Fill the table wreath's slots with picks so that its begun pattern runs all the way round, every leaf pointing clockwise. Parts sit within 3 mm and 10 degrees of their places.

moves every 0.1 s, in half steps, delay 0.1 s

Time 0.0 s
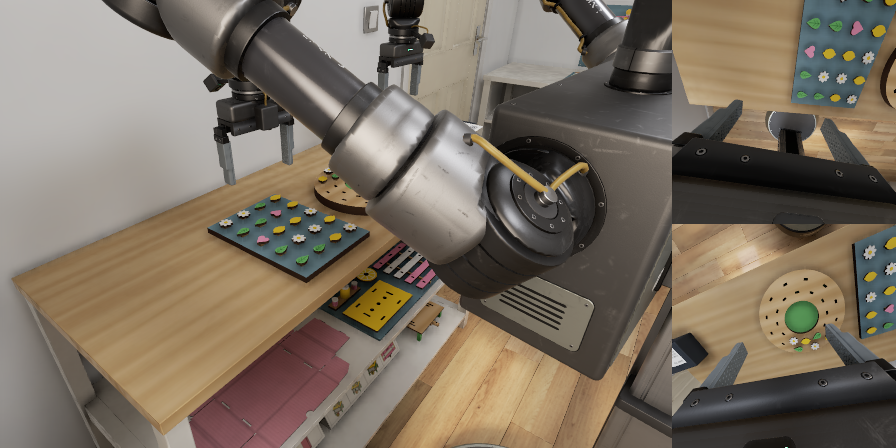C531 R539572521500600500428500431110e596497494 L466578426500600500572500569110e461500364

hold
R500496500 L500496500
R500486500e500488500 L500486500e500488500
R500474500e502472501 L500474500e500474500
R501460498e502460501 L501460498e500460500
R501452498e500454497 L501452498e501454498
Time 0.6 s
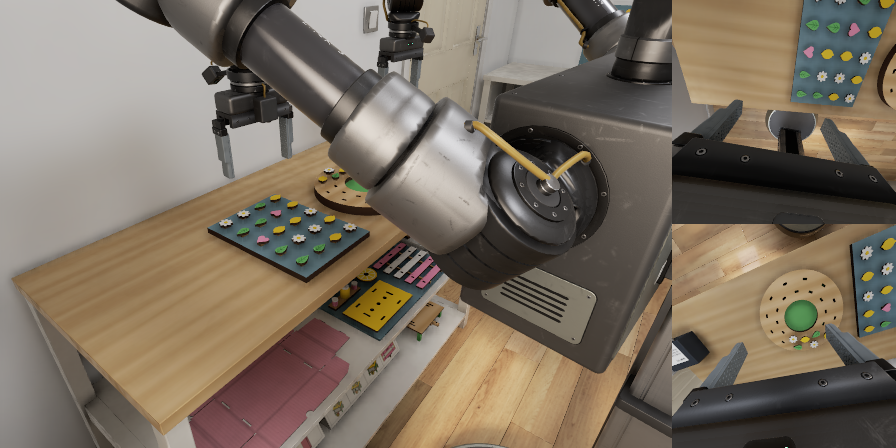C531 R538568521500600500428500431110e596494494 L466574426500600500572500569110e461497364

R500444500e498452496 L501444498e504450498
R500450500e500454497 L500452500e503454500
R500456500e500456500 L500456500e500458500
R500460500e500458500 L500458500e499458502
R500458500e500458500 L500456500e500458500
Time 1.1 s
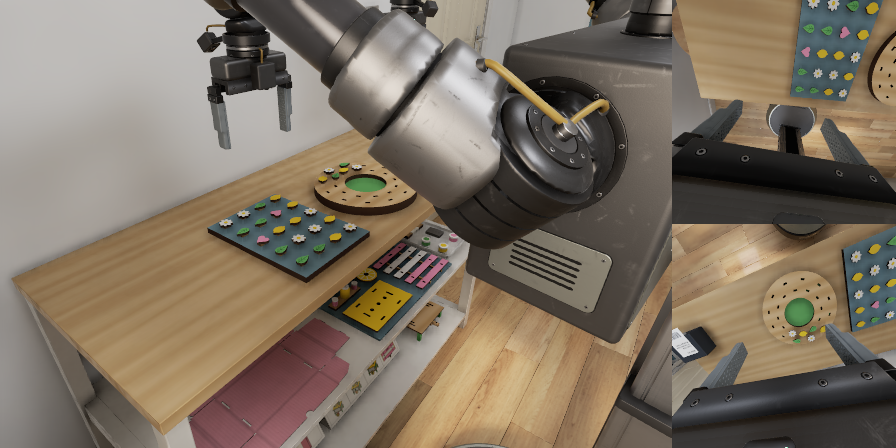C531 R539555521500600500428500431110e595482493 L466561426500600500572500569110e461485364

R500456500e500458500 L500458500e500458500
R500456500e500456500 L500458500e500456500
R500458500e500456500 L500458500e500456500
R501456498e500458500 L500456500e500458500
R501458498e502460501 L500460500e500460500
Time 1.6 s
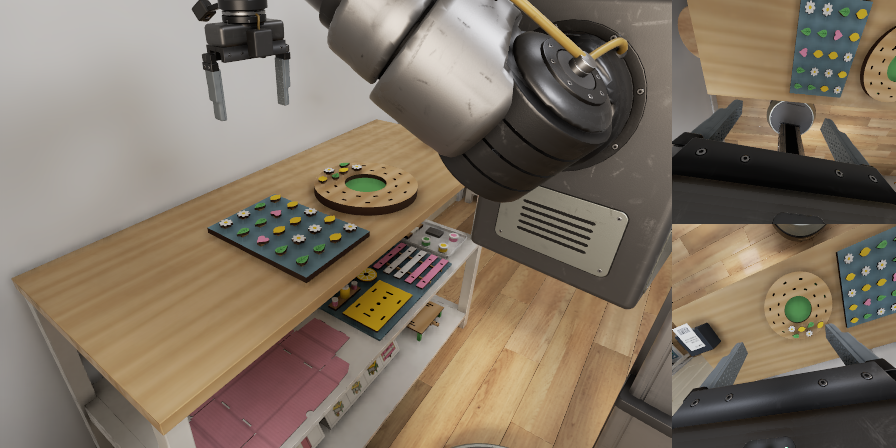C531 R539545521500600500428500431110e595471493 L466551426500600500572500569110e461474364

R500458500e500460500 L500460500e500460500
R500462500e500460500 L501460498e500460500
R500464500e500460500 L500462500e500462500
R500468500e502464504 L500468500e497464500
R500478500e502474507 L500480500e494474501
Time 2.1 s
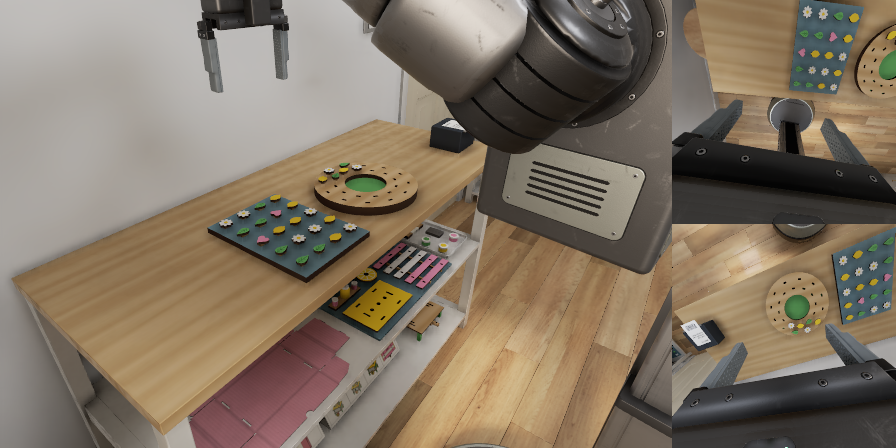C531 R539534521500600500428500431110e595460493 L466540426500600500572500569110e461463364

hold
hold
hold
hold
hold
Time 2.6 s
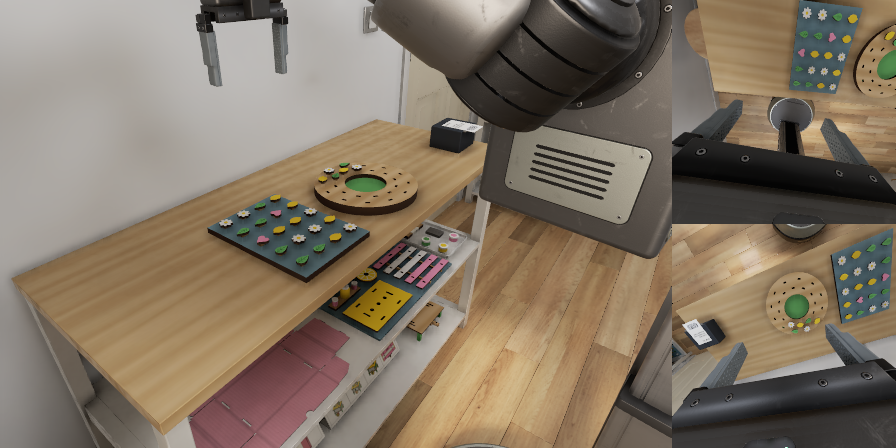C531 R538532521500600500428500431110e596457494 L466538426500600500572500569110e461460364

hold
B500500504
R500500500 B500500514
B500500526
R495500496 L496500495 B500500537
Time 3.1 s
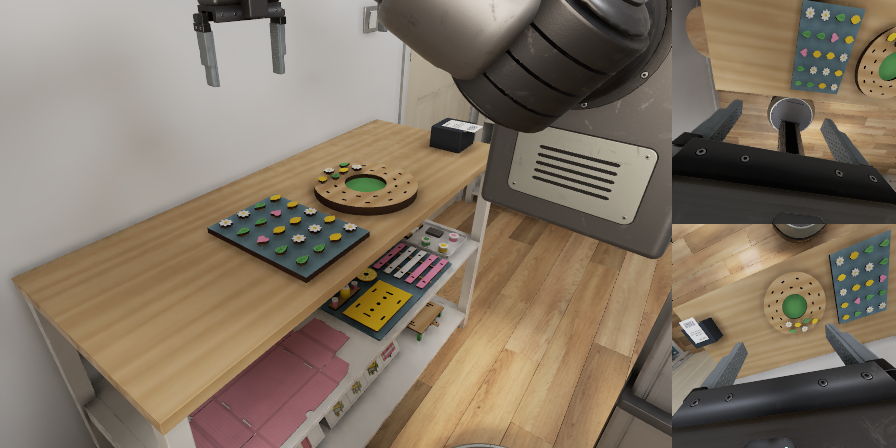C531 R535532520500600500430500429110e594457494 L465538423500600500570500571110e461460362

B500500547
B500500555
R498498496 B500500563
B500500570
B500500573
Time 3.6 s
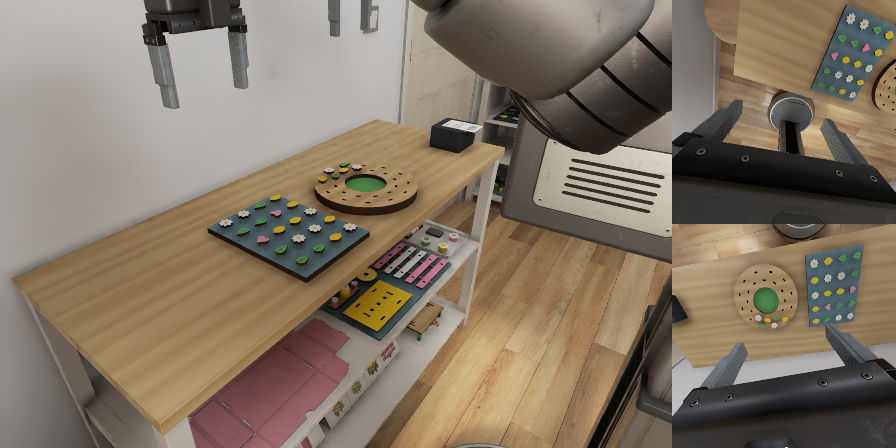C531 R504532505500600500446500416110e569457492 L456538395500600500554500584110e464460337

R500498497 L501500496 B500500577
L501500496 B500500578
B500500578
B500500574
B500500571
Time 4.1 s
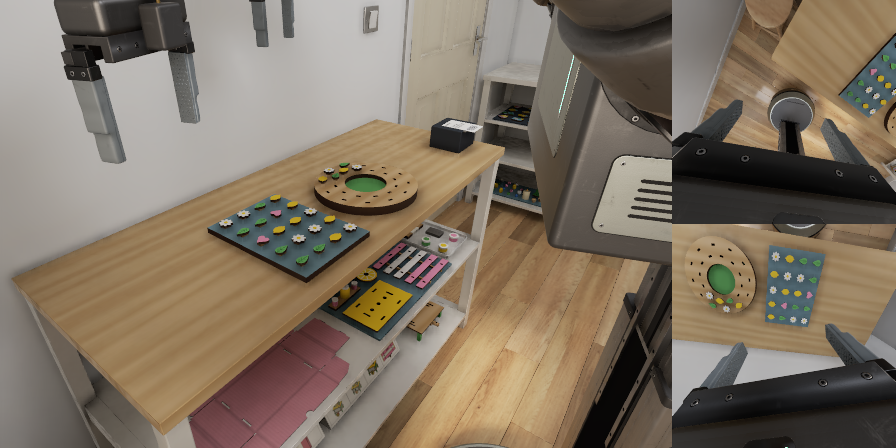C531 R468532473500600500472500404110e535457480 L454538353500600500528500596110e478460301

B500500565
B500500557
R502500504 L500498503 B500500549
B500500539
B500500529
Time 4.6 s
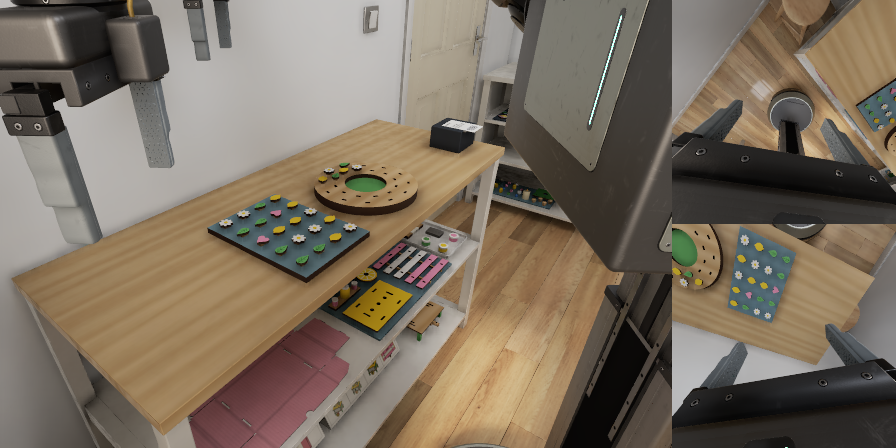C531 R449532444500600500492500400110e510457463 L459538325500600500508500600110e496460276

B500500518
R502500507 L501500506
hold
hold
R500500500
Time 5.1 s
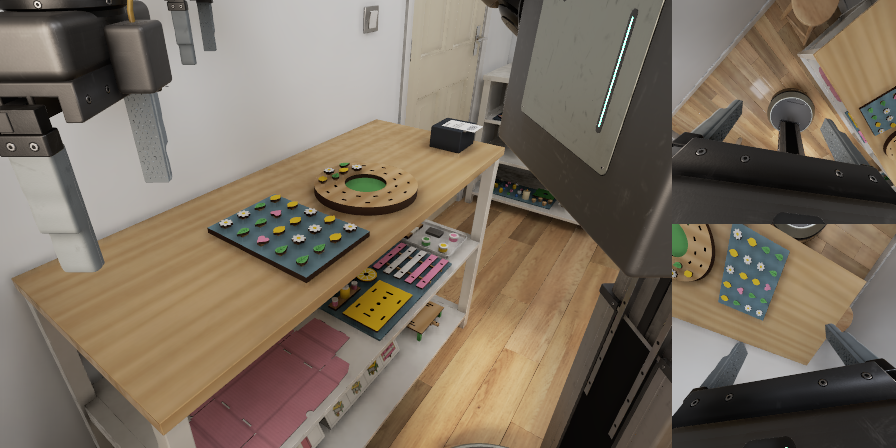C531 R445532437500600500498500400110e504457458 L462538318500600500502500600110e502460271

hold
hold
hold
hold
R502504504500500500460
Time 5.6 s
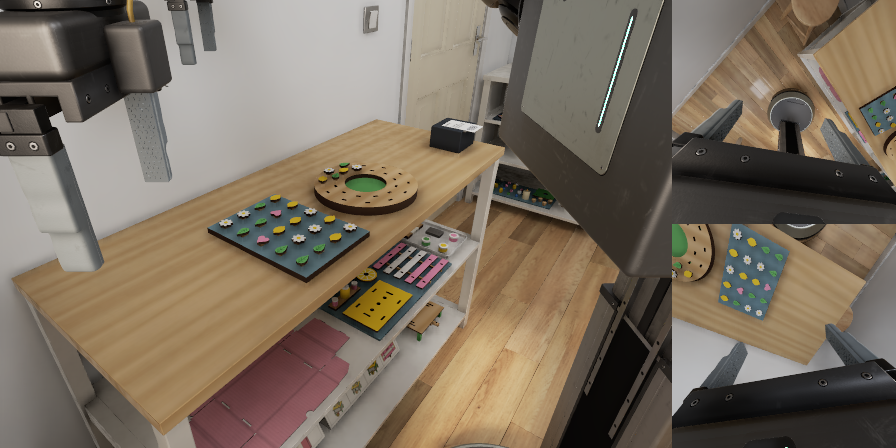C531 R445532436500600500498500400110e504457458 L462538318500600500502500600110e502460271

R511518508500494500460
R524538515500488500460
R537564528500480500460
R549586537500474500460
R561602546500470500460
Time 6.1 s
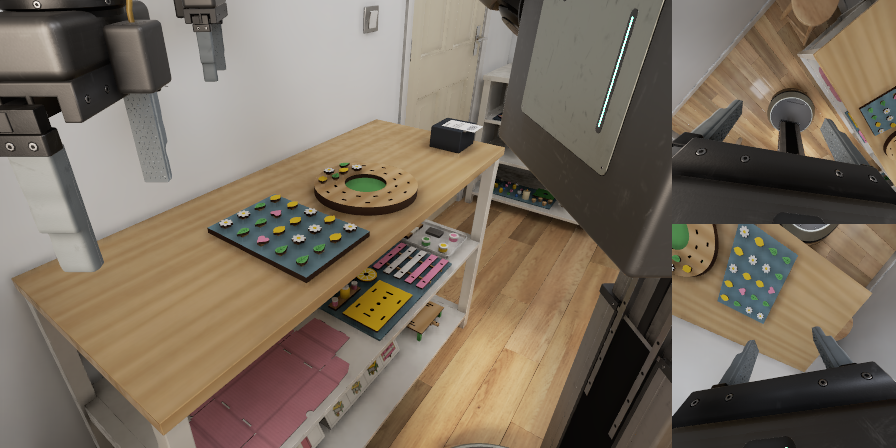C531 R451542441500600501509501400069e506460466 L462538318500600500502500600110e502460271

R565610547498468499474
R565612547498466499500
R565612547500466500500e518578582
R567612548500466500500e519588577
R567610548500468500500e524592574
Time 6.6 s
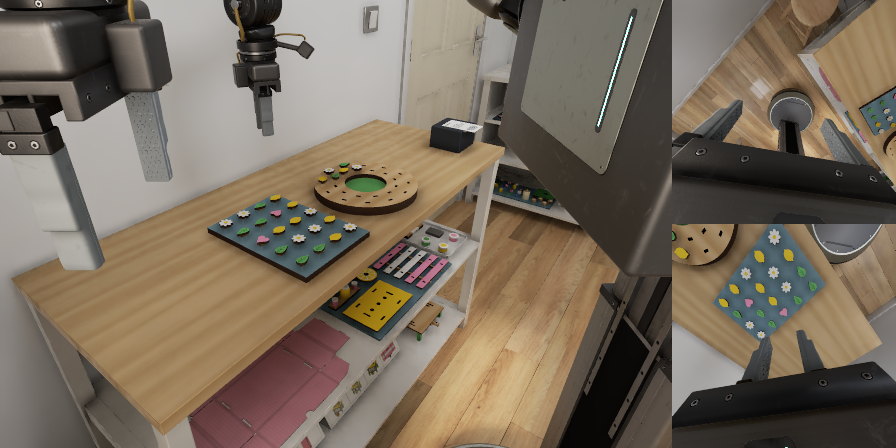C531 R468571453500600500538500407036e510476488 L462538318500600500502500600110e502460271

R567612548500468500500e527588563
R567614548500466500500e534592561
R565612547500466500500e537592553
R565612547500466500500e544592551
R560604543500470500500e546580545
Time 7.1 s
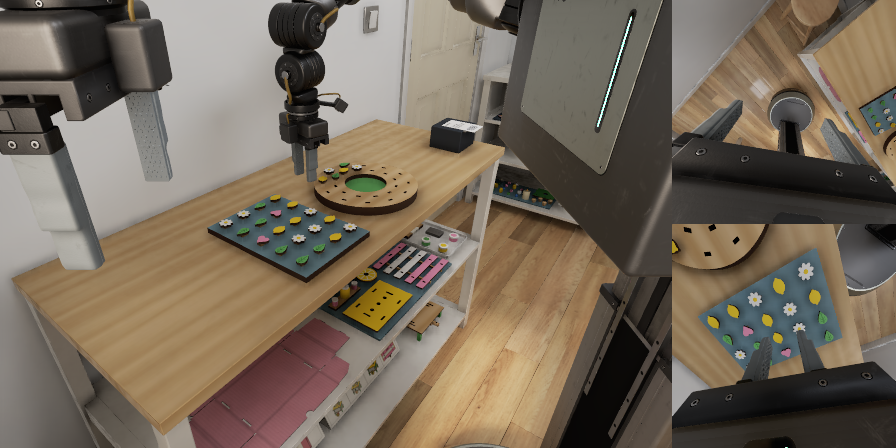C531 R485601465500600500564500423036e517500505 L462538318500600500502500600110e502460271

R555596539500474500500
R541584531500478500500e531556521
R529570522500484500500e522552511
R514548511
R505528504
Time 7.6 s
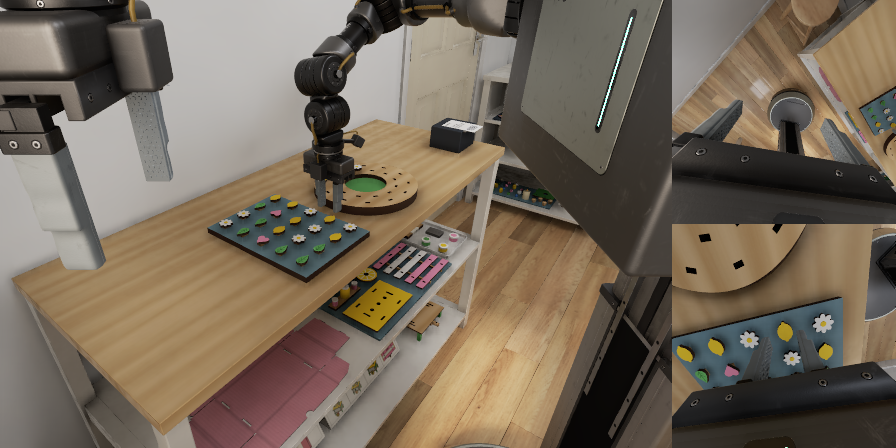C531 R495622473501600500578499437036e526517512 L462538318500600500502500600110e502460271

R501514498
R501506498
hold
hold
R498510499
R498518496
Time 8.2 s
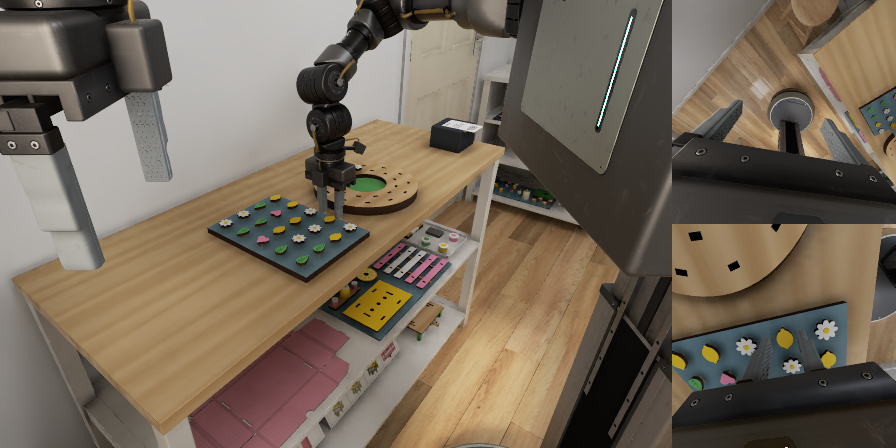C531 R496626474501600500578500437036e527520512 L462538318500600500502500600110e502460271

R500522497
R500516500
R500510500
R500506500500498500484
hold
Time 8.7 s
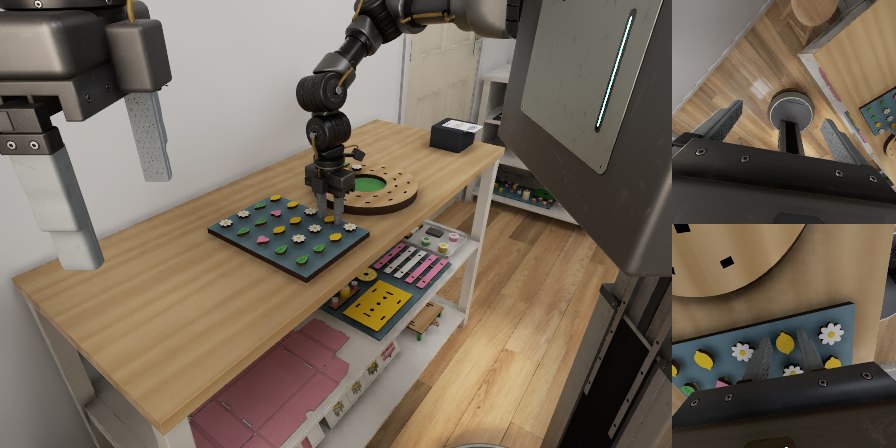C531 R496631474500600500578500437036e525523511 L462538318500600500502500600110e502460271

R501500498500500500500
R501500498
hold
hold
R500482500500500500496
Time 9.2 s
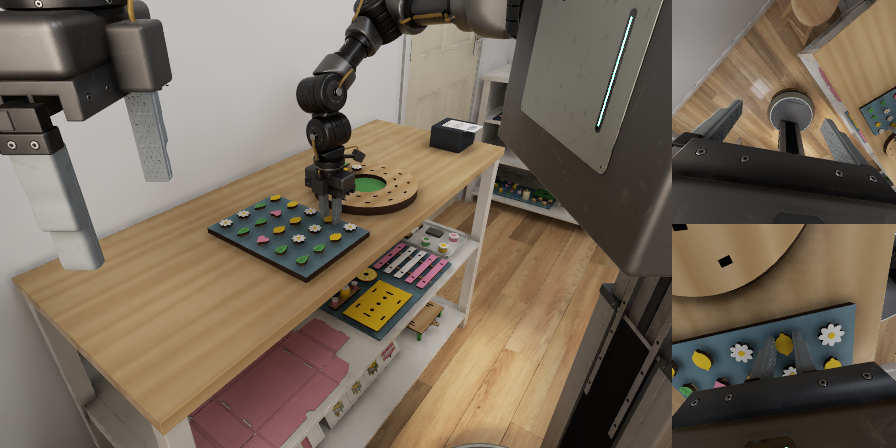C531 R496631474500600500578500438023e525523511 L462538318500600500502500600110e502460271

R502462504
R505450519500506500500
R514452541500514500500
R522458570500524500500
R530470593500530500500e581476542
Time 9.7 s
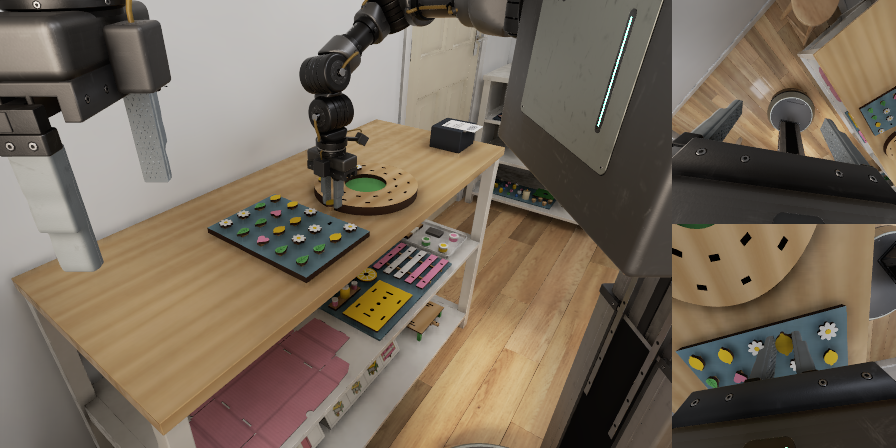C531 R498621479500600500574500433023e531518515 L462538318500600500502500600110e501460271

R535484609500536500500
R537494616500538500500
R539498617500538500500
R539500617502538501500
R538500619503540500500
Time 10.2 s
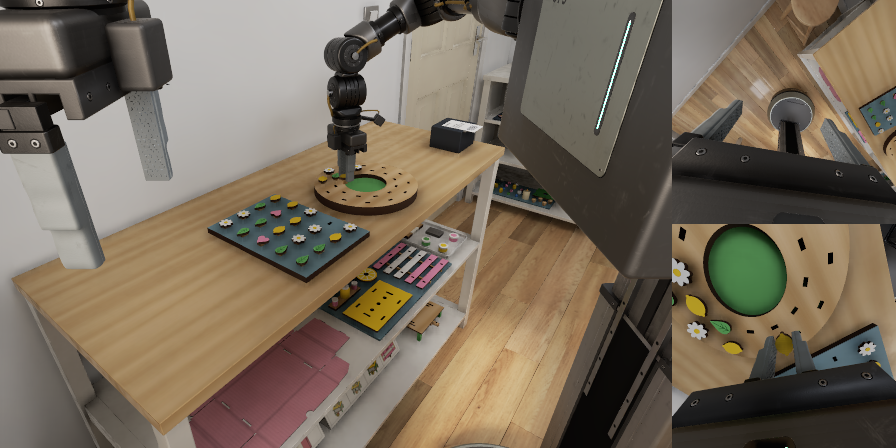C531 R507618508500600499548499412023e554516524 L462538318500600500502500600110e502461271

R538500619501540498500
R537500616500538500500
R537500613502538501500
R535502607503534500500
R532504594503530500500
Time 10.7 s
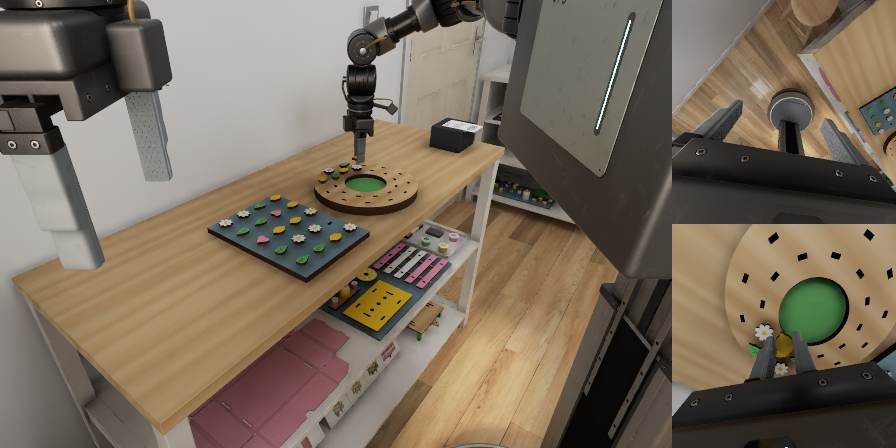C531 R516618536500600499518499402023e567516526 L462538318500600500502500600110e502461271

R523510573500524500500e490498500
R515516549500516500500
R507518528502508501500
R503518510503504500500
R502510501
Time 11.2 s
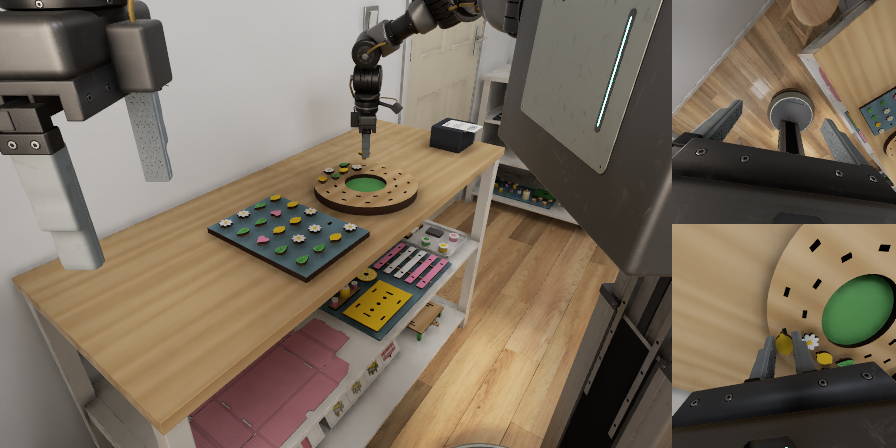C531 R522622553500600500499500400023e565517526 L462538318500600500502500600110e501460271

R500502500500500500500
hold
hold
R500502497
R500506497
R498508499
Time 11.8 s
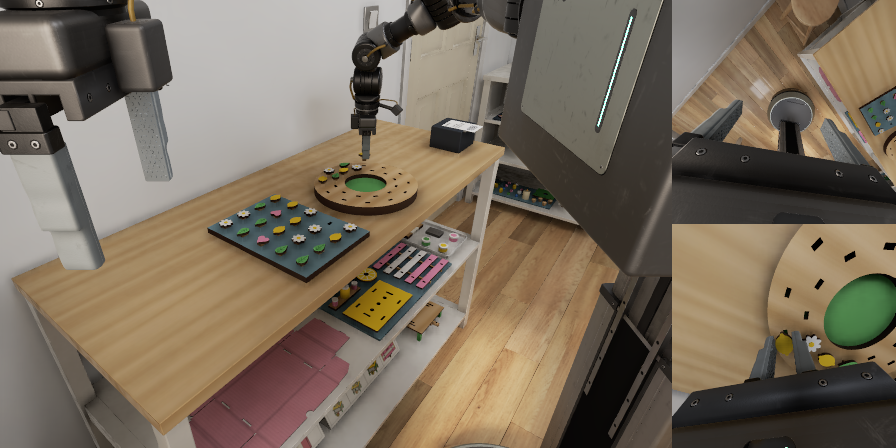C531 R522623553500600500499500400023e564517526 L462538318500600500502500600110e502460271

R500510500
R498512499
R501510498
R500510500
R500508500
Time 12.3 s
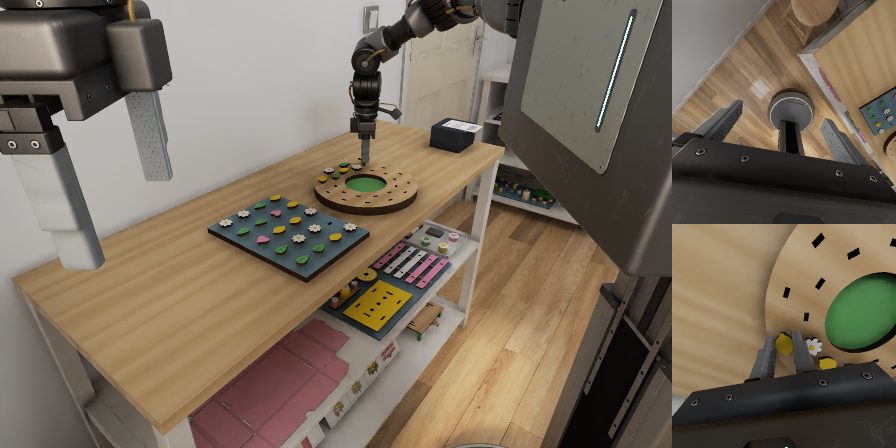C531 R521625553500600500499500400023e563518526 L462538318500600500502500600110e502460271

R500508500
R501508498
R501510498
R500508500
R500506500
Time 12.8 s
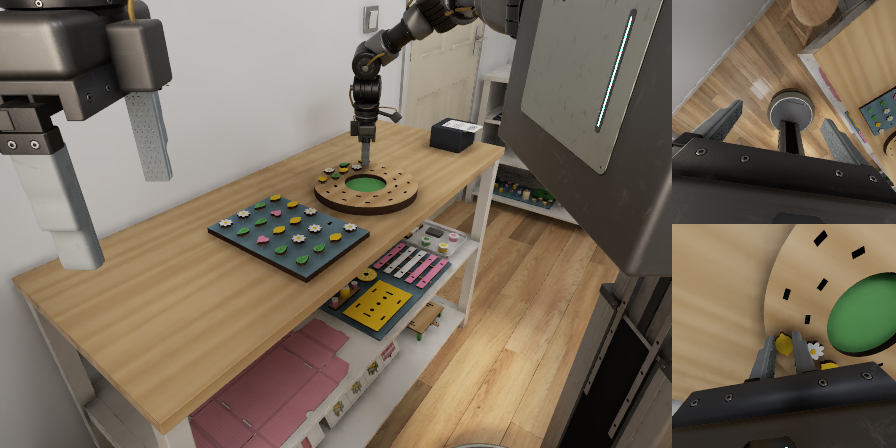C531 R521628553500600500499500400023e561519525 L462538318500600500502500600110e502460271

R500502500
hold
hold
R500498500500500500510
R500500500500500500507
R500500500
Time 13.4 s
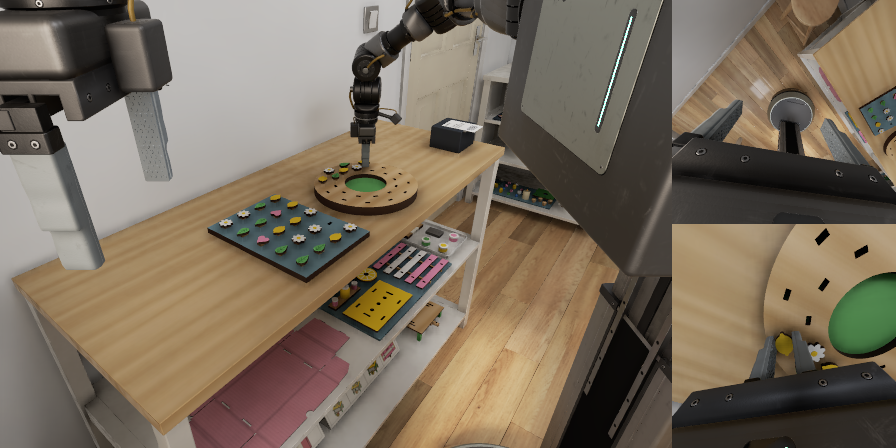C531 R521629553500600500499500400023e561519525 L462538318500600500502500600110e502460271

hold
hold
hold
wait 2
R500480500
R498464496
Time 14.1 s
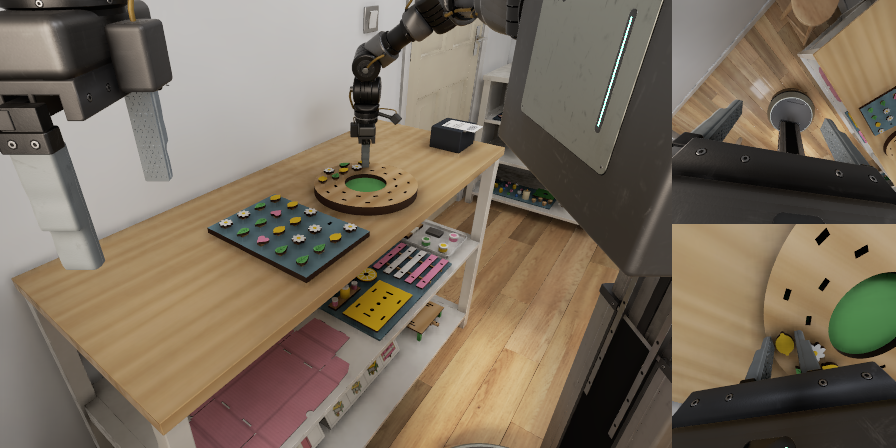C531 R521628553500600500499500400030e561519525 L462538318500600500502500600110e502460271

R491458478500494500500
R478466456500484500513
R461480425500472500500
R447492402500464500500
R437498384500458500500
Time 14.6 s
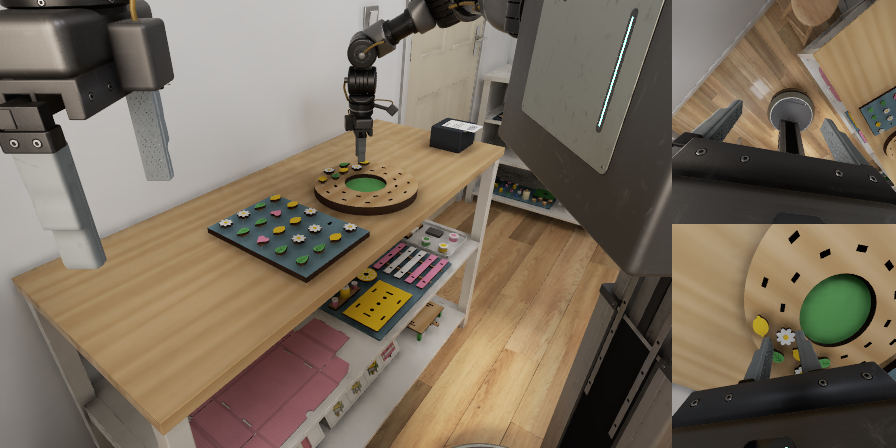C531 R516621542500600500513500401040e565517526 L462538318500600500502500600110e502460271

R436500379498456499500
R436500376498454499500
R434500375500454500500
R436500376500454500500e411498472
R436500379498456499500
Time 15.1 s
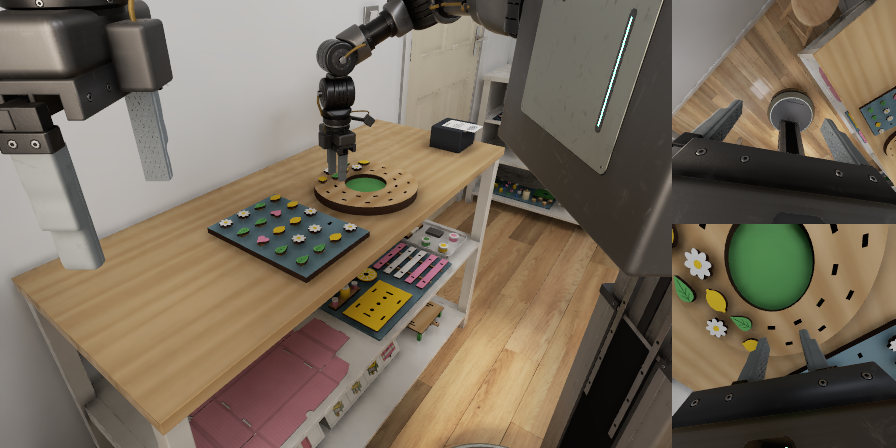C531 R499620510500600501551501414043e550517523 L462538318500600500502500600110e502460271

R439502386498458499500
R448506400500464500500
R461514423499472502500
R474522448499480502500
R488524473
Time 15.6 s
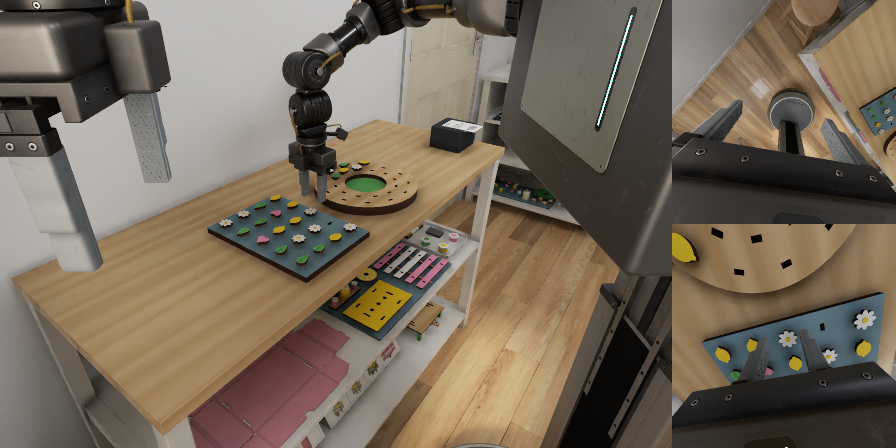C531 R485623484500600500576500435043e528519513 L462538318500600500502500600110e501460271

R494518491500496500500
R498512499
hold
hold
R500500500
hold
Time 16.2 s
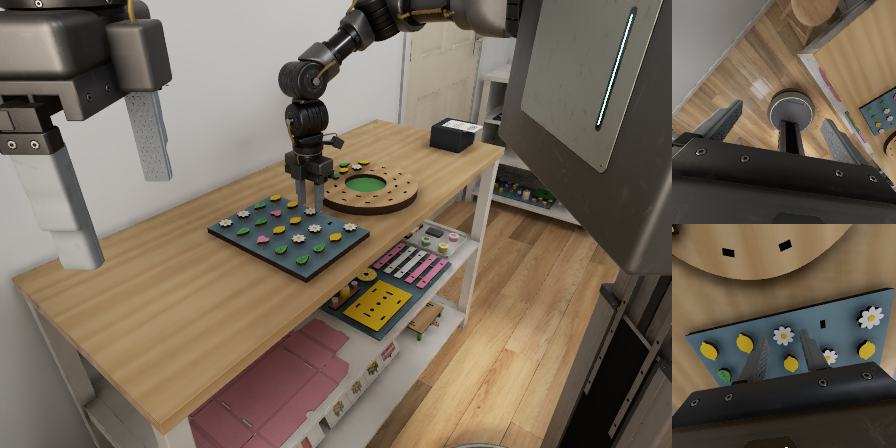C531 R484626482500600500578500438043e525521510 L462538318500600500502500600110e501460271

hold
R500510500
R500520500
R502522501
R500516500
R500510500e497502498
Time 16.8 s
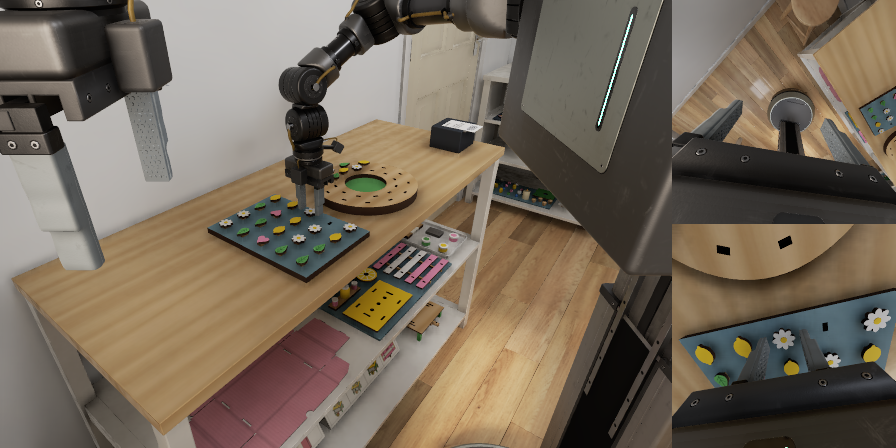C531 R484629482500600500578500438043e524523510 L462538318500600500502500600110e501460271

R501506498500500500484e498500499
Re500500500
hold
R500500500
hold
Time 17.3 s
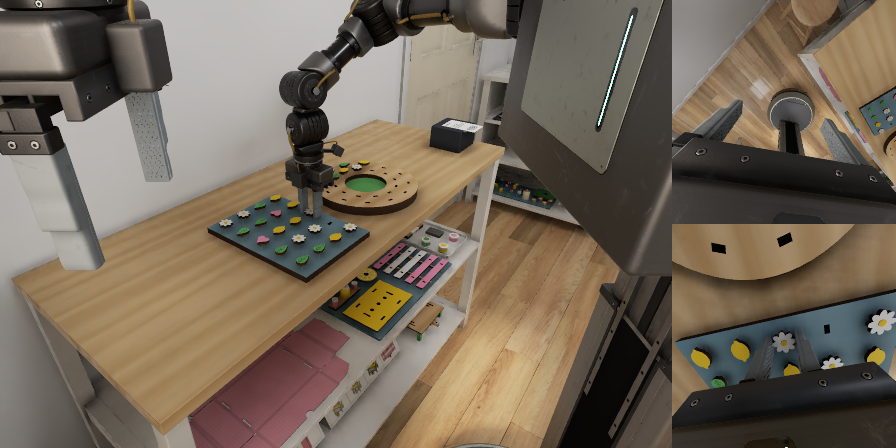C531 R484631482500600500578500438031e523524509 L462538318500600500502500600110e501460271

R500500500500500500495
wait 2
R500482500
R502464504
R512452517500510500500
R527452533500522500500
R545458557500536500500e567470541
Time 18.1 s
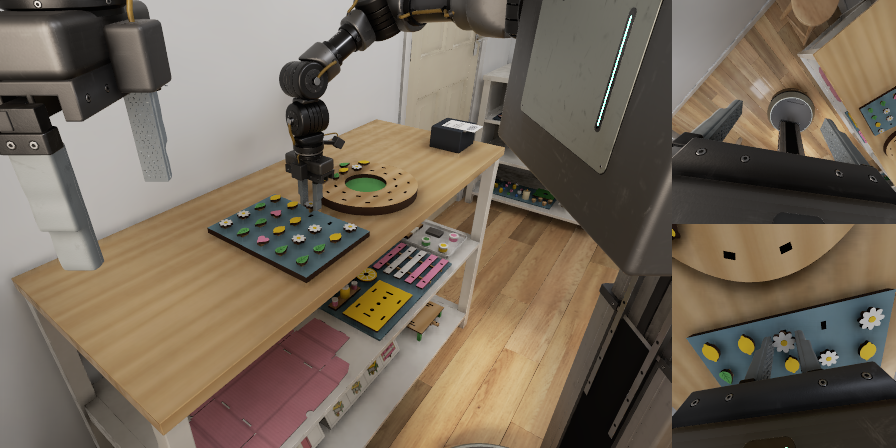C531 R485625484500600500577500436031e526520512 L462538318500600500502500600110e501460271

R561470579500548500500
R571484592500556500500
R575494597500560500500
R578500599500562500500
R576500598500562500500
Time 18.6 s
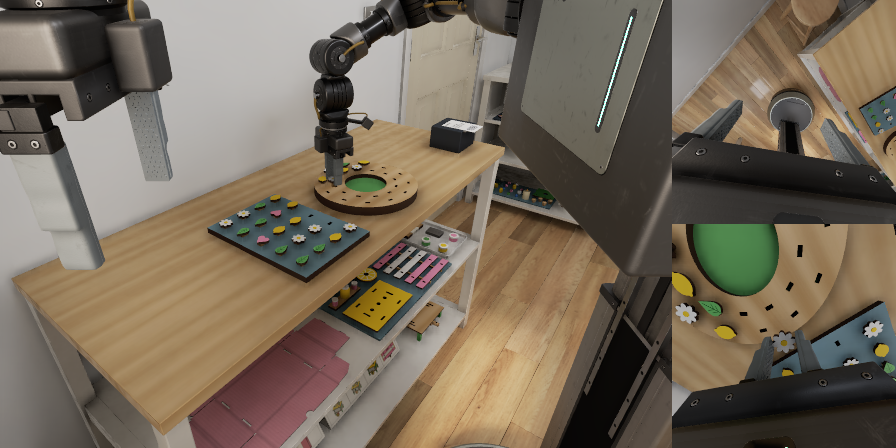C531 R500618504500600500542500409031e548516522 L462538318500600500502500600110e502460271

R576500598500560500500
R576500598500560500500
R576500598500562500500
R575500597500560500500
R568500589501556498500
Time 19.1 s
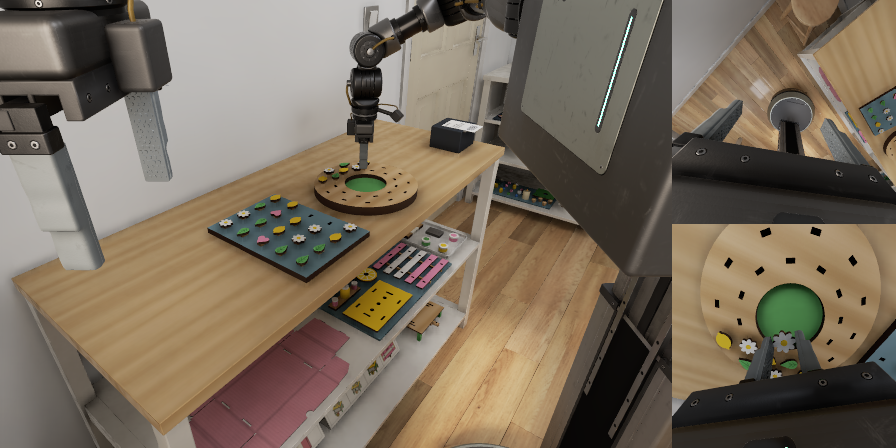C531 R520618529500600500488500401031e572516527 L462538318500600500502500600110e502460271

R561504579501550498500
R547512561501538498500
R533518543502526501500
R516518522502514501500
R508516509
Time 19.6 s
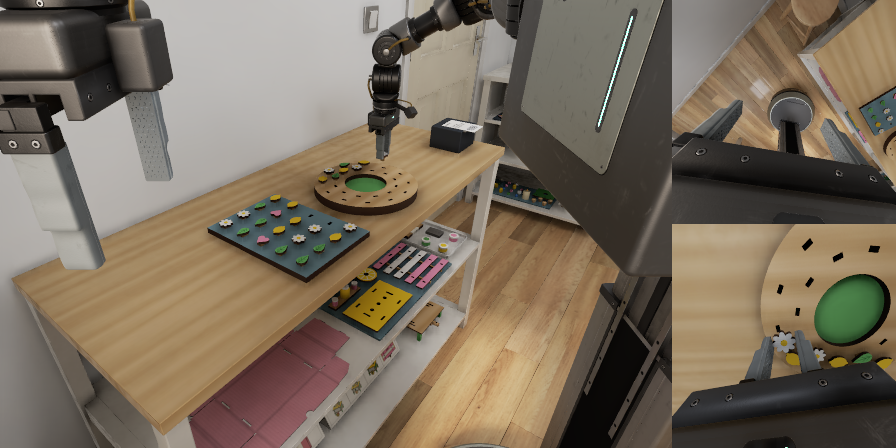C531 R534620547500600500452500412031e580515527 L462538318500600500502500600110e502460271

R502510501
hold
R498500499
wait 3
R500502500
R501506498
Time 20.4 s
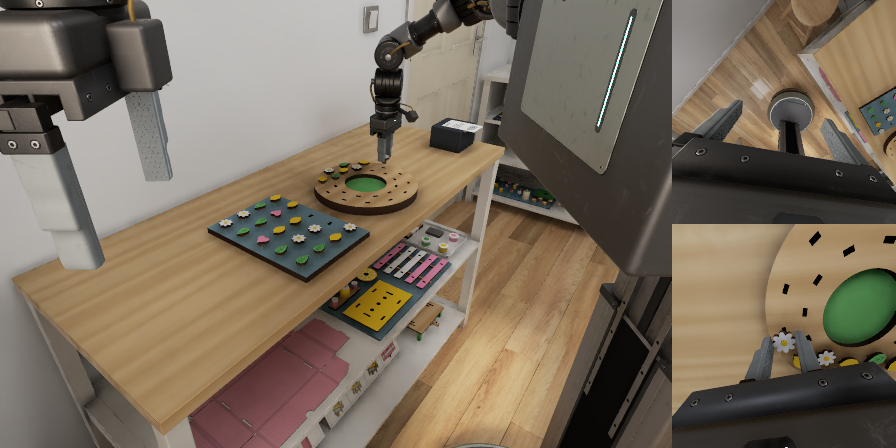C531 R535623549500600500448500414031e579516527 L462538318500600500502500600110e502460271

R500510497
R500512497
R498512499
R500510500
R500508500
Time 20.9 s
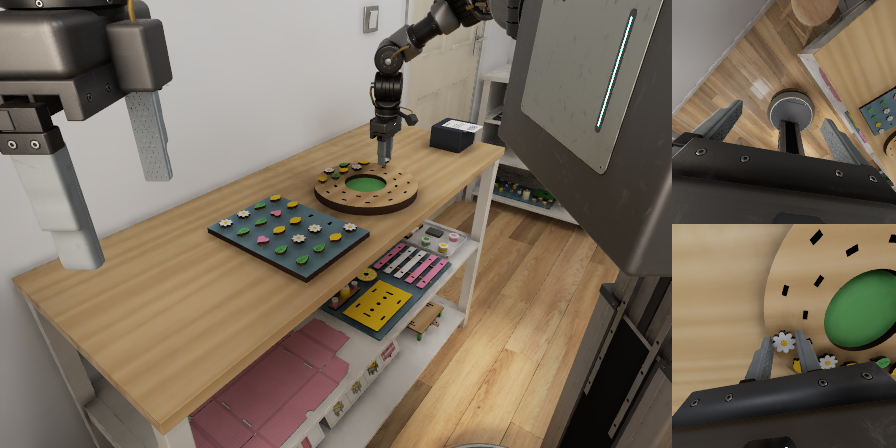C531 R535625549500600500448500414031e577516527 L462538318500600500502500600110e502460271

R501508498
R500508500
R500510500
R500508500
R500506500
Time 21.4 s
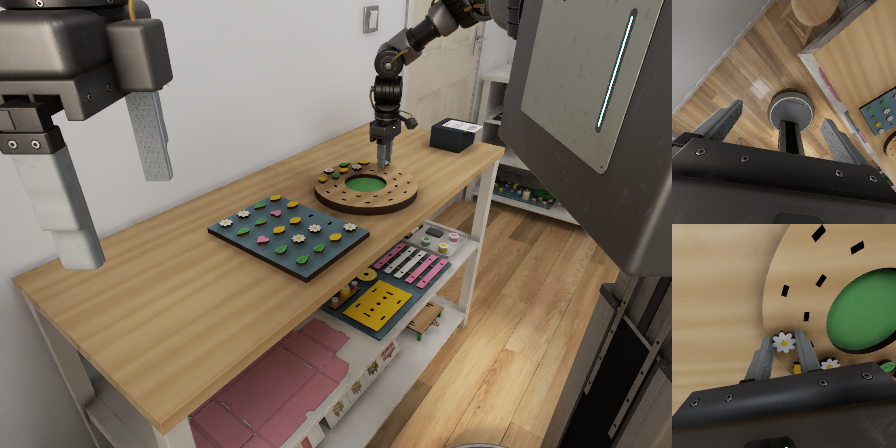C531 R535628549500600500448500414031e576517527 L462538318500600500502500600110e502460271

hold
hold
R500500500500500500510
R500500500500500500507
hold
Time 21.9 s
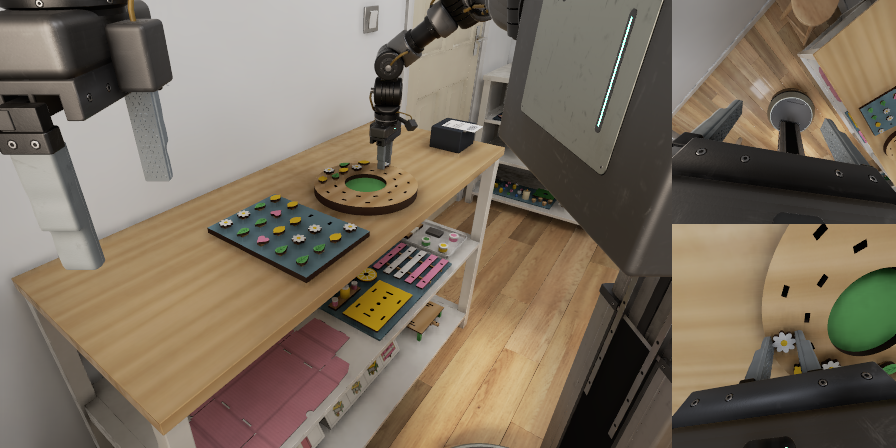C531 R535629549500600500448500414032e575517527 L462538318500600500502500600110e502460271

hold
hold
hold
R501480498
R498462496
R482458487500492500500
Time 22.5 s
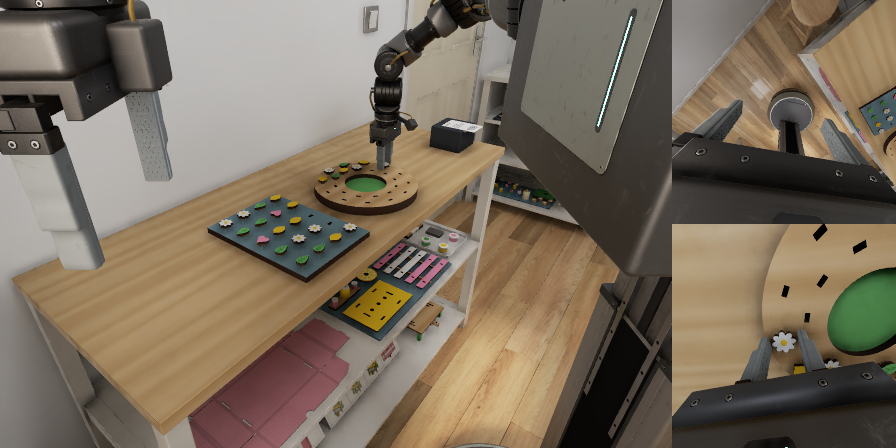C531 R535628549500600500448500414038e576517527 L462538318500600500502500600110e502460271

R464466475500482500495
R435480456500468500500
R412494441500458500500
R401500432498452499500
R397500427500448497500
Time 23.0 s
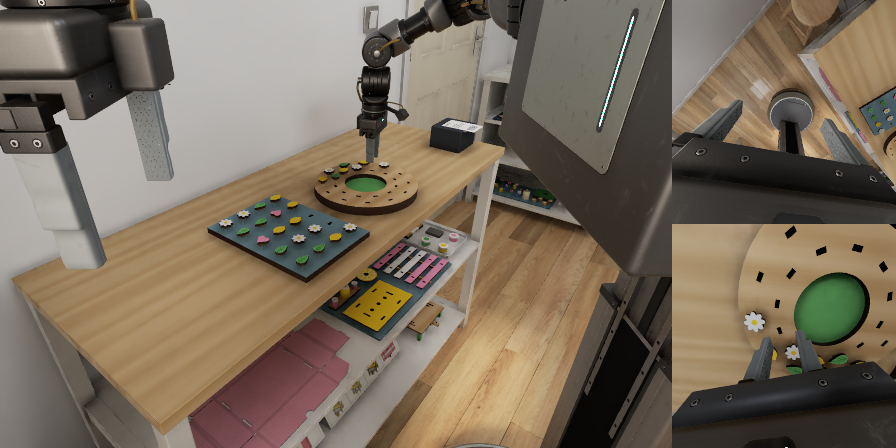C531 R526620542499600500463500407033e572516527 L462538318500600500502500600110e502460271

R396500426500446500500e404504485
R396500426500448500500
R396498426500448500500
R397500424500446500500
R394500425500446500500
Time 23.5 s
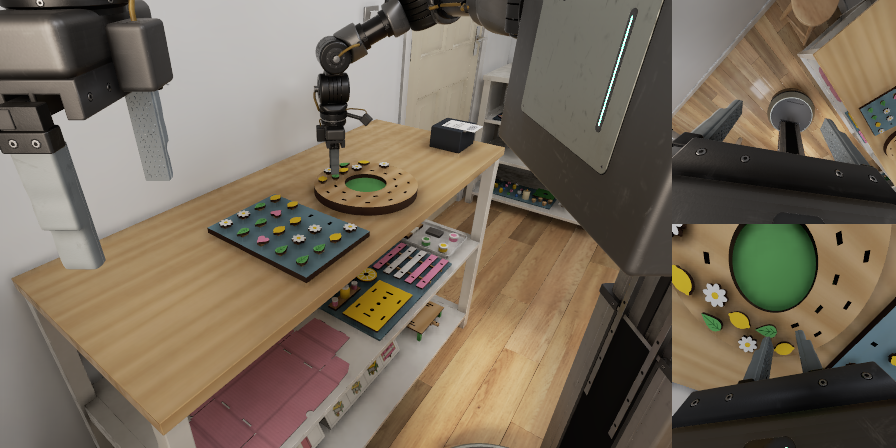C531 R496620521501600500514500401033e547518522 L462538318500600500502500600110e502460271

R393500426500448500500e393500446
R396500426500448500500
R397498427499448502500
R404502432499452502500
R413504439502458501500
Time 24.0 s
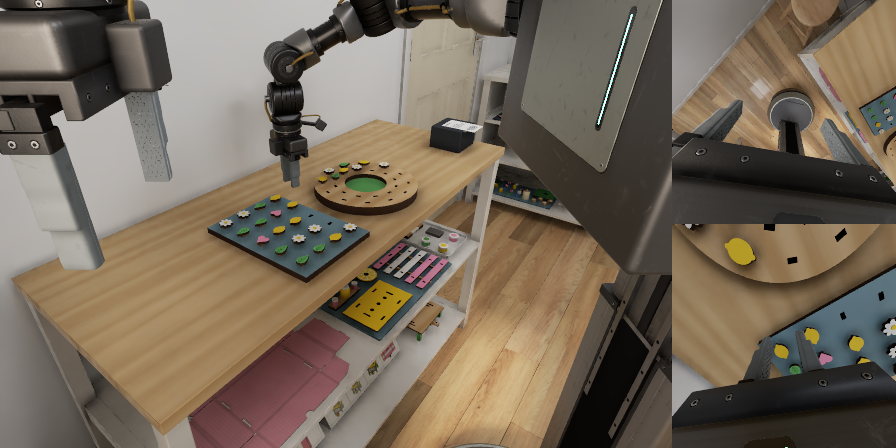C531 R468621502501600500559499419033e520519507 L462538318500600500502500600110e501460271

R435514453502468501500
R456522469500478500500
R478524486500488500500
R492520494
R498512499
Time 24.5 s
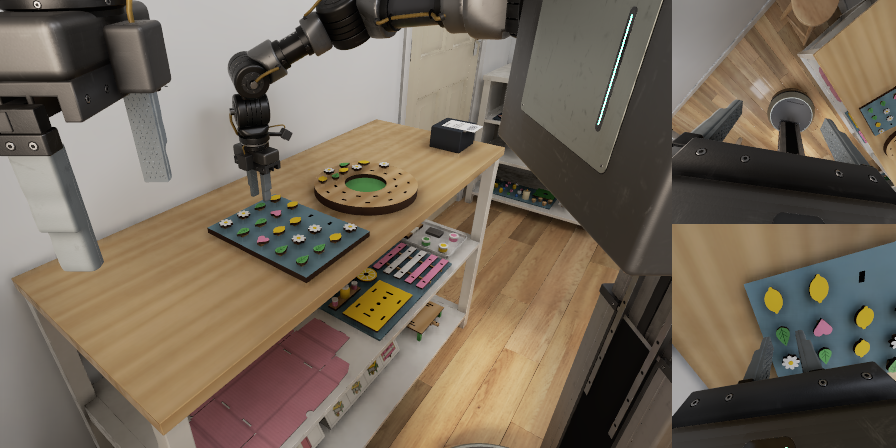C531 R453625491501600500578499437033e505523493 L462538318500600500502500600110e501460271

hold
hold
hold
R500510503
R500520503
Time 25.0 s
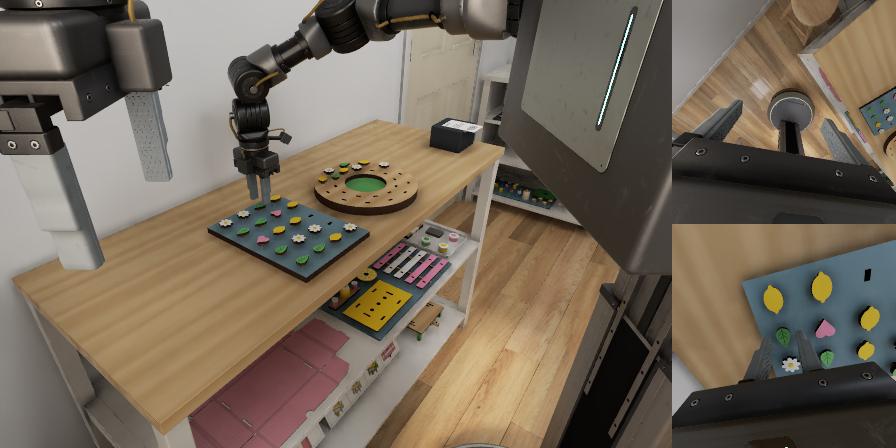C531 R452626491500600500578500437033e505524492 L462538318500600500502500600110e501460271

R500522503500498500500
R499516502
R500512500
R501506498500500500484
hold
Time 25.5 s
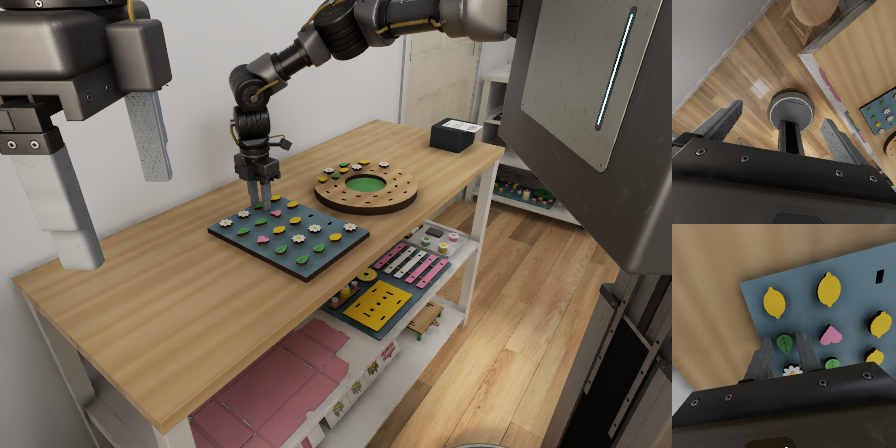C531 R452631491500600500578500438033e504527491 L462538318500600500502500600110e501460271

R498500499
hold
R500500500
hold
R500500500500500500496
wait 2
R500482500
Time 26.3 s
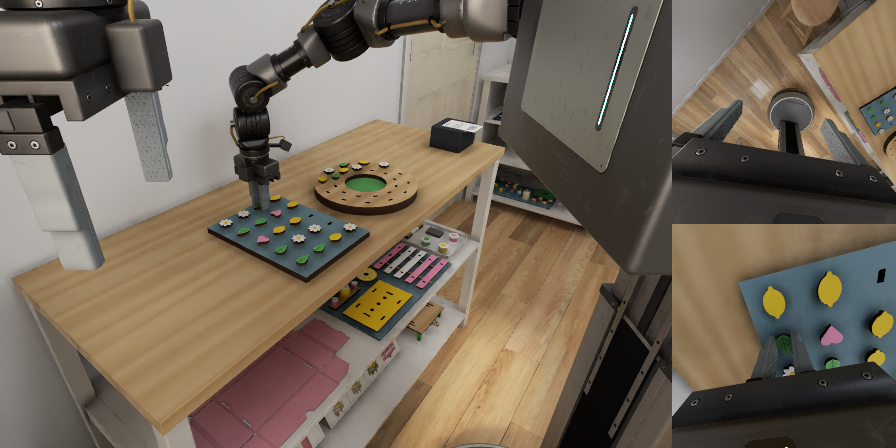C531 R452631491500600500578500438020e504528490 L462538318500600500502500600110e501460271

R504462501
R520452510500494500500e525456534
R543452523500486500500e537452551
R572458537500474500500
R597468548500466500500
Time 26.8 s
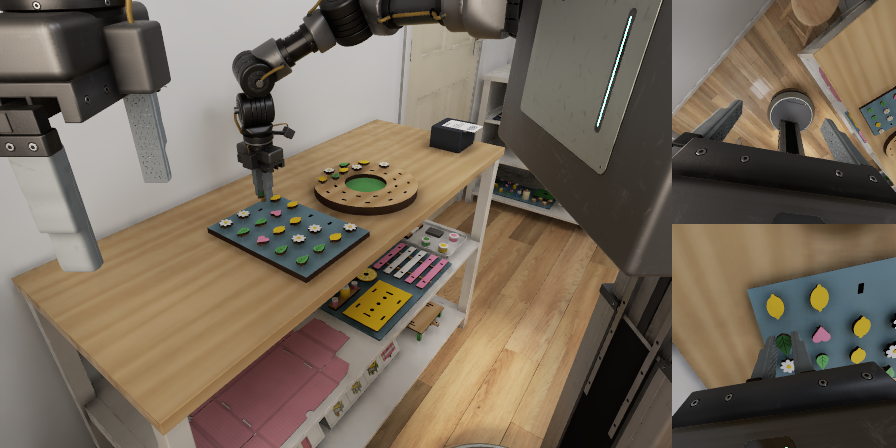C531 R456622493500600500581500442020e509520497 L462538318500600500502500600110e501460271

R612484557498460499500
R616496558498458499500
R618500559498456499500
R620500561500456500500
R618500559500458500500
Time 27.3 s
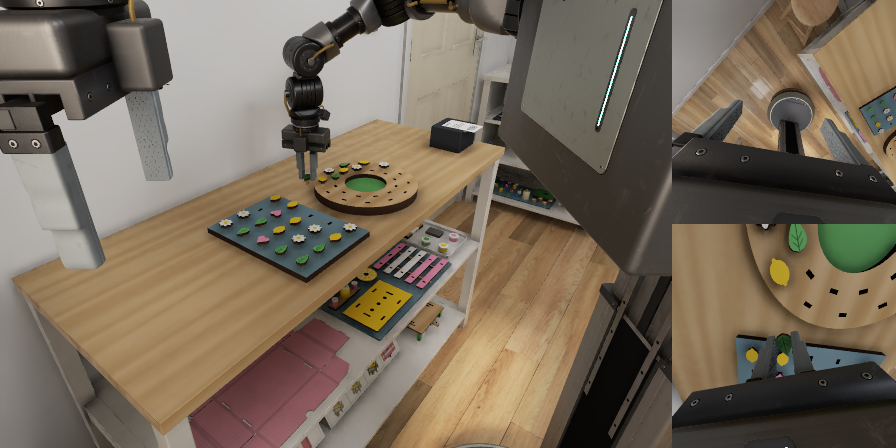C531 R485618508500600500597500474020e534514517 L462538318500600500502500600110e501460271

R621500559500458500500e627514538
R620500561500456500500
R618500562501456498500
R617500561501456498500
R616500558500458500500
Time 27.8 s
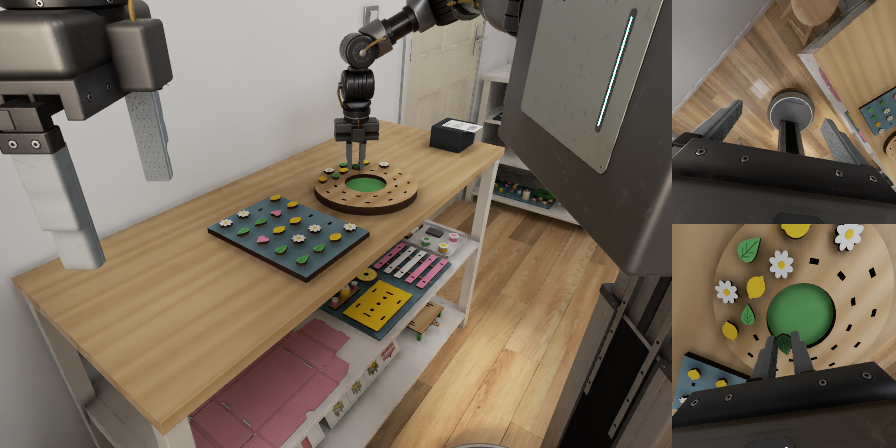C531 R516618524500600500599500513020e567516526 L462538318500600500502500600110e502460271

R609500555500460500500
R597504548500464500500e586502492
R574512538501472498500e562504492
R551518526500482500500
R526518515500490500500
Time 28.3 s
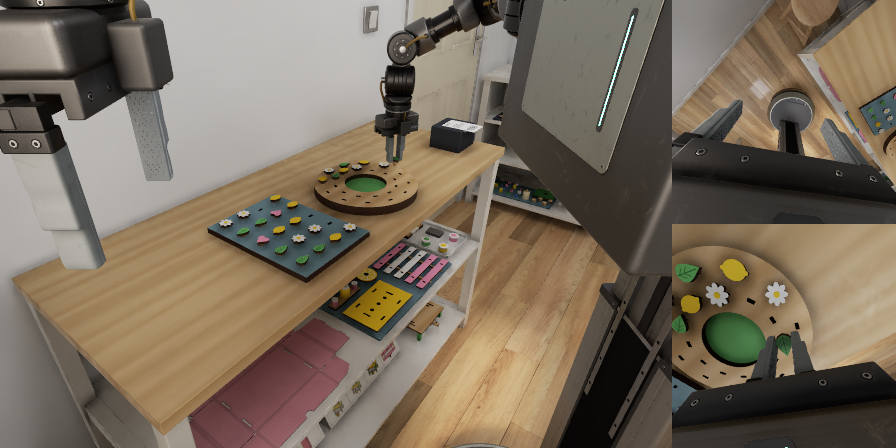C531 R542619537500600500589500545020e591516526 L462538318500600500502500600110e501460271

R511516506
R502510501501498498500
R498504499
R498500499500500500500
hold
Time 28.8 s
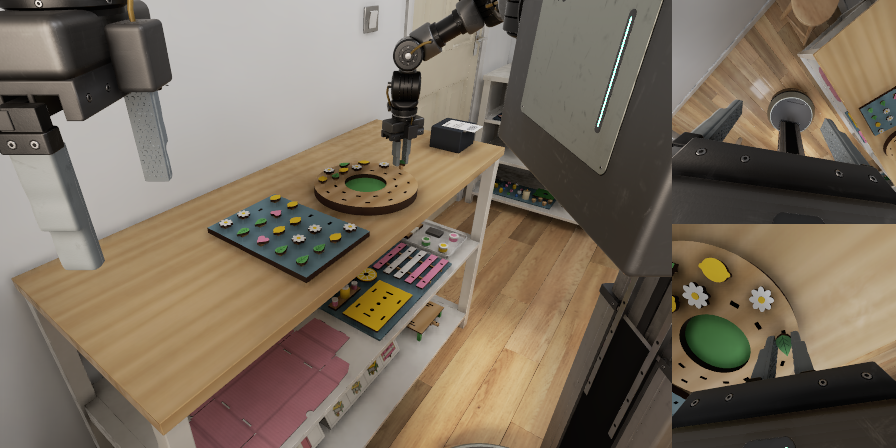C531 R545623539500600500587500549020e592516526 L462538318500600500502500600110e502460271

hold
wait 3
R501502498
R501508498
R500510500
R500510500
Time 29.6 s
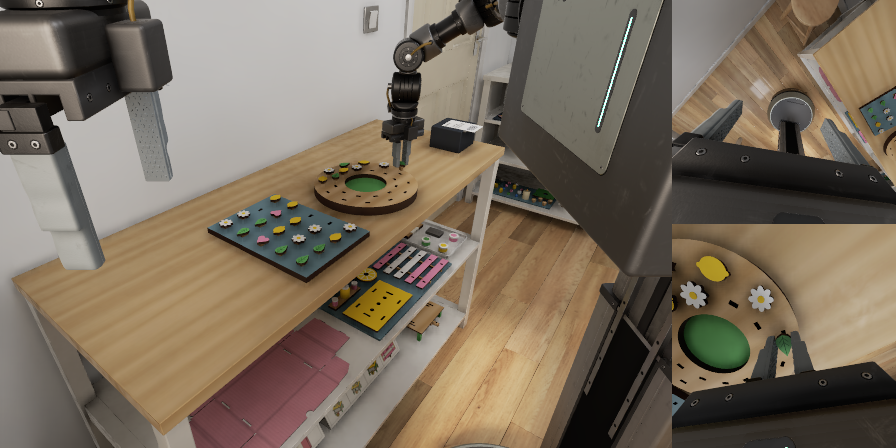C531 R546624539500600500587500549020e592516526 L462538318500600500502500600110e502460271

R498510499
R501512498
R501510498
R500508500
R500508500
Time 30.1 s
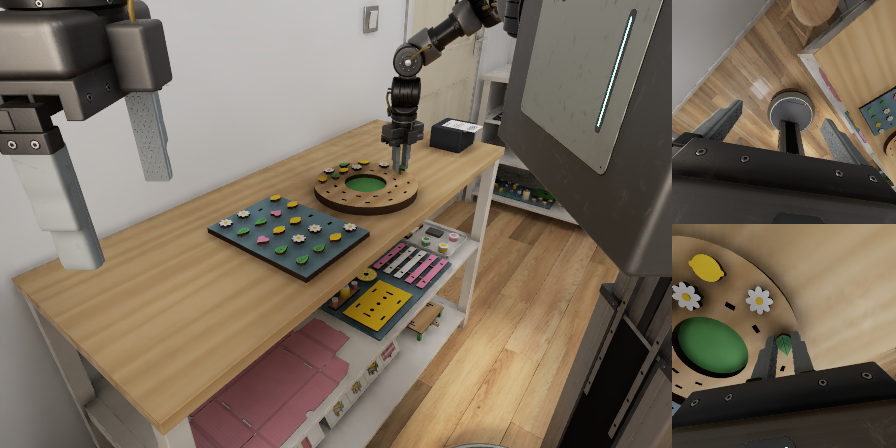C531 R545627538500600500587500549020e590516526 L462538318500600500502500600110e502460271

R500510500
R500508500
R500506500
Re490494503
hold
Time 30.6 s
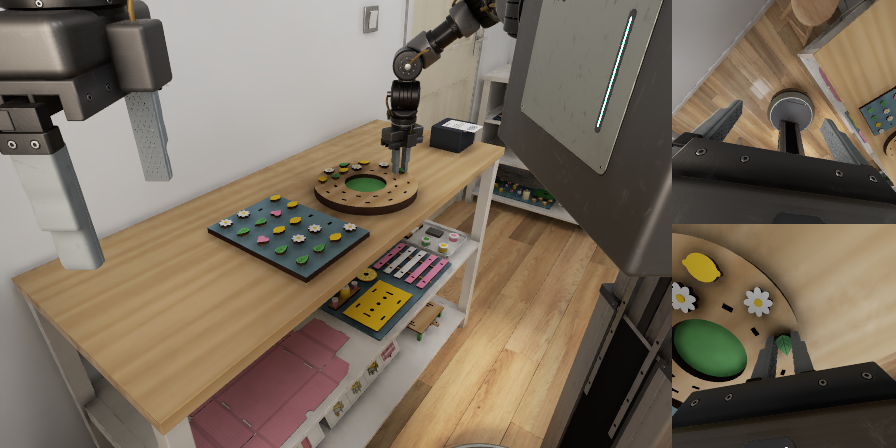C531 R545629539500600500587500549020e588517526 L462538318500600500502500600110e502460271

hold
hold
R500500500500500500510
R500500500500500500507
hold
hold
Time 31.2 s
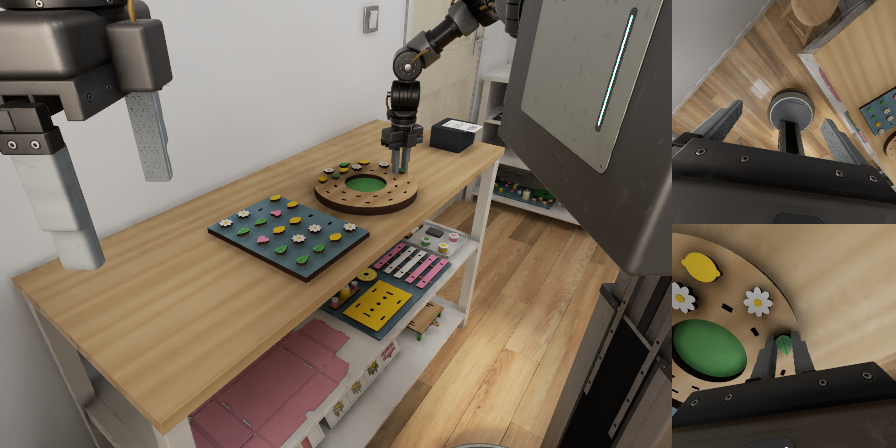C531 R545629539500600500587500549028e587516526 L462538318500600500502500600110e501460271

hold
hold
R501480498
R497464498
R484460488500508500500
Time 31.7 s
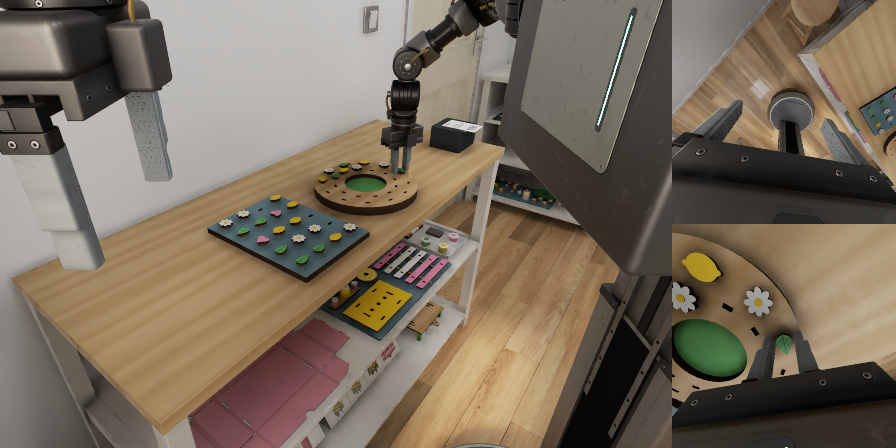C531 R545628539500600500587500549027e588516526 L462538318500600500502500600110e501460271

R464466475500518500508
R434480458500530500500
R411492445500540500500
R397500434500546500500
R394500432500548500500
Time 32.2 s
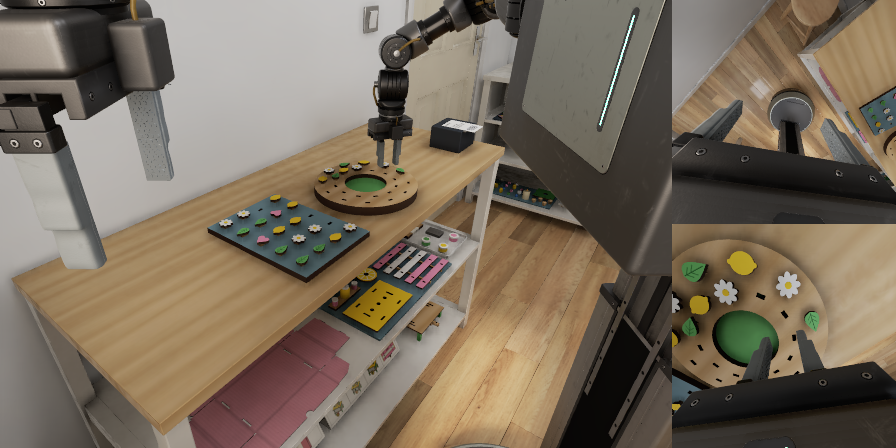C531 R536620532500600500594500534035e582515527 L462538318500600500502500600110e501460271

R395500430500550500500
R393500429500550500500
R392500431500550500500e384506477
R394500432500550500500e387502470
R392498431500552500500e388506463
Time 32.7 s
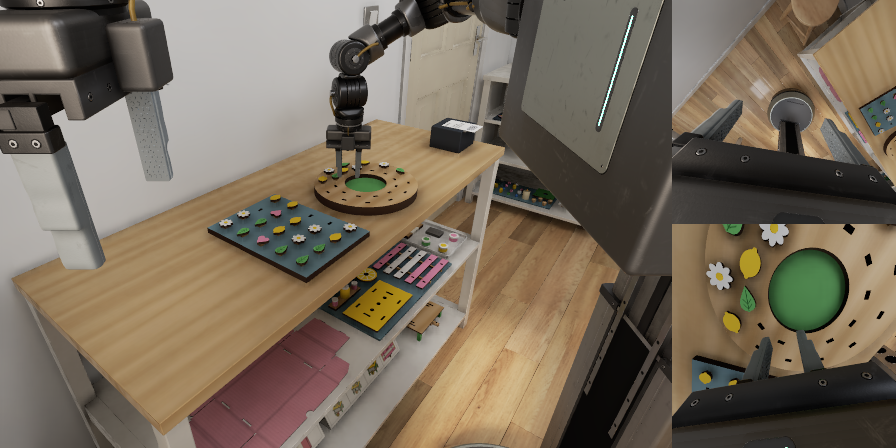C531 R505621513500600500599500487035e554517524 L462538318500600500502500600110e501460271

R393500429499552502500e393508456
R401500435499548502500
R414504445500540500500
R437514457500530500500
R453522469500522500500
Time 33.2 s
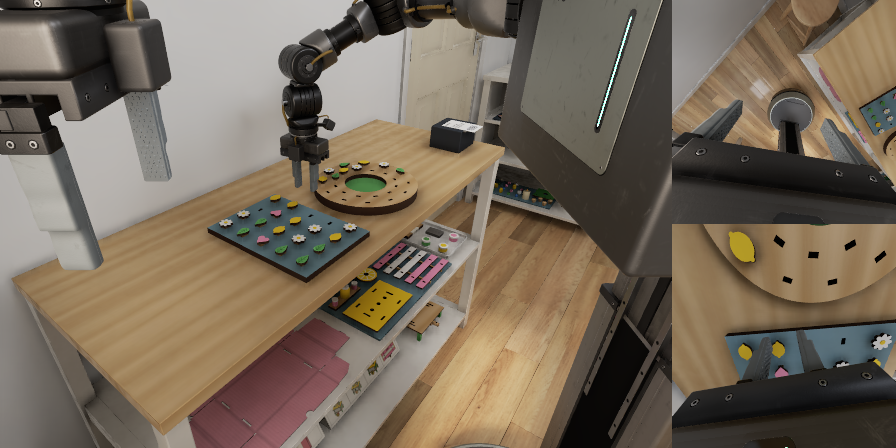C531 R479621496500600500584500446035e528519513 L462538318500600500502500600110e502460271

R476524485500512500500
R491520496
R500512500
R500504500
hold
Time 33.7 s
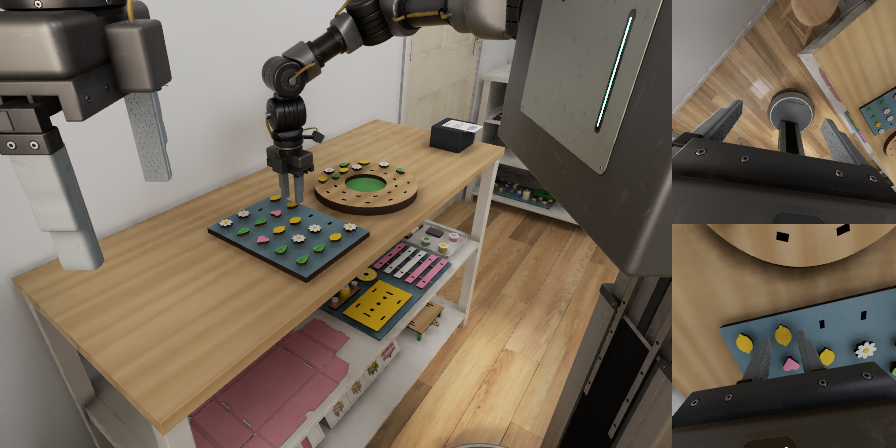C531 R472626492501600500578500438035e520523507 L462538318500600500502500600110e502460271

hold
R500510500
R499520502
R499522502
R500518500
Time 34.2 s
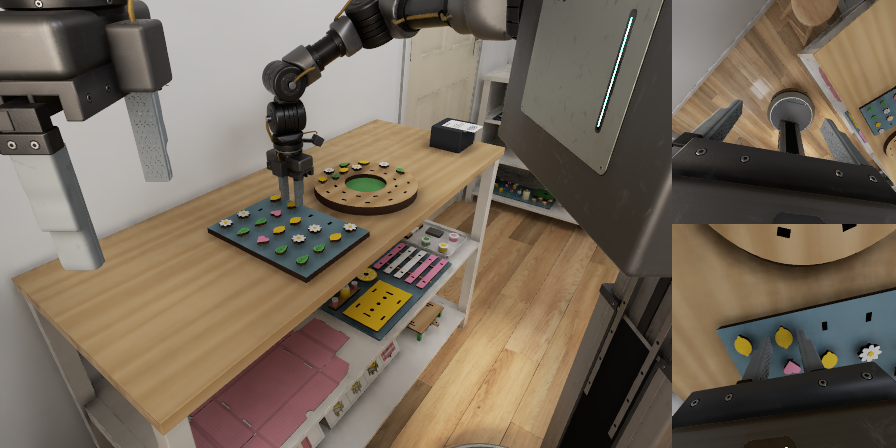C531 R472628492500600500579500438035e520524507 L462538318500600500502500600110e502460271

R500510500
R500504500500500500485
R500502500
hold
hold
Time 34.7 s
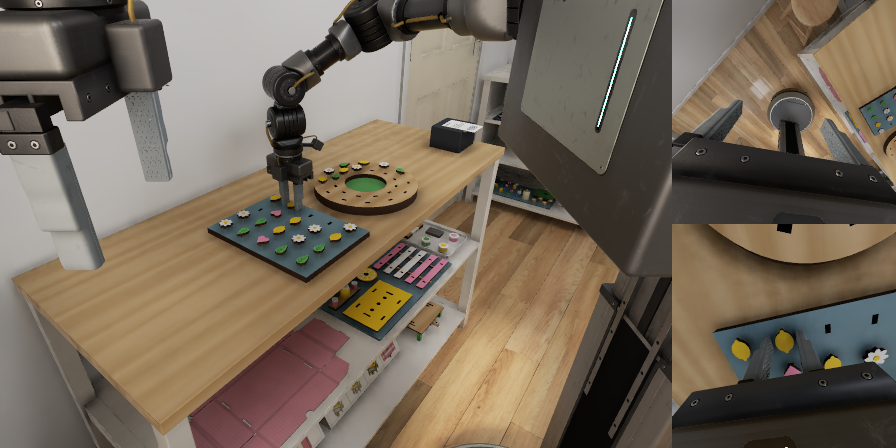C531 R472631492500600500579500438026e519526506 L462538318500600500502500600110e502460271

hold
hold
R500500500500500500496
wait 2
R501482498
R504462501
R520450507500496500500
R541452516500492500500
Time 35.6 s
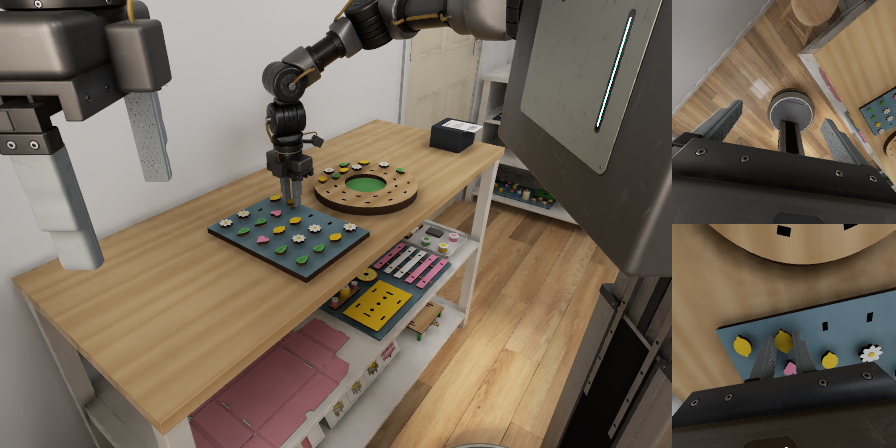C531 R472629492500600500579500438023e520524507 L462538318500600500502500600110e502460271

R568460529500484500500e566466545
R592470537500478500500
R607484544500474500500
R613494546500472500500
R613500546498472499500
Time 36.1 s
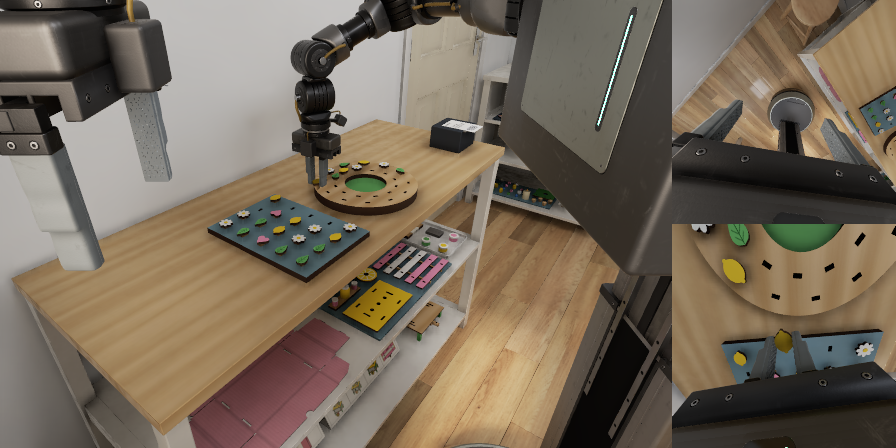C531 R488618498500600500586500449023e539517519 L462538318500600500502500600110e501460271

R615500544498474499500
R615500544500474500500
R613500546500472500500
R613500546500472500500
R613500546501474498500e620496498
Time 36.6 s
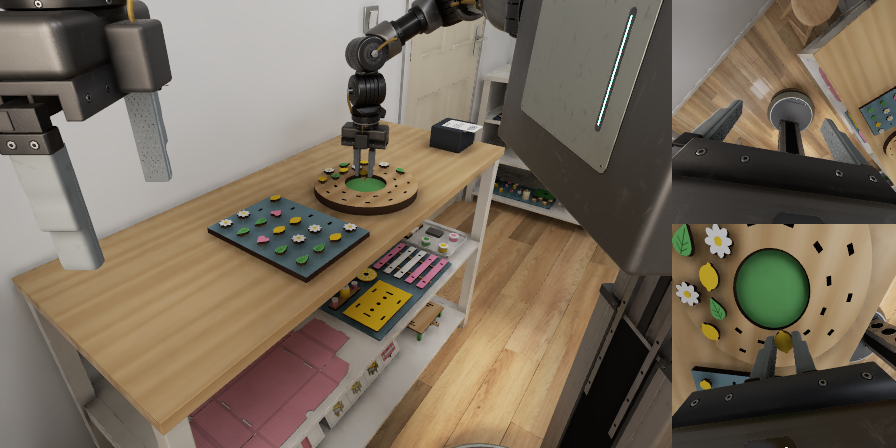C531 R520618511500600500597500474023e570516527 L462538318500600500502500600110e501460271

R604500541501476498500
R593504536500478500500
R572512527500482500500
R548518519500488500500
R524518511501494498500
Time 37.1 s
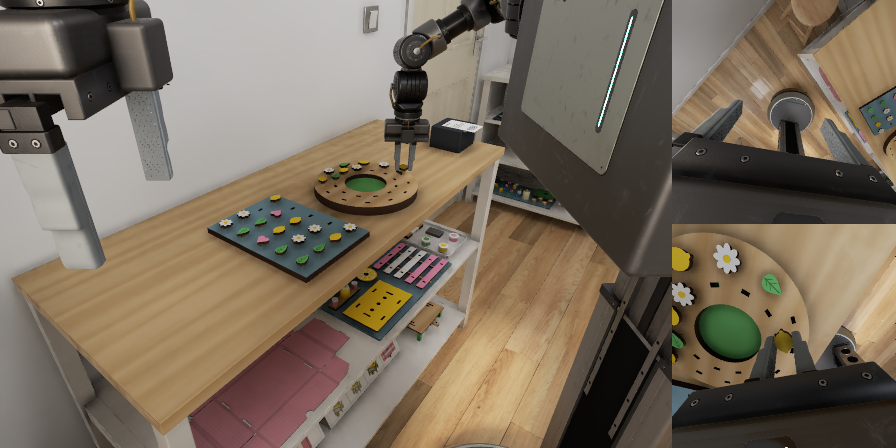C531 R545619521500600500600500493023e596514525 L462538318500600500502500600110e502460271

R508516506500498500500
R502510501
R500504500
hold
hold
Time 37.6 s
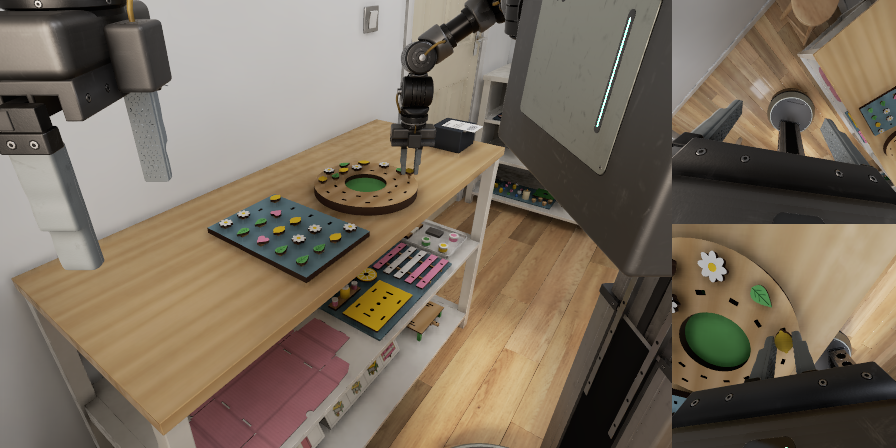C531 R549623523500600500600500498023e597514525 L462538318500600500502500600110e502460271

hold
hold
R500502500
R501508498
R500512497
R498512499
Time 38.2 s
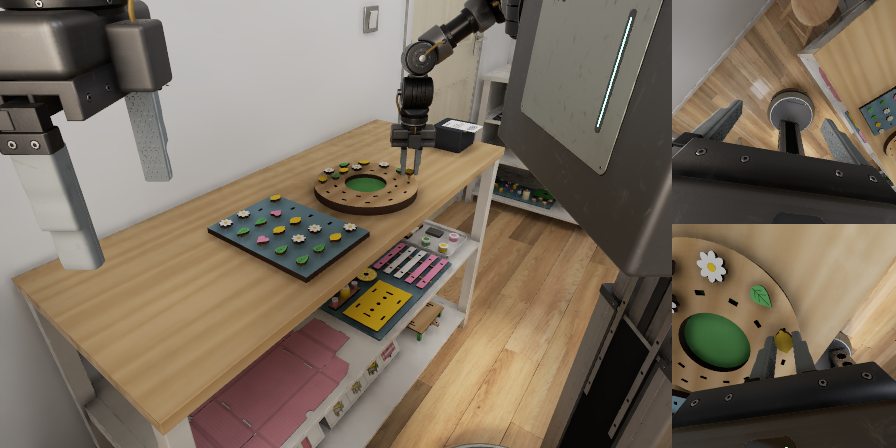C531 R549623523500600500600500498023e596514525 L462538318500600500502500600110e502460271

R500510500
R500510500
R500510500
R500508500
R500508500
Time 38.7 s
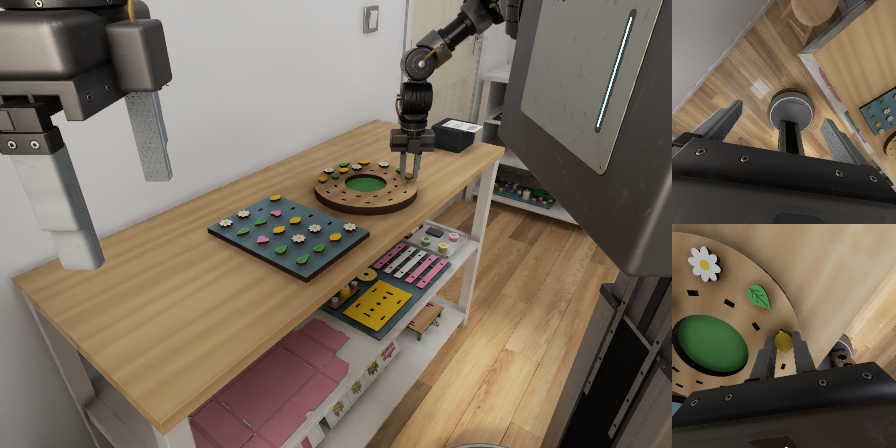C531 R549626523500600500600500498023e594515525 L462538318500600500502500600110e502460271

R501508498
R501508498
R500506500
R500504500
hold
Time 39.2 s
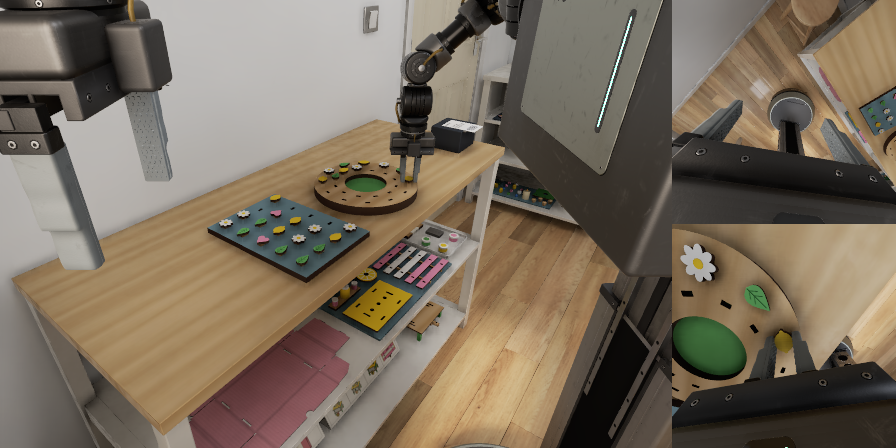C531 R549629523500600500600500498023e593515526 L462538318500600500502500600110e502460271

hold
R500500500500500500510
R500500500500500500507
hold
hold
hold
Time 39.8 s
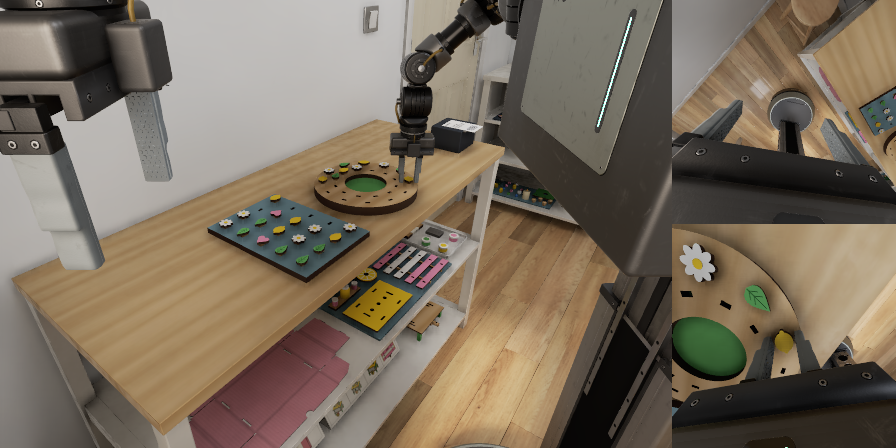C531 R549629523500600500600500498030e592515526 L462538318500600500502500600110e502460271

hold
R500482500e518504496
R498464496
R489458482500504500500
R478464463500510500513
R456480439500520500500
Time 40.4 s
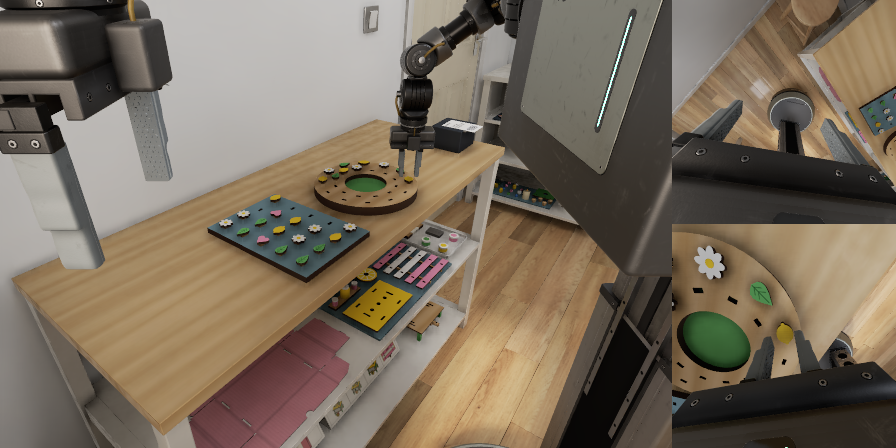C531 R548623521500600500600500497030e596515525 L462538318500600500502500600110e502460271

R439494418500526500500
R430500404498530499500
R427500397498532499500
R427500394500532500500
R429500396500532500500
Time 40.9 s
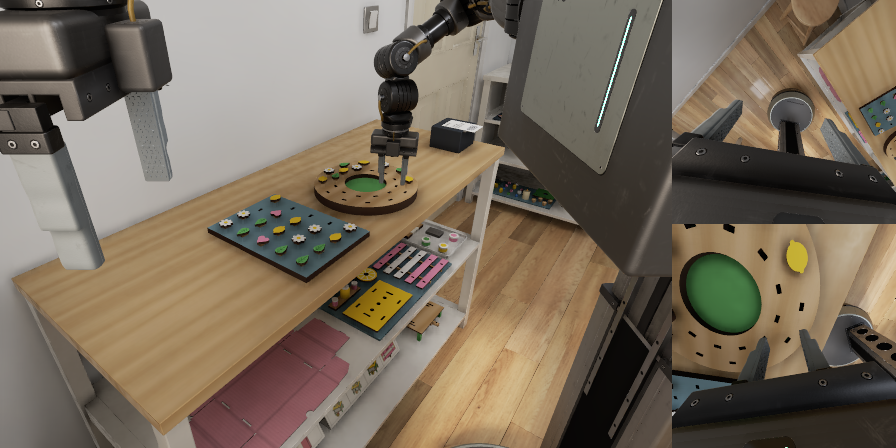C531 R533620500500600500597500474043e576516527 L462538318500600500502500600110e502460271

R426500396500534500500e355508476
R427500397498534499500e355508460
R431502405500532500500e365506453
R441506415500528500500
R456512436500520500500
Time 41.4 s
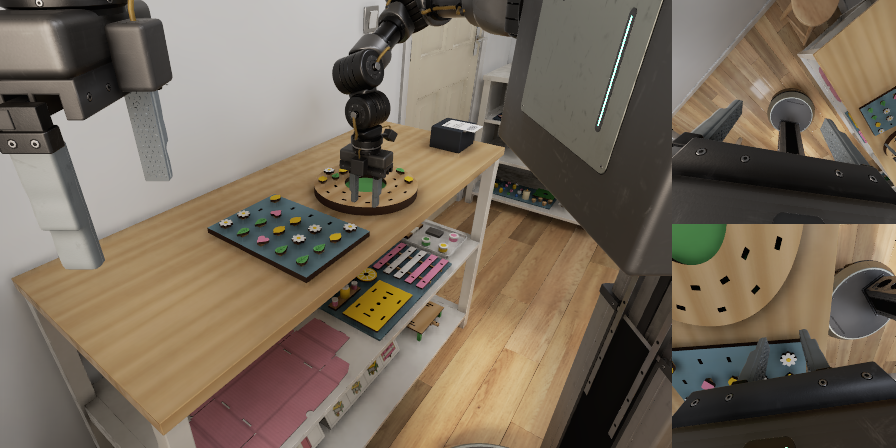C531 R516621476500600500586500450043e540519519 L462538318500600500502500600110e502460271

R471520455498514499500
R484524478499508502500
R493520492499504502500
R498512499
hold
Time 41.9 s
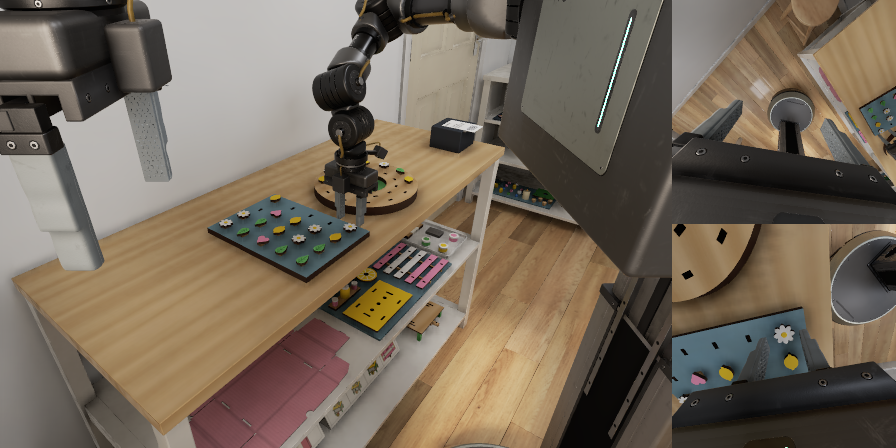C531 R507626464500600500578500438043e526523511 L462538318500600500502500600110e502460271

R500502500
hold
hold
hold
R500508500
R502518501
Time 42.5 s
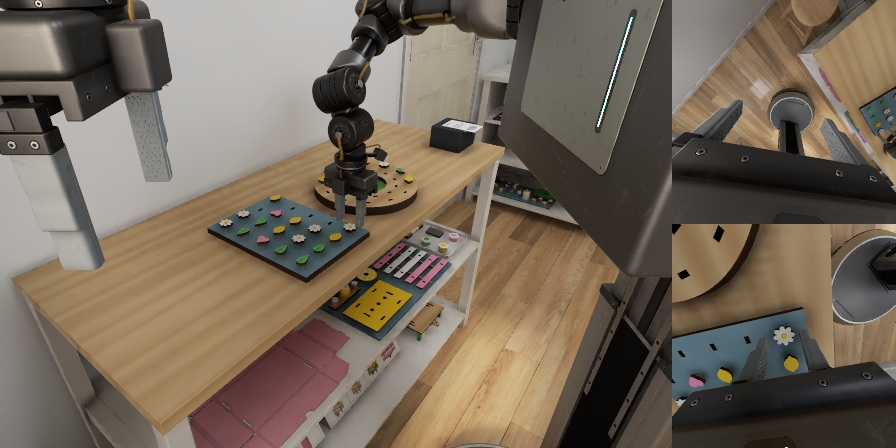C531 R507626464500600500578500438043e526523511 L462538318500600500502500600110e502460271

R502520501
R500518500
R498512499
R500506500500500500484
hold
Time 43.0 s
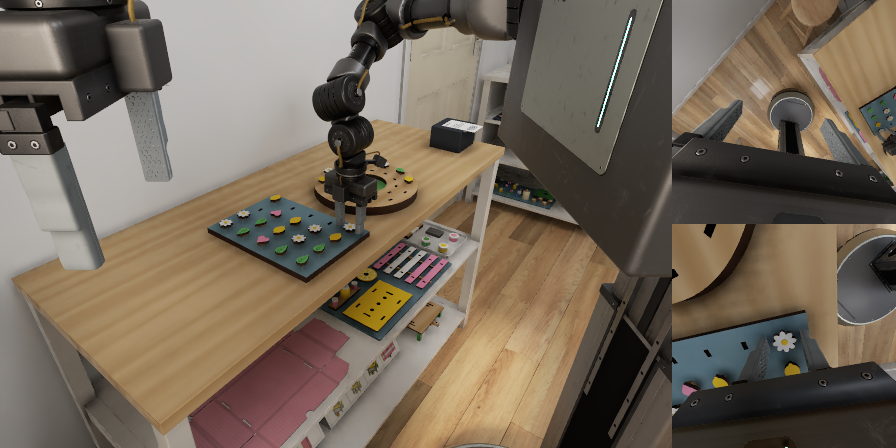C531 R507630464500600500578500438043e526526511 L462538318500600500502500600110e502460271

hold
R501500498
hold
hold
R500500500500500500495
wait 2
R500482500
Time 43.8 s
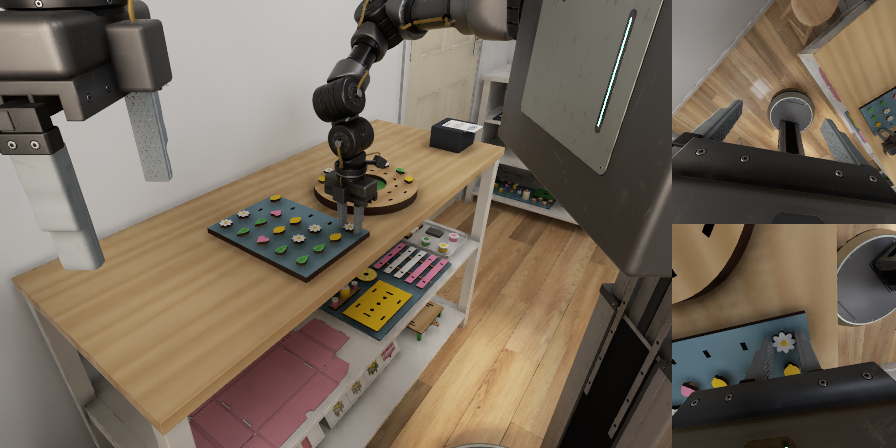C531 R507631464500600500578500438031e526526511 L462538318500600500502500600110e502460271

R503462502
R514452515500498500500
R529452532
R548460556500496500500
R565470577500494500500e610474551
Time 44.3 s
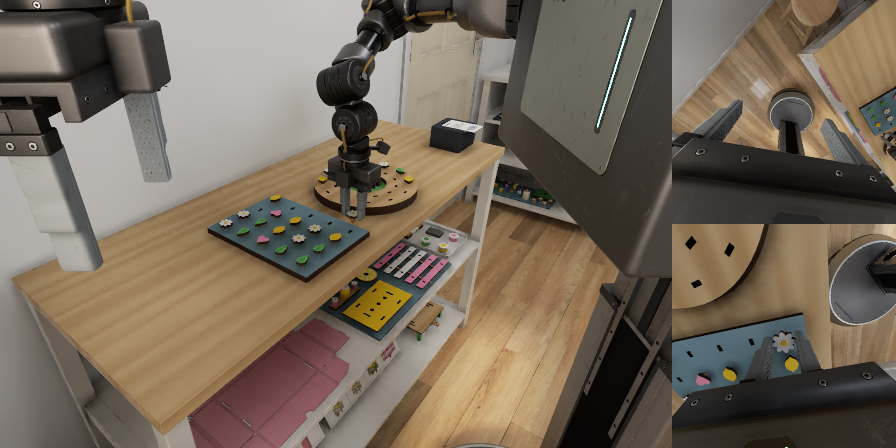C531 R510622467500600500579500438031e531521515 L462538318500600500502500600110e502460271

R578484589500492500500e631478549
R580494593500492500500
R582500594500492500500
R580500593501492498500
R575502587501492498500
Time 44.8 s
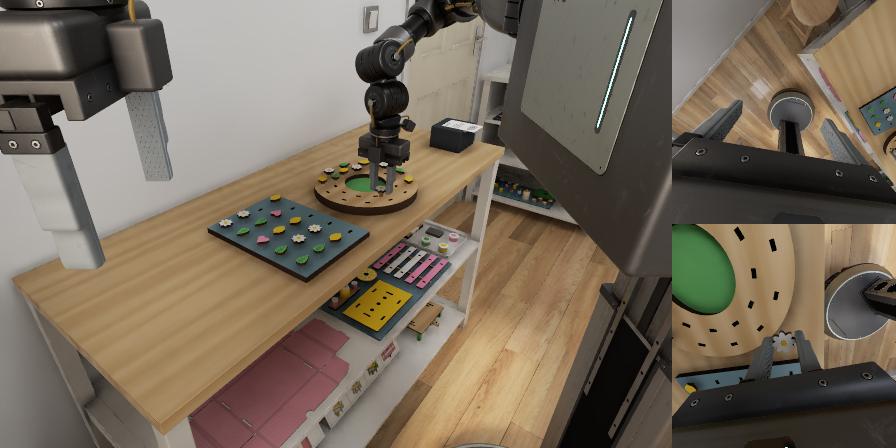C531 R529618489500600499583500444031e566517526 L462538318500600500502500600110e502460271

R566504578502492501500
R550512560502494501500
R534518541
R517518520
R507516508
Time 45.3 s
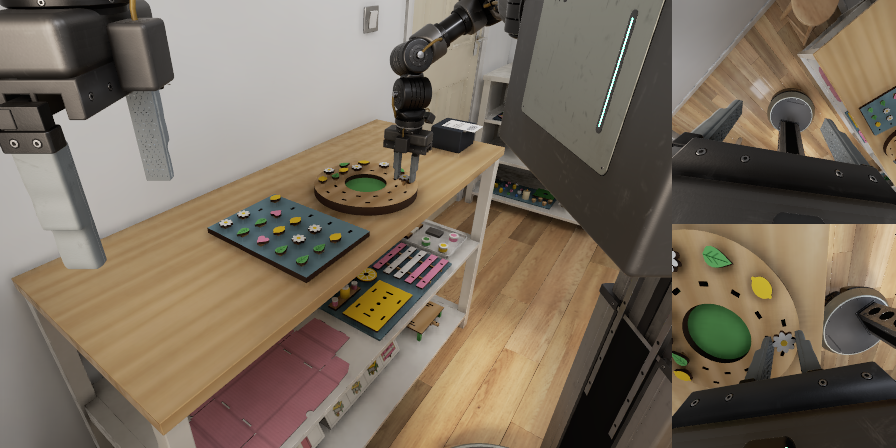C531 R544620507500600500586500448031e591516526 L462538318500600500502500600110e502460271

R502510501
R500504500
hold
hold
hold
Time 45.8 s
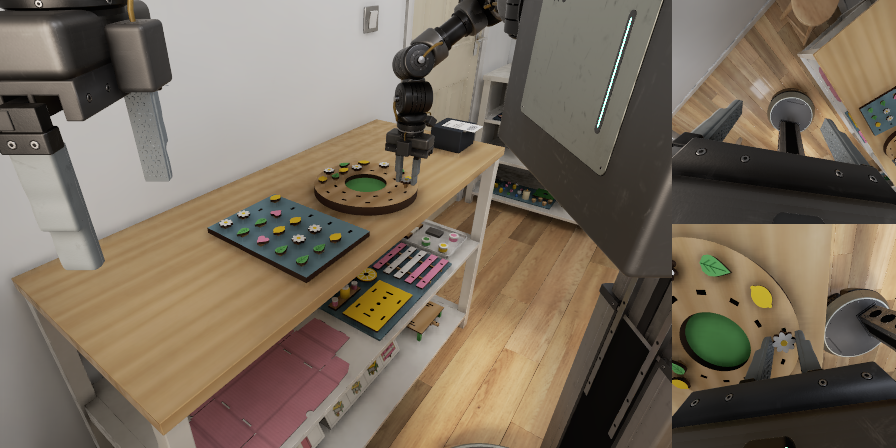C531 R545623508500600500586500448031e591516526 L462538318500600500502500600110e502460271

hold
R500504500
R500510500
R500512500
R500512500
R500510500
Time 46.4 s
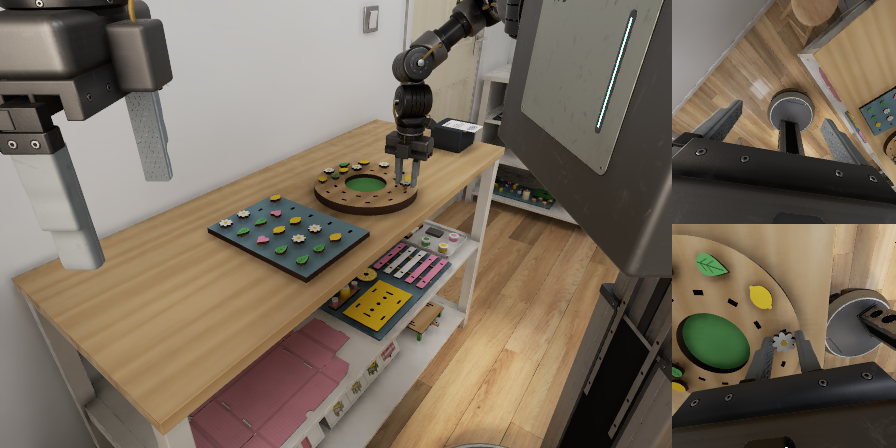C531 R545624508500600500586500449031e589516526 L462538318500600500502500600110e502460271

R501510498e488494503
R501508498
R500508500
R500508500
R500510500
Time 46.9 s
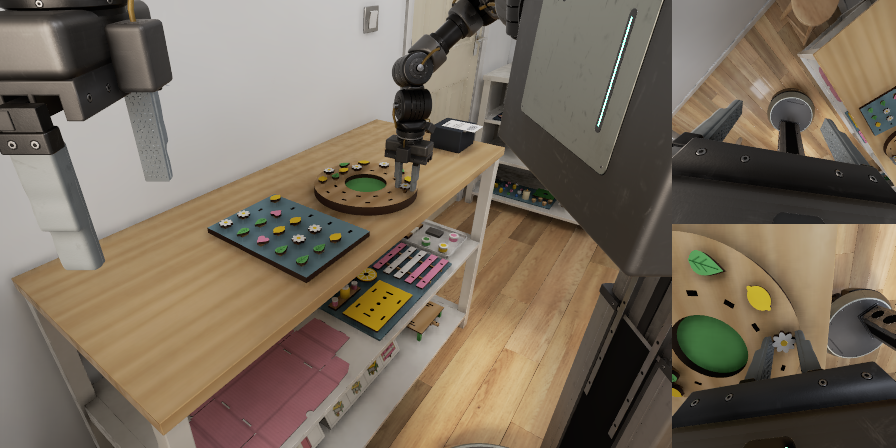C531 R545627508500600500586500448031e587515526 L462538318500600500502500600110e502460271

R500508500
R500504500
hold
R500500500
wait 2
R500500500500498500510
R500500500500498500507
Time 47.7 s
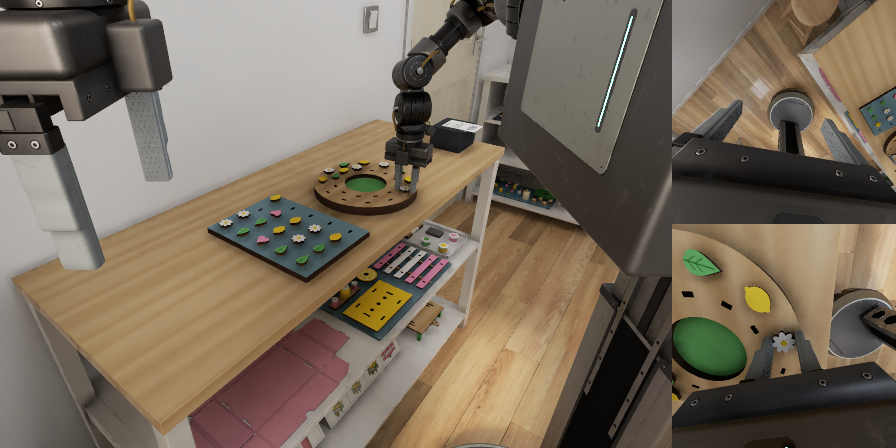C531 R545629508500600500586500448031e586516527 L462538318500600500502500600110e502460271

R500500500500500500500
hold
hold
hold
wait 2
R500482500
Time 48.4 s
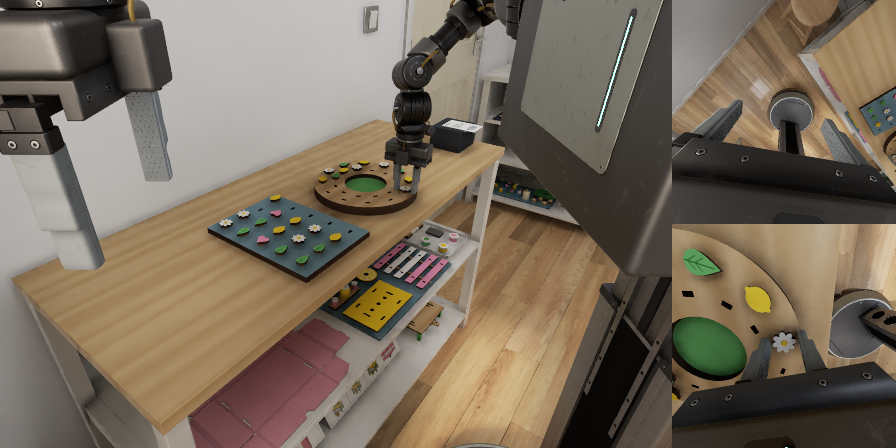C531 R545629508500600500586500449038e585516527 L462538318500600500502500600110e502460271

R497464498
R480458490
R456466479500502500495
R420482467500504500500
R393494456500506497500
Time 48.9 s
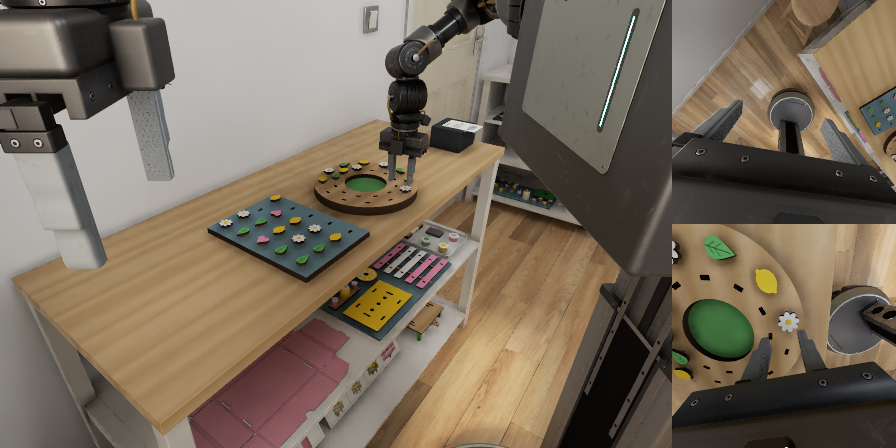C531 R541621506499600500586501448038e586515527 L462538318500600500502500600110e502460271

R376500449500506497500
R368500445500504500500
R368500443500504500500
R369498444500506500500
R369498444502506501500
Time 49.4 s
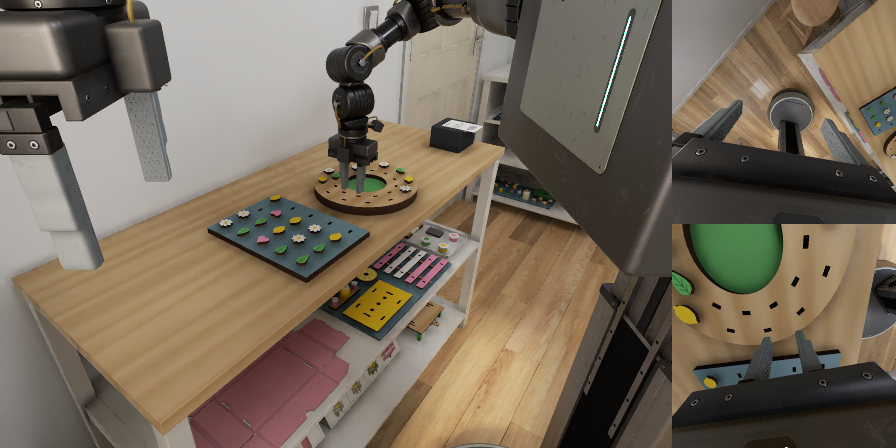C531 R506621492501600500583499444033e552519523 L462538318500600500502500600110e501460271

R367500444502506501500
R367500444500506500500e381502432
R368500445499506502500
R379500451500504503500
R397504454502504501500
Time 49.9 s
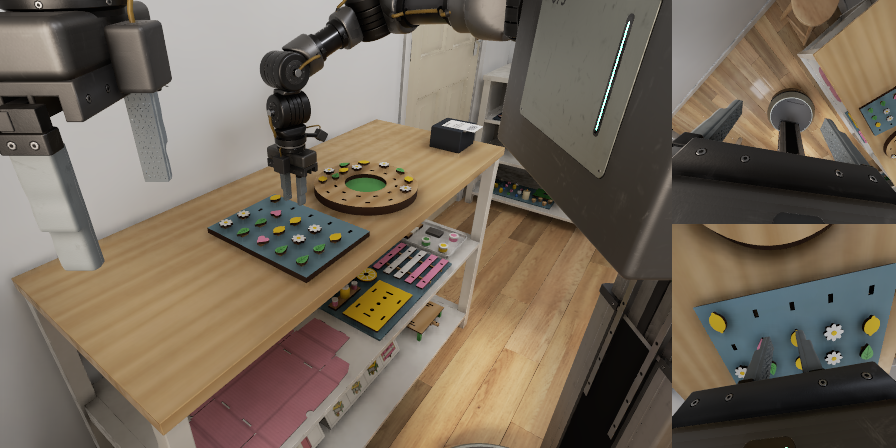C531 R472621478500600500580500440033e519521507 L462538318500600500502500600110e502461271

R421514465500504500500
R444522478
R470524490
R490520497
R498512499
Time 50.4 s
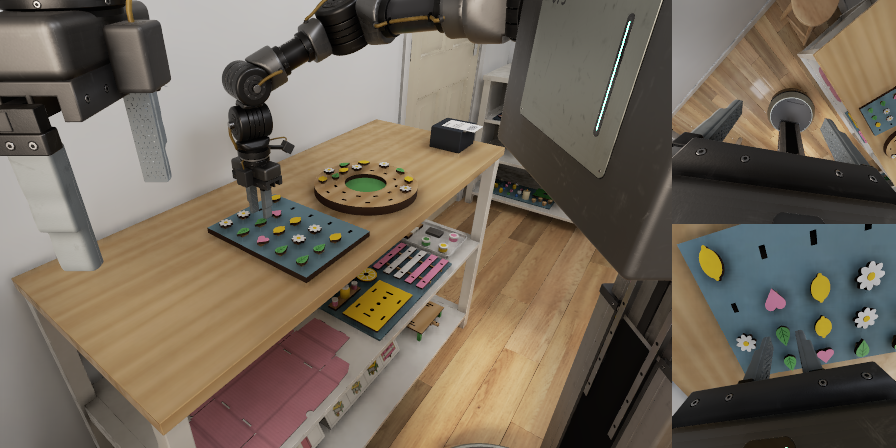C531 R456625471501600500578499438033e505525492 L462538318500600500502500600110e502461271

R502506501
hold
hold
hold
R500508500
R500518503
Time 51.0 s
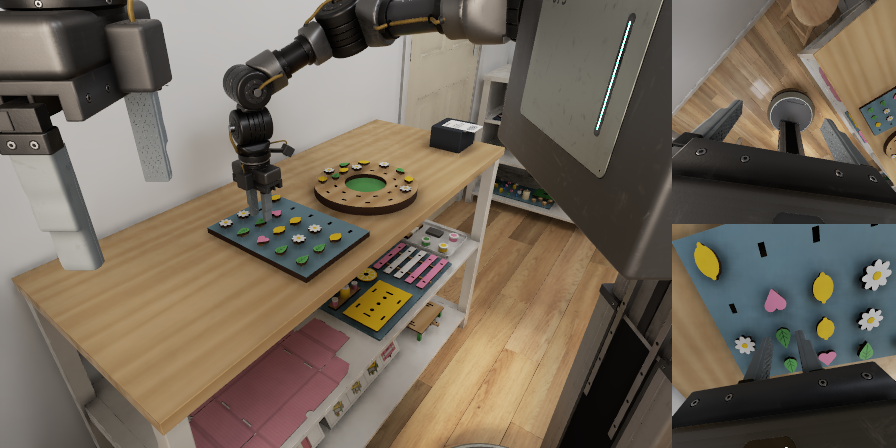C531 R456626471500600500579500438033e504527491 L462538318500600500502500600110e502461271

R500522503
R500516500
R498510499
R500506500502500501484
hold
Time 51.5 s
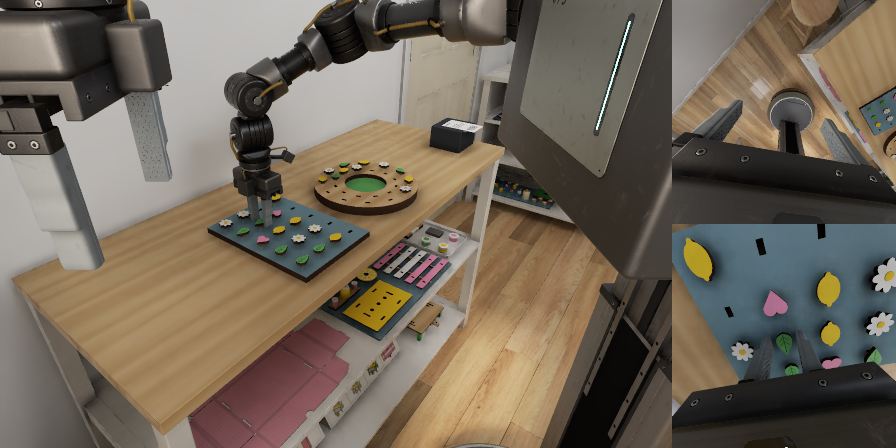C531 R455631471500600500579500438033e504529490 L462538318500600500502500600110e502461271

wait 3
R500500500500500500496
hold
hold
R501482498
R504462501
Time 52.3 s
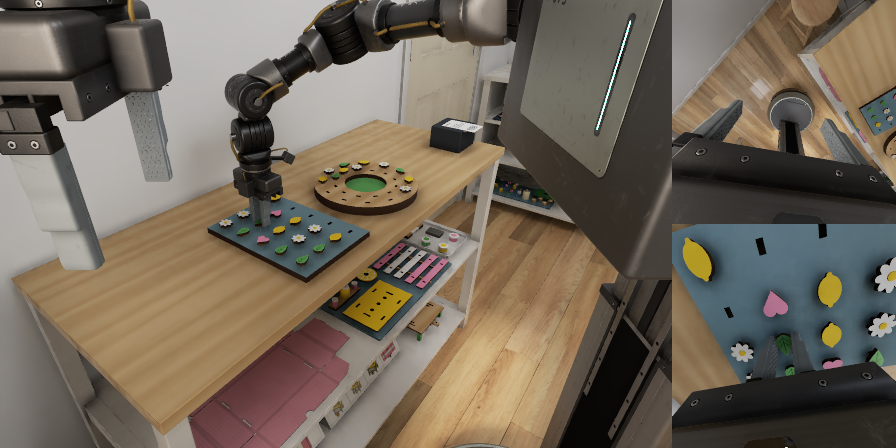C531 R456631471500600500579500438020e504529490 L462538318500600500502500600110e502461271

R518450506500504500500
R540450513498506499500e531464541
R570458523498510499500e551468559
R593470533500512500500e570476570
R609486538500514500500
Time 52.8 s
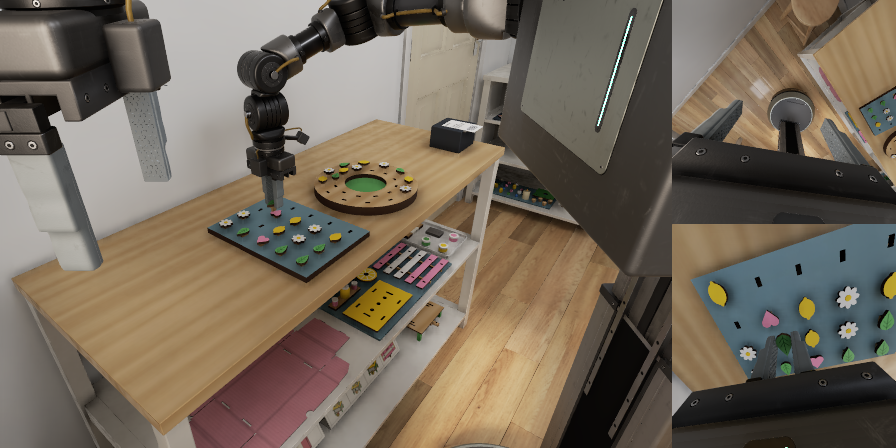C531 R466619475500600500575500434020e511522499 L462538318500600500502500600110e501460271

R615494540498516499500
R618500539498516499500
R618500539498516499500
R618500539500516500500
R617500538501516498500e603486543
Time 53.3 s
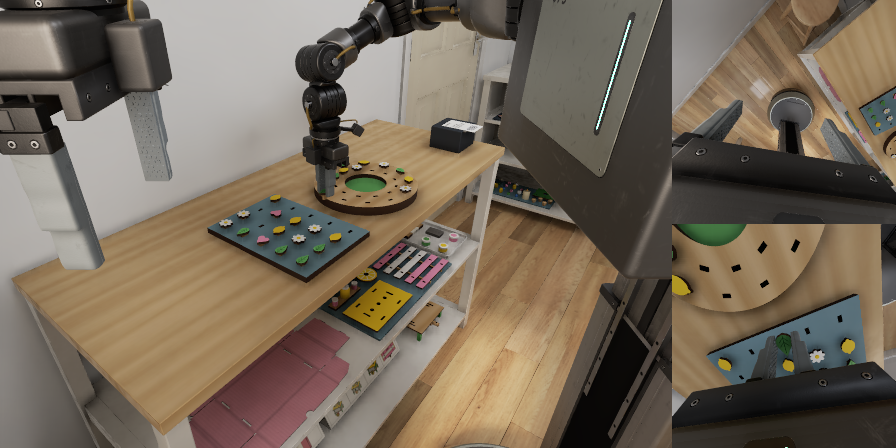C531 R493618484499600500566500425020e536521517 L462538318500600500502500600110e502461271

R617500538501516498500
R614500539498516499500
R608502537498516499500
R594504531500514500500
R572512524500510500500
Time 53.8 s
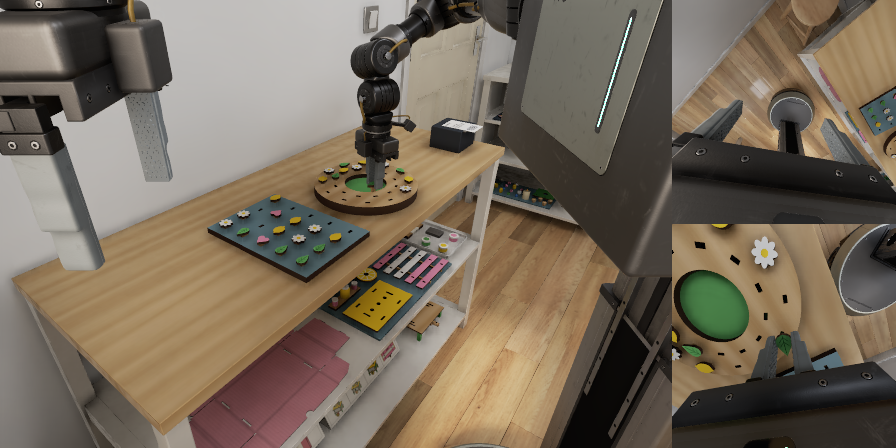C531 R526618495500600500553500415020e565518526 L462538318500600500502500600110e502460271

R548518516500506500500
R526518509
R509516504
R502510501
hold
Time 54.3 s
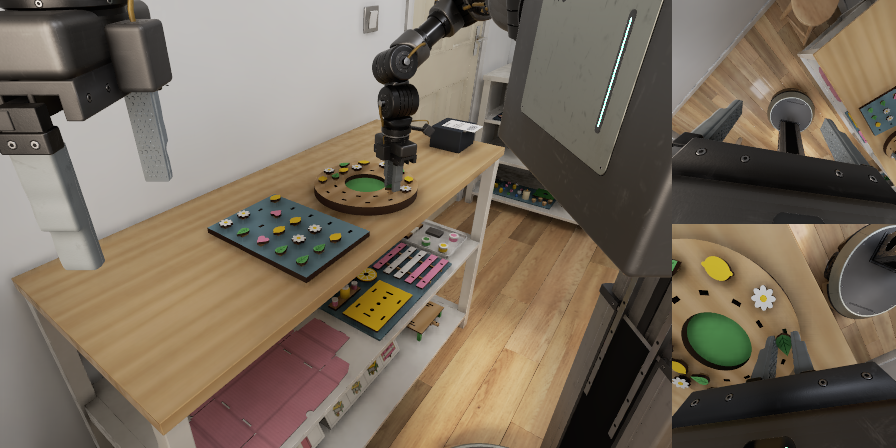C531 R535622498500600500550500413020e575516527 L462538318500600500502500600110e502460271

hold
hold
R498504499
R498508499
R500510500
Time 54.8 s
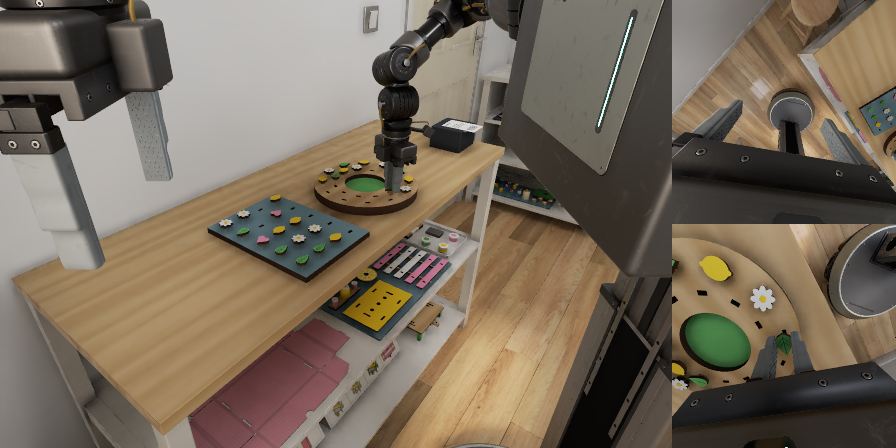C531 R535623498500600500550500413020e575517527 L462538318500600500502500600110e502460271

R500512500
R503512500
R501510498
R500508500
R500508500
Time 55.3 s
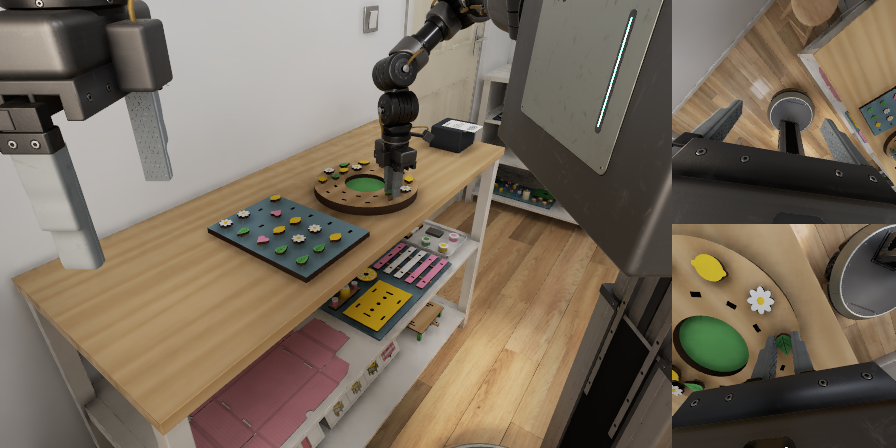C531 R535626498500600500550500413020e573517527 L462538318500600500502500600110e502460271

R500508500
R500510500
R500510500
hold
R500502500
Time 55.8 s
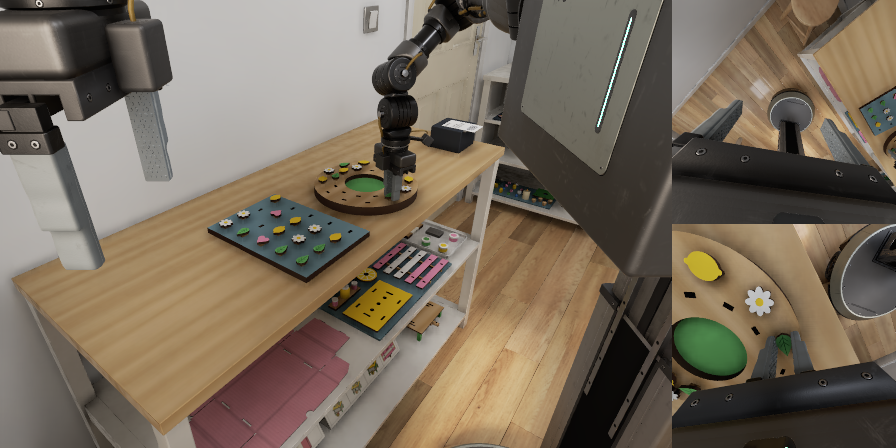C531 R535628498500600500550500413020e572518527 L462538318500600500502500600110e502460271

hold
hold
R500500500500500500510
R500500500500500500507
hold
hold
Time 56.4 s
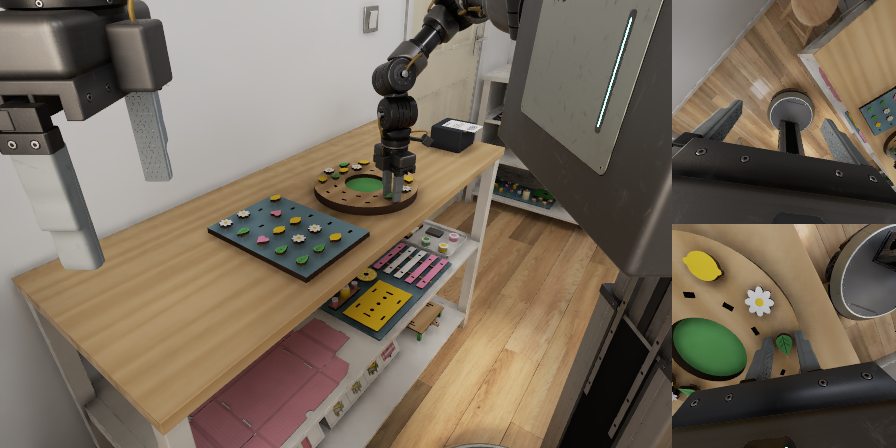C531 R535629498500600500550500413029e572518527 L462538318500600500502500600110e502460271

hold
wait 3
R501482498
R497464500
R480460500500498500500
R454466501500494500508
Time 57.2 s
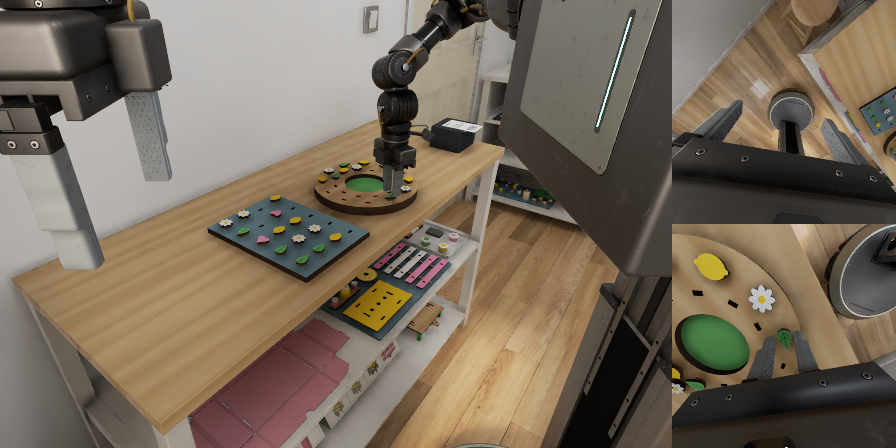C531 R535625498500600500550500413027e574517527 L462538318500600500502500600110e502460271

R422480504501488498500
R394494505501484498500
R378502503500482500500e395508483
R372500503500482500500
R371498505500482500500
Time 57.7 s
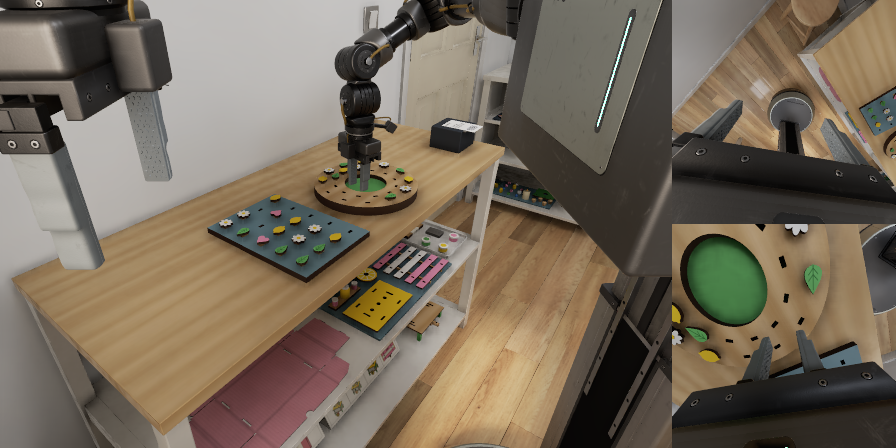C531 R510621499500600500560500420035e558519525 L462538318500600500502500600110e502460271

R372498503500482500500
R369498504502480501500
R374500505502480501500
R379502504502482501500e404506442
R395506503502486501500e410506440
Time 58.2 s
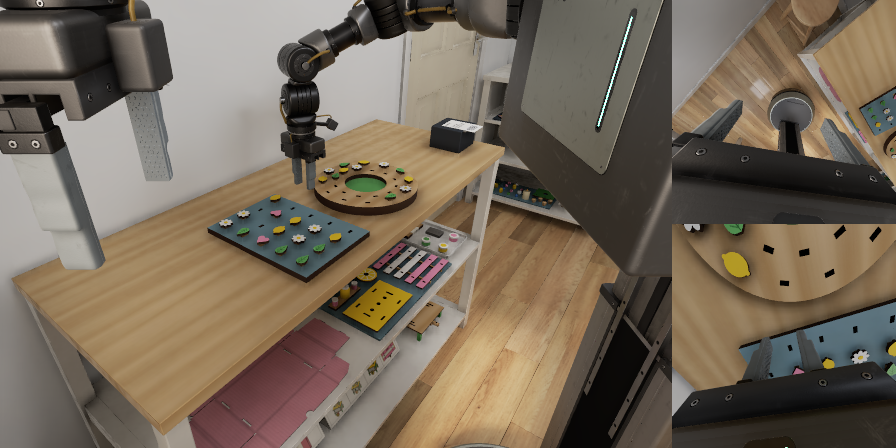C531 R476621500501600500573499432035e530521514 L462538318500600500502500600110e502460271

R420514502502488501500
R448522503502492501500
R472524504
R488520503
R499514502500498500500
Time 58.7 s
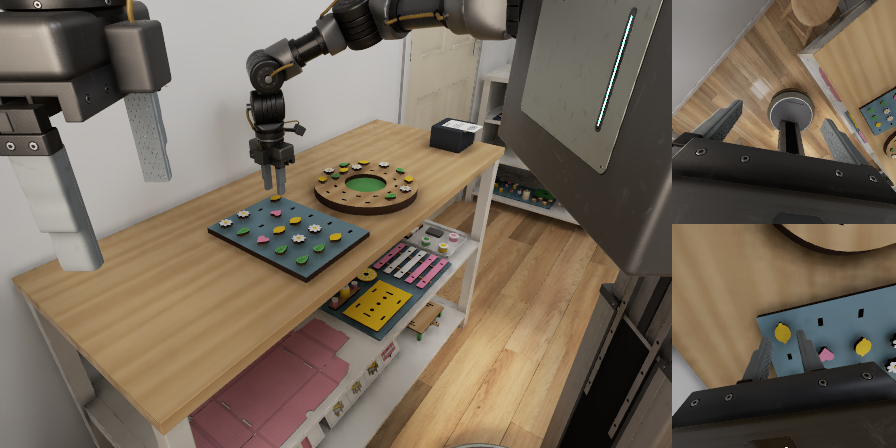C531 R460625501500600500578500437035e513524501 L462538318500600500502500600110e501460271

hold
hold
hold
R502510501
R502520504
R500522503
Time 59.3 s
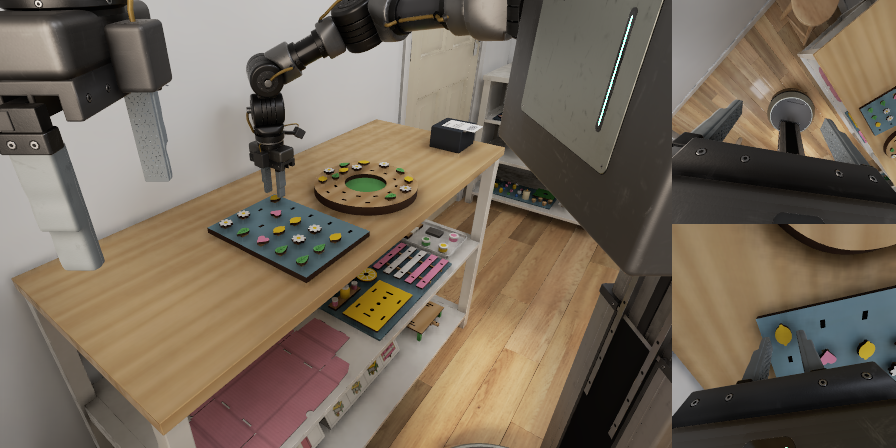C531 R460627501500600500579500438035e513526500 L462538318500600500502500600110e501460271

R500516500
R501510498
R500504500500500500485
R500502500
hold
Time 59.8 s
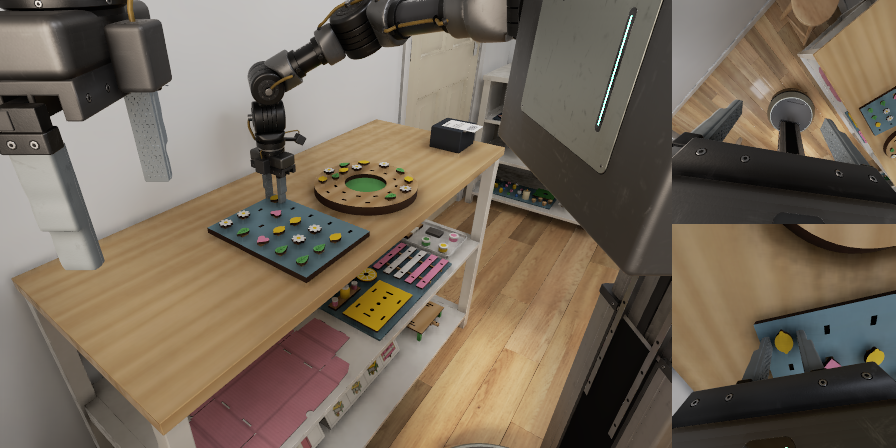C531 R460631501500600500579500438035e512528499 L462538318500600500502500600110e501460271

hold
hold
hold
R500482500500500500496
R503462500500502500500
R520450497500510500500
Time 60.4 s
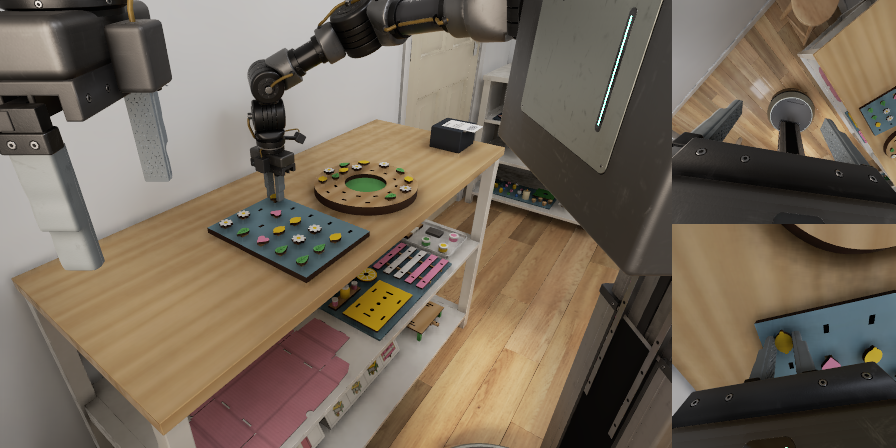C531 R460630501500600500579500438023e512528500 L462538318500600500502500600110e501460271

R545452494500520500500
R577460491500532500500
R601470489500544500500e587480564
R618482487497552500500e598486562
R625494484497554500500e594490551
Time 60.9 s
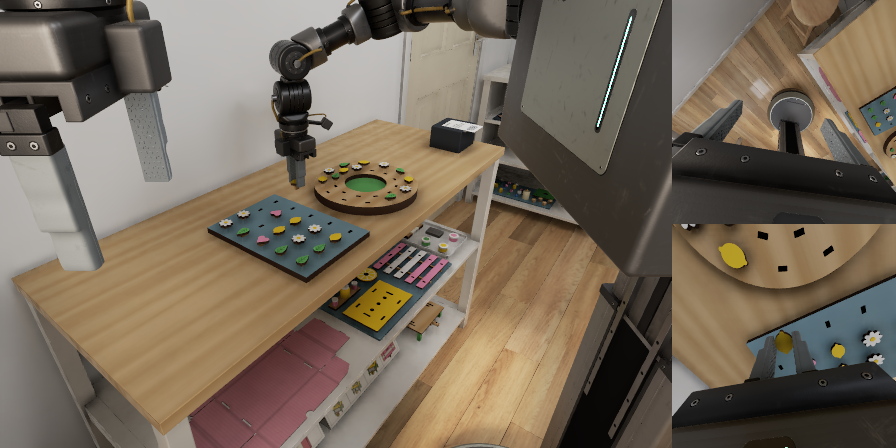C531 R478618499500600501559501419023e527521512 L462538318500600500502500600110e501460271

R628500484498556499500
R625502484498556499500
R618504484498552499500
R605506487498546499500
R580512490498534499500
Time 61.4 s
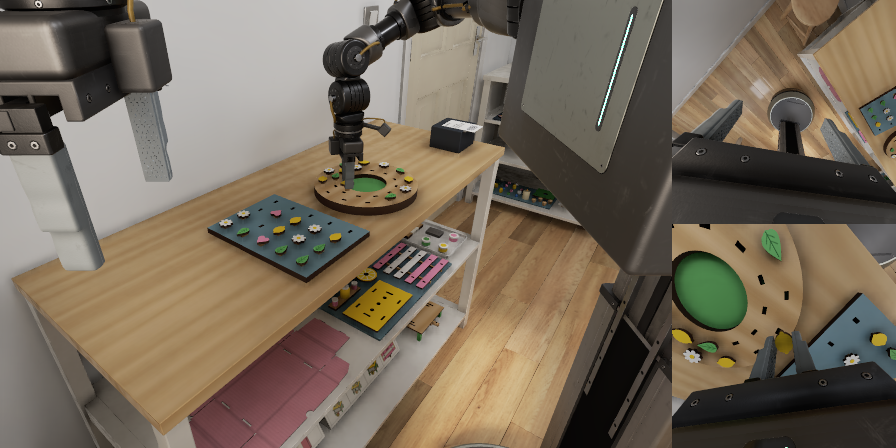C531 R509618495499600500515500401023e552519523 L462538318500600500502500600110e501460271

R553518493498524499500
R528520496
R511516498501506498500
R503510500
R500504500500500500500
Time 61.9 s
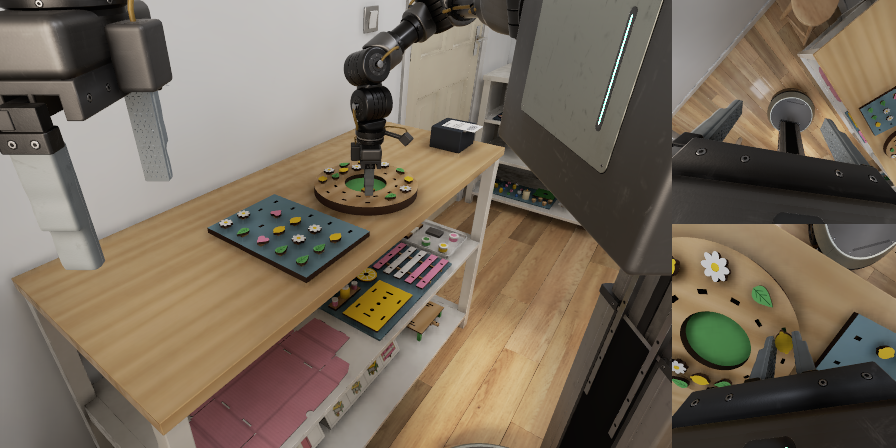C531 R520622494500600500499500400023e560520525 L462538318500600500502500600110e501460271

hold
R500500500
hold
hold
R500502500
R500506500
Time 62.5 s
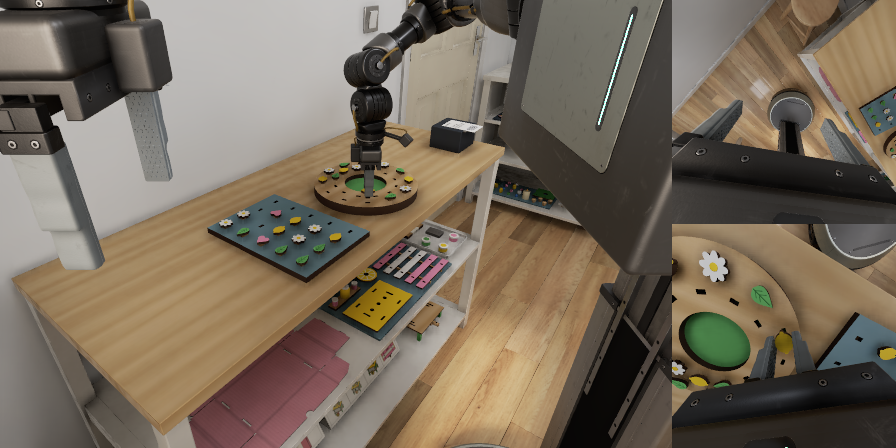C531 R519623494500600500499500400023e560520525 L462538318500600500502500600110e501460271

R500510500
R500512500
R500512500
R500510500
R500508500
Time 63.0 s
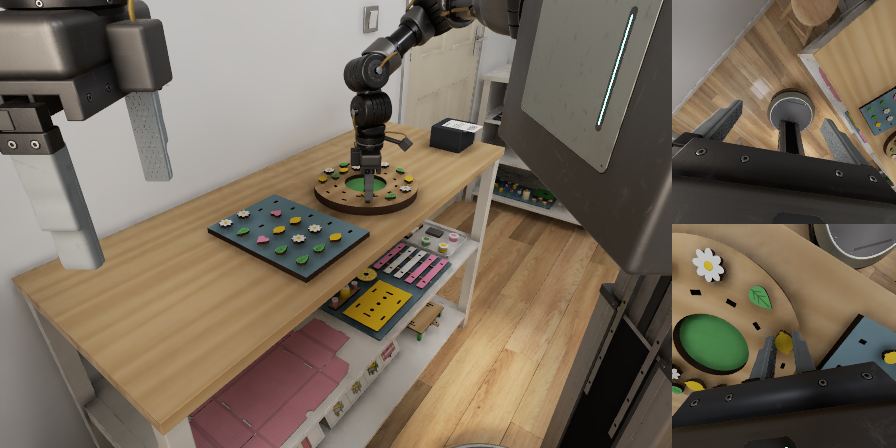C531 R519626494500600500499500400023e559521525 L462538318500600500502500600110e501460271

R500508500
R501508498
R500510500
R500508500
R500506500
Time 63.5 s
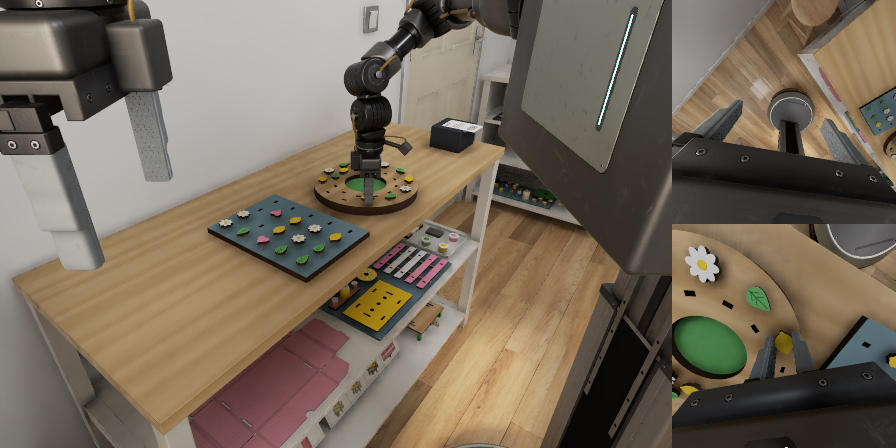C531 R519628494500600500499500400023e558522525 L462538318500600500502500600110e501460271

hold
hold
R500500500500500500510
R500500500500500500507
hold
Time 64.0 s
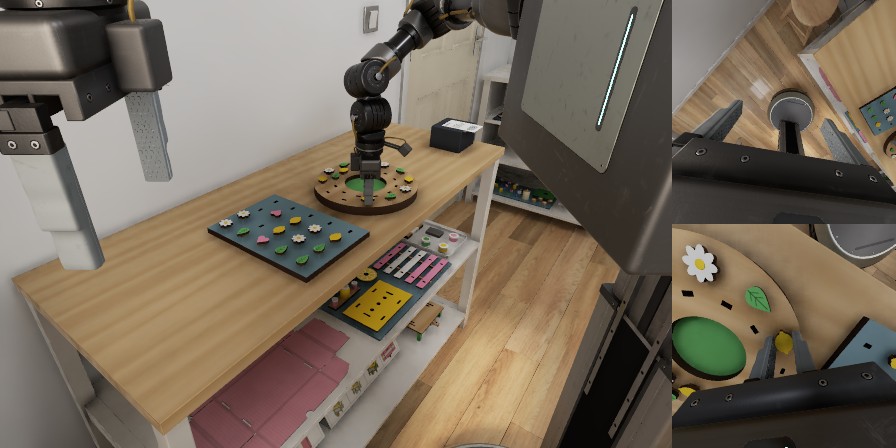C531 R519629494500600500499500400024e558522524 L462538318500600500502500600110e501460271

hold
hold
hold
R500482500
R500464497500498500500
R490458490500492500500
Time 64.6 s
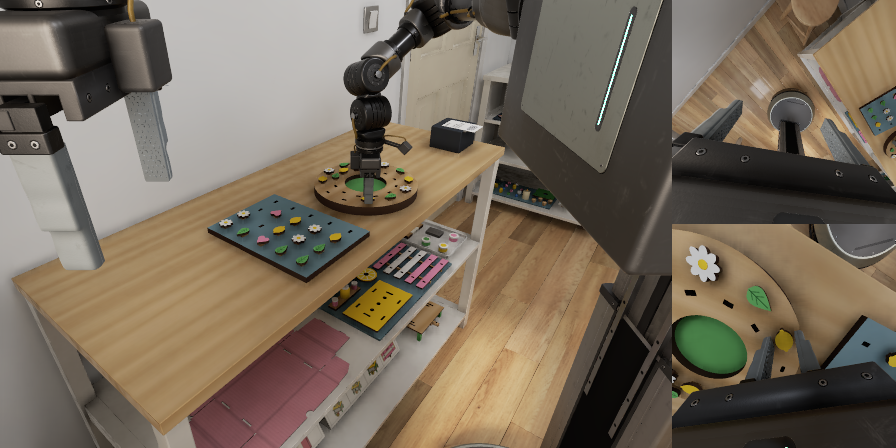C531 R519626494500600500499500400030e558522525 L462538318500600500502500600110e501460271

R475466476500482500513
R459480459500466500500
R444492445500454500500e425504480
R436500436500448500500
R431500432500446500500
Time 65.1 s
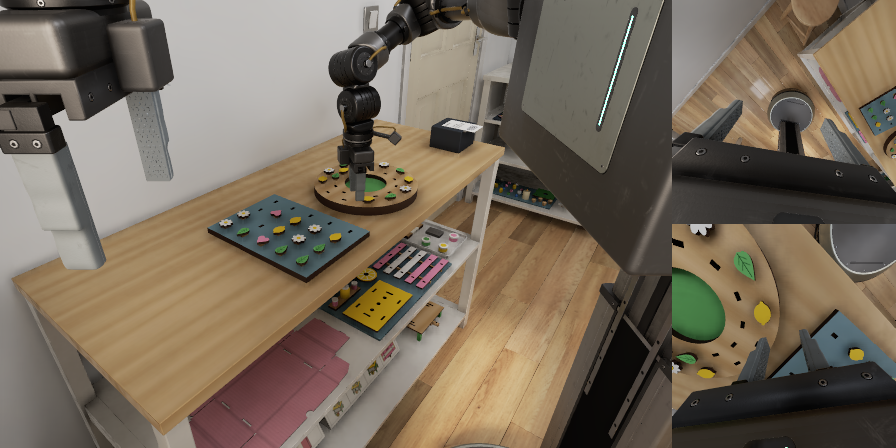C531 R512620486500600500521500402043e550521523 L462538318500600500502500600110e501460271

R432500431500444500500
R434500435500446500500
R439502438500450500500
R444506445500454500500
R457514457500464500500
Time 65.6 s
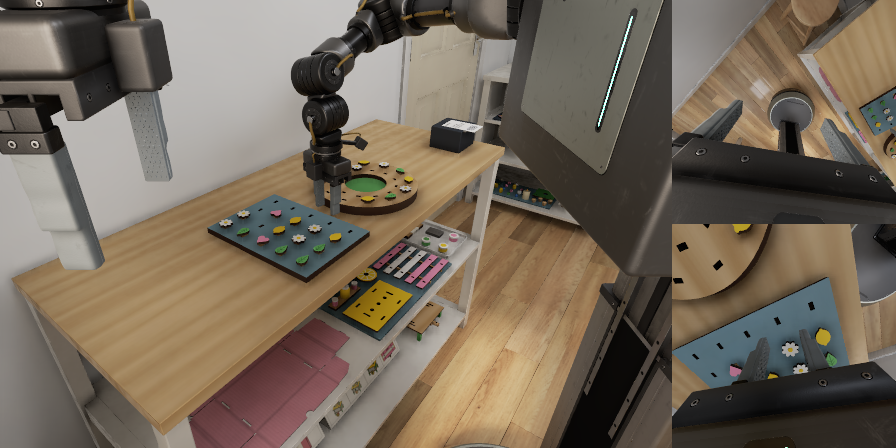C531 R493621468500600500568500427043e527524512 L462538318500600500502500600110e502460271

R470522470500476500500
R486524485502488501500
R496520495
R500512500
hold
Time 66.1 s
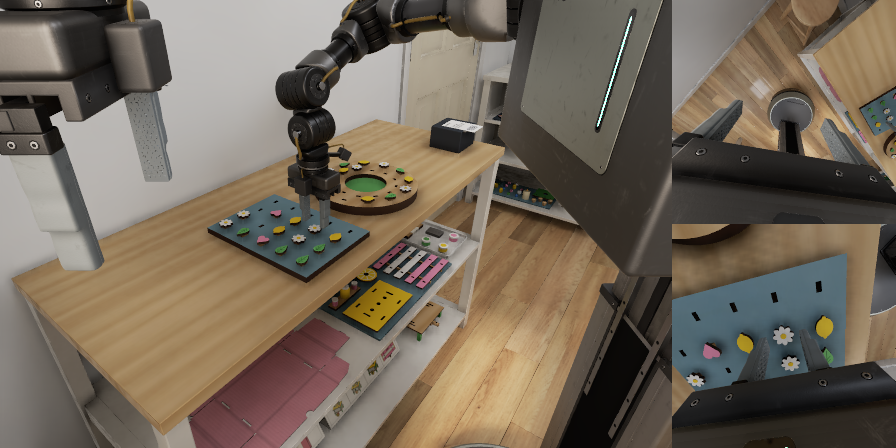C531 R487626462500600501578500438043e518527505 L462538318500600500502500600110e502460271

hold
hold
R498510499
R497520500
R497522500
R497516500
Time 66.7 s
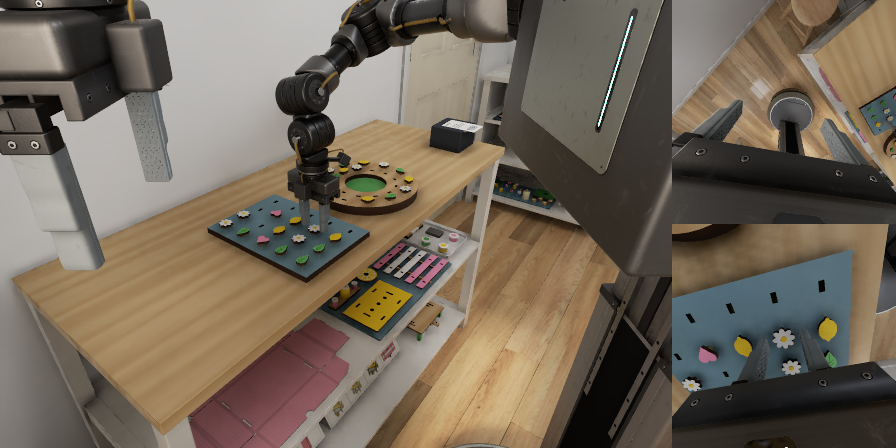C531 R487628462500600501578500438043e518529505 L462538318500600500502500600110e502460271

R500510500
R503506500500500500484
hold
R500500500
hold
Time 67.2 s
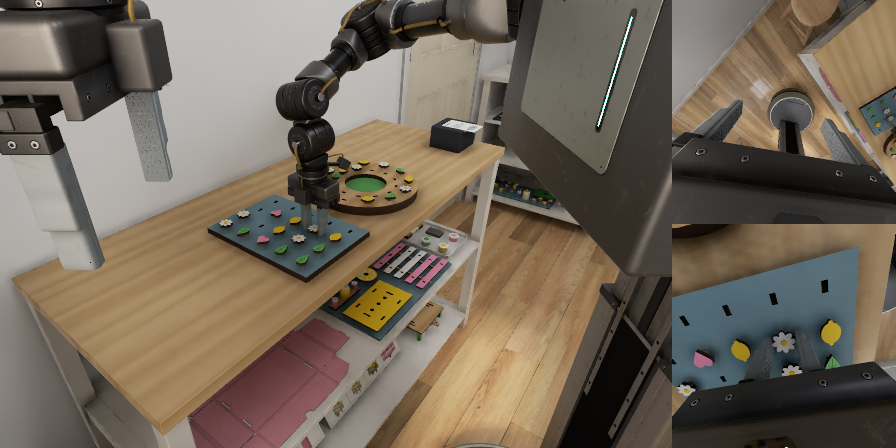C531 R487631462500600500578500438032e518530504 L462538318500600500502500600110e502460271

hold
R500500500500500500495
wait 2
R500480500
R502462501500498500500e503470510
R504452508500490500500
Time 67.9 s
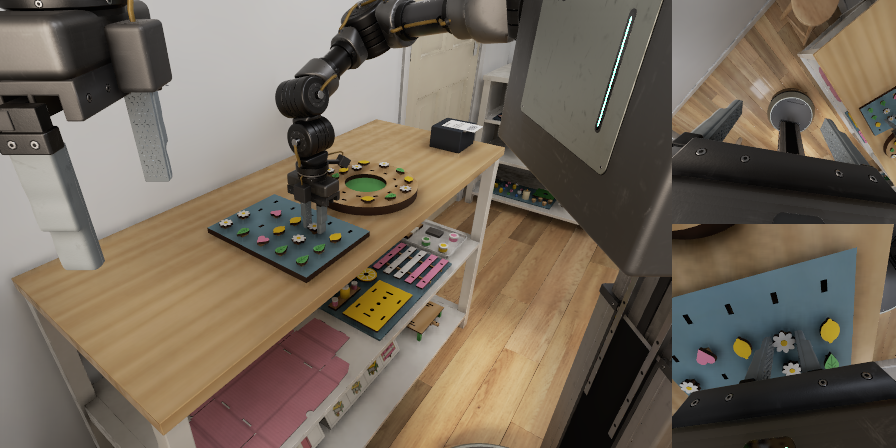C531 R487628462500600500578500438031e518530504 L462538318500600500502500600110e502460271

R509452514500478500500
R513460525498462499500
R518470536500450500500
R522484544500442500500
R523494545500440500500
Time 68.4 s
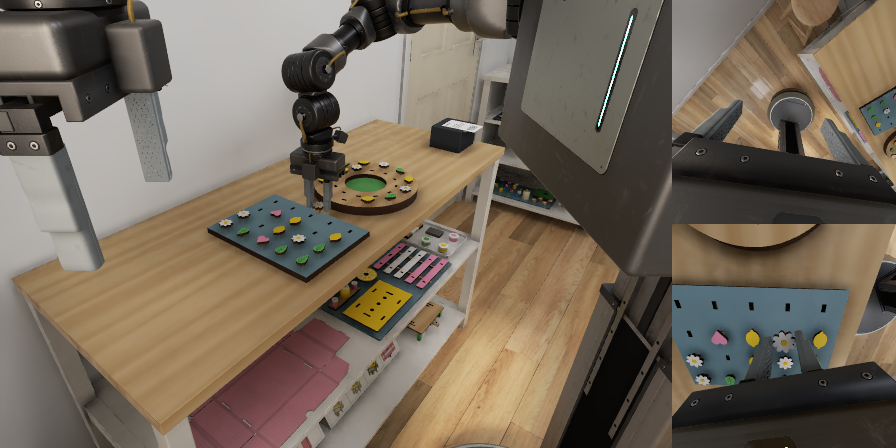C531 R490618469500600500593500465031e523522510 L462538318500600500502500600110e501460271

R523500545500438500500
R523500545500438500500
R522500547500438500500
R522500547500438500500
R522500544500438500500e537490518
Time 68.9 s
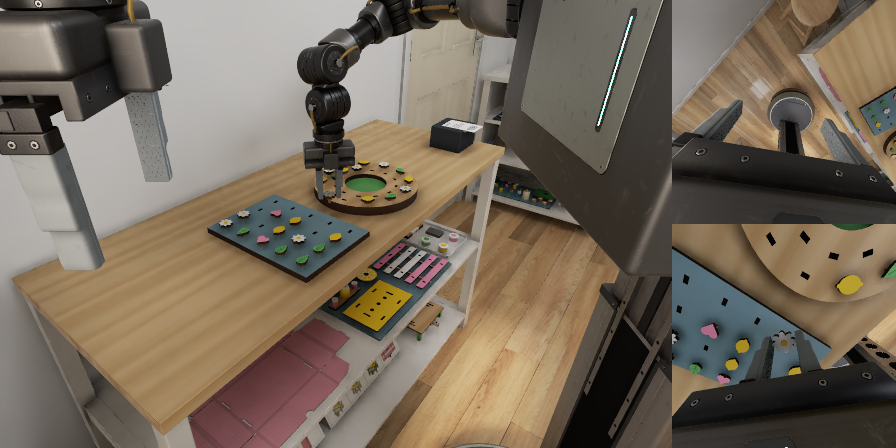C531 R495618480500600500599500514031e534520516 L462538318500600500502500600110e501460271

R522500544502438501500e535488517
R523500545502436501500e540490517
R523500545500438500500e536492515
R520500543501442498500e533492513
R519504537500448500500
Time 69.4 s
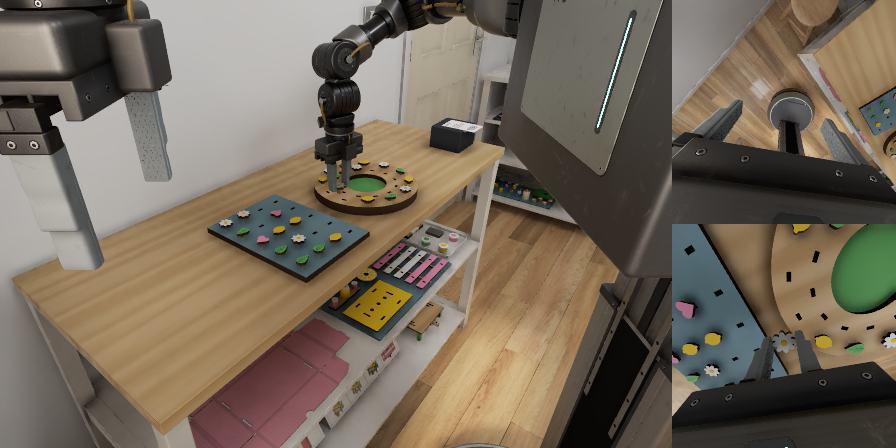C531 R501618491500600500576500565031e544517521 L462538318500600500502500600110e502460271

R514510528500462500500
R510518520500474500500
R506520509500484500500
R502516504
R500510500500498500500
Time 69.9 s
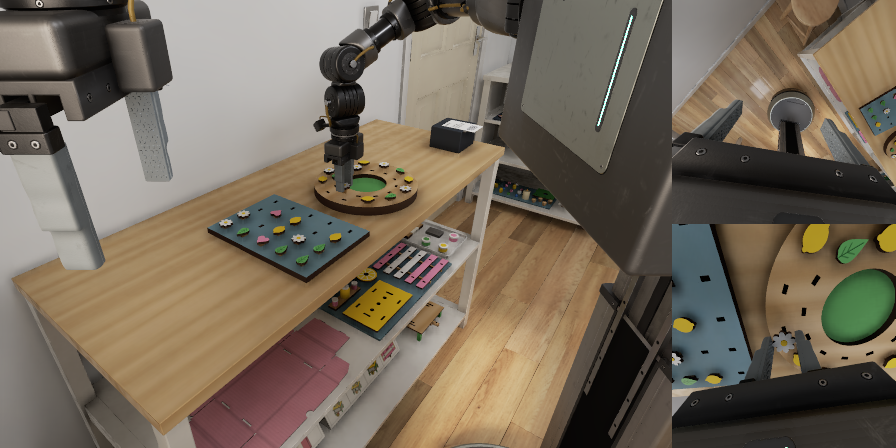C531 R505622498500600500552500585031e549518523 L462538318500600500502500600110e501460271

hold
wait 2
R500502500
R500506500
R500510500
R500512500
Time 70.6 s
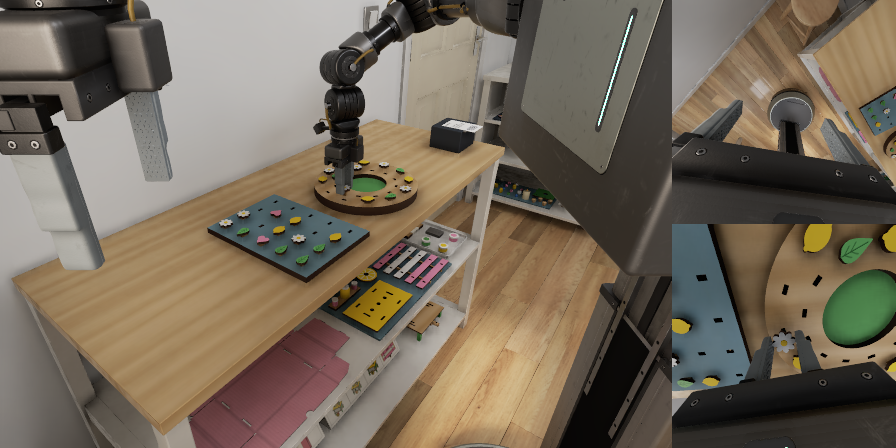C531 R505623498500600500552500586031e548519522 L462538318500600500502500600110e501460271

R501512498
R501510498
R500510500
R500508500
R500508500
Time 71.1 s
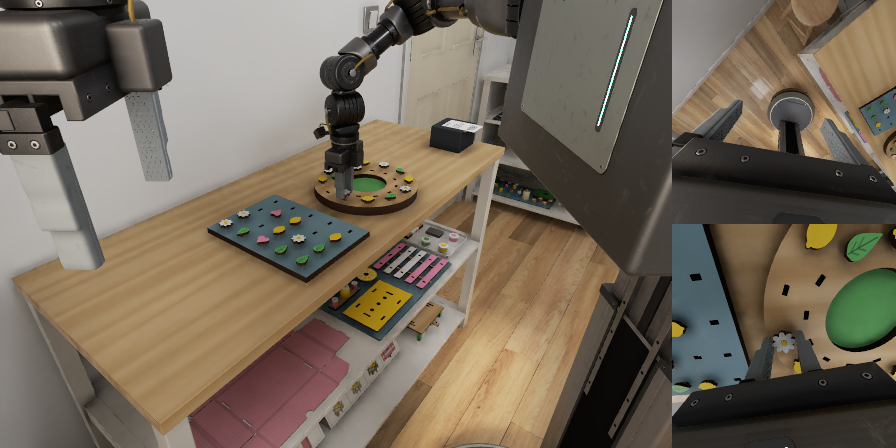C531 R505626498500600500552500586031e547520522 L462538318500600500502500600110e501460271

R500508500
R500508500
R500506500
R500504500
hold
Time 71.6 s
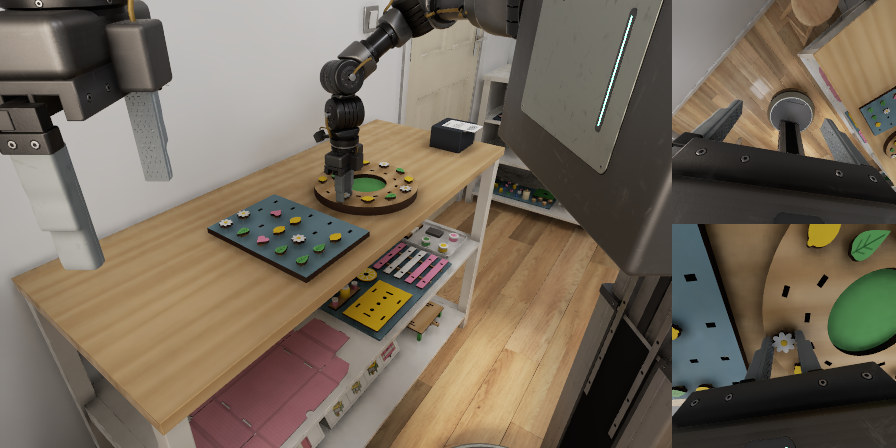C531 R505628498500600500552500586031e547521521 L462538318500600500502500600110e501460271

hold
R500500500500500500510
R500500500500500500507
hold
hold
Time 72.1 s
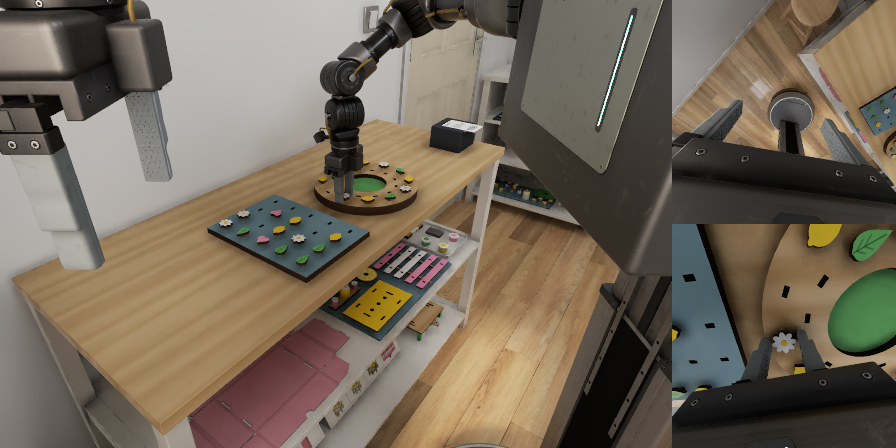C531 R505629498500600500552500586041e546521521 L462538318500600500502500600110e501460271

hold
hold
R501480498
R500462497500502500500
R497458488500510500500
R494466475500522500495
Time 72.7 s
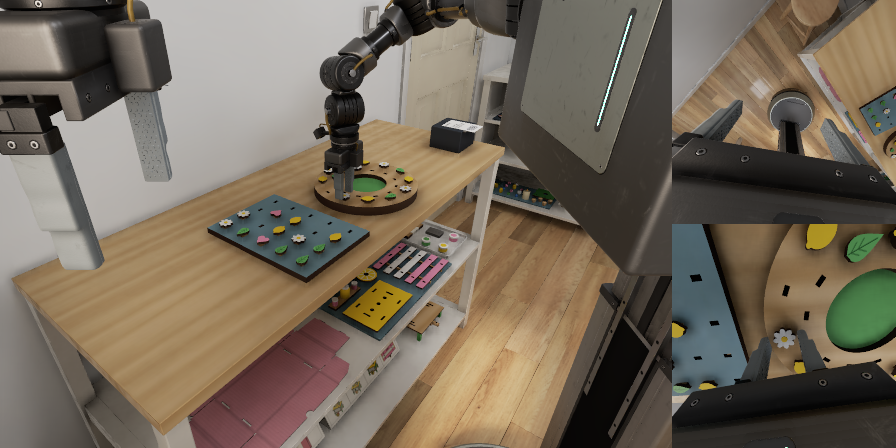C531 R504626498500600500552500586038e548520522 L462538318500600500502500600110e501460271

R490480457500536500500
R484492442500548500500
R484500432501556498500
R482500428500562500500e444508475
R482500428500564500500e442504474
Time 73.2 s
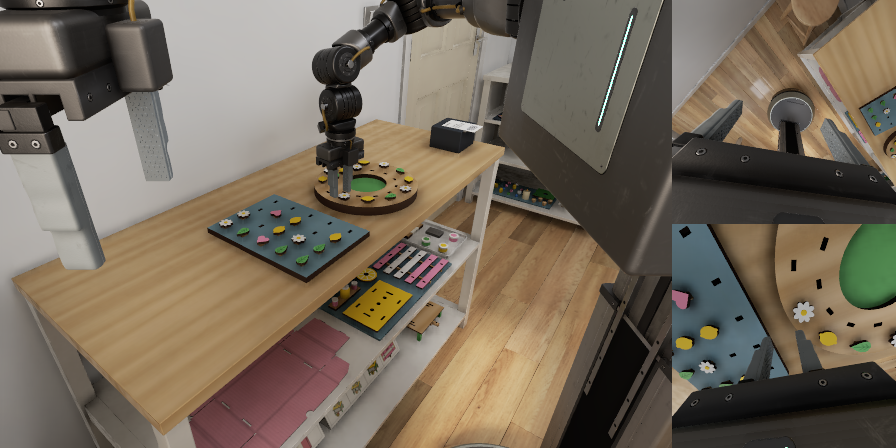C531 R501620486500600500578500563033e541520520 L462538318500600500502500600110e501460271

R482500428500564500500
R483500427500562500500
R482500428500562500500
R483500427498564499500
R482500428500564500500
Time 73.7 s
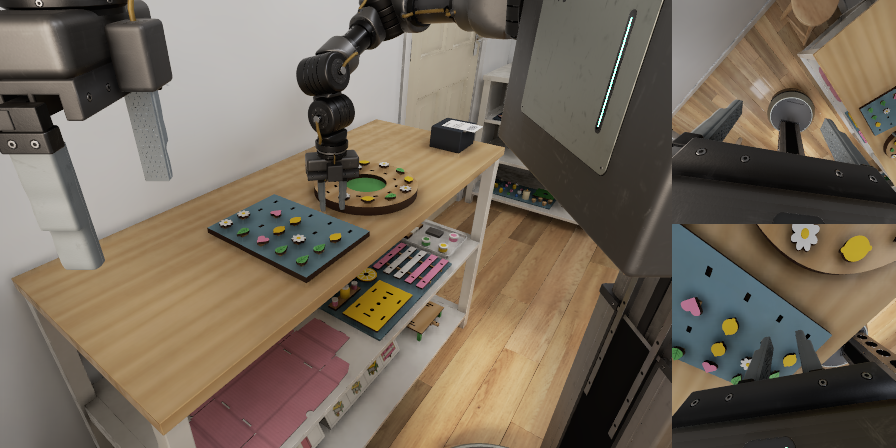C531 R497620468500600500599500511033e526522512 L462538318500600500502500600110e502460271

R482500428500562500500
R482500428500562500500e443508452
R484502435500558500500e449506454
R485504441500552500500
R489514454500540500500
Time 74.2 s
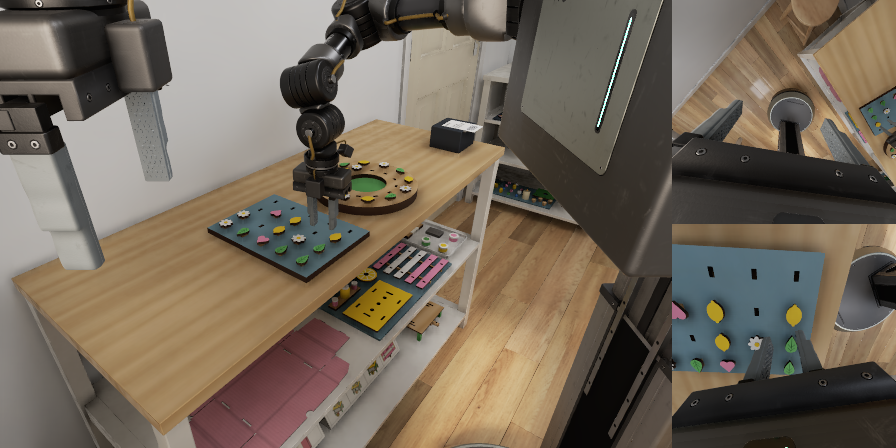C531 R492621449500600500590500457033e512525499 L462538318500600500502500600110e502460271

R493522470500528500500
R496524485499514502500
R499520494499506502500
R500512500
R500506500
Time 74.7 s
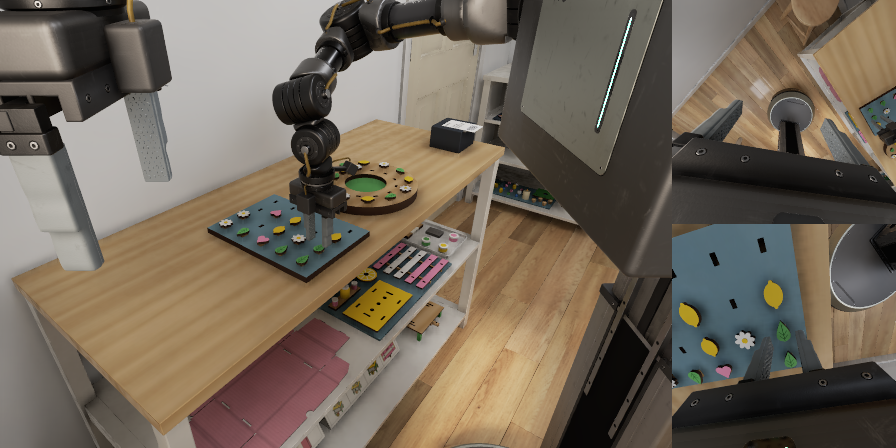C531 R490625442500600500578500438033e507530493 L462538318500600500502500600110e502460271

hold
hold
hold
hold
R500510500
R499518502
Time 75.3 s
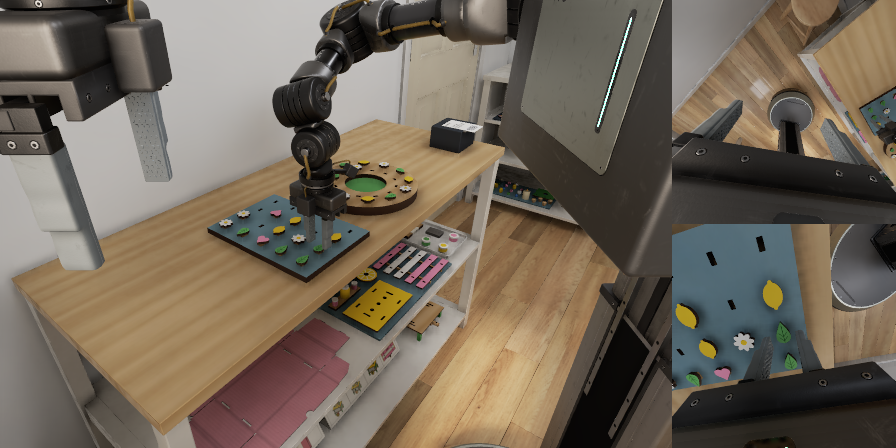C531 R490626442500600500578500438033e507530493 L462538318500600500502500600110e502460271

R500520500
R500516500
R500512500
R500508500500500500484
hold
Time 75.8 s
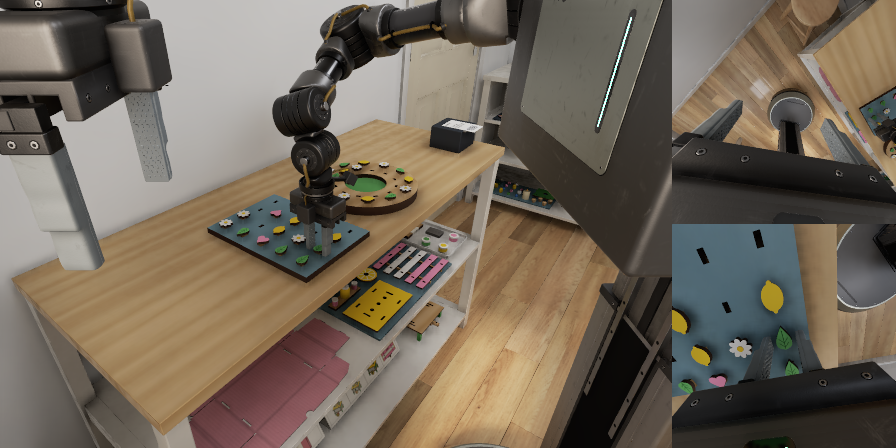C531 R490631442500600500578500438033e507533493 L462538318500600500502500600110e502460271

hold
hold
hold
hold
R500480500500500500496
R500462503500498500500
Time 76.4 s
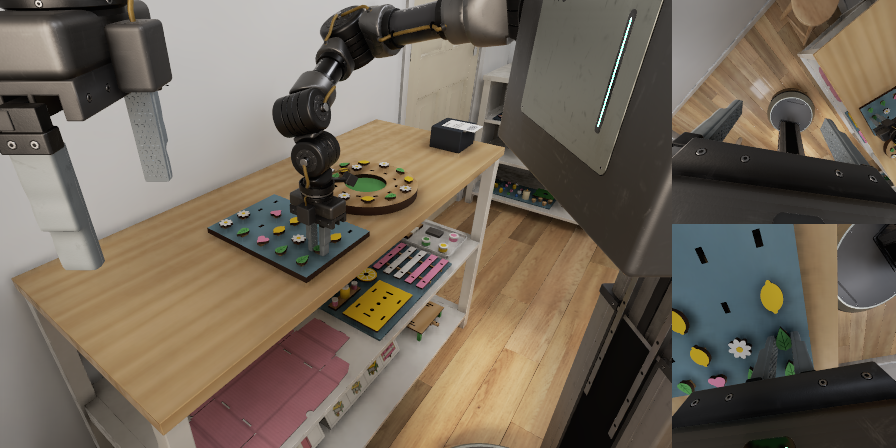C531 R490631442500600500578500438020e507533493 L462538318500600500502500600110e502460271

R503452520500490500500
R504452541500480500500
R505458569500466500500e543456553
R506470595500454500500
R508484609501444498500
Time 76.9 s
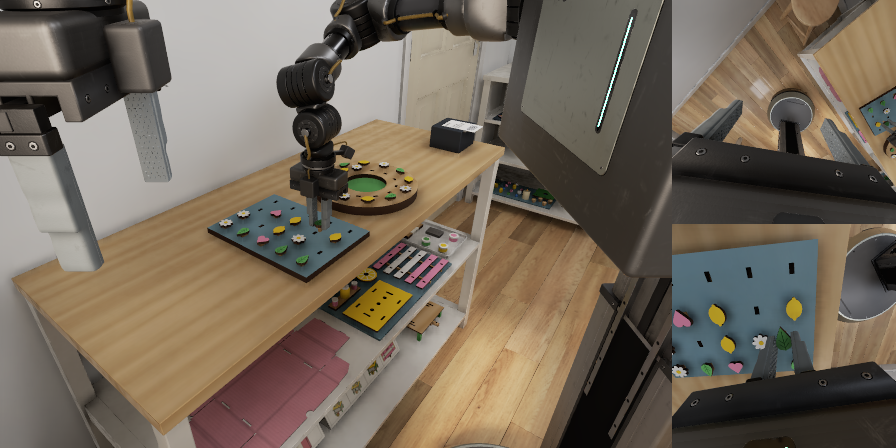C531 R490619452499600500589501453020e512525500 L462538318500600500502500600110e502460271

R509496614501442498500
R507500616500442500500
R507500616500440500500
R507498616500440500500e567480538
R509500614502440501500
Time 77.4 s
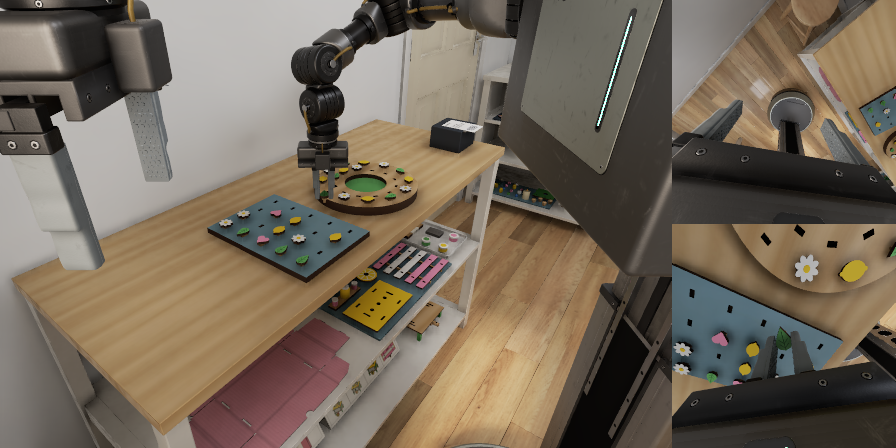C531 R493618482500600500600500504020e532520515 L462538318500600500502500600110e501460271

R508502609502444501500
R507504593500452500500
R504510571500462500500
R503516550502472501500
R501518526502486501500
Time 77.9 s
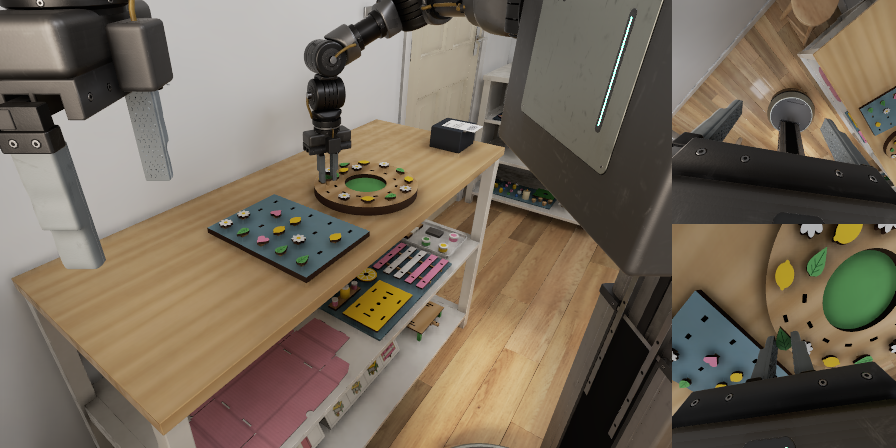C531 R494620506500600499589500545020e543518521 L462538318500600500502500600110e502460271

R502516511
R502510501500498500500
R501504498
hold
hold
R500500500
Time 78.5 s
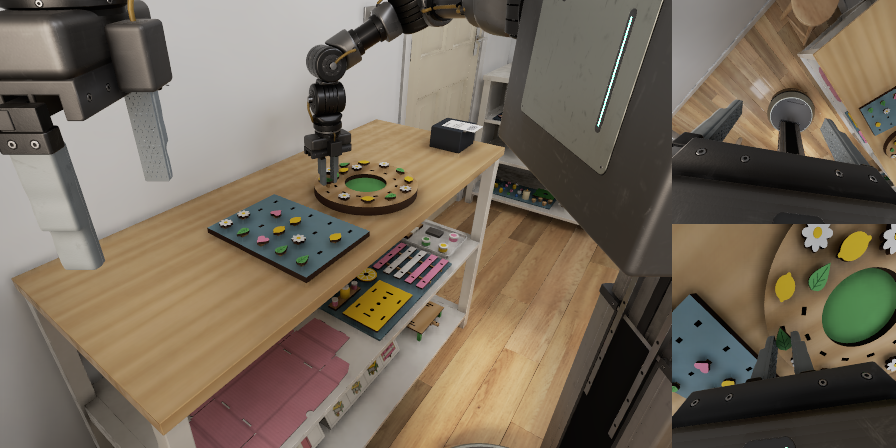C531 R494623509500600500587500549020e544519521 L462538318500600500502500600110e502460271

R500504500
R498510499
R498512499
R500512500
R501512498
R501510498
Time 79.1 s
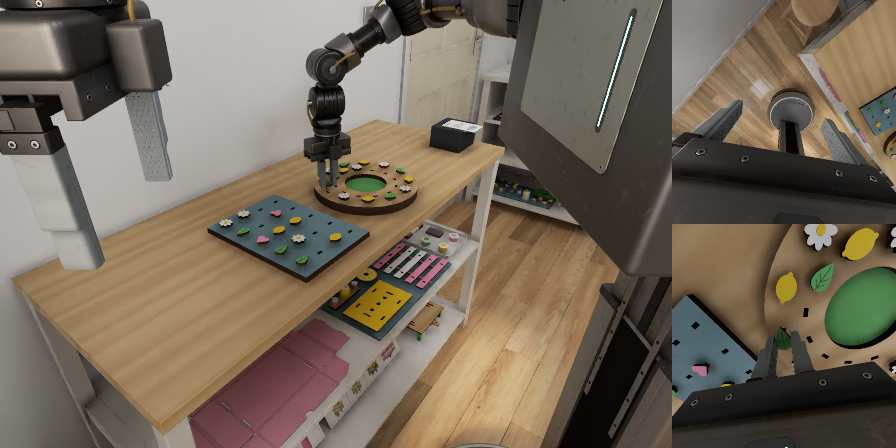C531 R494625509500600500587500549020e543520520 L462538318500600500502500600110e502460271

R500508500
R500506500
R500508500
R500510500
R500508500
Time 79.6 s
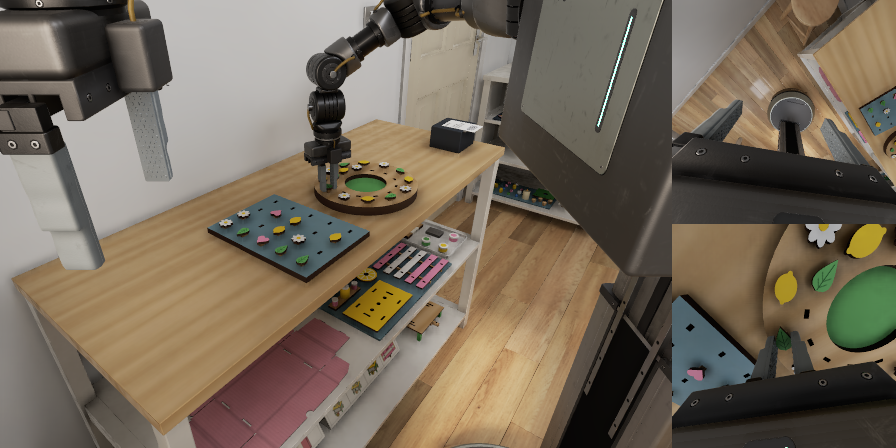C531 R494627508500600500587500549020e542521520 L462538318500600500502500600110e502460271

R500506500
hold
hold
hold
R500500500500500500510
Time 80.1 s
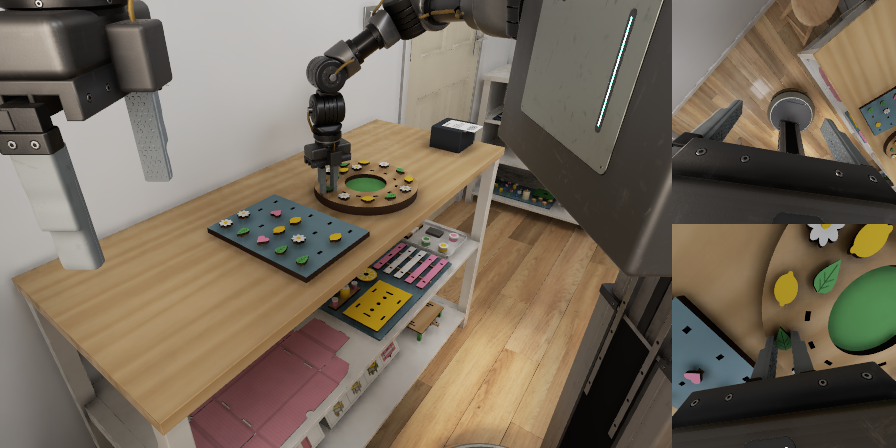C531 R494629509500600500587500549020e542522520 L462538318500600500502500600110e502460271

R500500500500500500507
hold
hold
hold
hold
R500480500
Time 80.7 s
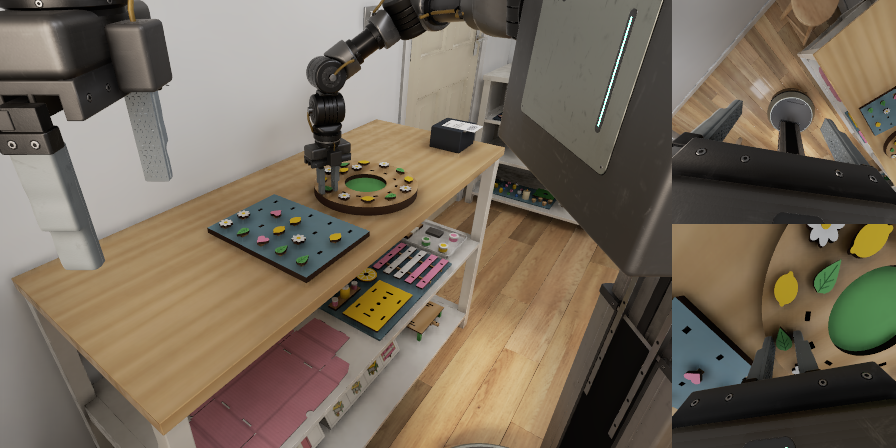C531 R494629509500600500587500549027e542522520 L462538318500600500502500600110e502460271

R498462496500502500500
R493458480500510500500
R487464458500520500505
R476478429500534500500e459492484
R466492406501548498500
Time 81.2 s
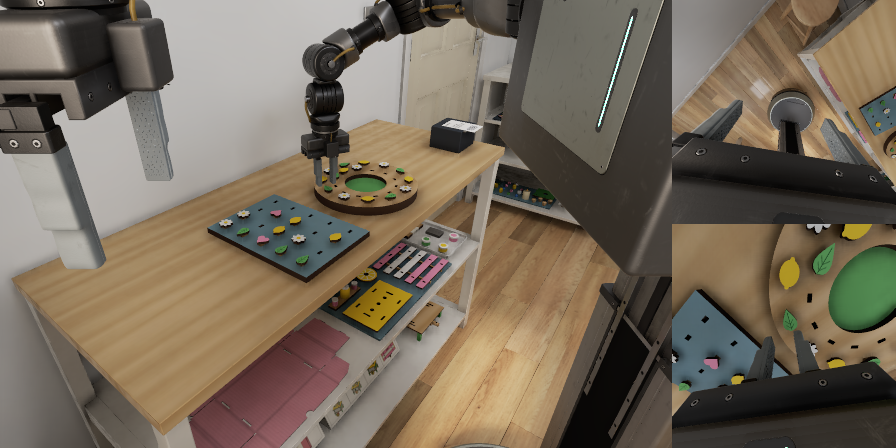C531 R492621503499600500592501540032e542519520 L462538318500600500502500600110e502460271

R459500389501556498500
R457502382500558500500
R458500380500558500500
R458500380500560500500
R459500381498560499500e418514433
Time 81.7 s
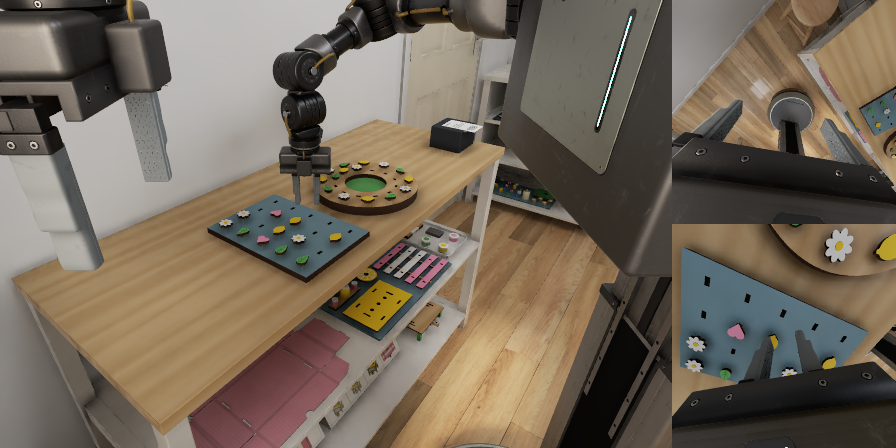C531 R483620477500600501600500496032e524522510 L462538318500600500502500600110e502460271

R458500383497560500500e422512428
R461500390499556502500
R465506403500548500500
R474514428500538500500
R483522450500526500500
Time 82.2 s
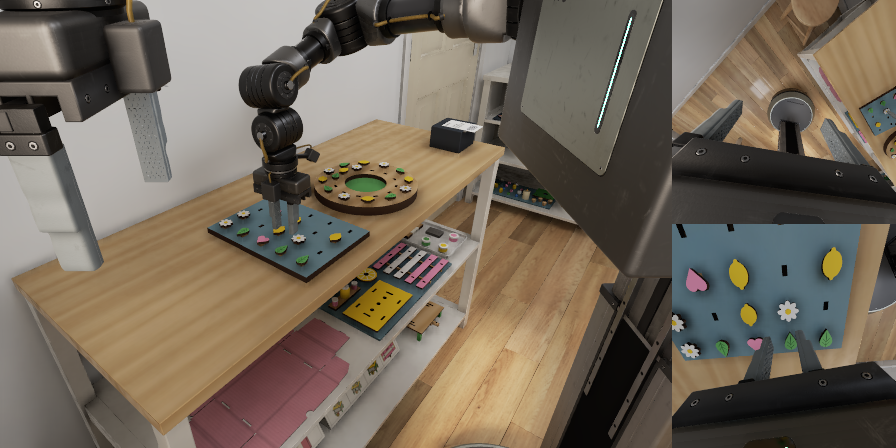C531 R471621445500600500584500446032e505526492 L462538318500600500502500600110e502460271

R491524476500514500500
R497520490
R500512497
R500504500
hold
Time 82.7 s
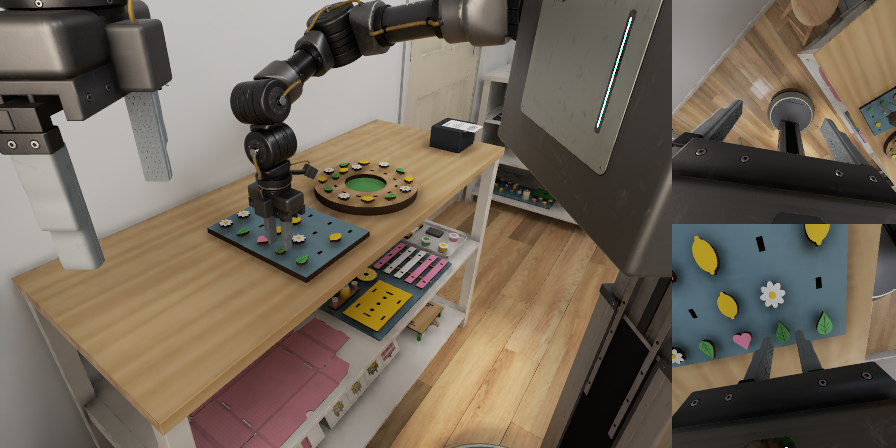C531 R470626440500600500579500438032e500530485 L462538318500600500502500600110e502460271

hold
R499510502
R499520502
R502524501
R500518500
R500512500
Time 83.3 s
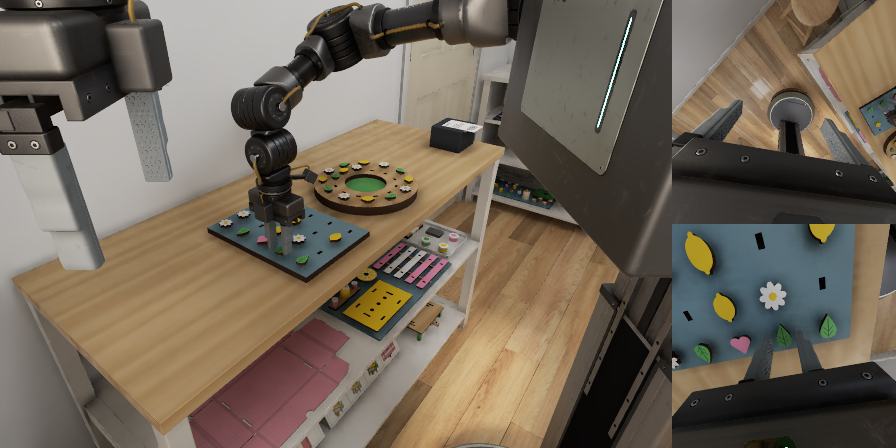C531 R470629441500600500579500438032e501533484 L462538318500600500502500600110e502460271

R500506500500500500485
hold
hold
hold
hold
R500500500500502500496
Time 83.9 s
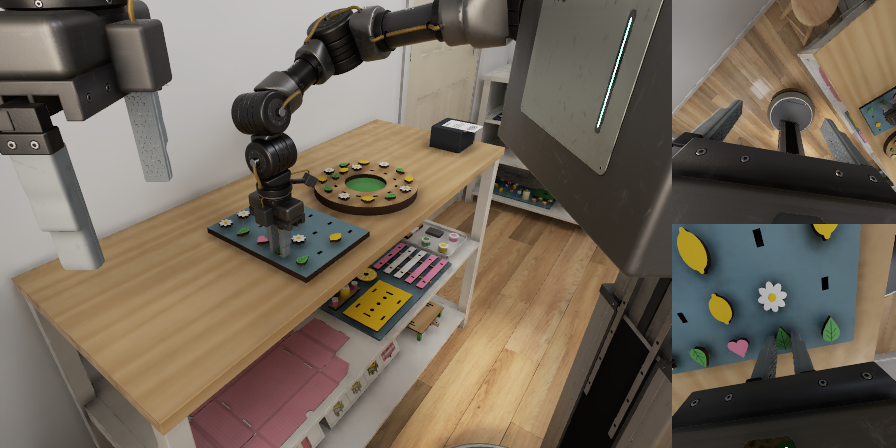C531 R470631441500600500579500438020e501534484 L462538318500600500502500600110e502460271

hold
hold
R500482500
R502464504
R510450520499506502500
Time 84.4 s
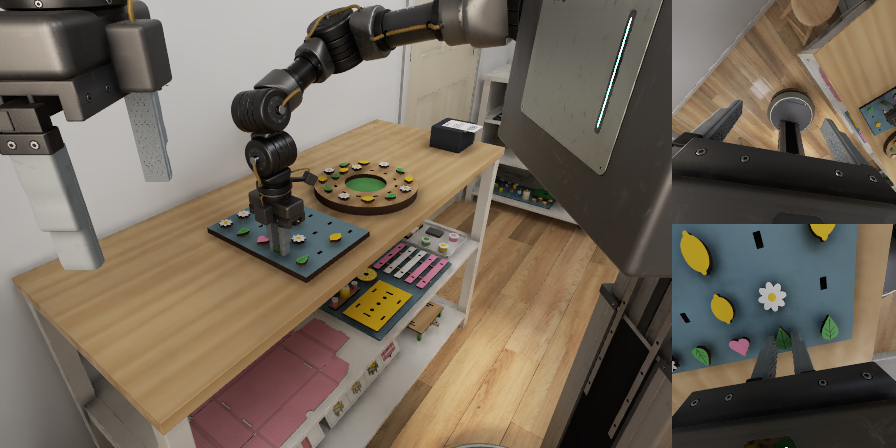C531 R470630441500600500578500438020e501533484 L462538318500600500502500600110e502460271

R523450540500512500500e525464544
R538458569500522500500e546466565
R550470593500530500500e567472581
R558484609500536500500
R561494614500536500500
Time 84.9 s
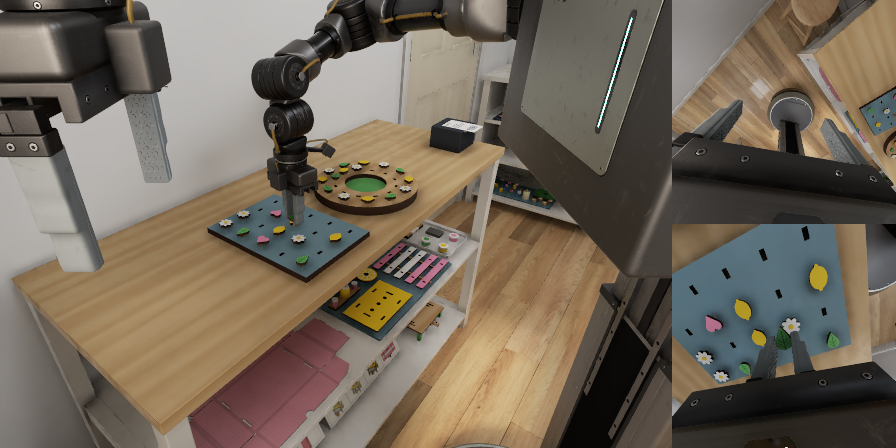C531 R478618457499600500566500425020e510525498 L462538318500600500502500600110e502460271

R563500616498536499500
R563500616501538498500
R561500614501538498500
R563500616500538500500
R562500617500538500500
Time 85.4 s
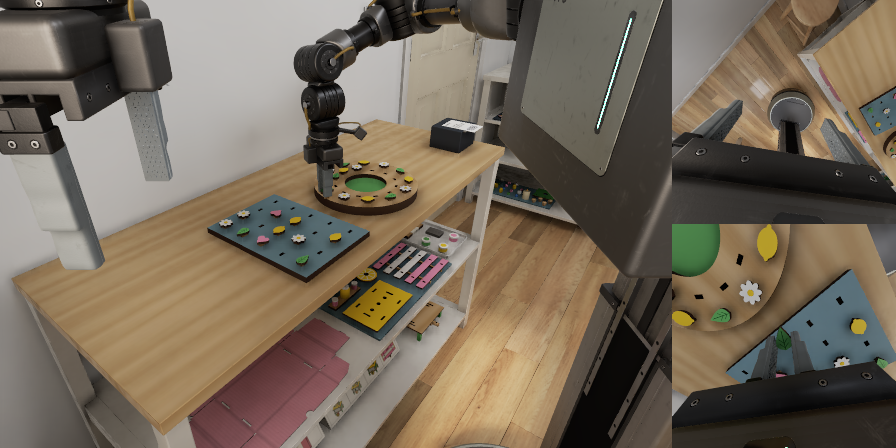C531 R493618484500600500540500408020e536523517 L462538318500600500502500600110e502460271

R563500618500538500500
R562500617500536500500
R562500617502536501500
R561500614503538500500
R560500613503538500500
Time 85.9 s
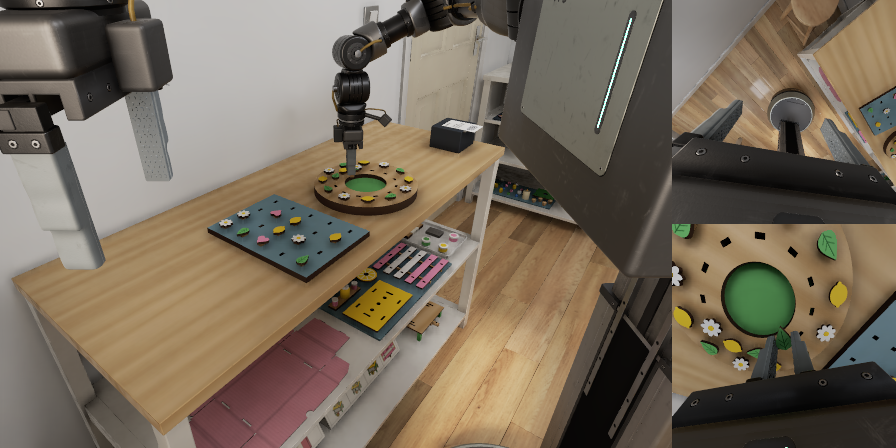C531 R511618518500600500503500400020e561519525 L462538318500600500502500600110e502460271

R556500605500534500500
R550504596500530500500
R538510572500522500500
R525516549502516501500
R513518525
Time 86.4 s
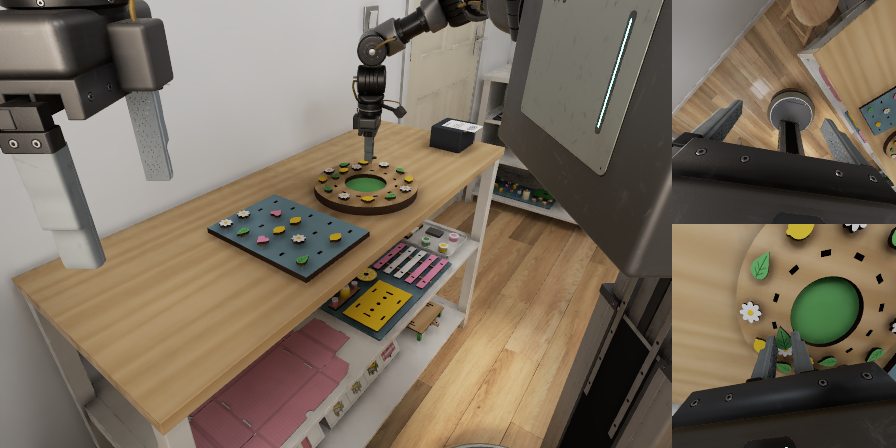C531 R523619541500600499478499402020e572516527 L462538318500600500502500600110e502460271

R506516509500504500500
R500510500
R500504500
hold
hold
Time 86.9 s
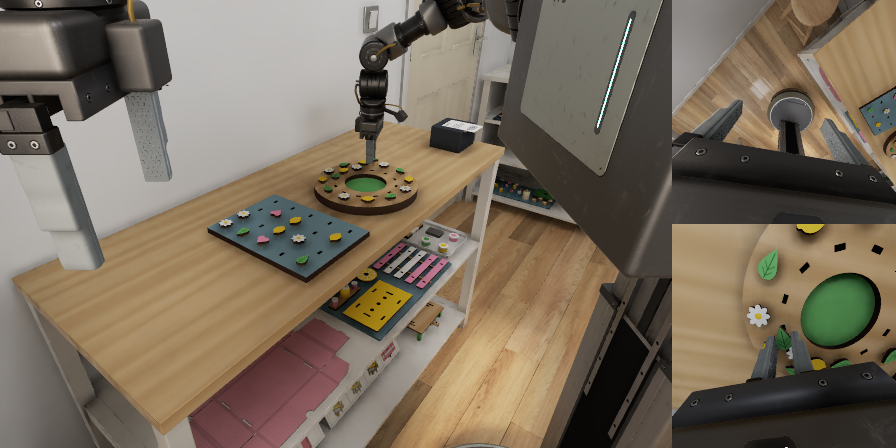C531 R525623544500600500474500404020e571517527 L462538318500600500502500600110e502460271

hold
R500502497
R500508497
R501512498
R500512500
R500510500
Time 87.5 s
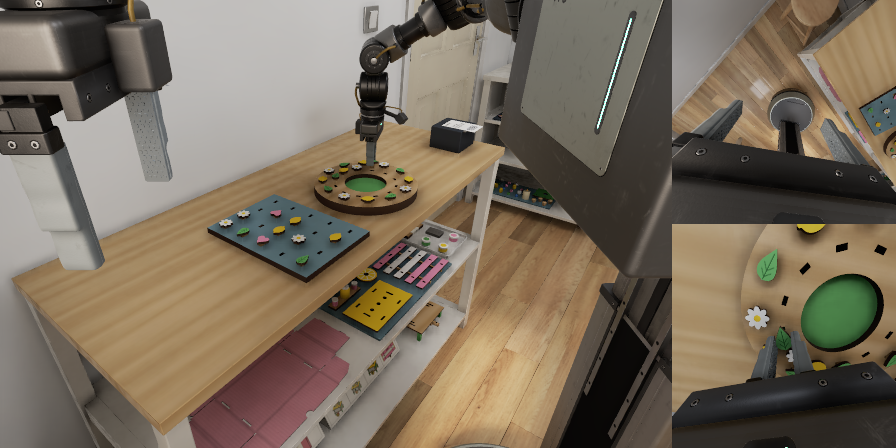C531 R525625544500600500474500403020e571518527 L462538318500600500502500600110e502460271

R501510498
R501508498
R500508500
R500508500
R500510500
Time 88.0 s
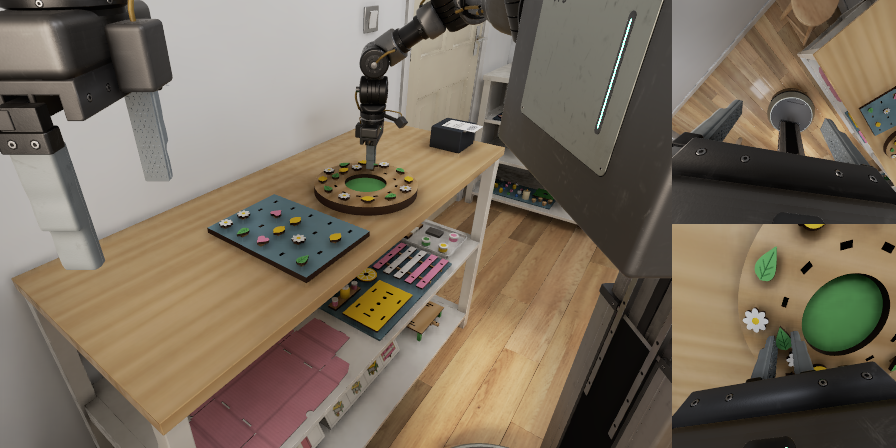C531 R525627544500600500474500403020e570519526 L462538318500600500502500600110e502460271

R500508500
R500506500
hold
hold
R500500500500500500510
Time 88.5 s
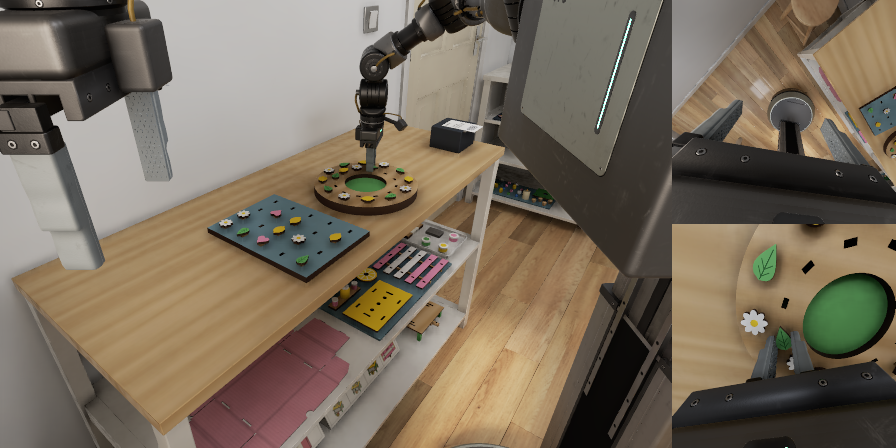C531 R525629544500600500474500404020e569519526 L462538318500600500502500600110e502460271

R500500500500500500507
hold
hold
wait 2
R501480498
R498464496
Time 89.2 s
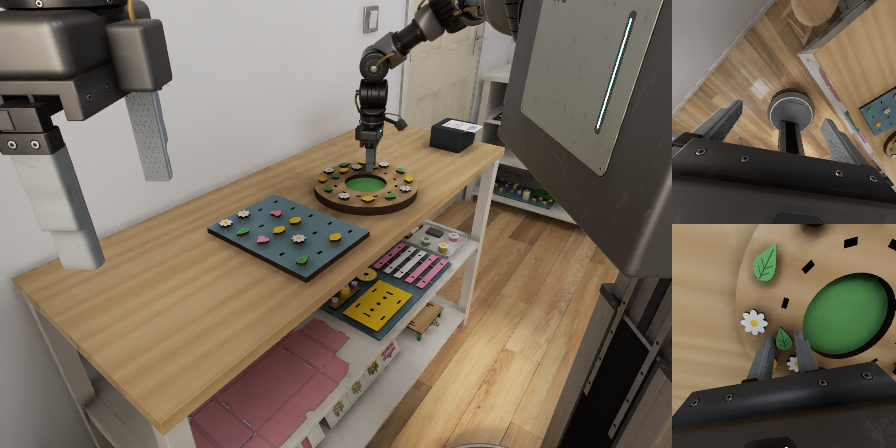C531 R525629544500600500474500403027e569519526 L462538318500600500502500600110e502460271

R488458483500492500500
R475464463500482500508
R457478437501470498500
R441494412501462498500e460504497
R431502400500454500500e442506494
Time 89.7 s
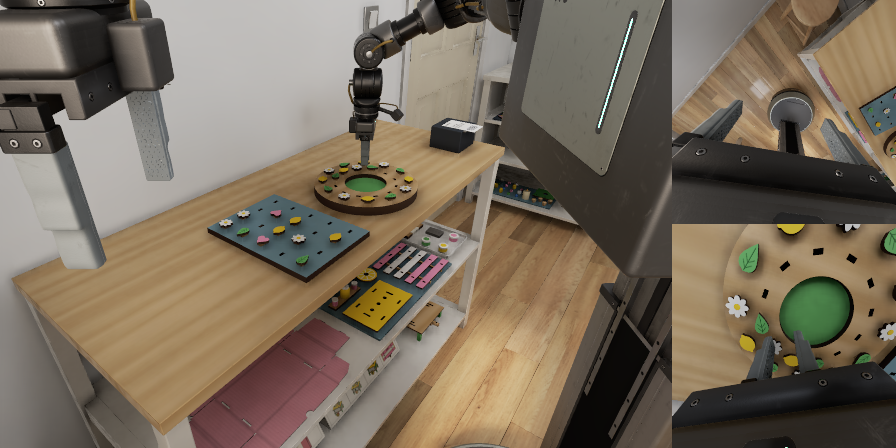C531 R520620537500600500486500401028e570517527 L462538318500600500502500600110e502460271

R427500394500452500500
R428500393500452500500
R428500390498450499500
R428500393498450499500
R428500393500450500500e405510466
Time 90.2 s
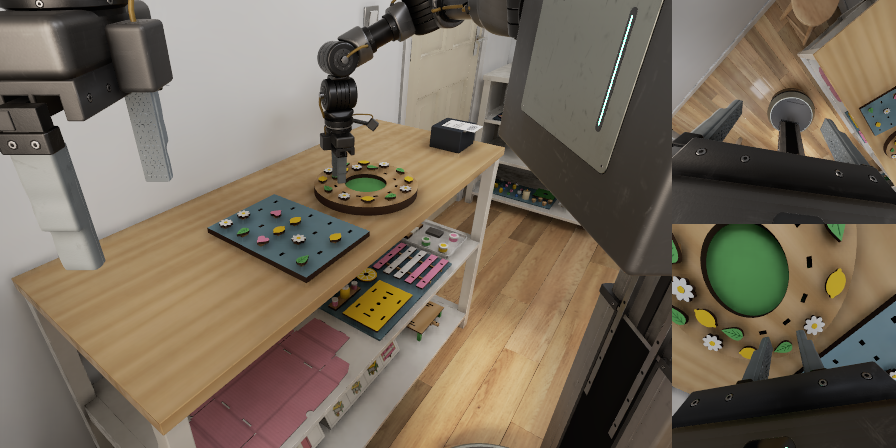C531 R500620507500600500533500405035e552520523 L462538318500600500502500600110e501460271

R425500393500452500500e403506459
R427498394500452500500
R434502402500456500500
R442506414500460500500
R457514435500470500500
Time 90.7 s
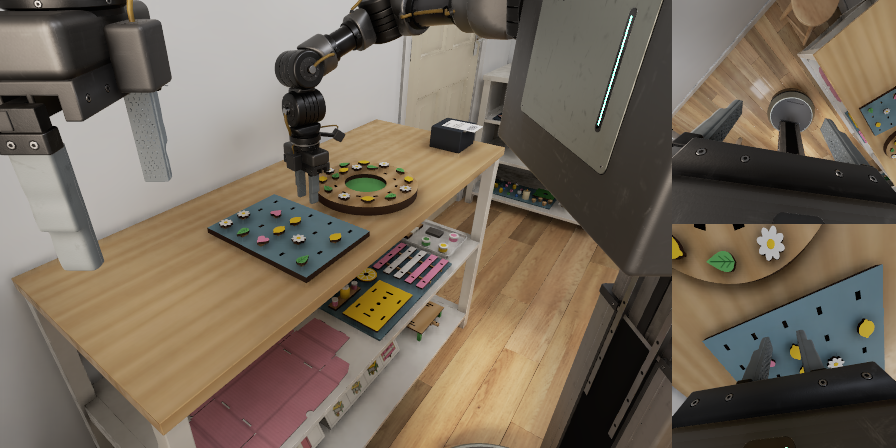C531 R481621480500600501569500428035e527523512 L462538318500600500502500600110e501460271

R469522454499478502500
R485524476
R494520491500496500500
R498512499
hold
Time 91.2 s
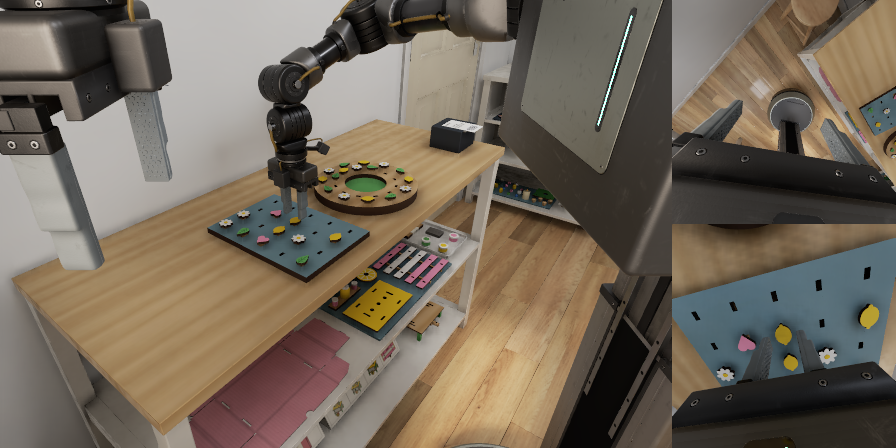C531 R475626472500600500578500438035e517527504 L462538318500600500502500600110e501460271

hold
hold
R500510500
R499520502
R499522502
R500516500
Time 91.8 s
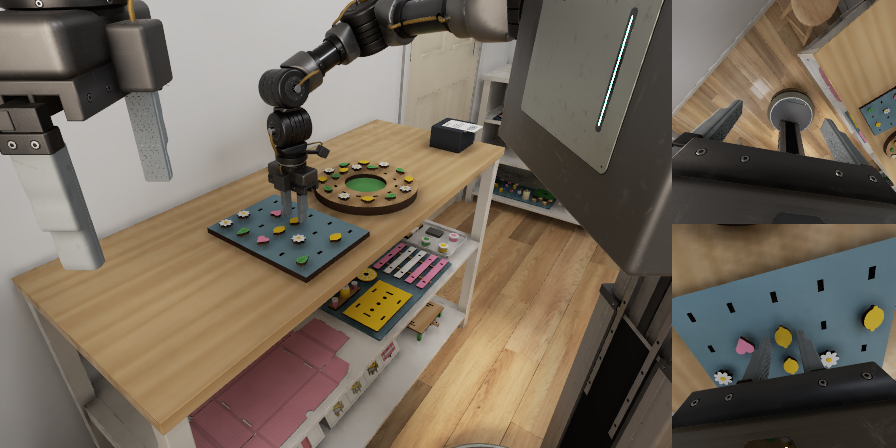C531 R475628472500600500578500438035e517529503 L462538318500600500502500600110e501460271

R501510498
R500506500500500500485
R500502500
hold
hold
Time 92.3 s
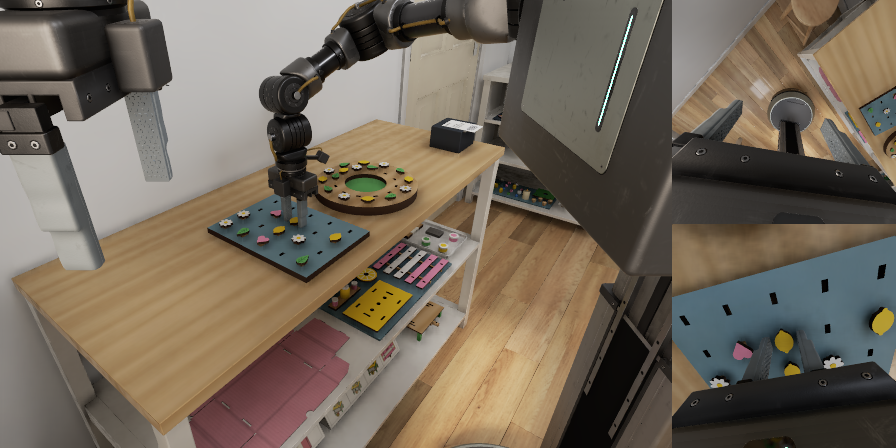C531 R475631472500600500578500438033e517530503 L462538318500600500502500600110e501460271

hold
hold
R500500500500500500496
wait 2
R500482500e501482506
R503462502500498500500
R515450516500490500500
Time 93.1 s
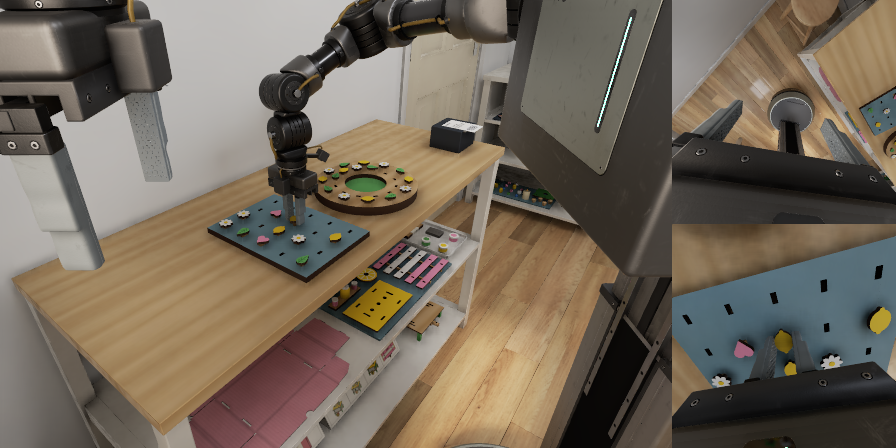C531 R475629472500600500578500438023e517529503 L462538318500600500502500600110e502460271

R530452533500478500500
R554460558500464500500
R572470580500452500500
R584484594498444499500
R587494596498440499500
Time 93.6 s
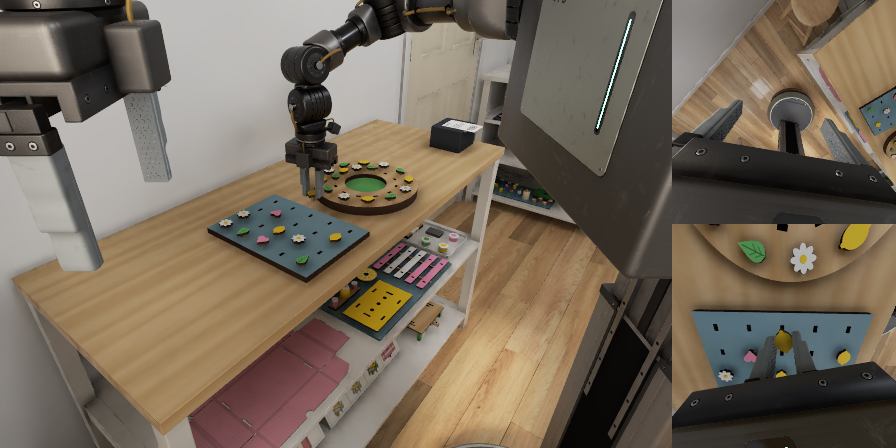C531 R488618485500600500593500463023e530521514 L462538318500600500502500600110e502461271

R589500598500438500500
R589500598500438500500
R589500598501438498500
R589500598500438500500
R589500598502440501500
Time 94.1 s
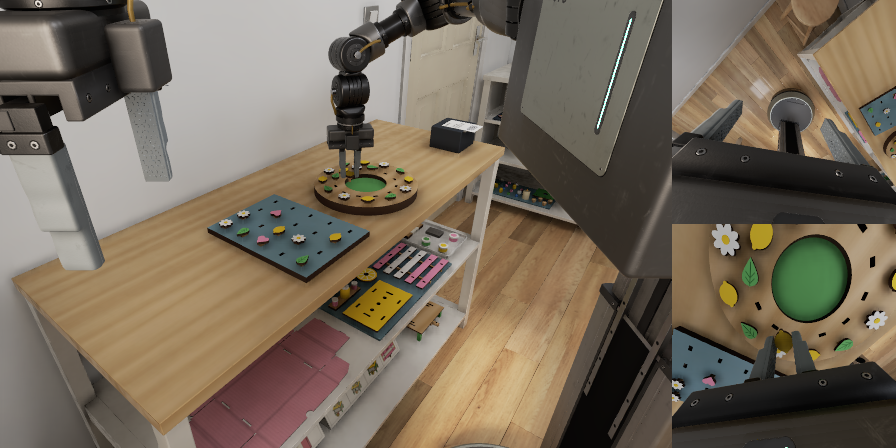C531 R508618509500600500599500512023e558518525 L462538318500600500502500600110e502461271

R587500596502440501500
R581500589500444500500
R572504580501448498500
R554510561502460501500
R537518541500472500500
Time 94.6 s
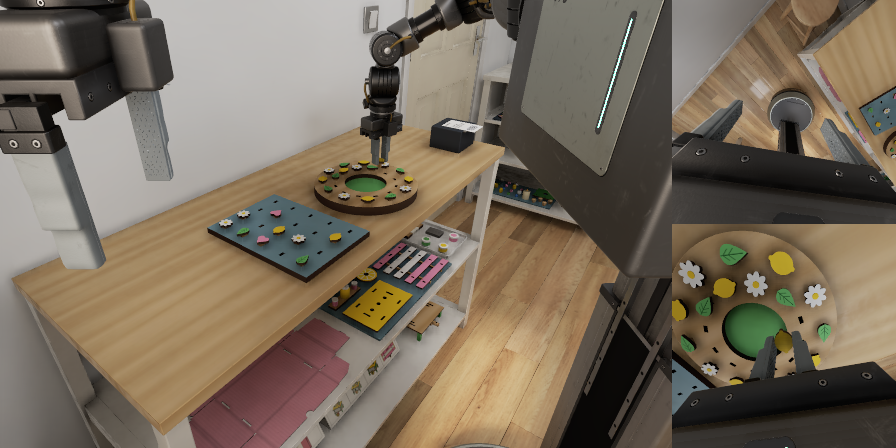C531 R532619534500600500578500562023e580515527 L462538318500600500502500600110e502461271

R519518522500486500500
R508516509501494498500
R502510501
hold
hold
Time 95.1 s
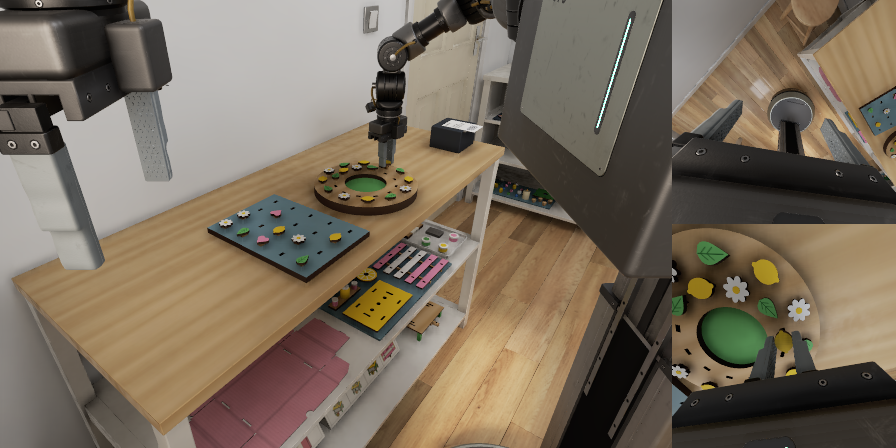C531 R535623538500600500572500569023e582515527 L462538318500600500502500600110e502461271

R500500500
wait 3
R501502498
R500506497
R500510497
R500512500
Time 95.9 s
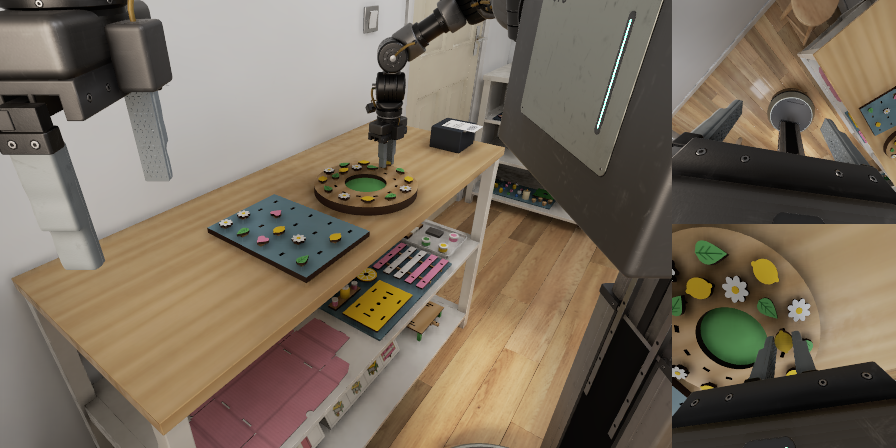C531 R535623538500600500572500569023e581515527 L462538318500600500502500600110e502460271

R500512500
R500510500
R500508500
R500506500
R500508500
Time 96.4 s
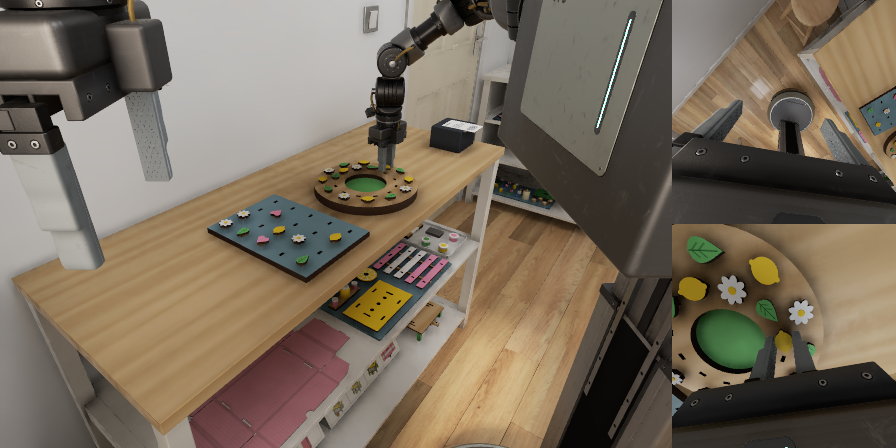C531 R535626538500600500572500569023e579516527 L462538318500600500502500600110e502460271

R500510500
R500508500
R500506500
hold
hold
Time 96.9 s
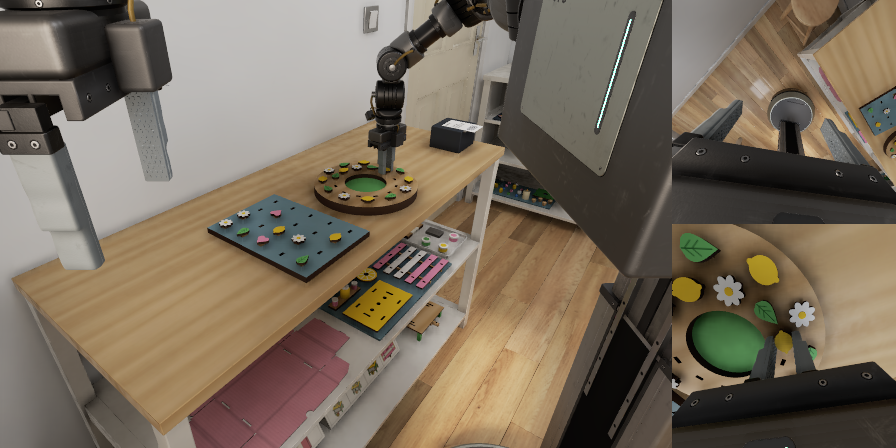C531 R535628538500600500572500569023e578516527 L462538318500600500502500600110e502460271

hold
R500500500499500502510
R500500500499500502507
hold
hold
hold
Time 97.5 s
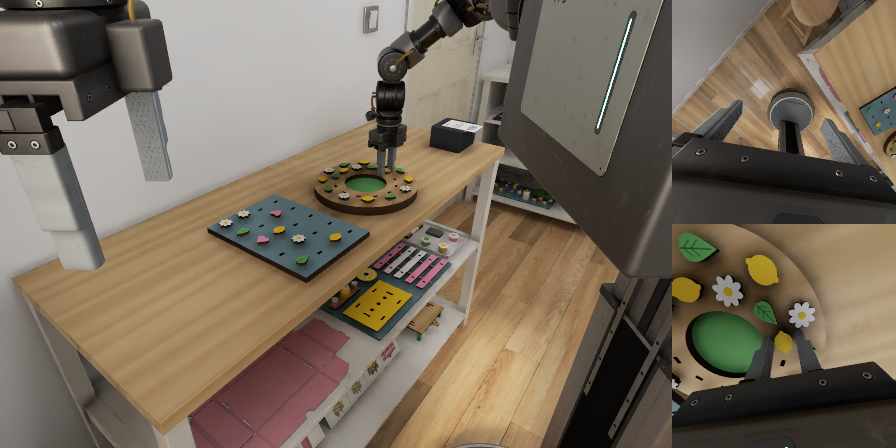C531 R535629538500600500572500569030e578516527 L462538318500600500502500600110e502461271

hold
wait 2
R501480498
R498462496
R489458482501508498500
R476466462501518498513
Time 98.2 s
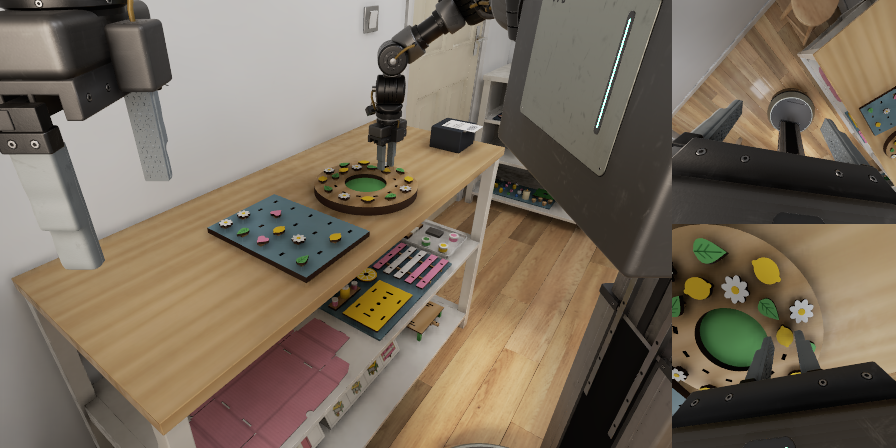C531 R535624538500600500572500569030e581515527 L462538318500600500502500600110e502460271

R455480433500532500500
R442494411500542500500
R433500396500548500500
R429500391500552500500e418512496
R426500389498554499500e402510491
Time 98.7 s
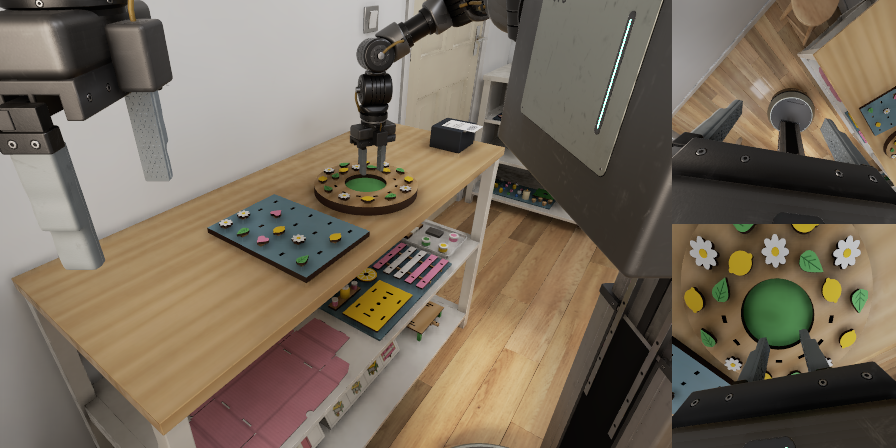C531 R521620517500600501591500541043e573516527 L462538318500600500502500600110e502460271

R426500389500554500500e395508483
R428500390500554500500e393508476
R429500388500554500500
R428500390500554500500
R429500388499554502500
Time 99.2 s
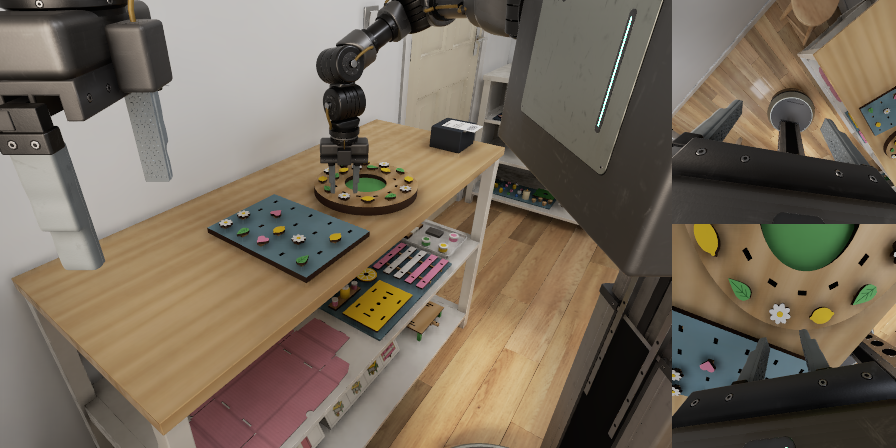C531 R502620488500600501600500494043e546519521 L462538318500600500502500600110e502460271

R431500390497554500500
R429500388498554499500
R435502398500550500500
R442504408500544500500e420510434
R456514432500532500500
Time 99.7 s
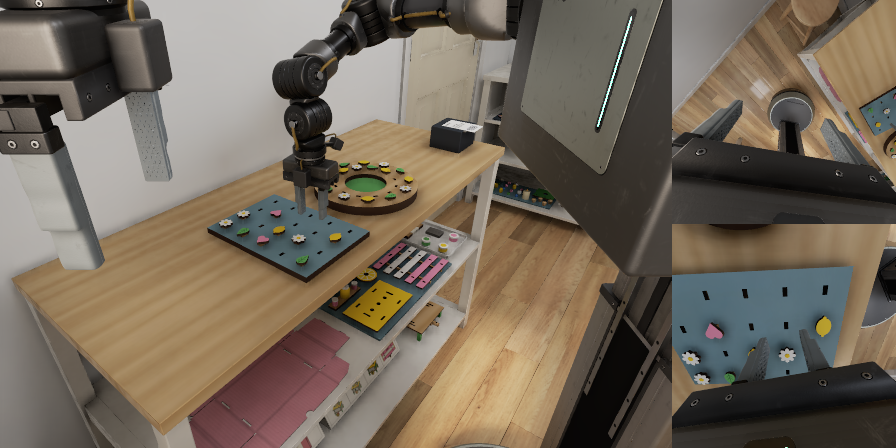C531 R484621460500600500587500450043e518524505 L462538318500600500502500600110e502460271

R469520454500522500500
R485524476499512502500
R493520492499506502500
R498512499
R500506500
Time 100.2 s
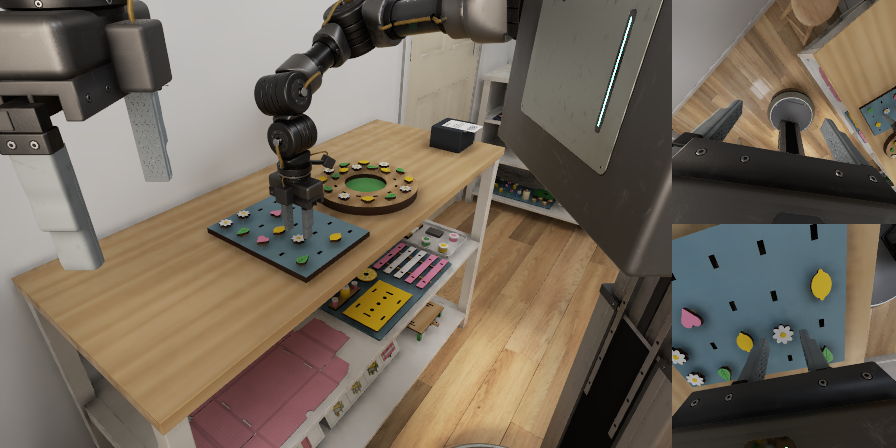C531 R479625452500600500578500438043e509528496 L462538318500600500502500600110e502460271

hold
hold
hold
hold
R500508503
R500518503
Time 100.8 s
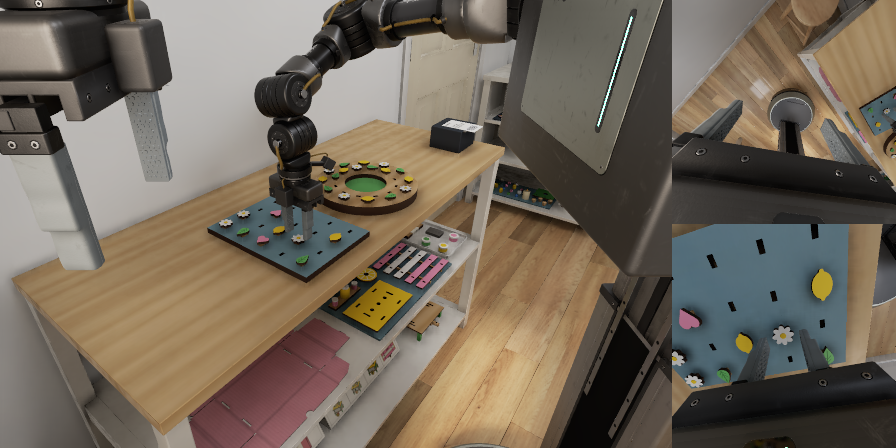C531 R479626452500600500578500438043e509528496 L462538318500600500502500600110e502460271

R499522502
R500518500
R500512500
R500506500500500500484
hold
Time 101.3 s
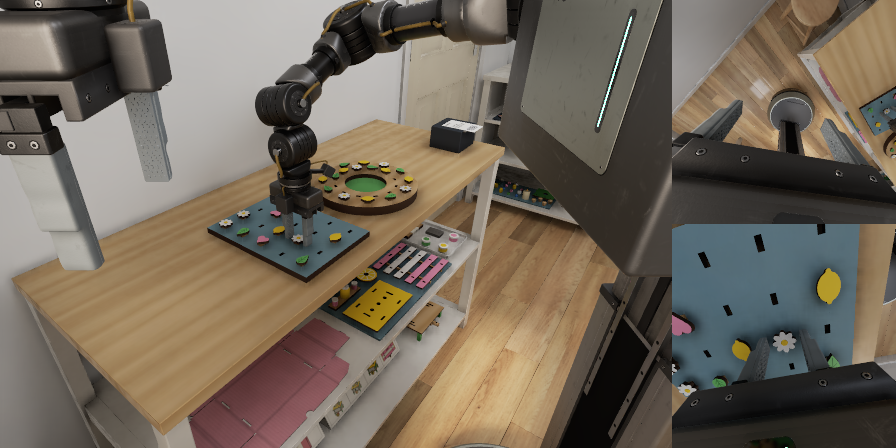C531 R478631452500600500578500438043e509531495 L462538318500600500502500600110e502460271

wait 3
R500500500500500500495
hold
hold
R501480498
R503462502500498500500
R512452517500494500500
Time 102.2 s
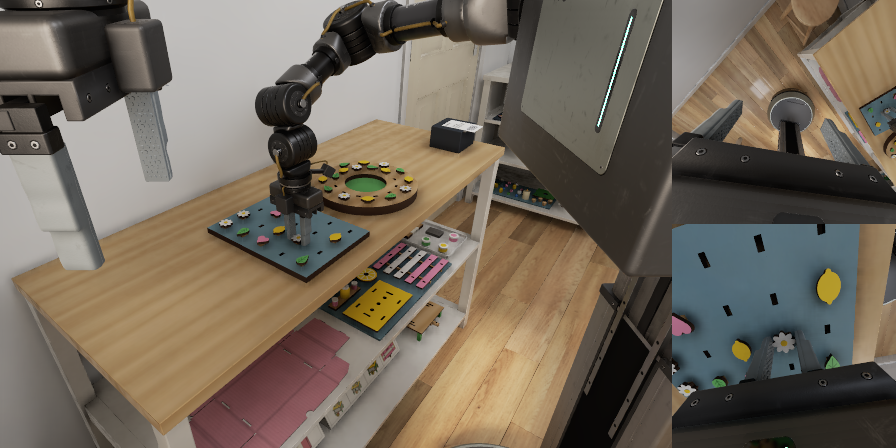C531 R479630452500600500578500438031e509531495 L462538318500600500502500600110e502460271

R529452535500488500500
R548458559500480500500
R564470578500474500500e573470566
R576486592500470500500e591472572
R579496598500468500500
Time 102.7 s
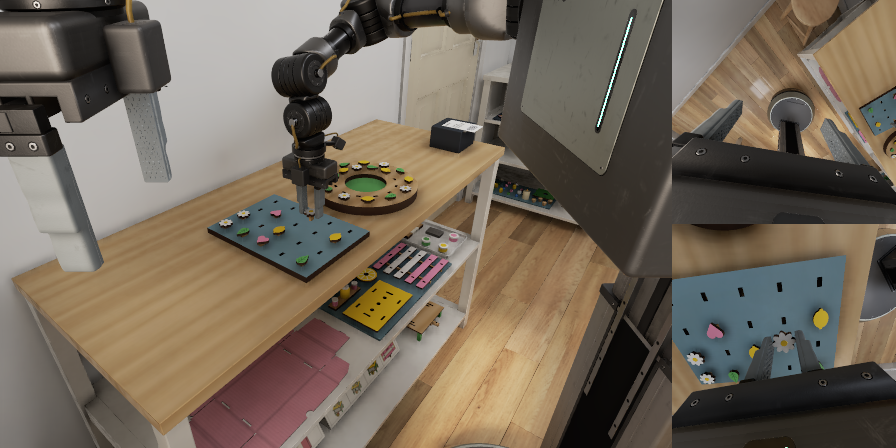C531 R487619463500600500586500449031e520523507 L462538318500600500502500600110e502460271

R579500598501466498500
R577498596501466498500
R579500595500466500500
R579500598500466500500
R581500599500466500500
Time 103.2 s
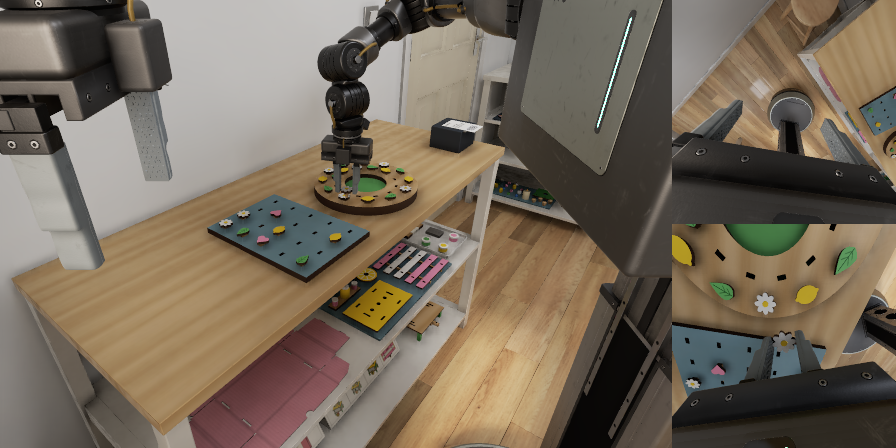C531 R508618489500600500597500477031e549519522 L462538318500600500502500600110e502460271

R581500599500466500500
R579500598500466500500
R576500598503466500500
R571500589503468500500
R564504578500472500500
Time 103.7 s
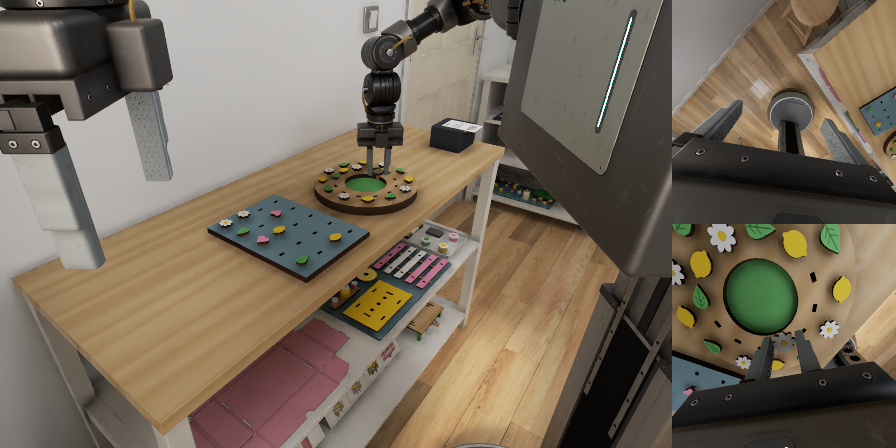C531 R529618514500600500600500507031e578515527 L462538318500600500502500600110e502460271

R550512560500478500500
R534518541500486500500
R517518523500492500500
R507516510
R502510501
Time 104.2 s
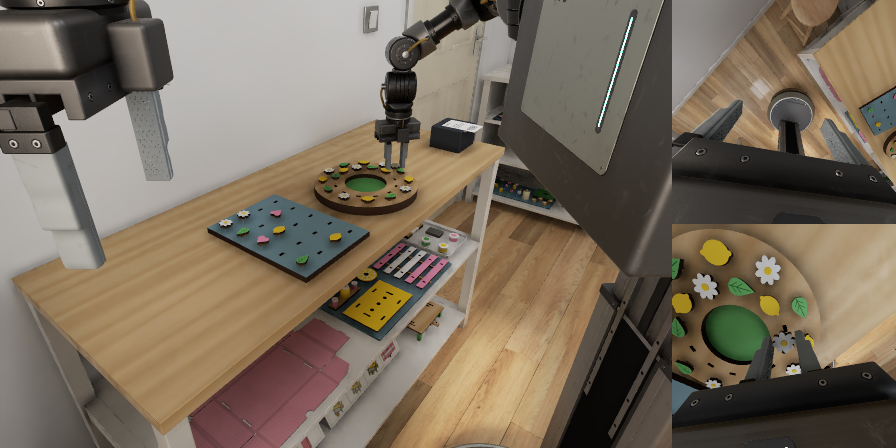C531 R540621529500600500597500524031e588513526 L462538318500600500502500600110e502460271

hold
hold
hold
R498502499
R498508499
R498510499
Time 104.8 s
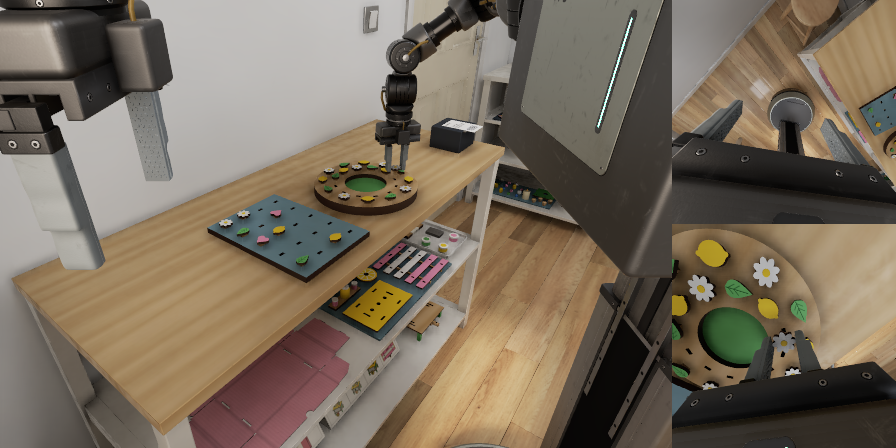C531 R540623529500600500597500524031e587513526 L462538318500600500502500600110e502460271

R501512498
R501512498
R500510500
R500508500
R500508500
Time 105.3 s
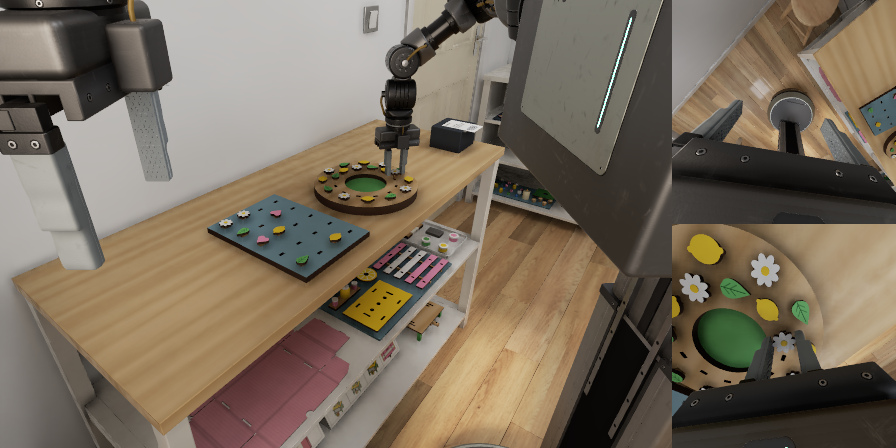C531 R540626529500600500597500524031e585514527 L462538318500600500502500600110e502460271

R500508500
R500510500
R501508498
R500506500
hold
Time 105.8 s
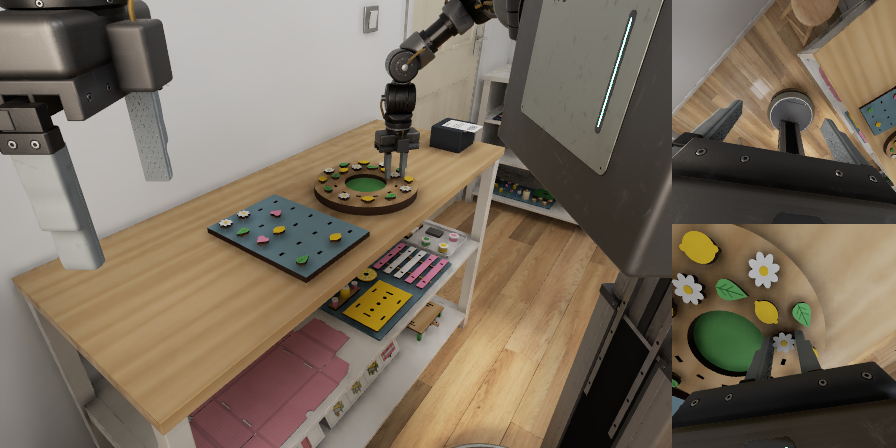C531 R540628529500600500597500524031e584515527 L462538318500600500502500600110e502460271

hold
R500500500500500500510
R500500500500500500507
hold
hold
hold
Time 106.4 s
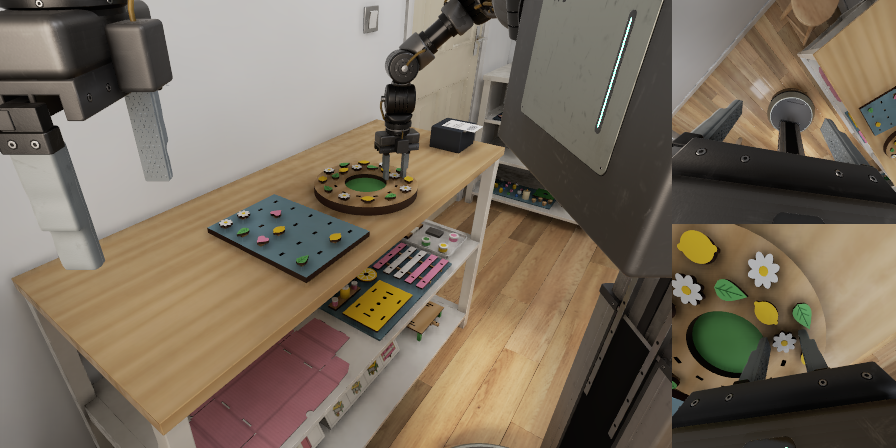C531 R540629529500600500597500524041e583515527 L462538318500600500502500600110e502460271

hold
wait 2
R501480498
R498464496e525496497
R482460487500504500500e512502497
R463466472500510500495
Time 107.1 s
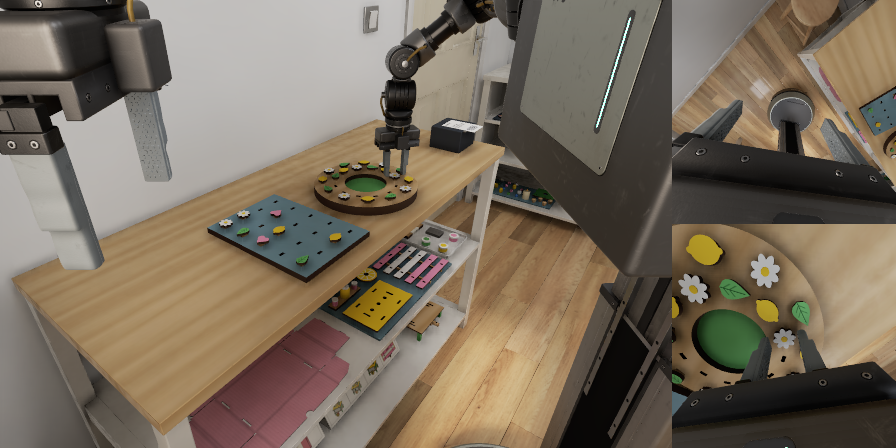C531 R540626529500600500597500524038e586514527 L462538318500600500502500600110e502460271

R437480454500518500500
R416494439501524498500
R397500427500526500500
R395500423500528500500
R396500421500530500500
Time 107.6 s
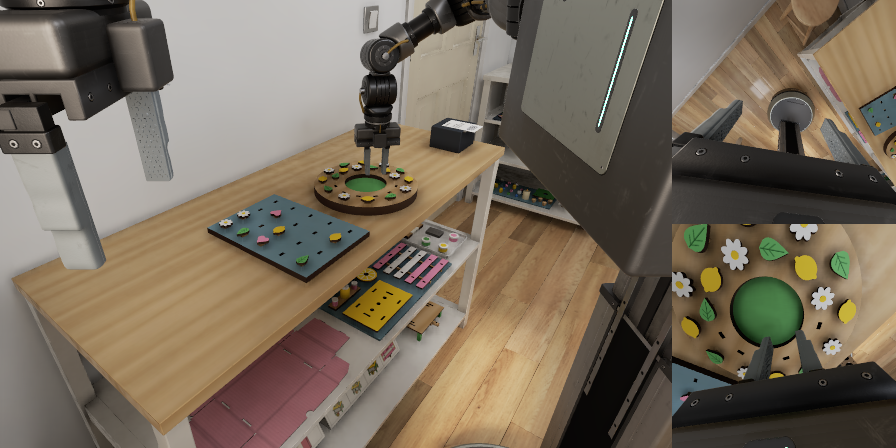C531 R526620518500600500599500510033e572516527 L462538318500600500502500600110e502460271

R396500421500530500500
R398500423500530500500e381506468
R395500423500530500500
R394498425500530500500
R395498423500530500500
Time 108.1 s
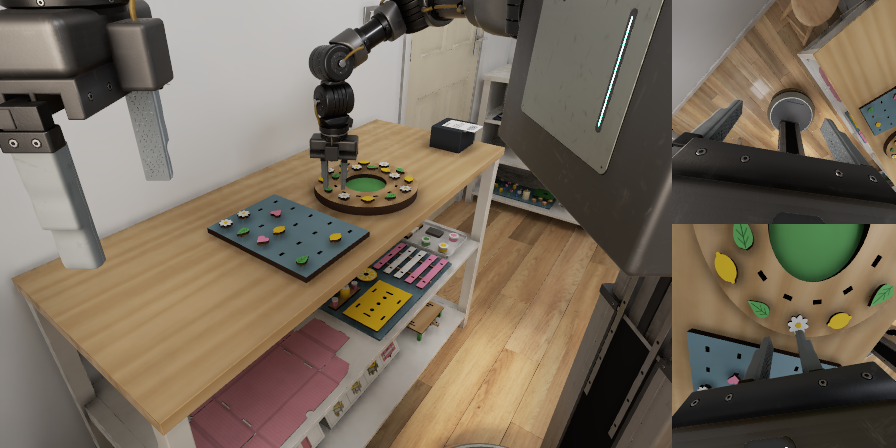C531 R496621496500600500598500481033e541519520 L462538318500600500502500600110e502460271

R396498421500530500500
R396500421500530500500
R398500423499530502500
R397500424499530502500e410508417
R405502430500526500500
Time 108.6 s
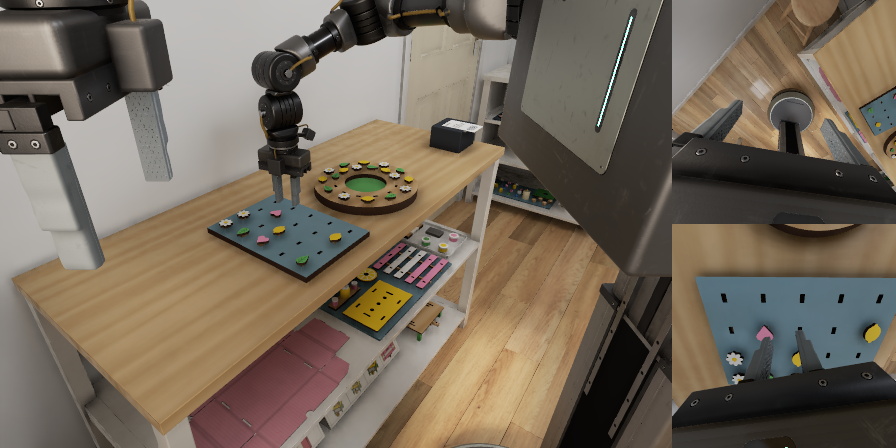C531 R468621475500600500589500455033e514523502 L462538318500600500502500600110e502460271

R414504438502524501500
R436514452502518501500
R457520467502512501500
R476522485499506502500
R492520494499502502500
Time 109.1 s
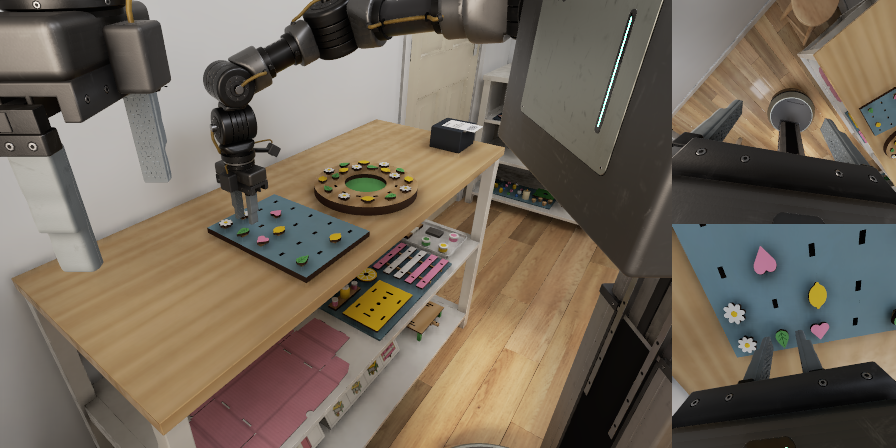C531 R449623461501600500579500439033e498527483 L462538318500600500502500600110e502460271

R499514502
R500506500
hold
hold
hold
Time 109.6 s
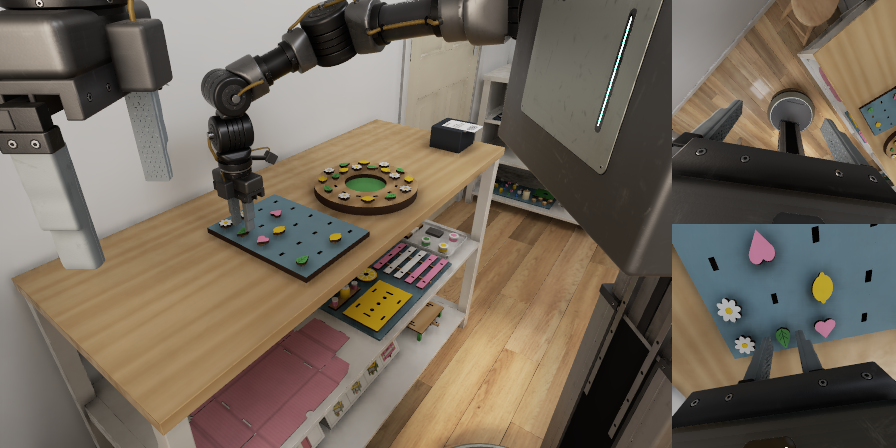C531 R447626460500600500579500438033e497529481 L462538318500600500502500600110e502460271

hold
R499510502
R498520503
R500522503
R502516501
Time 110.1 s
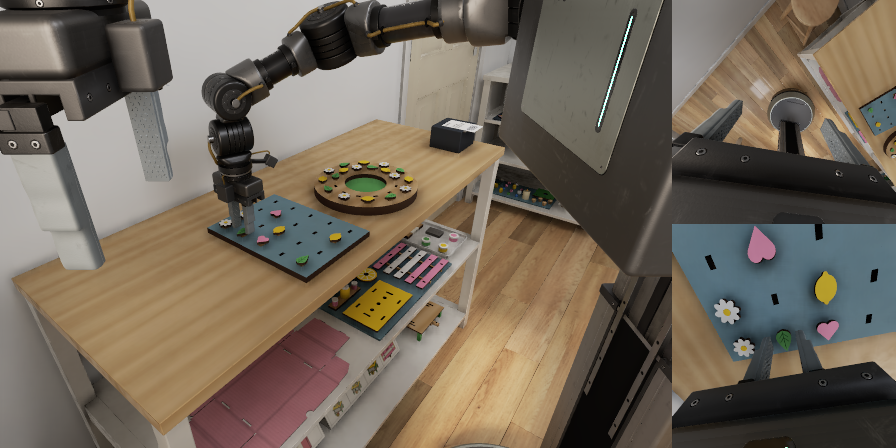C531 R447629461500600500579500438033e497530480 L462538318500600500502500600110e502460271

R500510500
R500506500500502500484
hold
R500500500500500500500
hold
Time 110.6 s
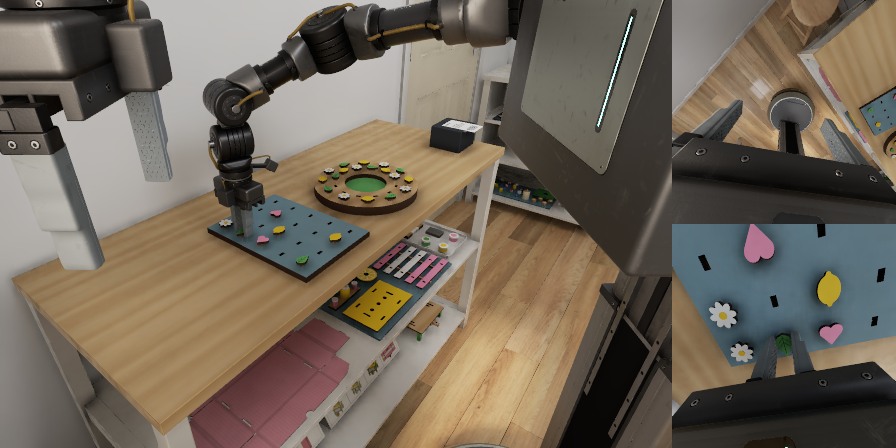C531 R447631461500600500578500438020e497532479 L462538318500600500502500600110e502460271

hold
R500500500500500500496
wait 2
R500482500
R504462501
R519450512500498500500
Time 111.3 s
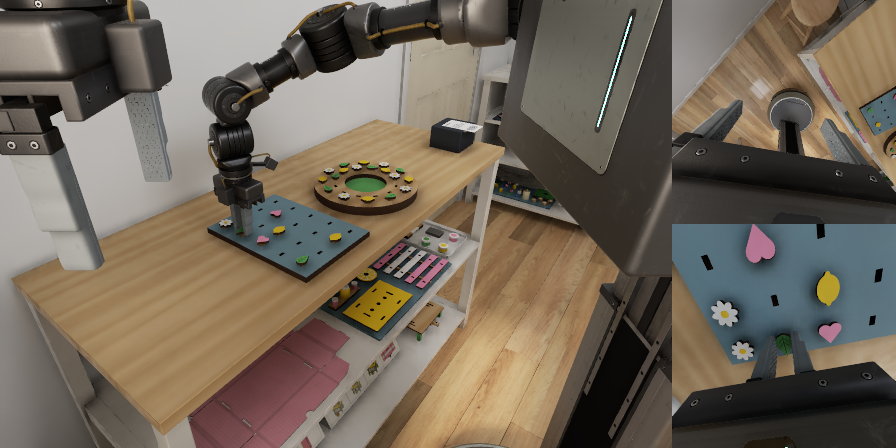C531 R447629461500600500578500438020e497531479 L462538318500600500502500600110e502460271

R542450524500494500500
R572458544500492500500
R597470561500488500500e572468594
R614484571498486499500
R620494573498486499500
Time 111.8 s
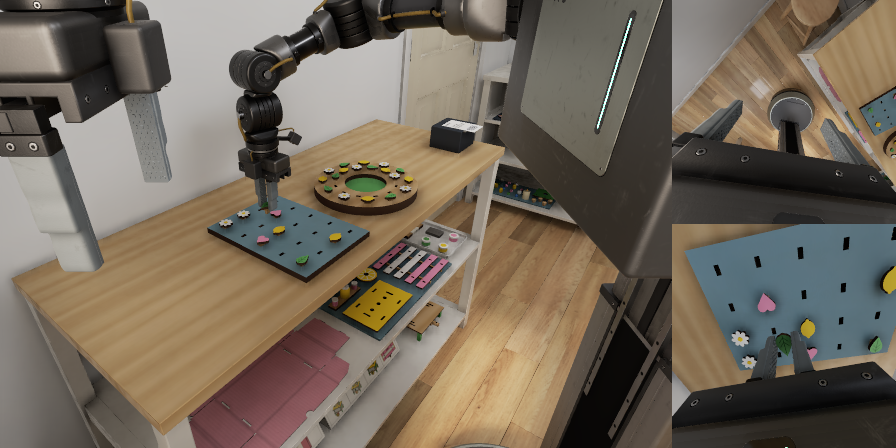C531 R463618471499600500583501444020e508523496 L462538318500600500502500600110e502461271

R622498575500486497500
R618500572501486498500
R618502572500486500500
R618502572500486500500
R622500575500486500500e625482547
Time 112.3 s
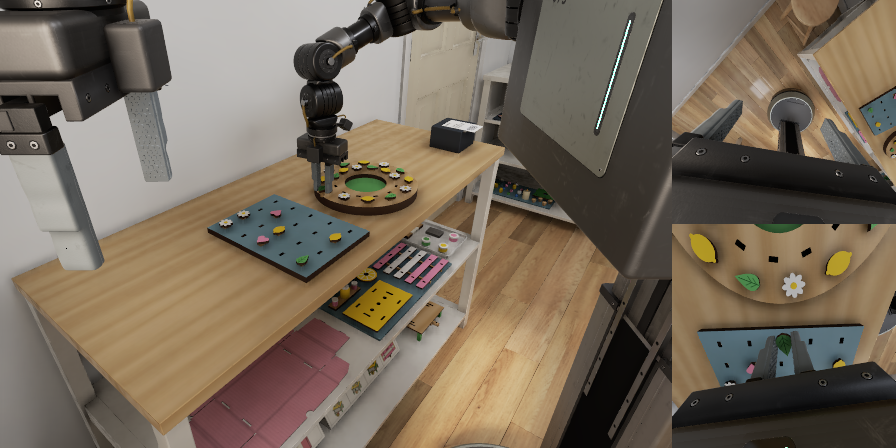C531 R491618488499600500589501454020e537521518 L462538318500600500502500600110e502461271

R619498575500486500500
R617500574498486499500
R620502573500486497500
R610502566501486498500
R598504559501488498500
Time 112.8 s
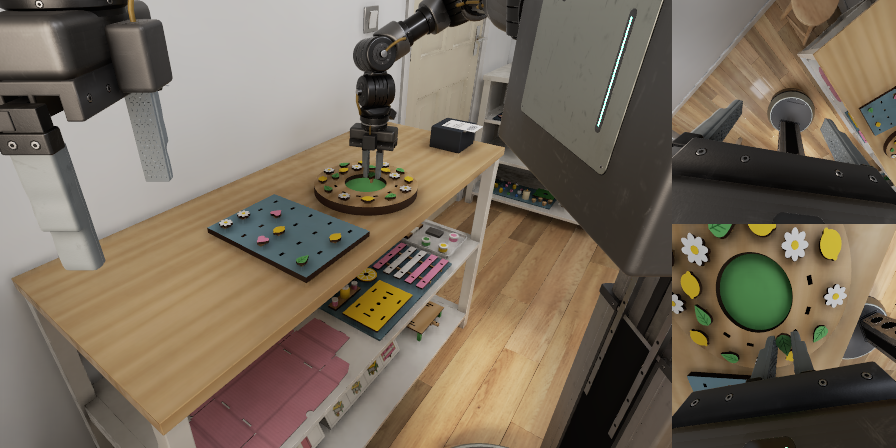C531 R523618508500600500594500465020e571516527 L462538318500600500502500600110e501460271

R573510546500492500500
R549516532500494500500
R527518518
R510516507
R502510501
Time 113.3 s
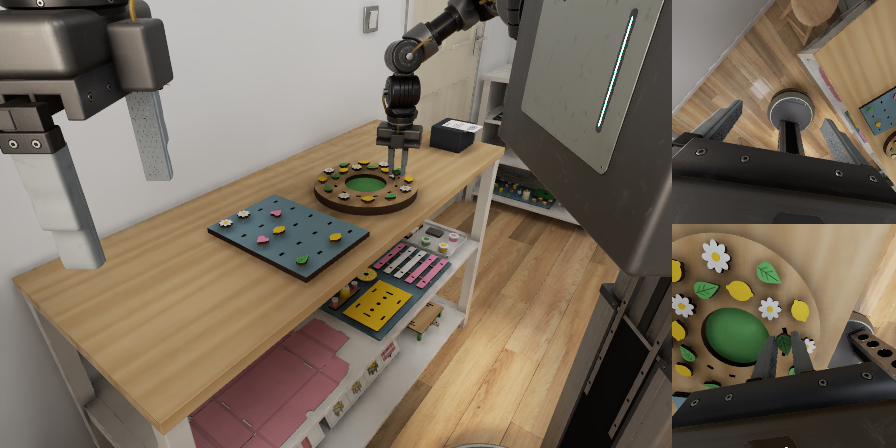C531 R540622518500600500596500472020e587513526 L462538318500600500502500600110e502460271

R500504500
hold
hold
R500504500
R498508499
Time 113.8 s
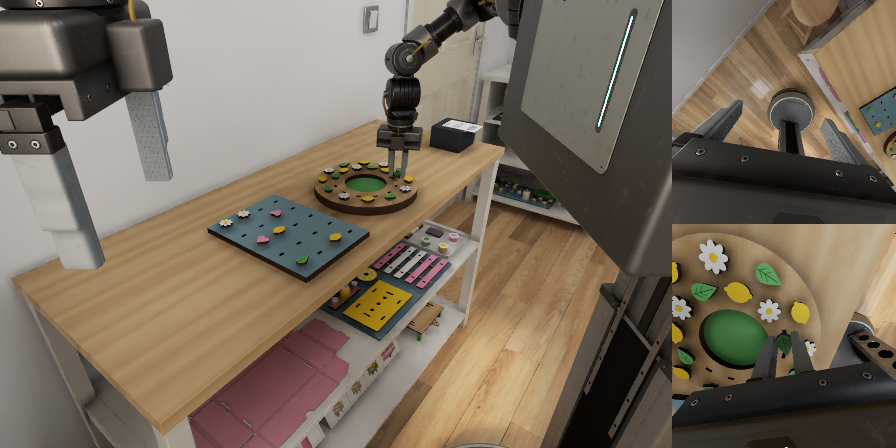C531 R540623519500600500596500472020e586513527 L462538318500600500502500600110e502460271

R500510497
R501510498
R501510498
R500510500
R500510500
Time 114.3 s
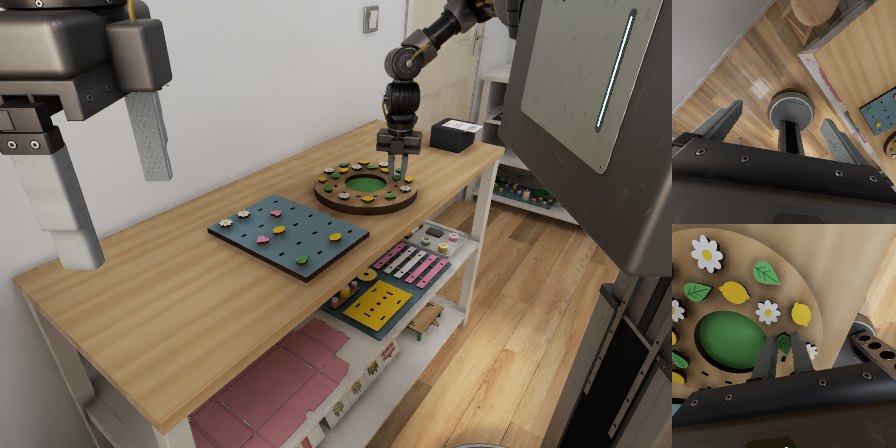C531 R540625518500600500596500472020e585514527 L462538318500600500502500600110e502460271

R500510500
R500508500
R500508500
R500508500
R500508500
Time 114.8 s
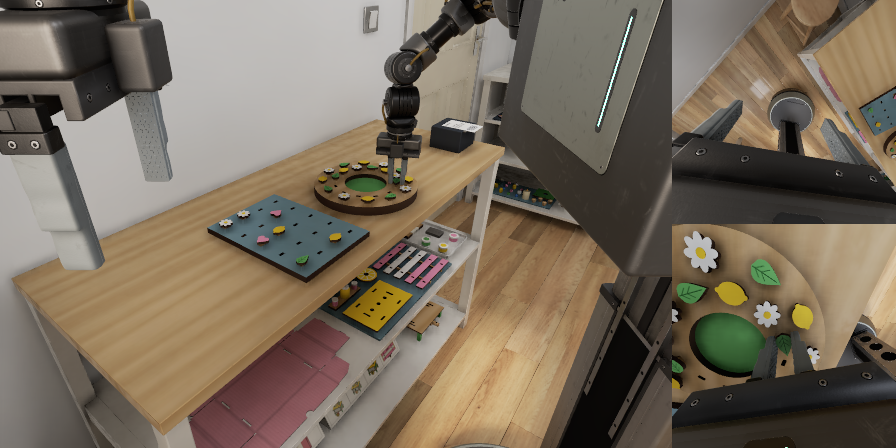C531 R540628518500600500596500472020e583515527 L462538318500600500502500600110e502460271

hold
hold
hold
R500500500500500500510
R500500500500500500507
hold
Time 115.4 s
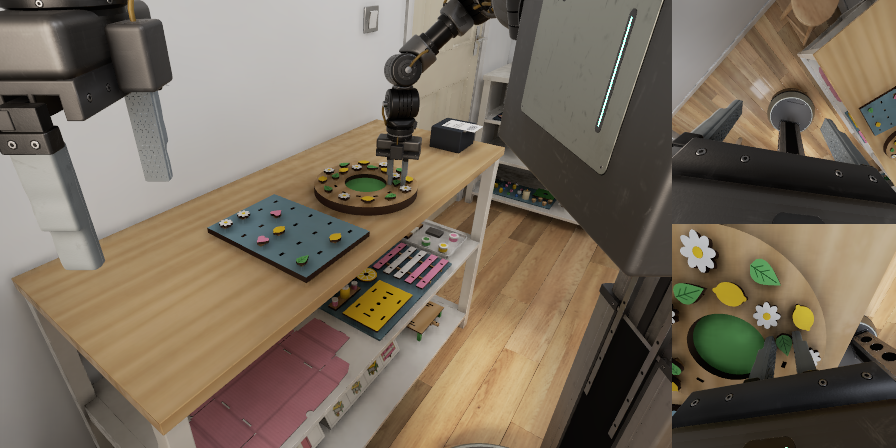C531 R540629518500600500596500472030e582515527 L462538318500600500502500600110e502460271

hold
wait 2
R501480498
R498464496
R487458480500502500500
R475466461500506500508
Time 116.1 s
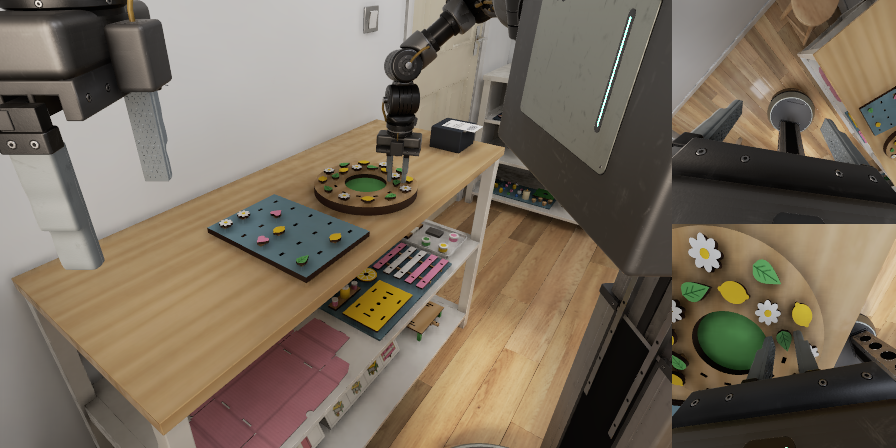C531 R540625518500600500596500472027e585514527 L462538318500600500502500600110e502460271

R456480432500512500500
R440494410500516500500
R433500394500518500500
R427500387500518500500e379522491
R429500386500520500500
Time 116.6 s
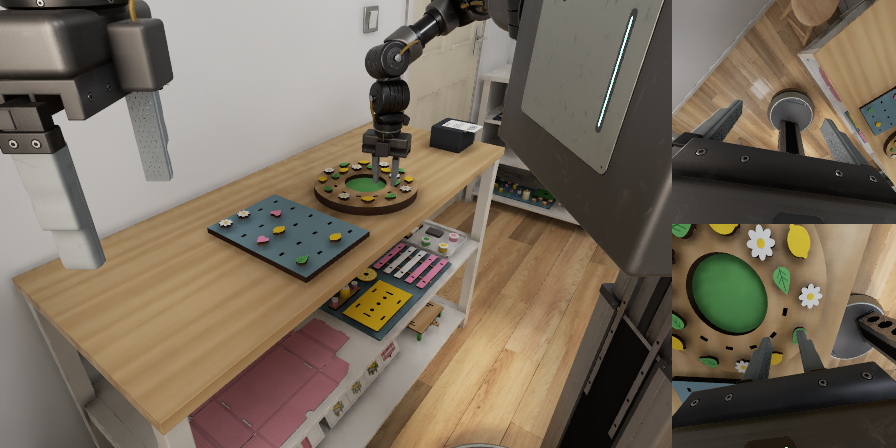C531 R528621500500600500593500462035e571517527 L462538318500600500502500600110e502460271

R427498387500520500500
R430500384498520499500
R429500386498520499500
R434502392500520500500e373514436
R441506405500518500500
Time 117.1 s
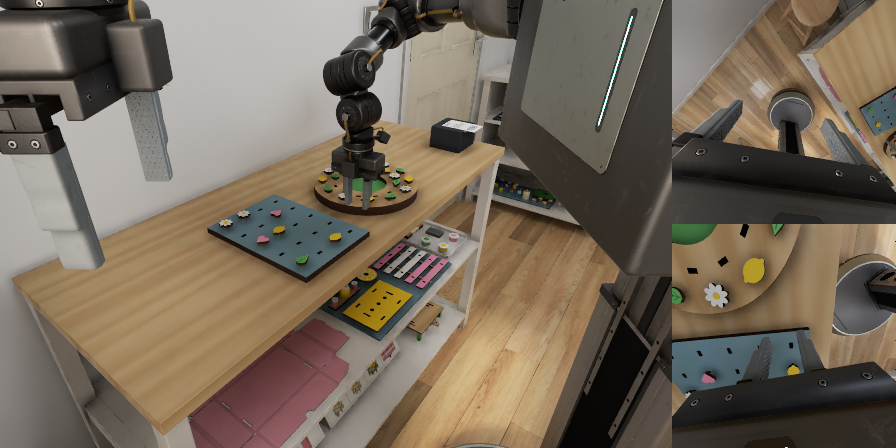C531 R511620473500600500585500448035e536523517 L462538318500600500502500600110e502460271

R455514431500512500500
R471520453500508500500
R484522475
R494520491499502502500
R500514497
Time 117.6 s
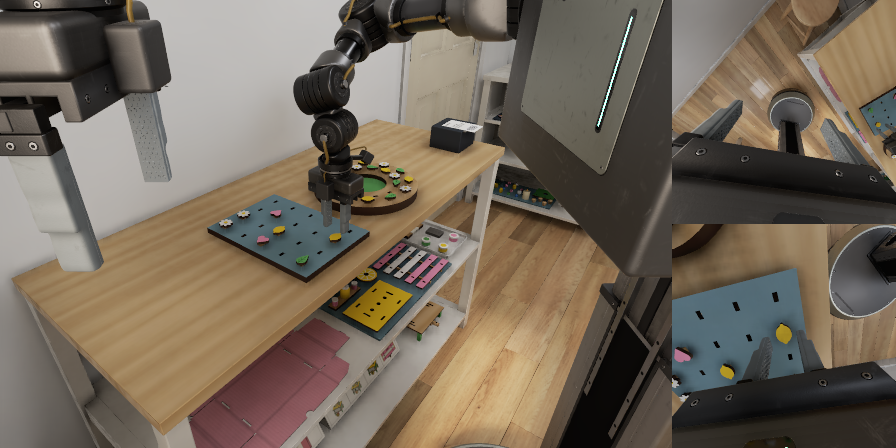C531 R499624453500600501579500438035e517527504 L462538318500600500502500600110e502460271

hold
hold
hold
R499510502
R499520504
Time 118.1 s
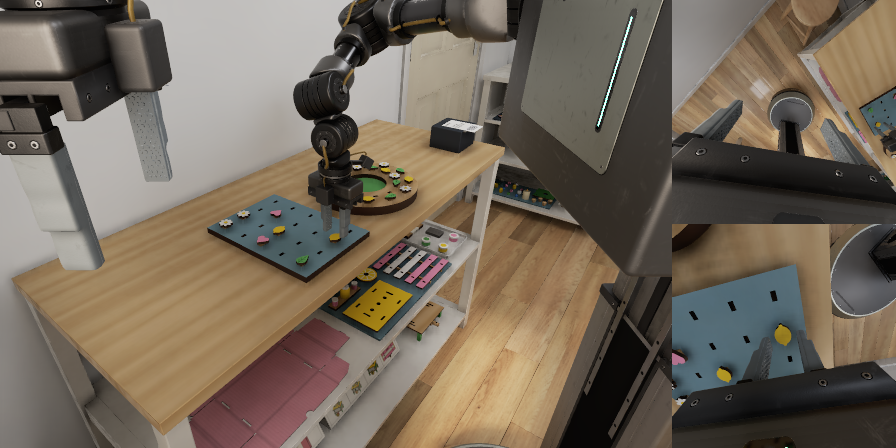C531 R499626453500600500578500438035e517528503 L462538318500600500502500600110e501460271

R500522503
R500516500
R500510500
R500506500500500500485
hold
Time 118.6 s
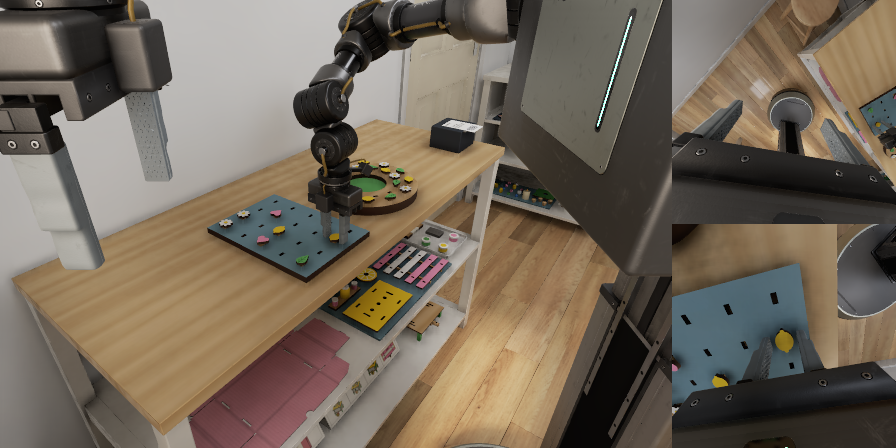C531 R499631453500600500578500438035e517531503 L462538318500600500502500600110e502460271

hold
hold
hold
hold
R500482500500500500496
R503462502
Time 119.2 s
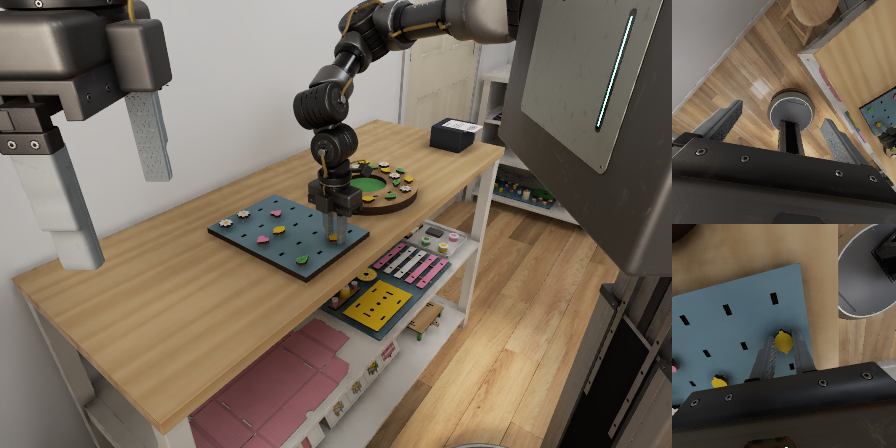C531 R499631453500600500578500438023e517531503 L462538318500600500502500600110e502460271

R514452518500502500500
R527452541
R545460569500506500500e572462557
R562470594500508500500
R572484610500508500500
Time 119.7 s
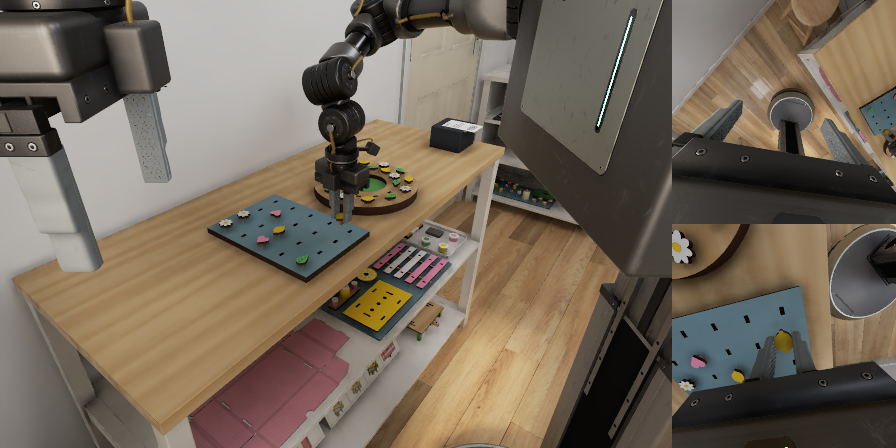C531 R504620461499600500577500436023e526524511 L462538318500600500502500600110e501460271

R577494616501508498500
R577500616501508498500
R576500615500508500500
R571502609500506500500
R563504596500506500500
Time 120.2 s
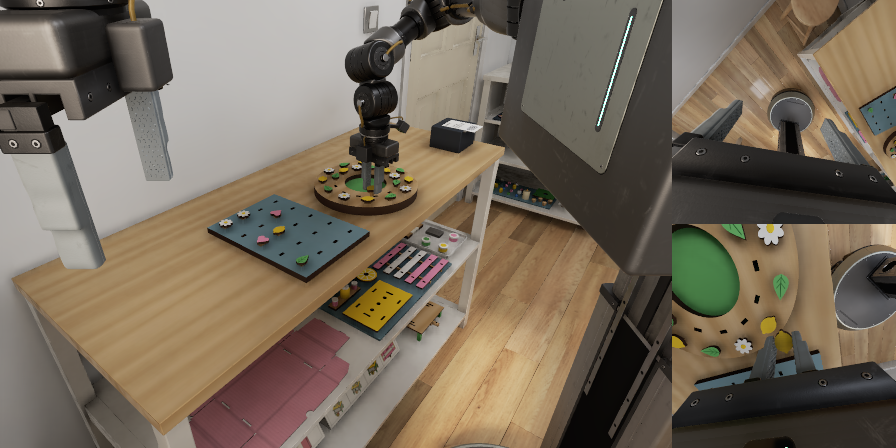C531 R523618491500600500572500431023e562518526 L462538318500600500502500600110e501460271

R547512573500506500500
R531518549
R518518526
R507516510
R500510503
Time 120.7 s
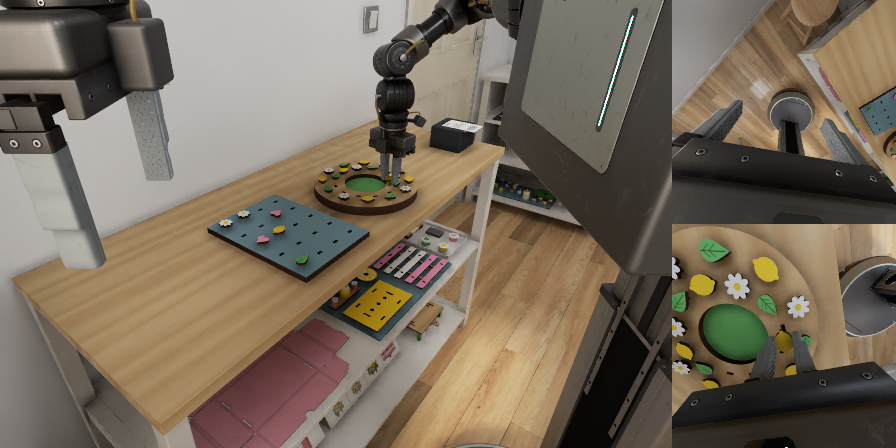C531 R534621508500600499570500428023e579515527 L462538318500600500502500600110e501460271

hold
hold
R501500498
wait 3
R500502500
R500506500
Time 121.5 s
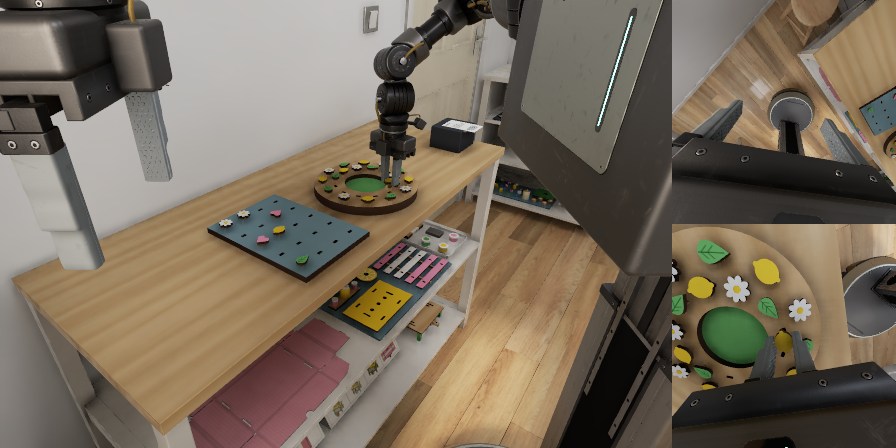C531 R535623508500600500570500428023e579515527 L462538318500600500502500600110e501460271

R500510500
R498512499
R498512499
R501510498
R503508500
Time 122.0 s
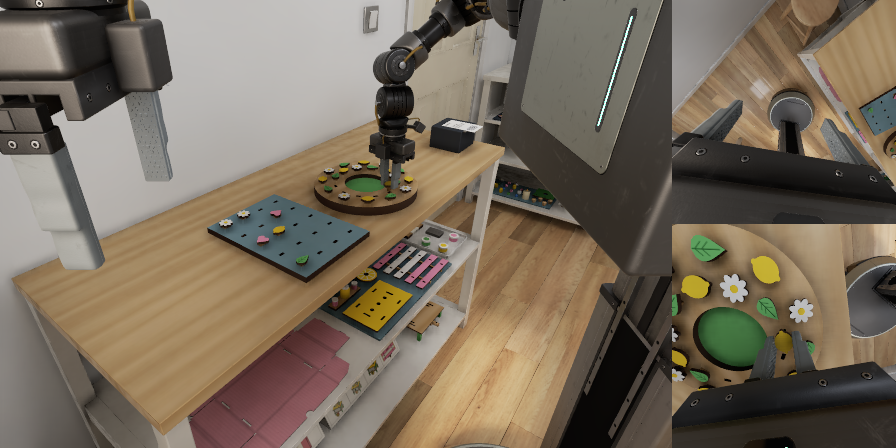C531 R534625508500600500570500428023e577516527 L462538318500600500502500600110e501460271

R500508500
R500508500
R500510500
R500508500
R498506499
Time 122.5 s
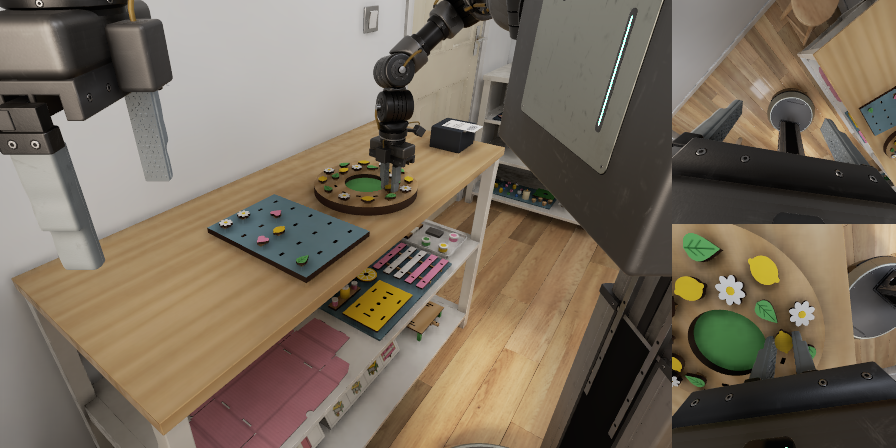C531 R535628508500600500570500428023e576516527 L462538318500600500502500600110e501460271

hold
hold
hold
R500500500500500500510
R500500500500500500507
hold
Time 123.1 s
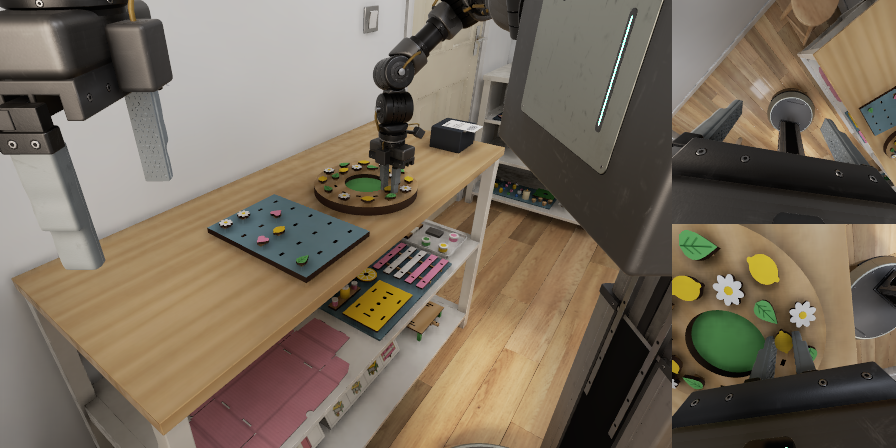C531 R534629508500600500570500428024e575517527 L462538318500600500502500600110e501460271

hold
hold
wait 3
R500480500
R497464498
R479458491
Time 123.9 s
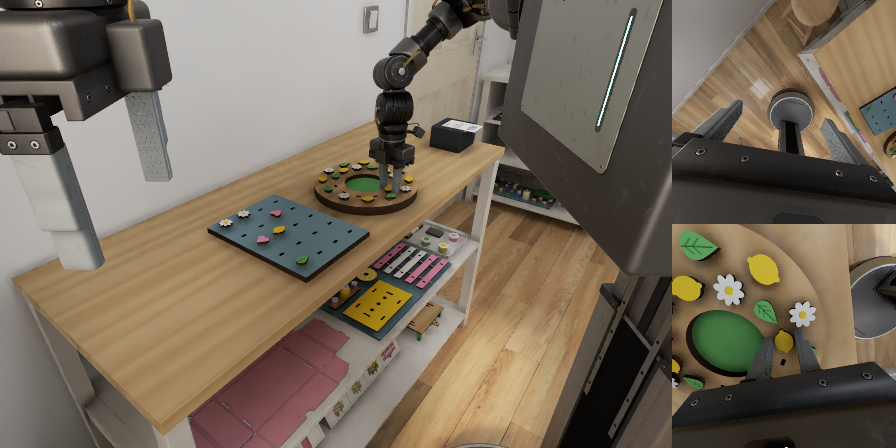C531 R534628508500600500570500428030e576516527 L462538318500600500502500600110e501460271

R454466485500498500513
R419480474
R390494467501496498500
R373500462501494498500e372516481
R366500458500494500500e367510470
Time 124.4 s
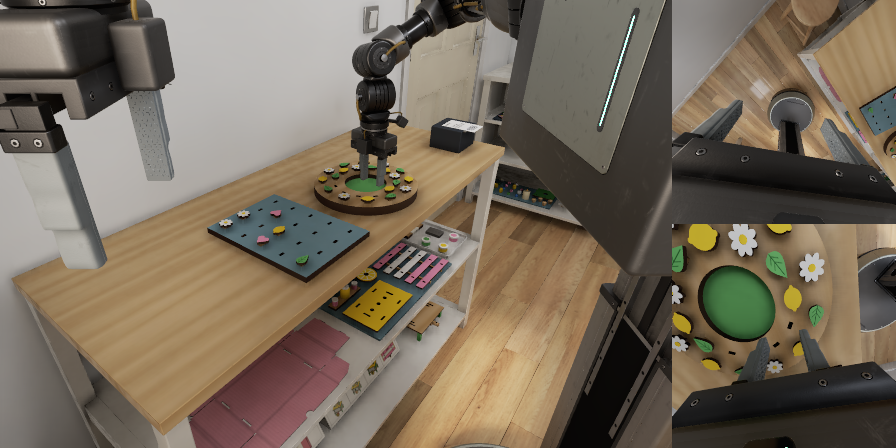C531 R522620504500600500571500429043e565518526 L462538318500600500502500600110e502460271

R364498457502494501500e372508461
R367500454502494501500e376510451
R367500457500494500500e381506442
R366500458500496500500e385506433
R366500458500494500500e388508423
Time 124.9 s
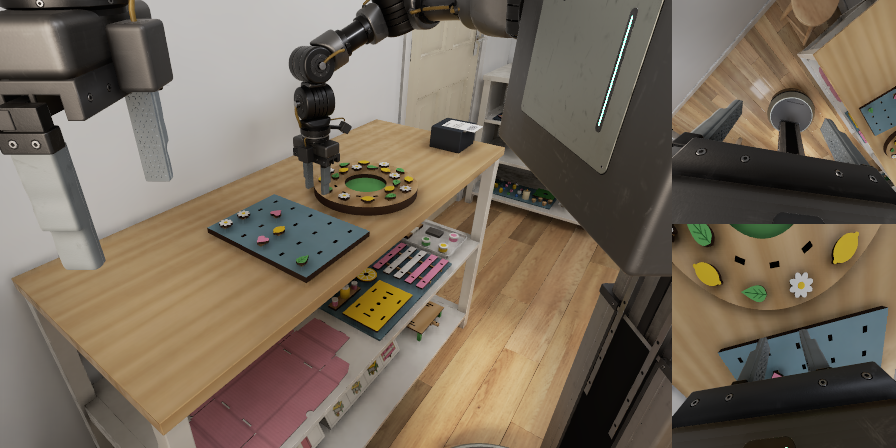C531 R484620492500600500575500434043e531520515 L462538318500600500502500600110e501460271

R369500458e395506413
R377500460500494503500
R393504466
R418514476502496501500
R445522483
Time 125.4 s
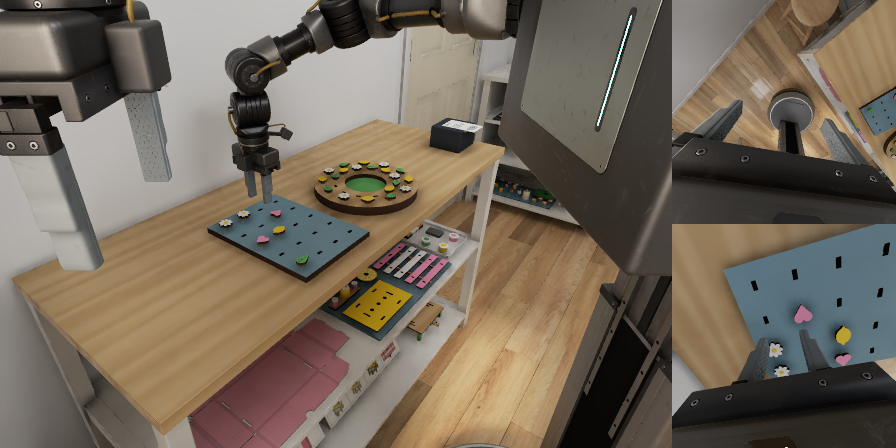C531 R454621483500600500578499437043e504523492 L462538318500600500502500600110e501460271

R472524494
R488522499
R499514502
hold
hold
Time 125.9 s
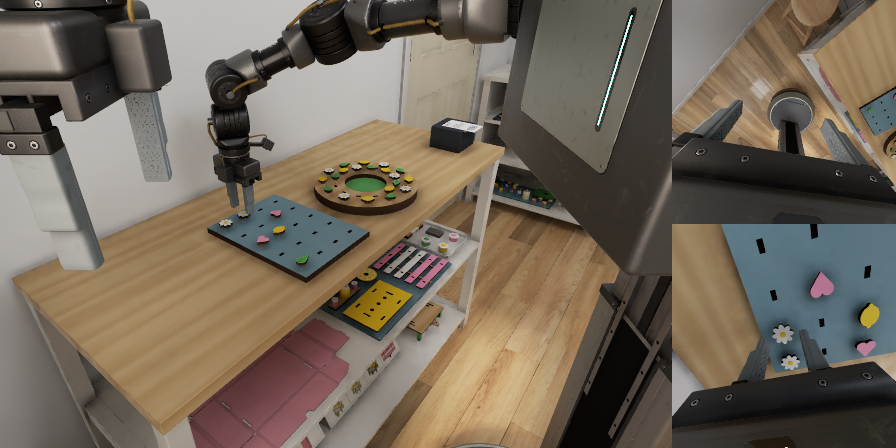C531 R443626480500600500578500438043e498528481 L462538318500600500502500600110e501460271

hold
R499510502
R498520503
R500522503
R500518500
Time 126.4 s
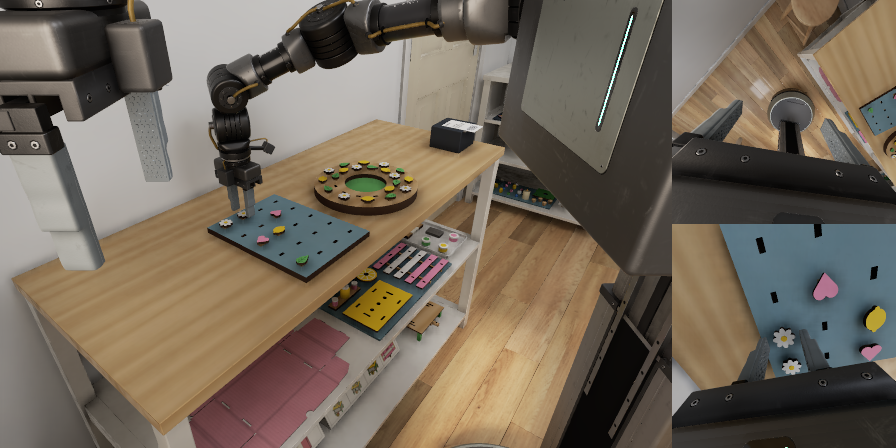C531 R443629480500600500578500438043e497529480 L462538318500600500502500600110e501460271

R502512501
R500506500500500500484
hold
hold
hold
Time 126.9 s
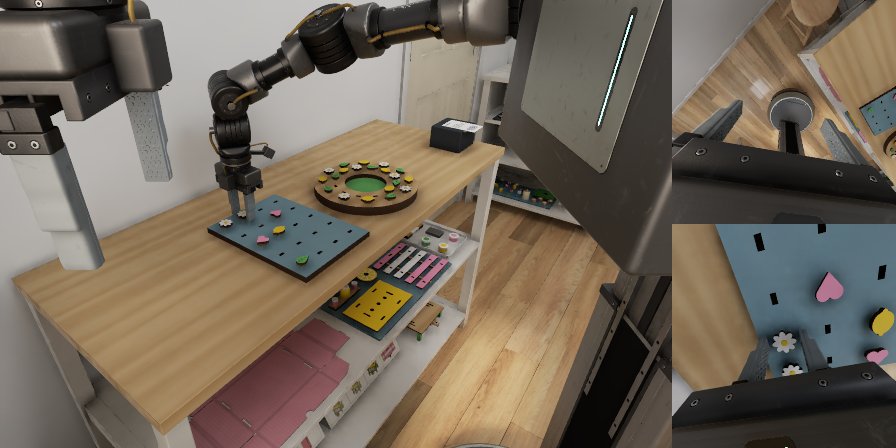C531 R443631480500600500578500438035e497532479 L462538318500600500502500600110e501460271

hold
hold
R500500500500500500495
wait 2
R500482500
R504462501
R521450506500504500500
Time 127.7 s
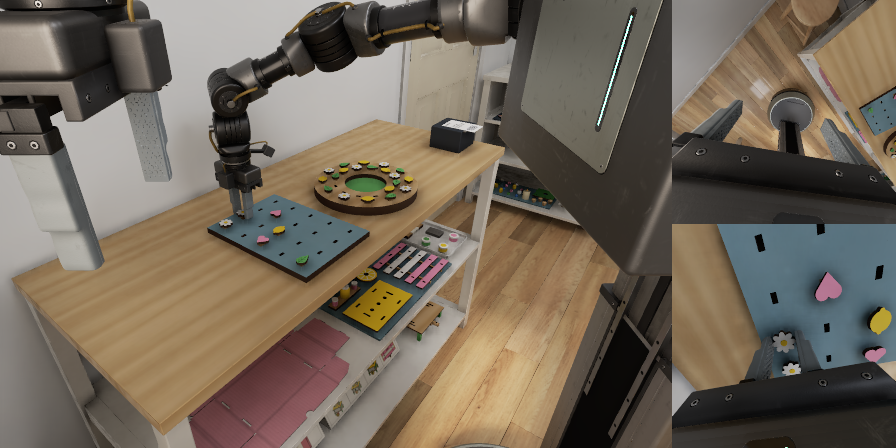C531 R443629480500600500578500438031e497531479 L462538318500600500502500600110e501460271

R544452511500510500500
R574458521500516500500
R597468528498522499500e579474595
R613484533498526499500e588482592
R620496533498528499500e597488584
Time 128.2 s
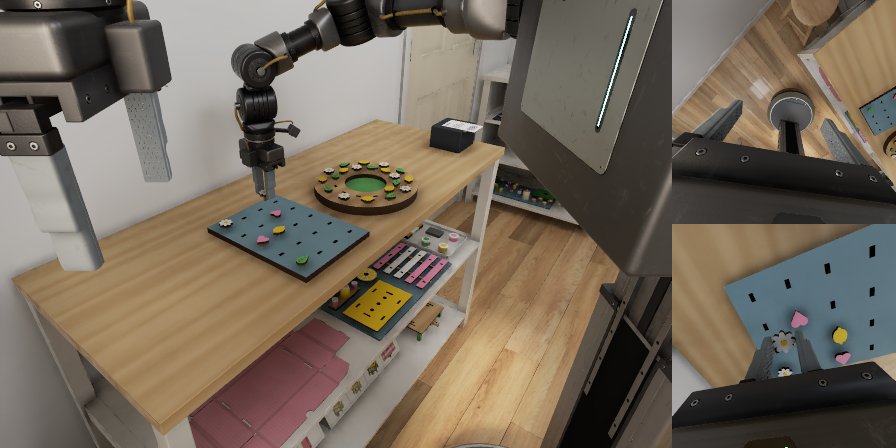C531 R457619484500600501571501430031e510522498 L462538318500600500502500600110e501460271

R623500533498528499500
R621500532498528499500
R623502533498528499500
R620500533500526500500
R620500533500526500500
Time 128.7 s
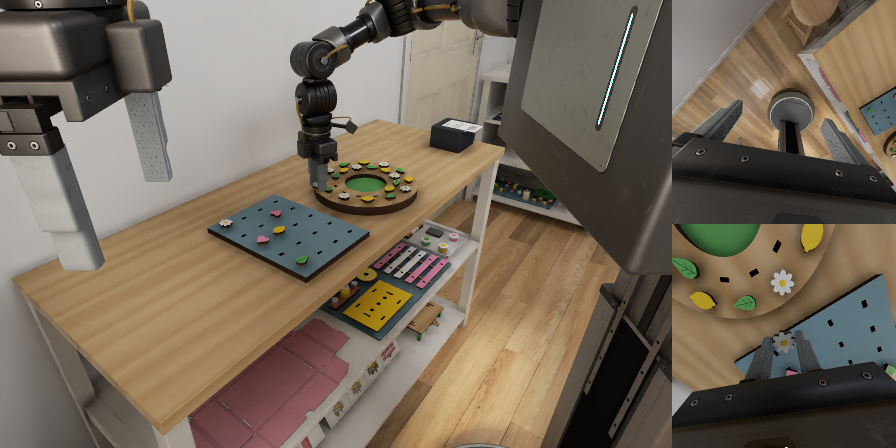C531 R488618493500600500551500414031e536520517 L462538318500600500502500600110e501460271

R620500533500528500500
R610502531498526499500
R599504528500522497500
R574512521501516498500
R552518514500512500500
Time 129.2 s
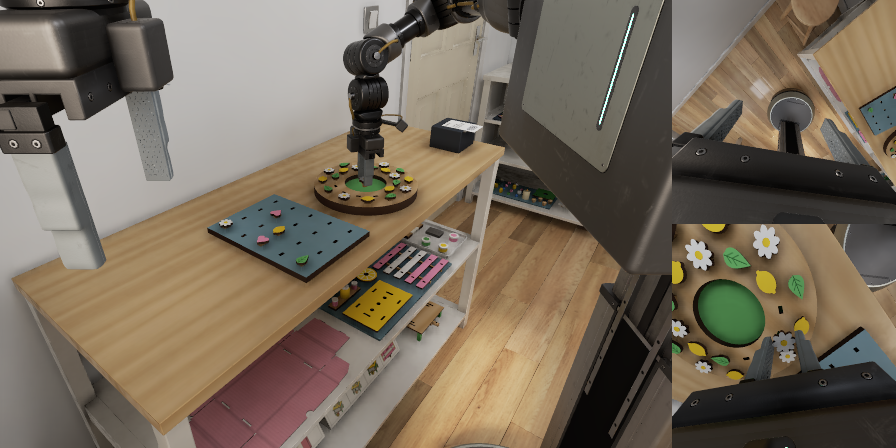C531 R520619502500600500529500404031e563518526 L462538318500600500502500600110e501460271

R525518507
R510516503
R502510501
R500506500
hold
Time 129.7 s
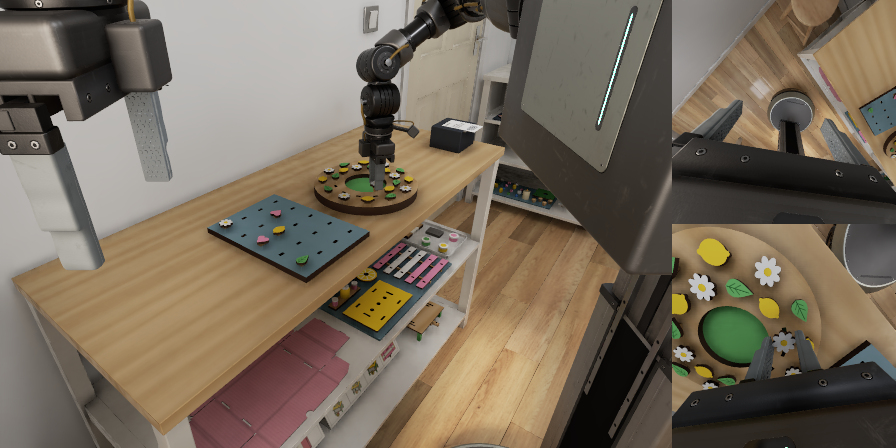C531 R525623503500600500525500403031e569517526 L462538318500600500502500600110e501460271

hold
R500498500500502500500
hold
hold
R501502498
R501508498
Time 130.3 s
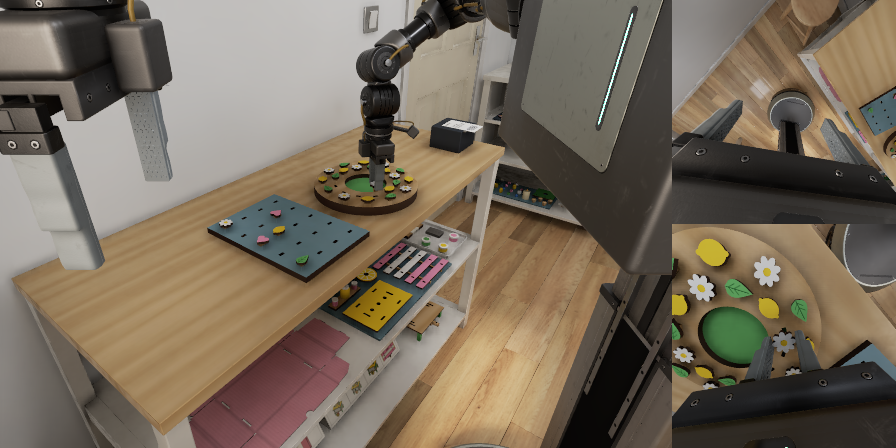C531 R525623503500600500524500403031e569517526 L462538318500600500502500600110e501460271

R500512500
R499512502
R500510500
R501510498
R501508498
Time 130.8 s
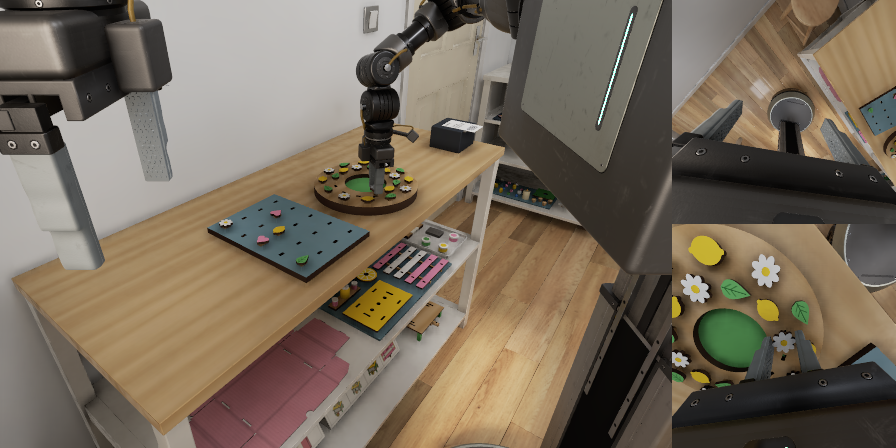C531 R525626503500600500524500403031e568518526 L462538318500600500502500600110e501460271

R500508500
R498508499
R500510500
R500508500
R500506500
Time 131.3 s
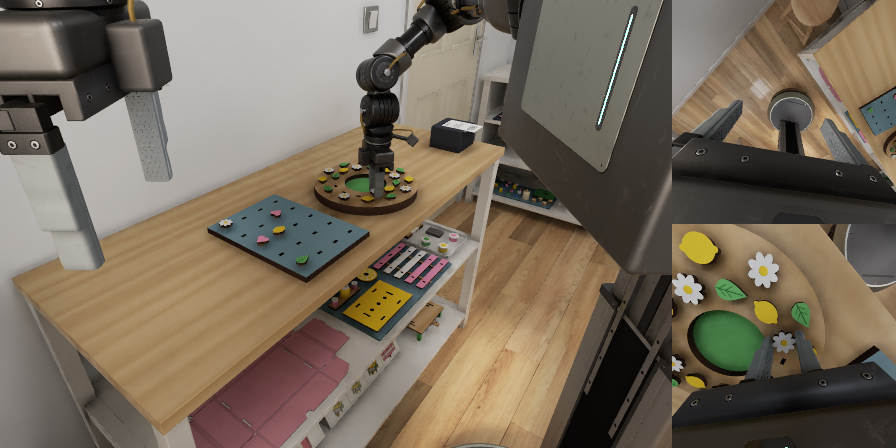C531 R525628503500600500524500403031e566519526 L462538318500600500502500600110e501460271

hold
hold
R500500500500500500510
R500500500500500500507
hold
hold
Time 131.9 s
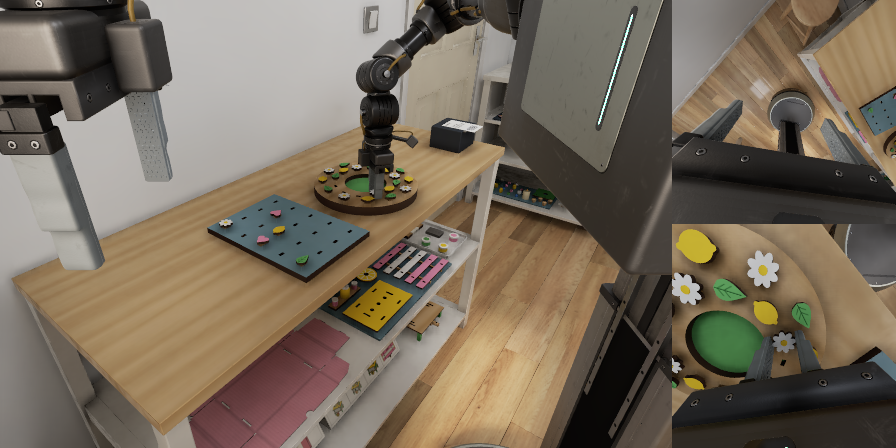C531 R525629503500600500524500403038e566519526 L462538318500600500502500600110e501460271

hold
hold
R500480500
R500464497500498500500
R490458483500494500500
R478466463500490500495
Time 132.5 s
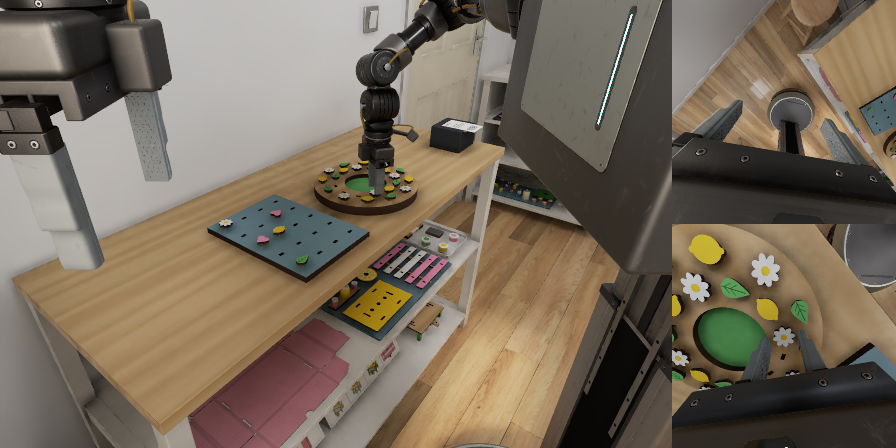C531 R525624502500600500525500403038e568518526 L462538318500600500502500600110e501460271

R460480437500484500500
R447494415501478498500e406512484
R439500401501474498500e385514473
R436498396500474500500
R440500394498474499500
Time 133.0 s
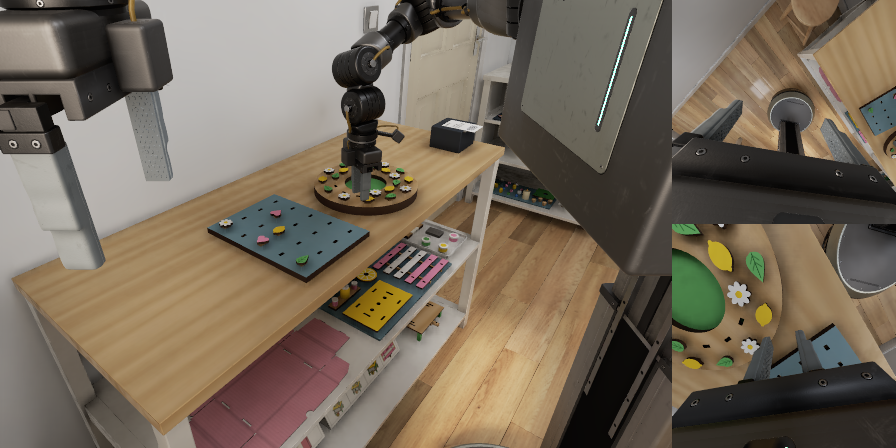C531 R514620486500600500540501408033e551520523 L462538318500600500502500600110e501460271

R437500392500472500500
R435500393500472500500
R435500393500472500500
R435500393500472500500e394508417
R439500396500472500500e404504415
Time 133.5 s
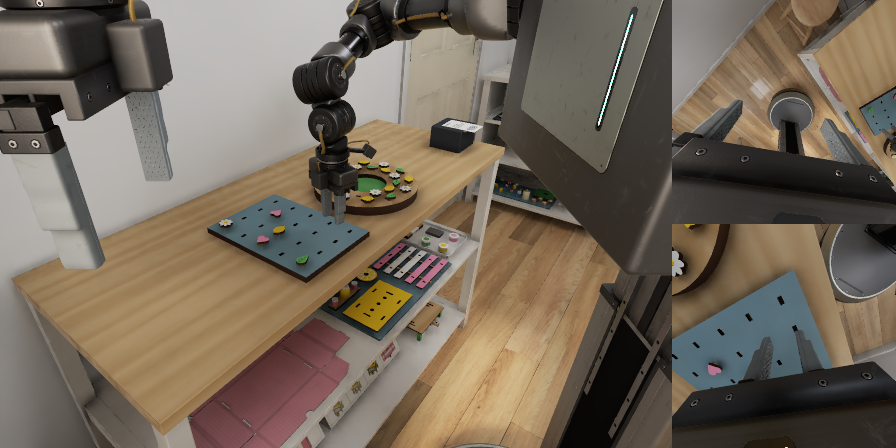C531 R496621455500600500563500423033e521526507 L462538318500600500502500600110e501460271

R443502404500476500500e418506416
R450504414500478500500e435510423
R461512435499482502500e454512438
R474522455499488502500
R487524478
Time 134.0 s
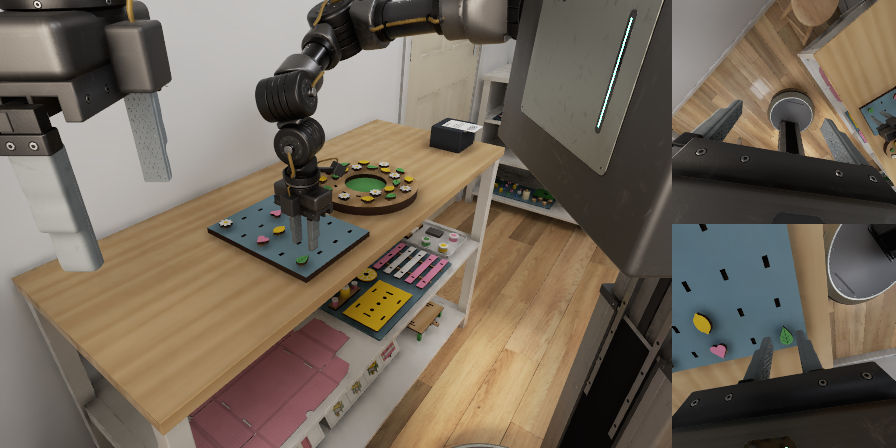C531 R483623433500600500577500437033e501528486 L462538318500600500502500600110e502460271

R494520491500498500500
R498512499
R500506500
hold
hold
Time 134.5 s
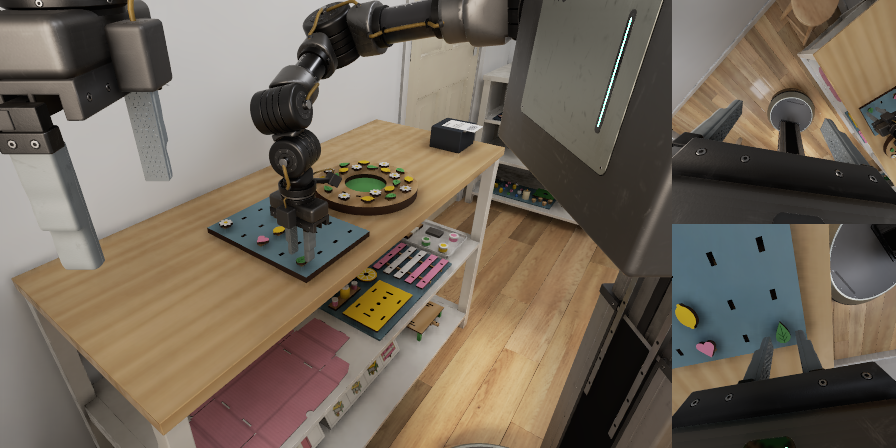C531 R482626431500600500578500438033e499531482 L462538318500600500502500600110e502460271

hold
R499510502
R499518502
R499520502
R500516500
R500512500
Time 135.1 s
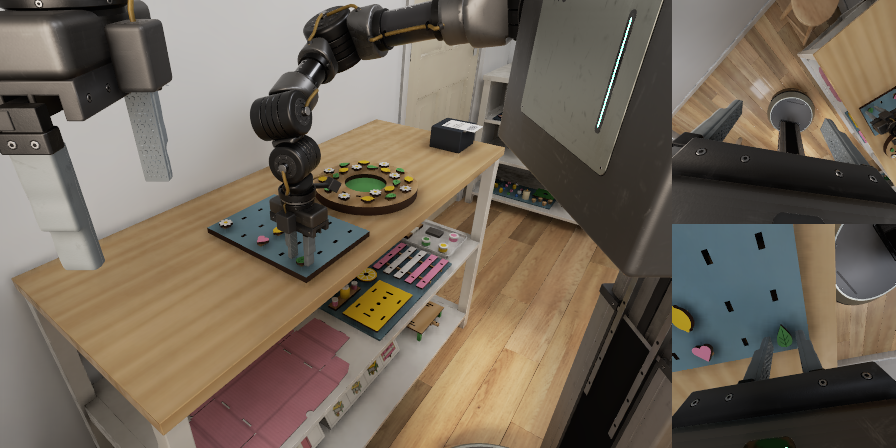C531 R481630432500600500578500438033e499533482 L462538318500600500502500600110e502460271

R500506500500500500484
R502502501
hold
hold
R500500500
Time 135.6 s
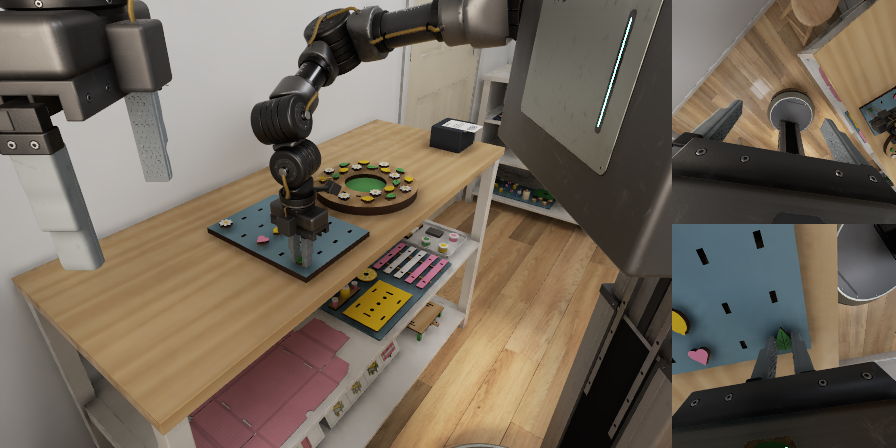C531 R481631432500600500578500438021e499534482 L462538318500600500502500600110e502460271

hold
R500500500500500500496
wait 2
R500482500
R502462501500498500500
R506452512500490500500
R512452527500478500500
R522460547500462500500
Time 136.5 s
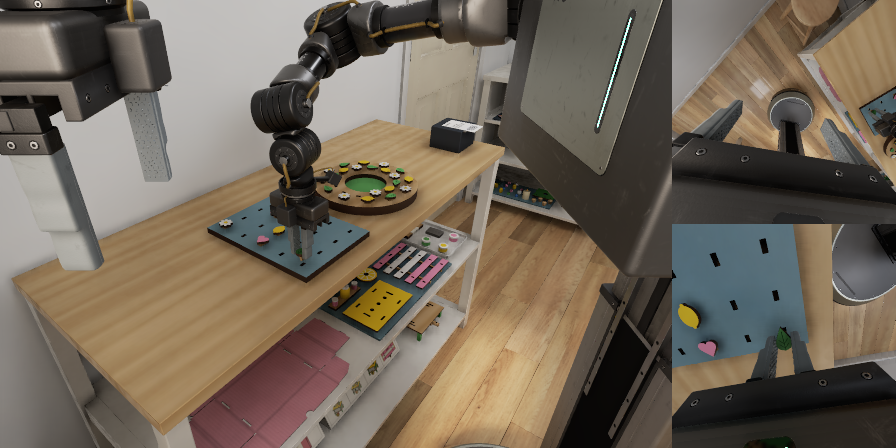C531 R482625433500600500580500440020e500530484 L462538318500600500502500600110e502460271

R532470564498450499500e541468559
R538484576498442499500e550472563
R535494579500438500500
R537500581500436500500
R537500581500436500500
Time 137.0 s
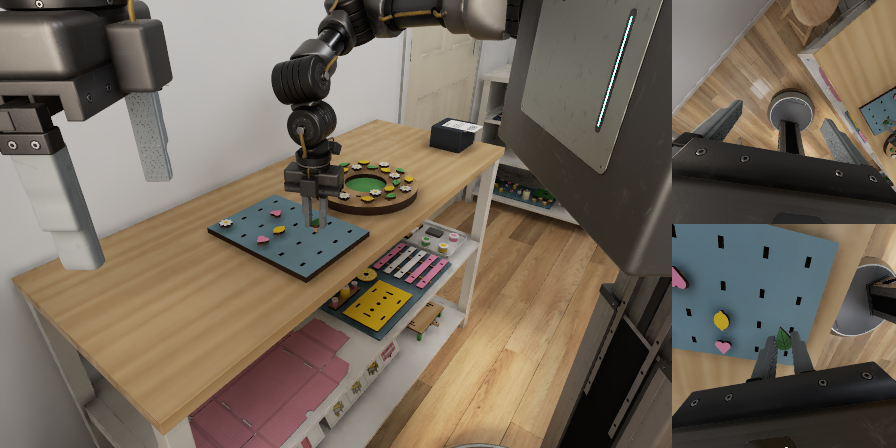C531 R489618447500600500597500475020e511522499 L462538318500600500502500600110e501460271

R537500581500436500500
R537500581502436501500
R538500582502434501500
R540500580500434500500
R538500579501436498500
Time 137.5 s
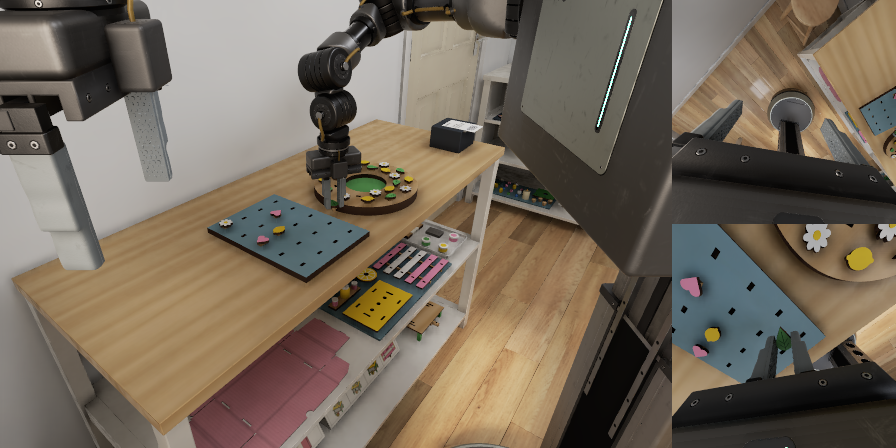C531 R499618470500600500593500538020e530520514 L462538318500600500502500600110e502460271

R537500581501436498500
R537500581500436500500
R536500578500438500500
R534502574500440500500
R530504566500446500500
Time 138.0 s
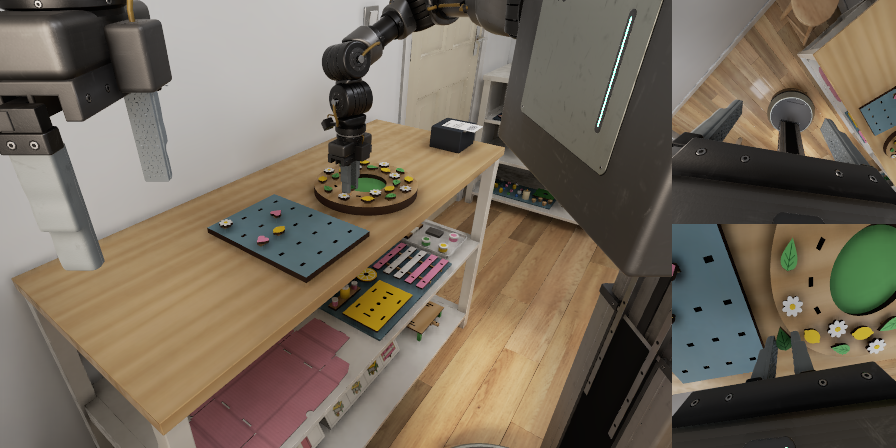C531 R509618491500600500557500582020e550518523 L462538318500600500502500600110e502460271

R523510550502460501500
R515516534502472501500
R508518516500484500500
R504516508
R502510501500498500500
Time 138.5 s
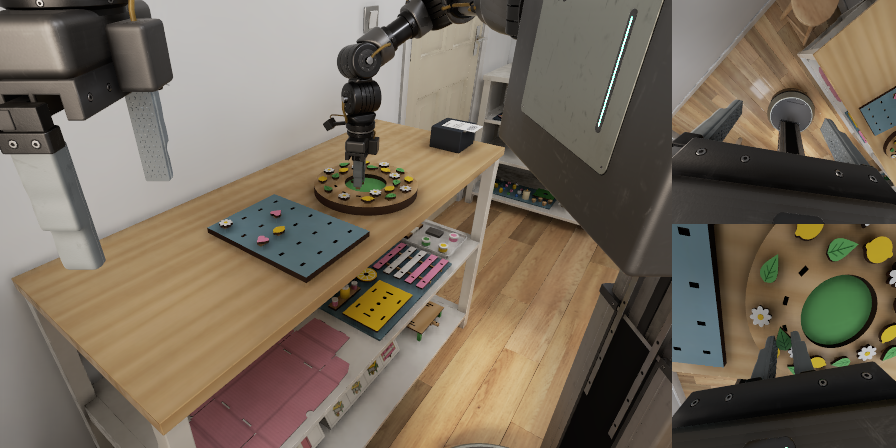C531 R514621503500600500528500596020e560518525 L462538318500600500502500600110e502460271

R500504500
hold
hold
R501502498
R501508498
R501512498
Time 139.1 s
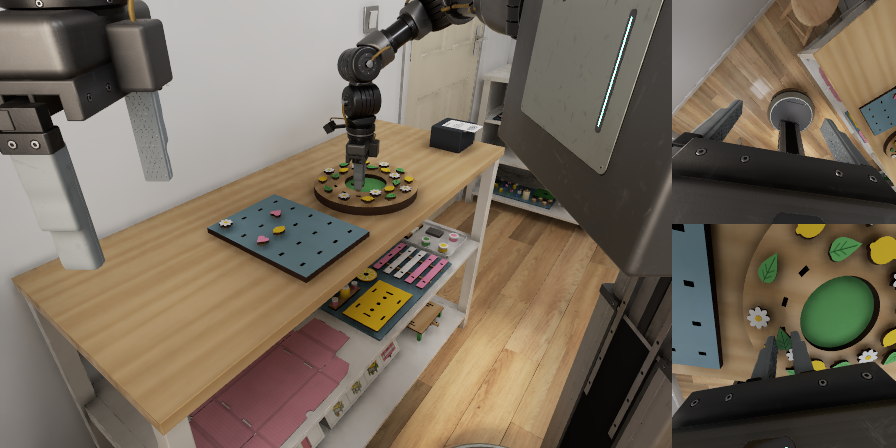C531 R514623503500600500527500596020e559518525 L462538318500600500502500600110e502460271

R500512500
R500510500e493496500
R500510500
R500508500
R501508498
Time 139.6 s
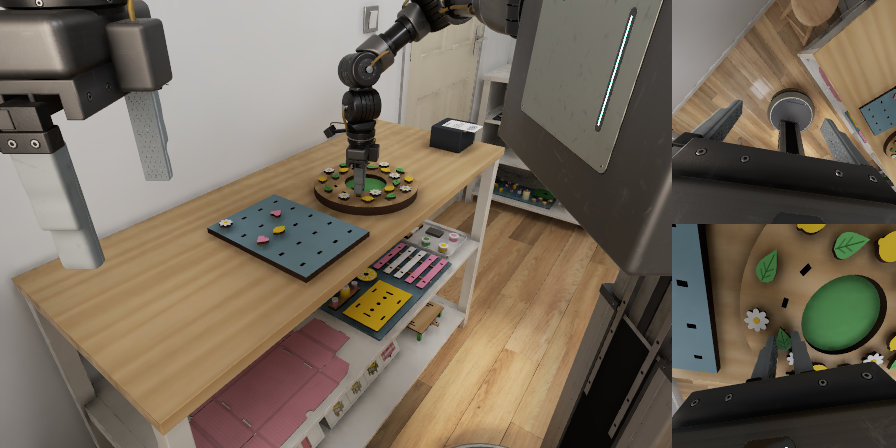C531 R514626503500600500527500596020e557518525 L462538318500600500502500600110e501460271

R501508498
R500510500
R500508500
R500506500
R500504500
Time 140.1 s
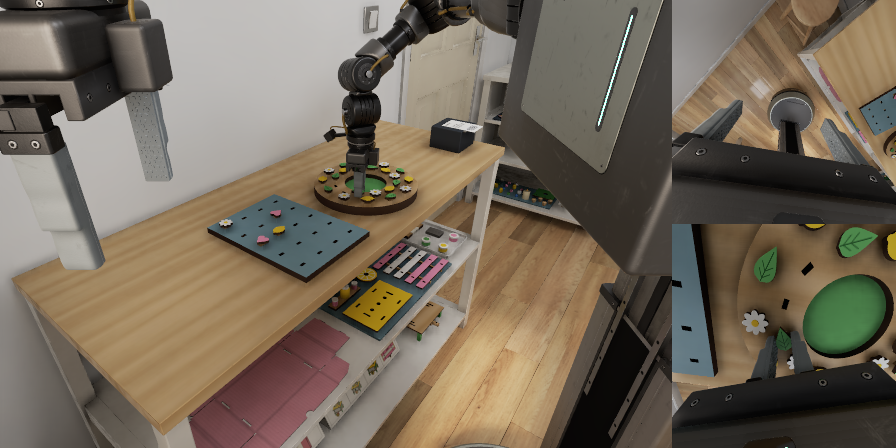C531 R514628503500600500527500596020e556519524 L462538318500600500502500600110e501460271

hold
hold
R500500500500500500510
R500500500500500500507
hold
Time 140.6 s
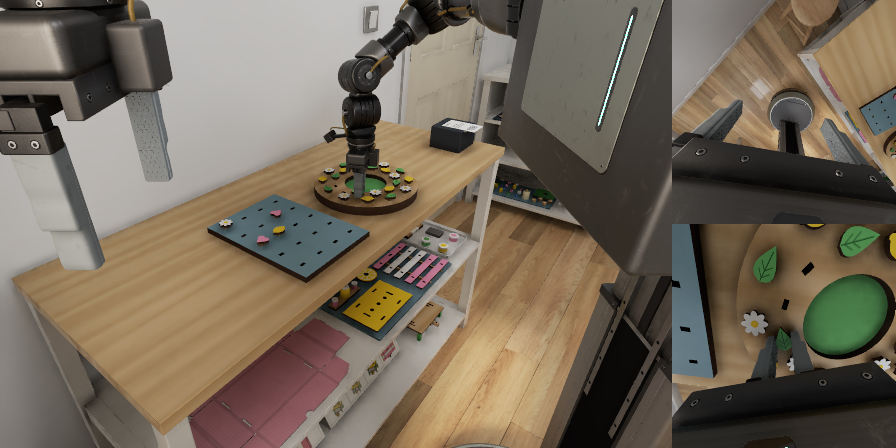C531 R514629503500600500527500596020e556519524 L462538318500600500502500600110e501460271

hold
hold
hold
R501482498
R500464497500498500500
R487458488500492500500
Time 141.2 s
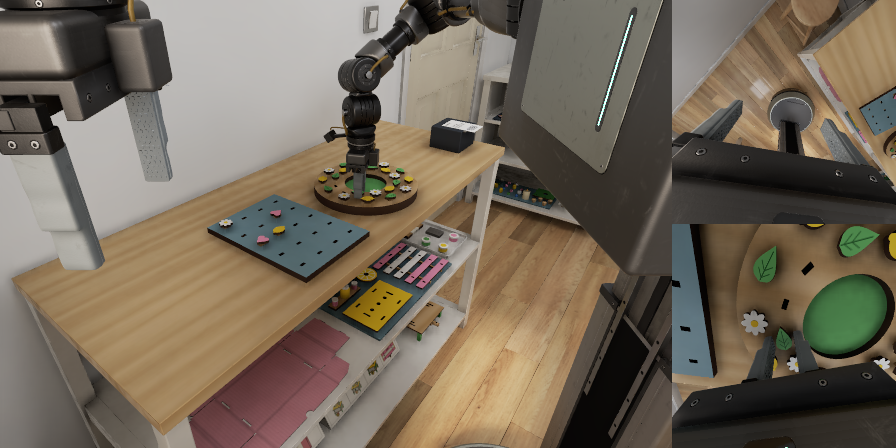C531 R515628503500600500527500596027e557519524 L462538318500600500502500600110e501460271

R471464475500480500508
R450480457500464500500
R432494441500454500500
R422500431500446500500e398498465
R419500428501442498500e394498457
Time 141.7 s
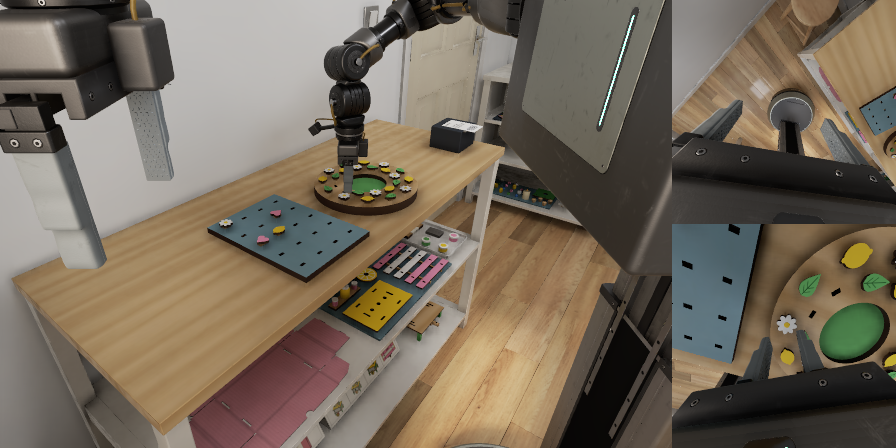C531 R505620495500600500504500600035e548518522 L462538318500600500502500600110e501460271

R417498427500442500500
R418500426500442500500
R419500428500442500500
R419500428500442500500
R424500432500446500500
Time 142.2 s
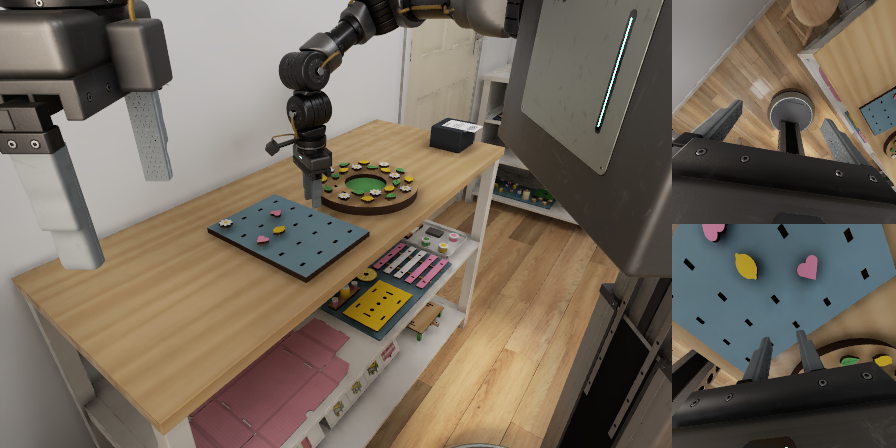C531 R484621476500600500453500588035e522518509 L462538318500600500502500600110e502460271

R432504441499452502500
R448514456499464502500
R467522470500476500500
R483524482500486500500
R492520494
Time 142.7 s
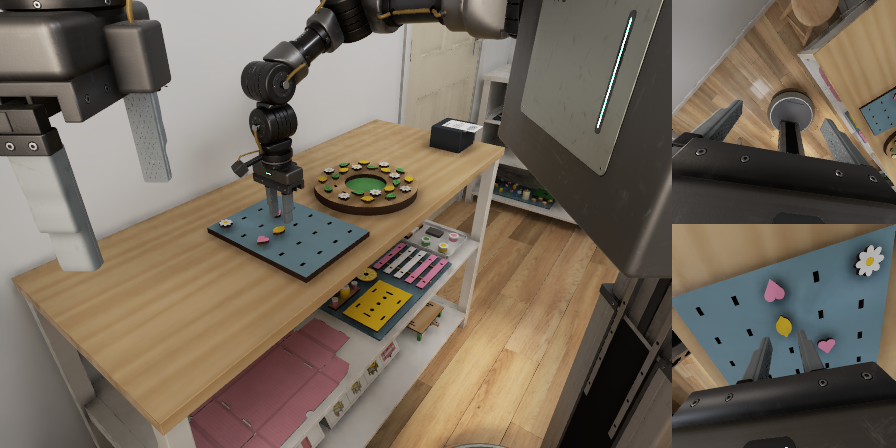C531 R468623462500600500423500564035e506520495 L462538318500600500502500600110e502460271

R497512500
hold
hold
hold
R502512501
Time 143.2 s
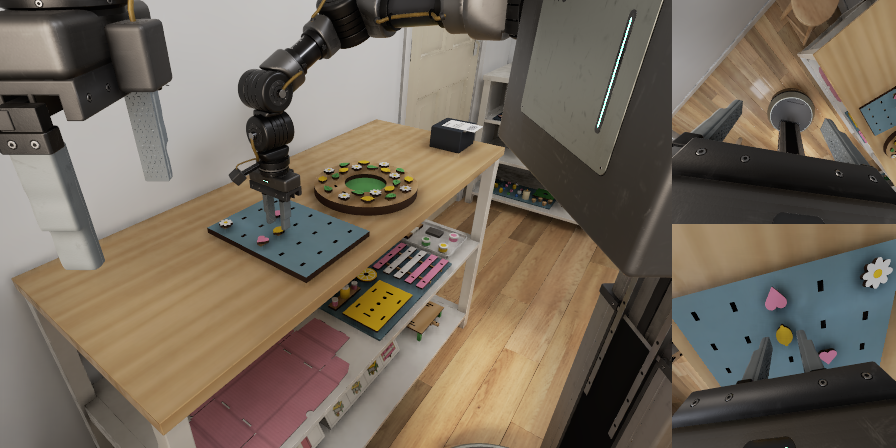C531 R467626461500600500422500562035e505522493 L462538318500600500502500600110e502460271

R502522501
R502522501
R500516500
R500510500
R500506500500500500485e495498494
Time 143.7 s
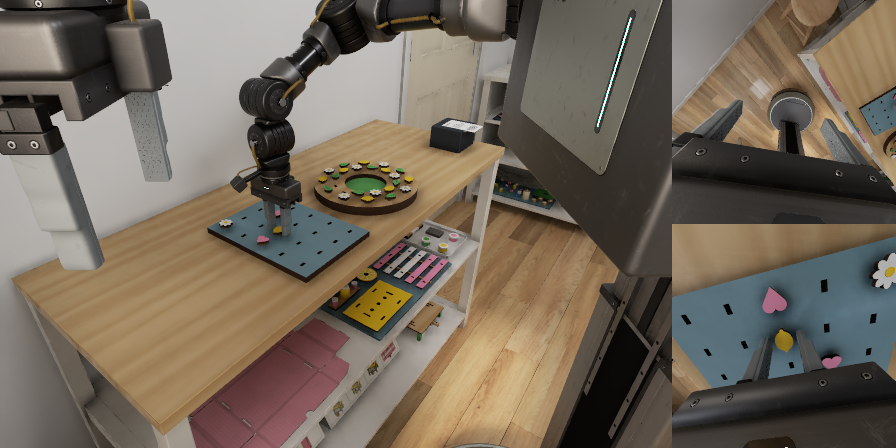C531 R467631461500600500422500562035e505525493 L462538318500600500502500600110e502460271

hold
hold
hold
hold
hold
R502482501500500500496
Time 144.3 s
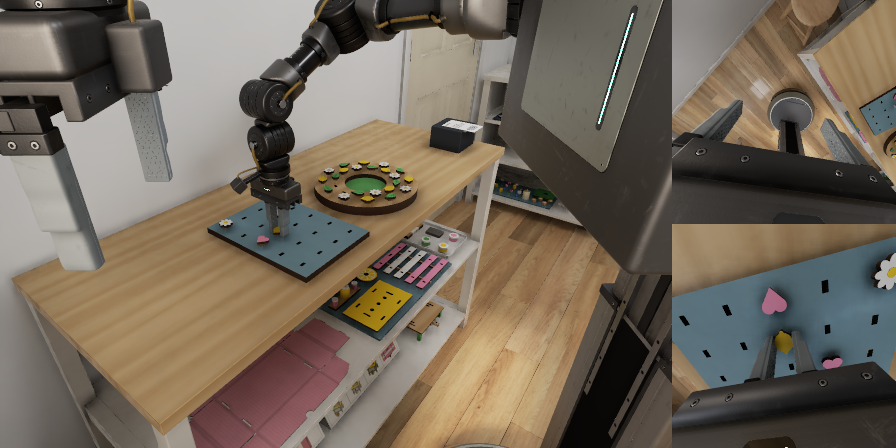C531 R467631461500600500422500562023e505524492 L462538318500600500502500600110e501460271

R502464501500502500500
R508452509500510500500
R518452519500520500500
R529458537500536500500
R538468549500550500500
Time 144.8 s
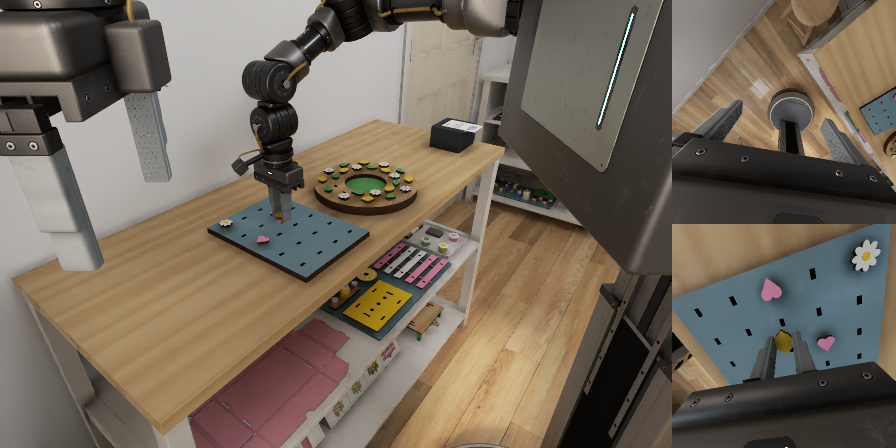C531 R469622463500600500426500568023e508519496 L462538318500600500502500600110e501460271

R545484557500558500500
R548496559500560500500
R548500562500562500500
R547500561500562500500
R550500560500562500500
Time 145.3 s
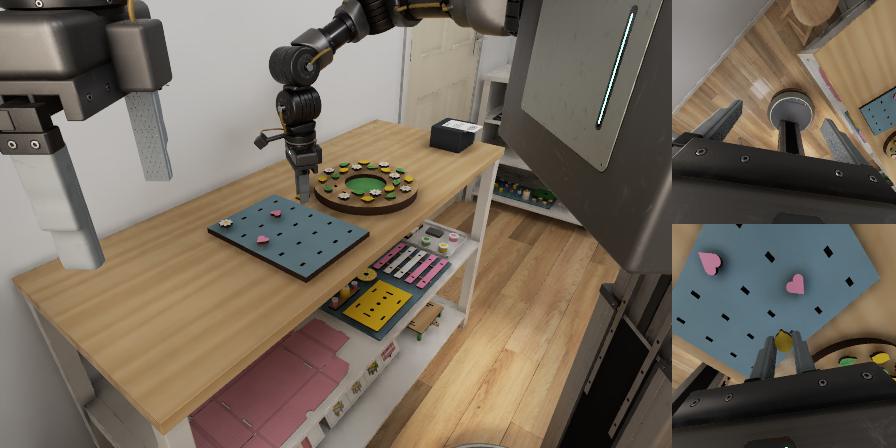C531 R480618478500600500469500595023e522518509 L462538318500600500502500600110e501460271

R548500559500562500500
R547500561500562500500
R548500562501562498500
R550500560500562500500
R546500558500562500500
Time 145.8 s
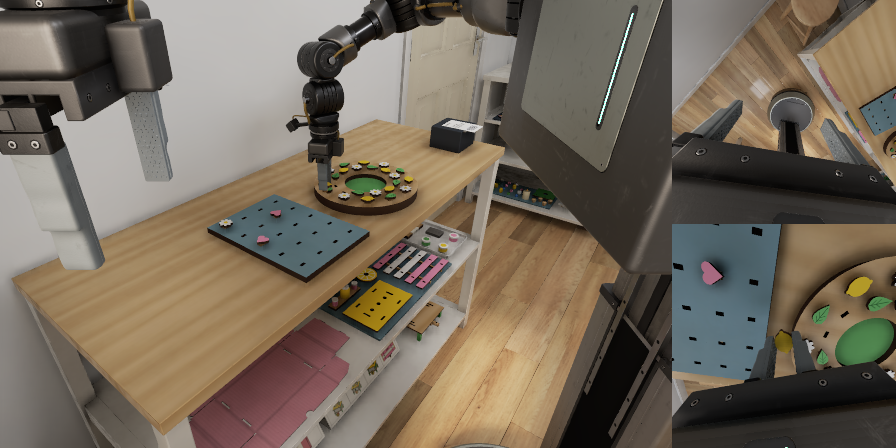C531 R494618495500600500530500595023e539518519 L462538318500600500502500600110e501460271

R543500555500558500500
R540504550500550500500
R529512537500538500500
R521518526500526500500
R510518513500514500500
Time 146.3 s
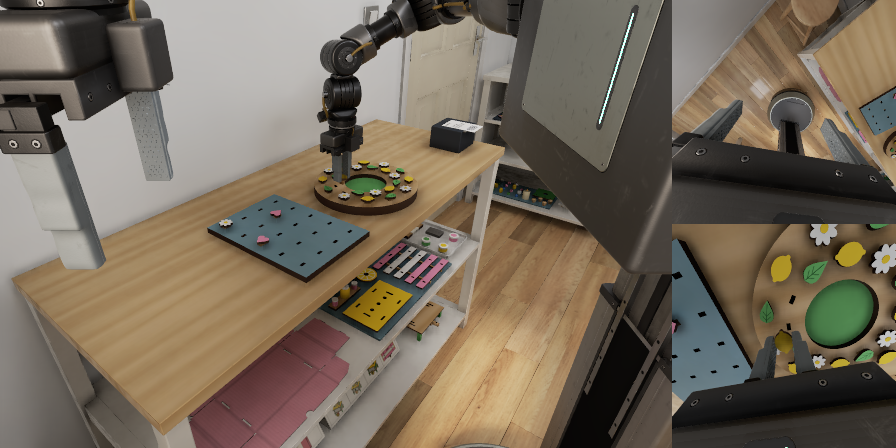C531 R504620508500600500569500573023e552518523 L462538318500600500502500600110e501460271

R504516505500506500500
R500510500
hold
hold
hold
R500502500
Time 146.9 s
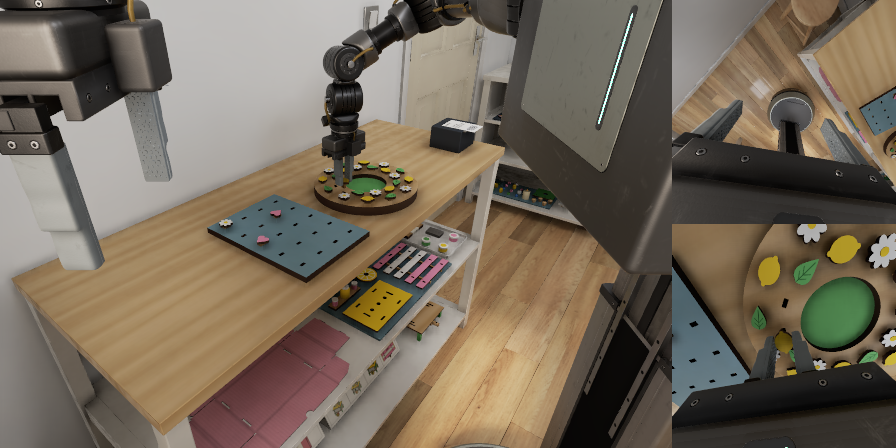C531 R505623509500600500572500570023e553519524 L462538318500600500502500600110e501460271

R500508500
R500512500
R500512500
R501510498
R501510498e491498498
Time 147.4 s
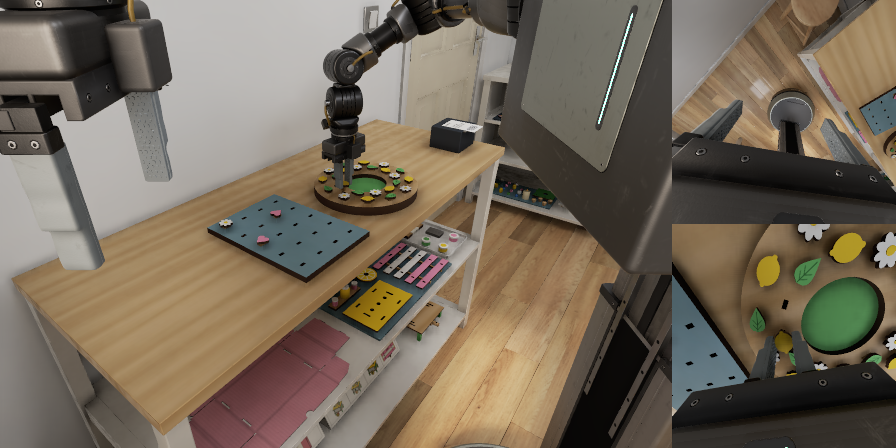C531 R505625509500600500572500570023e552520523 L462538318500600500502500600110e501460271

R500508500
R497506500
R500508500
R502510501
R502508501
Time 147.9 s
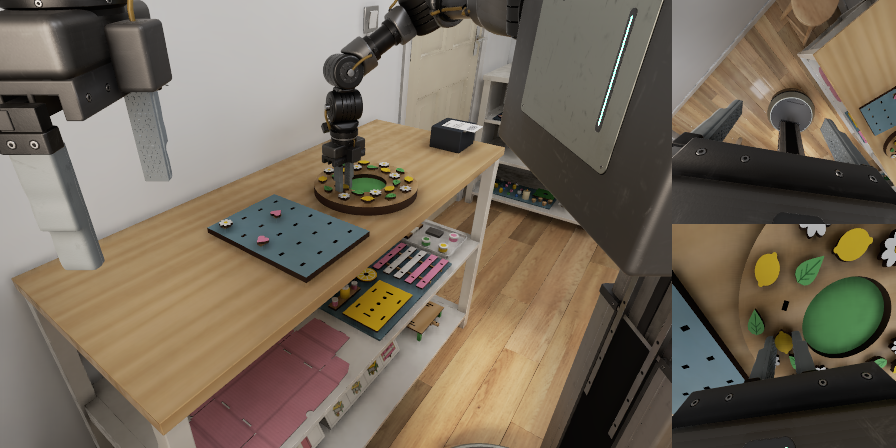C531 R505627509500600500572500570023e551520523 L462538318500600500502500600110e501460271

R500506500
hold
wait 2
R501500498500500500510
R501500498500500500507
hold
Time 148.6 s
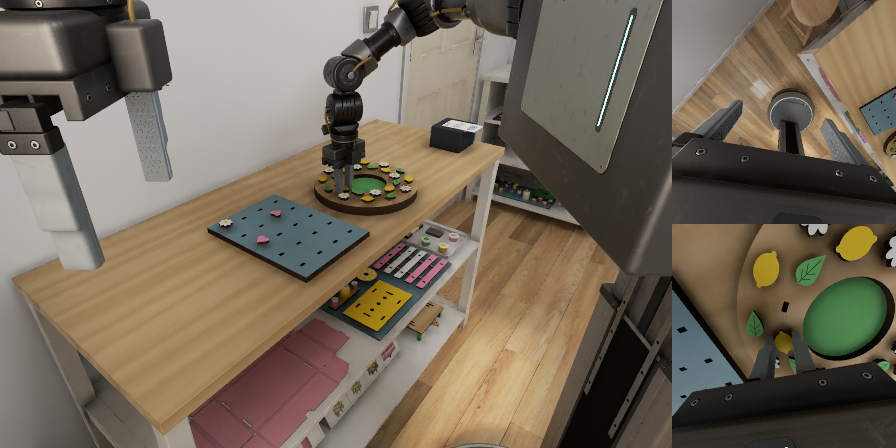C531 R505629509500600500572500570023e550521523 L462538318500600500502500600110e501460271

hold
hold
hold
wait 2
R500480500
R498464499500502500500
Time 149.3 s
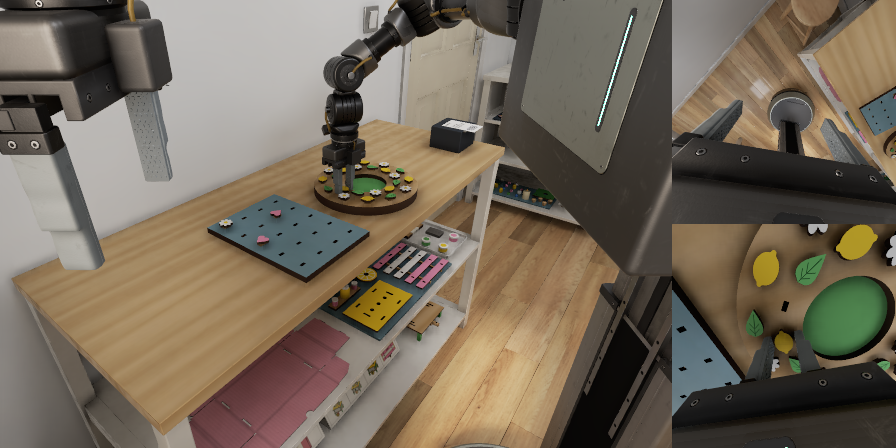C531 R505628509500600500572500570030e550521523 L462538318500600500502500600110e501460271

R482458491500510500500
R465466481500520500513
R438480463500536500500
R416494452501548498500
R404500445501556498500
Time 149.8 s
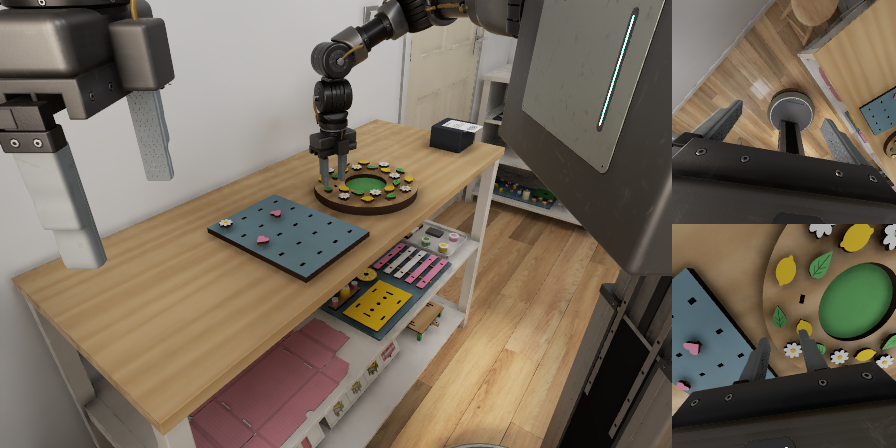C531 R495620504500600500584500554043e547519522 L462538318500600500502500600110e501460271

R398500443500560500500e402508451
R398500443500562500500
R399498441500560500500
R398500440500562500500
R398500440502562501500
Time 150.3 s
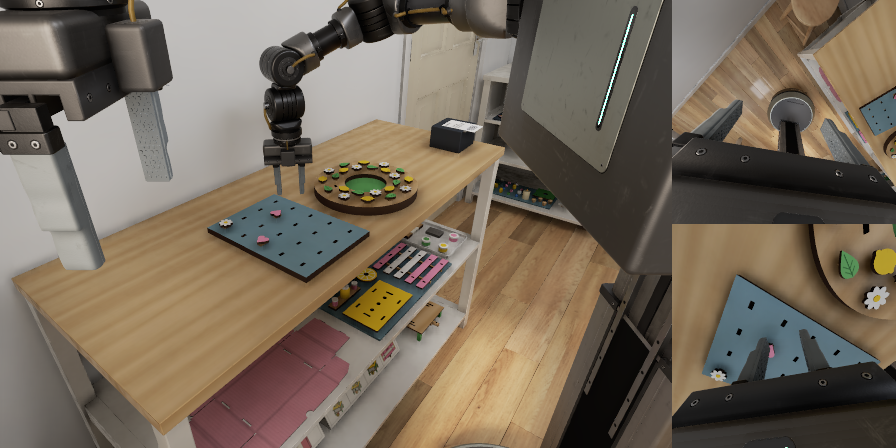C531 R469620489501600500600499504043e521522508 L462538318500600500502500600110e501460271

R396500441502562501500
R399500441500560500500
R405500446500556500500
R418504453502550501500
R438514466502538501500
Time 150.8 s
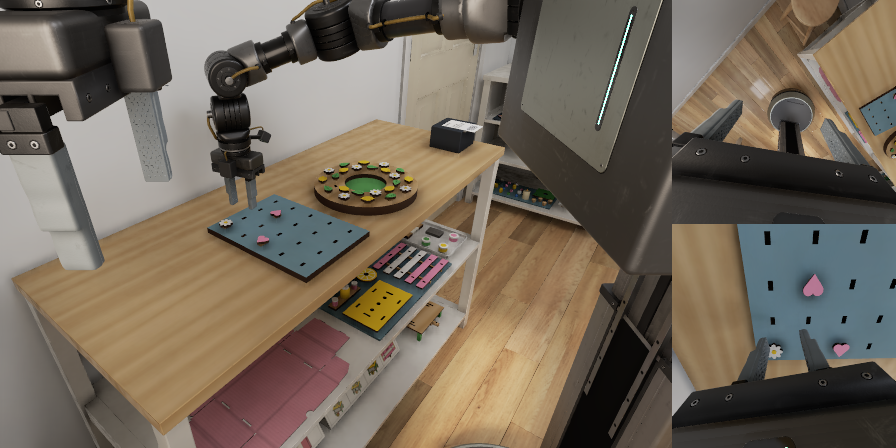C531 R443621474501600500588499452043e499527484 L462538318500600500502500600110e501460271

R457522477502526501500
R477524490500514503500
R490518497
R498512503
R499506502
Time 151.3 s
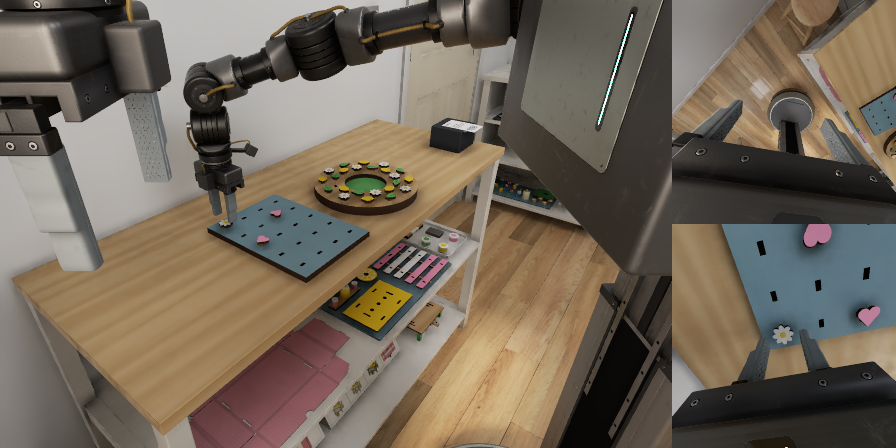C531 R435625469500600500578500438043e491533467 L462538318500600500502500600110e501460271

hold
hold
hold
hold
hold
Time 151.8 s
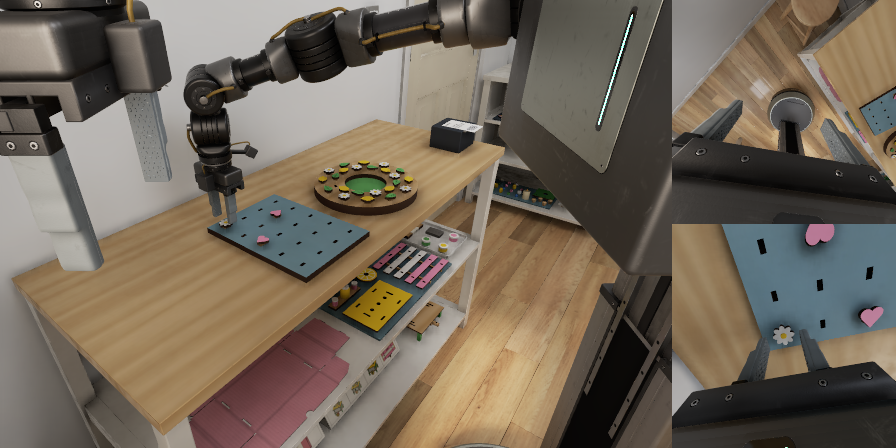C531 R435626469500600500578500438043e491533466 L462538318500600500502500600110e501460271

R500510500
R500520500
R500522500
R499516502e496510489
R500512500
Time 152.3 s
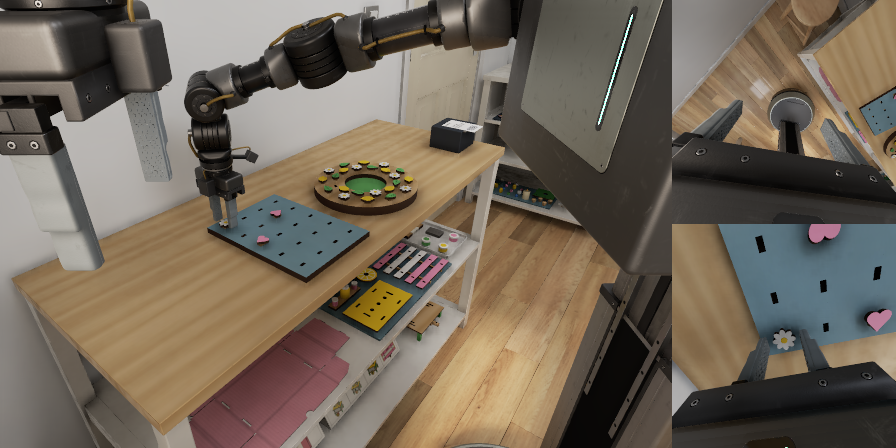C531 R435630469500600500579500438043e491536464 L462538318500600500502500600110e501460271

R502506501500500500484
hold
hold
hold
hold
hold
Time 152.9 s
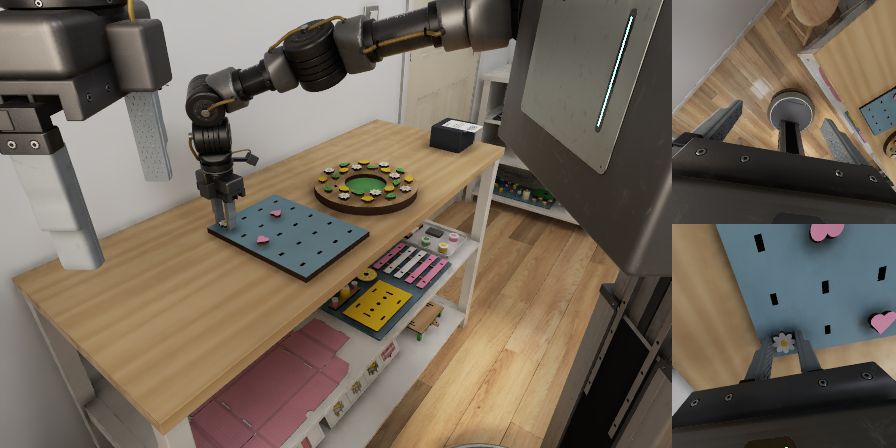C531 R435631470500600500579500438031e491536463 L462538318500600500502500600110e502460271

R500482500500500500495
R503464502
R519450515500494500500
R539450527500484500500
R567458551498472499500
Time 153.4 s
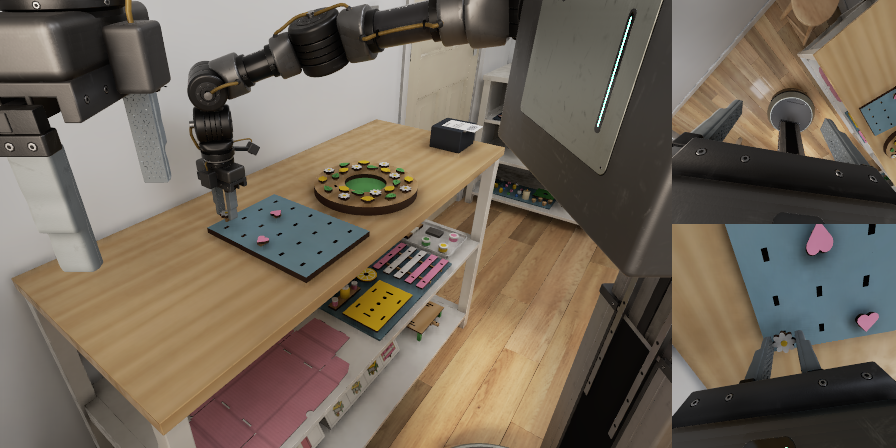C531 R437624471500600500580501441031e493532471 L462538318500600500502500600110e502460271

R590468570498464499500
R607484581498458499500
R612494585500454500500e593474608
R614500584501454498500
R613500583498454499500
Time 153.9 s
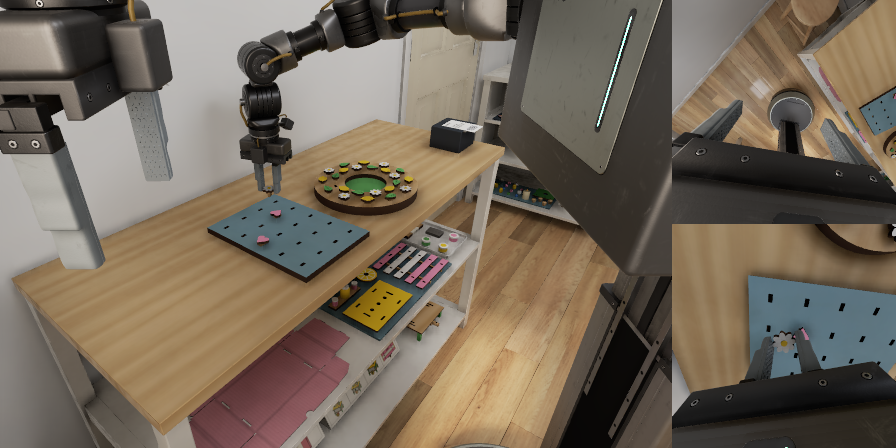C531 R462618491499600500596501472031e513524501 L462538318500600500502500600110e501460271

R613500586498454499500
R610500583500454500500
R604502579500458500500
R591504569500462500500
R570510553501472498500
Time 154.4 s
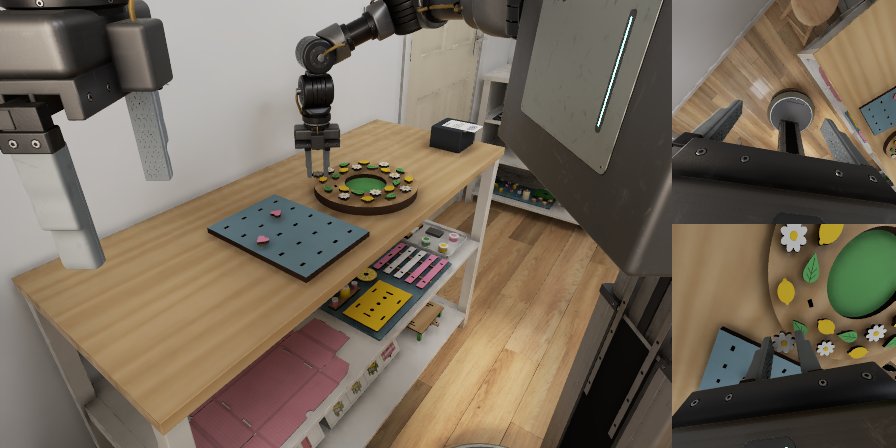C531 R488618510499600500600501509031e541520519 L462538318500600500502500600110e502460271

R546516535501480498500
R524520518
R510518507500496500500
R503510502
hold
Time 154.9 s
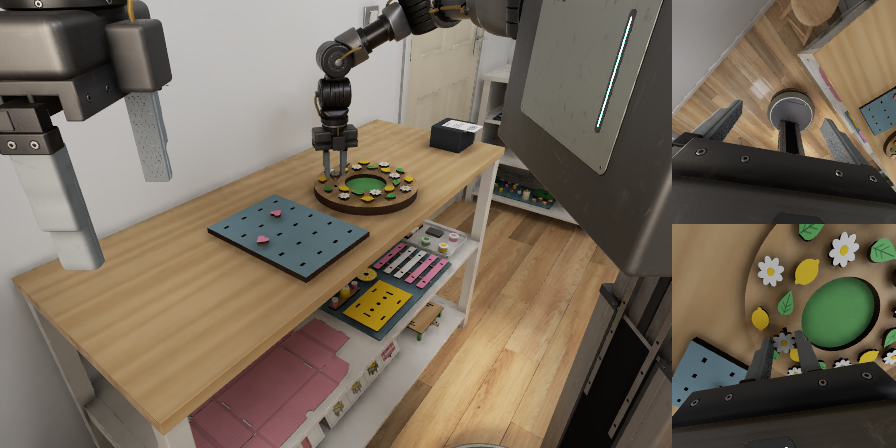C531 R499623519500600500597500525031e550520523 L462538318500600500502500600110e502460271

R500500500
hold
hold
hold
R501504498
R501510498
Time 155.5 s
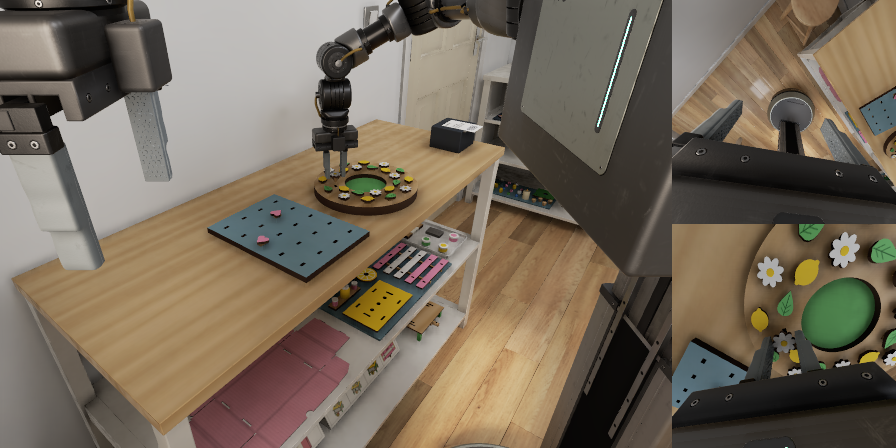C531 R499623519500600500597500524031e550520523 L462538318500600500502500600110e502460271

R501512498
R500510500
R500510500
R500510500
R500510500
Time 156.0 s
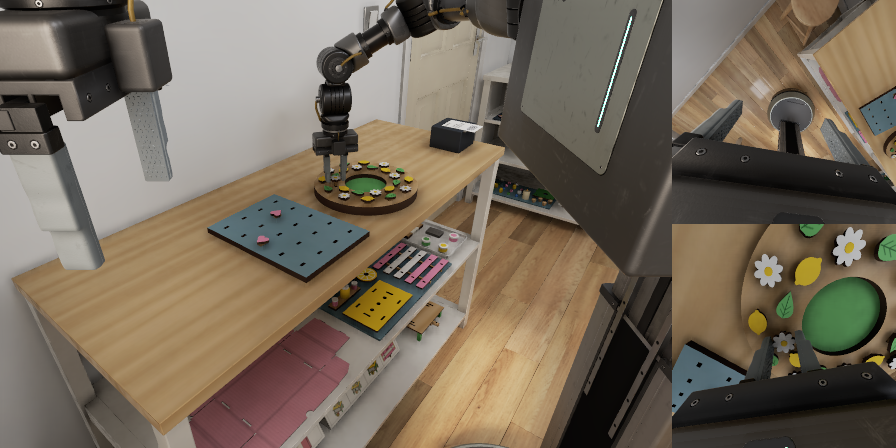C531 R499626519500600500597500524031e549521522 L462538318500600500502500600110e502460271

R500508500
R500508500
R500508500
R501508498
hold
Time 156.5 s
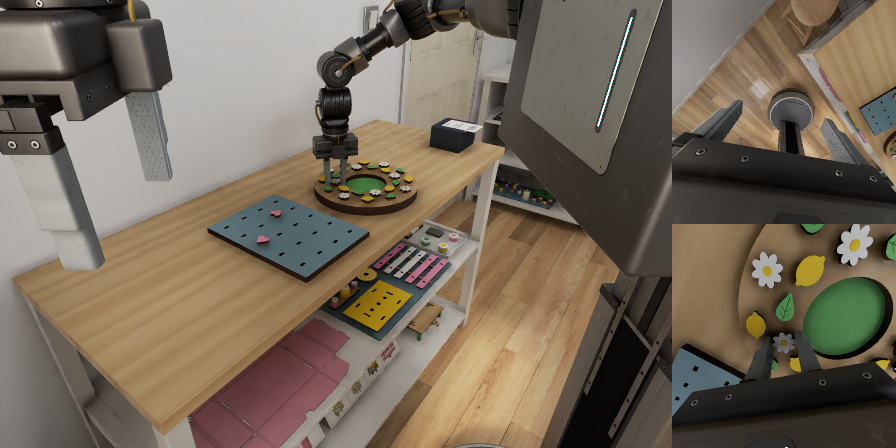C531 R499628519500600500597500524031e548522522 L462538318500600500502500600110e502460271

hold
R500500500
hold
hold
R500500500500500500510
R500500500500500500507
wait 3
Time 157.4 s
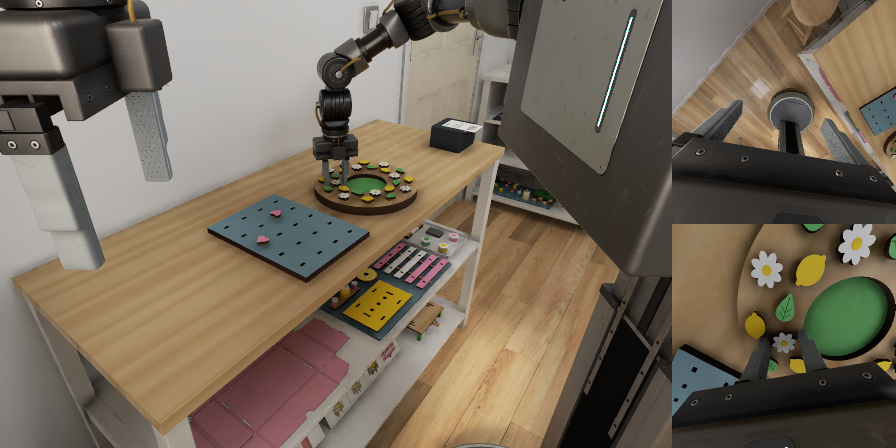C531 R499629519500600500597500524040e548523522 L462538318500600500502500600110e502460271

hold
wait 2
R500480500
R501460498
R508438496
R519422495500500500540
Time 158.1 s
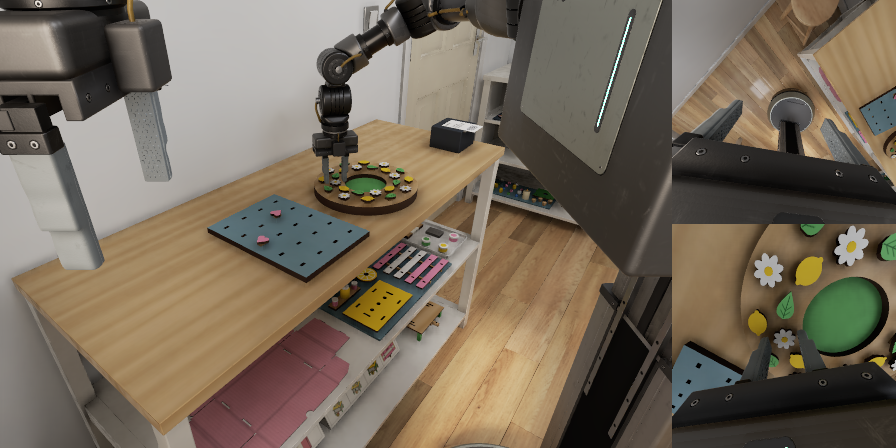C531 R499626519500600500597500524038e550521522 L462538318500600500502500600110e502460271

R536416492500500500540
R550420487500500500540
R562426484498500499527
R569432482
R569446482
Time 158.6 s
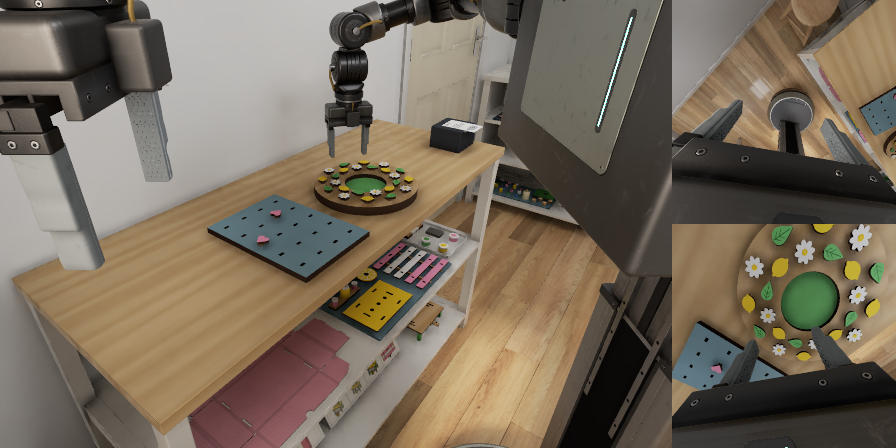C531 R509605516500600500597500524080e565515526 L462538318500600500502500600110e502460271

R565458481
R551472486
R534484491
R518494496
hold
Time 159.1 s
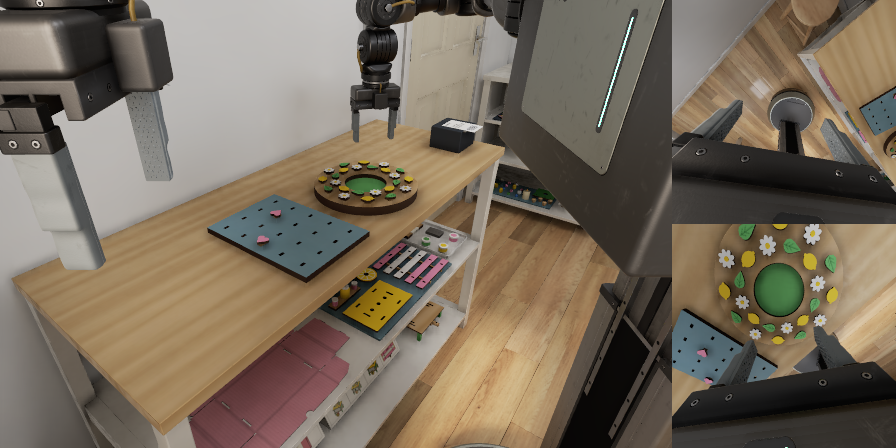C531 R524595512500600500597500524080e580513527 L462538318500600500502500600110e502460271

hold
hold
hold
hold
hold
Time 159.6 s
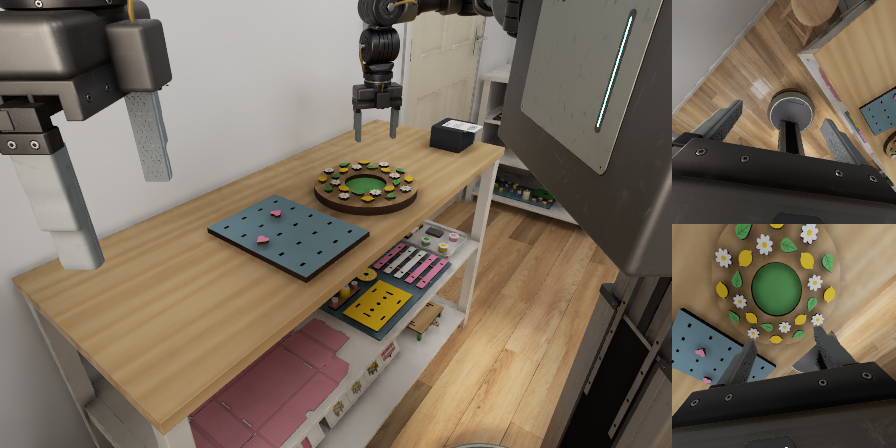C531 R524594512500600500597500524080e580513527 L462538318500600500502500600110e502460271

hold
hold
hold
hold
hold
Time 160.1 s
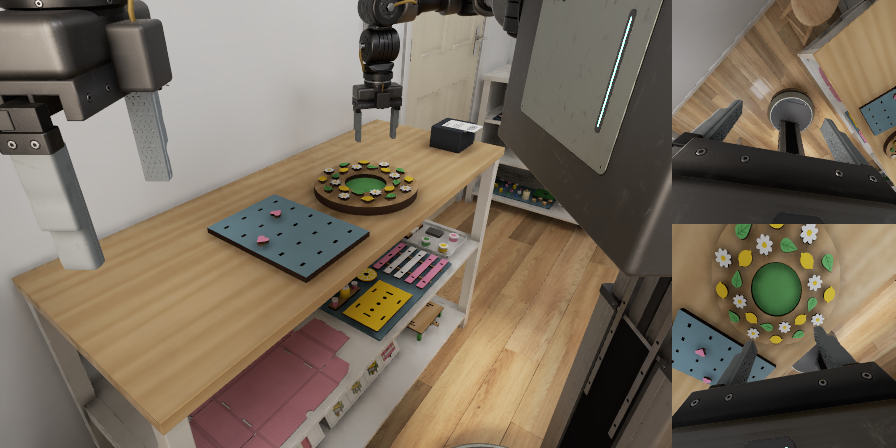C531 R524594512500600500597500524080e580513527 L462538318500600500502500600110e502460271

done
